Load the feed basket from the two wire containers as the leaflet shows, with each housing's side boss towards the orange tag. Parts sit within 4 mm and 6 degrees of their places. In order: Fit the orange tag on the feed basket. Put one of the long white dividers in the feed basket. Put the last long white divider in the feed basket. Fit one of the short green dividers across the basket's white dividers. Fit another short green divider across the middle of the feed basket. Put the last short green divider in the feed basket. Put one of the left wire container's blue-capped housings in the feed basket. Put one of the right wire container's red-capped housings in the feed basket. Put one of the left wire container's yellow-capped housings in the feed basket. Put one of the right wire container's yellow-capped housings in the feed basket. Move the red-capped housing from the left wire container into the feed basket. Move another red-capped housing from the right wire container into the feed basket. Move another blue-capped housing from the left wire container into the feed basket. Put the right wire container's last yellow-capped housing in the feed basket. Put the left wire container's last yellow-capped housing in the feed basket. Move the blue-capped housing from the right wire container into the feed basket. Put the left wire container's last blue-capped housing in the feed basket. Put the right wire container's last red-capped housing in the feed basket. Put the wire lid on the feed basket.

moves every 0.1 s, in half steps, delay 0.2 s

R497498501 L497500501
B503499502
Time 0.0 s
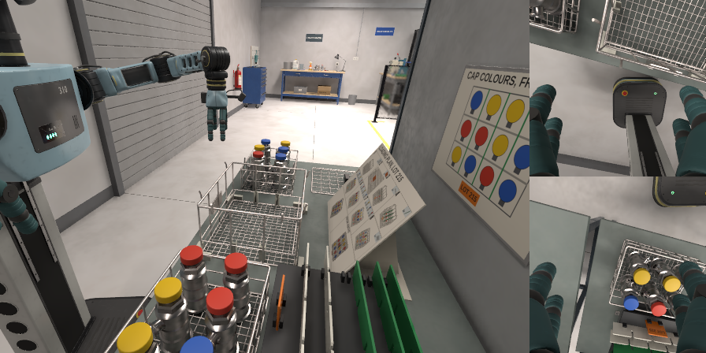C524 R431542293500600500492500600112t519434631i519566631m481566631r481434631e355499289 L460558464500600500508500400112t519566631i519434631m481434631r481566631e403514514

B512496506
L501500503 B524492512
B535488518
B544485523
B551483526
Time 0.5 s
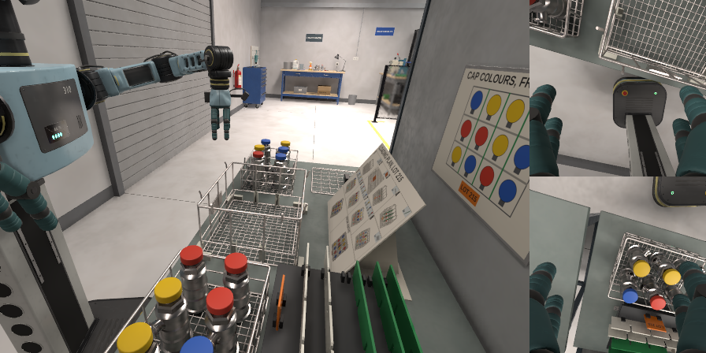C524 R439542294500600500489500599112t519434631i519566631m481566631r481434631e363499288 L464558465500600500511500401112t519566631i519434631m481434631r481566631e407514514

B554482528
R498498503 B553482528
B550483526
B545485523
B537488519
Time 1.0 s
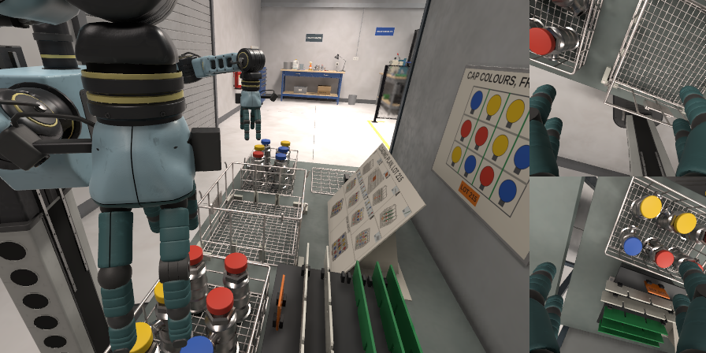C524 R480542298499600500479500598112t519434631i519566631m481566631r481434631e401499285 L488559471500600500521500402112t519566631i519434631m481434631r481566631e423514514

B527491514
B514495508
hold
hold
hold
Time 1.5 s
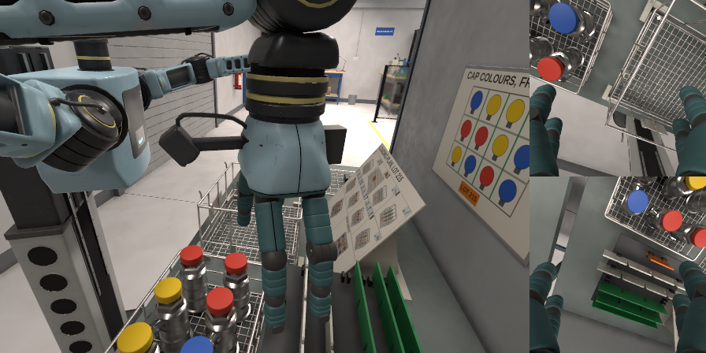C524 R501543302499600500474500597112t519434631i519566631m481566631r481434631e426499285 L499559475499600500526500403112t519566631i519434631m481434631r481566631e434514515

hold
hold
hold
hold
hold
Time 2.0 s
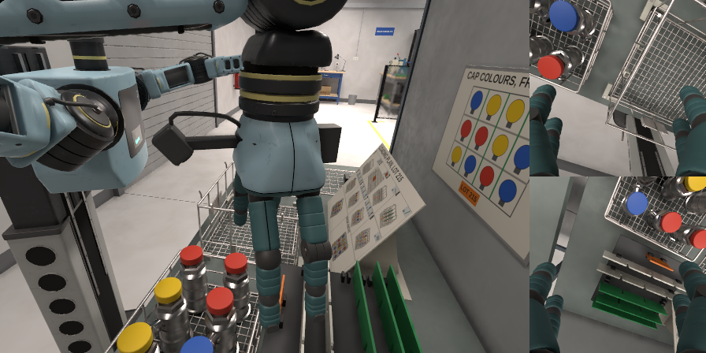C524 R501542302500600500474500597112t519434631i519566631m481566631r481434631e426499285 L499559475500600500526500403112t519566631i519434631m481434631r481566631e434514515

R494498501
hold
hold
R498502506500494500500t500512500i500488500m500488500r500512500 L490496508t500488500i500512500m500512500r500488500
R498506511499486497500 L478492517501500498500
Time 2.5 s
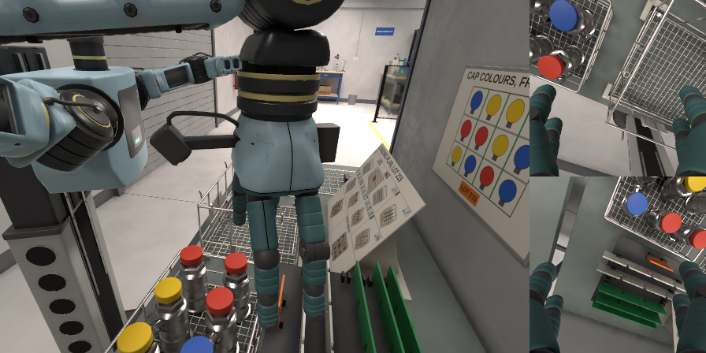C524 R500542302500600500474500597112t519434631i519566631m481566631r481434631e426499285 L498558475500600500526500403112t519566631i519434631m481434631r481566631e434514515

R496516521499470497500t500511500i500489500m500489500r500511500 L457486534500500496500t500489500i500511500m500511500r500489500
R497526531499454494500t500502501i500496501m500496501r500504501 L437482550500500496500t500489499i500510499m500510499r500489499
R498536541497434493500t500514501i500479501m500479501r500521501 L419476564502500494500t500489500i500511500m500511500r500489500
R500540545495418492500t500504500i500494500m500494500r500506500 L407472576503500492500t500489500i500511500m500511500r500489500
R502542546494408491500t500514500i500478500m500478500r500522500 L401470582504500490500t500488500i500512500m500512500r500488500
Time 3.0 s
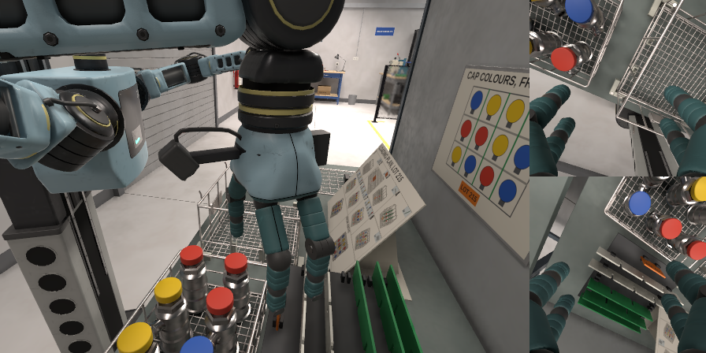C524 R500546305502600500455501589090t519447632i519553632m481553632r481447632e426500284 L491556481502600501526500403084t519549631i519449631m481449631r481550631e427515519

R500540545494404491500t500495498i500508498m500508498r500492498 L398468582504500490500t500488500i500511500m500511500r500489500
R499538542492404490500 L398470582503500492500t500488500i500511500m500511500r500489500
R500538540489404491500t500492499 L398468582503500492500t500495500i500511500m500511500r500489500
R500538540489404491500 L399470580503500492500t500496500i500505500m500505500r500495500
R500538538488404492500 L403470578503500492500i500505500m500505500r500495500
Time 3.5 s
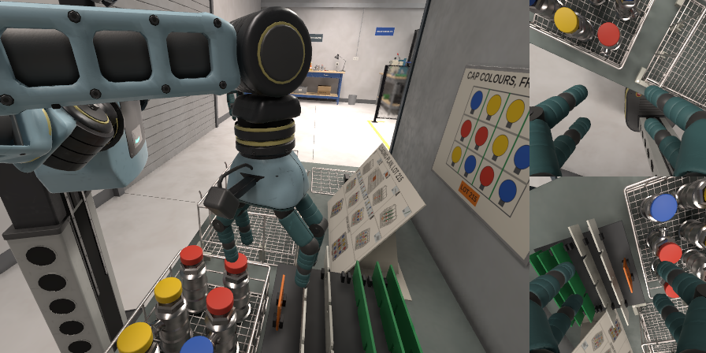C524 R501555315509600498408509539080t519451631i519547632m481547632r481453632e428505282 L470549499511599503526500403050t519531631i519465631m481465631r481534631e402518529

R500538538485404493500 L414474568503500495500t500494499i500507499m500507499r500493499
R501538536484404492500 L429480556502500497500t500499500i500501500m500501500r500499500
R501540536484406492500 L450486542i500501500m500501500r500499500
R499542535483406494500 L466490528i500499500m500499500r500501500
R499546535480406494500 L481494514
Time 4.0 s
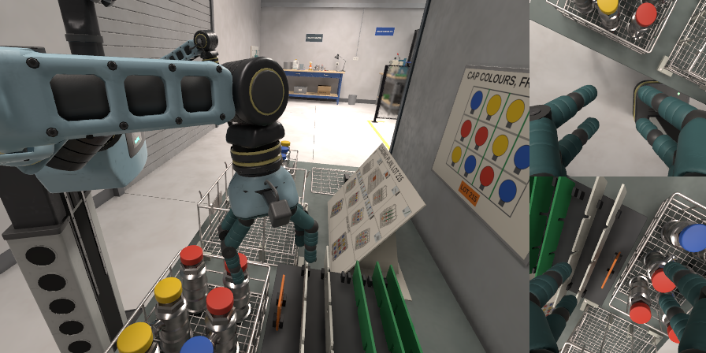C524 R502564324516599496407514466086t519449631i519551631m481551631r481449631e430508282 L452544514517598504525499403038t519527631i519473631m481473631r481527631e378525528

R500550533478406493500
R500554533478408493500
R500558531478412493500
R498556525482430495500
R498550518488450497500
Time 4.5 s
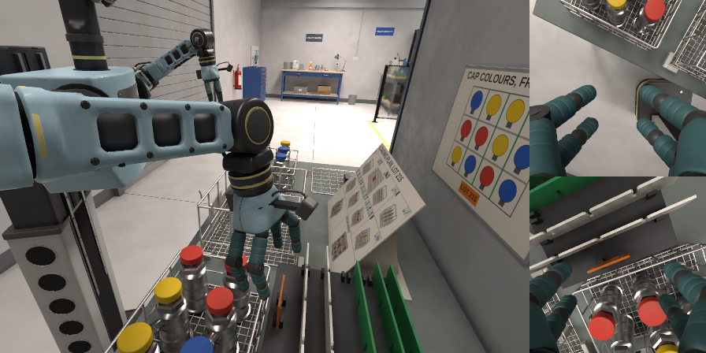C524 R502575331524597495453507412086t519449631i519551631m481551631r481449631e434511281 L449543517516599504525500403040t519528631i519472631m481472631r481528631e375526527

R498538511494474498500
R498524503
R497512501
R498504499
hold
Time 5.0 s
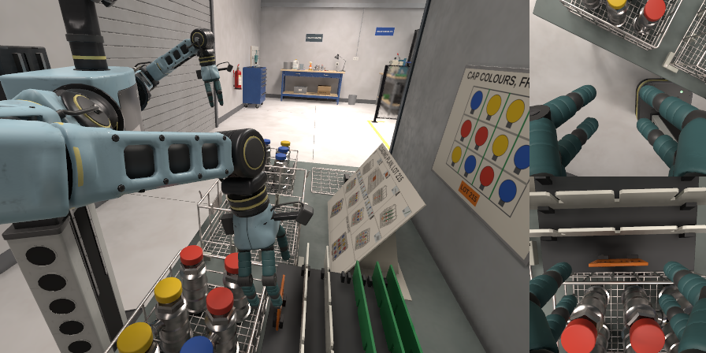C524 R503584334527596495481500402086t519449631i519551631m481551631r481449631e438515281 L449543517516599504525500403040t519528631i519472631m481472631r481528631e375526527

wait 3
L496498500
R497498498
hold
hold
L498498499
hold
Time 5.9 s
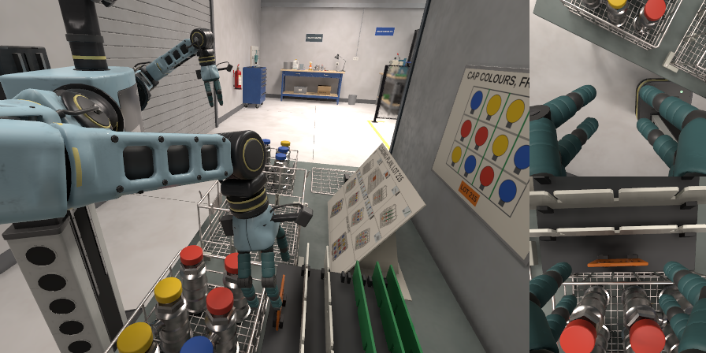C524 R502584334527596495481500402086t519449631i519551631m481551631r481449631e438514281 L448543517516599504525500403040t519528631i519472631m481472631r481528631e374526527

R498500499
R498508499498498499500
R498520499
R498538499
R498550499500498500500
R498546499
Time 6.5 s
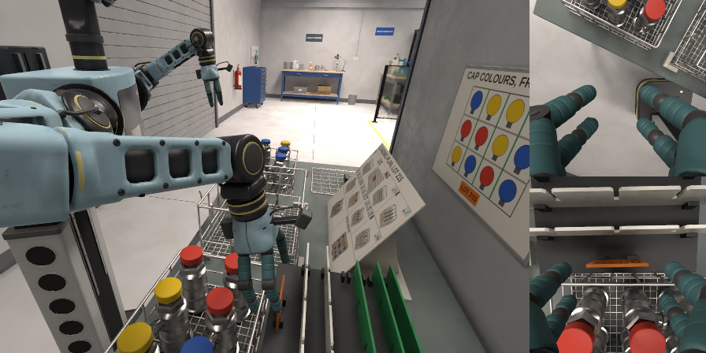C524 R503586334527596495481500402086t519449631i519551631m481551631r481449631e438515281 L448543517516599504525500403040t519528631i519472631m481472631r481528631e375526527

R498534499
R497518501
hold
hold
Rt500506500i500493500m500494500r500506500
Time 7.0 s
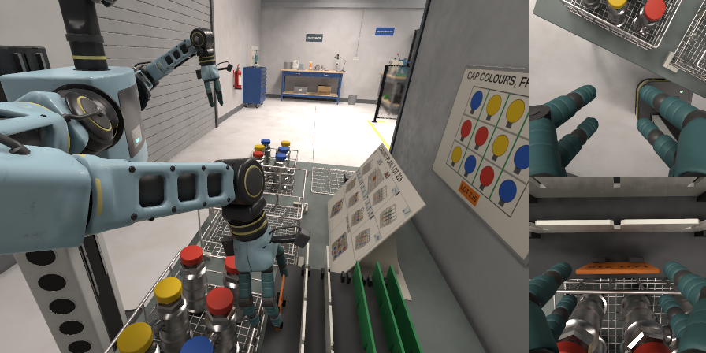C524 R503594334527596495482500402086t519449631i519551631m481551631r481449631e441518281 L449543517516599504525500403040t519528631i519472631m481472631r481528631e375526527

Rt500512500i500487500m500487500r500513500
Rt500512500
Rt500512500i500488500m500488500r500512500
Rt500502500i500496500m500497500r500503500
Rt500506500i500487500m500491500r500509500
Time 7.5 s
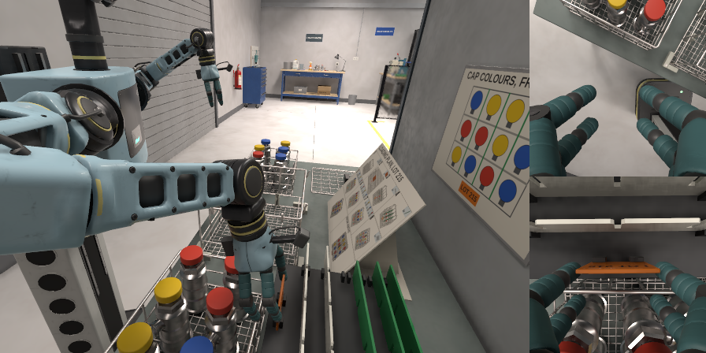C524 R503594334527596495482500402067t519459631i519542631m481540631r481460631e441518281 L449543517516599504525500403040t519528631i519472631m481472631r481528631e375526527

Rt500511499i500479498m500485498r500515498
Rt500513499i500478498m500484498r500516498
R498498499t500518498i500474496m500484497r500516497
R498488499t500518497
R498472499m500494498r500506498
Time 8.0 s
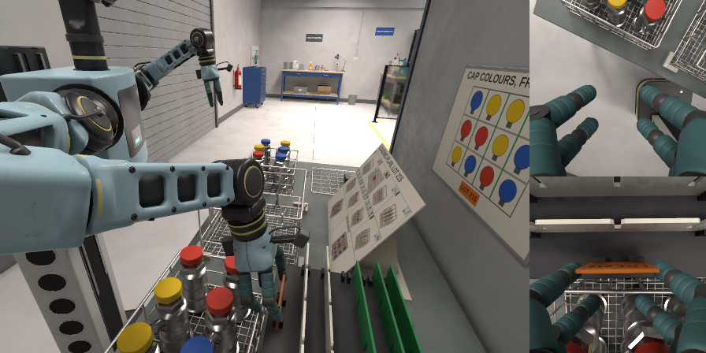C524 R503594334527596495482500402064t519460631i519540631m481524630r481476630e441518281 L449543517516599504525500403040t519528631i519472631m481472631r481528631e375526527

R498442499m500499499r500501499
R499416502t500515498i500477496m500503500r500497500e481482500
R498392511t500513499i500479497m500506502r500494502e485492498
R497386527t500512499i500480498m500506502r500494502e507520497
R498408563
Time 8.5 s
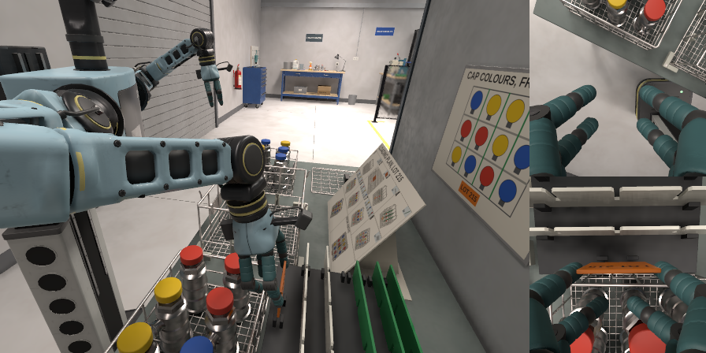C524 R503584334527596495482500402064t519461631i519541631m481518628r481482628e438515281 L449543517516599504525500403040t519528631i519472631m481472631r481528631e375526527

R497438598t500513499i500479497m500501500r500499500
R498468622t500514499i500477497m500497499r500503499
R496486633t500515498i500474496m500495498r500505498e656640601
R488494639t500516498e640584612
R478496640i500475496e621530615
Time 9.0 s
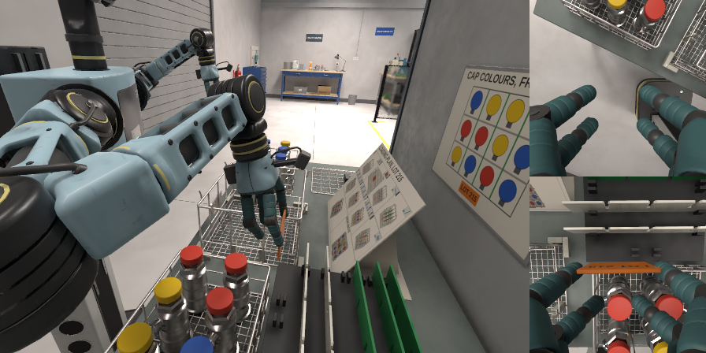C524 R502568352527596495482500402064t519461631i519541631m481521629r481479629e453532285 L449543516516599504525500403040t519528631i519472631m481472631r481528631e375526527

R462496635t500514498i500476496m500500501r500500501e603496610
R449498629t500514499i500477497m500502501r500498501e587476605
R435498620t500513499i500478497m500503501r500497501e574460604
R425500614t500512499i500479497m500503501r500496501e562448611
R417500608m500503501e551438613
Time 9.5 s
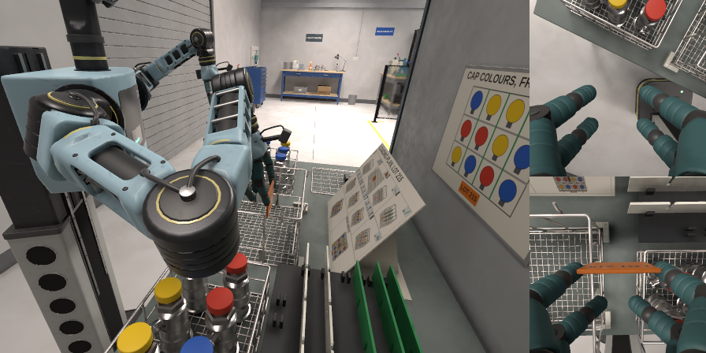C524 R496567381527596494482499402064t519461631i519541631m481519629r481481629e480541310 L448543517516599504526500403040t519528631i519472631m481472631r481528631e375527527

R412500605t500513499m500501500r500499500e541426614
R408498603t500514499i500477497m500499500r500502500e528418620 Le502500501
R407500602t500515498i500476496m500497499r500503499e514412623
R407500602i500475496m500497499r500503499e497406628
R407500602i500476496e481412630
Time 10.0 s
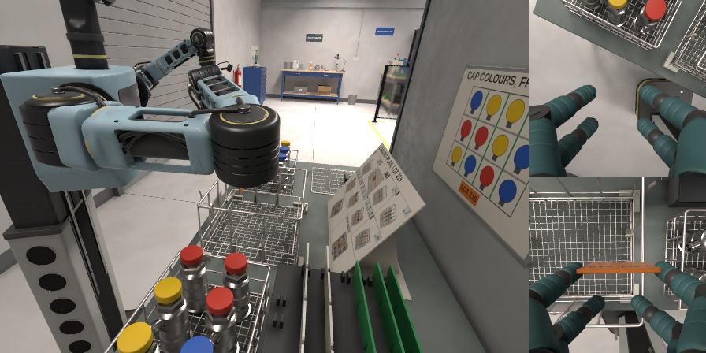C524 R478567405528596494482499402064t519461631i519541631m481521629r481479629e491527336 L448543517516599504526500403040t519528631i519472631m481472631r481528631e374526527

R407502602t500514499i500477497m500501500r500499500e470434630
R410510601t500513499i500478497
R418532595i500479497m500503501r500497501
R434554581r500498501
R461572551t500514499i500477497m500499500r500501500
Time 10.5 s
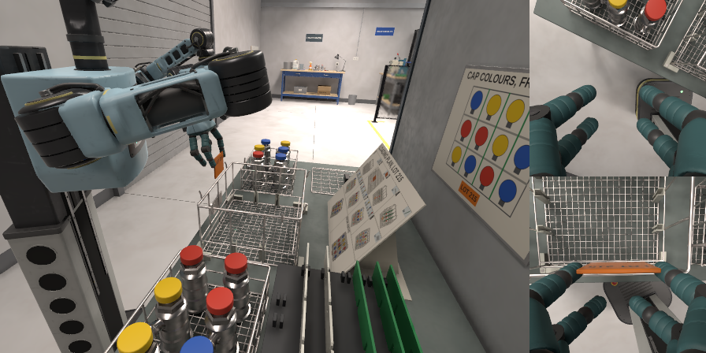C524 R459569428528596493482498402064t519461631i519541631m481520629r481480628e487510366 L448543517516599504526500403040t519528631i519472631m481472631r481528631e375527528

R485574524
R500562504
R502544497
R500524496
hold
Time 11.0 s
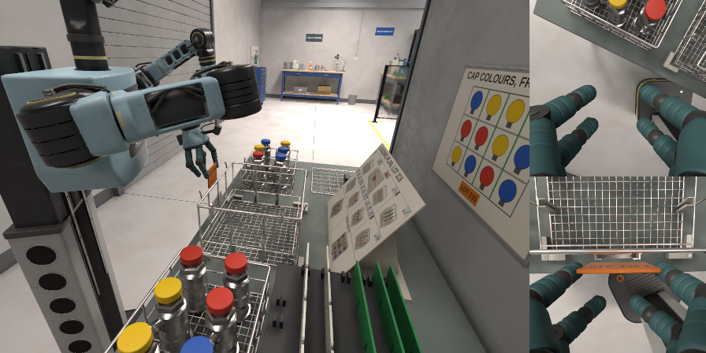C524 R453583437528596494482499402064t519461631i519541631m481520629r481480629e483516380 L449543517516599504525500403040t519528631i519472631m481472631r481528631e375527528

Ri500478497m500501500r500499500
hold
hold
R500508500501498498500
R499518502
R497526501i500477497m500499500r500501500
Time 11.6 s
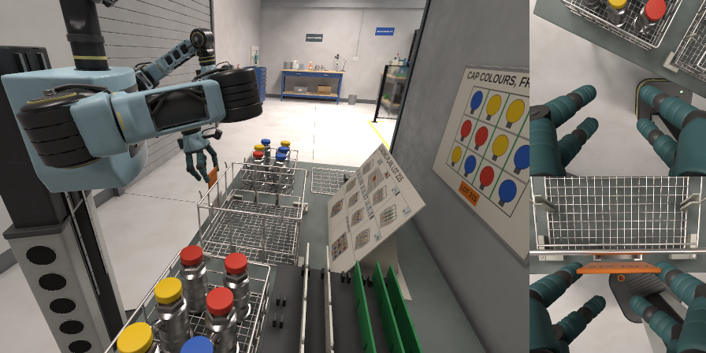C524 R454585437527596495482500402064t519461631i519541631m481520629r481480629e483517379 L448543517516599504525500403040t519528631i519472631m481472631r481528631e375527528

R498526499501500498500
R502524497
R505522496
R505518496
R505516496
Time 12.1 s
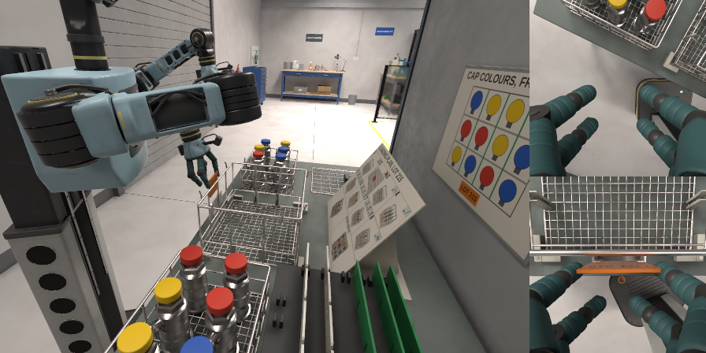C524 R454590437528596495483500401064t519461631i519541631m481519629r481480629e483519380 L448543517516599504525500403040t519528631i519472631m481472631r481528631e375527528

R507514497
R507514497t500513499i500478497m500501500r500499500
R504516498
R499518497
R497520498
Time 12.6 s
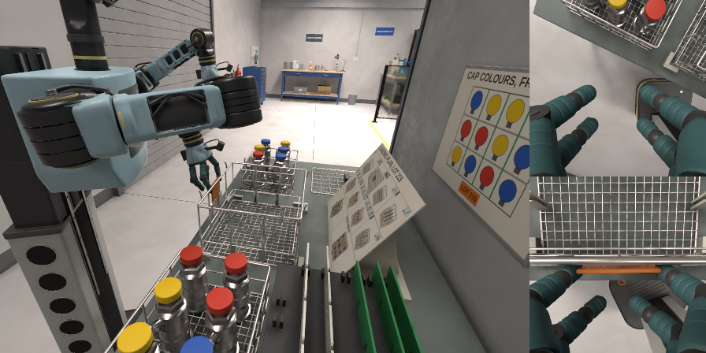C524 R456594437528596495483500401064t519461631i519541631m481520629r481480629e483521380 L448543517516599504525500403040t519528631i519472631m481472631r481528631e375527528

R497522498
R497524498t500515499i500476497m500499500r500501500
R498526499
R498528499t500515498i500475496m500498499r500502499
R499526497t500516498m500498499r500502499
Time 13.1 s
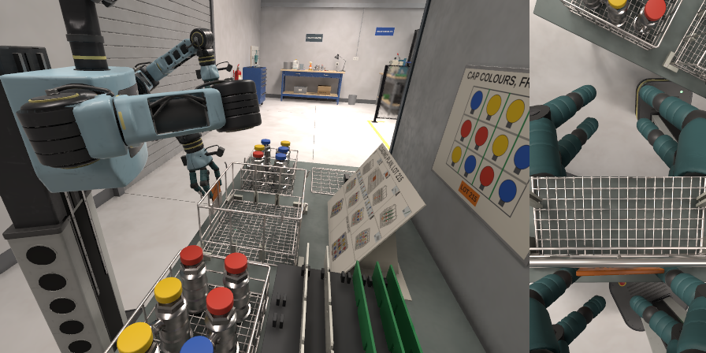C524 R455599437529596495483500401065t519461631i519542631m481520629r481480629e483523381 L448543517516599504525500403040t519528631i519472631m481472631r481528631e375527528

R499516497t500515498
R499508497i500476496m500501500r500500501
Rt500513499i500477497m500502501r500498501
Rt500512499i500478497m500503501r500497501
Rt500511499i500479497m500503501
R499500497500500500500m500503501r500497501
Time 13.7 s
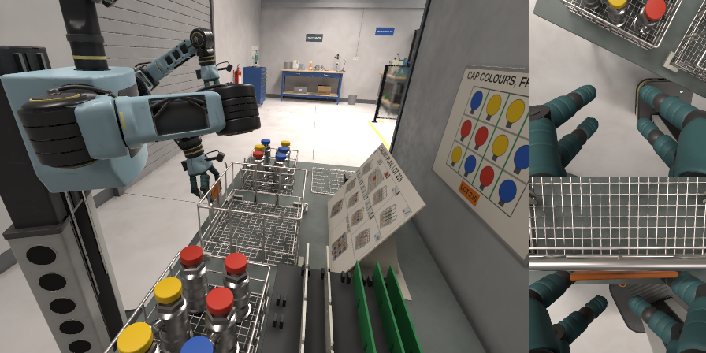C524 R455603437529596496483501401064t519461631i519542631m481519628r481481629e483525382 L448543517516599504525500403040t519528631i519472631m481472631r481528631e375527528

hold
hold
Ri500480498
R499500497500500500500
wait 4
Rt500505500i500491500
Rt500499500i500501500
Rt500498500i500502500m500503500r500497500
Rt500496500i500504500m500505500r500495500
Rt500489500i500511500m500520501r500481501
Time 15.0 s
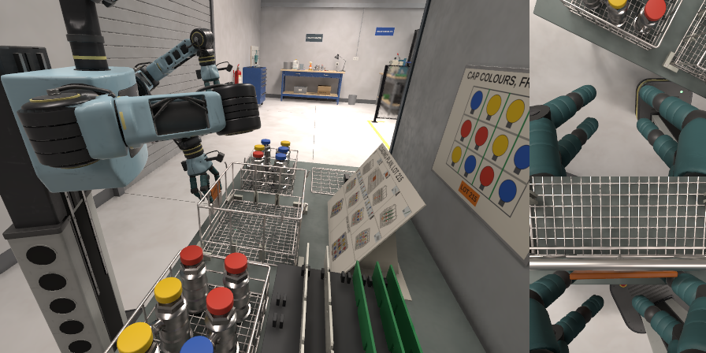C524 R455603437529596496483501401067t519460631i519543631m481522630r481478630e483525382 L448543517516599504525500403040t519528631i519472631m481472631r481528631e375527528

R498498499t500486500i500516499m500525501r500475501
Rt500493500i500511500m500521501r500478501
Ri500505500m500513500
Rt500502500
hold
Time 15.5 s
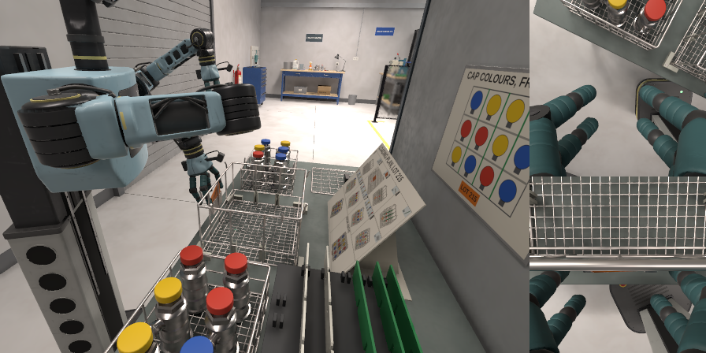C524 R455603437529596496483501401094t519447631i519557631m481545631r481455631e483525382 L448543517516599504525500403040t519528631i519472631m481472631r481528631e375527528

hold
R495490497r500499500
R492476497
R488448500497500501500
R488420500499502502500t499507500i500494500m500494500r500505500
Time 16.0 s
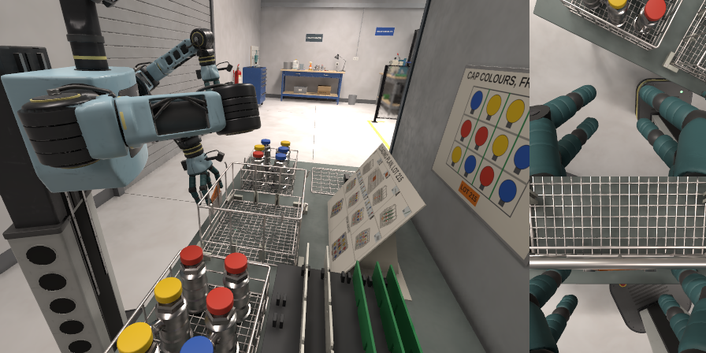C524 R455602437529596496483501401093t519449631i519558631m481550631r481450631e483525382 L449543517516599504525500403040t519528631i519472631m481472631r481528631e375527528

R493390496502510501500t499513500i500488500m500488500r500511500
R504372486506518502500t500513500i500488500m500487500r500511500
R526382452508528503500t500512500i500488500m500488500r500511500
R548408417510536506500t500512500i500488500m500488500r500511500
R567444386512544508500t500512500i500488500m500488500r500512500
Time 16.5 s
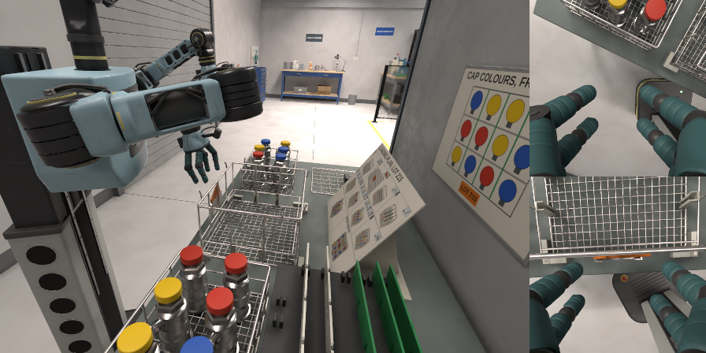C524 R454581436528596496477503403070t518462631i519547631m481540631r481459631e483517379 L448543517516599504525500403040t519528631i519472631m481472631r481528631e375527528

R577470371512548508500t500512500i500488500m500488500r500512500
R580488366512552508500t500512500i500488500m500488500r500512500
R579498365510554506500t500505500i500488500m500489500r500513500
R579502365509556508500t500505500i500488500m500495500r500506500
R580504363509558508500i500488500m500496500r500506500
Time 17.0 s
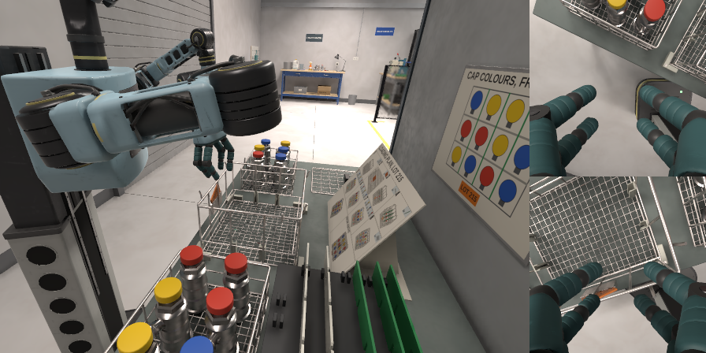C524 R469571412521598498445510417034t518480631i519530631m481523631r481475632e491513348 L449543517516599504525500403040t519528631i519472631m481472631r481528631e375527527

R580504363508560510500t500505499i500496499m500495498r500506498
R580504363508562510500t500501500i500496500m500498500r500502500
R580504363508562510500i500497500
R580504363506560509500
R581504365506558509500
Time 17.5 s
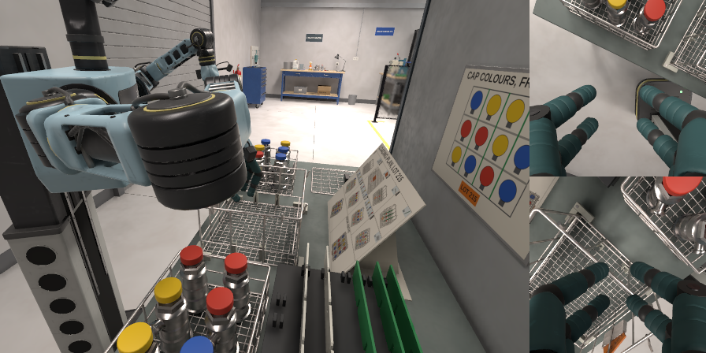C524 R487572383513599499414511449019t518484631i519519631m481516630r481483631e481520310 L449543517516599504525500403040t519528631i519472631m481472631r481528631e374527527

R581504365504556509500
R581506365502554508500
R580510363502552508500
R576522368501546506500
R570532379501542506500
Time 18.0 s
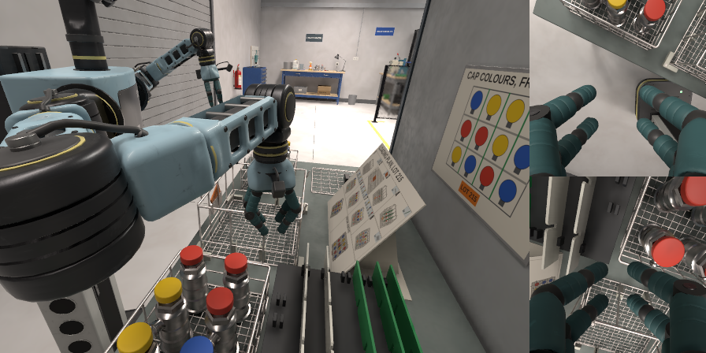C524 R504573354505600500401505490017t518483631i519517631m481517631r481483631e462525290 L448543517516599504525500403040t519528631i519472631m481472631r481528631e375527527

R554546404500532504500
R538554432498524503500
R519550462497514501500
R507540481
R500524493
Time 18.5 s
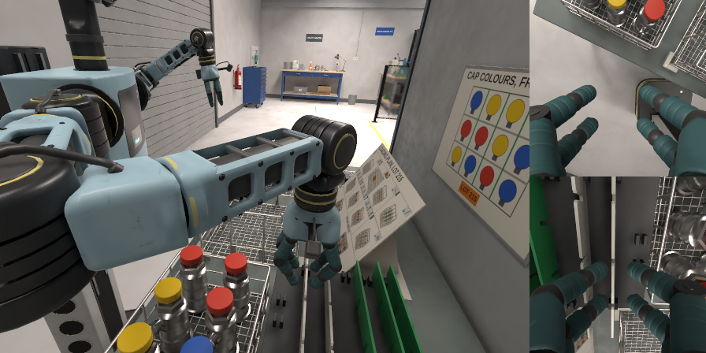C524 R517581332500600501401500516017t518483631i519517631m481517631r481482631e456527286 L449543516516599504525500403040t519528631i519472631m481472631r481528631e375527527

hold
R498502499
hold
hold
R500510500
R499522502
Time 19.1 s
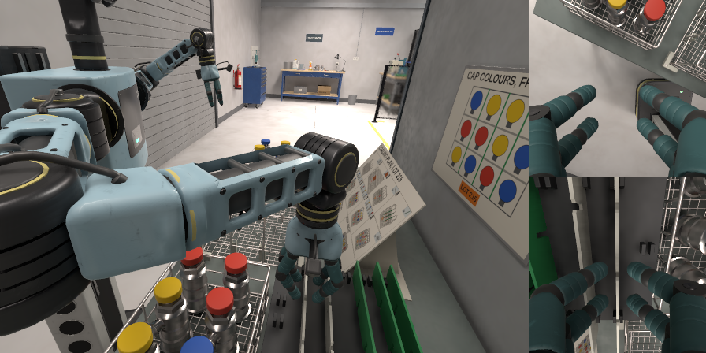C524 R518585331500600500402500517017t518483631i519517631m481517631r481482631e455528286 L449543517516599504525500403040t519528631i519472631m481472631r481528631e375527527

R499538502
R499546502
R497544501
R498534499
R498518499
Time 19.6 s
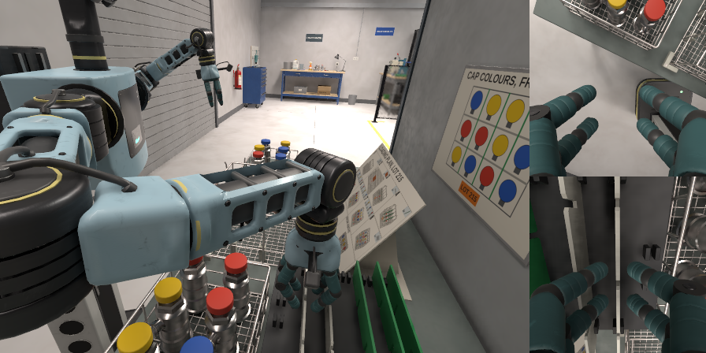C524 R518592331500600500402500517017t518483631i519517631m481517631r481482631e456529287 L449543517516599504525500403040t519528631i519472631m481472631r481528631e375527527

hold
hold
R497500501t500505500i500495500m500495500r500506500
hold
Rt500505500i500495500m500495500r500506500
Rt500505500i500495500m500495500r500506500
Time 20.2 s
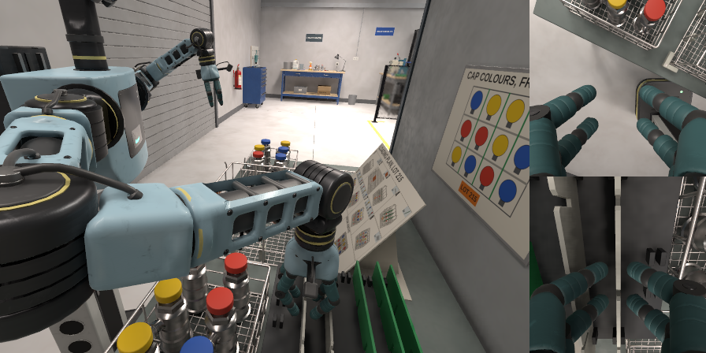C524 R518595331500600500402500517015t518484631i519516631m481516631r481483632e456530287 L449543517516599504525500403040t519528631i519472631m481472631r481528631e375527527

Rt500505500i500495500m500495500r500506500
Rt500505500i500495500m500495500r500506500
R498496499t500503500i500499500m500495500r500505500
R498486499t500504498i500492497m500493497r500508496
R498472499t500512494i500481490m500481490r500519489
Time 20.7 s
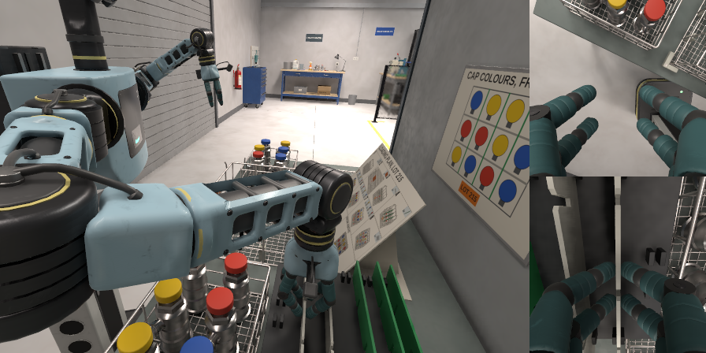C524 R518595331500600500402500517001t518492631i519509632m481509631r481492632e456530287 L449543517516599504525500403040t519528631i519472631m481472631r481528631e375527527

R498442499t500518489i500471481m500471481r500529480
R499414502t500519489i500470480m500470480r500530480
R496390510r500529480e503478502 Le500502500
R492382523i500471481e511474509
R482398555
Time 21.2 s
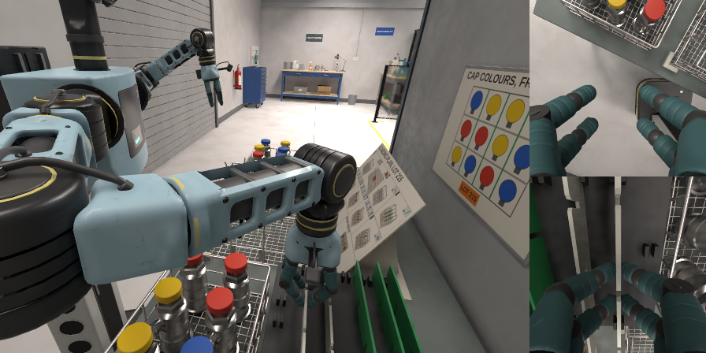C524 R518587331501600500402501517000t518494630i519508631m481508631r481494631e456528286 L449543516516599504525500403040t519528631i519472631m481472631r481528631e375527527

R469426589499500502500
R460456615
R456476626
R454488632
R454496632501500503500
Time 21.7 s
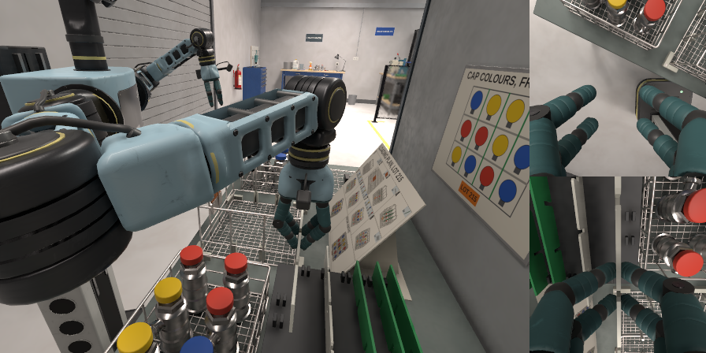C524 R514567345501600499402501518000t518494630i519508631m481508631r481494631e461524290 L449543516516599504526500403040t519528631i519472631m481472631r481528631e375527528

R454498632e570480573
R454500632e567476581
R453500634
R452500631499500502500
R454500632
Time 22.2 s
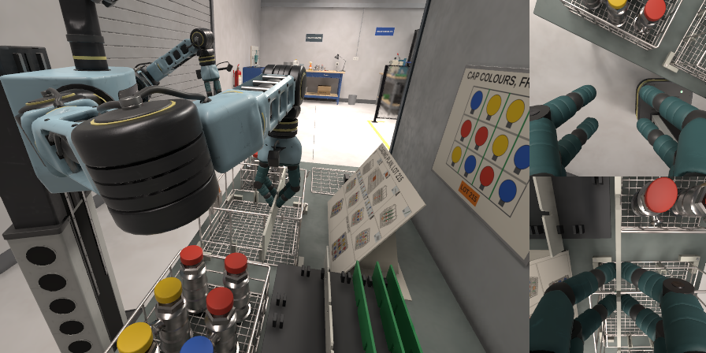C524 R505566373500600498402500518000t518494630i519508631m481508631r481494631e476520304 L449543517516599504525500403040t519528631i519472631m481472631r481528631e375527528

R454500632
R453500634
R452502631
R455508623502500501500
R459516614
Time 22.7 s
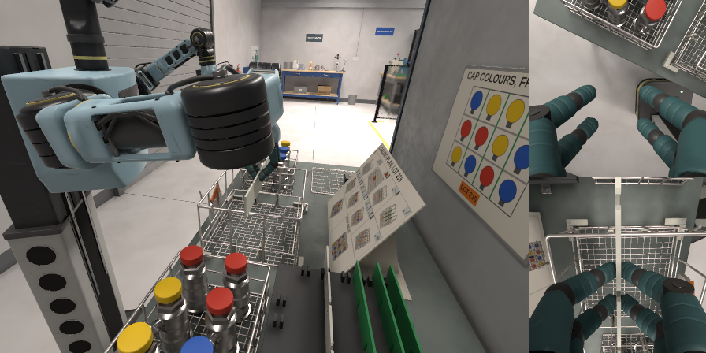C524 R495566402499600497402499518000t518494630i519508631m481508631r481494631e488516328 L449543517516599504526500403040t519528631i519472631m481472631r481528631e375527528

R464528601
R471540583
R478560557
R486580534
R491602514
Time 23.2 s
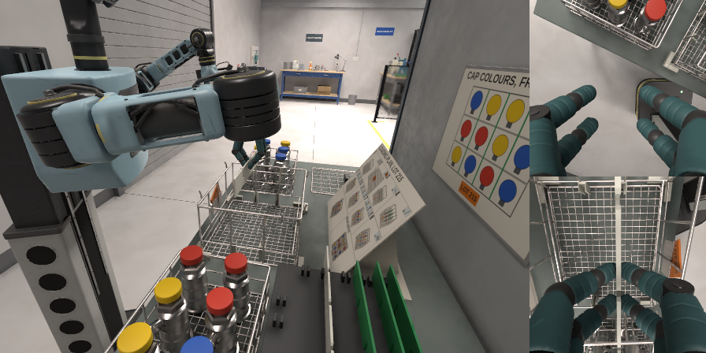C524 R487570427498600496402499518000t518494630i519508631m481508631r481494631e491517352 L448543517516599504526500403040t519528631i519472631m481472631r481528631e375527528

R496616502502500501500
R497612498
R498596496
R498570496
R498546496
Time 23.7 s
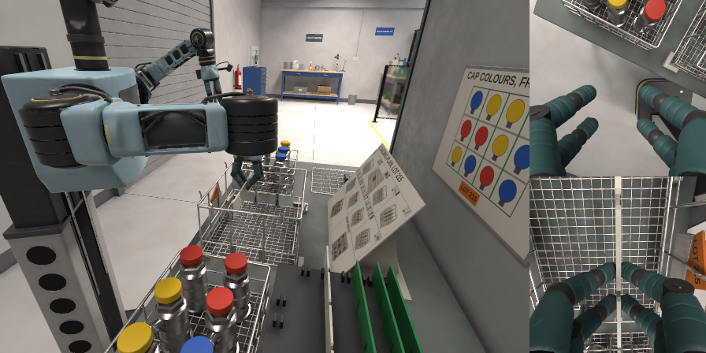C524 R486592431497600497402498518000t518494630i519508631m481508631r481494631e491527357 L449543517516599504525500403040t519528631i519472631m481472631r481528631e375527528

hold
R499510497
R498502499
hold
hold
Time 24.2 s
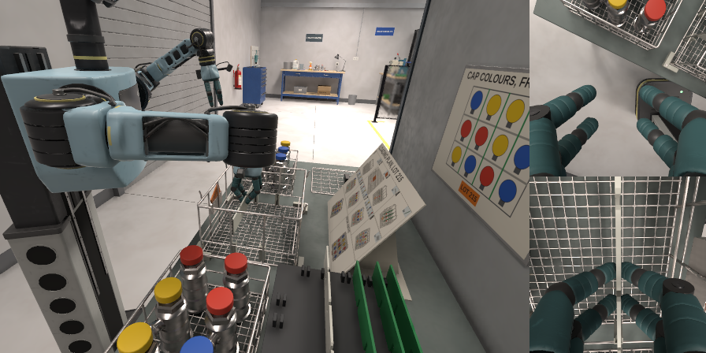C524 R486602431498600497402498518000t518494630i519508631m481508631r481494631e491531358 L448543517516599504525500403040t519528631i519472631m481472631r481528631e375527528

Re500494504
R499488497e501482503 L498488496e500486500
R499472497e501468503 L498472496e500470500
R499454497e499454502 L498454496e500454500
R498440496e499444502 L498440496e504444500
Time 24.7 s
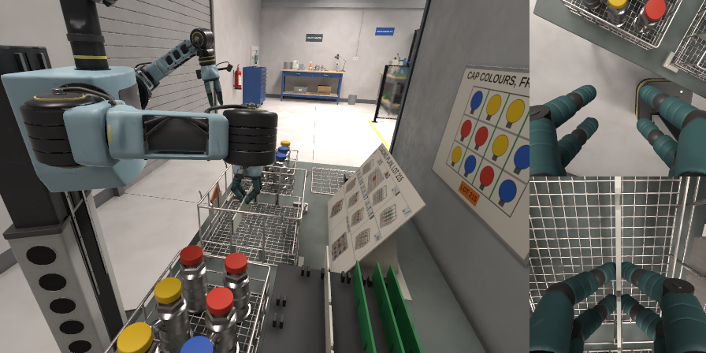C524 R486602431498600497402498518000t518494630i519508631m481508631r481494631e491530358 L448542517516599504525500403040t519528631i519472631m481472631r481528631e375526528

R498434496e499440502 L499434497e506440502
R499434497t500517490m500470479e499440502 L498434499e506440502
R498444499e501446503 L498444499e500444500
R498460499e500456504 L497460498e496452500
hold
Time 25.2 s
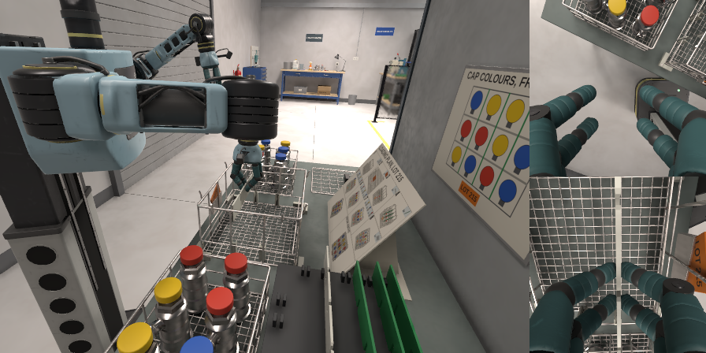C524 R486589431498600497402498518000t518494630i519508631m481508631r481494631e491518358 L449530517516599504525500403040t519528631i519472631m481472631r481528631e375515528

R499492497
L499498497
hold
hold
hold
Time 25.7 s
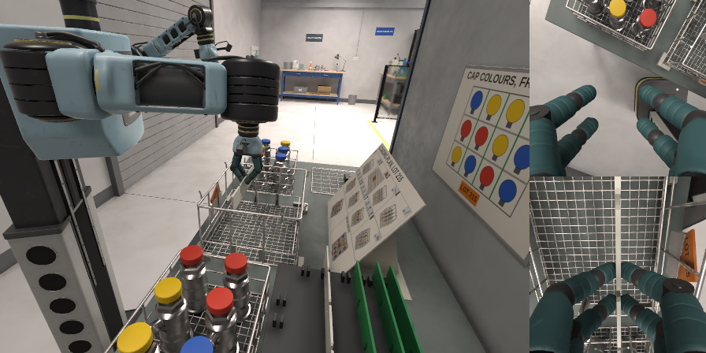C524 R486585431498600497402498518000t518494630i519507631m481507631r481494631e491513358 L448525517516599504525500403040t519528631i519472631m481472631r481528631e374509527

R508498495 L503504488t500508500i500492500m500492500r500508500
R520498494 L511512476503502499500t500520500i500480500m500480500r500520500
R544498490 L526530455506504499500t500521500i500478500m500478500r500522500
R565498487 L539544435506508499500
R577498483 L551560416508510498500
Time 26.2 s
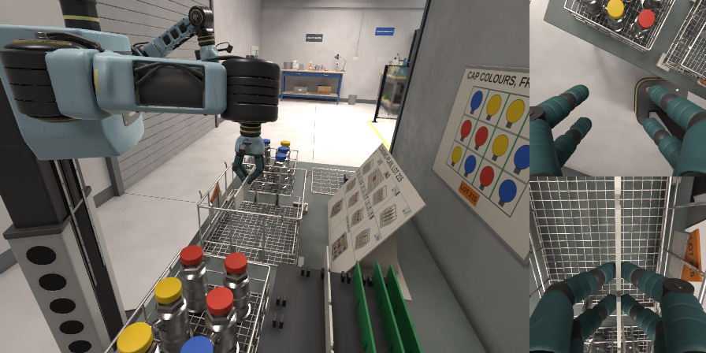C524 R488584431498600497402498518000t518494630i519507631m481507631r481494631e491513358 L450527515516599505525501403064t519541632i519461632m481461632r481539632e375509528

R580498482 L557568406509514496500
R563500486 L557572399512514496500
R544500490 L553572394512516496500
R520498494 L547572388512518496500
R508498495 L541570384512518496500e621488489
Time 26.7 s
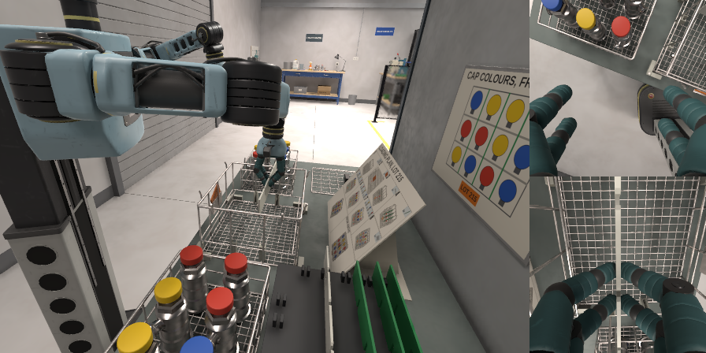C524 R504585428497600497402498518000t518494630i519507631m481507631r481494631e492513356 L462541497518598511517508402085t519551631i519449631m481449631r481551631e387506530

L531566377514518497500e633490478
L521562374515518495500e640492463
L509558371515520495500e642498448
L495556369514520497500e641502431
L482554368515518498500
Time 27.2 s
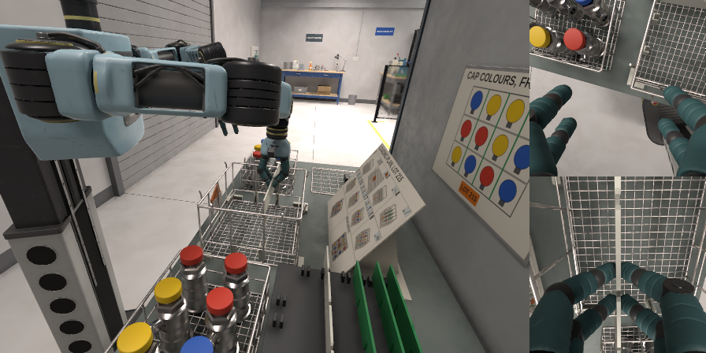C524 R506585428497600497402498518000t518494630i519507631m481507631r481494631e492513356 L470556471522596520504519402085t519551631i519449631m481449631r481551631e414504526

L471556370514518500500
L457558378513516499500
L443562388513516499500e602514377
L429568403512514500500e584512378
L423576420512514500500
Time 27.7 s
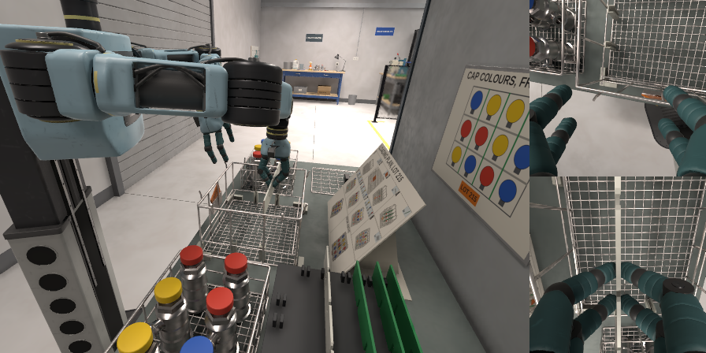C524 R506585427497600497402498518000t518494630i519507631m481507631r481494631e492513356 L465569444525593528492531405085t519551631i519449631m481449631r481551631e445506507

L436580445
L455578467504508500500
L475564484
L487546494
L494524498
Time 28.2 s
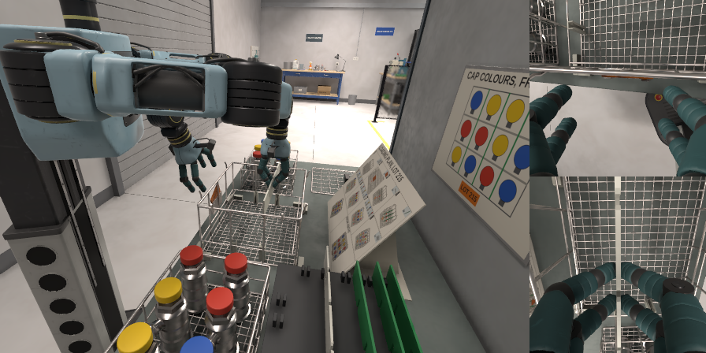C524 R506584427498600497402498518000t518494630i519507631m481507631r481494631e492513356 L452585430528590533484538409085t519551631i519449631m481449631r481551631e458513482

hold
hold
hold
Rt500516492 L501510503502502497500
L505524508504504493500
L510542514508506488500
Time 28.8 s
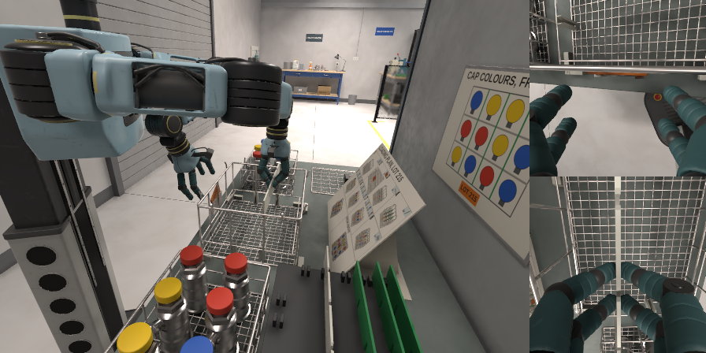C524 R506585427498600497402498518000t518494630i519507631m481507631r481494631e492513356 L451590430528590532484538409085t519551631i519449631m481449631r481551631e459516480

L515550517509508486500
L516544515508506488500
L514532511
L507516507
L502506504
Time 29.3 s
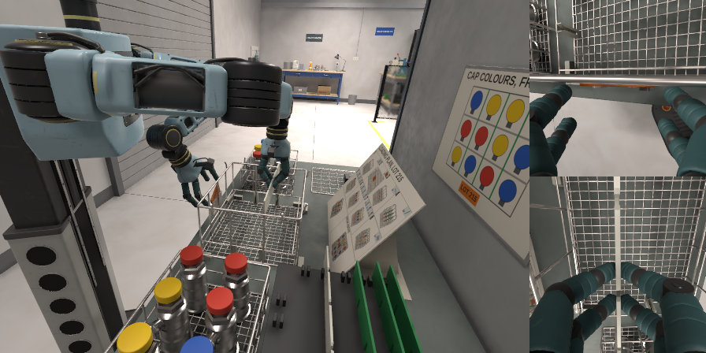C524 R506585427498600497402498518000t518494630i519507631m481507631r481494631e492513356 L454598433536586535483543412085t519551631i519449631m481449631r481551631e459519477

hold
Lt500495500i500506500m500506500r500494500
Lt500489500i500512500m500512500r500488500
Lt500489500i500512500m500512500r500488500
Lt500489500i500512500m500512500r500488500
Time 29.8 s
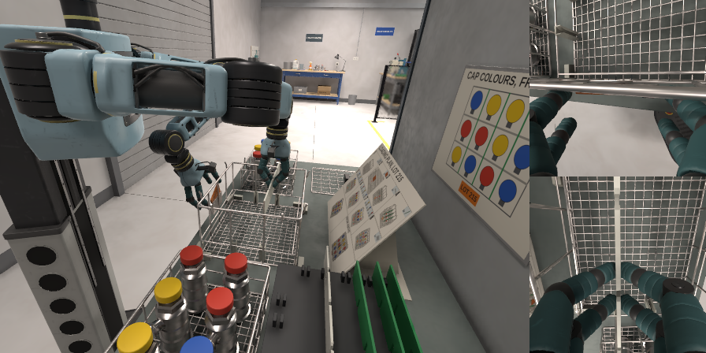C524 R506585427498600497402498518000t518494630i519507631m481507631r481494631e492513356 L455600434537586536483544412084t519550631i519450631m481450631r481550631e459519477

Lt500499500i500503500m500503500r500497500
Lt500494499i500511499m500508499r500492499
Lt500489499i500520498m500514498r500485498
Lt500487499i500521498m500516498r500484498
Lt500482498i500526496m500517497r500483497
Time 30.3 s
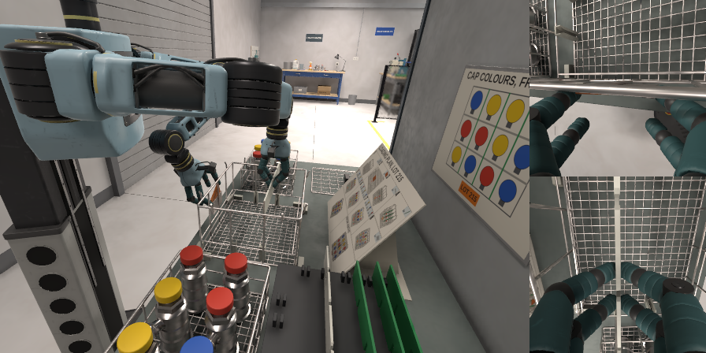C524 R506585427498600497402498518000t518494630i519507631m481507631r481494631e492513356 L455600434537586536483544412066t519541631i519458631m481463631r481536631e459519477

L498496499498500499500
L498494499496500500500r500494498
L497490501488500500500m500502500
L498488503483498501500t500485498i500523497m500498501r500502501
L497486505477498502500t500486498i500521497m500495501r500505501
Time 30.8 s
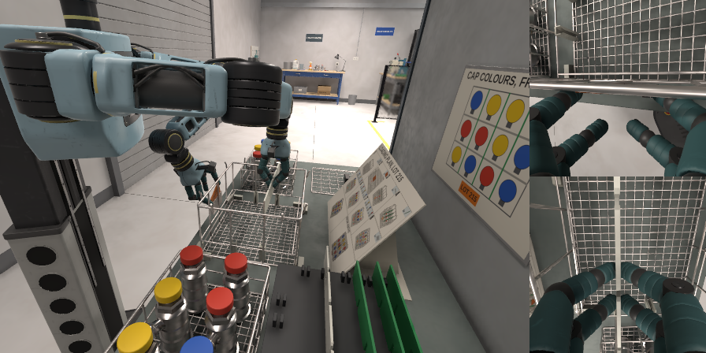C524 R506585427498600497402498518000t518494630i519507631m481507631r481494631e492513356 L455600433537586535483543411064t519539631i519459631m481483628r481516628e459519478

L497486505473498502500t500487499i500519498m500494501r500506502
L500486504470500502500t500489499i500518498m500494501r500506501
L501488506472500503500t500490499i500516498m500495501r500505501
Rm500470478 L502490504473500504500t500491499i500513498m500499500r500501500
L503492502479500503500t500495500i500508499m500498501r500502501
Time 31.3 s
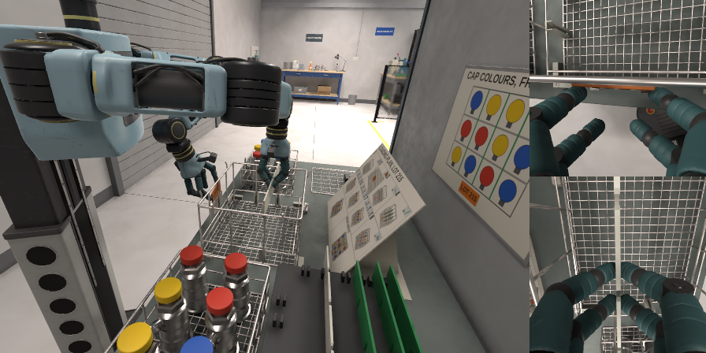C524 R506584427498600497402498518000t518494630i519507631m481507631r481494631e492513356 L454597434536591520484527405053t518534631i519465631m481479629r481521629e456515489

L502494501485500502500t500496500i500506500m500497501r500503501
L502498501493500500500i500505500m500496501r500504501
Lt501497500i500504500m500496501r500504501
L501500498t501498500i500503500m500496501r500504501
Lm500497500
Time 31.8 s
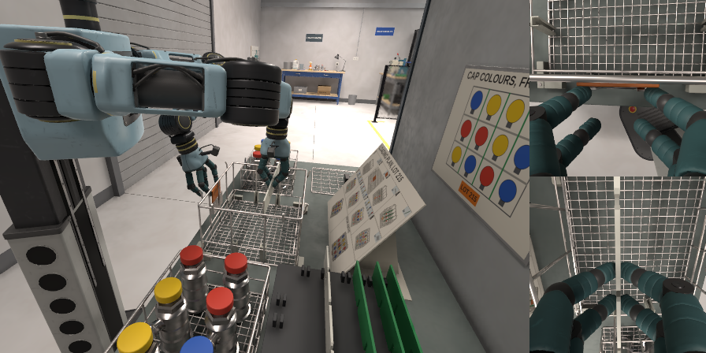C524 R506584428498600497402498518000t518493630i519507631m481507630r481494631e492513356 L454596435534594506484512402048t518532631i519468631m481474630r481525630e450513499

Li500502500
L503500499497500501500t500499500m500498500r500502500
L502502501493500500500
L502506504489500502500
L501510506485500502500
L501514506483500504500i500502500
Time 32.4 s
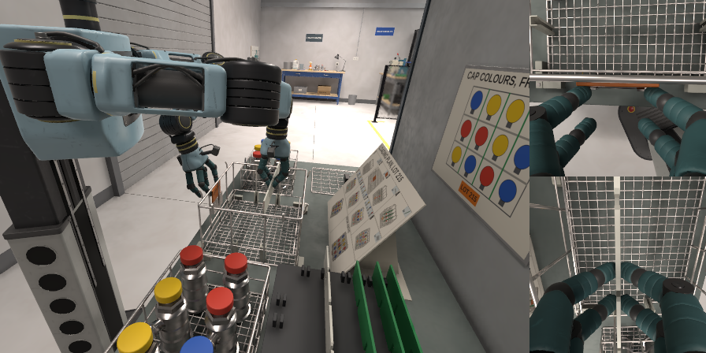C524 R506584427498600497402498518000t518493630i519507631m481507630r481494631e492513356 L454596435533594505483511402048t518532631i519468631m481470631r481530631e450513500

L501518506483500504500
L501522506486500503500
L501522506490500501500
L501522503
L500520500497500501500
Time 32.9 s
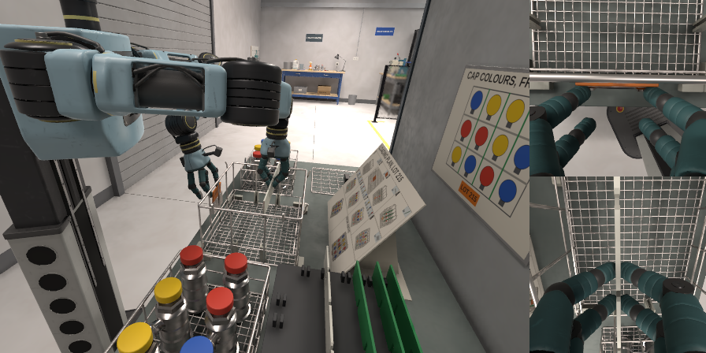C524 R506584428498600497402498518000t518493630i519507631m481507630r481494631e492513356 L455599436531595494483499401049t518532631i519467631m481470631r481530631e444514508

hold
hold
hold
hold
L497500498505500503500
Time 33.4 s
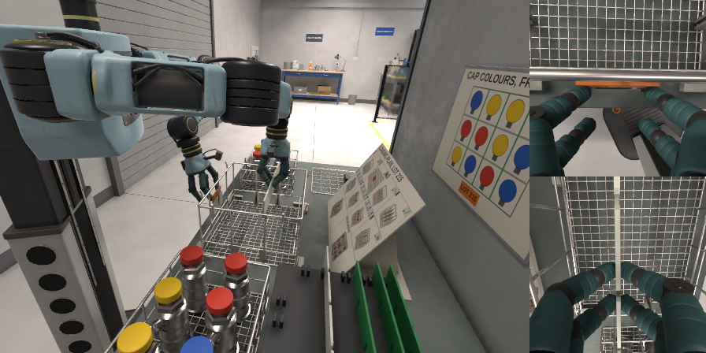C524 R506584428498600497402498518000t518493630i519507631m481507630r481494631e492513356 L454602436531595491483496402049t518532631i519467631m481470631r481530631e442516509

L491498499510502506500
L488488500511502512500
L489476498508502517500t500501500i500501500m500498500r500502500
Re500500500 L492456497503500521500i500498500m500497500r500503500e504454498
L496440500504500524500t500499500i500501500m500501500r500499500
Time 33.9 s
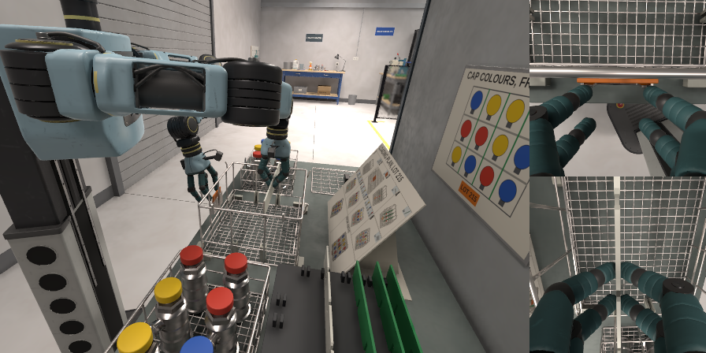C524 R506585427497600497402498518000t518493630i519507631m481507630r481494631e492513356 L453601437527596495482500402047t518531631i519469631m481470631r481530631e444515507

L502420504504500524500t500495499i500507499m500507499r500493499
L509408508505500522500t500496500i500504500m500504500r500496500
L521398518504500517500t500496500i500507499m500506499r500493499
L532394535t500501500i500501500m500500501r500500501
L539396558t500500501i500499500r500501500
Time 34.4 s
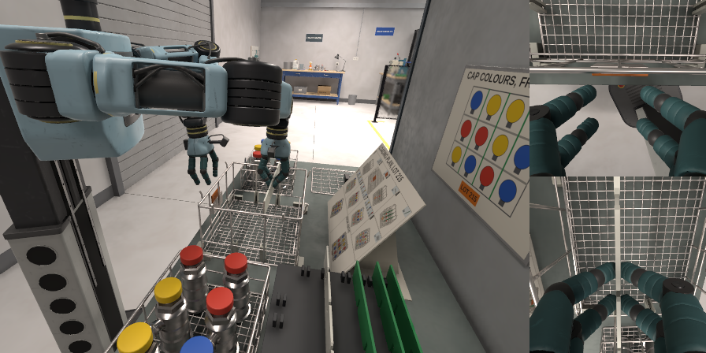C524 R506585427498600497402498518000t518493630i519507631m481507630r481494631e492513356 L454586438511599498482500402040t518528631i519473631m481473631r481527631e443503508

L541402578500496500500
L539412596500492500500t500499500m500499500
L537422606501486498500r500501500
L532430613502482497500
L528432617502480497500e404506536
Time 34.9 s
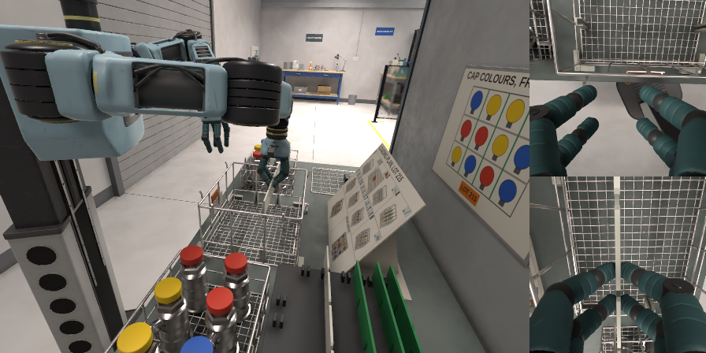C524 R506584428498600497402498518000t518493630i519507631m481507630r481494631e492513356 L462565453509600498485499401039t518528631i519473631m481472631r481527631e426494519

L516432619502478497500e406512528
L507432620503476495500e411516521
L491432618503476495500
L476430615505476496500
L462428611504476498500
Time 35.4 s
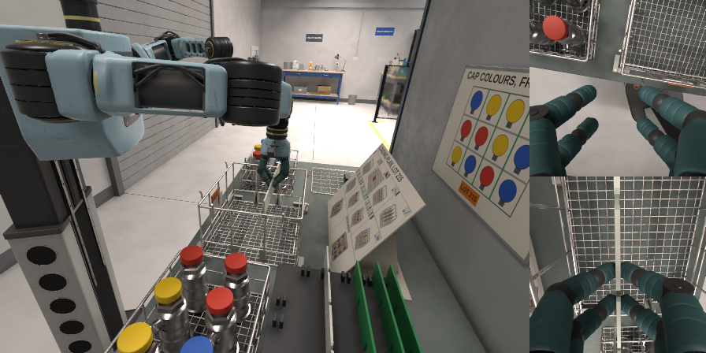C524 R506584428498600497402498518000t518493630i519507631m481507630r481494631e492513356 L467550479512599500501499400039t518528631i519472631m481472631r481528631e404497528

L451428606502476497500
L440430602502478497500
L434432596502480497500
L439440585504482498500
L449450569503486499500
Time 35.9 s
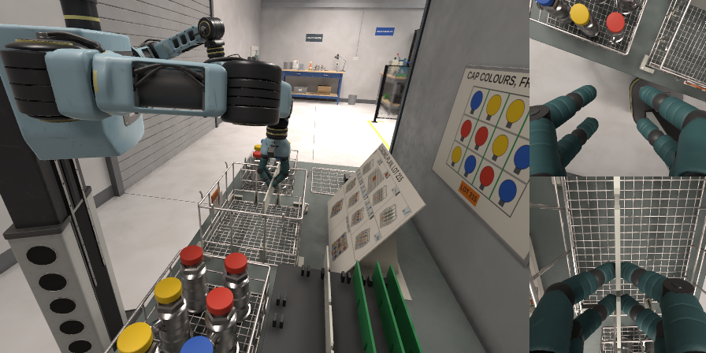C524 R506585428498600497402498518000t518493630i519507631m481507630r481494631e492513356 L458534503516599502517499402039t518528631i519472631m481472631r481528631e384505529

L462464549
L472476532502494501500
L485488516
hold
hold
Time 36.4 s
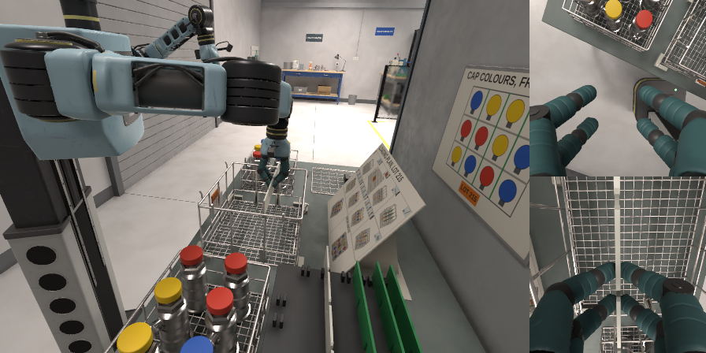C524 R506585428498600497402498518000t518493630i519507631m481507630r481494631e492513356 L449525516517598503525499403039t518528631i519472631m481472631r481528631e376511528

L497498498
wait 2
R499508497e501510503 L499508497e503510502
R499524497e501528503 L499524497e503526502
R499544497e501548503 L499544497e506548502
R498556499e501558503 L499556497e502558501
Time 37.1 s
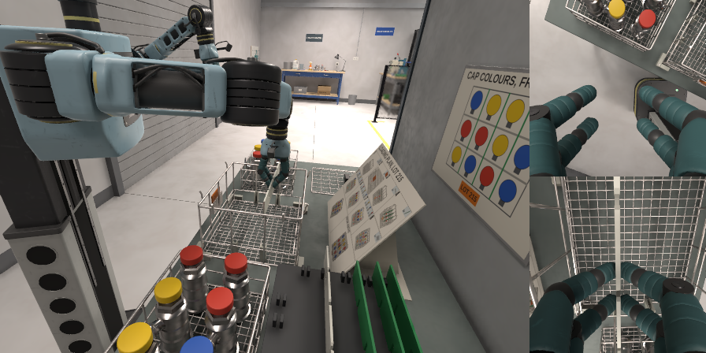C524 R506585428498600497402498518000t518493630i519507631m481507630r481494631e492514356 L448526516517599504526500403039t518528631i519472631m481472631r481528631e376511528

R498564499e500562504 L499564497e500562500
R497562498e500560504 L497562498e500558500
R498552496e499556502 L497554498e502554501
R498536496e500544500 L497538498e506542502
R499518497 L498518496
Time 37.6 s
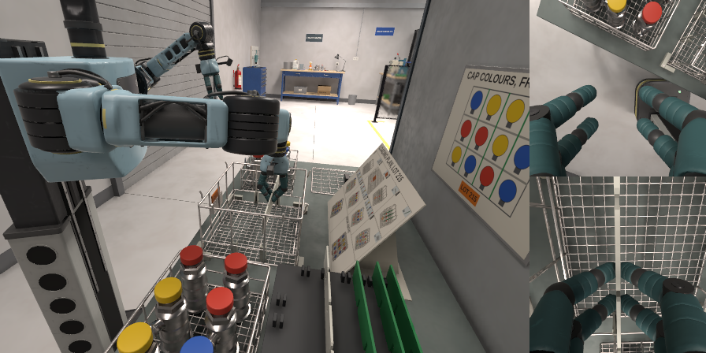C524 R506598428497600497402498518000t518493630i519507631m481507630r481494631e491525356 L449539516517599504526500403039t518528631i519472631m481472631r481528631e376523528

hold
hold
hold
hold
R500506496498500499500
R502514494
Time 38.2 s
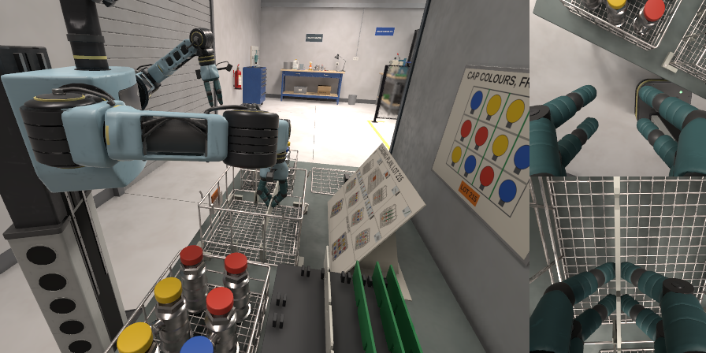C524 R506602428498600497402498518000t518493630i519507631m481507630r481494631e492531356 L448542516517599504526500403039t518528631i519472631m481472631r481528631e376529528

R502520494
R499522497
R500516500501500498500
R499510502
R499508502
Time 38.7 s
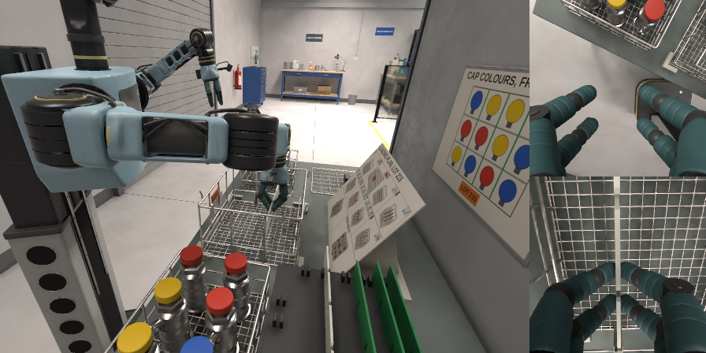C524 R506605427498600496402499518000t518493630i519507631m481507630r481494631e491532356 L448543516517599504526500403039t518528631i519472631m481472631r481528631e376529528

R498512499504500498500
R498516496506500499500
R497522493506500499500
R499530494504500500500
R499536494
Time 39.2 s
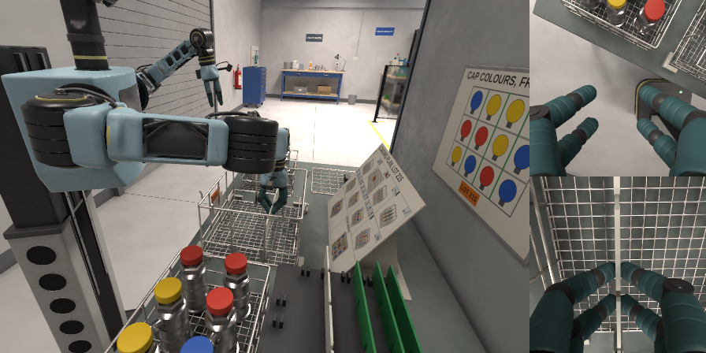C524 R506608428499600498402499518000t518493630i519507631m481507630r481494631e491533356 L448543516517599504526500403039t518528631i519472631m481472631r481528631e376529528

R499538497
R499534497
R499526497
R498518496
R497510498
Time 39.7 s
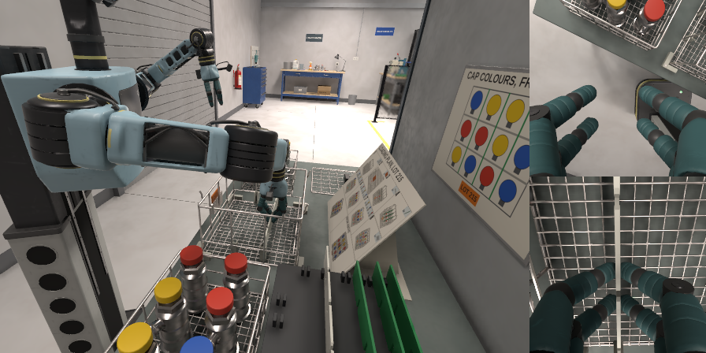C524 R506616427499600500402499518000t518493630i519507631m481507630r481494631e491537356 L448543516517599504526500403039t518528631i519472631m481472631r481528631e376529528

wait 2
Rt500512494i500477487m500476485r500523486
Rt500504498i500492496m500491496r500508496
Rt500499500i500501500m500501500r500499500
Rt500497500i500503500m500503500r500497500
Rt500495500i500505500m500505500r500496500
Rt500491500i500509500m500509500r500490500
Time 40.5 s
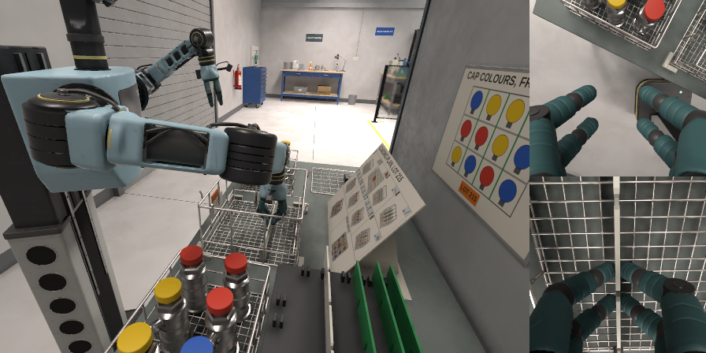C524 R506618427499600500402499518000t518492631i519508631m481508631r481492631e491539356 L448543516517599504526500403039t518528631i519472631m481472631r481528631e376529528

Rt500493500i500507500m500507500r500492500
Ri500504500m500504500
hold
R499488497
R499470497
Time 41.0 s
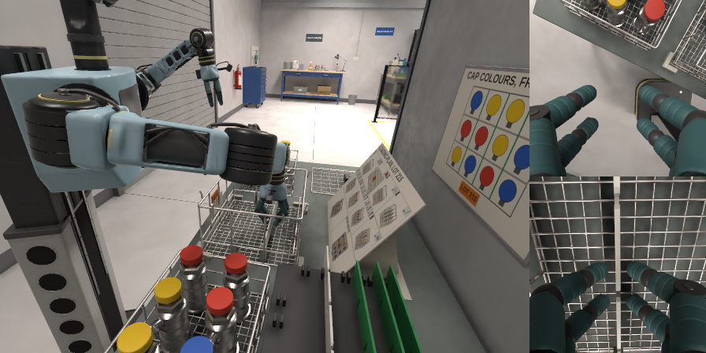C524 R506618427499600500402499518017t518483631i519517631m481517631r481483631e491539356 L448543516517599504526500403039t518528631i519472631m481472631r481528631e376529528

R499440497
R499412497
R498380499
R498358499
R499346494
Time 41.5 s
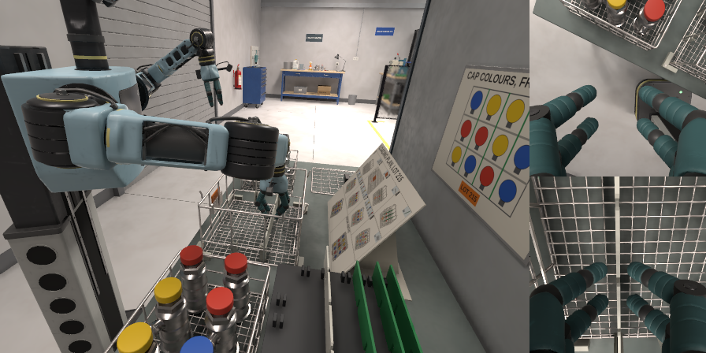C524 R506609427499600500402499518018t518483631i519517631m481517631r481482631e491534354 L449543516517599504526500403039t518528631i519472631m481472631r481528631e376529528

R502348482
R512372444
R523406401
R529444365500500500500
R533472348
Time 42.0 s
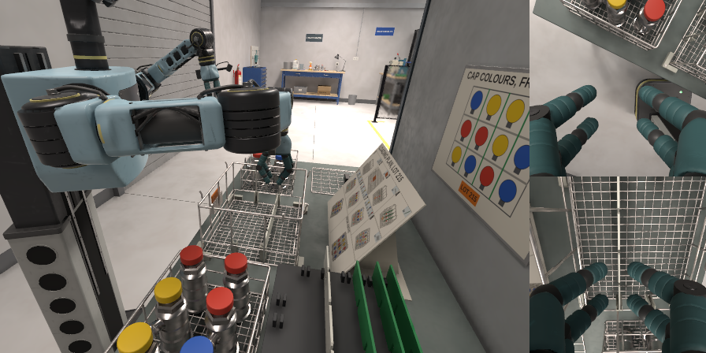C524 R507578424499600500402499518018t518483631i519517631m481517631r481482631e492521349 L448543516517599504526499403039t518528631i519472631m481472631r481528631e376529528

R534490342
R534500342497500501500
R534504342e450506385
R534506339
R534504339
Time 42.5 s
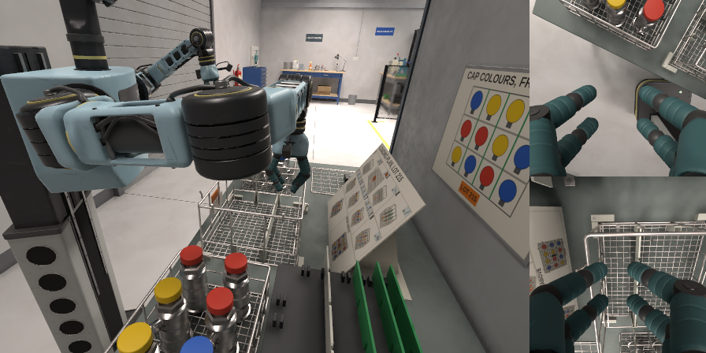C524 R514571393500600501402500518018t518483631i519517631m481517631r481482631e486519321 L449543516517599504526500403039t518528631i519472631m481472631r481528631e376529528

R534504339
R535506340
R534512342498498499500
R534522346
R529534357
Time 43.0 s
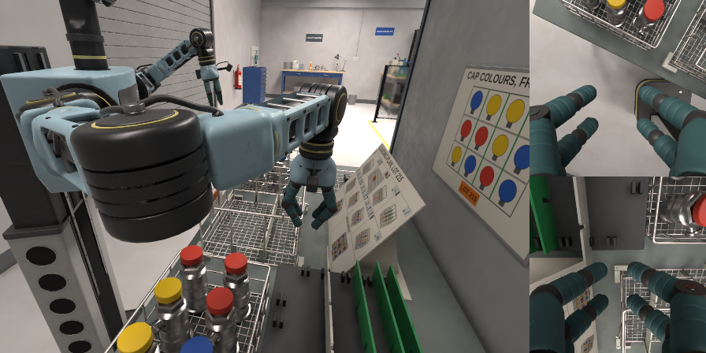C524 R522572359500600501402500518018t518483631i519517631m481517631r481482631e473522300 L448542516517599504526500403039t518528631i519472631m481472631r481528631e376529528

R522548386
R515556420
R507554455
R502542478
R498524492
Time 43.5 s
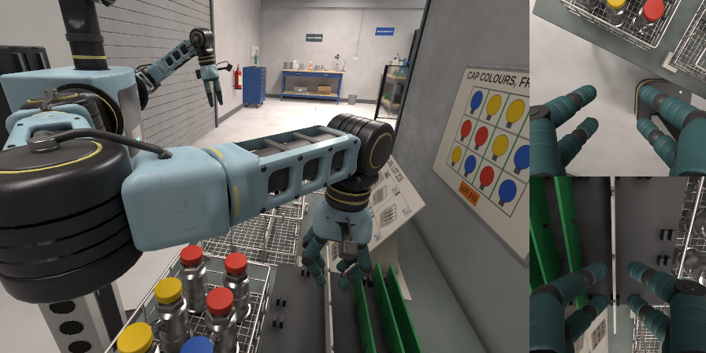C524 R528580331500600501401500517018t518483631i519517631m481517631r481482631e463526291 L448542516517599504526500403039t518528631i519472631m481472631r481528631e376529528

hold
hold
hold
R499508502
R500520504
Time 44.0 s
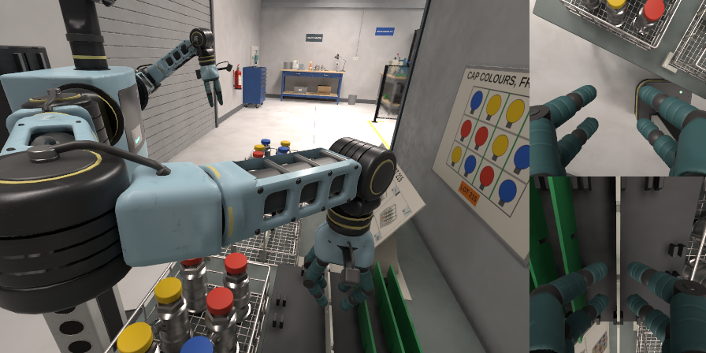C524 R528586328500600500401500517018t518483631i519517631m481517631r481482631e462527290 L449542516517599504526500403039t518528631i519472631m481472631r481528631e376529528

R498536506
R498546503
R497544501
R497532501
R497518501
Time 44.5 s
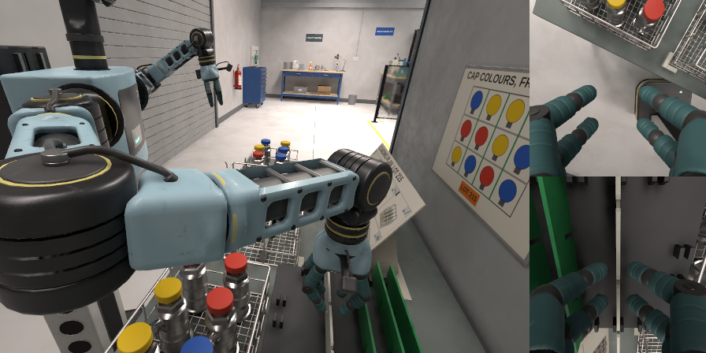C524 R528591329500600500401500517018t518483631i519517631m481517631r481482631e463528291 L449542516517599504526500403039t518528631i519472631m481472631r481528631e376529528

hold
hold
Rt500504500i500495500m500496500r500506499
Rr500506499
Rm500496500r500505500
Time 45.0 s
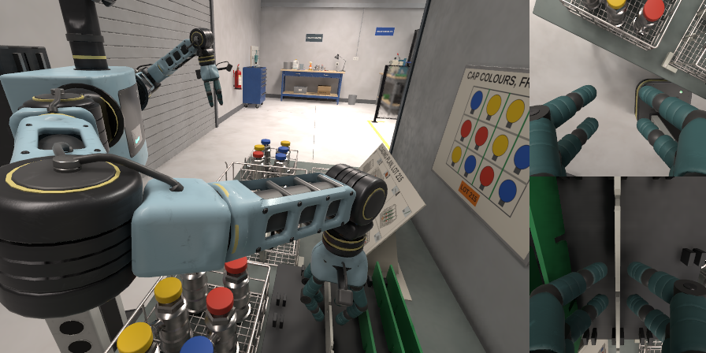C524 R528596329500600500401500517018t518483631i519517631m481517631r481482631e463529291 L449542516517599504526500403039t518528631i519472631m481472631r481528631e376529528

Rt500504500i500495500m500496500r500504500
Ri500495500m500496500r500504500
Rt500504500i500495500m500496500r500505500
Rt500504500i500495500m500496500r500504500
Rt500504500i500500499m500496500r500499500
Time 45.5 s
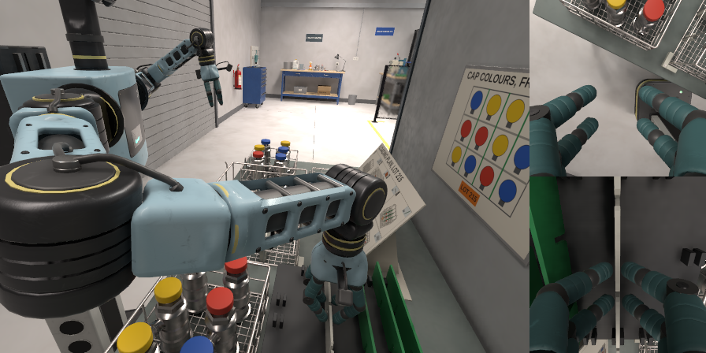C524 R528596329500600500401500517005t518489631i519510631m481511631r481489631e463529291 L449542516517599504526500403039t518528631i519472631m481472631r481528631e376529528

Rt500499500i500501500m500498500r500499500
R498500499t500506497i500487494m500489495r500512494
Rt500514493i500475487m500479488r500524488
Rt500520489i500469480m500472481r500531481
R498496499i500471481
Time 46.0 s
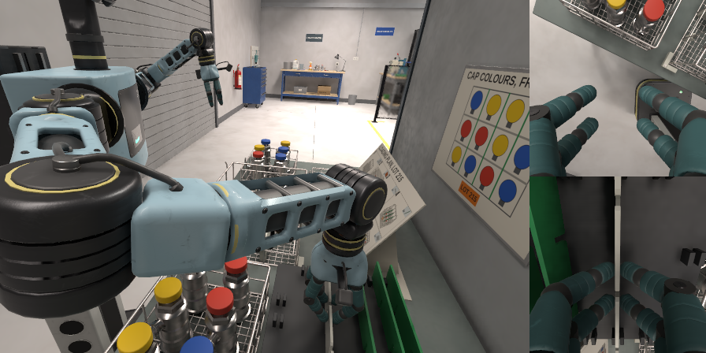C524 R528596329500600500401500517001t518491631i519508631m481508631r481491631e463529291 L449542516517599504526500403039t518528631i519472631m481472631r481528631e376529528

R498486499t500518490m500473482r500528482
R498472499r500528482
R498446499
R497420501e498478499 Le502500501
R497394505
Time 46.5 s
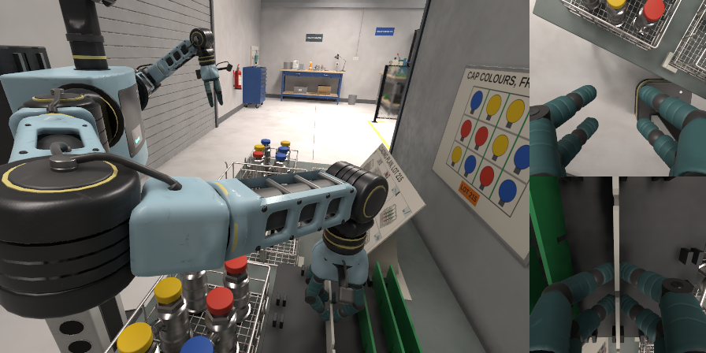C524 R528594329500600500401500517000t518493630i519507630m481507630r481493630e463529291 L449542516517599504526500403039t518528631i519472631m481472631r481528631e376529528

R492384516
R478398545
R466422580499502502500
R455450604
R449472617499500502500
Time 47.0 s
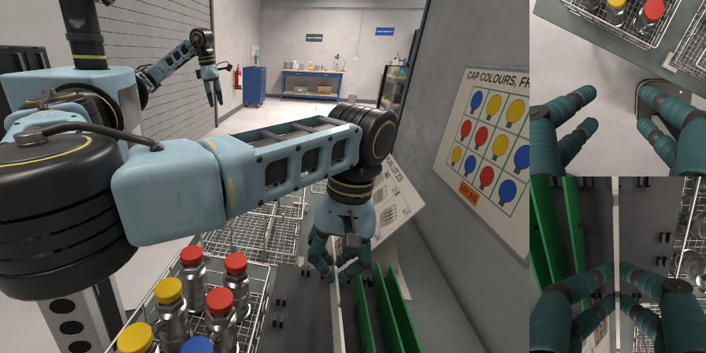C524 R527573332501600500401501517000t518493630i519506630m481507630r481493630e462524291 L449542516517599504526500403039t518528631i519472631m481472631r481528631e376529528

R446486622e542482538
R445494624499500502500
R445498624
R445500624501500503500
R445500624
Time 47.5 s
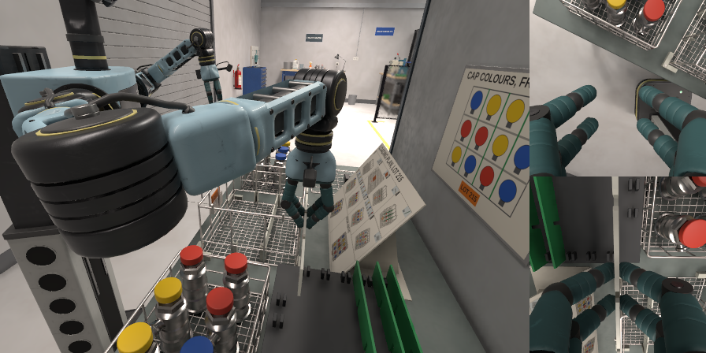C524 R517566357501600499402501518000t518493630i519506630m481507630r481493630e470520297 L449543516517599504526500403039t518528631i519472631m481472631r481528631e376529528

R445500624501500503500
R445500624e551480587
R445500624
R445500624
R442500624502498501500
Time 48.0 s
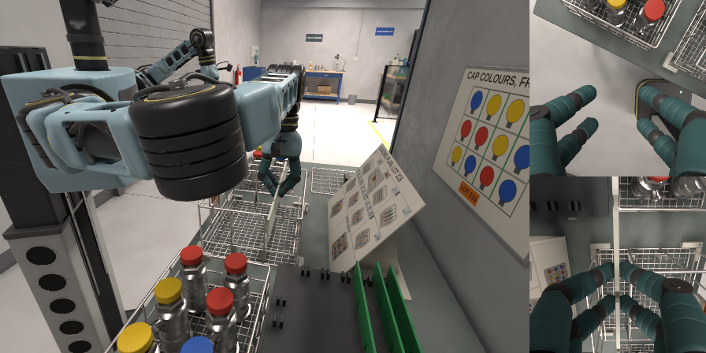C524 R506566384499600497402500518000t518493630i519506630m481507630r481493630e482517313 L449543516517599504526500403039t518528631i519472631m481472631r481528631e376529528

R443502623
R444506621
R450512613502500501500
R453518603
R459530587502500501500
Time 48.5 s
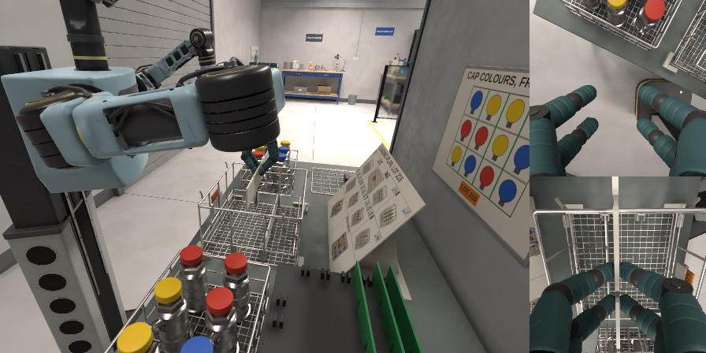C524 R495567411499600497402500517000t518493630i519506630m481507630r481493630e490514336 L448543516517599504526500403039t518528631i519472631m481472631r481528631e376529528

R466544573502500501500
R477566547
R487584525
R493602507
R496612500502500501500e502544511
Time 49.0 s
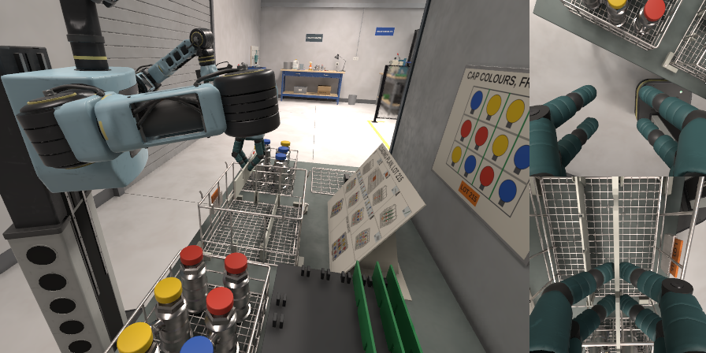C524 R487574430498600496402499517000t518493630i519506630m481507630r481493630e491517355 L448543516517599504526500403039t518528631i519472631m481472631r481528631e376529528

R497608498e501546513
R497590498e501540510
R497564498
R498542496
R498522496
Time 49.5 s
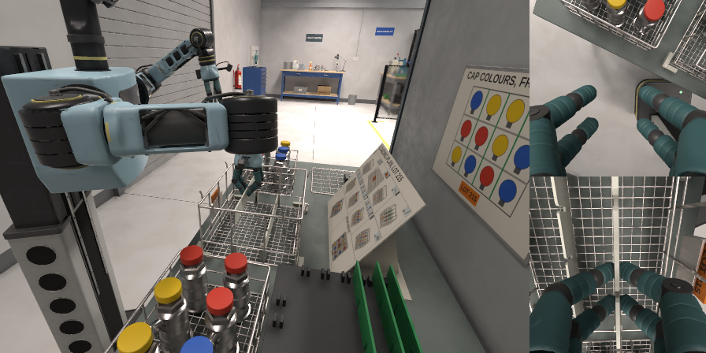C524 R486596431497600496402498517000t518493630i519506630m481507630r481493630e491526358 L449543516517599504526500403039t518528631i519472631m481472631r481528631e376529528

hold
hold
hold
R497504498501500498500
R497512498499500497500
R497518498
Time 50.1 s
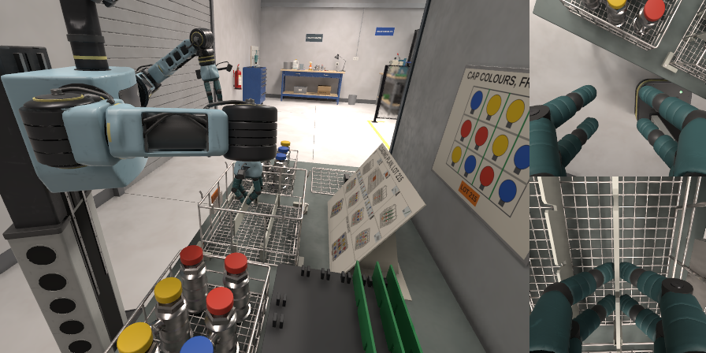C524 R486602431498600497402498517000t518493630i519506630m481507630r481493630e491529358 L448543516517599504526500403039t518528631i519472631m481472631r481528631e376529528

R497522498
R498516499
R499510502
R500508500503500499500
R498510499506500499500
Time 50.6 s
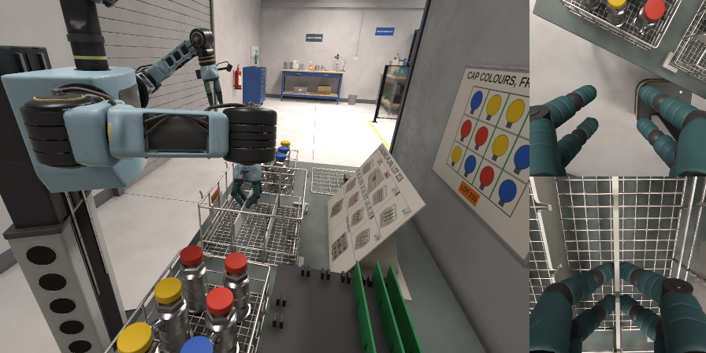C524 R486606431499600496402499517000t518493630i519506630m481507630r481493630e491531359 L448543516517599504526500403039t518528631i519472631m481472631r481528631e376529528

R498516496506500499500
R499522494506500499500
R499530494
R498536496
R498538496
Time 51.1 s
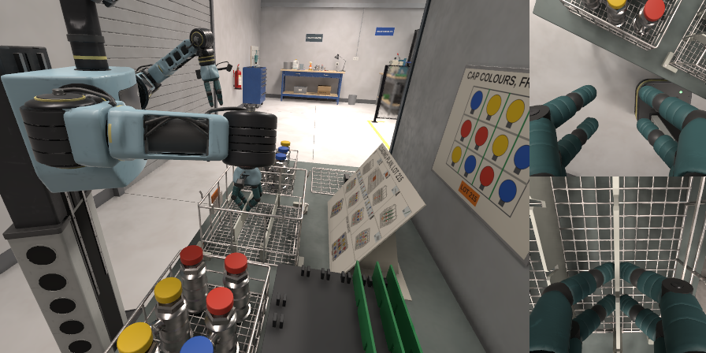C524 R486609431499600499402499517000t518493630i519507630m481507630r481493630e491532358 L448543516517599504526500403039t518528631i519472631m481472631r481528631e376529528

R499534497
R499526497
R499518497
hold
R498504499
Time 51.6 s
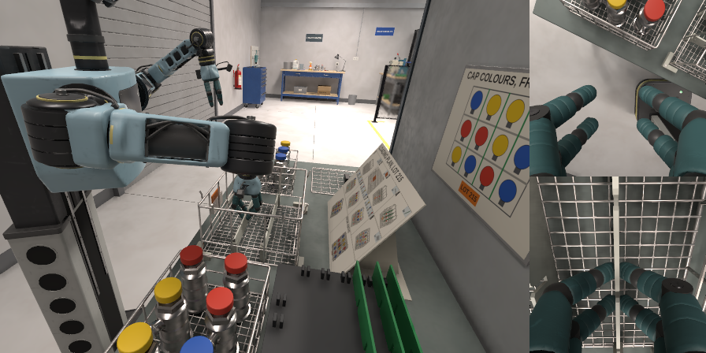C524 R486617431499600500402499517000t518493630i519507630m481507630r481493630e491536359 L448543516517599504526500403039t518528631i519472631m481472631r481528631e376529528

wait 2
Rt500509495i500485492m500485492r500515492
Rt500501500i500501500m500501500r500501500
Rt500498500i500502500m500502500r500498500
Rt500496500i500504500m500504500r500496500
Rt500492500i500508500m500507500r500492500
Rt500492500i500508500m500508500r500492500
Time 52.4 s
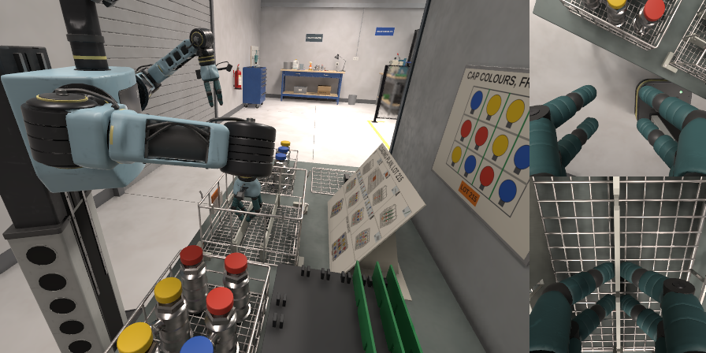C524 R486618431499600500402500517001t518491630i519509631m481509631r481491631e490537359 L448543516517599504526500403039t518528631i519472631m481472631r481528631e376529528

Rt500495501m500506500
Rr500498500
R499492497i500501500
R499482497
R499460497
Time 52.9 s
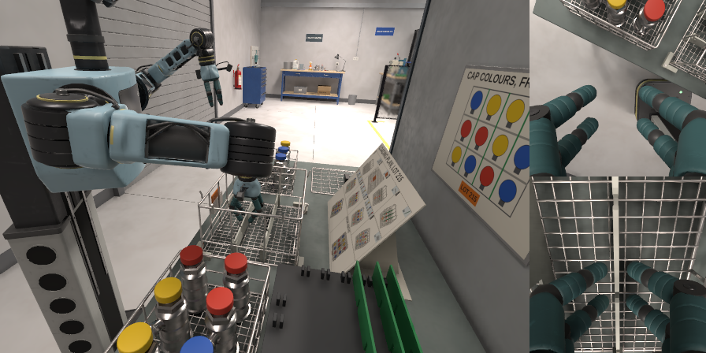C524 R486618431499600500402499517018t518483631i519517631m481517631r481483631e490537359 L448543516517599504526500403039t518528631i519472631m481472631r481528631e376529528

R498436499
R498406499
R498380499
R499360497
R499352497502500501500
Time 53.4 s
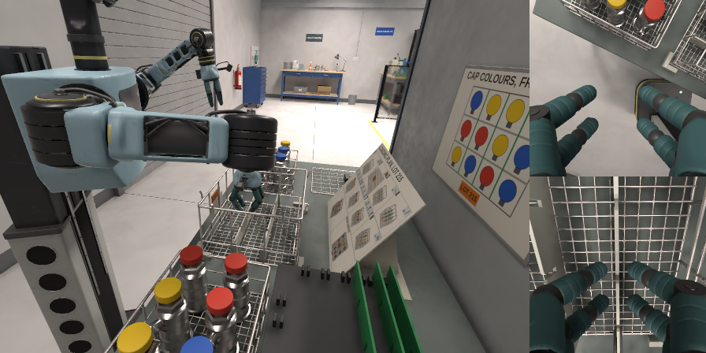C524 R486608431500600500402500517018t518483631i519517631m481517631r481483631e491532357 L448543516517599504526500403039t518528631i519472631m481472631r481528631e376529528

R508360479
R526380448
R546410413500500500500
R560442387501500498500e491476388
R567472372e484488381
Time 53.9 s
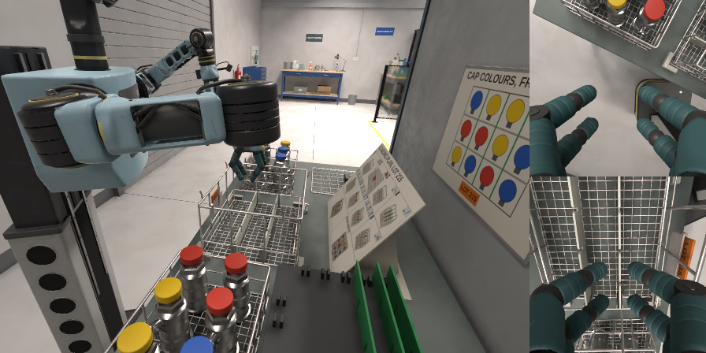C524 R487578428500600501402500518018t518483631i519517631m481517631r481483631e491519350 L448543516517599504526499403039t518528631i519472631m481472631r481528631e376529528

R571490365502500501500
R572500364
R572502364500500500500
R572504364501500498500
R572504364
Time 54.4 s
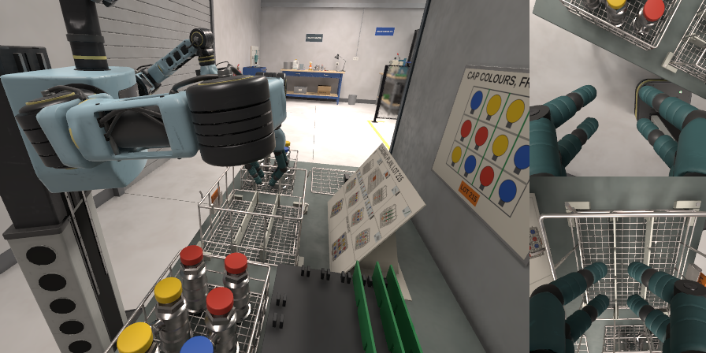C524 R502571402500600504402499518018t518483631i519517631m481517631r481483631e487517324 L448543516517599504526500403039t518528631i519472631m481472631r481528631e376529528

R572506364
R572506364
R572506364501502498500
R572504364
R574506362e468504465
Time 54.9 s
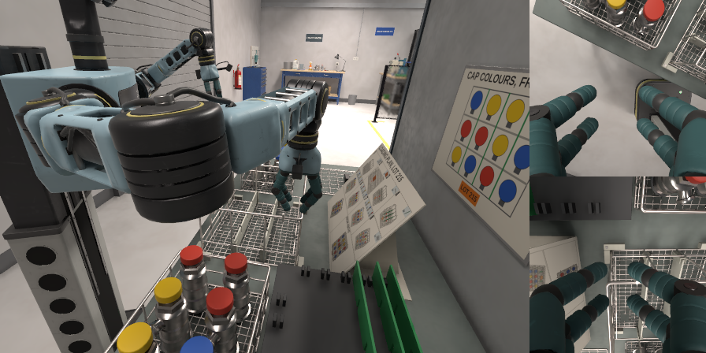C524 R518572373500600505402500517018t518483631i519517631m481517631r481483631e477521305 L448543516517599504526500403039t518528631i519472631m481472631r481528631e376529528

R572508364499500497500
R570516367
R566528374
R556542393
R542552420499500497500
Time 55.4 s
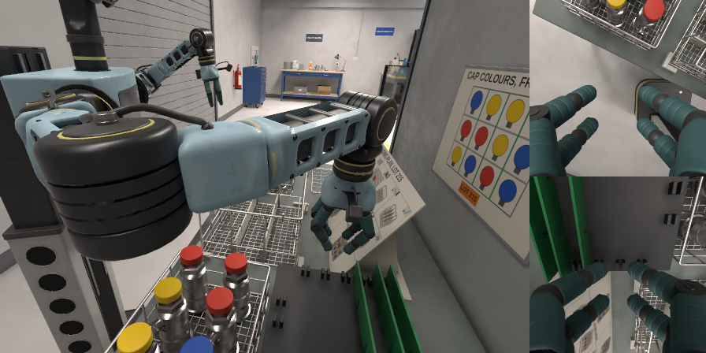C524 R534573344501600507402500518018t518483631i519517631m481517631r481483631e470523297 L448543516517599504526500403039t518528631i519472631m481472631r481528631e376529528

R525552450
R510542473
R503528488498500499500
hold
R498506499
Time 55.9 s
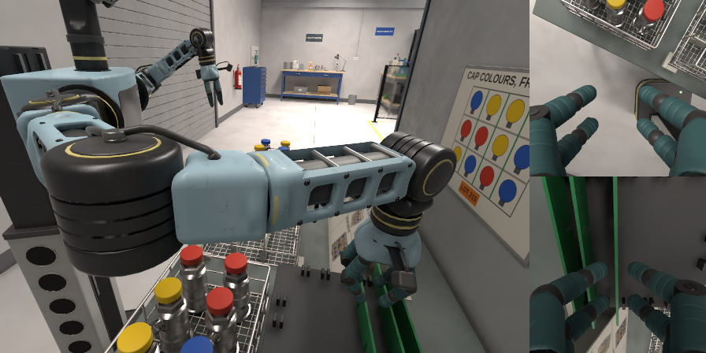C524 R543583327502600507402500518018t518483631i519517631m481517631r481483631e470526297 L449542516517599504526500403039t518528631i519472631m481472631r481528631e376529528

hold
hold
hold
R498508496
R497520493
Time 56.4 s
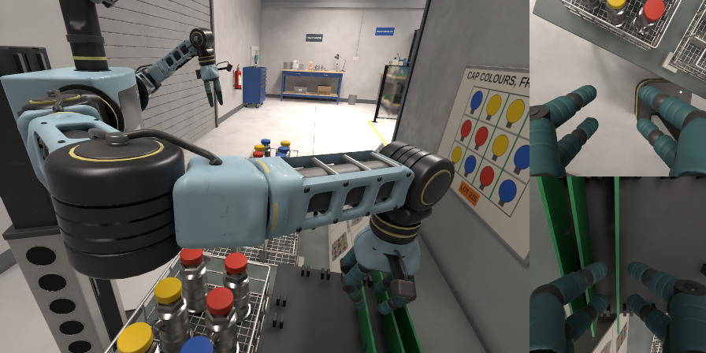C524 R543585327502600507402500518018t518483631i519517631m481517631r481483631e470526297 L449542516517599504526500403039t518528631i519472631m481472631r481528631e376529528

R497536493
R496546495
R498544496
R498532499
R498518499
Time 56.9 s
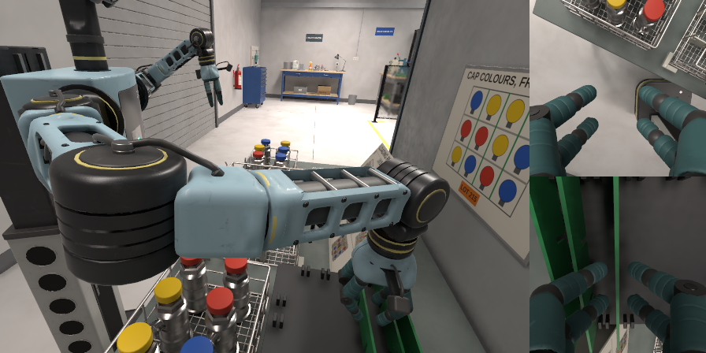C524 R543592326501600507402500518018t518483631i519517631m481517631r481483631e470528297 L449542516517599504526500403039t518528631i519472631m481472631r481528631e376529528

hold
hold
Rt500505500i500495500m500496500r500504500
hold
Rt500505500r500504500
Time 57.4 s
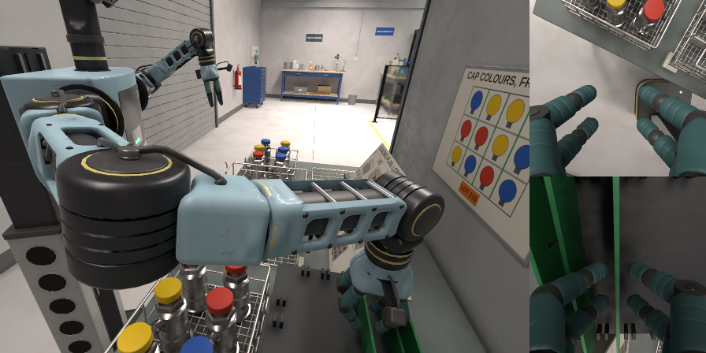C524 R543595326502600507402500518018t518483631i519517631m481517631r481483631e470529297 L449542516517599504526500403039t518528631i519472631m481472631r481528631e376529528

Rt500505500i500495500m500496500r500504500
Rt500505500i500495500r500504500
Rt500505500i500495500m500496500r500504500
Rt500505500i500495500m500496500r500504500
Rt500500499i500500499r500504501
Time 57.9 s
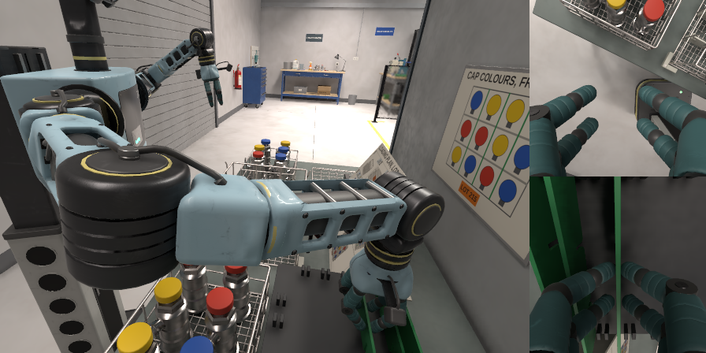C524 R543595326502600507402500518002t518491631i519510631m481512631r481490631e470529297 L449542516517599504526500403039t518528631i519472631m481472631r481528631e376529528

Rt500499499i500500499m500501500r500504500
Rt500506498i500492497m500495498r500505498
Rt500514494i500480491m500483492r500516491
Rt500520490i500471483m500472484r500526483
Rt500521488i500469480m500471482r500528481
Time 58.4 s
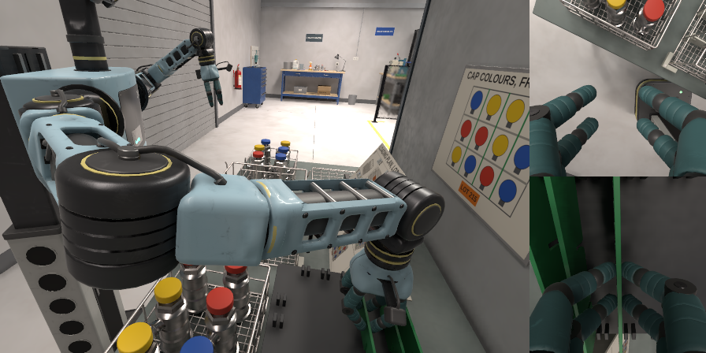C524 R543595326502600507402500518000t518493631i519509631m481510631r481493631e470529297 L449542516517599504526500403039t518528631i519472631m481472631r481528631e376529528

hold
hold
R497486501i500469480r500527482
R497470501
R498440499
R498416503
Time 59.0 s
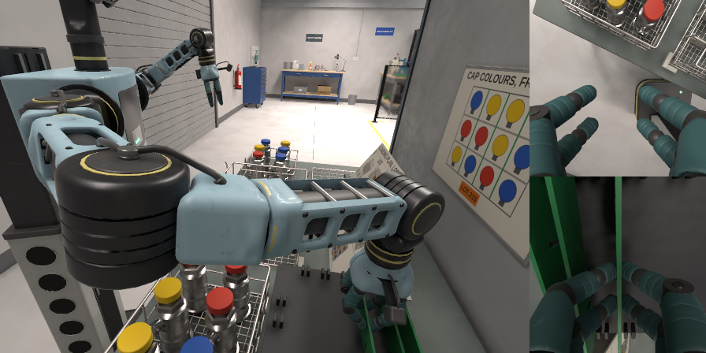C524 R543594326502600507402500518000t518494631i519508631m481508630r481494630e470529297 L449542516517599504526500403039t518528631i519472631m481472631r481528631e376529528

R492392521500492500500e501468503
R483386546500484500500
R468406584497470501500
R455438619497460501500
R449468640497452501500
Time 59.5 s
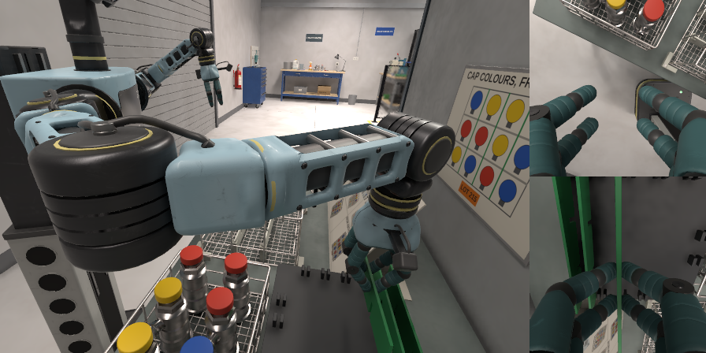C524 R541574330502600507401501512000t518494631i519508631m481508630r481494630e470524296 L449542516517599504526500403039t518528631i519472631m481472631r481528631e376529528

R446486648499446502500
R445494650499442502500e542488550
R443498649499438502500e545486559
R442500651499434502500e548484571
R442502651499434502500
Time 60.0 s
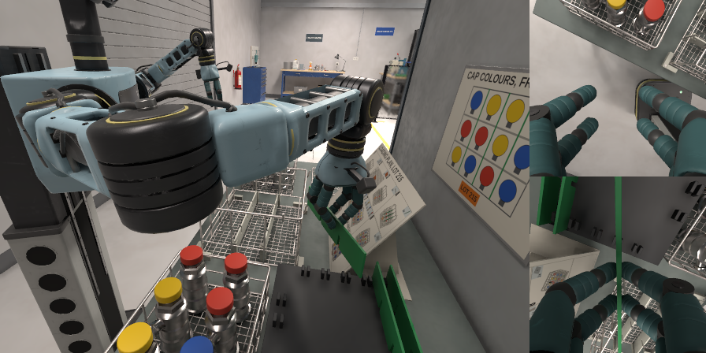C524 R531568361500600504403501474000t518494631i519508631m481508630r481494630e476521303 L449542516517599504526500403039t518528631i519472631m481472631r481528631e376529528

R442500651501434503500
R442500651501434503500
R443500649501434503500r500526483
R443500649502434504500
R443500649502438504500
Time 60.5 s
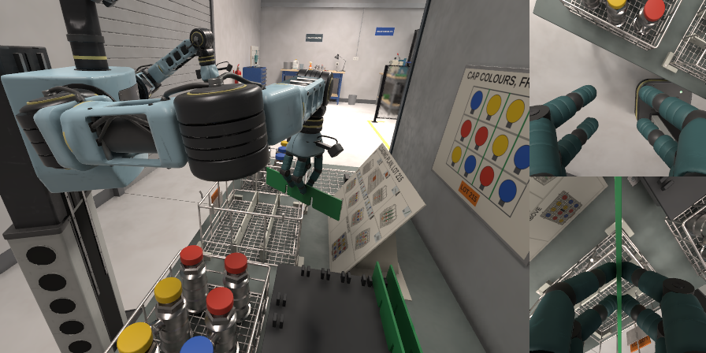C524 R519568394497600501427499431000t518494631i519508631m481508630r481494630e486518321 L449543516517599504526500403039t518528631i519472631m481472631r481528631e376529528

R442502651502440504500
R442504651503446502500
R443510646503450502500
R447522635503460502500
R453538619504468500500
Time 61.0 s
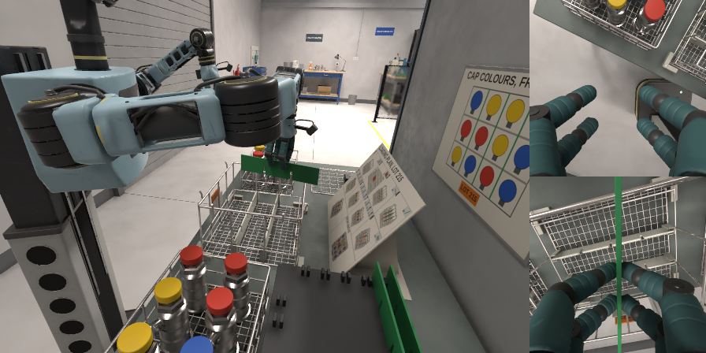C524 R508569427494600499465497406000t518494631i519508631m481508630r481494630e491518350 L449543516517599504526500403039t518528631i519472631m481472631r481528631e376529528

R464564586
R477588552
R488610523503498499500
R496620507
R497606501
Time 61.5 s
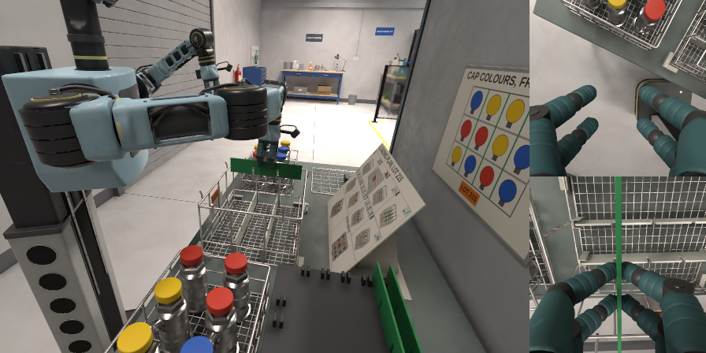C524 R500581447493600499482498402000t518494631i519508631m481508630r481494630e487523372 L448543516517599504526500403039t518528631i519472631m481472631r481528631e376529528

R497584498
R497558498
R497540498
R498522496t500521488i500469479r500525484
hold
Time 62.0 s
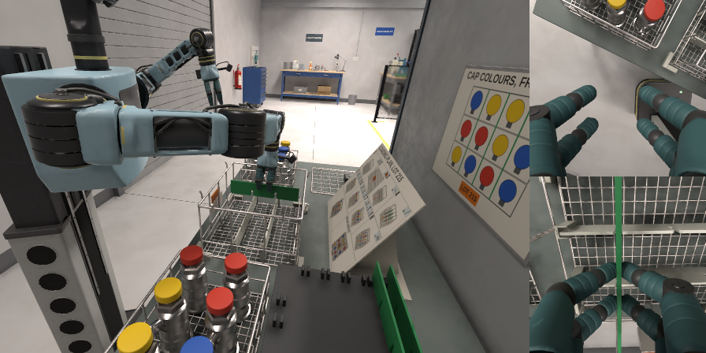C524 R500601448492600499482498402000t518494631i519508631m481508630r481494630e486533374 L448543516517599504526500403039t518528631i519472631m481472631r481528631e376529528

hold
hold
R498500499
R500502500498500499500
R500504500
R501508498
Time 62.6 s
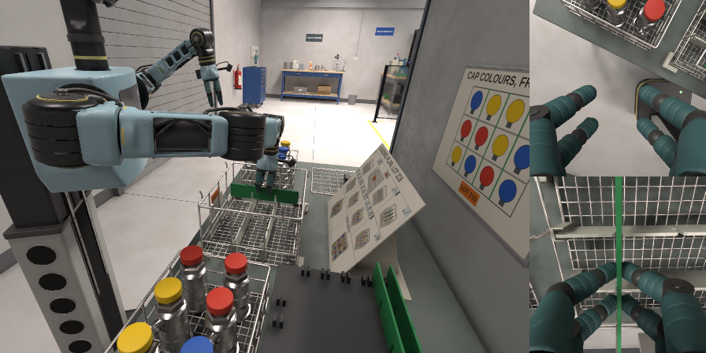C524 R500603448493600500482498402000t518494631i519508631m481508630r481494630e486535374 L448543516517599504526500403039t518528631i519472631m481472631r481528631e376529528

R499510497
R499512497
R499512497
R498512499
R498512499
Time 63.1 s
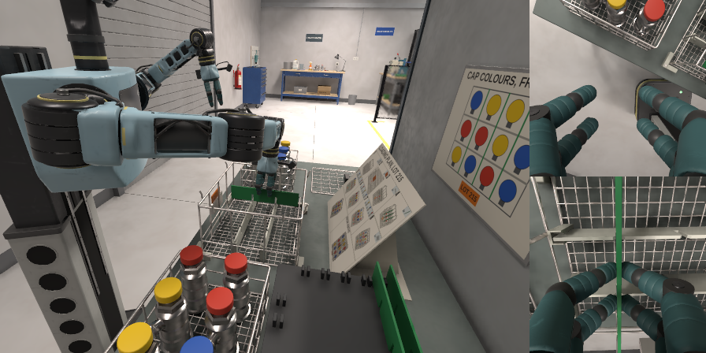C524 R500605448493600499482498402000t518494631i519508631m481508630r481494630e486536375 L448543516517599504526500403039t518528631i519472631m481472631r481528631e376529528

R497512498
R498512496
R498512496
R499512497
R498512499
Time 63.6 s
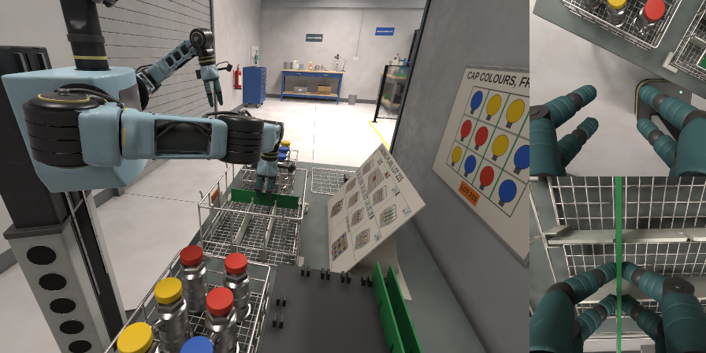C524 R500608448493600499482498402000t518494631i519508631m481508630r481494630e485537376 L448543516517599504526500403039t518528631i519472631m481472631r481528631e376529528

R498512499
R499512497
R499512497t500521487i500468478r500524485
R499512497
R498514496
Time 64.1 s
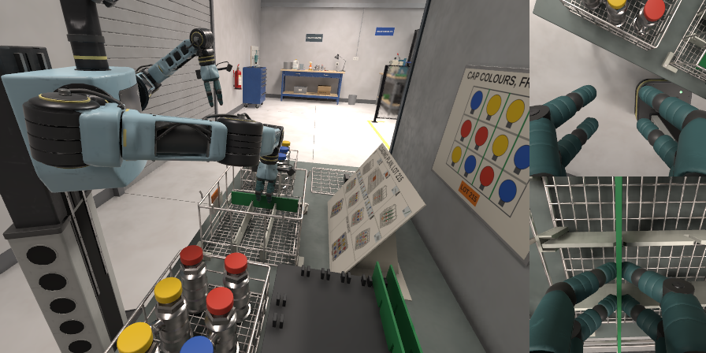C524 R500611448493600499482498402000t518494631i519508631m481508630r481494630e485539376 L448543516517599504526500403039t518528631i519472631m481472631r481528631e376529528

R498514496
R499512497
R499512497
R498512499
R497512498
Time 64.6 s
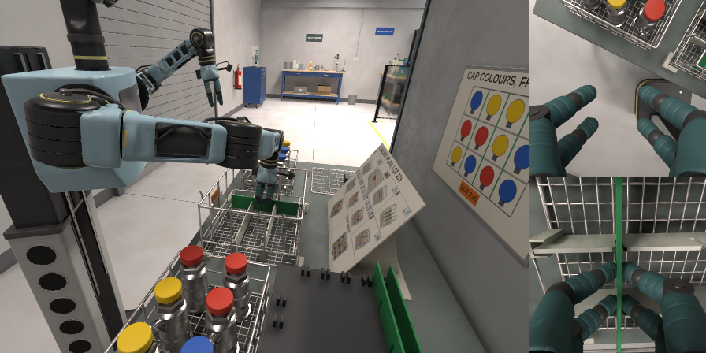C524 R500615448493600499482498402000t518494630i519508631m481508630r481494630e484541377 L448543516517599504526500403039t518528631i519472631m481472631r481528631e376529528

R497512498
R498512496
R499508497
hold
hold
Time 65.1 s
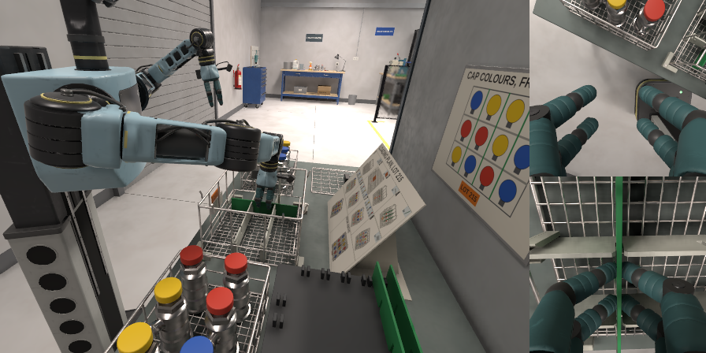C524 R500618448493600499482498402000t518494630i519508631m481508630r481494630e483542377 L448543516517599504526500403039t518528631i519472631m481472631r481528631e376529528

hold
Rt500512494i500481490m500484492r500514493
Rt500501499i500498499m500498499r500501499
Rt500498500i500502500m500502500r500498500
Rt500496500i500504500m500504500r500496500
Rt500491500i500508500m500508500r500491500
Rt500490500i500508500m500509500r500491500
Rt500494500i500505500m500505500r500494500
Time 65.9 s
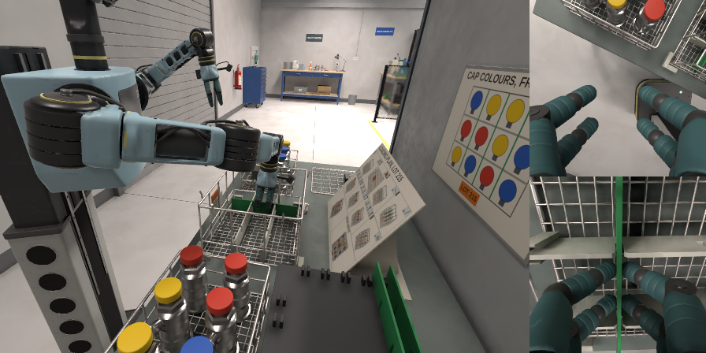C524 R500618448493600499482498402003t518492631i519511631m481511631r481491631e483542377 L448543516517599504526500403039t518528631i519472631m481472631r481528631e376529528

hold
R498492499
R498482499
R498460499
R498430496
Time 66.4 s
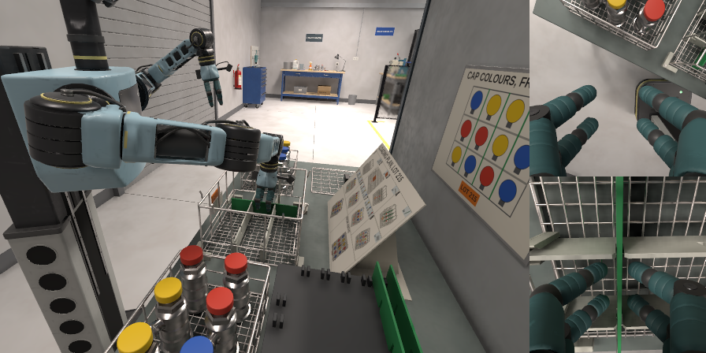C524 R500618448493600499482498402018t518483631i519517631m481518631r481483631e483542377 L448543516517599504526500403039t518528631i519472631m481472631r481528631e376529528

R498398496498504499500t500504501i500495500m500496501r500504501
R499368497498512499500
R499350494498522499500t500504500i500495500m500496500r500505500e511422490 Le499500502
R501342491498530499500i500496499m500497499r500504499e506416490
R511356467497536501500t500507497i500490496m500490496r500510496
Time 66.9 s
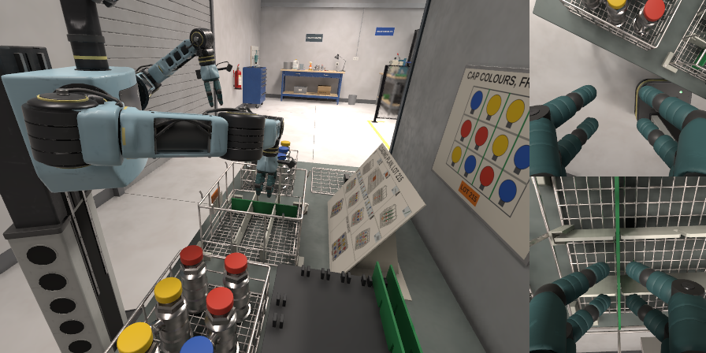C524 R500601448494600499479498402012t518486631i519514631m481515631r481486631e486534375 L449543516517599504526500403039t518528631i519472631m481472631r481528631e376529528

R529386428496540500500t500502499i500497499m500497499r500503499
R547422388496544500500t500504499i500494498m500494498r500506498
R559458362497548498500t500497502i500504502m500503502r500496502
R563480353498550499500
R564494351497552498500
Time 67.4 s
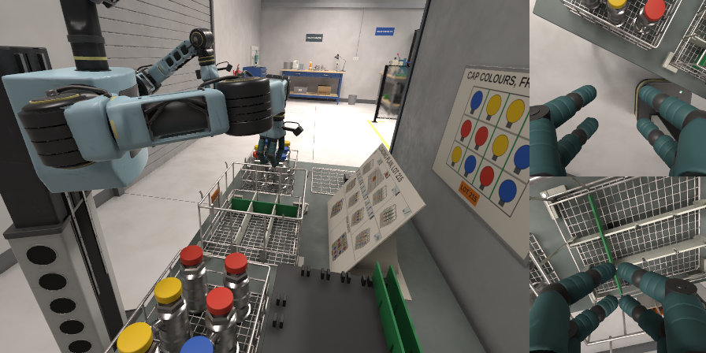C524 R504573438495600499454497411000t518491630i519507629m481509629r481493629e489519364 L448543516517599504526499403039t518528631i519472631m481472631r481528631e376529528

R562500350496552500500t500499500
R563504348496554500500
R563504348496554500500r500499500
R566504348497554498500
R566504348497554498500
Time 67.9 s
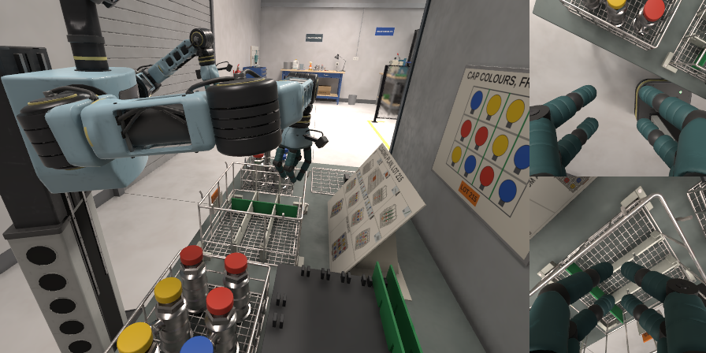C524 R518571407497600500424497435006t518488631i519511631m481511631r481489631e490518336 L448543516517599504526499403039t518528631i519472631m481472631r481528631e376529528

R566504348497554498500
R563504348497552498500
R563504348498552496500e467502436
R563506348499550497500
R565506349499546497500
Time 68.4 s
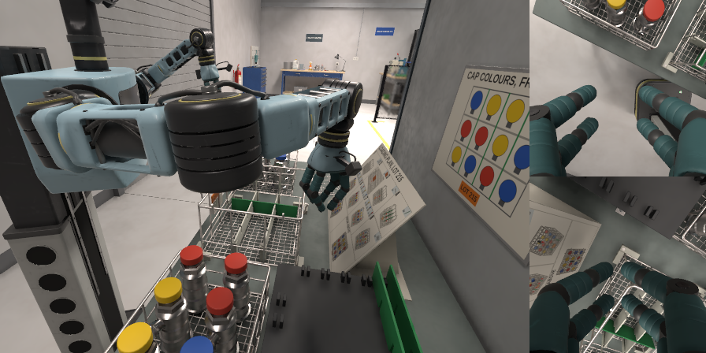C524 R533572374498600500404498470006t518488631i519511631m481511631r481489631e484520316 L448543516517599504526500403039t518528631i519472631m481472631r481528631e376529528

R564510351498542499500
R562518354497540498500
R555530369497534498500
R542544396498526496500
R527548427498518496500
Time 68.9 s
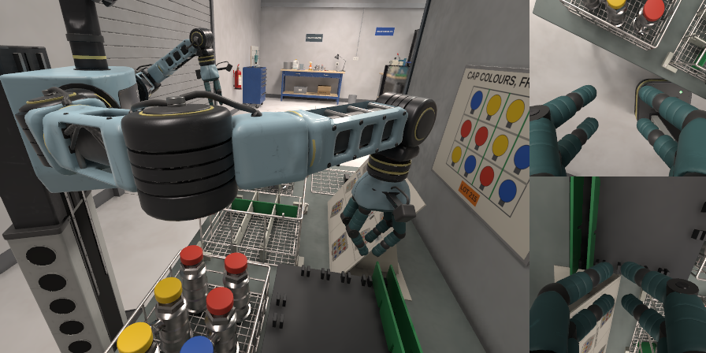C524 R547574342498600501400498504006t518488631i519511631m481511631r481488631e479521307 L448543516517599504526500403039t518528631i519472631m481472631r481528631e376529528

R514544459
R506530480
R500516493
hold
hold
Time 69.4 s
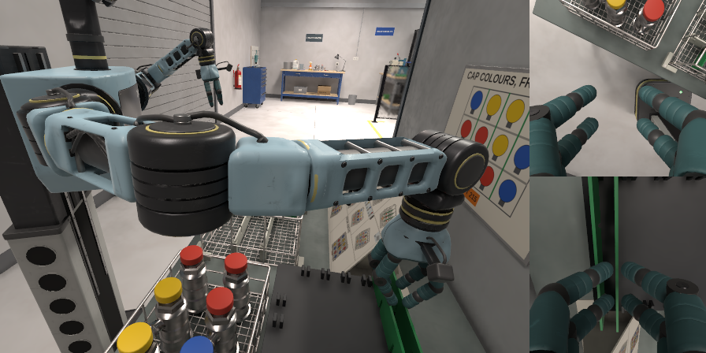C524 R553583327500600500402500517006t518488631i519511631m481511631r481488631e479525307 L449542516517599504526500403039t518528631i519472631m481472631r481528631e376529528

R498500499
hold
R498504499
R497514498499500494500
R496526495499500490500
R494538494499500487500
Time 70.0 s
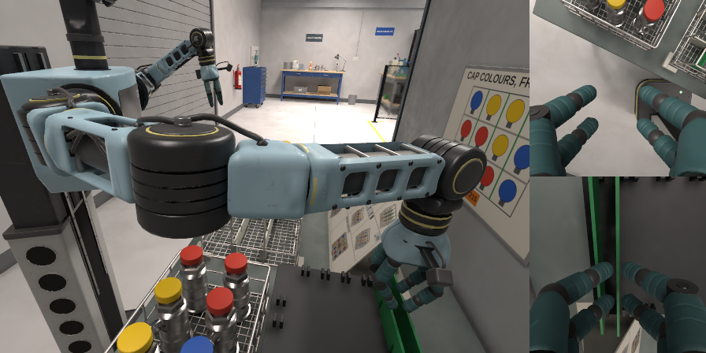C524 R553584327500600499402500517006t518488631i519511631m481511631r481488631e479525307 L449542516517599504526500403039t518528631i519472631m481472631r481528631e376529528

R495538497499500487500
R494532498
R494522498
R494518498
R496512500
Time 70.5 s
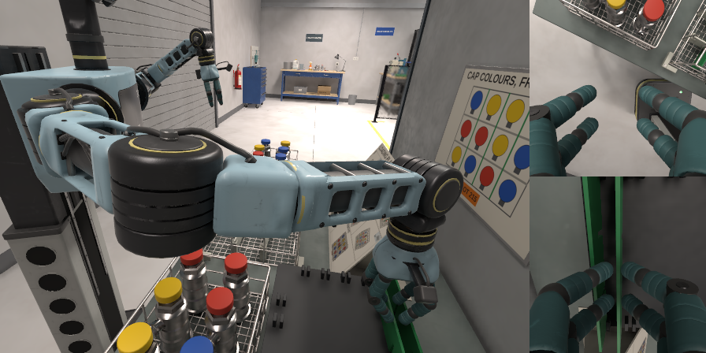C524 R553591326508600498402508517006t518488631i519511631m481511631r481488631e476527303 L448542516517599504526500403039t518528631i519472631m481472631r481528631e376529528

hold
R497502501
hold
Rt500505500i500495500m500495500r500505500
hold
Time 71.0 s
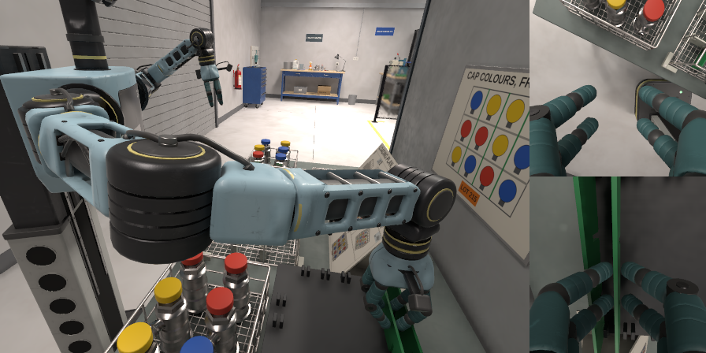C524 R552594326508600498402508517006t518488631i519511631m481511631r481488631e476528303 L449542516517599504526500403039t518528631i519472631m481472631r481528631e376529528

Rt500505500i500495500m500495500r500505500
Rt500503499i500495498m500496498r500505498
Rt500510494i500484491m500484491r500516491
Rt500517490i500473483m500474484r500526484
Rt500520488i500470480m500471480r500529480
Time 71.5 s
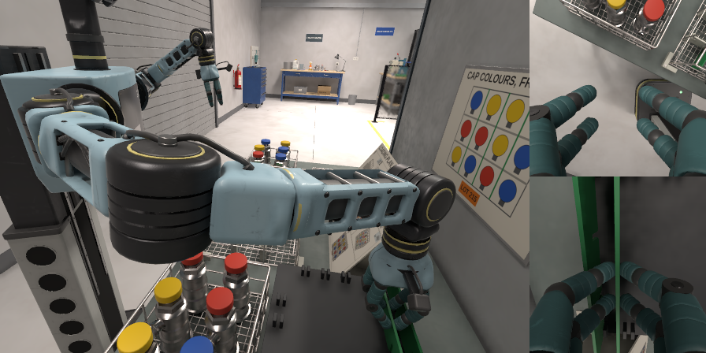C524 R552594326508600498402508517001t518492632i519509632m481509632r481491632e476528303 L448542516517599504526500403039t518528631i519472631m481472631r481528631e376529528

Rt500519489i500471481m500471481r500528481
hold
Rr500528482
Rt500518490
hold
R498492499
R497480501
R497458501
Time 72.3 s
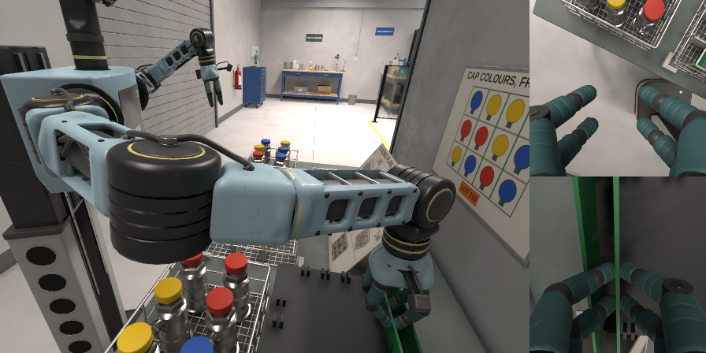C524 R552594326508600498402508517000t518493630i519507631m481507630r481493630e476528303 L449542516517599504526500403039t518528631i519472631m481472631r481528631e376529528

R497430501
R495404508500496500500e496466500
R483386527499488502500
R466392557499476502500
R445420593496462502500
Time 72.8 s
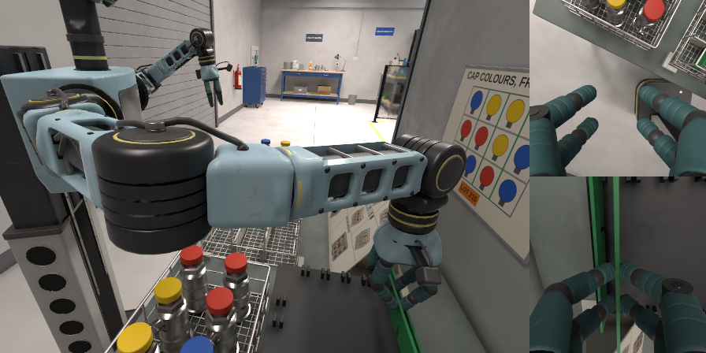C524 R552581327508600498402509516000t518493630i519507631m481507630r481493630e475525302 L449543516517599504526500403039t518528631i519472631m481472631r481528631e376529528

R431454620495450504500
R424478634494442506500
R422490638496436507500
R421496639497432508500e529486540
R421498639497428508500
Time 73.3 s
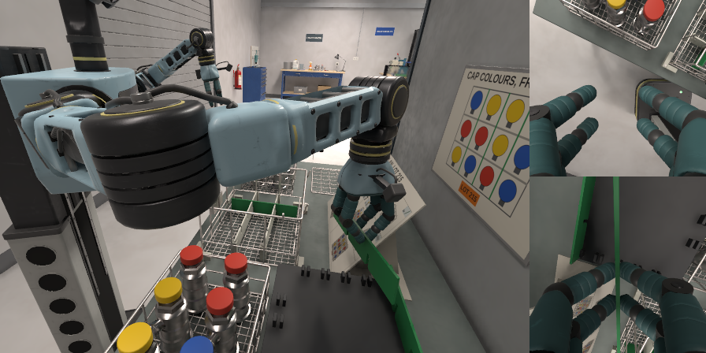C524 R540567349507600497402507483000t518493630i519507631m481507630r481493630e475520303 L448542516517599504526500403039t518528631i519472631m481472631r481528631e376529528

R420500641497428508500
R420500641498426506500
R420500641498426506500
R421500639498428506500
R419500638500430507500e535486598
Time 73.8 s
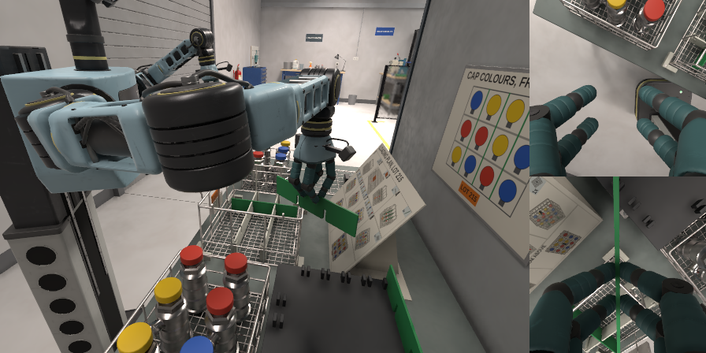C524 R523567380504600497424501435000t518493630i519507631m481507630r481493630e482517313 L449543516517599504526500403039t518528631i519472631m481472631r481528631e376529528

R418502640500434507500e531492605
R419504638501438506500e524492615
R421514635501446506500
R428526625502456504500
R439546603503468502500
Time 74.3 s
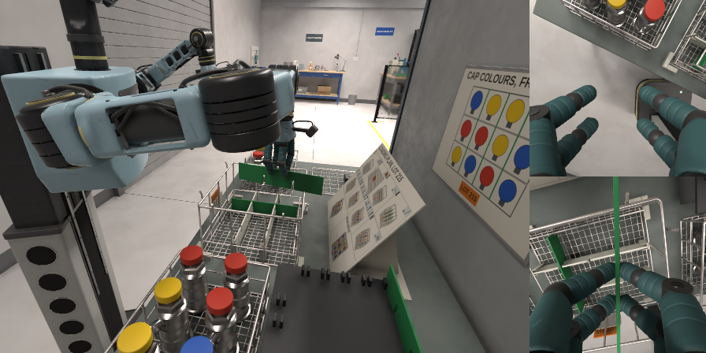C524 R506567411501600497465497406000t518493630i519507631m481507630r481493630e490515335 L448543516517599504526500403039t518528631i519472631m481472631r481528631e376529528

R457570572
R474596541
R487616517502498501500
R492618505
R496602500
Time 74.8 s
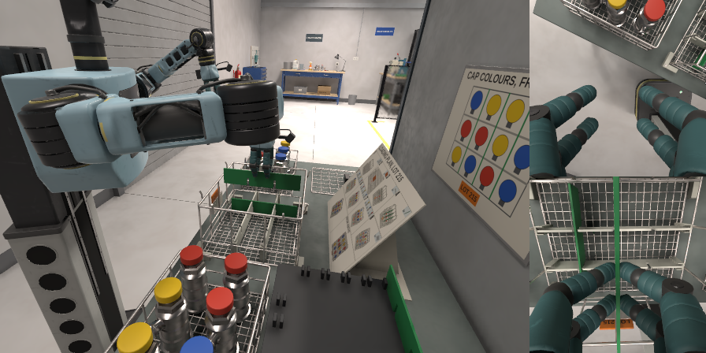C524 R497581429500600497482497402000t518493630i519507631m481507630r481493630e491520353 L448543516517599504526500403039t518528631i519472631m481472631r481528631e376529528

R497578498
R497554498
R499534497
hold
hold
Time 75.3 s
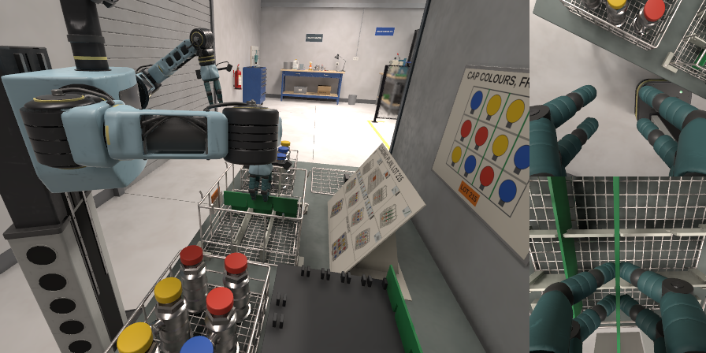C524 R496600430500600497483497402000t518493630i519507631m481507630r481493630e492529356 L448543516517599504526500403039t518528631i519472631m481472631r481528631e376529528

hold
hold
R497500498501500498500
R497502498504502498500
R498506496
R498510496
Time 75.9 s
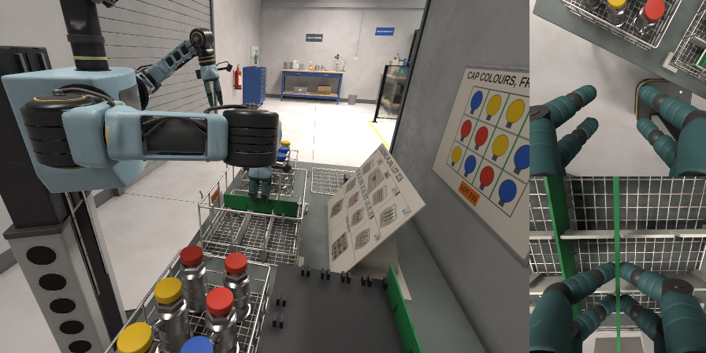C524 R496602429500600498482498402000t518493630i519507631m481507630r481493630e492530356 L448543516517599504526500403039t518528631i519472631m481472631r481528631e376529528

R498512496
R497512498
R498512499
R498514499
R499514497
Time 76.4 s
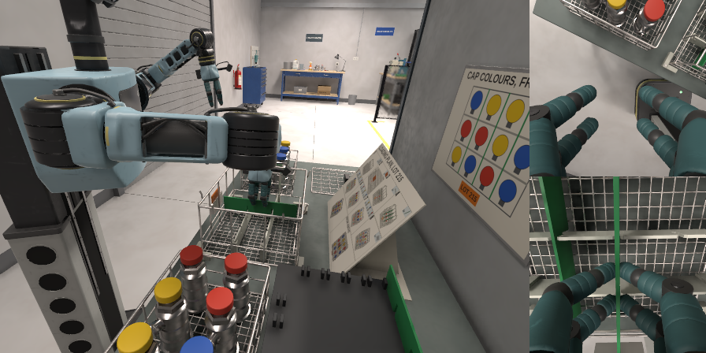C524 R496604429501600499482499402000t518493630i519507631m481507630r481493630e492531355 L448543516517599504526500403039t518528631i519472631m481472631r481528631e376529528

R499514497t500517491i500471480
R499512497
R498512496
R498512496
R498514496
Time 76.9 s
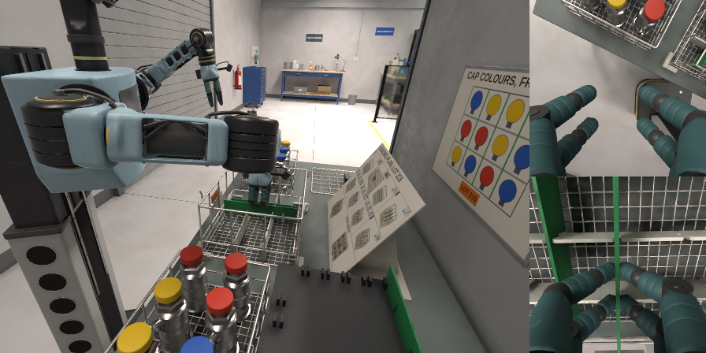C524 R496607429501600499482499402000t518493630i519507630m481507630r481493630e491533356 L448543516517599504526500403039t518528631i519472631m481472631r481528631e376529528

R498514499
R498514499
R498512499
R499512497
R499512497
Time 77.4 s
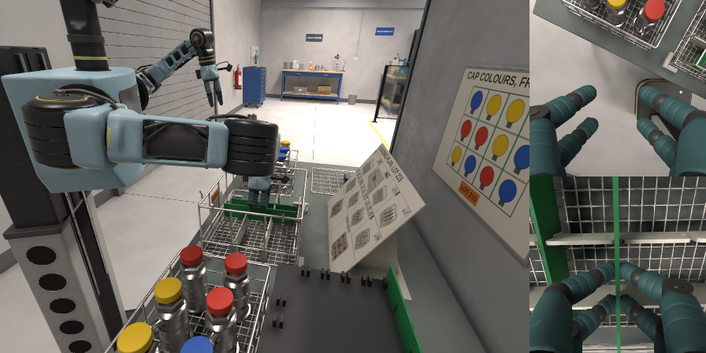C524 R496611429501600499482499402000t518493630i519507630m481507630r481493630e491535356 L448543516517599504526500403039t518528631i519472631m481472631r481528631e376529528

R499514497
R499514497
R498514499
R498512499
R498512499
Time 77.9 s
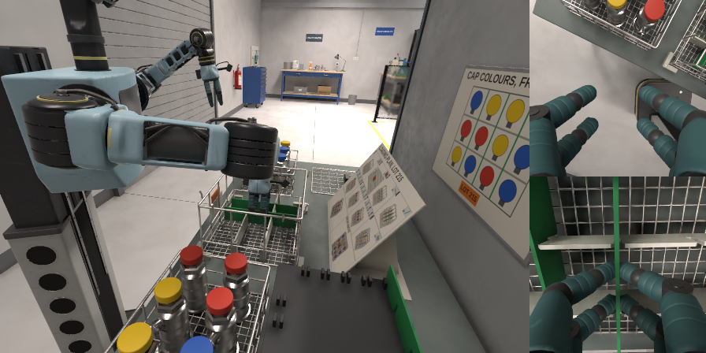C524 R496614429501600499482499402000t518493630i519507630m481507630r481493630e491536356 L448543516517599504526500403039t518528631i519472631m481472631r481528631e376529528

R499510497
hold
hold
hold
Rt500514493i500476485m500476486r500523486
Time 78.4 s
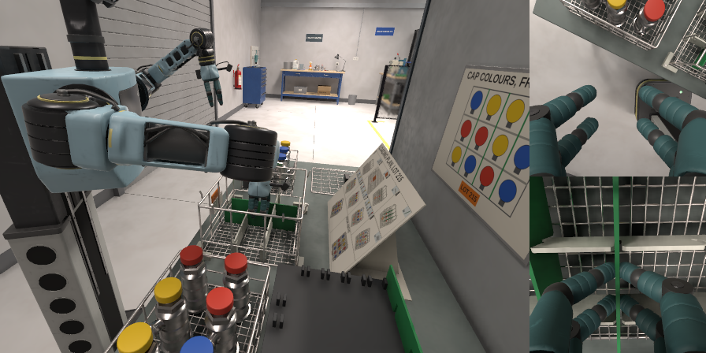C524 R496616429501600499482499402000t518493630i519507630m481507630r481493630e491538357 L448543516517599504526500403039t518528631i519472631m481472631r481528631e376529528

Rt500505498i500490496m500490496r500509496
Rt500499500i500501500m500501500r500499500
Rt500497500i500503500m500503500r500497500
Rt500496500i500505500m500505500r500496500
Rt500492500i500509500m500508500r500492500
Ri500507500
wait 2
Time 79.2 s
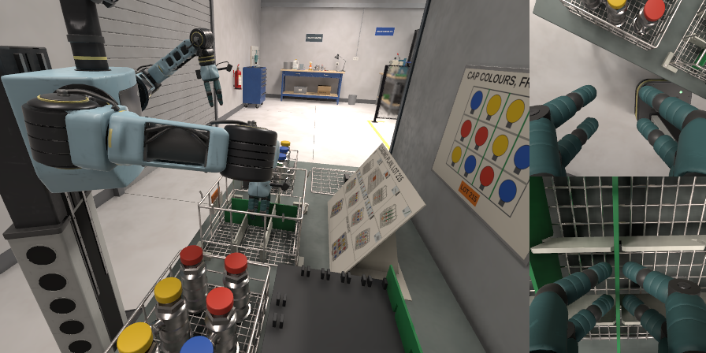C524 R496616429501600499482499402012t518486631i519514631m481514631r481486631e491538357 L448543516517599504526500403039t518528631i519472631m481472631r481528631e376529528

R497490498
R497476498
R498448499
R499420497
R499390497502508501500
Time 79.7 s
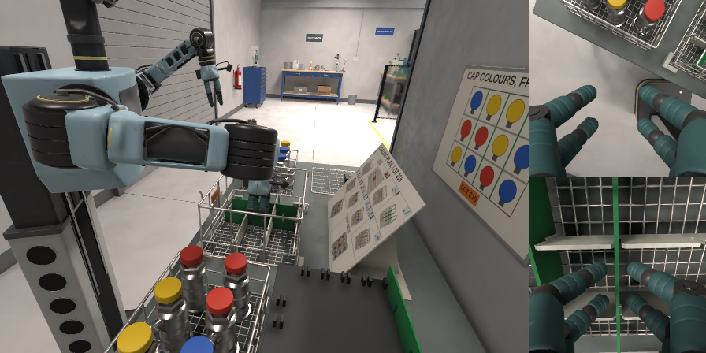C524 R496614429501600499482499402018t518483631i519517631m481517631r481483631e491537356 L448543516517599504526500403039t518528631i519472631m481472631r481528631e376529528

R499368497502516501500
R500354496502526501500
R505352489500532500500e498430485
R522372457500538500500e497436460
R545402422502542501500
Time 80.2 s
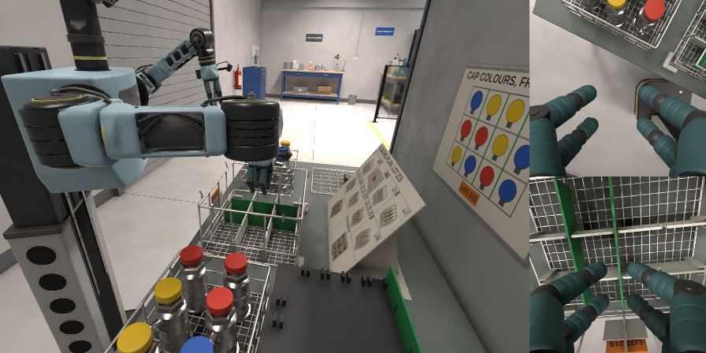C524 R496588429501600501472501404018t518483631i519517631m481517631r481483631e492526353 L448543516517599504526500403039t518528631i519472631m481472631r481528631e376529528

R563438390502546501500
R573466374502550501500
R579488365501552503500
R579498365501554503500
R579502365502554501500
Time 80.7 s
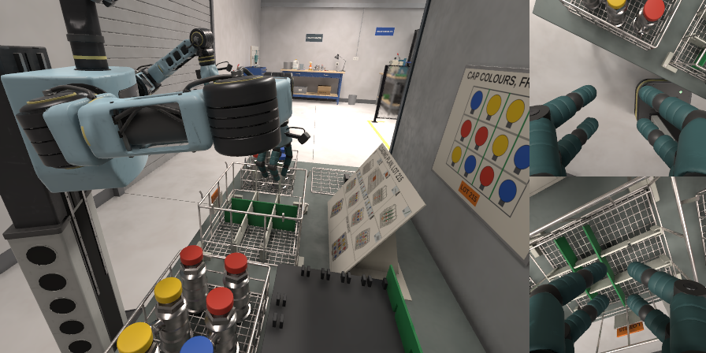C524 R507571410501600502442503419018t518483631i519517631m481517631r481483631e490517336 L449543516517599504526500403039t518528631i519472631m481472631r481528631e376529528

R577504364502554501500
R578504362502554501500
R578504362502556501500e467504436
R578504362502556501500
R579504365502554501500
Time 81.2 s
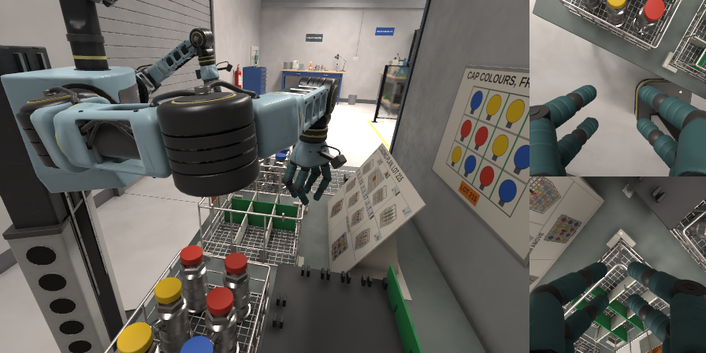C524 R525571381501600504414503448018t518483631i519517631m481517631r481483631e484520316 L448543516517599504526500403039t518528631i519472631m481472631r481528631e376529528

R579504365501552503500
R579504365501550503500
R577506364500548500500
R577510364500546500500
R574520369500542500500
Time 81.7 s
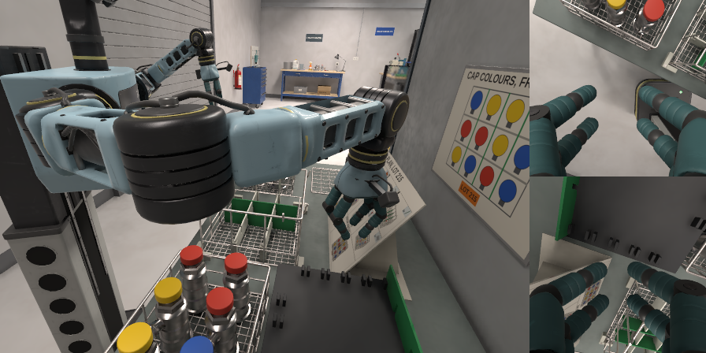C524 R542572352500600506401501486018t518483631i519517631m481517631r481483631e478521307 L449542516517599504526500403039t518528631i519472631m481472631r481528631e376529528

R570532379500536500500
R556546405500530500500
R538556432498522499500
R519552462
R507542481
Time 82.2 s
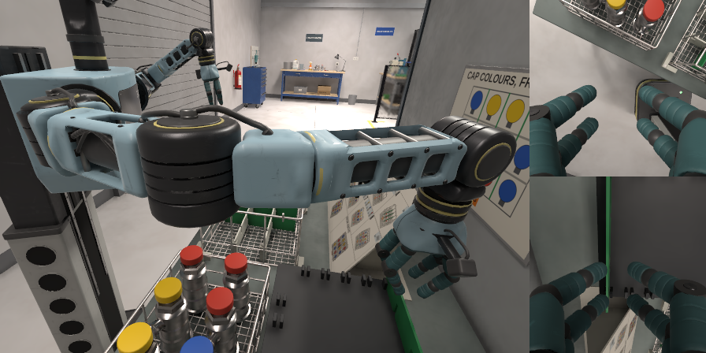C524 R557578327500600507401499514018t518483631i519517631m481517631r481483631e481524309 L449542516517599504526500403039t518528631i519472631m481472631r481528631e376529528

R502524494
hold
R497502501
R497500501500502500500
hold
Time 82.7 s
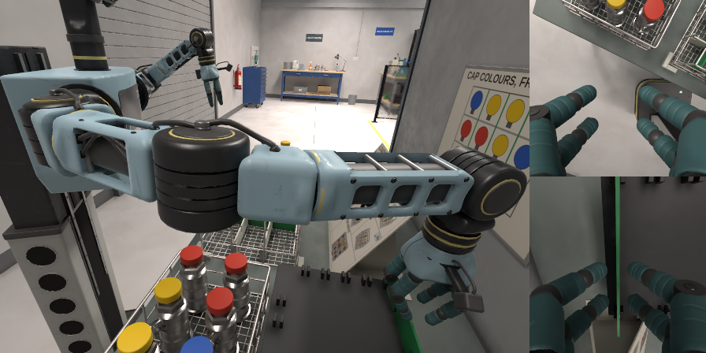C524 R559585323501600506402500517018t518483631i519517631m481517631r481483631e482527312 L448542516517599504526500403039t518528631i519472631m481472631r481528631e376529528

hold
R497510501
R497520501
R499536502
R499546502
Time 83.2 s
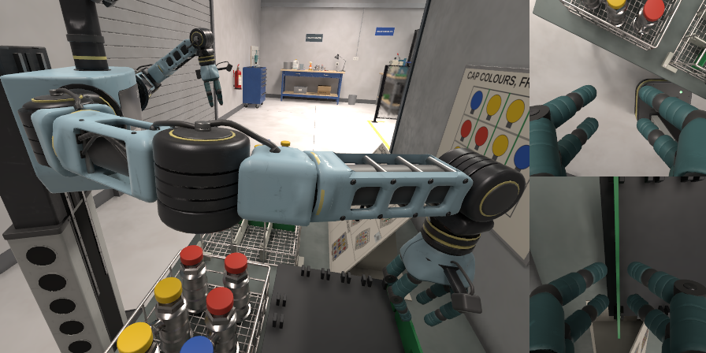C524 R559586323501600506402500518018t518483631i519517631m481517631r481483631e482527312 L449542516517599504526500403039t518528631i519472631m481472631r481528631e376529528

R499544502
R499534502
R497518501
hold
hold
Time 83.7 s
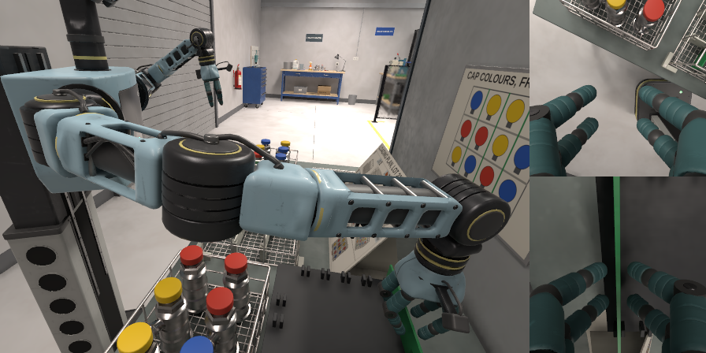C524 R559595324501600506402500518018t518483631i519517631m481517631r481483631e483531313 L449542516517599504526500403039t518528631i519472631m481472631r481528631e376529528

Rt500504500i500495500m500495500r500505500
hold
Rm500495500
Rt500504500i500495500m500495500r500505500
Ri500495500m500495500r500505500
Rt500504500i500495500m500495500r500505500
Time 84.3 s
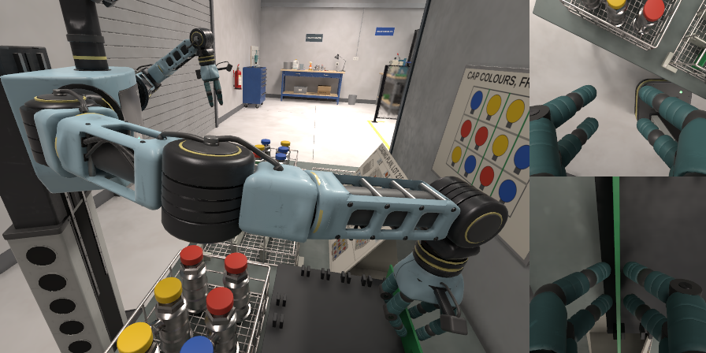C524 R559596324501600506402500518010t518486631i519513631m481513631r481487631e483531313 L449542516517599504526500403039t518528631i519472631m481472631r481528631e376529528

Rt500504500i500495500m500495500r500505500
Rt500504500i500495500m500499500r500499500
Rt500502499i500494497m500494497r500506497
Rt500510495i500483491m500482491r500518491
Rt500517490i500473483m500472483r500528483
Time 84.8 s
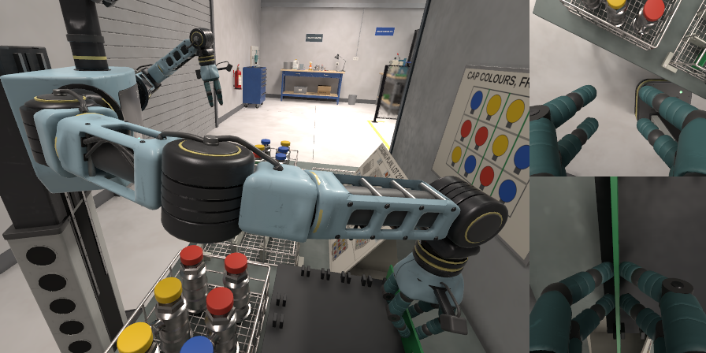C524 R559595324501600506402500518001t518491631i519508632m481509632r481491632e483531313 L448542516517599504526500403039t518528631i519472631m481472631r481528631e376529528

Rt500519489i500471480m500471480r500530480
Rt500518490m500471481
Ri500472481r500529481
Rm500472481
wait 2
R498488499
R498472499
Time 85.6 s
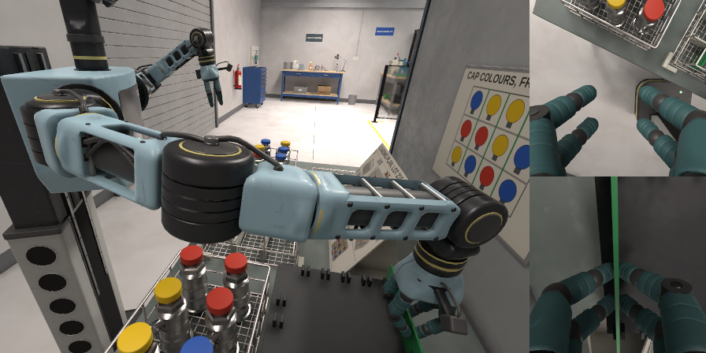C524 R559596324501600506402500518000t518492630i519506631m481506630r481493631e483531313 L449542516517599504526500403039t518528631i519472631m481472631r481528631e376529528

R497444501
R496418502501498498500
R487396513500492500500e494456491
R473386531500482500500e488448485
R449404562497468501500e478456474
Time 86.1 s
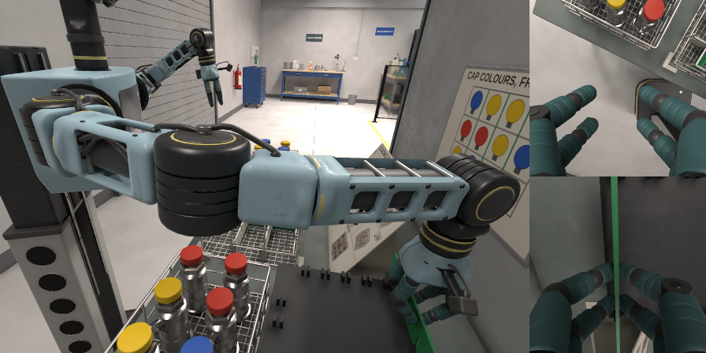C524 R559585324502600507402501518000t518492630i519506631m481506630r481493631e482528312 L449542516517599504526500403039t518528631i519472631m481472631r481528631e376529528

R426432590497454501500e477476469
R410464611497442501500e478488472
R406482618499436502500
R404494621498432503500
R403496623498428503500
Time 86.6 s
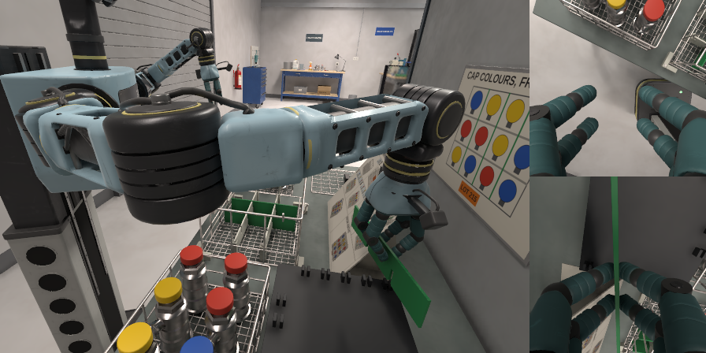C524 R547569341501600504401502488000t518492630i519506631m481506630r481493631e477520305 L448542516517599504526500403039t518528631i519472631m481472631r481528631e376529528

R403498623500424504500
R403500623500422504500
R402500620500424504500
R403500623500424504500
R403500623501428506500e533490556
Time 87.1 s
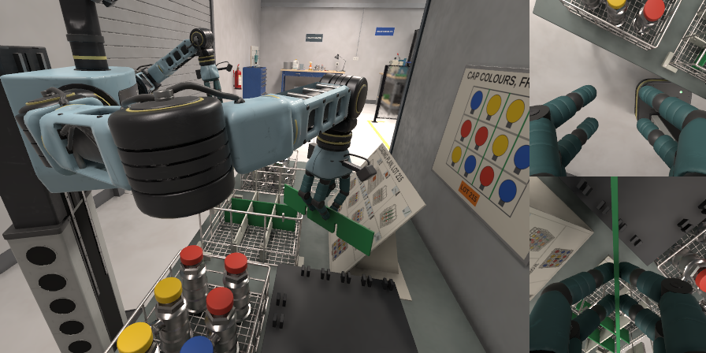C524 R526569367498600502422500438000t518492630i519506631m481506630r481493631e478520306 L449543516517599504526500403039t518528631i519472631m481472631r481528631e376529528

R401502622503430507500e535490567
R402506620504436505500e534490576
R403512619502442504500
R412526608502454504500
R425542592502468504500
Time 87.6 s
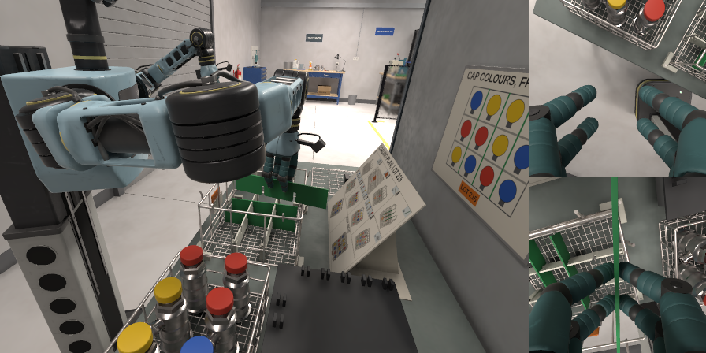C524 R506569394495600500464498407000t518492630i519506631m481506630r481493631e485518319 L448543516517599504526500403039t518528631i519472631m481472631r481528631e376529528

R448568564503482502500
R468590536
R484610514
R491616504502498501500
R496602500
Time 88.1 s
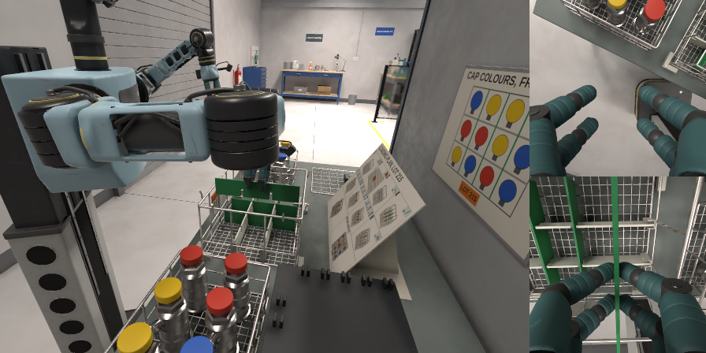C524 R493582410494600499482498402000t518492630i519506631m481506630r481493631e491521334 L448543516517599504526500403039t518528631i519472631m481472631r481528631e376529528

R496582500
R498556499
R497538498
R498520496
hold
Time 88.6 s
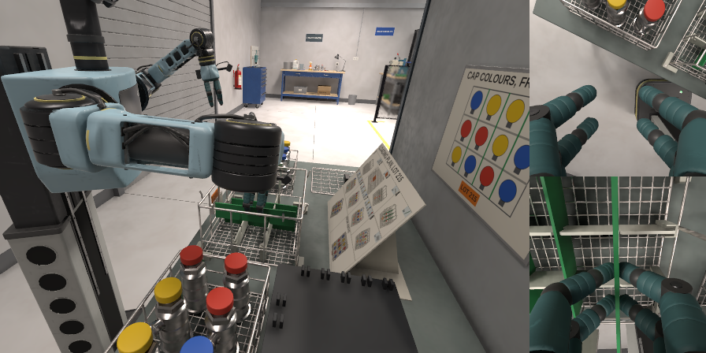C524 R493601411493600499482498402000t518492630i519506631m481506631r481493631e491530336 L448543516517599504526500403039t518528631i519472631m481472631r481528631e376529528

hold
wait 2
R498502499503502499500
R499504497e500496500
R499508497
R499510497
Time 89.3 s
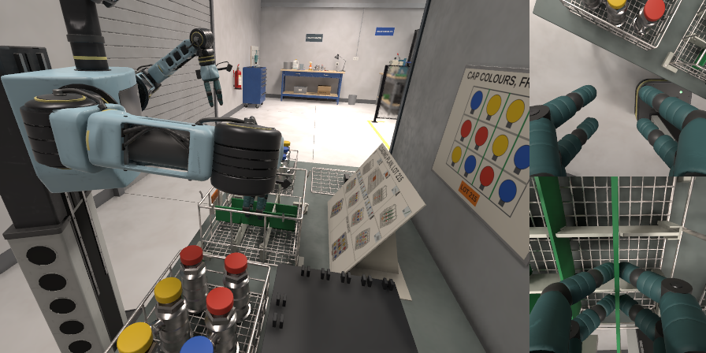C524 R493603411494600500482498402000t518492630i519506631m481506631r481493631e491532336 L448543516517599504526500403039t518528631i519472631m481472631r481528631e376529528

R498512499
R498514499
R498512499
R499512497
R499512497
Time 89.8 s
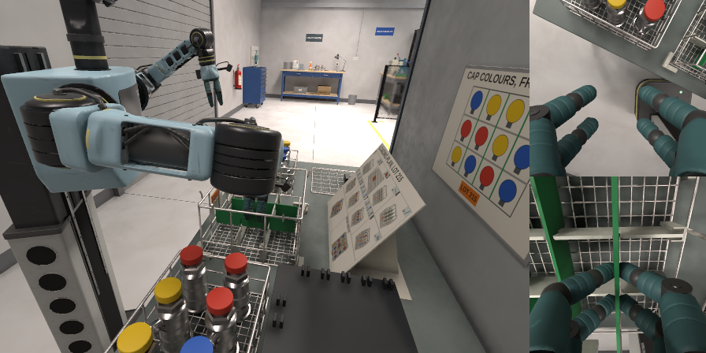C524 R493606411494600500482499402000t518492630i519506631m481506631r481493631e491532336 L448543516517599504526500403039t518528631i519472631m481472631r481528631e376529528

R499512497
R498512496
R498512496
R498514499
R498514499
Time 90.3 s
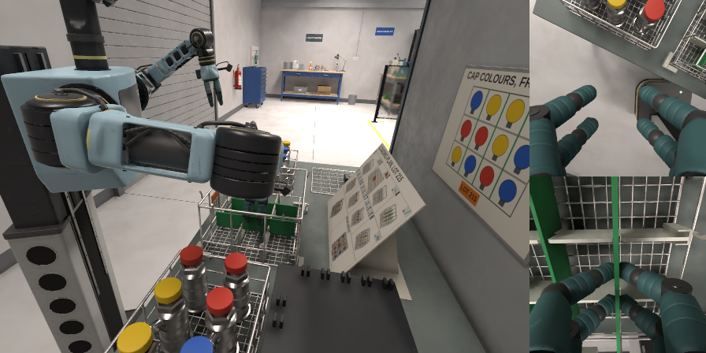C524 R493609411494600500482499402000t518492630i519506631m481506631r481493631e491533337 L448543516517599504526500403039t518528631i519472631m481472631r481528631e376529528

R498512499
R499512497
R499512497
R499512497
R498512499
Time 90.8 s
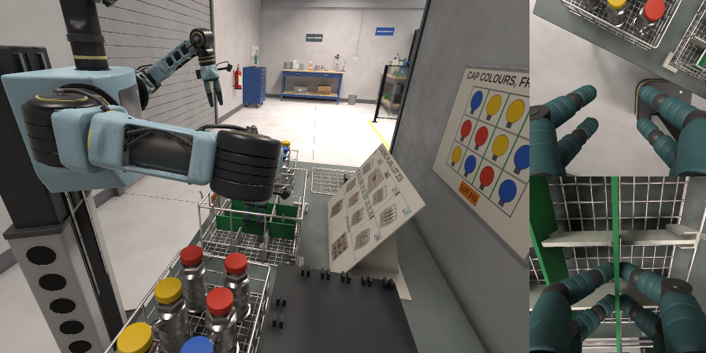C524 R493612411494600500482499402000t518492630i519506631m481506631r481493631e491535337 L448543516517599504526500403039t518528631i519472631m481472631r481528631e376529528

R498512499
R498512499
R499512497t500516491i500471480
R499512497
R498512499
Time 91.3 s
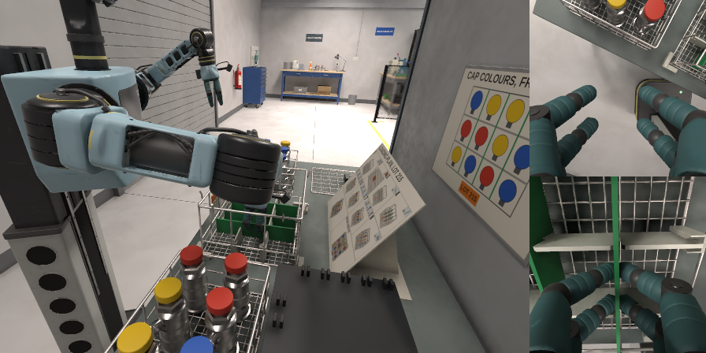C524 R493615411493600500482499402000t518492630i519506631m481506631r481493631e491536338 L448543516517599504526500403039t518528631i519472631m481472631r481528631e376529528

R497512498
R497512498
R499508497
R499504497
hold
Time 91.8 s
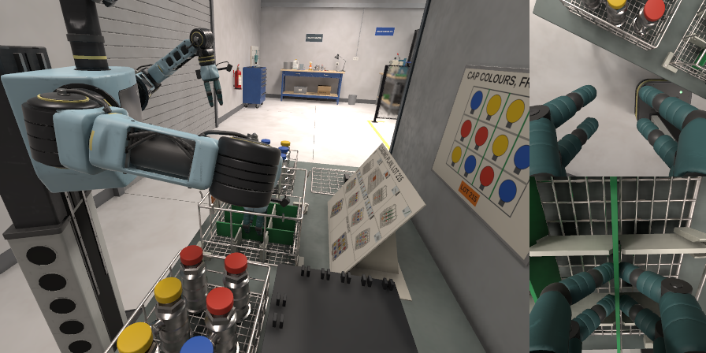C524 R493618411494600500482499402000t518492630i519506630m481506630r481493631e491538338 L448543516517599504526500403039t518528631i519472631m481472631r481528631e376529528

hold
Rt500509496i500485492m500485492r500516492
Rt500501500i500501500m500501500r500500501
Rt500498500i500502500m500502500r500498500
Rt500496500i500504500m500504500r500496500
Rt500492500i500508499m500508499r500492499
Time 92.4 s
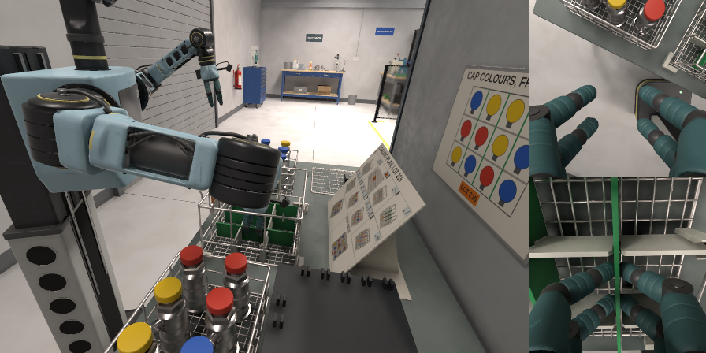C524 R493618411493600500482499402000t518491630i519508631m481508631r481492631e491538338 L448543516517599504526500403039t518528631i519472631m481472631r481528631e376529528

Rt500492501i500509500m500508500r500492500
Rt500496501i500506500r500495500
hold
R498492499m500501500
R499480497
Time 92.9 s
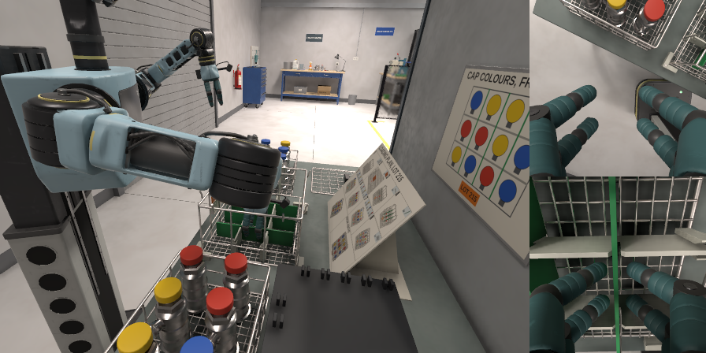C524 R493618411494600500482499402017t518483631i519516631m481517631r481484631e491538338 L448543516517599504526500403039t518528631i519472631m481472631r481528631e376529528

R499456497
R499428497
R498396499501498498500t500489500i500511500m500511500r500489500
R498370499501494498500
R498350496502490497500t500491500
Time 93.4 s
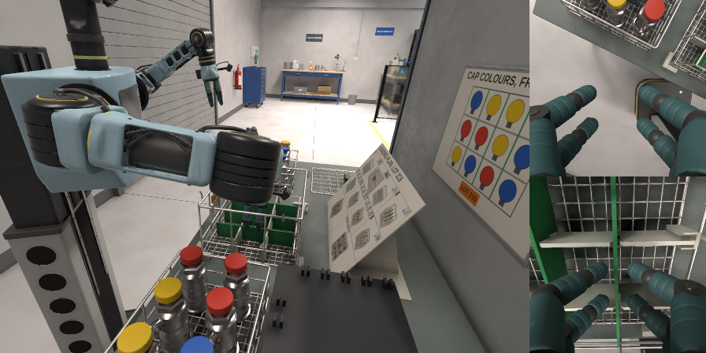C524 R493609410494600501482500402018t518483631i519517631m481517631r481483631e491535337 L449543516517599504526500403039t518528631i519472631m481472631r481528631e376529528

R497342493502488494500e495426482
R500350469500484493500r500498500e488428464
R502368433500482493500
R504392396500482493500
R507414369501480491500
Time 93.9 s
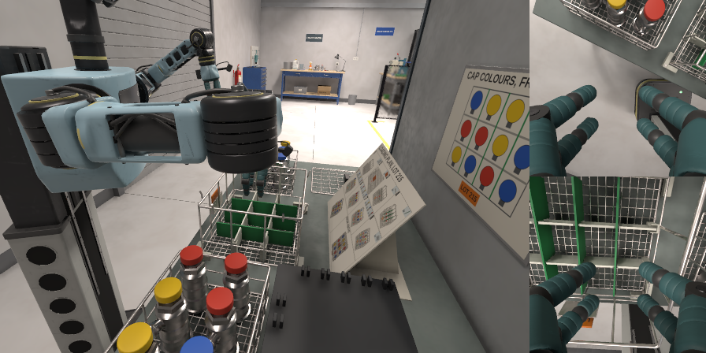C524 R493578408499600502490502401039t518472631i519528631m481528631r481473631e490521332 L448543516517599504526500403039t518528631i519472631m481472631r481528631e376529528

R507430355499480490500
R508442349499480490500
R508448346498480489500
R509452344498480489500
R509452344496480491500
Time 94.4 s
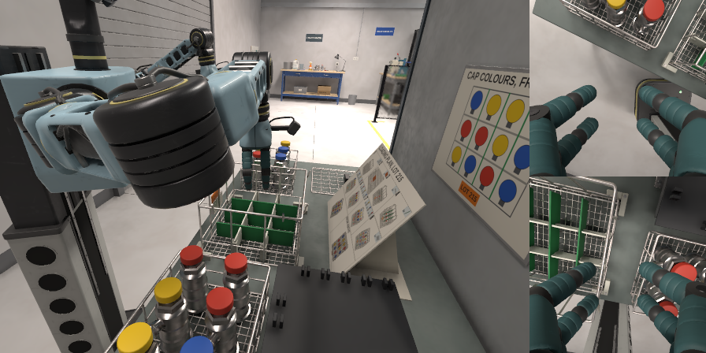C524 R495560379506600504505504400039t518472631i519528631m481528631r481472631e477517306 L448543516517599504526500403039t518528631i519472631m481472631r481528631e376529528

R507452343496482491500
R508452346495484492500
R507454351495484492500
R506458364497486493500
R505466384496490495500
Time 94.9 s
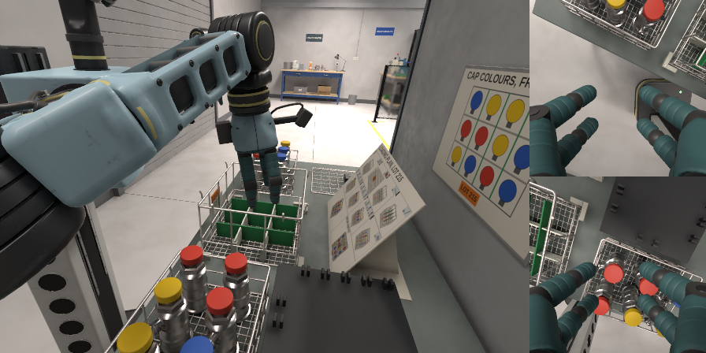C524 R497550346514599505519502402039t518472631i519528631m481528631r481472631e452523285 L448542516517599504526500403039t518528631i519472631m481472631r481528631e376529528

R504474412
R503482440497498498500e478512493
R501488465e490508496
R499494483e497506498
Re500500500
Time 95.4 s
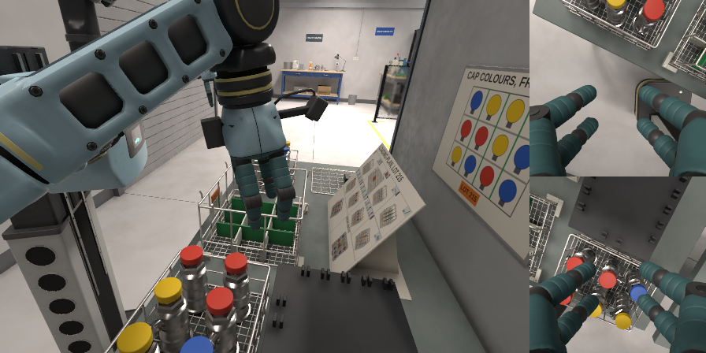C524 R498543325517598505525501403039t518472631i519528631m481528631r481472631e439527280 L449543516517599504526500403039t518528631i519472631m481472631r481528631e376529528

hold
hold
hold
B500503496
B502512485
R497498501 B504524469
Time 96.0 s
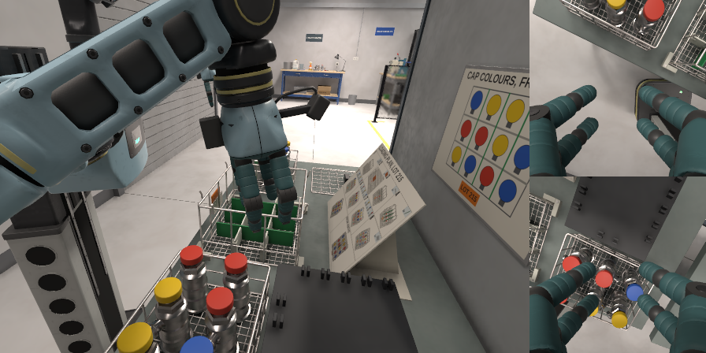C524 R498543324517599504525500403039t518472631i519528631m481528631r481472631e438527280 L449543516517599504526500403039t518528631i519472631m481472631r481528631e376529528

R497496508500500500500 B506535454
B508544442
B510551434
B511554429
B511554430
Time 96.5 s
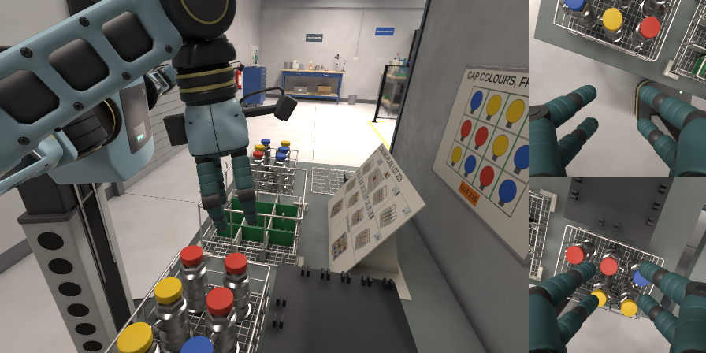C524 R487543325517599503513500401039t518472631i519528631m481528631r481472631e422527289 L462542522517599502513500401039t518528631i519472631m481472631r481528631e392529543

B510550434
B508543443
B506534455
B504523470
R495502492 B501511486
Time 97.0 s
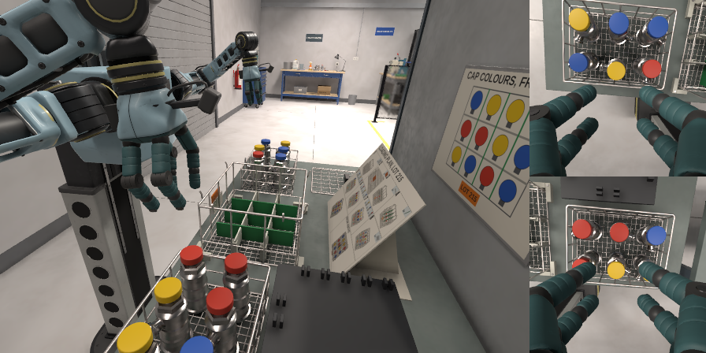C524 R466543332517599498488500401039t518472631i519528631m481528631r481472631e393527313 L490543529517599497489499401039t518528631i519472631m481472631r481528631e427529566

hold
hold
hold
hold
hold
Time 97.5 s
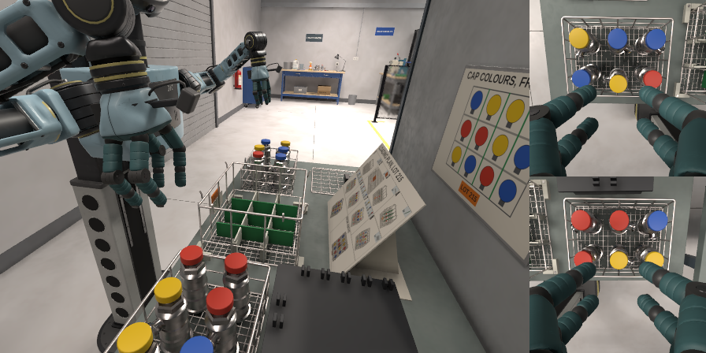C524 R461543333517599498482501402039t518472631i519528631m481528631r481472631e388528319 L496542529517599497483500401039t518528631i519472631m481472631r481528631e435529570

hold
hold
hold
R498508506500496500500 L498508506500498500500
R499520516499490502500 L500520514499496502500
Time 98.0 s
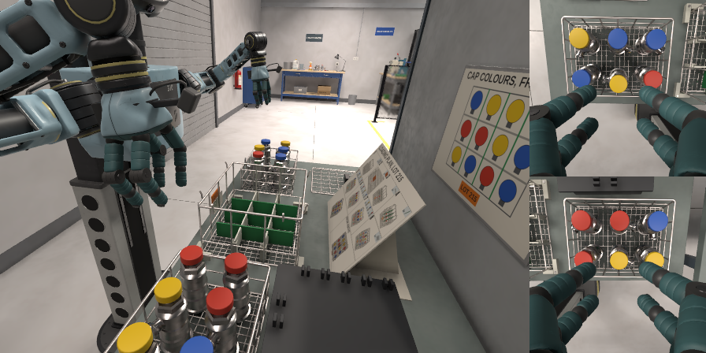C524 R461543333517599497483500402039t518472631i519528631m481528631r481472631e388527319 L496543529517599497483500401039t518528631i519472631m481472631r481528631e435529570

R501540532497476505500 L504540531500490504500
R500560545496460510500 L505560544499484509500
R502582560496442514500 L508582562500474514500
R503596570494426517500 L510600573499466516500
R502604575495420518500 L513608577501464517500
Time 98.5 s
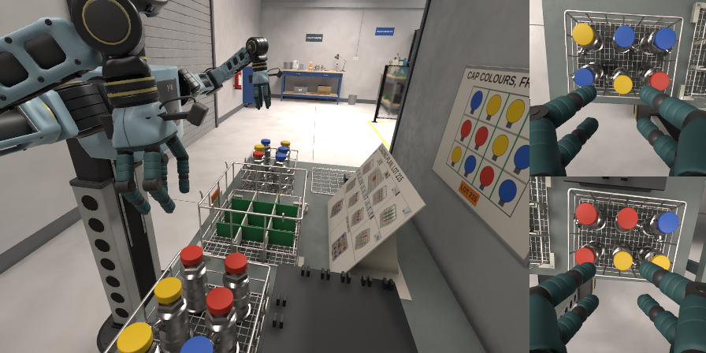C524 R461549338514599498495499400039t518472631i519528631m481528631r481472631e388528319 L497549533514599497488499401039t518528631i519472631m481472631r481528631e433532570

R502604572499422516500 L510608573502466515500e481516500
R501594555501436513500 L507594556503472514500e488514500
R500578538502454508500 L502578537504480509500
R497556519502474504500 L500556519
R496540510 L499538509
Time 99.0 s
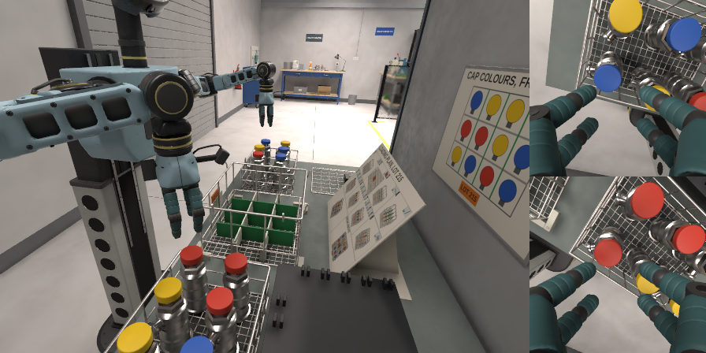C524 R462571353502600499548498412039t518472631i519528631m481528631r481472631e394527318 L499571549501600499513499401039t518528631i519472631m481472631r481528631e428536570

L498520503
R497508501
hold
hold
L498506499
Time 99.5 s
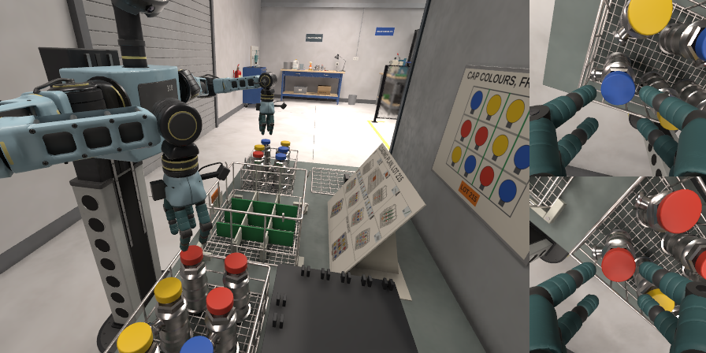C524 R462580355500600500558500418039t518472631i519528631m481528631r481472631e396528318 L499580551499600500517500402039t518528631i519472631m481472631r481528631e427537570

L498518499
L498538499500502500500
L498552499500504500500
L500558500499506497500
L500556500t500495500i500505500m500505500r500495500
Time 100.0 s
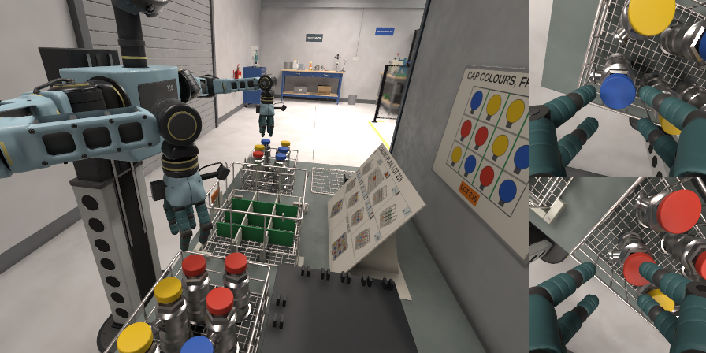C524 R462580355500600500558500418039t518472631i519528631m481528631r481472631e396528318 L500583551500600500517500401039t518528631i519472631m481472631r481528631e426537570

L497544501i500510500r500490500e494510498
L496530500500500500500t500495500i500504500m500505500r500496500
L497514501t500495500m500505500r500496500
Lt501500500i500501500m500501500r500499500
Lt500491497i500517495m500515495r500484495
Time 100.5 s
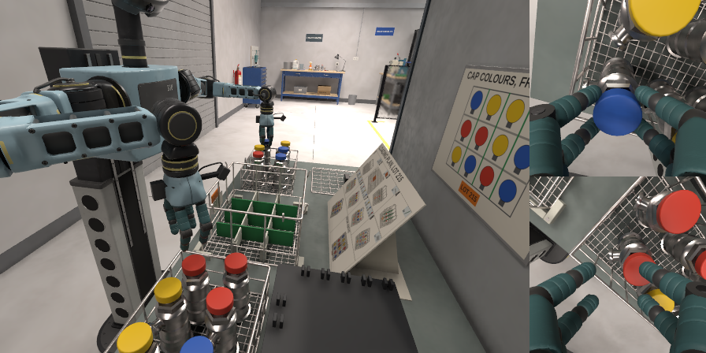C524 R462580355500600500558500418039t518472631i519528631m481528631r481472631e396528318 L500594551500600500514500401030t518523631i519477631m481476631r481522631e426538570

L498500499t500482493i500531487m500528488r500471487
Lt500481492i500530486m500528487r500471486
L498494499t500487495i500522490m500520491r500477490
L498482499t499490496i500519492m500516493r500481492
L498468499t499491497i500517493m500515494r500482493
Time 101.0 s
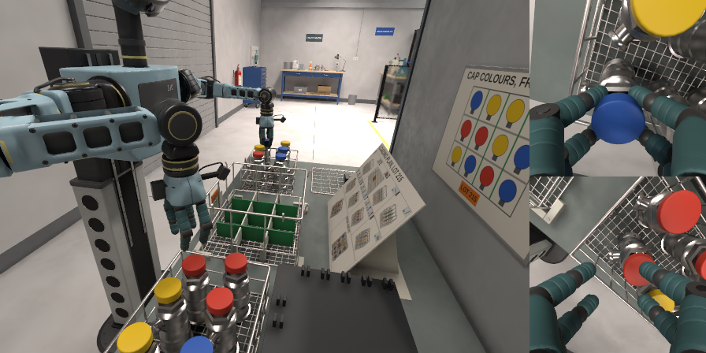C524 R462580356500600500558500418039t518472631i519528631m481528631r481472631e396528318 L500595551500600500515500401017t519517629i519483630m481484629r481517630e426538570

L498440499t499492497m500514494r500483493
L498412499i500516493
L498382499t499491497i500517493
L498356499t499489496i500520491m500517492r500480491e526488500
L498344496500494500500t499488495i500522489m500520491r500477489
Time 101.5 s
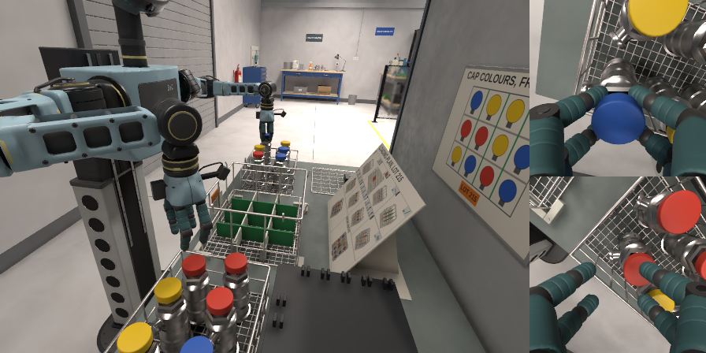C524 R462580356500600500558500418039t518472631i519528631m481528631r481472631e396528318 L500587551500600500515500401018t519517629i519483630m481484629r481517630e426537570

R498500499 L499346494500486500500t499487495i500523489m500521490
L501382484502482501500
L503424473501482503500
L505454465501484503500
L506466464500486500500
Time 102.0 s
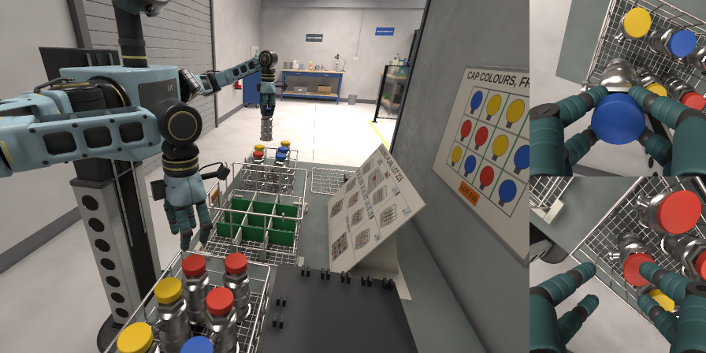C524 R462580356500600500558500418039t518472631i519528631m481528631r481472631e396528318 L500556551501600500521500402017t519517629i519484629m481484629r481517629e432532570

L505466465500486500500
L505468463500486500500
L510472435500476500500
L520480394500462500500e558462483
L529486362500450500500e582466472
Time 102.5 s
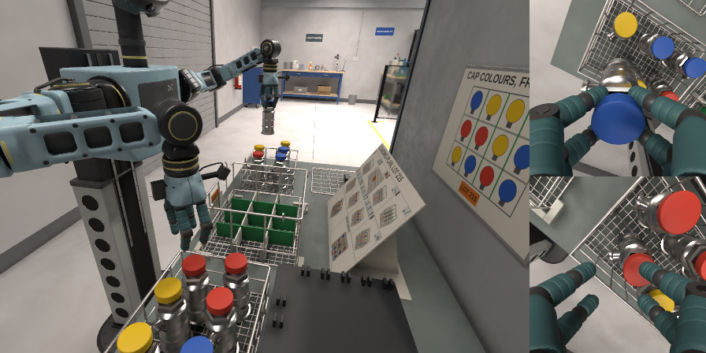C524 R462580356500600500558500418039t518472631i519528631m481528631r481472631e396528318 L502548543500600500532500405017t519517629i519484629m481484629r481517629e438527569

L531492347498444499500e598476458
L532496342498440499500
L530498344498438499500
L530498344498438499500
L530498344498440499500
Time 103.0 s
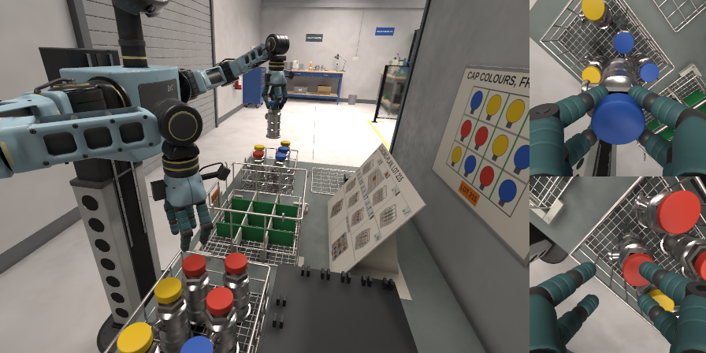C524 R462580355500600500558500418039t518472631i519528631m481528631r481472631e396528318 L508546516500600501563501423017t519517629i519484629m481484629r481517629e455520562

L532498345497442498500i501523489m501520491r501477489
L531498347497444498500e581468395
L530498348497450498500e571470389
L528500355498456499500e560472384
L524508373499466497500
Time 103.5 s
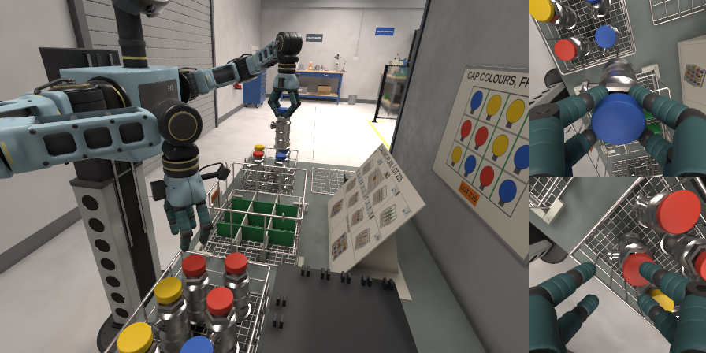C524 R462580355500600500558500418039t518472631i519528631m481528631r481472631e396528318 L515546482499600501591501458017t519517629i519484629m481484629r481517629e476514543

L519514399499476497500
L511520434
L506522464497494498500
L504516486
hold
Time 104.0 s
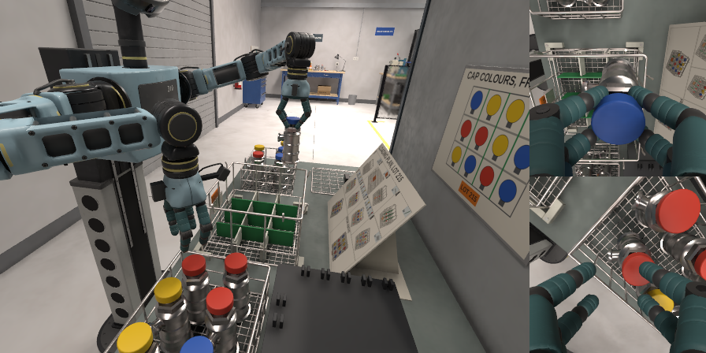C524 R462580355500600500558500418039t518472631i519528631m481528631r481472631e395528318 L520548455499600501598501481017t519517629i519484629m481484629r481517629e486510521

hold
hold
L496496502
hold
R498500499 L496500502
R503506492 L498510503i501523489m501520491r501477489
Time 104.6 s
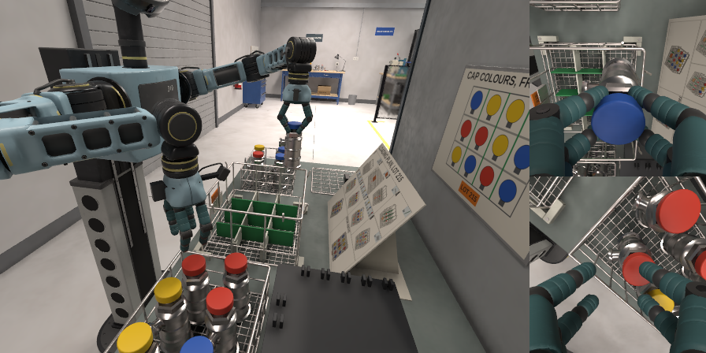C524 R462580355500600500558500418039t518472631i519528631m481528631r481472631e395528318 L521551453500600500598500482017t519517629i519484629m481484629r481517629e487511520

R506516483 L499528502i501523489m501520491r501477489
R513532468 L499558502502500501500i501523489m501520491r501477489
R515548465 L497586501i501523489m501520491r501477489
R511560471498498499500 L498616503501500503500i501523489m501520491r501477489
R503560488t500505500i500492500m500492500r500505500 L498632503i501523489m501520491r501477489
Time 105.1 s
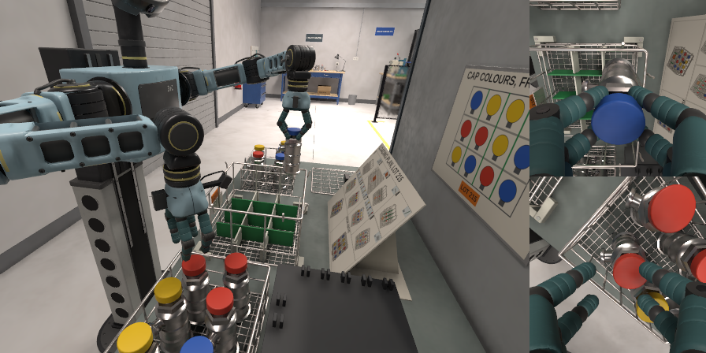C524 R464584351500600501558501418039t518472631i519528631m481528631r481472631e395528318 L521558453500600501598500482017t519517629i519484629m481484629r481516629e487513521

R499548497i500490500m500490500 L497638505i501523489m501520491r501477489
R498532503t500505500i500496500m500495500r500505500 L495628504i501523489m502520491r501477489
Rt500501500i500501500m500495500r500505500 L495604504i502523489m502520491r502477489
R496506502t500506498i500491497m500491497r500509497 L495576504i502523489m502520491r502477489
Rt500515495i500476491m500477491r500522492 L496548502i502523489m502520491r502477489
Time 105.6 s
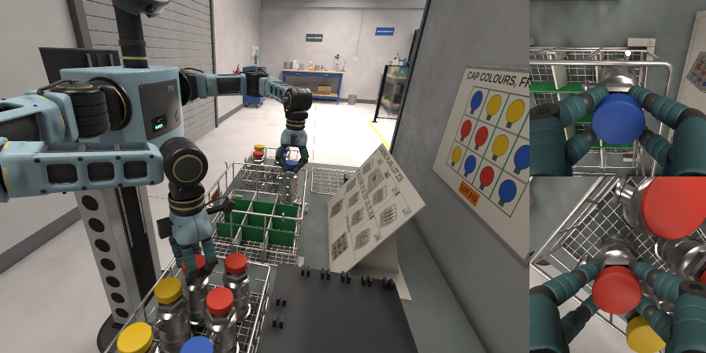C524 R465594349500600500559500419030t518476631i519522631m481522631r481476631e396529318 L521587454498600501598502482017t519517629i519484629m481484629r481516629e488525522

Rt500518493i500471488m500473487r500526488 L498530503t499488496i502523489m502520491r502477489
Ri500476489m500476489r500524489 Li502523489m502520491r502477489
R499492502t500513495i500480491m500481491r500521491 L498504503t499492498i501515494m501513495r501484494
R499482502t499512496i500481492m500482492r500519492 Lt500498499i500504499m500503499r500496499
R499466502t499511496i500482492m500483492 Lt500501500i500498500m500498500r500502500
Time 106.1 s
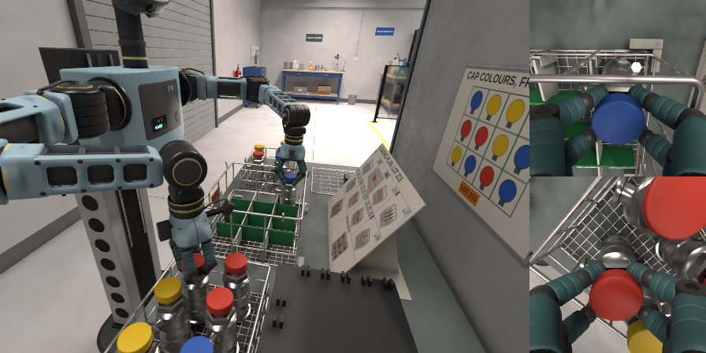C524 R465595348500600500559500419018t519482629i519516629m481515629r481483629e396529318 L521596454498600501598502482017t519517629i519484629m481484629r481516629e488531522

R499440502m500483493r500518493 Lt500503500i500497500m500497500r500503500
R498412503i500483493
R498380503t499512496i500480492m500481492r500520492
R498360503t499514494i500477489m500478489r500523489 L499496502t500506500i500495500m500494500r500506500
R501348503499494502500t499516493i500474487m500475487r500526487 L499486502t499508501i500492501m500492501r500509501
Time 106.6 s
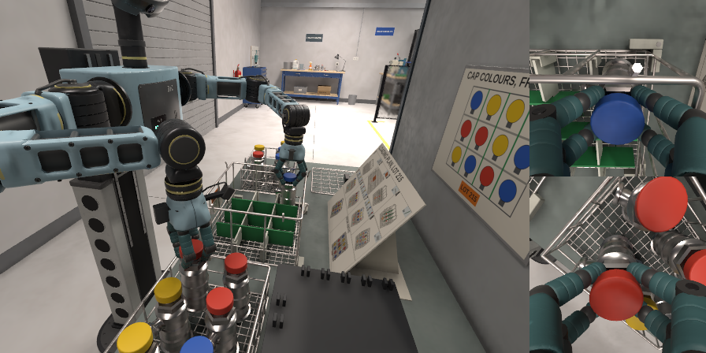C524 R465584348501600500559500419018t519482629i519516629m481515629r481483629e395528318 L521596454499600500598502482024t519520629i519480630m481480630r481520630e488531522

R506352509499486502500t500516494m500476488r500525488 L499468502t499509501i500491501m500492501r500510501
R524364529501474503500i500475487e577468502 L499440502t499507502i500495501m500496501r500505501
R547386556502464501500e603458506 L496414510500504500500t500501501i500499501r500501501
R572422584500456500500e626448518 L488394530500520500500
R589456602500452500500t499514495i500476488m500478489r500523489 L477394559500540500500
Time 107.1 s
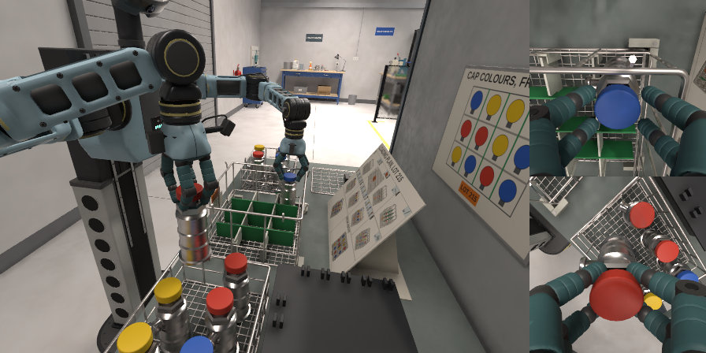C524 R468553351500600500566500425017t520483629i519516629m481515629r481483629e401525317 L521589453499600500598501482043t518530631i519472631m481472631r481529631e488529522

R597480612498450499500 L462420597500562500500t500499500
R600492615500448500500 L451450625500578500500
R599496617501448498500 L445478643499590502500
R598498614501452498500 L442492648499596502500e408508619
R596502611500458496500t499513495i501477489r501522490 L442502648501600503500e397512610
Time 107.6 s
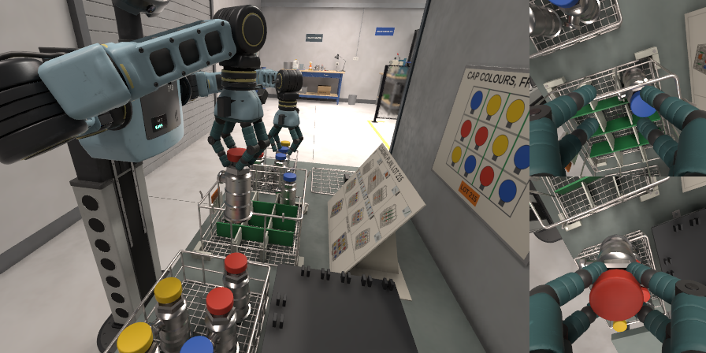C524 R488546372499600500589501454017t520483629i519516629m481515629r481483629e430515324 L515572471500600500584500446040t518528631i519472631m481472631r481528631e482522536

R588506601500464496500 L440504647502602501500e385514600
R572514581500474496500 L440506647502600501500
R551518558501484498500 L441508645502596501500
R531522534i501477489m501479490r501522490 L441512641502588501500
R515520517 L446518629502576501500
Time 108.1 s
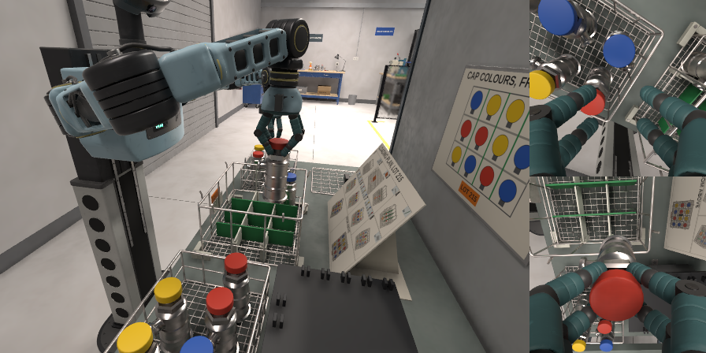C524 R508547394499600499598501481017t520482629i519516629m481515629r481483629e453512342 L503572503501600499525499403040t518528631i519472631m481472631r481528631e458524561

L453524608502558501500
L464528579502540501500
L478530550
L488524526
L492516512502502501500
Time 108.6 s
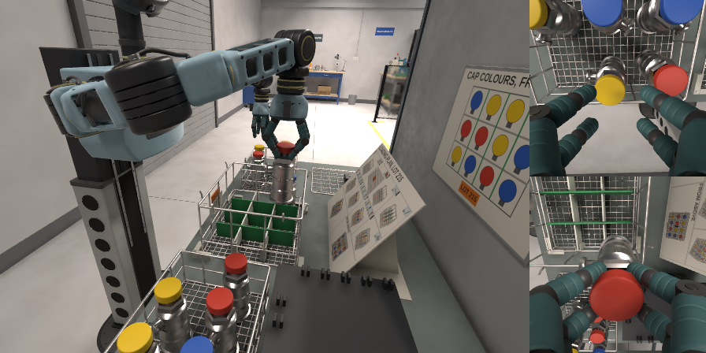C524 R511551398499600500598501482017t519482629i519516629m481515629r481483629e457513346 L493577527500600499478499403040t518528631i519472631m481472631r481528631e431528571

hold
hold
hold
Ri501477489m501479490r501522490
Ri501477489m501479490r501522490
Ri501477489m501479490r501522490
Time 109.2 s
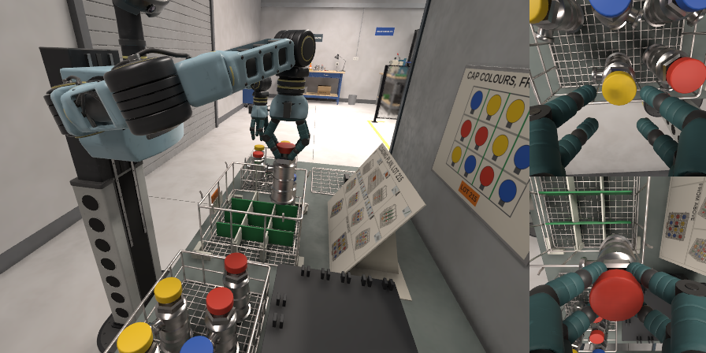C524 R511551398500600500598500482017t519482629i519516629m481515629r481483629e457513346 L493580530500600499476499403040t518528631i519472631m481472631r481528631e428528571

Ri501477488m501479490r501522490 L499498497
Ri501477488m501479490r501522490
Ri501477488m502479490r502522490
Ri502477489m502479490r502522490 L497498498
Ri502477488m502479489r502522489
Ri502477488m502479489r502522489
R497498498i502477488m502479490r502522490
R497506498i502476488m502479490r502523490 L498504499
R497518498i502476488m502479490r502523490 L498512499
R497542498499500497500t498513495i502476488m502479489r502523489 L498530499
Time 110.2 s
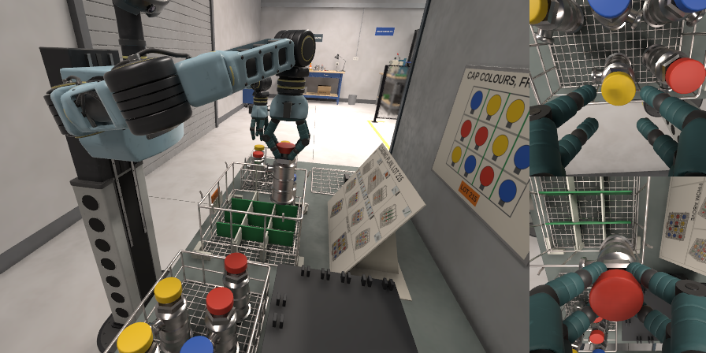C524 R511551398500600500598500482017t519482629i519516629m481514629r481483629e457513346 L493580529500600499476499403040t518528631i519472631m481472631r481528631e428528571

R497570498i502477488m502479490r502523489e496524488 L498548499
R498602499500498496500i502477488m502479490r502523489e497538486 L498558499501500498500
R499626497i502477488m502479490r502523489e499552487 L498558496t500497500i500503500m500502500r500497500
R498636496i502477488m502479490r502523489e499554490 L498546496t500490500i500506500m500510500r500495500
R497636498i502477488m502479489r502523489 L497534498t500495500m500505500r500495500
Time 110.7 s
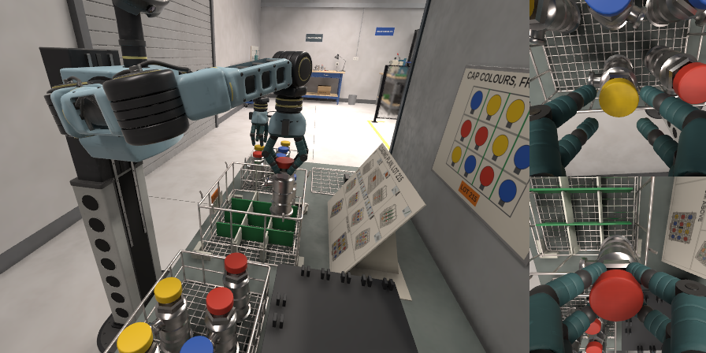C524 R511563398501600500598499483017t519482629i519516629m481515629r481483629e456518344 L493587529500600500476500403040t518528631i519472631m481472631r481528631e429528571

R497616498i502477488m502479489r502523489 L497518501t500495500i500506500m500505500r500495500
R496592500i502477488m502479490r502523489 L497508501t500498499i500504499m500502499r500498499
R496562500i502477488m502479490r502523489 Lt500488496i500517494m500518494r500483494
R497540498i502477488m502479490r502523489 Lt500479491i500529486m500530486r500470486
R498520499i502477488m502479490r502523489 Lt500476489i500533482m500535482r500466482
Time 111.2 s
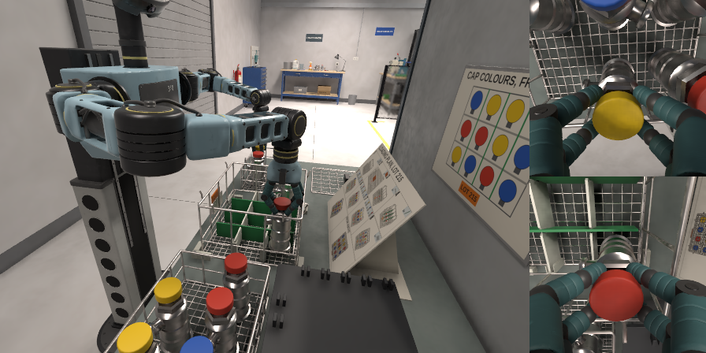C524 R511591397501600500599499483017t519482629i519516629m481515629r481483629e456529343 L493595529500600500476500403027t518522631i519479631m481478631r481523631e429529571

R498508499t499512496i502479490m502481491r502521491 Lt500481492i500528485m500529485r500471486
R497502498t500505498i501490496m501491496r501510496 L497486498t499485493i500525487m500525487r500475488
Rt500499500i500501500m500501500r500499500 L497476498t499486495i500523489m500523489r500477490
Rt500497500i500502500m500502500r500497500 L498450499t499487495i500521490m500522490r500479491
Ri500502500m500502500r500497500 L498424499t499488496i500520491m500521491
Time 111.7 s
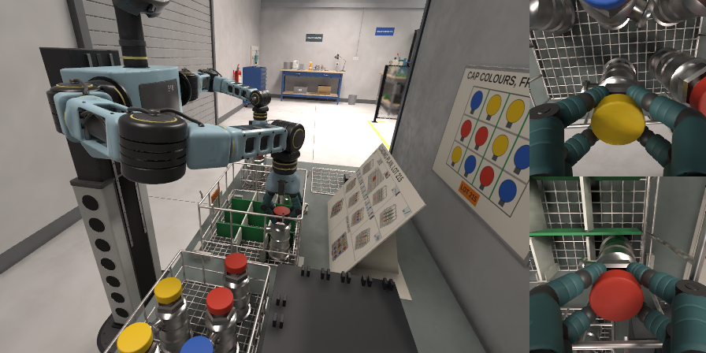C524 R511596397502600500599498483018t519482629i519516629m481515629r481483629e456531343 L493595529500600500476500403015t520515629i519484629m481484629r481517629e429529571

L499392497t499488496i500519492m500520491r500480492
Rt500498500i500502500m500502500r500498500 L498366496t499489496m500519491r500481492
R497492498t499493501i500508501m500509501r500493501 L499350497500494500500i500518493m500519492r500482493
R497480498t499491502i500510502m500511502r500491502 L498344496502484501500t499490496i500517493m500518492
R498456499i500510502m500512502 L506356473501470503500r500483493
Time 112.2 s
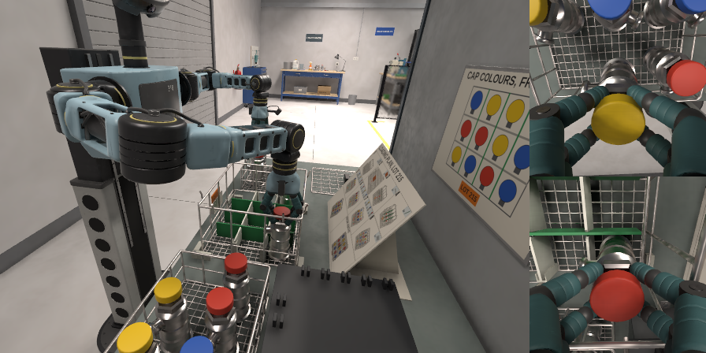C524 R511596397502600500599498483024t519479629i519519629m481518629r481480629e456531343 L493578529501600500476500403016t519516629i519484629m481484629r481517629e428528571

R498430499t500498501i500504501m500505501r500497501 L514374438501456503500i500516494m500517493
R491406487500504500500t500501500m500501500 L524408399499442502500t499491497r501484494e614468466
R479390470500506500500i500499500m500498500 L532444371500434500500e622460454
R459402438500512500500 L535474356500428500500e620458441
R438428408500514500500m500499500 L534488349500424500500e617456428
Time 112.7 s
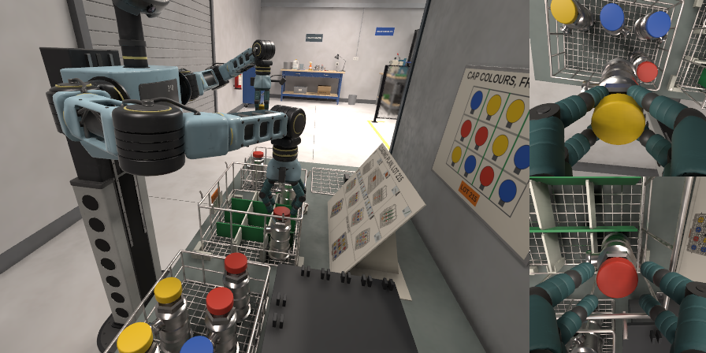C524 R511586397502600500598498483042t518471631i519529631m481530631r481472631e456527342 L495549521500600499501499400016t519516629i519484630m481484629r481517629e443524568

R424460385501518503500 L535494347500420500500i501515494m501516493r501485494
R414484374501522503500 L535496347501418498500t499491497i501514494m501516494r501485494
R413496372501524503500 L537498348499418497500i501514494m501516494r501485494
R412502373501524503500 L537498348499420497500i501514494m501516494r501485494
R412504373500524504500 L537498348497424498500i501514494m501516493r501485494
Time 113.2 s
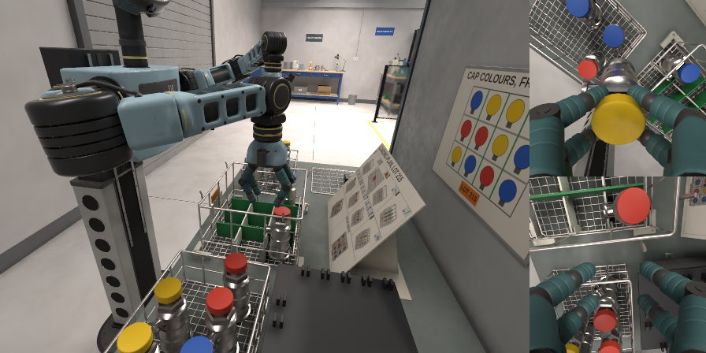C524 R499571378503600500596498472040t518472631i519528631m481528631r481472631e439523328 L504546489499600501555501417016t519516629i519484630m481484630r481518629e469515552

R412504373498524503500 L536498350498426499500i501514494m501516493r501485494
R412504373498526503500 L537500353497434498500
R412504373499526502500 L535504359499440497500
R412504373501524503500 L530510379498456496500e522484384
R413506376499522502500 L523516404498470496500
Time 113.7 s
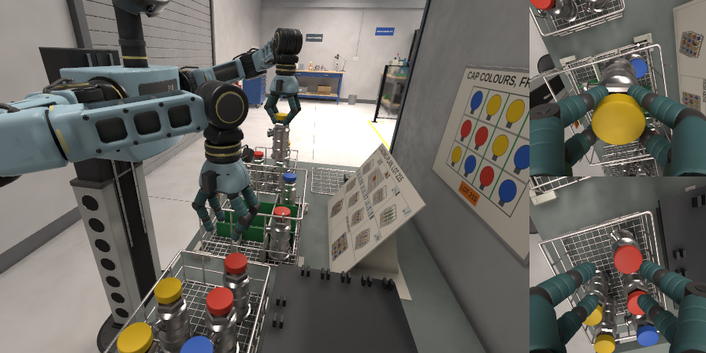C524 R480572350502600500589498455040t518472631i519528631m481528631r481472631e410526318 L512546456499600501592502461016t519516629i519484630m481484630r481517629e485509524

R415508380498520503500 L515520439498484496500
R418512386498518503500e415514517 L510522466e503506469
R428518400498516503500 L504516486i501514494m501516493r501485494e503512488
R442526420499512502500 Li501514494m501516493r501485494e502510497
R459530445 Li501514494m501516493r501485494
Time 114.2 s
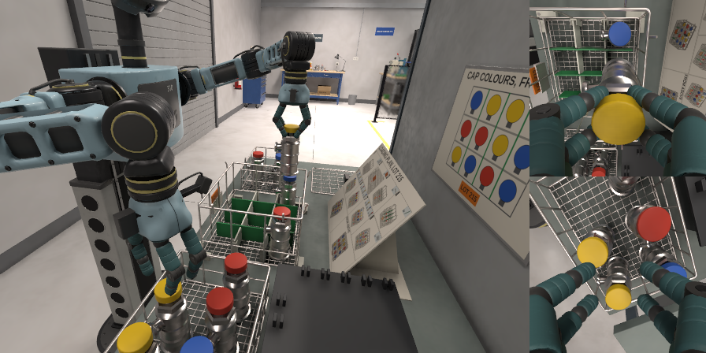C524 R462574323501600501580500440040t518472631i519528631m481528631r481472631e385528319 L517550435500600501598501482016t519516629i519484630m481484630r481518629e488507505

R475528468 Li501514494m501516493r501485494
R487518487 Li501514494m501516493r501485494
Li501514494m501516493r501485494
R497502501 Li502514494m501516493r502485494
Li502514494m502516493r502485494
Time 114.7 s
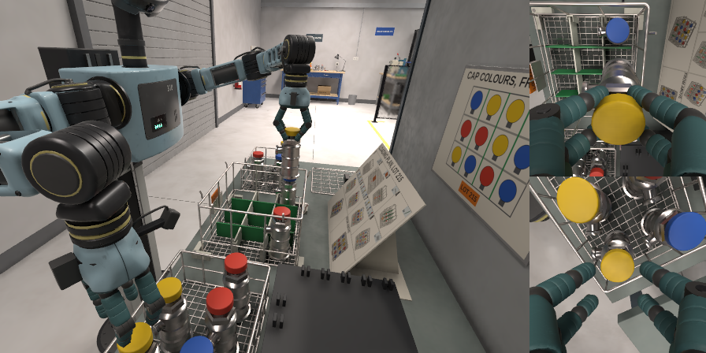C524 R454579311500600501577500436040t518472631i519528631m481528631r481472631e378530322 L518551435500600501598500482016t519516629i519484630m481484630r481518629e488509504

Li502514494m502516493r502485494
Li502514494m502516493r502485494
Li502514494m502516493r502485494
R500498504 Li502514494m502516493r502485494
R500496507 L497496508i502514494m502516493r502485494
Li502514494m502516493r502485494
Li502514494m502516493r502485494
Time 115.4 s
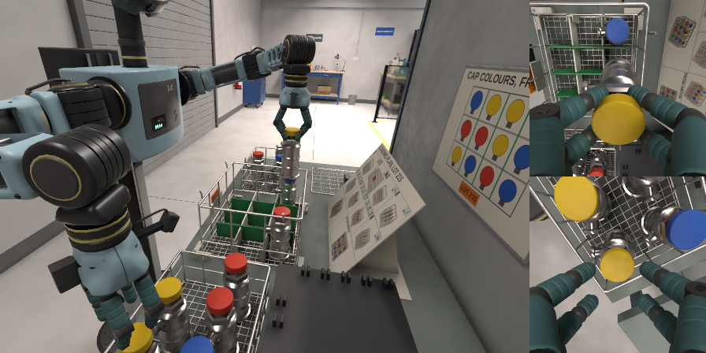C524 R454580311500600500577500436040t518472631i519528631m481528631r481472631e378530322 L518551435500600501598500482016t519516629i519484630m481484630r481518629e488509504

Li502514494m502516493r502485494
Li502514494m502516493r502485494
Li502514494m502516493r502485494
R496500502 L499500502i502514494m502516493r502485494
R498508503 L497512501i502514494m502516493r502485494
R498520503500498500500 L497530501499500502500i502514494m502516493r502485494
R499540502500496500500 L497558501i502514494m502516493r502485494
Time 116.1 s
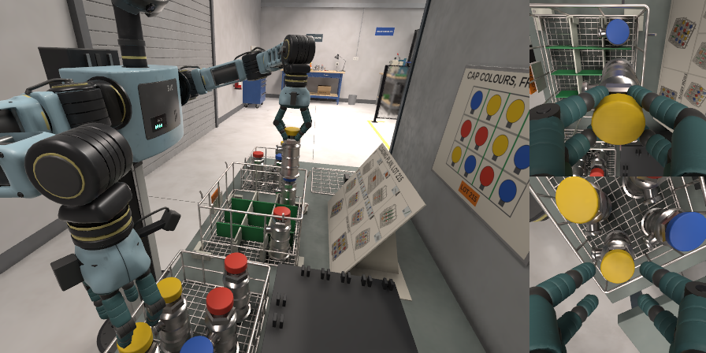C524 R454580311500600500577500436040t518472631i519528631m481528631r481472631e378530322 L518551435500600501598500482016t519516629i519484630m481484630r481518629e488509505

R499554502498494499500 L499584502i502514494m502516493r502485494
R496560502498494499500 L499614502499500502500i502514494m502516493r502485494
R498552503t500508500i500494500m500495500r500508500 L497632501i502514494m502516493r502485494
R496540502500498500500t500510500r500510500 L496638502t498491497i502514494m502516493r502485494
R498526503t500504500i500494500m500495500r500505500 L496628502i502514494m502516493r502485494
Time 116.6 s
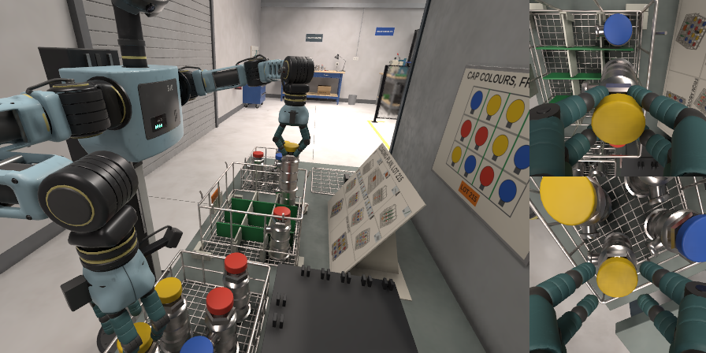C524 R454589311500600500579500439040t518472631i519528631m481528631r481472631e378530322 L518566435499600500598501482016t519516629i519484630m481484630r481518629e490515506

Rt500499500i500494500m500495500r500499500 L495604504i502514494m502516493r502485494
Rt500506498i500489497m500489497r500510497 L498576503i502514494m502517493r502485494
R497500501t500517494i500476490m500476490r500525490 L498548503i502514494m502517493r502485494
Rt500523490i500469483m500468484r500534483 L498528503i502514494m502517493r502485494
Rt500519492i500472485m500472486r500530485 L496512502i503514494m502517493r502485494
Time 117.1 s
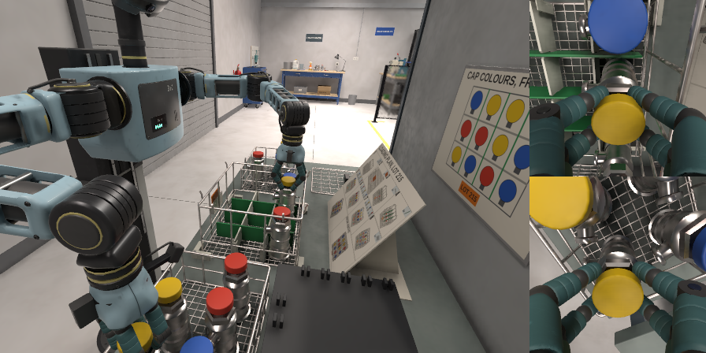C524 R454595312500600500579500439026t518478631i519520631m481522631r481478631e378529322 L518592435498600500598502482017t519517630i519484630m481483630r481517629e491527506

R498492503t500514494i500477489m500477489r500525488 L496506502t499494499i502509497m502511496r502490497
R498482503t499512495i500479490m500479490r500523489 Lt500499499i500502499m500503499r500498499
R498464503t499512496i500480491m500480491r500522490 Lt500502500i500498500m500498500r500502500
R499438502 Lt500503500i500496500m500496500r500503500
R501410503 Lt500503500r500503500
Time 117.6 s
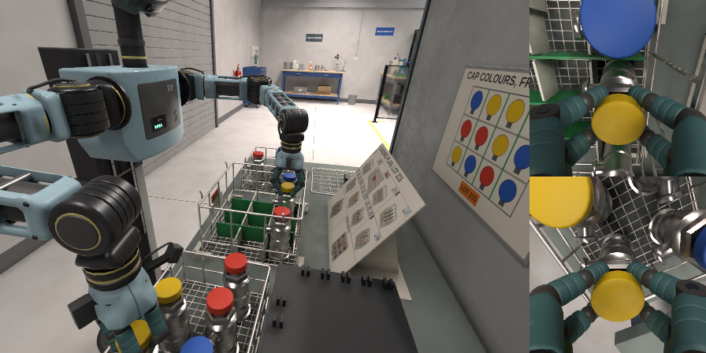C524 R454594312500600500579500439015t519485629i519516629m481517629r481483629e378529322 L518596435499600500598501482018t519517630i519483630m481483630r481518630e491529506

R501380503t499511496i500481492m500481492r500521491e508506498 L498500503
R500360504i500482492 L498496503t499506501i500494501m500494501r500506501e501492498
R499348502500498500500t499510496m500482493r500520492 L498486503t499508501i500492501m500493501r500508501
R504352509499494502500i500483493m500483493r500519492 L499472502t499509501r500510501
R514372530499492502500 L499450502t500505501r500505501
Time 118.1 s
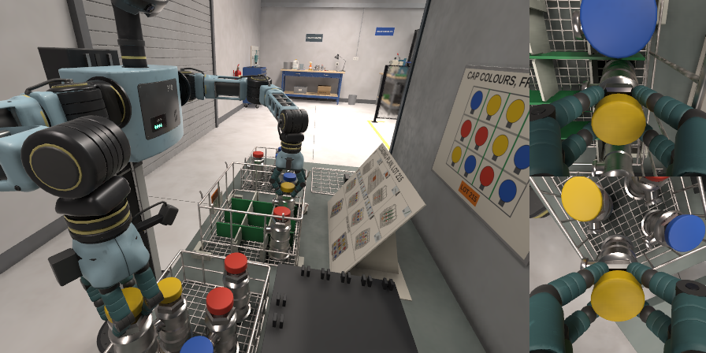C524 R454575312501600500579499439016t519484629i519516629m481517629r481483630e378530322 L518596435499600500598501482027t519522630i519479630m481478630r481522630e491529506

R526394552499490502500i500484493 L500434504t500501501r500501501
R543424582500488500500m500484493r500518492 L494414517500498500500t500499500
R558450606500486500500 L486398536
R567474626500484500500t499509497 L474406571500498500500r500499500
R573488634502484501500e606486494 L462432604500498500500
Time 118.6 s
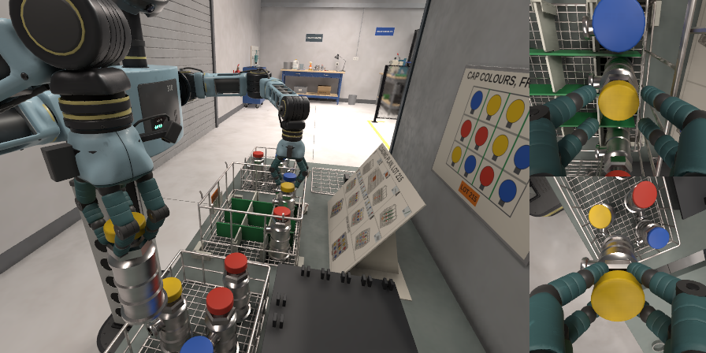C524 R458549318501600500583499444016t519484629i519516629m481517629r481483630e389527319 L518585435499600500598501482041t518529631i519472631m481473631r481529631e491523507

R573494639502482501500e618492501 L452462631499496502500
R573496639502482501500 L448484642501496503500
R574498637501480498500 L448496645502496501500
R574498637501480498500e622480532 L447504644502494501500
R574498637501480498500e614456544 L447506644
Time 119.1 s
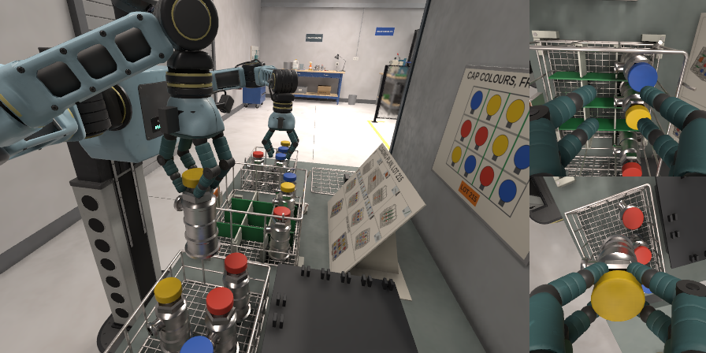C524 R474546346499600499589500455016t519484629i519516629m481517629r481483630e412524318 L510571457500600499599500485040t518528631i519472631m481473631r481528631e485518530

R574496637501482498500e609446555 L445508645501496503500
R572496636501482498500e606446568 L446512641503496502500
R572496636501482498500e603454577 L447516635503496502500
R573498634502484497500e600460589 L456522614
R574498633502484497500 L464528591502498501500
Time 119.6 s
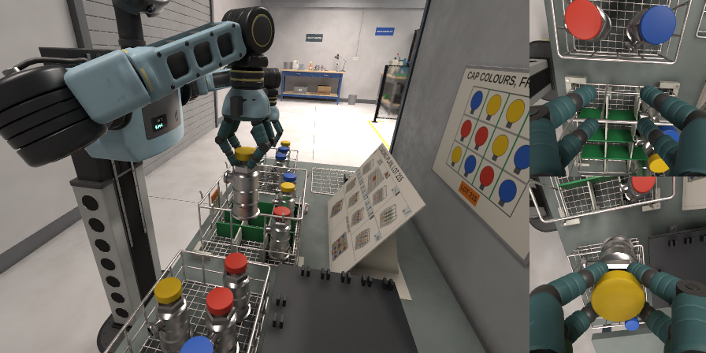C524 R491546376499600499595501468016t519484629i519516629m481517629r481483630e437516328 L499573488501600498599499488040t518528631i519472631m481473631r481528631e464522557

R572500629502486497500 L476530560
R568504624502486497500 L485528535
R558510606 L492520516
R546516584501494498500
R529520554
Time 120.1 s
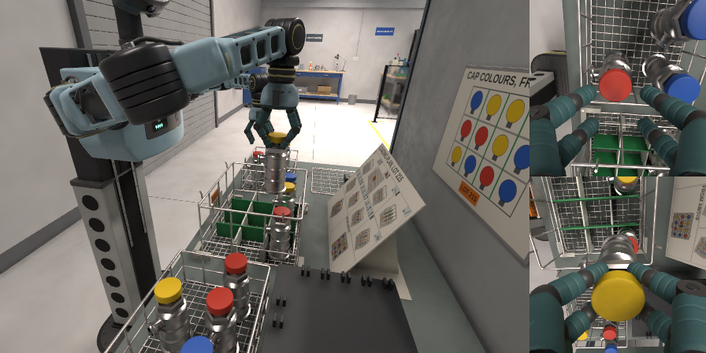C524 R507546404499600500598501479016t519484629i519516629m481517629r481483630e458510349 L493579507500600499599499490040t518528631i519472631m481473631r481528631e445527567

R516522531500498496500
R506516513i501484493m501483493r501518492
hold
Ri501484494m501484494r501518493 L497498498
Ri501484494m501484494r501518493
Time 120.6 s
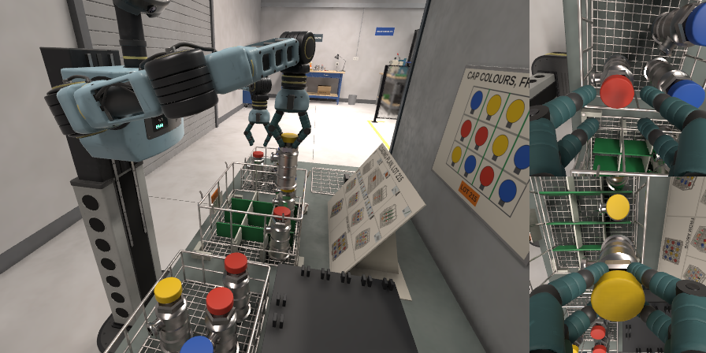C524 R514551417500600500598500482016t519484629i519516629m481517629r481483630e464511361 L492580507500600500599500490040t518528631i519472631m481473631r481528631e444527567

Ri501484494m501484494r501518493
Ri501484493m501484493r501518492
Ri501484494m501484494r501518493
Ri501484494m501484494r501518493
R494498494i501484494m501484494r501518493 L498498496
Ri501484494m501484494r501518493 L497498493
Ri501485494m501484494r501518493
Ri501485494m501484494r501518493 L498498496
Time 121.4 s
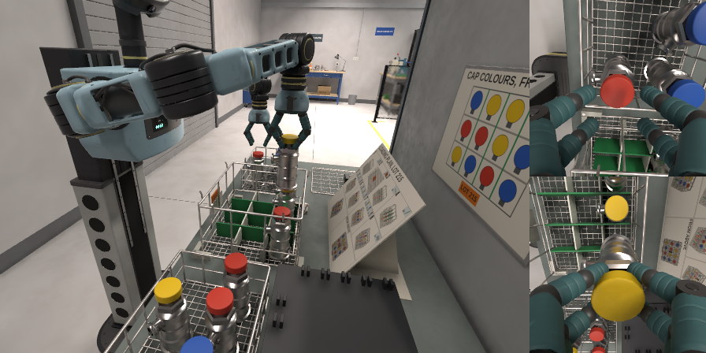C524 R514551417501600500598499482016t519484629i519517630m481518630r481483630e464511360 L492580507500600500599500490040t518528631i519472631m481473631r481528631e445527567

Ri501485494m501484494r501518493
Ri501485494m501484494r501518493
R497498498i501485494m501484494r501518493
R497508498i502485494m502484494r501518493 L497506498
R497522498i502485494m502485494r502518492 L496518500
R497550498499498502500i502485494m502485494r502517492 L496538500
R498578499i502485494m502485494r502517493 L497554501
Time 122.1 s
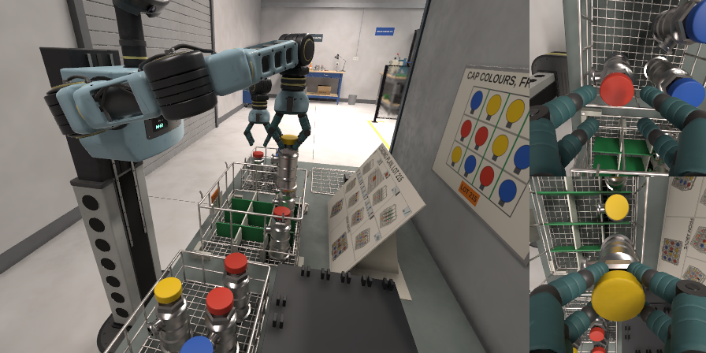C524 R514552416501600500598499482016t519484629i519517630m481518630r481483630e464511360 L492580507500600500599500490040t518528631i519472631m481473631r481528631e445527567

R498610499i502485494m502484494r502517493 L498558499
R498630499i502485494m502485494r502517493 L498554499t500494500i500505500m500505500r500495500
R497636498i502485494m502485494r502517493e503554492 L497542498t500490500i500510500m500509500
R497630498i502485494m502485494r502517493 L496530500t500495500m500504500r500495500
R497608498i502485494m502485494r502517493 Lt500495500i500501500m500499500r500495500
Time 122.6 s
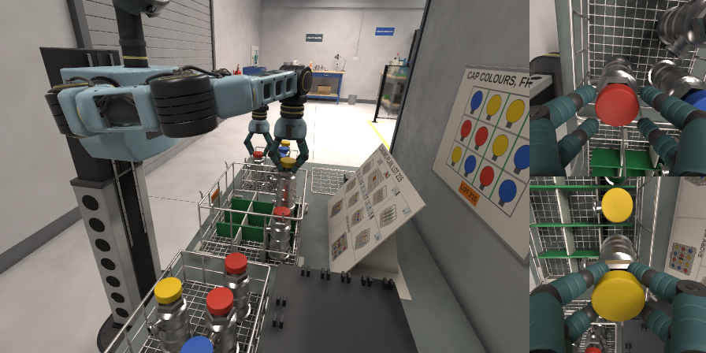C524 R515571416500600499598500483016t519484629i519517630m481518630r481483630e465520358 L492591507500600500599500490038t518527631i519473631m481473631r481527631e445529567

R496582500i502485494m502485494r502517493 Lt500499500i500501500m500501500r500499500
R497554498i502485494m502485494r502517493 Lt500490496i500514495m500517495r500485495
R497532498i502485494m502485494r502517493 Lt500481492i500529487m500531486r500472487
R497514498i502485494m502485494r502517493 L497498498t500480491i500530485m500532484r500469485
R497506498t499507498i501489496m501488496r501513495 L497494498t500488496i500519492m500520492r500480492
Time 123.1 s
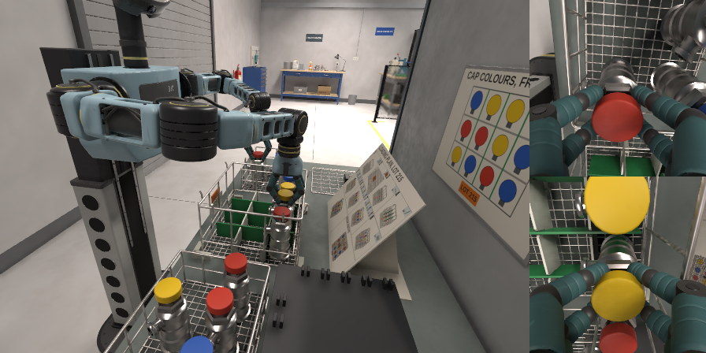C524 R515594416500600499599500483016t519484629i519517630m481518630r481483630e466529358 L492595507500600500599500490024t518520631i519480631m481478631r481521631e445529567

R497500498t500502500i500496499m500496499r500505499 L497486498t500490497i500516494m500517493r500482493
Rt500499500i500501500m500501500r500499500 L498472499t499491497i500515494m500516494r500484494
Rt500497500i500503500m500503500r500497500 L499446497i500514494m500515494
Rt500497500i500503500m500503500r500497500 L499422497t499492497i500513495m500514495r500486495
L499392497m500515494r500485494
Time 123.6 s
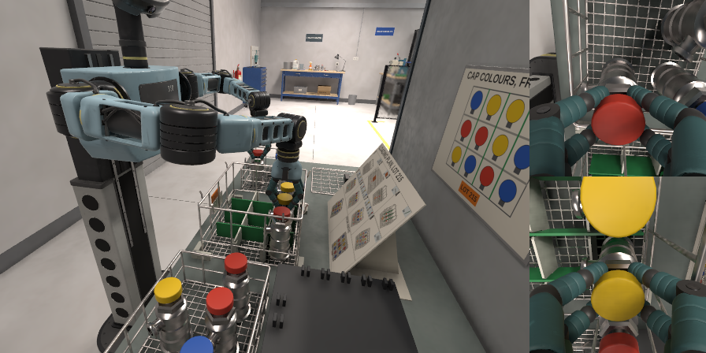C524 R514596416500600499599500483018t519483630i519518630m481519630r481482630e465530358 L492593507500600500599500490016t519516629i519484629m481483629r481518630e445529567

R498498499t500495500i500506500m500506500r500495500 L498368499t499491496i500515493m500517493r500483493
R498486499t499492501i500508501m500507501r500493501 L498354499t499489496i500517493m500519492r500481492
R498470499t499492501r500492501 L499352494501502503500i500518492m500520492e526466488
R498440499t499496501m500505501r500496501 L501362472501504503500m500520491r500480492e550456477
R494414494500502500500m500502500 L508376443e570444464
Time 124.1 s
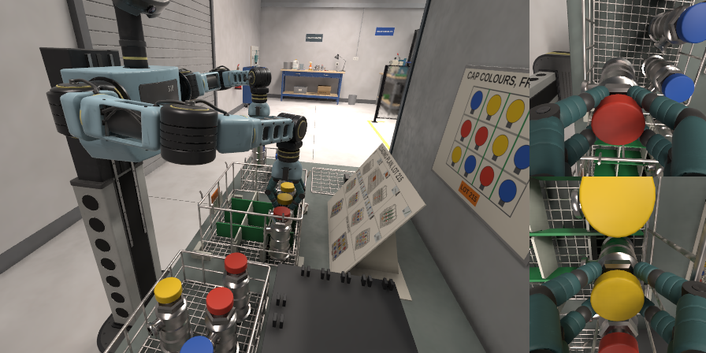C524 R514595416500600499598500483031t519476630i519524630m481524630r481476630e465530358 L492570507501600500599499490016t519516629i519484629m481483629r481518630e445526567

R486394470500518500500 L514410407500506500500
R472392440500536500500 L519442377500506500500m500519492
R456418401500554500500 L521472359500506500500
R444450372502568501500 L521488352500506500500
R437478356502578501500 L520500356498506499500
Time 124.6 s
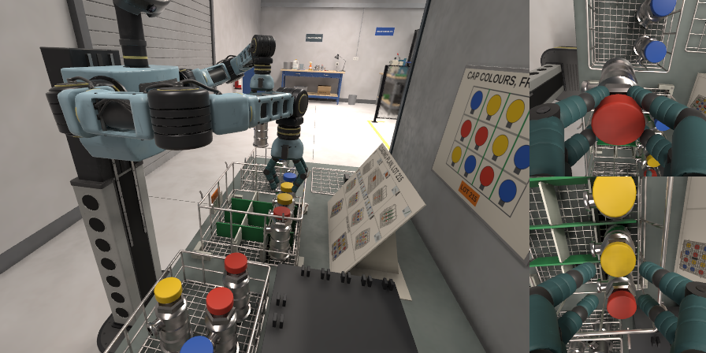C524 R513578412500600499597499474039t518472631i519528631m481528631r481472631e463522354 L495547494500600500599500487016t519516629i519484629m481483629r481518630e461515558

R433494351501584503500 L520506368
R431502352501586503500 L517512392498504499500e553482413
R432508353501586503500 L512518418e536488433
R435512357499580502500 L506520449
R438516363499572502500 L503520473
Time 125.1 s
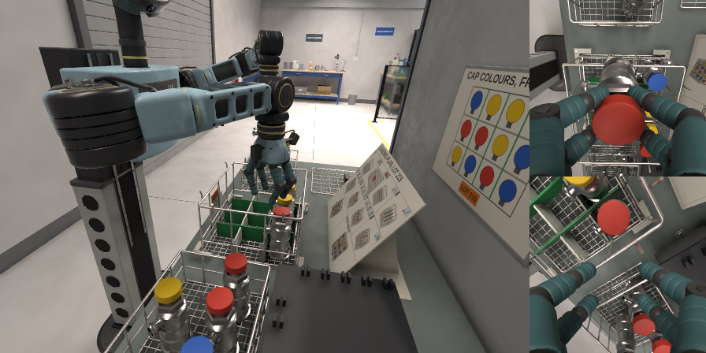C524 R500572382501600501567500426039t518472631i519528631m481528631r481472631e443521331 L500547464499600501599501483016t519516629i519484629m481483629r481518630e479508536

R445524385499556502500 L501512491
R456530408499540502500
R471532441498524503500
R483528468 L499498502i501517493m501519492r501481492
R493518488
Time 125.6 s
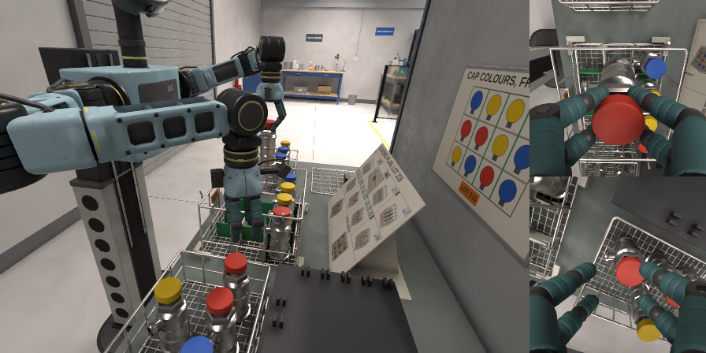C524 R488576355501600501524501403039t518472631i519528631m481528631r481472631e419525319 L501551457500600500598500482016t519516629i519484629m481483629r481518630e482508530

hold
hold
R497498501
hold
hold
hold
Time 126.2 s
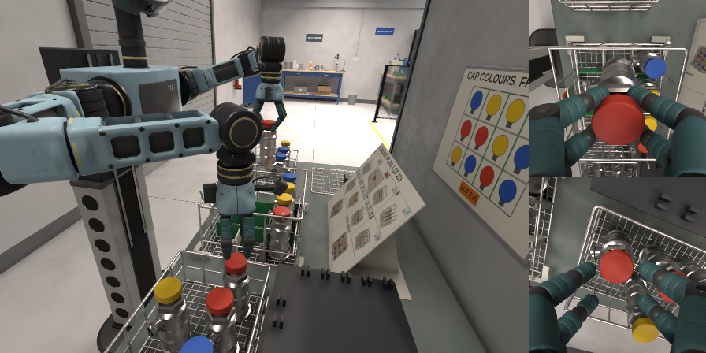C524 R486580350499600500519501402039t518472631i519528631m481528631r481472631e416526319 L501551457500600500598500482016t519516629i519484629m481483629r481518630e482508530

R498498503 L498498503
R498498506 L498498506
hold
hold
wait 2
R499506502 L497508501
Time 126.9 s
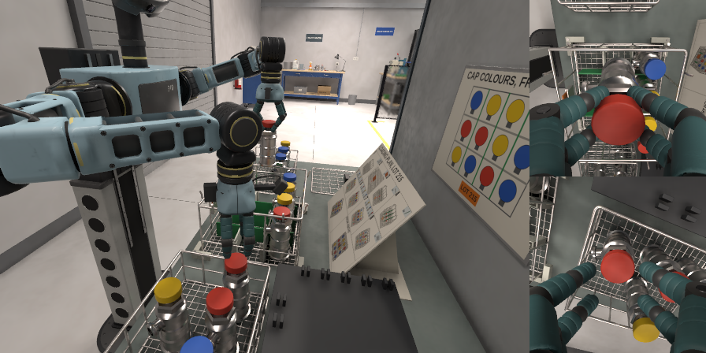C524 R486580351499600500519500402039t518472631i519528631m481528631r481472631e417526319 L501551457500600500598500482016t519516629i519484629m481483629r481518630e482508531

R499518502 L497524501
R497538501 L496552502
R496554502e501506503 L498578503498500499500
R496560502e501506498 L498608503497500501500
R498554503499498497500t500505500i500494500m500495500r500505500 L499628502
R496542502i500490500m500490500 L496636502t499490497i501517493m501519492r501481492
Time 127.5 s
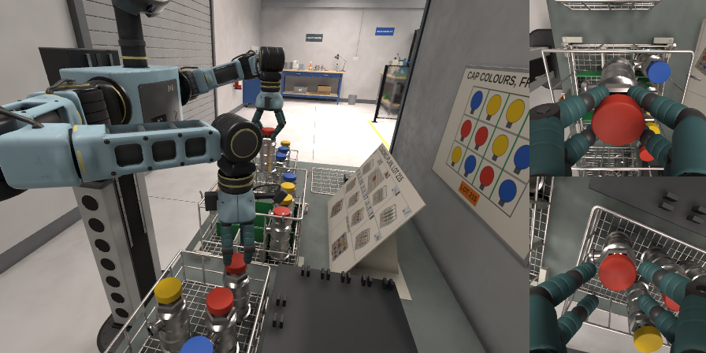C524 R486585351499600500519501402039t518472631i519528631m481528631r481472631e417527319 L501559457500600500598500482016t519516629i519484629m481483629r481518630e482511531

R496530502t500505500i500495500r500505500 L496630502i501517493m501519492r501481492
Rt500505500i500495500m500500501r500505500 L494608501i501517493m501519492r501481492
Rt500505499i500493498m500495499r500508498 L496582502i501517493m501519492r501481492
R499500502t500514495i500478492m500479492r500522492 L496554502i501516493m501518492r501482492
Rt500516493i500472487m500471487r500526488 L498534503t499491497i501516494m501518493r501482493
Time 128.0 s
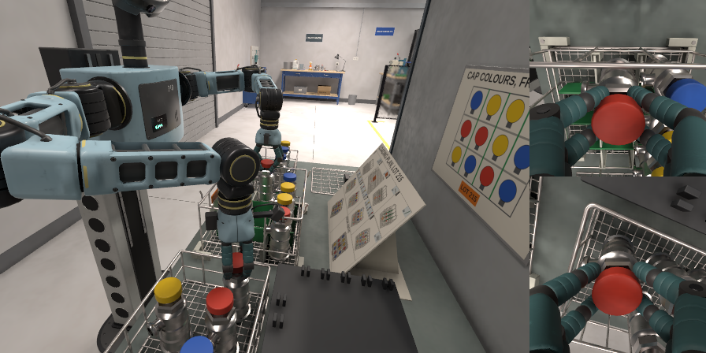C524 R486595351500600500520500402028t518478631i519522631m481523631r481477631e417529319 L501588457499600499598501482016t519516630i519484629m481483629r481518630e484523532

Rt500514494i500476489m500476489r500523490 Li501516494m501518493r501482493
R499492502t500510496i500482492m500482492r500518492 L499506502t499493498i501512496m501514495r501487495
R498482503t500509497i500484493m500484493r500517493 Lt500498499i500504498m500505498r500495498
R499468502t500508498i500484494m500485494r500516494 Lt500501500i500499500m500499500r500501500
R499440502i500485494 Lt500503500i500497500m500497500r500503500
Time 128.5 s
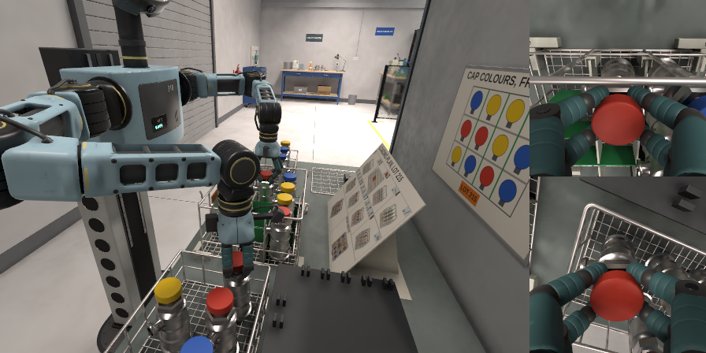C524 R486595351500600500520500402016t519483629i519516629m481517629r481482630e417529319 L501596457499600499598501482016t519516630i519484630m481483630r481518630e485527532

R499410502t499508497 Lt500503500i500497500m500497500r500503500
R498376503t499509497i500484493r500517493
R498354503t499510496i500482492m500483493r500519492 L498498503t500506500i500495500m500495500r500506500
R498342503499492502500t499511496i500481491m500481492r500520491 L496486502t500508501i500492501m500493501r500508501
R500342512501480503500e529456511 L499470502i500491501m500492501e501482498
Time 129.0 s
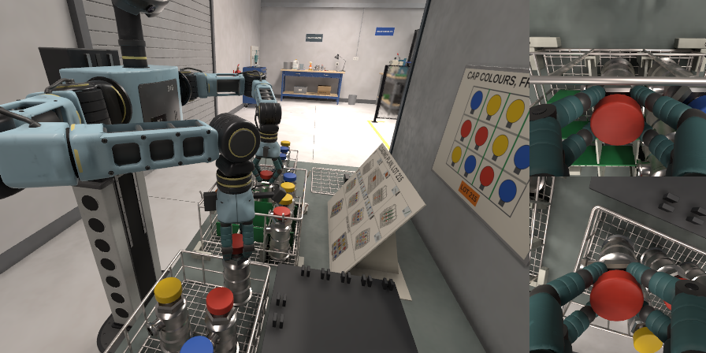C524 R486581351501600500520500402017t519483630i519516629m481517629r481482630e416526319 L501596457499600499598501482023t519520630i519480630m481479630r481521630e485527531

R503362547499466502500 L499442502i500495501m500496501r500503501e498468499
R510388589500456500500 L500416507500498500500
R514428627500446500500i500481492 L505396529500486500500
R516460650500440500500 L512392562500470500500
R517484660499436502500 L524416600500452500500
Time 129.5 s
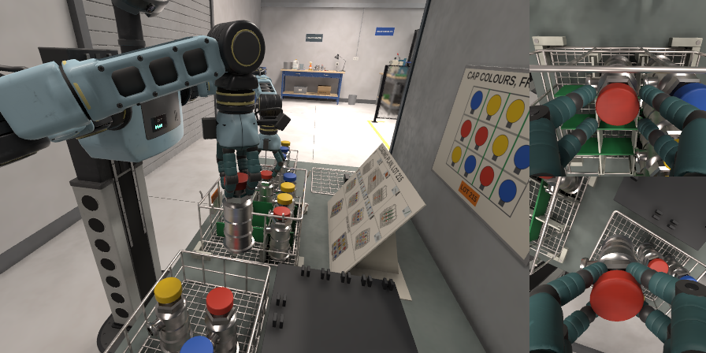C524 R487550357501600500536500407016t519483629i519516629m481517629r481482630e423517321 L501587457500600499598500483039t519528631i519472631m481472631r481528631e484522532

R517494663500434500500e599474568 L532448632502440501500
R517496663502434501500e598472581 L538478650502430501500
R517498663502434501500 L538494657502426501500
R517498663503436499500 L538502657503424499500
R517498660503438499500 L536508656504426500500
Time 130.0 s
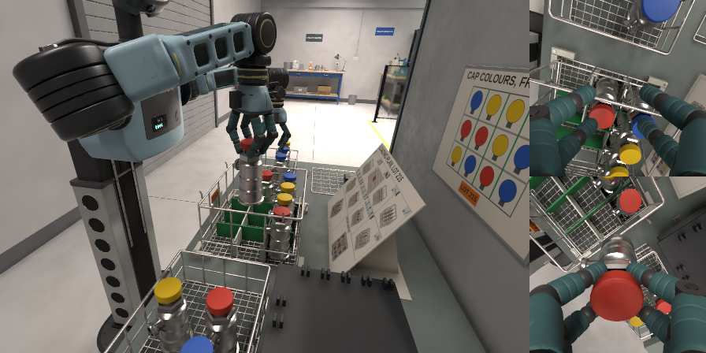C524 R491546390500600500575500433016t519483629i519516629m481517629r481482630e444510334 L507572478500600498598500517040t519528631i519472631m481472631r481528631e473518548

R517500656503444499500 L536514653504430500500
R515504647501450498500 L534518645503438499500
R512512623501464498500 L529524623503452499500
R507518597504476498500e530500580 L522530597503466499500
R505522560t499510496i501482492m501482492r501519492 L514530561503480499500
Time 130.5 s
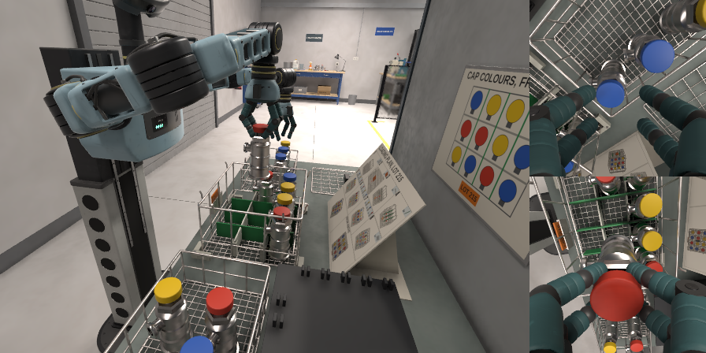C524 R496546425499600499596501472016t519483629i519516629m481517629r481482630e462507359 L516573512500600499576501565040t519528631i519472631m481472631r481528631e457523562

R502520530 L506526532503490499500
R500514512 L500518512
hold
Ri501481492m501481492r501520492
hold
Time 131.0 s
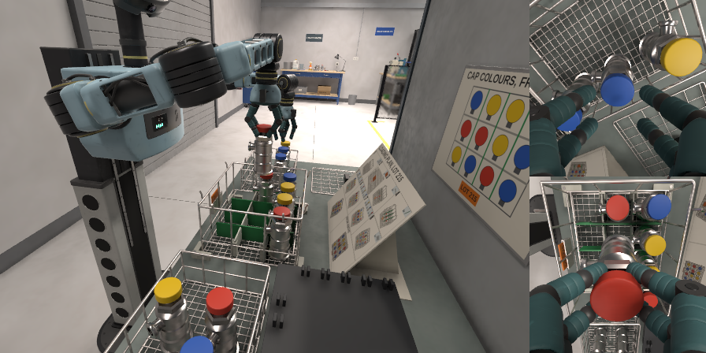C524 R498551439499600500598501482016t519483629i519516629m481517629r481482630e466508370 L519579526500600500564500577040t519528631i519472631m481472631r481528631e453525564

Rt499511496i501481491m501481491r501520491
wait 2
R496496495 L498496496
R497496493 L499496494
hold
L498498496
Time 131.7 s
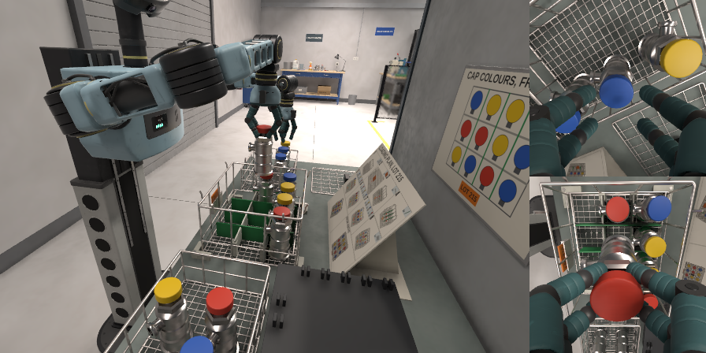C524 R498551439500600501598500482016t519483629i519516629m481516629r481482630e466508370 L519580526500600500564500577040t519528631i519472631m481472631r481528631e453525564

Ri501481491m501481491r501520491
Ri501481491m501481491r501520491
Ri501481491m501481491r501520491
R497502498i501481491m501481491r501521491 L497502498
R497514498i501481491m501481491r501521491 L497510498
R497534498498500499500i501481492m501481491r501521491 L497524498
R497562498i501481492m501481491r501520491 L497542498
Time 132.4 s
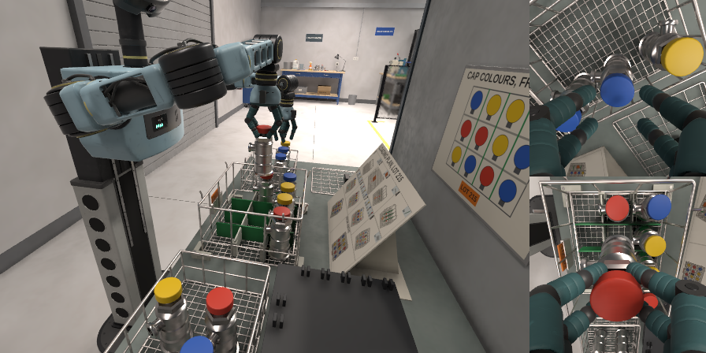C524 R498551439500600501598500482016t519483629i519516629m481516629r481482630e466508369 L519580525500600500564500577040t519528631i519472631m481472631r481528631e453525564

R497592498497500501500i501481492m501481491r501520491 L498556499
R497620498i501481491m501481491r501520491 L498558499
R496634500i501481491m501481491r501520491 L497550498t499490500i500510500m500510500r500490500
R496636500i501481491m501481491r501520491 L497538498t499495499i500509498m500509498r500491498
R494622498i501481492m501481491r501520491 L497524498t500498500i500502500m500503500r500497500
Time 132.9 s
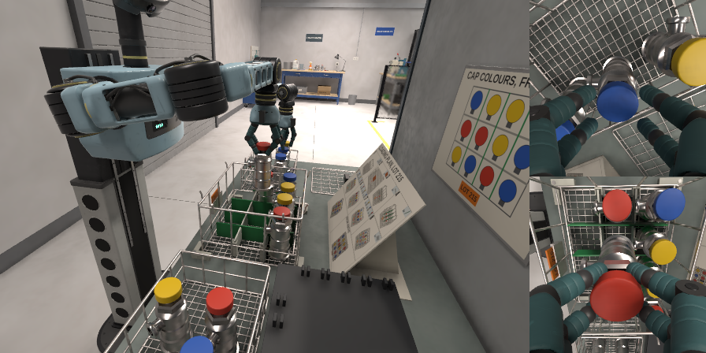C524 R498567439499600499598500482016t519483629i519516629m481516629r481482630e468515369 L519589525500600500564500577040t519528631i519472631m481472631r481528631e453527564

R495598497i501481492m501481491r501521491 Lt500498499i500504499m500504499r500496499
R497570498i501481492m501480491r501521491 Lt500486496i500519494m500518494r500481494
R498546499i502481491m502480491r502520491 Lt500478492i500532486m500531486r500468486
R497526498i502481491m502481491r502520491 Lt500483494i500525489m500525489r500474489
Ri502481491m502481491r502520491 Lt500487495i500521490r500478490
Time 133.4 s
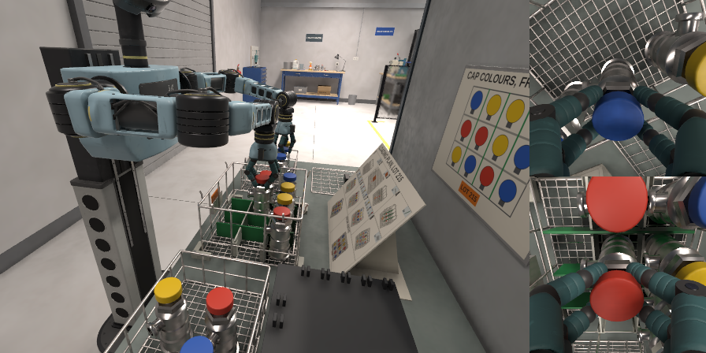C524 R498593439499600499598501482016t519483629i519516629m481516629r481482630e469527369 L519595525500600500564500577024t519520630i519480630m481480630r481520630e454528564

R497502498t500506498i501489496m501489496r501512496 L497488498t499489496i500520492m500520492r500479491
Rt500501500i500499500m500499500r500501500 L497478498i500519492m500519492r500480491
Rt500498500i500502500m500502500r500498500 L498458499t499490496i500518492
Rt500497500i500503500m500503500r500497500 L498430499m500518492r500481492
L498400499e499478497
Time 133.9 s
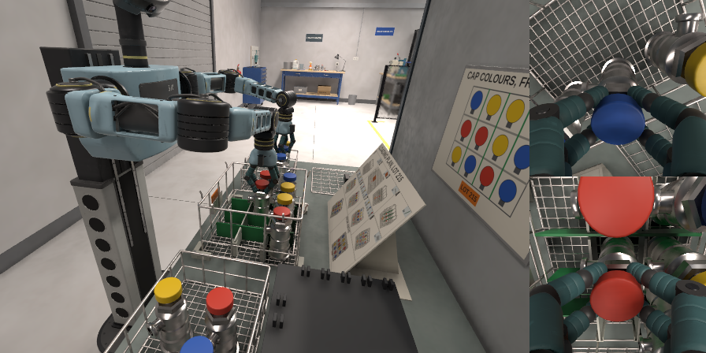C524 R498596439499600499598500482017t519483629i519516629m481517629r481482630e469529369 L519594525500600500564500577017t519516629i519484629m481483629r481517630e454528564

L499368497t499488496i500521491m500521491r500479491e505472496
R497494498t500494501i500507501m500506501r500494501 L498350496t499487495i500522490m500523490r500477489e509468494
R497482498t499492501i500510501m500508501r500492501 L498342496500506500500m500522490e516468489
R497460498i500510501m500510501r500492501 L494350480502514501500e525462483
R498430499t500497501i500505501m500505501r500497501 L485368445502522501500t499488496i500521491m500521491r500478490
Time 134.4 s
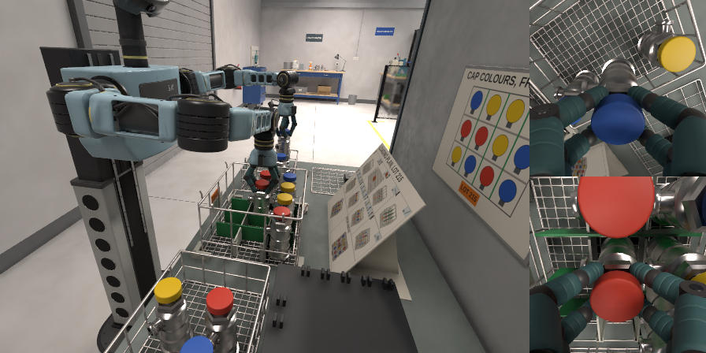C524 R498596439499600499598500482025t519479630i519520630m481521630r481478630e469529369 L519572525501600500564500577017t519516629i519484629m481483629r481517630e453524564

R492406486498508499500i500501501m500501501 L476400404502526501500
R484390462498524499500e485442467 L468436371500530500500
R471398427500542500500e471444434 L465468354499534502500t500489496i500520491m500520491r500479491
R458426391500558500500 L463486346499538502500
R448458365500570500500 L462494343499540502500i500518492m500518492r500481492e563468434
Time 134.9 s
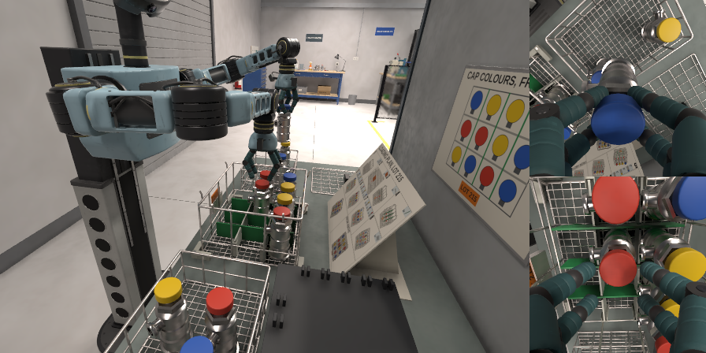C524 R497581437500600499597500477040t519472631i519528631m481528631r481472631e468521366 L517547512501600500575499566017t519516629i519484629m481483629r481517629e460516558

R442484352499578502500 L460496342500540500500t499490496e564468425
R440496348499584502500 L460498342500540500500e565468413
R440502348499590502500 L459498344499542502500e563470400
R440504348499594502500 L461498345497542501500
R440504348499596502500 L461498345497542501500
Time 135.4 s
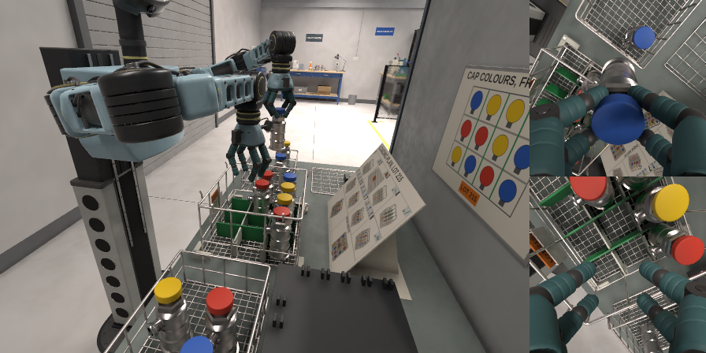C524 R487571409501600500574499432040t519472631i519528631m481528631r481472631e453516340 L509546479501600501591499542017t519516629i519484629m481483629r481517630e474509544

R440504348500594504500 L461498345497542501500
R442504349498594503500 L461498345498540499500
R441506351498590503500 L461498345498538499500
R441506351499588502500 L463498346498536499500
R440508353499582502500 L462500348497534501500
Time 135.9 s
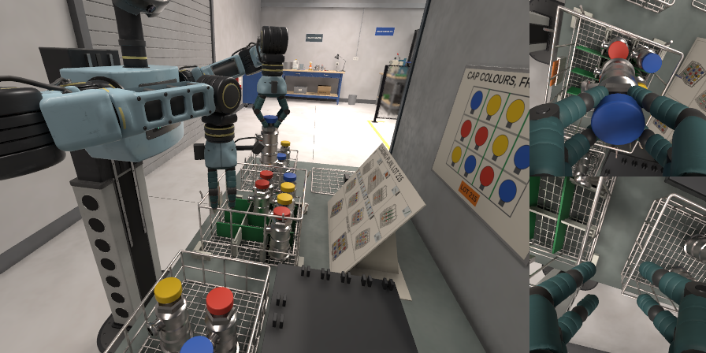C524 R474572376500600501512501401040t519472631i519528631m481528631r481472631e422521320 L501546445500600501599500512017t519516629i519484629m481483629r481517630e485504518

R442512356499574502500 L463502353496530500500
R445518370496562502500 L465508369497524498500
R457524392496548502500e421522516 L472514392497518498500
R468528423496532502500e448518512 L480520423
R480528454497518501500 L487522454
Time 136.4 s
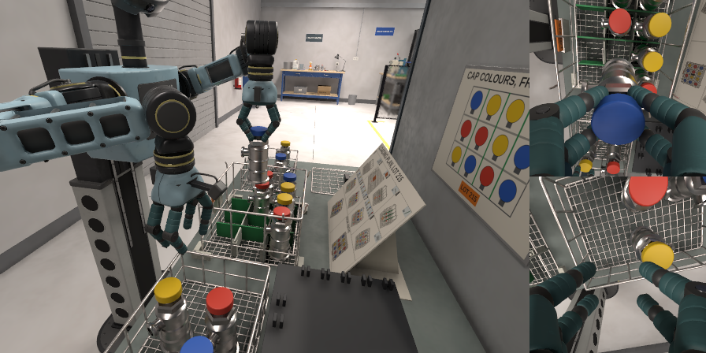C524 R462574344500600502454502411040t519472631i519528631m481528631r481472631e391528318 L494546412500600501599500487017t519516629i519484629m481483629r481517630e485503487

R488522478 L492518479498502499500
R494512494
hold
L497498501498500499500
hold
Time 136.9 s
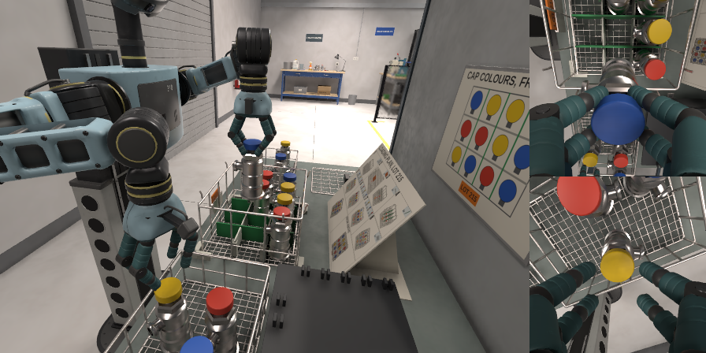C524 R458580333500600501442500419040t519472631i519528631m481528631r481472631e383531320 L491551401500600501598500483017t519516629i519484629m481483629r481517630e482505476

hold
hold
hold
R498498506 L497498508
R497498508
L497498508
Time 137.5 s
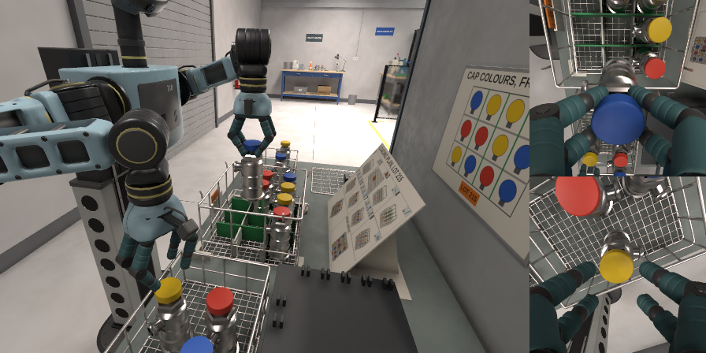C524 R458580333500600500442500419040t519472631i519528631m481528631r481472631e383531320 L491551401500600500598500483017t519516629i519484629m481483629r481517630e482505476

L498496506i501518492m501518492r501481491
Li501518492m501518492r501481491
Li501518492m501518492r501481491
Li501518492m501518492r501481491
R499502502 L498502503i501518492m501518492r501481492
R499510502 L498514503i501519492m501518492r501480492
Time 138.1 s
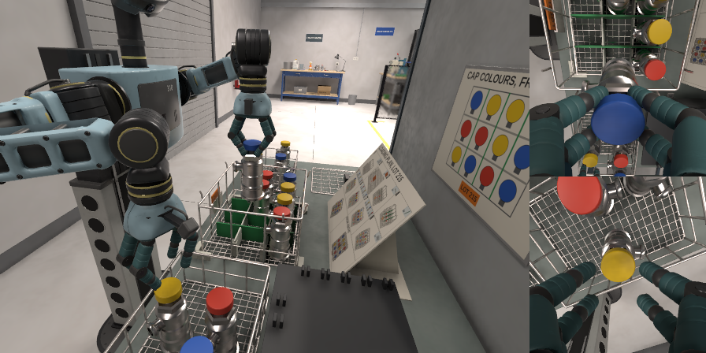C524 R458580334500600500442500419040t519472631i519528631m481528631r481472631e383531320 L491551401500600500598500483017t519516629i519484629m481483629r481517629e482505477

R499526502 L498536503i501519492m501518492r501480492
R499546502 L499564502499500502500i501519492m501518492r501480491
R499556502 L499596502i501518492m501518492r501480491
R499558502 L499622502i501518492m501518492r501480491
R499548502t500505500i500495500m500494500r500506500 L496636502499502502500i502518492m502518492r502480491
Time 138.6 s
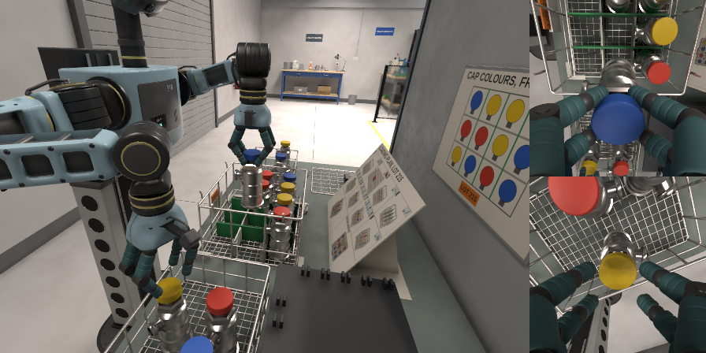C524 R458586334499600500442500419040t519472631i519528631m481528631r481472631e383531320 L491559401500600500598500483017t519516629i519484629m481483629r481517630e483508478

R498536503 L496636502i502518492m502518492r502480491
R498522503t500505500i500495500r500506500 L496620502i502518492m502518492r502480491
Rt500505500i500495500m500494500r500506500 L496594502i502519492m502518492r502480491
Rt500501499i500498499m500498499r500502499 L496566502i502519492m502518492r502480491
Rt500510496i500484494m500484494r500516494 L498542503i502519492m502518492r502480491
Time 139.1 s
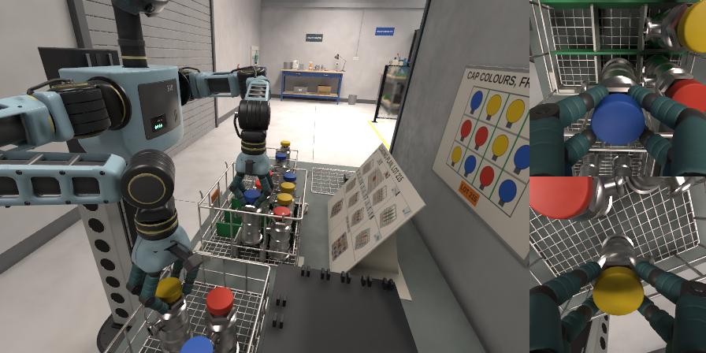C524 R458595334499600500442500419030t519477631i519524631m481523631r481478631e383531320 L491588401499600500598501482017t519516629i519484629m481483629r481517629e486521477

Rt500518492i500472487m500472487r500528487 L498524503i502519492m502518492r502480491
Rt500522490i500467483m500467482r500533482 Li502519492m502518492r502480491
R499490502t499518492i500471485m500472485r500529484 L498502503t499495498i501510496m501510496r501490496
R497478501t499516494i500473487m500474487r500527486 Lt500501500i500501500m500501500r500501500
R499458502t499515494i500474487m500475487r500526487 Lt500502500i500498500m500498500r500502500
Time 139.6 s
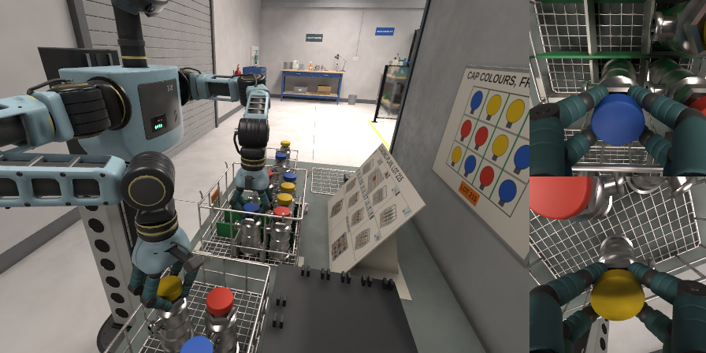C524 R458595334500600500442500419017t520484628i519517629m481515629r481485629e383531320 L491596401499600500598501482017t519516629i519484629m481483629r481517629e486526477

R499432502r500525487 Lt500503500i500497500m500497500r500503500
R501402503i500475488m500476488
R499374502e513502499
R498384503t499514494r500524488 Li500499500m500499500
R498424503
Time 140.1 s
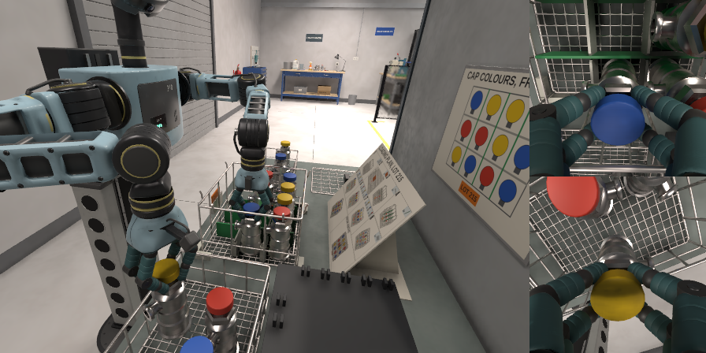C524 R458582333500600500442500419017t519484629i519517629m481515629r481485629e383530320 L491596401499600500598501482024t519520629i519480630m481480630r481521630e486526477

hold
hold
hold
hold
R498444503500506500500 L499488502t500506501i500493501m500494501r500506501
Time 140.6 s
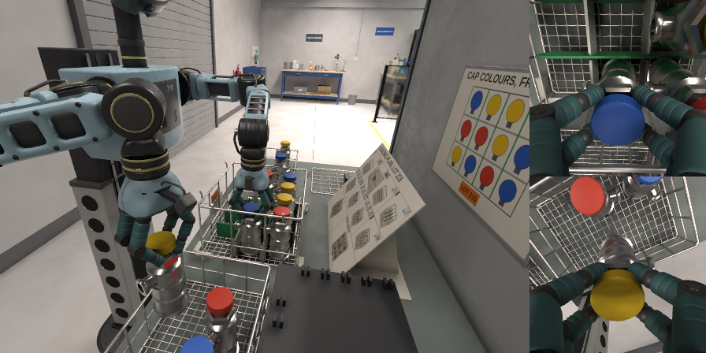C524 R458570333500600500442500419017t519483629i519517629m481515629r481485629e384530320 L491596401499600500598501482025t519520629i519480630m481479630r481521629e486526477

R500394507500512500500 L499472502t499509502i500491501m500492501r500508501
R510368533500522500500 L499442502t499507501i500492501r500508501
R523380564500532500500 L497418508t500503501i500497501r500504501
R538416597500542500500 L503396528500502500500m500499501r500501501
R548450623499548502500 L509390553500506500500
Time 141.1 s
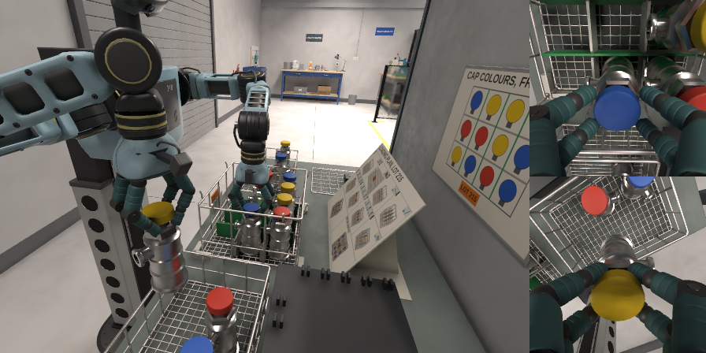C524 R459554336500600500435500424017t519483629i519517629m481515629r481485629e389528319 L491590401499600499598501482040t518528631i519472631m481473631r481528631e486524477

R554476639501552503500 L518410592500508500500
R555488644502554501500e615450516 L525442625500510500500
R556494647501556498500e617448529 L530472647502512501500
R554496646501558498500e616448541 L530488654502514501500e501490640
R554496646501556498500e621450556 L529498656502514501500
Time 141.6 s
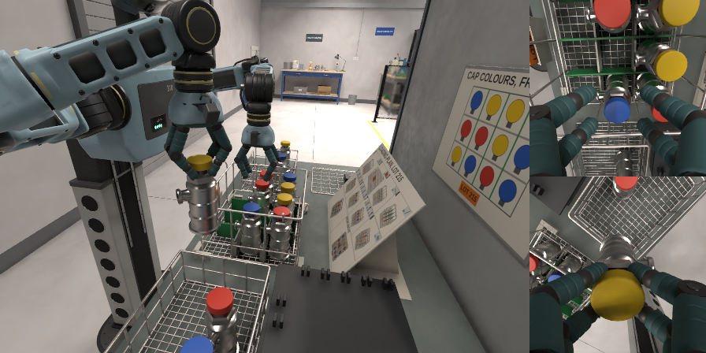C524 R471546362499600500412499453017t519483629i519517629m481515629r481485629e412519319 L495572417500600498597500477040t519528631i519472631m481472631r481528631e489514492

R554496643503556499500e618454568 L530502654502514501500
R555498644501554498500e613456579 L530504654502516501500
R555498644501550498500e607462589 L529502656503516502500
R553500640501544498500e596462599 L529502656504516500500
R548504633501538498500 L529504656503516499500
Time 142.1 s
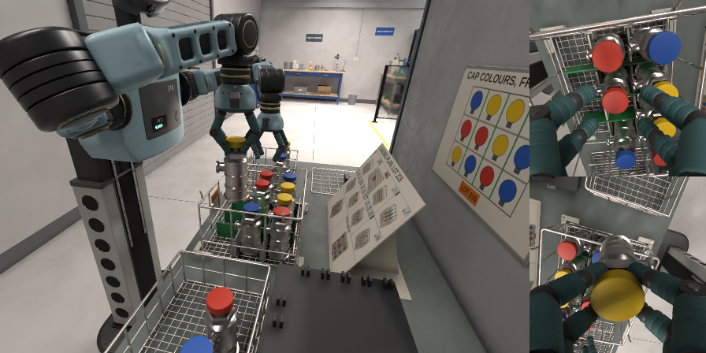C524 R483546393499600500400499493017t519483629i519517629m481515629r481485629e438508331 L502571451500600498594500466040t519528631i519472631m481472631r481528631e486514524

R539510610502528497500 L530504654503516499500
R529516585502518497500 L530504654502518501500
R519520552 L530504654502518501500
R509518527 L528504653503516499500
R502512511501502498500 L529504651503514499500
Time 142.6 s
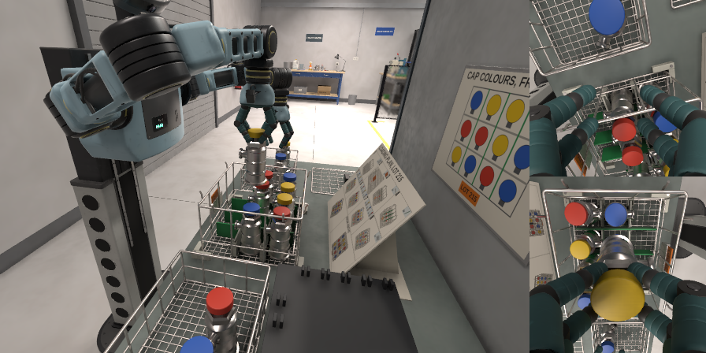C524 R493548418499600500401499516017t519483629i519517629m481515629r481485629e455502350 L510572484500600498589499455040t519528631i519472631m481472631r481528631e472518549

L529502651504514500500
L530504654503514499500
L530504654503514499500
L529510649503512499500
L527514640503512499500
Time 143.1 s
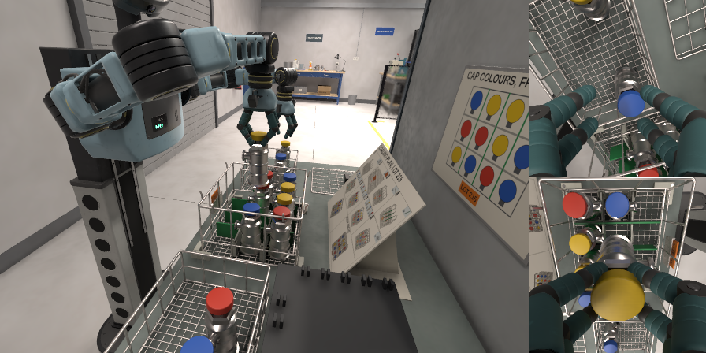C524 R494551421500600500402500517017t519483629i519517629m481515629r481485629e458503353 L517573518500600498584499445040t519528631i519472631m481472631r481528631e456524562

L521522620
L515526595503506499500
L511528561
Rt499514495i501475488m501477489r501524488 L505526534
hold
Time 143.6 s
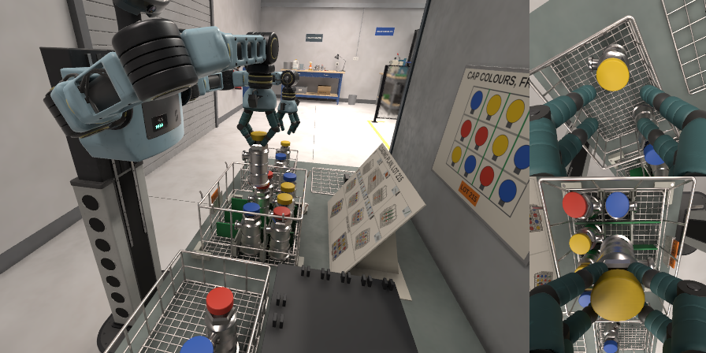C524 R494551421500600500402500517017t519483629i519517629m481515629r481485629e458503353 L523577545499600498580500440040t519528631i519472631m481472631r481528631e449526566

L498508503
hold
Rt499513495i501476488m501477489r501524488
Ri501476488m501478489r501523488
Ri501476489m501478490r501523489
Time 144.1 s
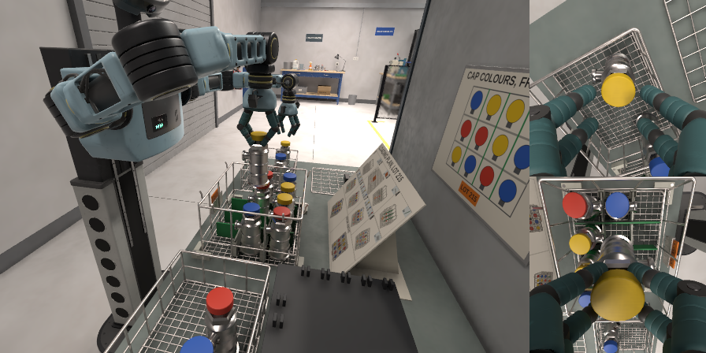C524 R494551421500600500402500517017t519483629i519517629m481515629r481485629e458503353 L523580548500600499579500439040t519528631i519472631m481472631r481528631e449527566

hold
R498498496i501476489m501478490r501523489 L498496496
R496498495i501477489m501478489r501523489 L497496493
Ri501477489m501478489r501523489
Ri501477489m501478490r501523489
Ri501477489m501478490r501523489
R497496498i501477489m501478489r501523489
Ri501477489m501478489r501523489
R498500496i501477489m501478489r501522489 L498502499
R497512498i501477489m501478490r501523489 L498508499
R497532498i501477489m501478490r501523489 L497522501501502498500
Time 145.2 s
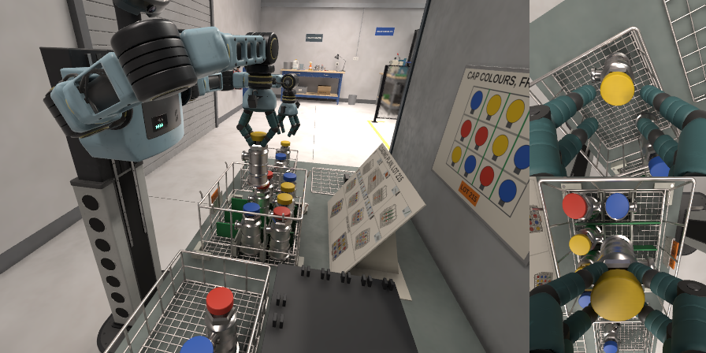C524 R494551420500600500402500517017t519483629i519517629m481515629r481485629e457503353 L523580547500600499579500439040t519528631i519472631m481472631r481528631e449527566

R497560498502502501500i502477489m502478489r502523489 L497542501
R498590496i502477489m502478489r502523489 L497556501501504498500
R498618496i502477489m502478490r502523489 L498558499500502500500
R498634496i502477489m502478490r502523489 L498552499t500490500i500505500m500506500r500494500
R497638498500500500500i502477489m502478490r502523489 L497538498e507500500
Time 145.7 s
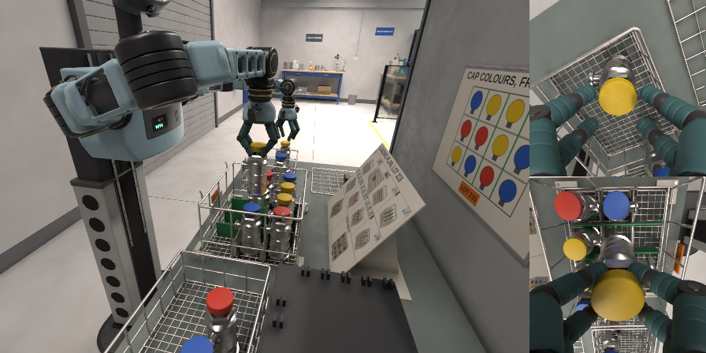C524 R494561420500600501402499518017t519483629i519517629m481515629r481485629e459507352 L523586547500600500579500438040t519528631i519472631m481472631r481528631e449528566

R496626500500500500500i502477489m502478490r502523489 L497524498t500495500i500505500m500506500r500494500e503498499
R496600500i502477489m502478490r502523489 L497510498i500505500m500501500r500494500e503498499
R497574498t499512496i502477489m502478490r502522489 Li500505500r500499500e503500499
R497546498i502477489m502478490r502522489 Lt500496499i500505499m500506498r500495498
R497528498i502477489m502478489r502522489 Lt500487496i500516494m500519494r500482494
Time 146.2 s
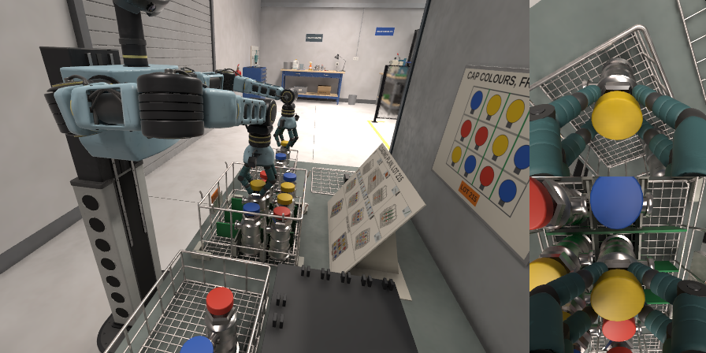C524 R494589420499600500402499518017t519483629i519517629m481515629r481485629e462519352 L523595547500600500578500438028t519521631i519477631m481477632r481522632e450528566

Ri502477489m502479490r502522489 Lt500481493i500526488m500529488r500472488
R498504499t499508498i501486495m501487495r501514495 L498492499t499483493i500526488r500474488
Rt500501499i500498499m500498499r500502499 L498480499t499488495i500519492m500520491r500480491
Rt500498500i500502500m500502500r500498500 L498460499t499492497i500514495m500515494r500485494
Rt500497500i500503500m500503500r500497500 L499434497t499493498i500512496m500513495r500487495
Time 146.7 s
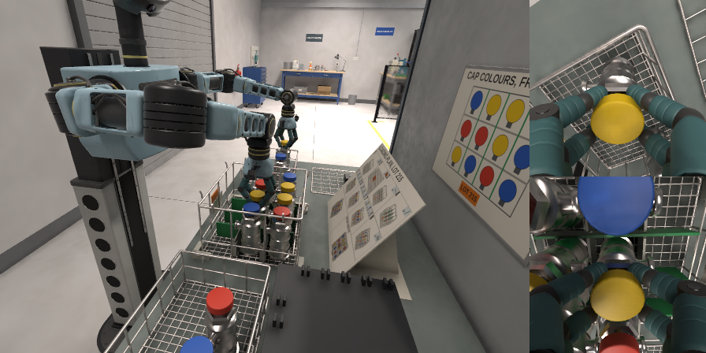C524 R494596420499600500402499518018t519483629i519517629m481515629r481484629e462522353 L523595547500600500578500438016t520515630i519483630m481483630r481517630e450528566

L498406496t499494498i500511496m500512495r500488495
L498374496t499494498i500511496m500512496r500489496
R497496498t499494501i500505501m500506501r500493501 L497356498t499495498i500510496m500511496r500490496
R497484498t499491501i500508501m500509501r500490501 L497344498500496500500i500509497m500510496
R497462498t499491502i500509502m500510502r500489502 L492348486500494500500r500490497e523466486
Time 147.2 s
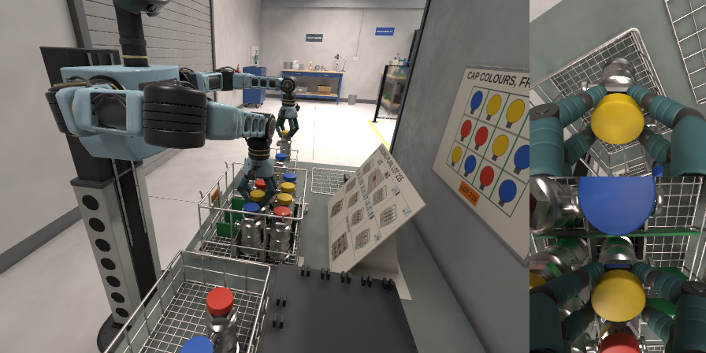C524 R494596420499600500402499518024t520480629i519521629m481519629r481481629e462522352 L524580547500600500578500438017t519516630i519483630m481482630r481517630e449526566

R497432498t500496501i500504501m500506501r500495501 L477364457502488501500t499494498i500510497m500511496r500489496
R496406488t500500501m500502501 L461390423502484501500t499493498i500511496m500512496r500488496
R492390460500498500500t500501500 L445428392502480501500
R486396425500496500500m500499500 L435460371499478502500
R480424386500494500500e430472420 L432484362499478502500
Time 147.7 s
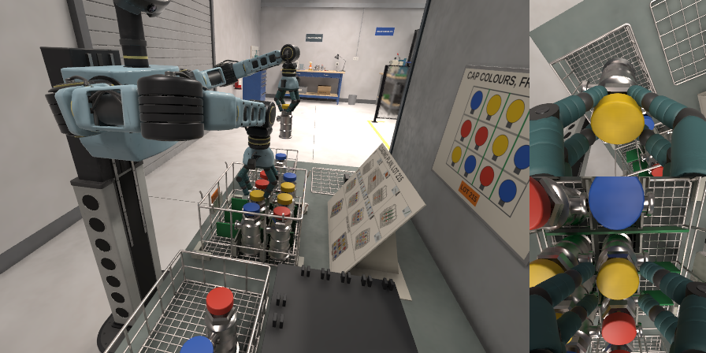C524 R494586420499600501402499518041t519471631i519528631m481529631r481471631e461518351 L521550542501600500582499443018t519516630i519483630m481482630r481517630e451521564

R477456357499492502500 L428494360499476502500
R475482342499492502500 L428496360499476502500t499494498i500510497m500511496r500489496
R473496338499490502500 L429496358498476503500e539470473
R473502338499490502500 L428498360498476503500
R473504338497490501500 L428498360499476502500
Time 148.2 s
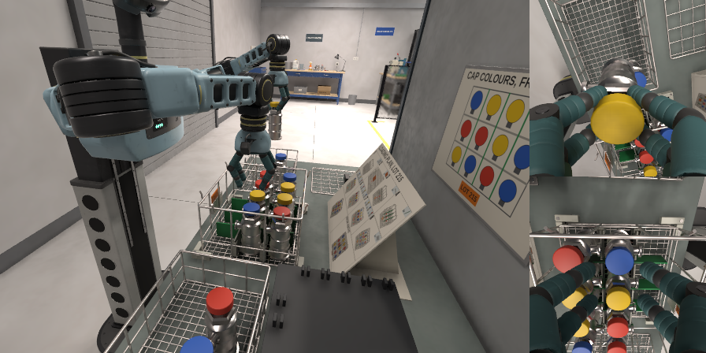C524 R491571396500600501401500514040t519472631i519528631m481528631r481471631e445514334 L507546513501600501591499458018t519516630i519483630m481482630r481517630e455518562

R473504338497490501500 L428498360499478502500
R473506338497490501500 L429498362497478501500t499495498i500509497m500510497r500490497
R473506338497490501500 L431502366496482502500e561452423
R473506338497490501500 L438506378496484502500
R473506338497492501500 L447512400t499494498i500510496m500511496
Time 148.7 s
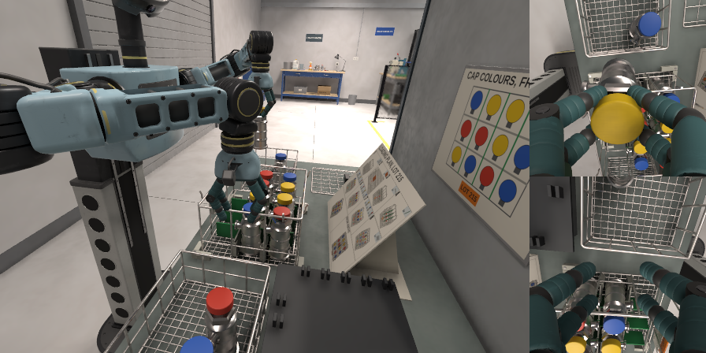C524 R485572361500600501400500507040t519472631i519528631m481528631r481471631e420521320 L492546482501600501597499474018t519516630i519482630m481482630r481517630e467510552

R472506340497492501500 L461518428499492502500i500511496r500489496
R472510342497492501500 L475522458
R474516355497492501500 L487520480497498501500
R479524380
R483528411
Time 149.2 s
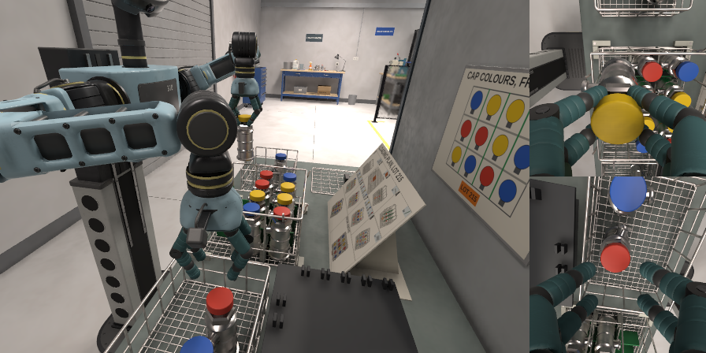C524 R480573326500600502400500500040t519472631i519528631m481528631r481471631e404526317 L481549462500600501598500482018t519516630i519483630m481482630r481517630e476503537

R489528443496498500500 L497498501
R492526469
hold
hold
hold
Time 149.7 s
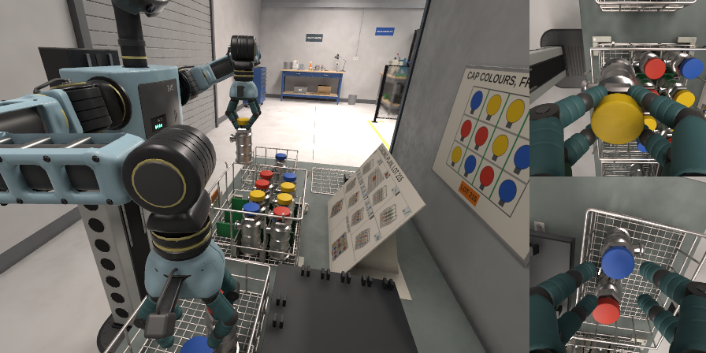C524 R477579307500600501400500497040t519472631i519528631m481528631r481471631e401527317 L481551460500600500598500482018t519516630i519483630m481482630r481517630e477503537

hold
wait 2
R500498504 L498498506
hold
hold
R500498504
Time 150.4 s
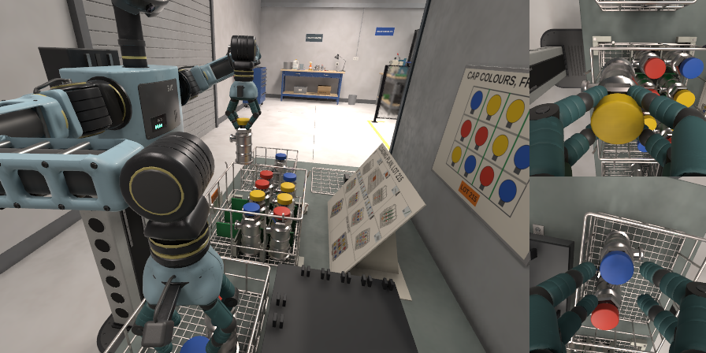C524 R477580306500600500400500497040t519472631i519528631m481528631r481471631e401527317 L481551460500600500598500482018t519516630i519483630m481482630r481517630e477503537

hold
hold
R496506502 L498510503
R496516502 L498524503
R497536501 L498552503
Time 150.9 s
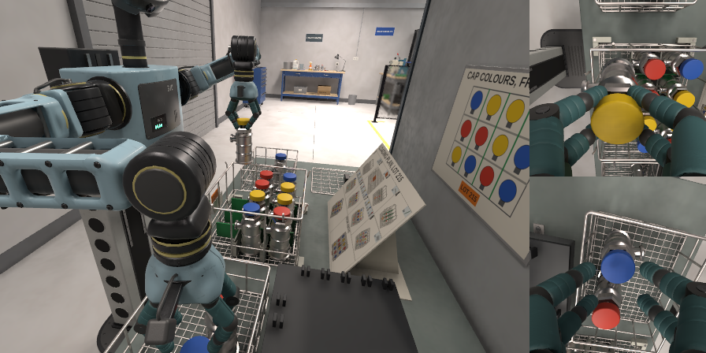C524 R477580307500600500400500497040t519472631i519528631m481528631r481471631e401527317 L481551461500600500598500482018t519516630i519483630m481482630r481517630e477504537

R499552502 L499578502
R499560502 L499610502
R499556502t500506500i500494500m500495500r500506500 L499630502499498502500e517548496
R499542502t500510500i500490500r500511500 L496638502e517548496
R498528503t500505500i500495500m500495500r500505500 L495630504
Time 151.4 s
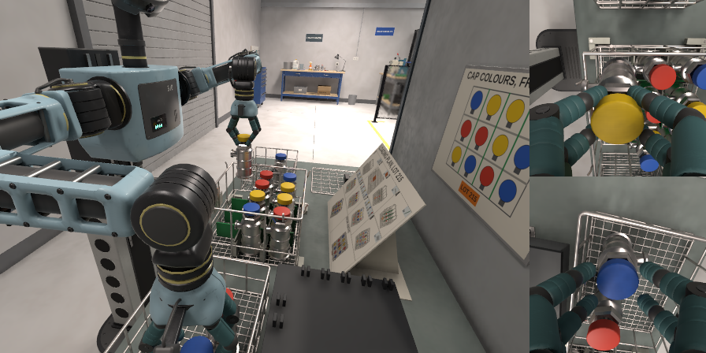C524 R477590306499600500400499497040t519472631i519528631m481528631r481471631e402528317 L481567461500600500598500482018t519516630i519483630m481482630r481517630e478509537

R498514503t500505500i500495500m500495500 L495608504
Rt500505499i500493498m500491498r500508498 L495582504
Rt500514495i500478492m500478492r500524491 L496554502
Rt500516493i500476489m500475489r500527488 L498532503
Rt500512495i500480492m500480492r500521491 L498516503
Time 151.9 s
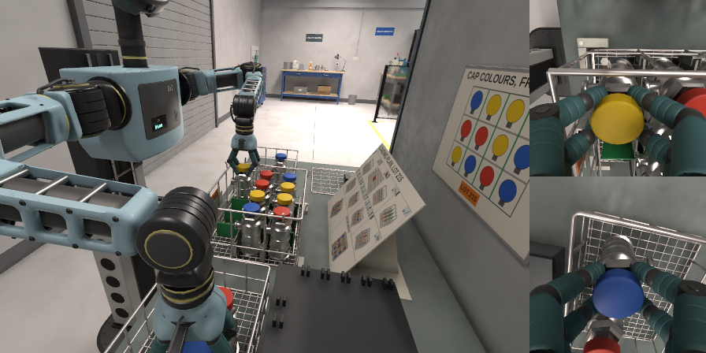C524 R477595306500600500400500497022t519481631i519520631m481521631r481479631e402529317 L481593461499600500598501483018t519516630i519483630m481482630r481517630e482519536

R498492503t499508497i500485494m500485494r500516494 L498506503t500495498i500508497m500509497r500491497
R498482503t499507498i500486495m500486495r500515495 Lt500498499i500503499m500503499r500497499
R499468502i500487495m500487495r500514495 Lt500501500i500499500m500499500r500501500
R499442502 Lt500503500i500497500m500497500r500503500
R499414502t499507498i500488496m500488496r500514495 Lt500504500i500496500m500496500r500504500
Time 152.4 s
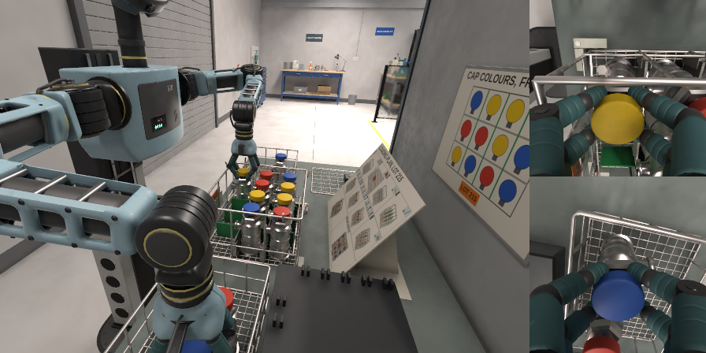C524 R477594307500600500400500497016t519484630i519517630m481518630r481482630e402529317 L481596461499600500599501483019t519517630i519482630m481482630r481518630e482521535

R498380503t499507497i500487495m500487495
R499356502t499508497i500486495m500486495r500516494 Lt499506500i500494500m500494500r500506500
R498344503500502500500 L498488503t499507501i500493501m500494501r500507501
R498344511e525468502 L498472503i500491501m500493501e497496501
R495360542500504500500 L496444502i500492501e493472507
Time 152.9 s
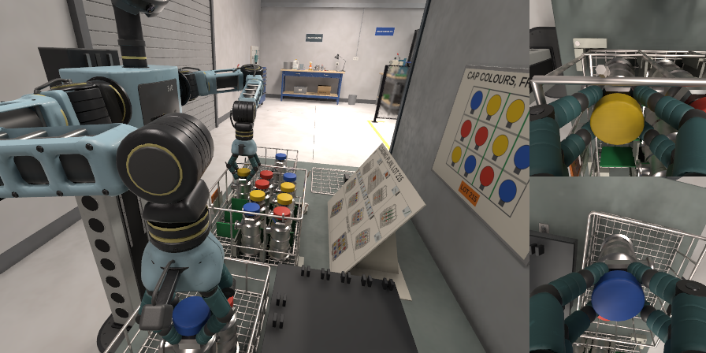C524 R477572306500600500400500497016t519484630i519517630m481518630r481482630e401527317 L481596461499600500599501483030t519523630i519477630m481477630r481524630e482521535

R493384578500506500500e521472504 L501418506500498500500i500498500m500498500
R490424617501508503500e517478504 L516398524500482500500t500501500i500501500
R488456642501510503500 L535392546500464500500m500501500
R487480655501510503500 L559416578500442500500
R486490660502510501500t500507497i500487495m500487495r500515494 L580448601501426498500
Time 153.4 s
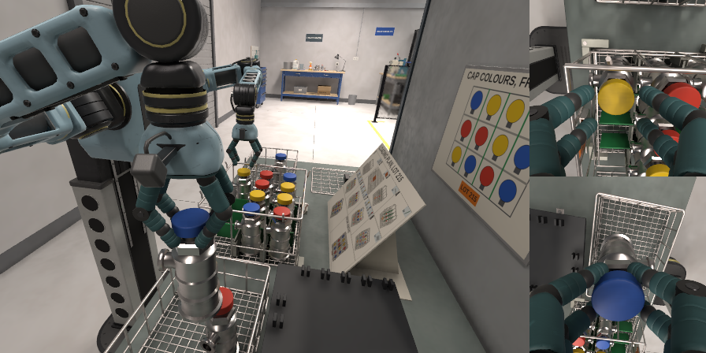C524 R476547320501600500400501501016t519484630i519517630m481518630r481482630e405522318 L482581463499600500599501488041t518528631i519471631m481471631r481528631e480516538

R488496661502510501500 L591478617503416499500
R488498661502510501500 L597498623503412499500
R487498658503510502500t499508497i500485494m500485494r500516493e557462515 L595510622503414499500
R485498658503510502500m500484494r500517493 L590518616503422499500
R485496658504508500500i500484493 L574526599503438499500
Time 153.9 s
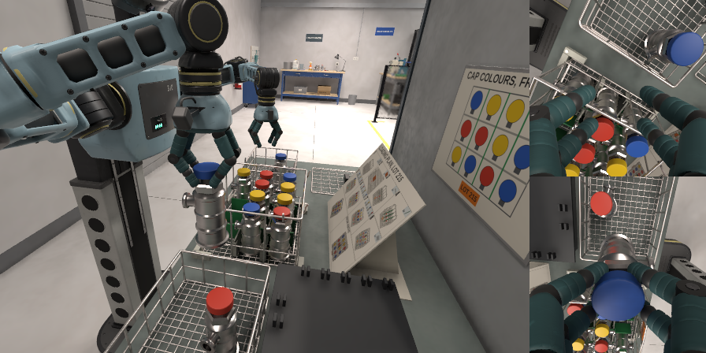C524 R474546354501600499400501509016t519484629i519517630m481518630r481482630e411518318 L501572485499600499590501544040t518528631i519472631m481472631r481528631e468516553

R486498657503508499500 L557532579501456498500
R486500652503508499500 L536532551502476497500
R487506643503508502500 L521528527
R488512623e576460555 L509518513
R489516595e559470549 L502508504501498498500
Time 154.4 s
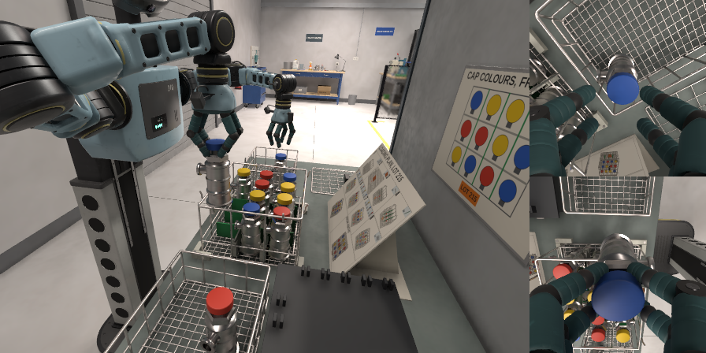C524 R472546388501600499401501516016t519484629i519517630m481518630r481483630e428508325 L515578503499600500568501573040t518528631i519472631m481472631r481528631e462521558

R492520561503502499500
R493520533
R496514514
hold
hold
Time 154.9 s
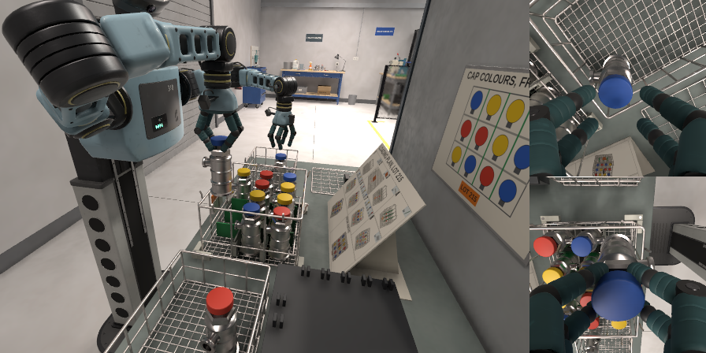C524 R471550405500600499402500518016t519484629i519517630m481518630r481483630e440502335 L516580504500600500567500574040t518528631i519472631m481472631r481528631e462521558

R497498501
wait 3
R497498498 L497498498
hold
hold
R497496498 L497498498
hold
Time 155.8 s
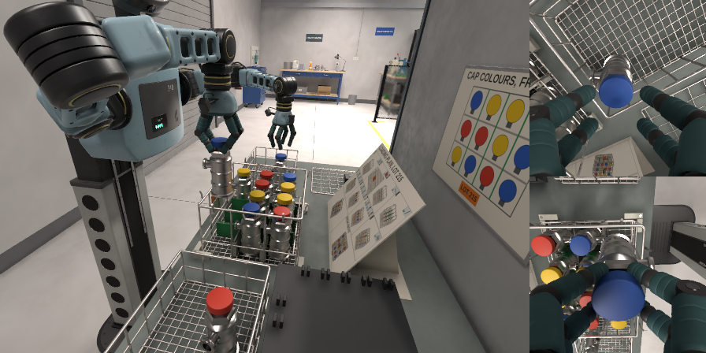C524 R471551405500600500402500518016t519484629i519516630m481518630r481483630e440502335 L516580503500600500567500574040t518528631i519472631m481472631r481528631e462521558

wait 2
R498508499 L498506499
R498524499 L498516499
R498552499502498501500 L498536499500502500500
R498580499 L498552499e508508495
R497610501 L498560499e508508495
R496630500503500499500 L498556499t500495500i500506500m500505500r500495500e508508495
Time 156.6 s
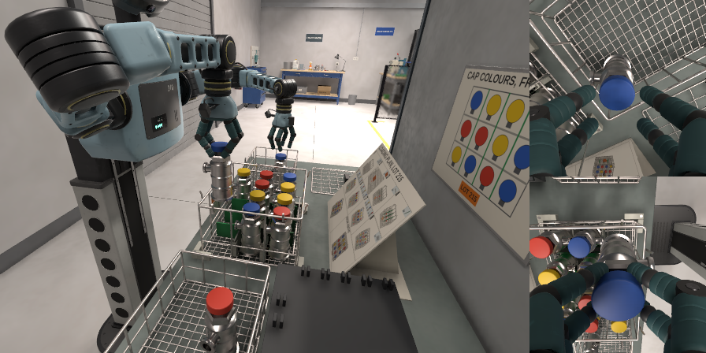C524 R471555405500600500402500518016t519484629i519516630m481518630r481483630e441504334 L516583503500600500567500574040t518528631i519472631m481472631r481528631e462522558

R496636500 L496542500t500490500i500510500
R496630500 L496528500t500496500i500505500m500505500r500495500
R496606500 L496516500t500496500m500505500r500495500
R494582501e517530511 Lt500499500i500501500m500501500r500499500
R496554500 Lt500490497i500515495m500514495r500486495
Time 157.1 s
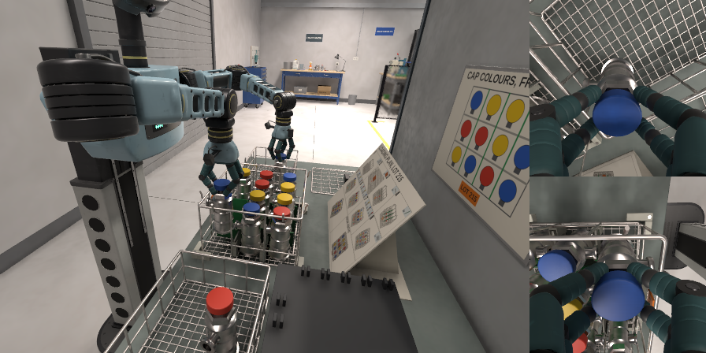C524 R471583405499600502402499518016t519484629i519516630m481518630r481483630e445515333 L516594503500600500568500574028t518522631i519477631m481476631r481524631e464524557

R497534501 Lt500484494i500525490m500524490r500476490
Lt500486495i500522491r500478491
R498506499t499506498i501488495m501488495r501513495 L498492499t500488495i500520491m500521491r500479491
R497500498t500502500i500496499m500496499r500504499 L498482499t500490496i500517493m500518493r500481493
Rt500499500i500501500m500501500r500499500 L498468499t499491497i500515494m500516494r500483494
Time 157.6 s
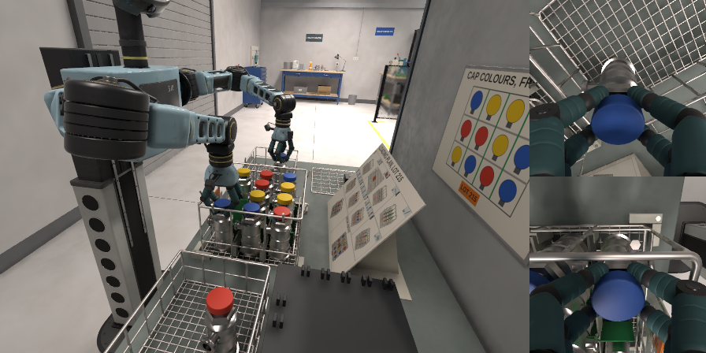C524 R471596405499600502402499517016t519484629i519516630m481518630r481483630e447520334 L516595503500600500568500574016t519516629i519484629m481482630r481518630e464524557

Rt500497500i500503500m500503500r500497500 L498442499t499492497i500514494m500515494r500484494
Rt500497500i500503500m500503500r500497500 L498414499t499493497i500513495m500514495r500485494
L498380499t499492497i500514495r500484494
R498498499t500494500i500505500m500505500r500495500 L497358498500502500500t499491497i500516494m500517494r500482493e498462496
R498488499t499492501i500508501m500507501r500493501 L497344498500508500500t500489496i500518492m500520492r500480491e500454493
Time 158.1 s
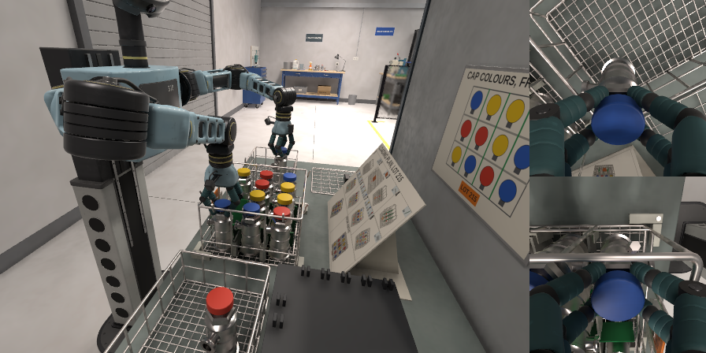C524 R471596405500600502402499517022t519481630i519520630m481521630r481480630e447520334 L516587503500600500568500574016t519516629i519484629m481482630r481518630e463523558

R498472499t499493501r500493501 L494344491502518501500t500488495i500519491m500521491r500479491
R497446498r500496501 L478360464502532501500i500519492m500520492
R498420496500502500500m500501500 L456384432502544501500t499489496i500518492m500519492r500480491
R500400474500520500500 L436424400500554500500r500480492
R505392447499542502500 L422456380500560500500
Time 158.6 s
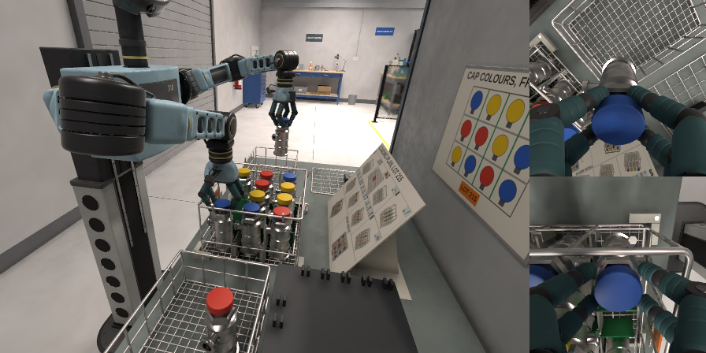C524 R471592405500600502402500517038t518473631i519527631m481528631r481472631e446518334 L515556501500600500574500567015t519516629i519484629m481483630r481518630e463514556

R511414408499568502500 L416482368499566502500e544464442
R516444378499584502500 L413492364501566503500e548462431
R518474360499596502500 L413496364501566503500e550462421
R518492355498602503500 L415498365499562502500e551464409
R517500357496604502500 L417500369499558502500t499490496i501517493m501518492r501481492e548468402
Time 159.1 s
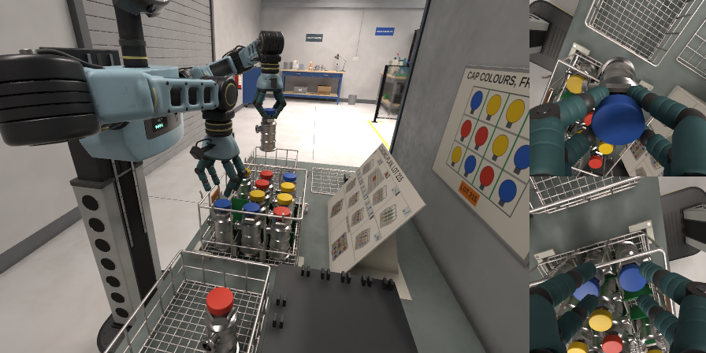C524 R473572392500600502413499550039t518472631i519528631m481528631r481472631e432514326 L499546477501600501596499528015t519516629i519484629m481483630r481518630e471506546

R518504360496604502500 L421504379497550501500e541474398
R518506360497604501500 L432510398497536501500e532482409
R519508358497604501500 L444516420497524501500e523490427
R517512357496598500500 L464520449e515496450
R518516364494588501500 L479522473
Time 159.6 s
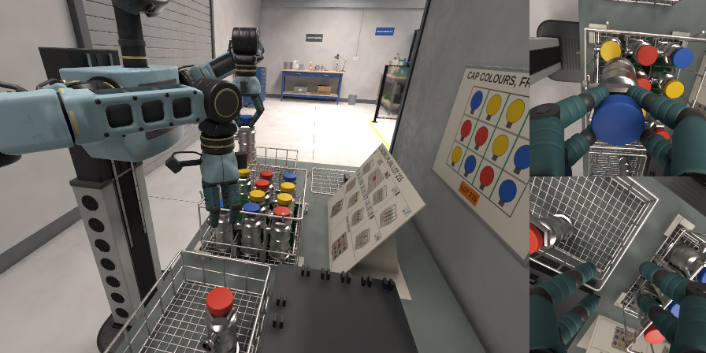C524 R478572360500600502472498596039t518472631i519528631m481528631r481472631e413520319 L482547449501600501599499488015t519516629i519484629m481483630r481518630e480499525

R515524384496570500500 L491514492
R510528409496550500500 L496506500
R506528442497528501500
R502526468 L496498502499500502500
R499516487498504499500
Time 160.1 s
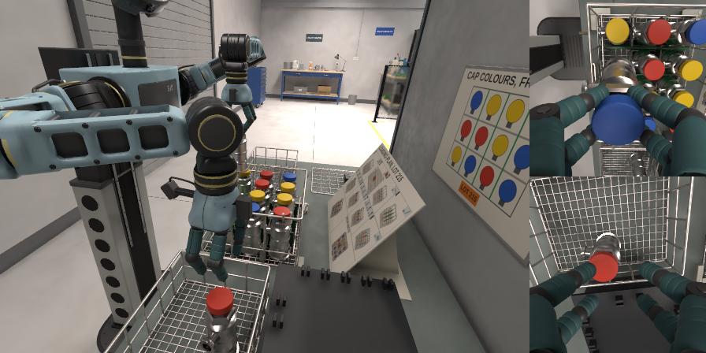C524 R481576333500600501532499595039t518472631i519528631m481528631r481472631e406524317 L478551442501600500598500483015t519516629i519484629m481483630r481518630e482498518

R498508496
L499496502
hold
hold
hold
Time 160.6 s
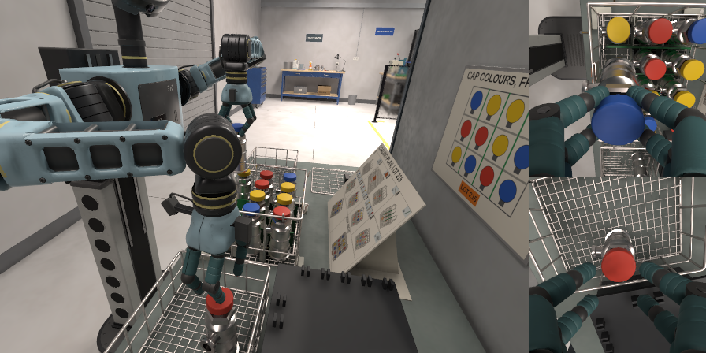C524 R482580328500600500537500593039t518472631i519528631m481528631r481472631e406525317 L478551442500600500598500483015t519516629i519484629m481483630r481518630e482499518

hold
R500498504 L497498505
R500496504
L498498506
hold
R498498503
hold
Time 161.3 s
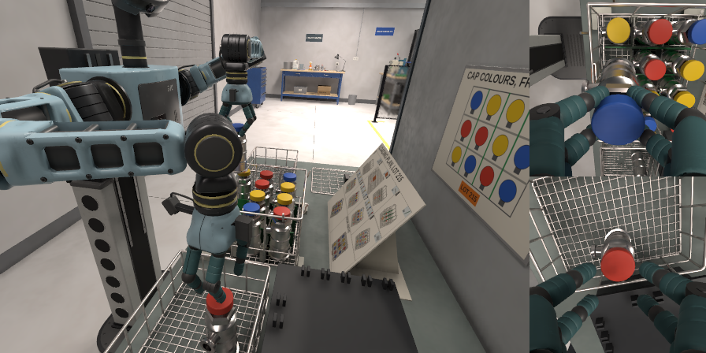C524 R482580329500600500537500593039t518472631i519528631m481528631r481472631e406525317 L478551442500600500598500483015t519516629i519484629m481483630r481518630e482499519

hold
R498506503 L496508502
R496518502 L496524502i501517493m501518492r501481492
R496538502 L497552501i501517493m501518492r501481492
R496552502 L499578502497500501500i501517493m501518492r501481492
R496558502 L499608502i501517493m501518492r501481492
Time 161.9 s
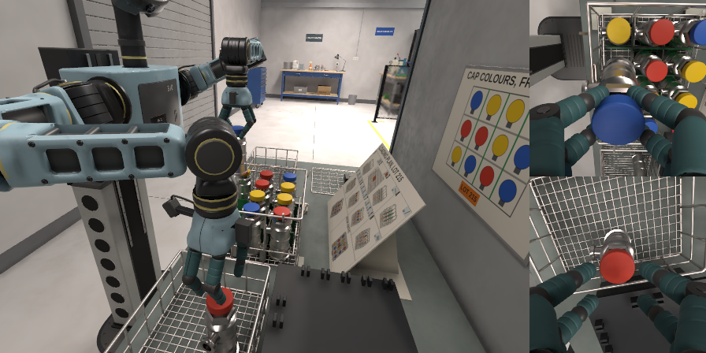C524 R482582329500600500537500593039t518472631i519528631m481528631r481472631e406525317 L477554442500600500598500483015t519516629i519484629m481483630r481518630e483499519

R495554504t500505500i500495500m500494500r500505499 L498628503496500502500t499490497i501517493m501518492r501481492
R495542504t500510500i500490500m500490500r500505500 L496636502i501517493m501518492r501481492
R495530504t500504500i500494500m500495500r500505500 L495630504i501517493m501518492r501481492e517552487
Rt500499500i500496500m500495500r500505500 L495608504i501517493m501518492r501481492
R497506501t500504499i500495498m500493498r500506498 L496582502t499491496i501516493m501518492r501482492
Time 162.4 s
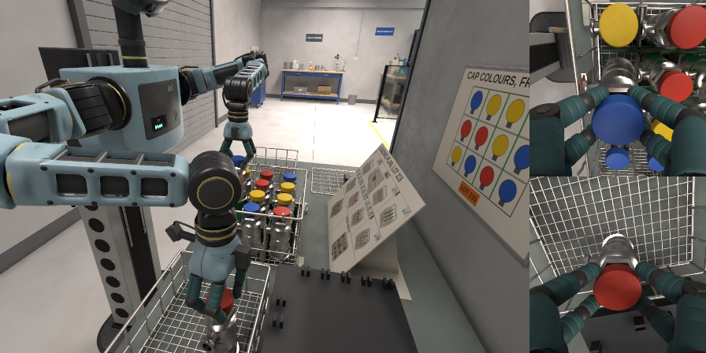C524 R481593329500600500537500593028t518478631i519522631m481522631r481475631e406527317 L478580442498600499598502483016t519516629i519484629m481483630r481518630e487510518

Rt500515495i500481493m500479492r500520493 L497554501t499491497i502516494m502517493r502482493
Rt500520493i500472488m500472487r500528488 L499532502i502516494m502517493r502482493
L498516503i502516494m502517493r502482493
Rt500513495i500479491m500478490r500521491 Lt499493497i501512495m501513495r501487495
R498484503t500511496i500482492m500481492r500519492 Lt500498499i500504498m500504498r500495498
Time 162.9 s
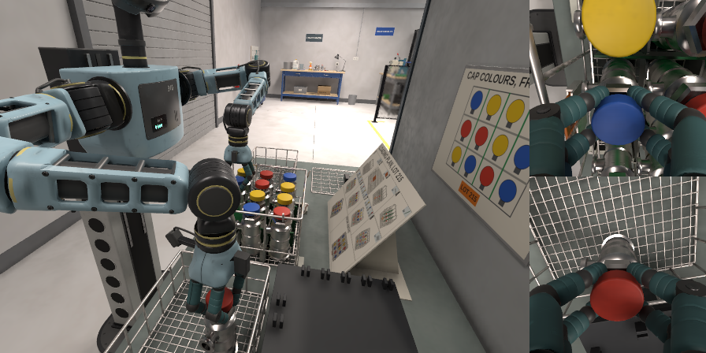C524 R481595329500600500537500593017t519483629i519516629m481516629r481482630e406527317 L478596442498600499598501482016t519516629i519484630m481483630r481518630e489517515

R498472503t499510496i500484493m500483493r500517493 L498500503t500501500i500499500m500499500r500501500
R499448502t499510497i500485494m500484494r500516494 Lt500503500i500497500m500497500r500503500
R501426503t499509497m500485494 Lt500503500i500497500m500497500r500503500
R498394503i500486494r500515494
R498378503t499510496i500483493m500483493r500517493
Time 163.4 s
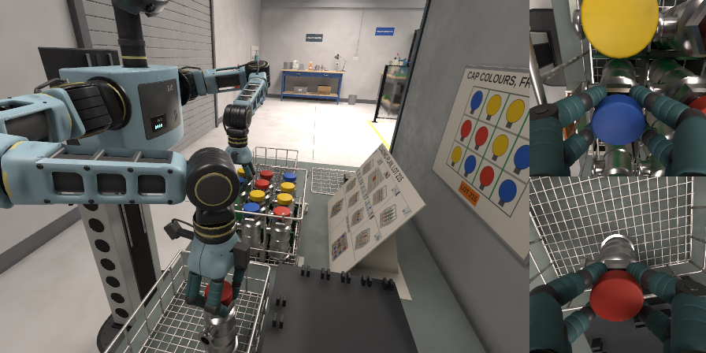C524 R481590329500600500537500593017t519483629i519516629m481516630r481482630e406527317 L477596442498600498598501482021t519519629i519482630m481480630r481521630e489517515

R498404503t499512496i500481492m500481492r500520492 Lt500501500i500499500
R498448503t499513495i500479490m500478490r500522490
hold
Ri500480491m500479491r500520491 Lm500499500
hold
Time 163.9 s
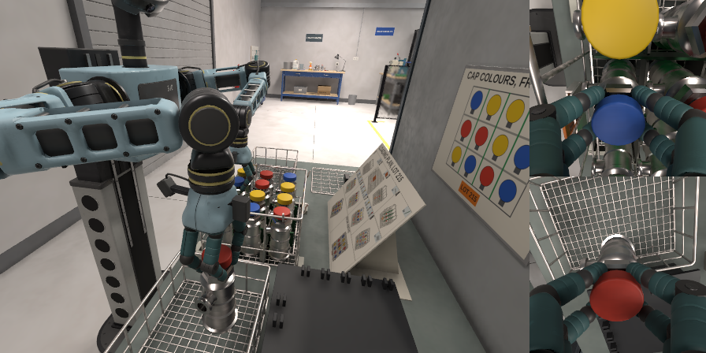C524 R481572329500600500537500593016t519483629i519516629m481516629r481482630e406524317 L477596442498600498598501483024t519521629i519480630m481479630r481522630e489518515

R498488503 L498498503t500504500i500495500m500495500r500505500
R498450503500490500500t499512495i500481491m500480491 L498488503t500506501i500494501m500493501r500507501
R498408503500474500500e514474504 L496472502i500492501m500491501r500508501
R496386510498446499500e518466505 L496442502t499504501i500494501m500492501r500503501
R497392519498420499500 L501416506t499501501i500499501m500499501r500500501
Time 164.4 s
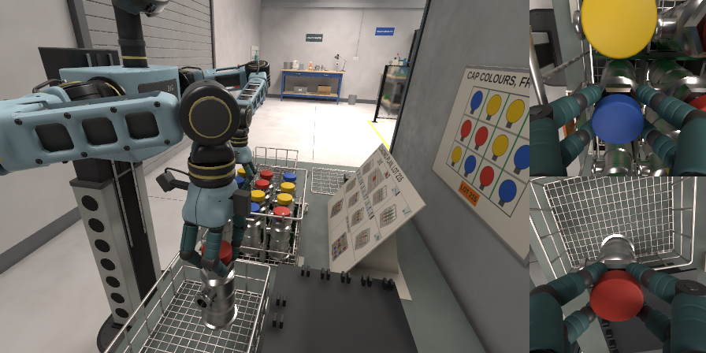C524 R481568329500600500534500594016t519483629i519516629m481516630r481482630e406524317 L477595442498600499598501482033t519525630i519476630m481475630r481527630e489517515

R495416537499404502500 L516396524t500496500i500508499m500509499r500492499
R495436553499398502500 L533392549500498500500t500498500i500502500m500504500r500497500
R493456567499396502500i501480491m501479491r501521491 L555414582t500494499i500509498m500509498r500490498
R493470574500396500500 L573444608503496499500t500501501i500498501m500499501r500501501
R492482576500398500500 L585474623503494499500
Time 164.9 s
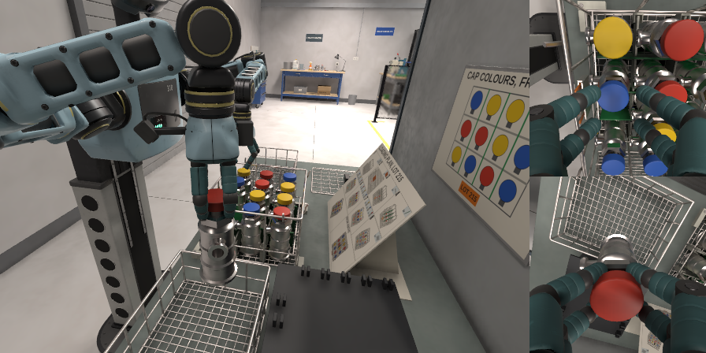C524 R481549335500600500472500596016t519483629i519516629m481516630r481482630e410518318 L481576447499600498599501483032t519524631i519477630m481475631r481524631e486510522

R492490573500398500500 L590492631503492499500m500497501r500504501e445520598
R491494570500398500500e517484506 L590500631503492499500t500501500e445524586
R492496568500398500500 L592502632503492499500e448522571
R493496567502398501500 L592504632503494499500e455524556
R493496567502398501500 L591504633504492498500e458520547
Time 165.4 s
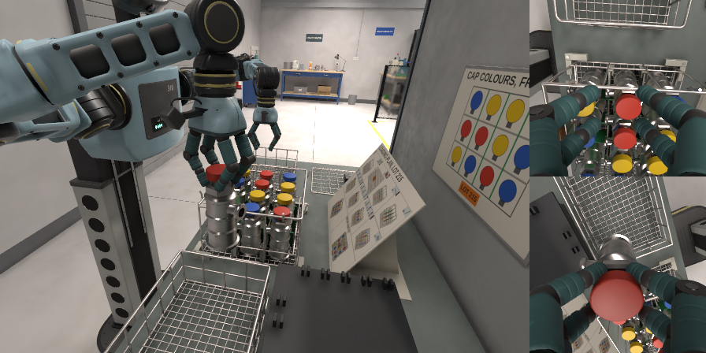C524 R480546351500600499412501548016t519483629i519516629m481516630r481482630e414515319 L500571473499600498599501488034t519525631i519475631m481475631r481525631e475513544

R493496564502398501500 L591504633504492498500
R493496564500398500500 L591504633502492497500
R493496564501398498500 L590504631502492497500
R494496562501398498500 L592506632504492498500
R492498561502398501500 L592506632504492498500
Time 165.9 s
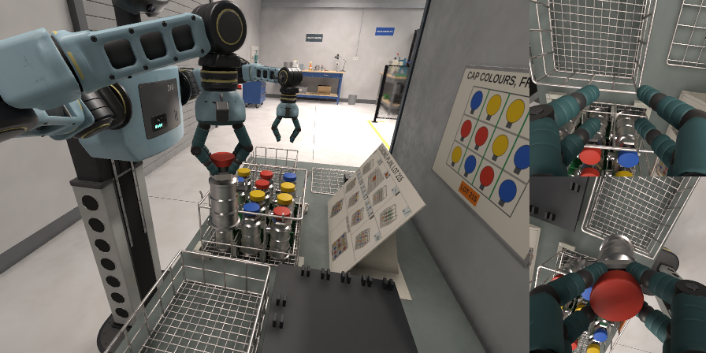C524 R479546365500600499404500472016t519483629i519516629m481516630r481482630e419512321 L521572501499600498600501493034t519525631i519475631m481475631r481525631e466517555

R492498561502398501500i501480491m501479491r501520492e531484515 L590508631504492498500
R493498564502398501500 L588518630502494497500e526502478
R493496564501398498500 L584534625502494497500
R493496564500398500500i501480491m501480490r501520491 L569564603502494497500
R493496564502398501500i501480491m501480490r501520491 L550592574505494496500
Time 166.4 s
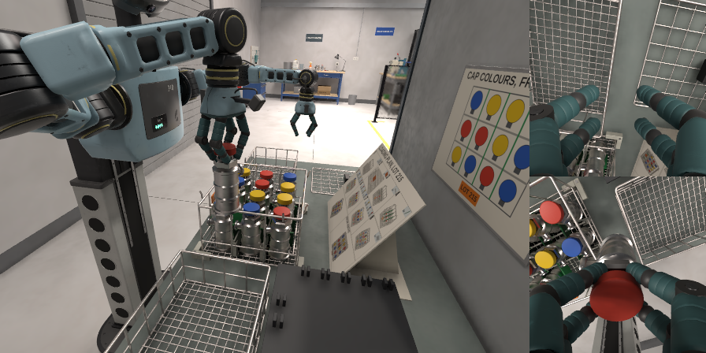C524 R478546379500600500452500412016t519483629i519515629m481516630r481482630e426509324 L541574529499600498600501498034t519525631i519475631m481475631r481526631e467519554

R491498566502398501500i501480491m501480490r501520491 L525602542
R490498567503398499500t499513495i501480491m501480491r501521491 L509592520505496496500
R489496569503398499500i501480491m501479491r501521491e546490532 L500570507502498497500
R490496572503398499500i501480490m501479490r501521491e549488538 L496546502
R491496575500398500500i501480490m501479490r501521491e553490543 L497524501
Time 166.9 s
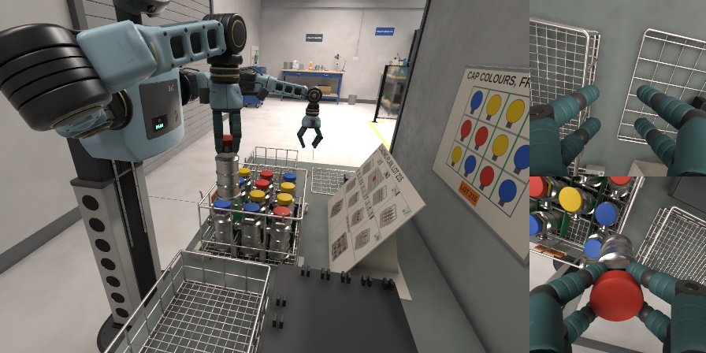C524 R477546394500600500528500404016t519483629i519515629m481516629r481482630e436508330 L550593541499600500600501502034t519525631i519475631m481475631r481526631e474525548

R493498578500398500500i501480490m501479490r501521491e558494551
R491502585502398501500i501480491m501479490r501521491e559498556 L498502499
R491506589502402501500i501480491m501479490r501521491e558498561
R490510583503422499500i501480491m501479490r501521491
R491516570503446499500i501480491m501479490r501521491
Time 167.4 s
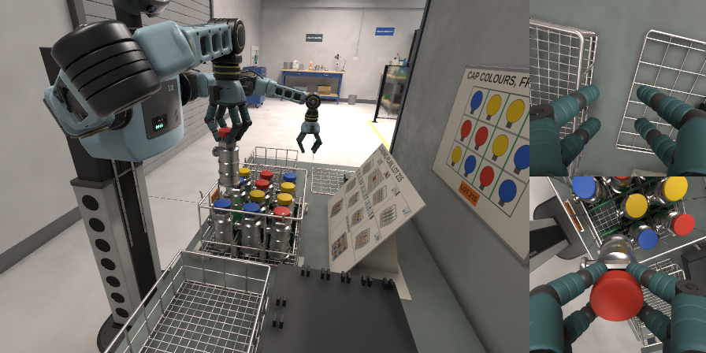C524 R475546411499600499588500452016t519483629i519515629m481516629r481482630e448505340 L550598542500600500600500502034t519525631i519475631m481475631r481526631e474527548

R492518547503470499500i501480491m501479490r501521491
R496518526i501480491m501479490r501521491
R496512510i501480491m501479490r501521491
Ri501480491m501479491r501521491
Ri502480491m502479491r502520491
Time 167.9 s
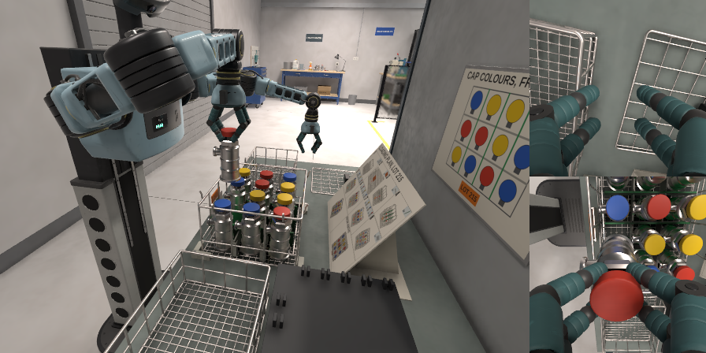C524 R474550424500600500599500483016t519483629i519515629m481516629r481482630e457506350 L550598542500600500600500502034t519525631i519475631m481475631r481526631e474527548

Ri502480491m502479491r502520491
Ri502480491m502479490r502520491
Ri502480491m502479490r502520491
Ri502480491m502479490r502520491
R496498495i502480491m502479490r502520491 L496496495
R497498493i502480491m502479490r502521491
Ri502480491m502479490r502521491 L496496495
Ri502480491m502479491r502521491
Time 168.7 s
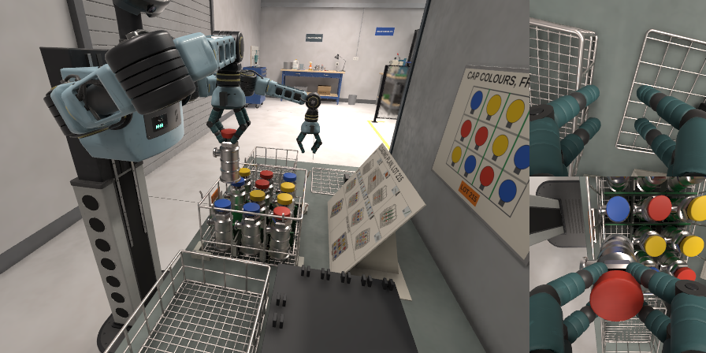C524 R474551424500600500599500483016t519483629i519515629m481516630r481482630e457506350 L550598541500600500600500502034t519525631i519475631m481475631r481526631e474527548

Ri502480491m502479491r502520491
Ri502480491m502479490r502520491
Ri502480491m502479490r502520491
R497502498i502480491m502479490r502520491
R497512498i502480491m502479490r502520491
R497532498498500499500i502480491m502479490r502521491
R497560498i502480491m502479490r502521491
R497588498i502480491m502479491r502521491
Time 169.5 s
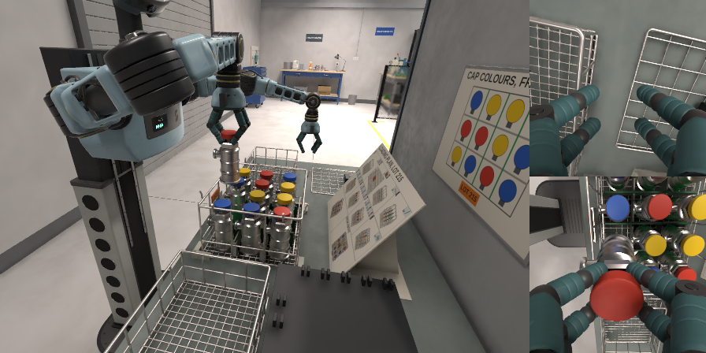C524 R474552423500600500599500483016t519483629i519515629m481516630r481482630e457507349 L550598541500600500600500502034t519525631i519475631m481475631r481526631e474527548

R497616498498502499500i502480491m502479491r502520491
R497632498i502480491m502479490r502520491e513552501
R496638500i502480491m502479490r502520491
R496624500i502480491m502480490r502520491
R494600498i502480491m502480491r502520491
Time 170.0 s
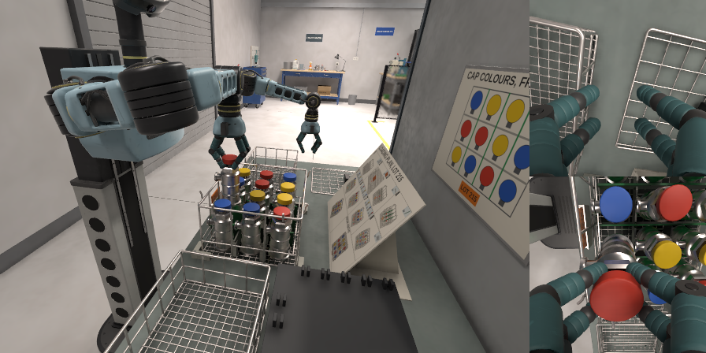C524 R474573423500600498598500482016t519483629i519515629m481516630r481482630e459516349 L550598541500600500600500502034t519525631i519475631m481475631r481526631e474527548

R495574497i502480491m502479491r502520491
R497548498i502480491m502479491r502521491
R498528499i502480491m502479491r502521491
Ri502480491m502479490r502520491
R498504499t499508497i501488495m501487495r501513495
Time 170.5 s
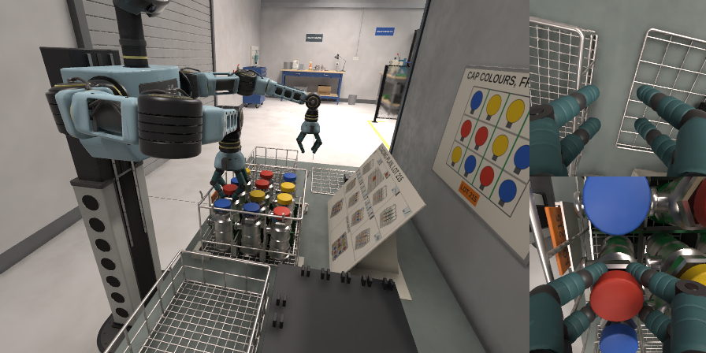C524 R474594423500600498598500482016t519483629i519515629m481516630r481482630e461525350 L550598541500600500600500502034t519525631i519475631m481475631r481526631e474527548

Rt500501499i500498499m500498499r500502499
Rt500498500i500502500m500502500r500498500
Rt500497500i500503500m500503500r500497500
hold
hold
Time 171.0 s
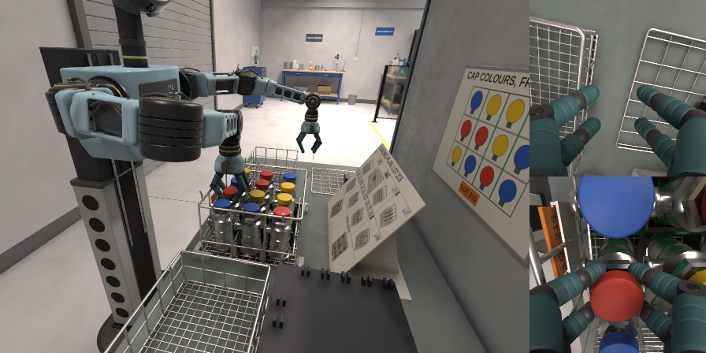C524 R474596423500600499598499482020t519481629i519517629m481518630r481480630e461526350 L550598541500600500600500502034t519525631i519475631m481475631r481526631e474527548

Rr500499500
hold
Rt500499500r500499500
hold
R497496498t499494501i500507501m500507501r500494501
R497484498t499491502i500510501m500510501r500491501
R496466500t499490502i500509501r500490501
R496438500t499492502i500504501m500504501r500492501
R496412491t500499501r500499501
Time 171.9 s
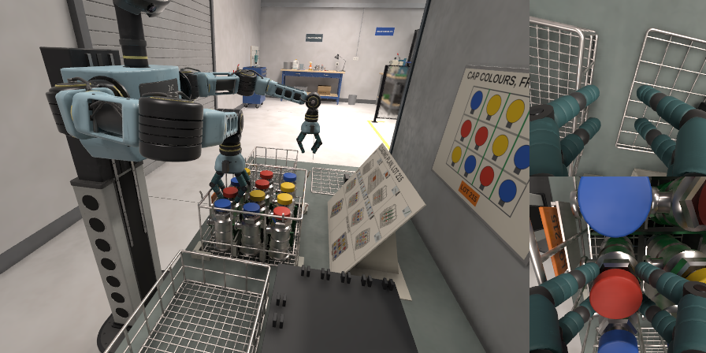C524 R474595423500600499598500482036t518474631i519525630m481526630r481474630e461526350 L550598541500600500600500502034t519525631i519475631m481475631r481526631e474527548

R498390470500502500500t500502500
R498390440500506500500r500503500
R497410401500510500500e427466421
R494436371499512502500e405482407
R495460352499512502500e387502402
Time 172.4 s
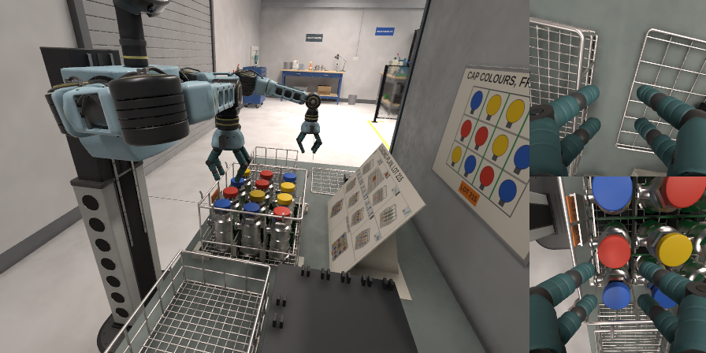C524 R474575417501600499598499480040t518471631i519528631m481528631r481471631e457518345 L550598541500600500600500502034t519525631i519475631m481475631r481526631e474527548

R496474346497512501500e379514411
R497482344497514501500e376520426
R494484345496514502500
R494486345496514502500
R494486345497514501500
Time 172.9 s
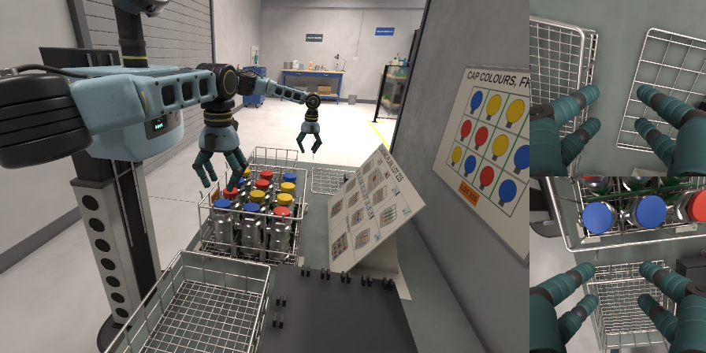C524 R474567385501600500596499471040t518471631i519528631m481528631r481472631e432518325 L550598541500600500600500502034t519525631i519475631m481475631r481526631e474527548

R495488348497514501500
R495488359497512501500
R495490381497508501500
R495492407
R496494436497502501500
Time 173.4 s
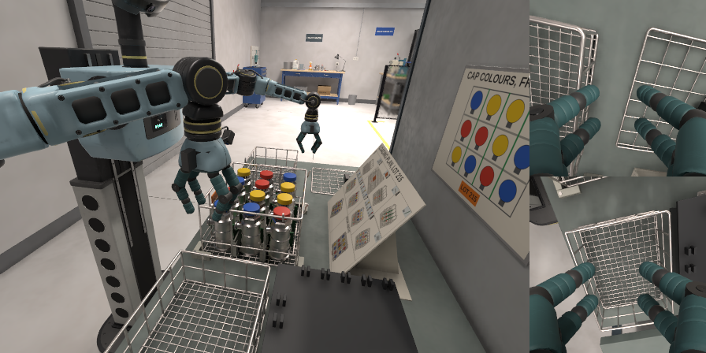C524 R473564353501600500592499462040t518471631i519528631m481528631r481472631e408523318 L549597541500600500600500502034t519525631i519475631m481475631r481526631e474527548

R497496460
R498498480
R498500492
hold
hold
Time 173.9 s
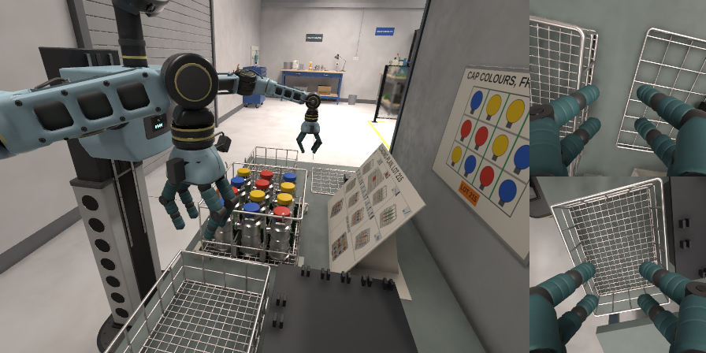C524 R473563342500600499592499461040t518471631i519528631m481528631r481472631e402525317 L549598541500600500600500502034t519525631i519475631m481475631r481526631e474527548

hold
hold
hold
R499500502
hold
R498498503
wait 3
R498500499
B505504494
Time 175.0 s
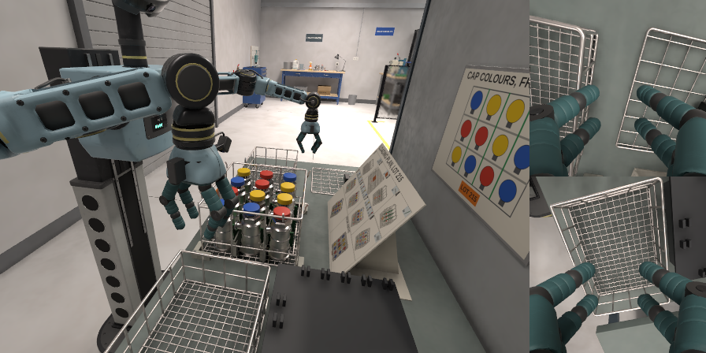C524 R473563342500600498592499460040t518471631i519528631m481528631r481472631e402525317 L549598541500600500600500502034t519525631i519475631m481475631r481526631e474527548

B517513480
B530522465
B539528455
B542531452
B540530454
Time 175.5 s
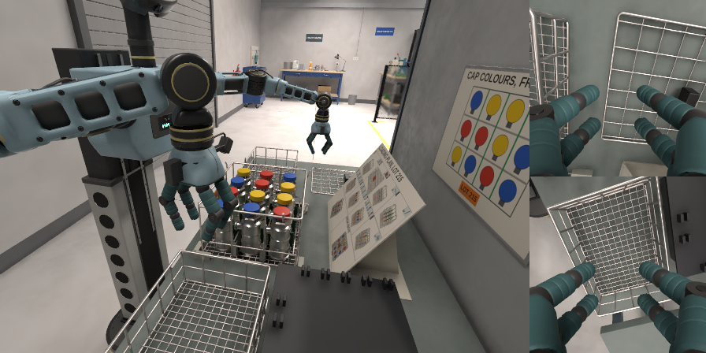C524 R474563341501600499589499454040t518471631i519528631m481528631r481472631e403525321 L565597534501600500600499495034t519525631i519475631m481475631r481526631e487527547

B533524461
B521515475
hold
hold
hold
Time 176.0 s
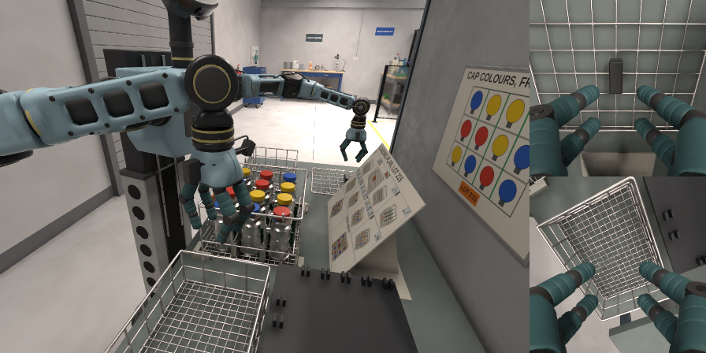C524 R480563341500600498582499443040t518471631i519528631m481528631r481472631e404525331 L595598520500600500598500482034t519525631i519475631m481475631r481526631e521527542

hold
hold
hold
hold
R494498501
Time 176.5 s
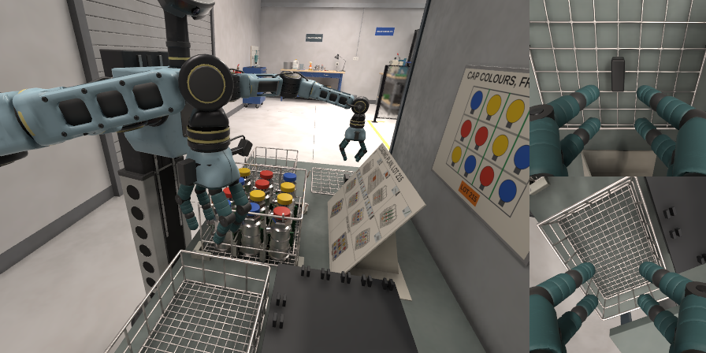C524 R479563340500600498582499443040t518471631i519528631m481528631r481472631e404525331 L594598520500600500598500482034t519525631i519475631m481475631r481526631e522527541

hold
hold
hold
L499508502
L498520503
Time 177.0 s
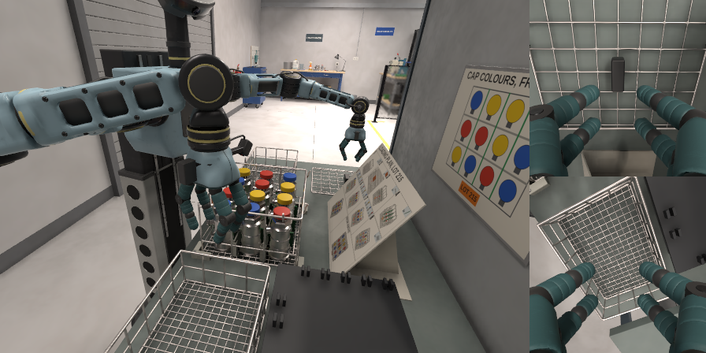C524 R478563341500600498582499443040t518471631i519528631m481528631r481472631e404525331 L594597520500600500598500482034t519525631i519475631m481475631r481526631e521527542

L498544503
L500566504
L500588504
L498598506500498500500
L498592503
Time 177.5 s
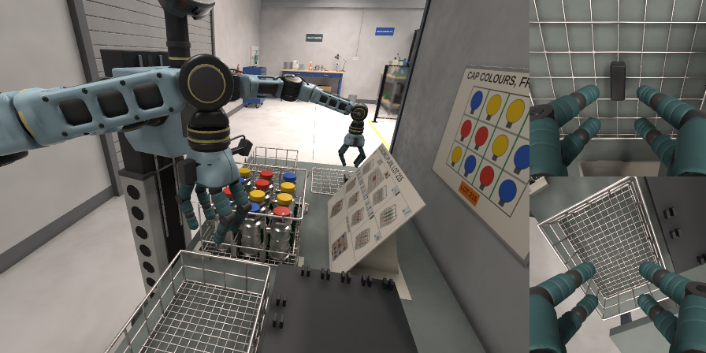C524 R478563341500600498582499443040t518471631i519528631m481528631r481472631e404525331 L594606520500600500598500482034t519525631i519475631m481475631r481526631e522530540

L498576503
L499554502
L497536501t500494500i500506500m500505500r500495500
L497518501
Lt500494500i500506500m500505500r500495500
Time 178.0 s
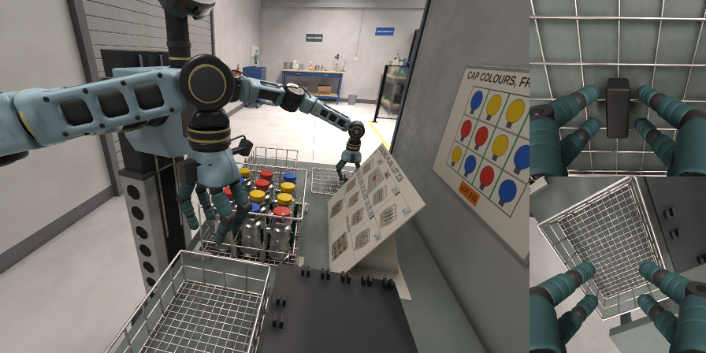C524 R478563341500600498582499443040t518471631i519528631m481528631r481472631e404525331 L594624521499600500599500483034t519525631i519475631m481475631r481525631e524539534

Lt500494500i500506500m500505500r500495500
Lt500494500i500506500m500505500r500495500
Lt500499500i500506500m500505500r500495500
Li500501499m500502500r500495500
Lt500492497i500510496m500508497r500492497
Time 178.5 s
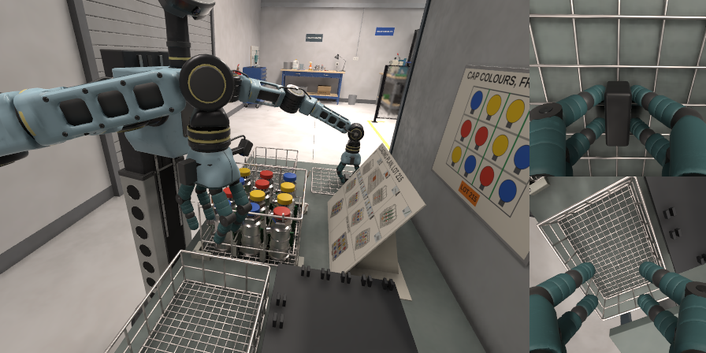C524 R478563340500600498582499443040t518471631i519528631m481528631r481472631e404525331 L594625521500600500599500483019t519518632i519482632m481482631r481518631e524540533

Lt500481492i500524488m500523489r500477489
Lt500474487i500536479m500535480r500465480
Lt500473486i500538476m500537477r500464477
L497486501i500538476
L497470501
L499444502
L498418499
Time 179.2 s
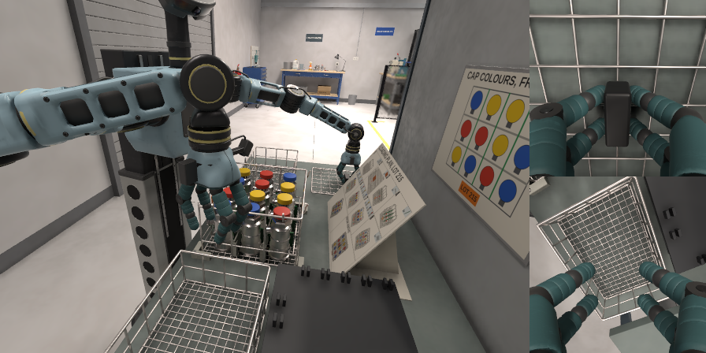C524 R479563341500600498582499443040t518471631i519528631m481528631r481472631e404525331 L594625521500600500599500483015t519515631i519484631m481484631r481515631e524540533

L497388501
L493370500
L475366503
L451374507
L420392513
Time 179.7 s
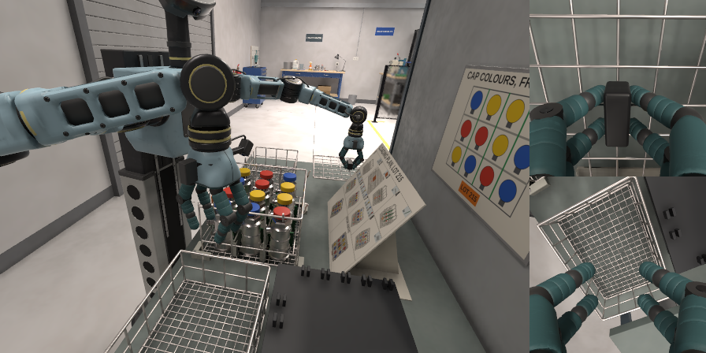C524 R479563341500600498582499443040t518471631i519528631m481528631r481472631e404525331 L594605521500600500599500483015t519515631i519484631m481484631r481515631e522532540

L397410517
L380426521499506502500
L373432521501512503500
L371438517501522503500
L370440507501530503500
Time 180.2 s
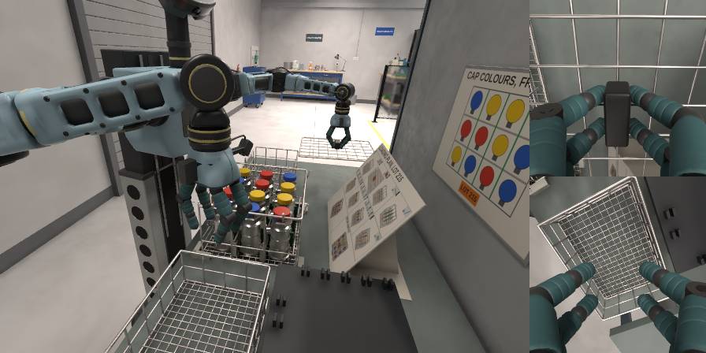C524 R478563341500600498582499443040t518471631i519528631m481528631r481472631e404525331 L575584525501600500598499481015t519515631i519484631m481484631r481515631e508525558

L372446489500538504500
L374452467500544504500
L385462439500550504500
L398472414501554503500
L414482393501556503500
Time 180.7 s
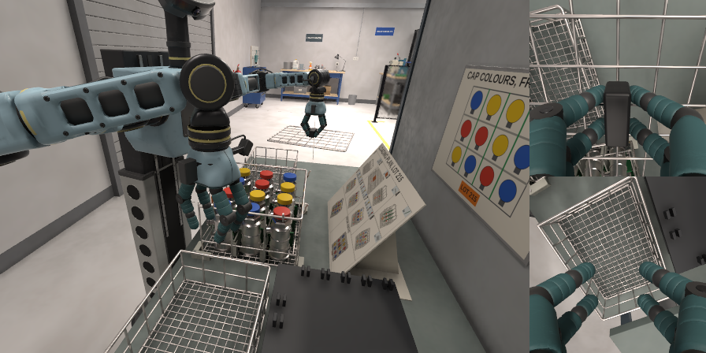C524 R478563341500600498582499443040t518471631i519528631m481528631r481472631e405525331 L547573523501600500590499457015t519515631i519484631m481484631r481515631e489528571

L424490381501556503500
L432496376498558503500
L436498374498558503500e578464452
L436496374498560503500e587454437
L436496374499560502500e592450423
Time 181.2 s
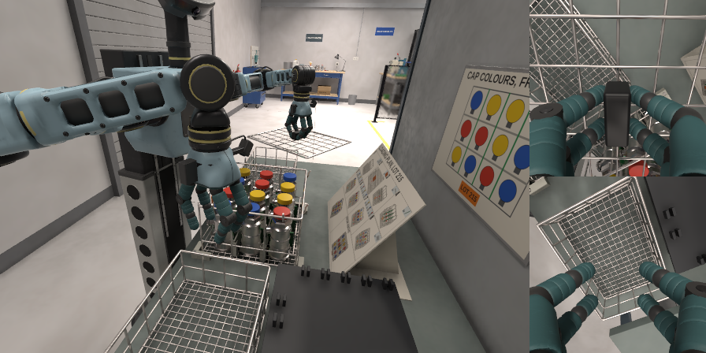C524 R479563341500600498582499443040t518471631i519528631m481528631r481472631e405525331 L530570499501600501565500424015t519515631i519484631m481484631r481515631e495526568

L436496374499558502500e592448404
L436498374497558501500e586452391
L436496374497556501500e580458378
L434496373497554501500e570462367
L434496373499550502500e561470359
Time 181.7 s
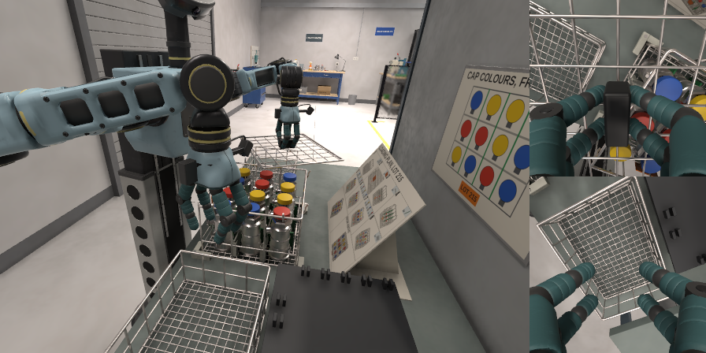C524 R478563340500600498582499443040t518471631i519528631m481528631r481472631e405525331 L517570472501600501526501403015t519515631i519484631m481484631r481515631e514515550

L437498372497546501500e545474351
L436502374496542502500e531482351
L438508378496536502500e517490354
L443516395497524501500e507500374
L457524416497512501500e499506397
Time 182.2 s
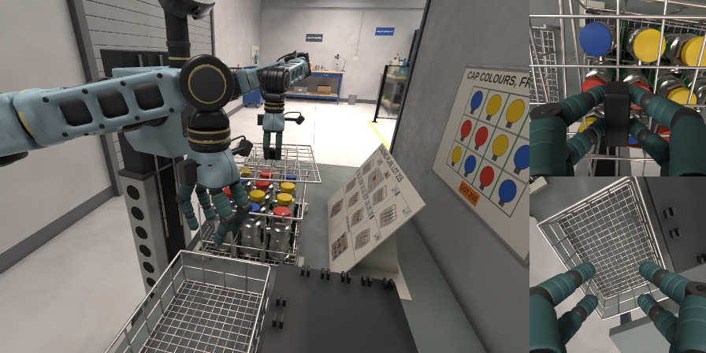C524 R478563340500600498582499443040t518471631i519528631m481528631r481472631e405525331 L503571444501600501490501400015t519515631i519484631m481484631r481515631e527508519

L469526447
L482524472
L492516490
Lt500475488
hold
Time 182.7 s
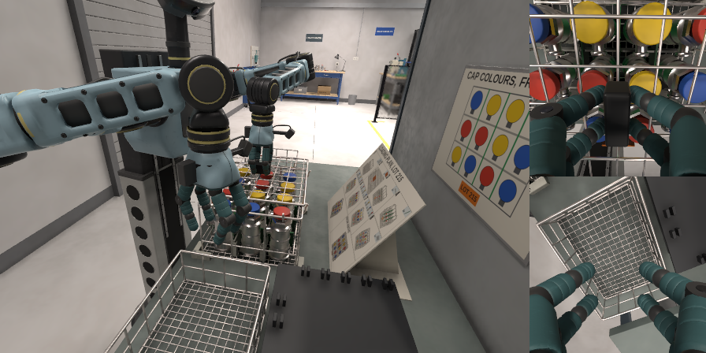C524 R478563340500600498582499443040t518471631i519528631m481528631r481472631e405525331 L496576429500600501483501401015t519515631i519484631m481484631r481515631e527509498

hold
hold
hold
L500496504
hold
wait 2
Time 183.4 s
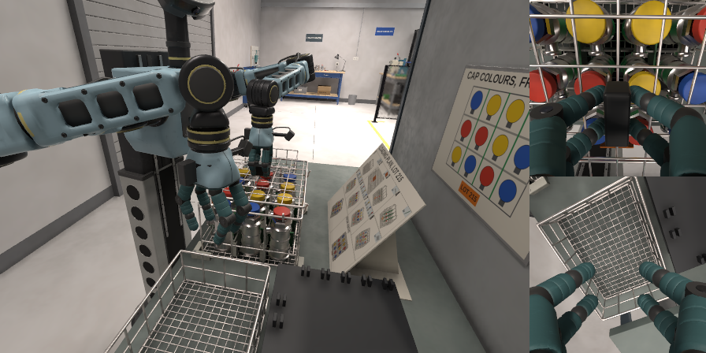C524 R478563340500600499582499443040t518471631i519528631m481528631r481472631e404525331 L496577429500600500483500401015t519515631i519484631m481484631r481515631e527510498

L498502503
L498510503
L498516503501502498500
L498518503
L496518502
L496518502501500498500
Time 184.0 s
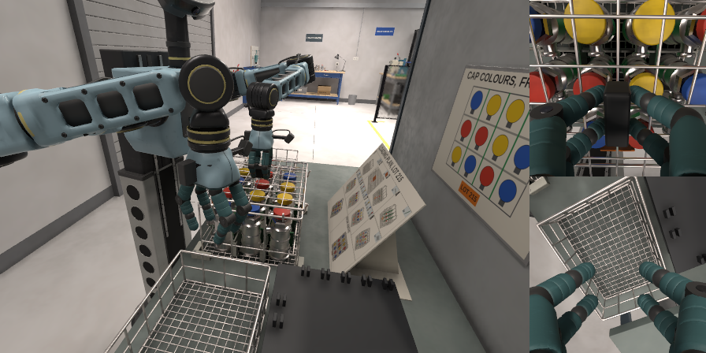C524 R478563340500600498582499443040t518471631i519528631m481528631r481472631e404525331 L496579429501600500482501402015t519515631i519484631m481484631r481515631e527511498

L499518502
L499518502t500481492i500530484m500529484r500472485
Lt500493498i500511496m500511496r500490496
L498504503t500501500i500499500m500499500r500501500
Lt500503500i500497500m500497500r500503500
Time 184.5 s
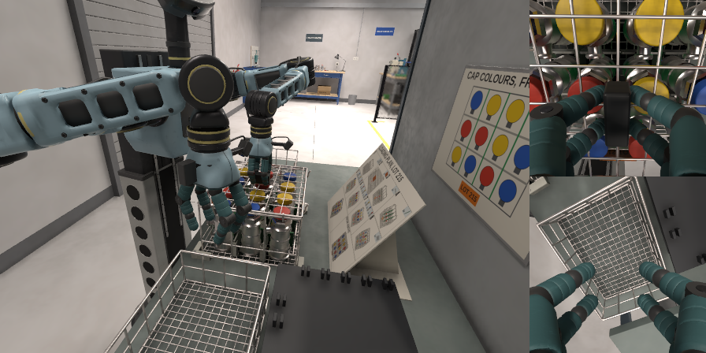C524 R478563340500600498582499443040t518471631i519528631m481528631r481472631e404525331 L496584429501600501482502402016t519515631i519484631m481484631r481515631e528513496

Lt500505500i500495500m500495500r500505500
Lt500509500i500492499m500491500r500509500
Lt500510500i500491499m500491500r500510500
Lt500509500i500495500m500492500r500510501
L499500502t500506500i500499500r500508501
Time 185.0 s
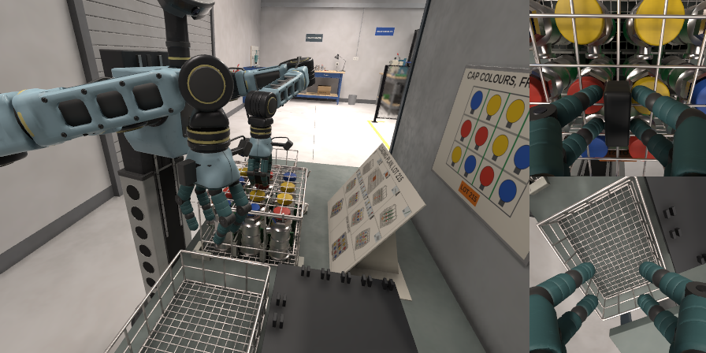C524 R478563340500600498582499443040t518471631i519528631m481528631r481472631e405525331 L496584429501600501482501402029t519522631i519477631m481477631r481521630e528513496

L499490502i500499500m500499500r500504501
L501476503t500495499i500507498m500508498r500494499
L501452506t500486497i500517495m500519495r500481495
L502428511t500479494i500527490m500529490r500470489
L507404519499500502500t500502502i500495502m500496502r500504502
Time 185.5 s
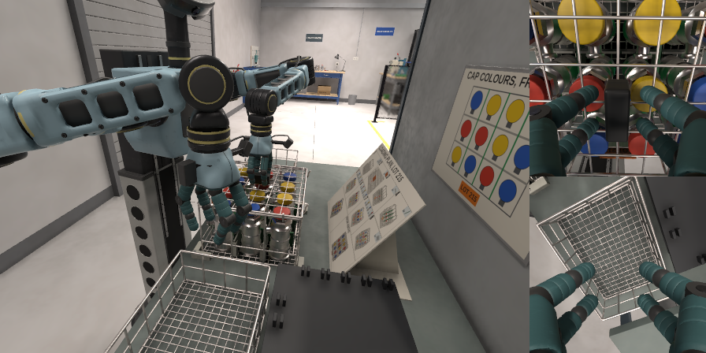C524 R478563340500600499582499443040t518471631i519528631m481528631r481472631e405525331 L496582429501600501482501402034t519526630i519476630m481475630r481525630e528512496

L510390525t500509503r500513504
L514394530499500502500
L514406530499500502500
L512432526r500503500
L509454520
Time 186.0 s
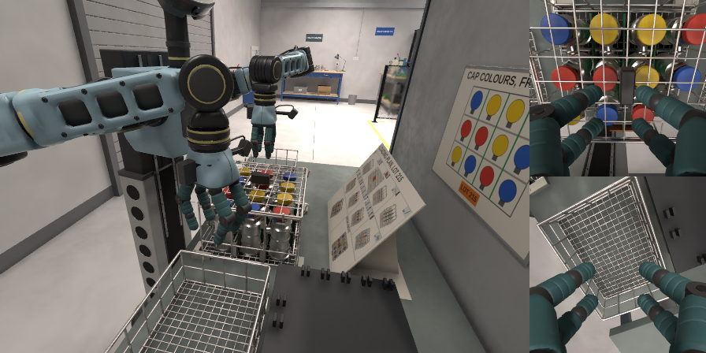C524 R478563340500600499582499443040t518471631i519528631m481528631r481472631e405525331 L498561433501600500482500402032t519525631i519477631m481477631r481524631e526505504

L504476512
hold
hold
hold
hold
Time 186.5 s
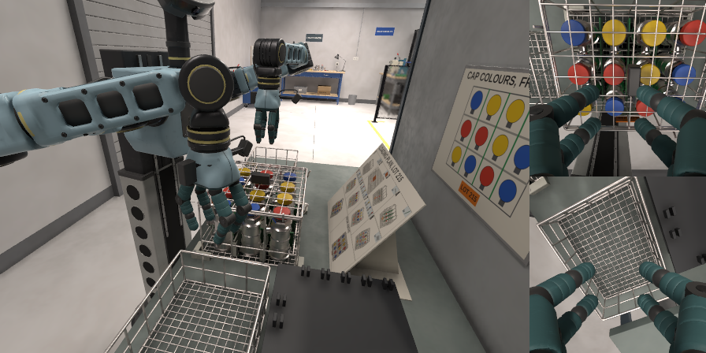C524 R478563340500600499582499443040t518471631i519528631m481528631r481472631e405525331 L500553436500600500482500402034t519525631i519475631m481475631r481525631e525502508

hold
hold
hold
hold
hold
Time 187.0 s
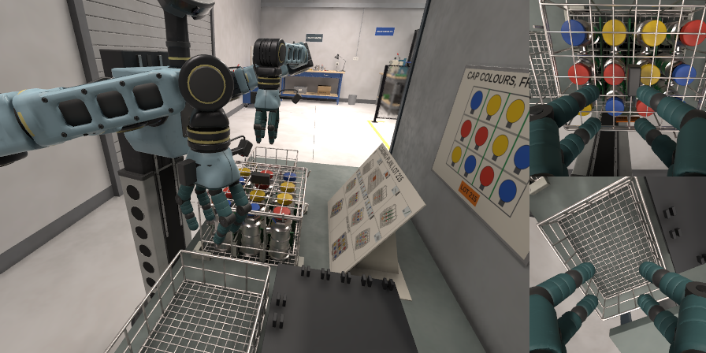C524 R478563340500600498582499443040t518471631i519528631m481528631r481472631e405525331 L500553436500600500482500402034t519525631i519475631m481475631r481525631e525502508

hold
hold
hold
hold
hold
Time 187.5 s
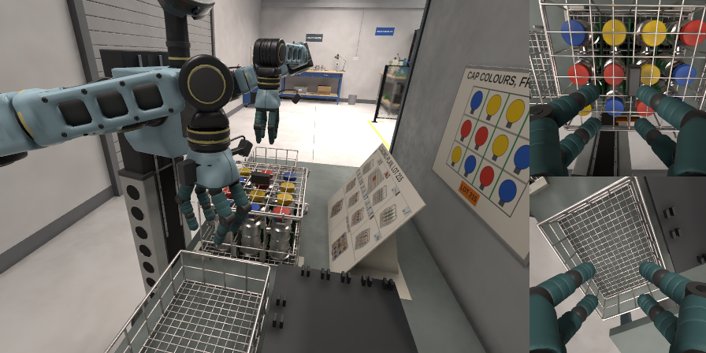C524 R478563340500600498582499443040t518471631i519528631m481528631r481472631e405525331 L500553436500600500482500402034t519525631i519475631m481475631r481525631e525502508

done
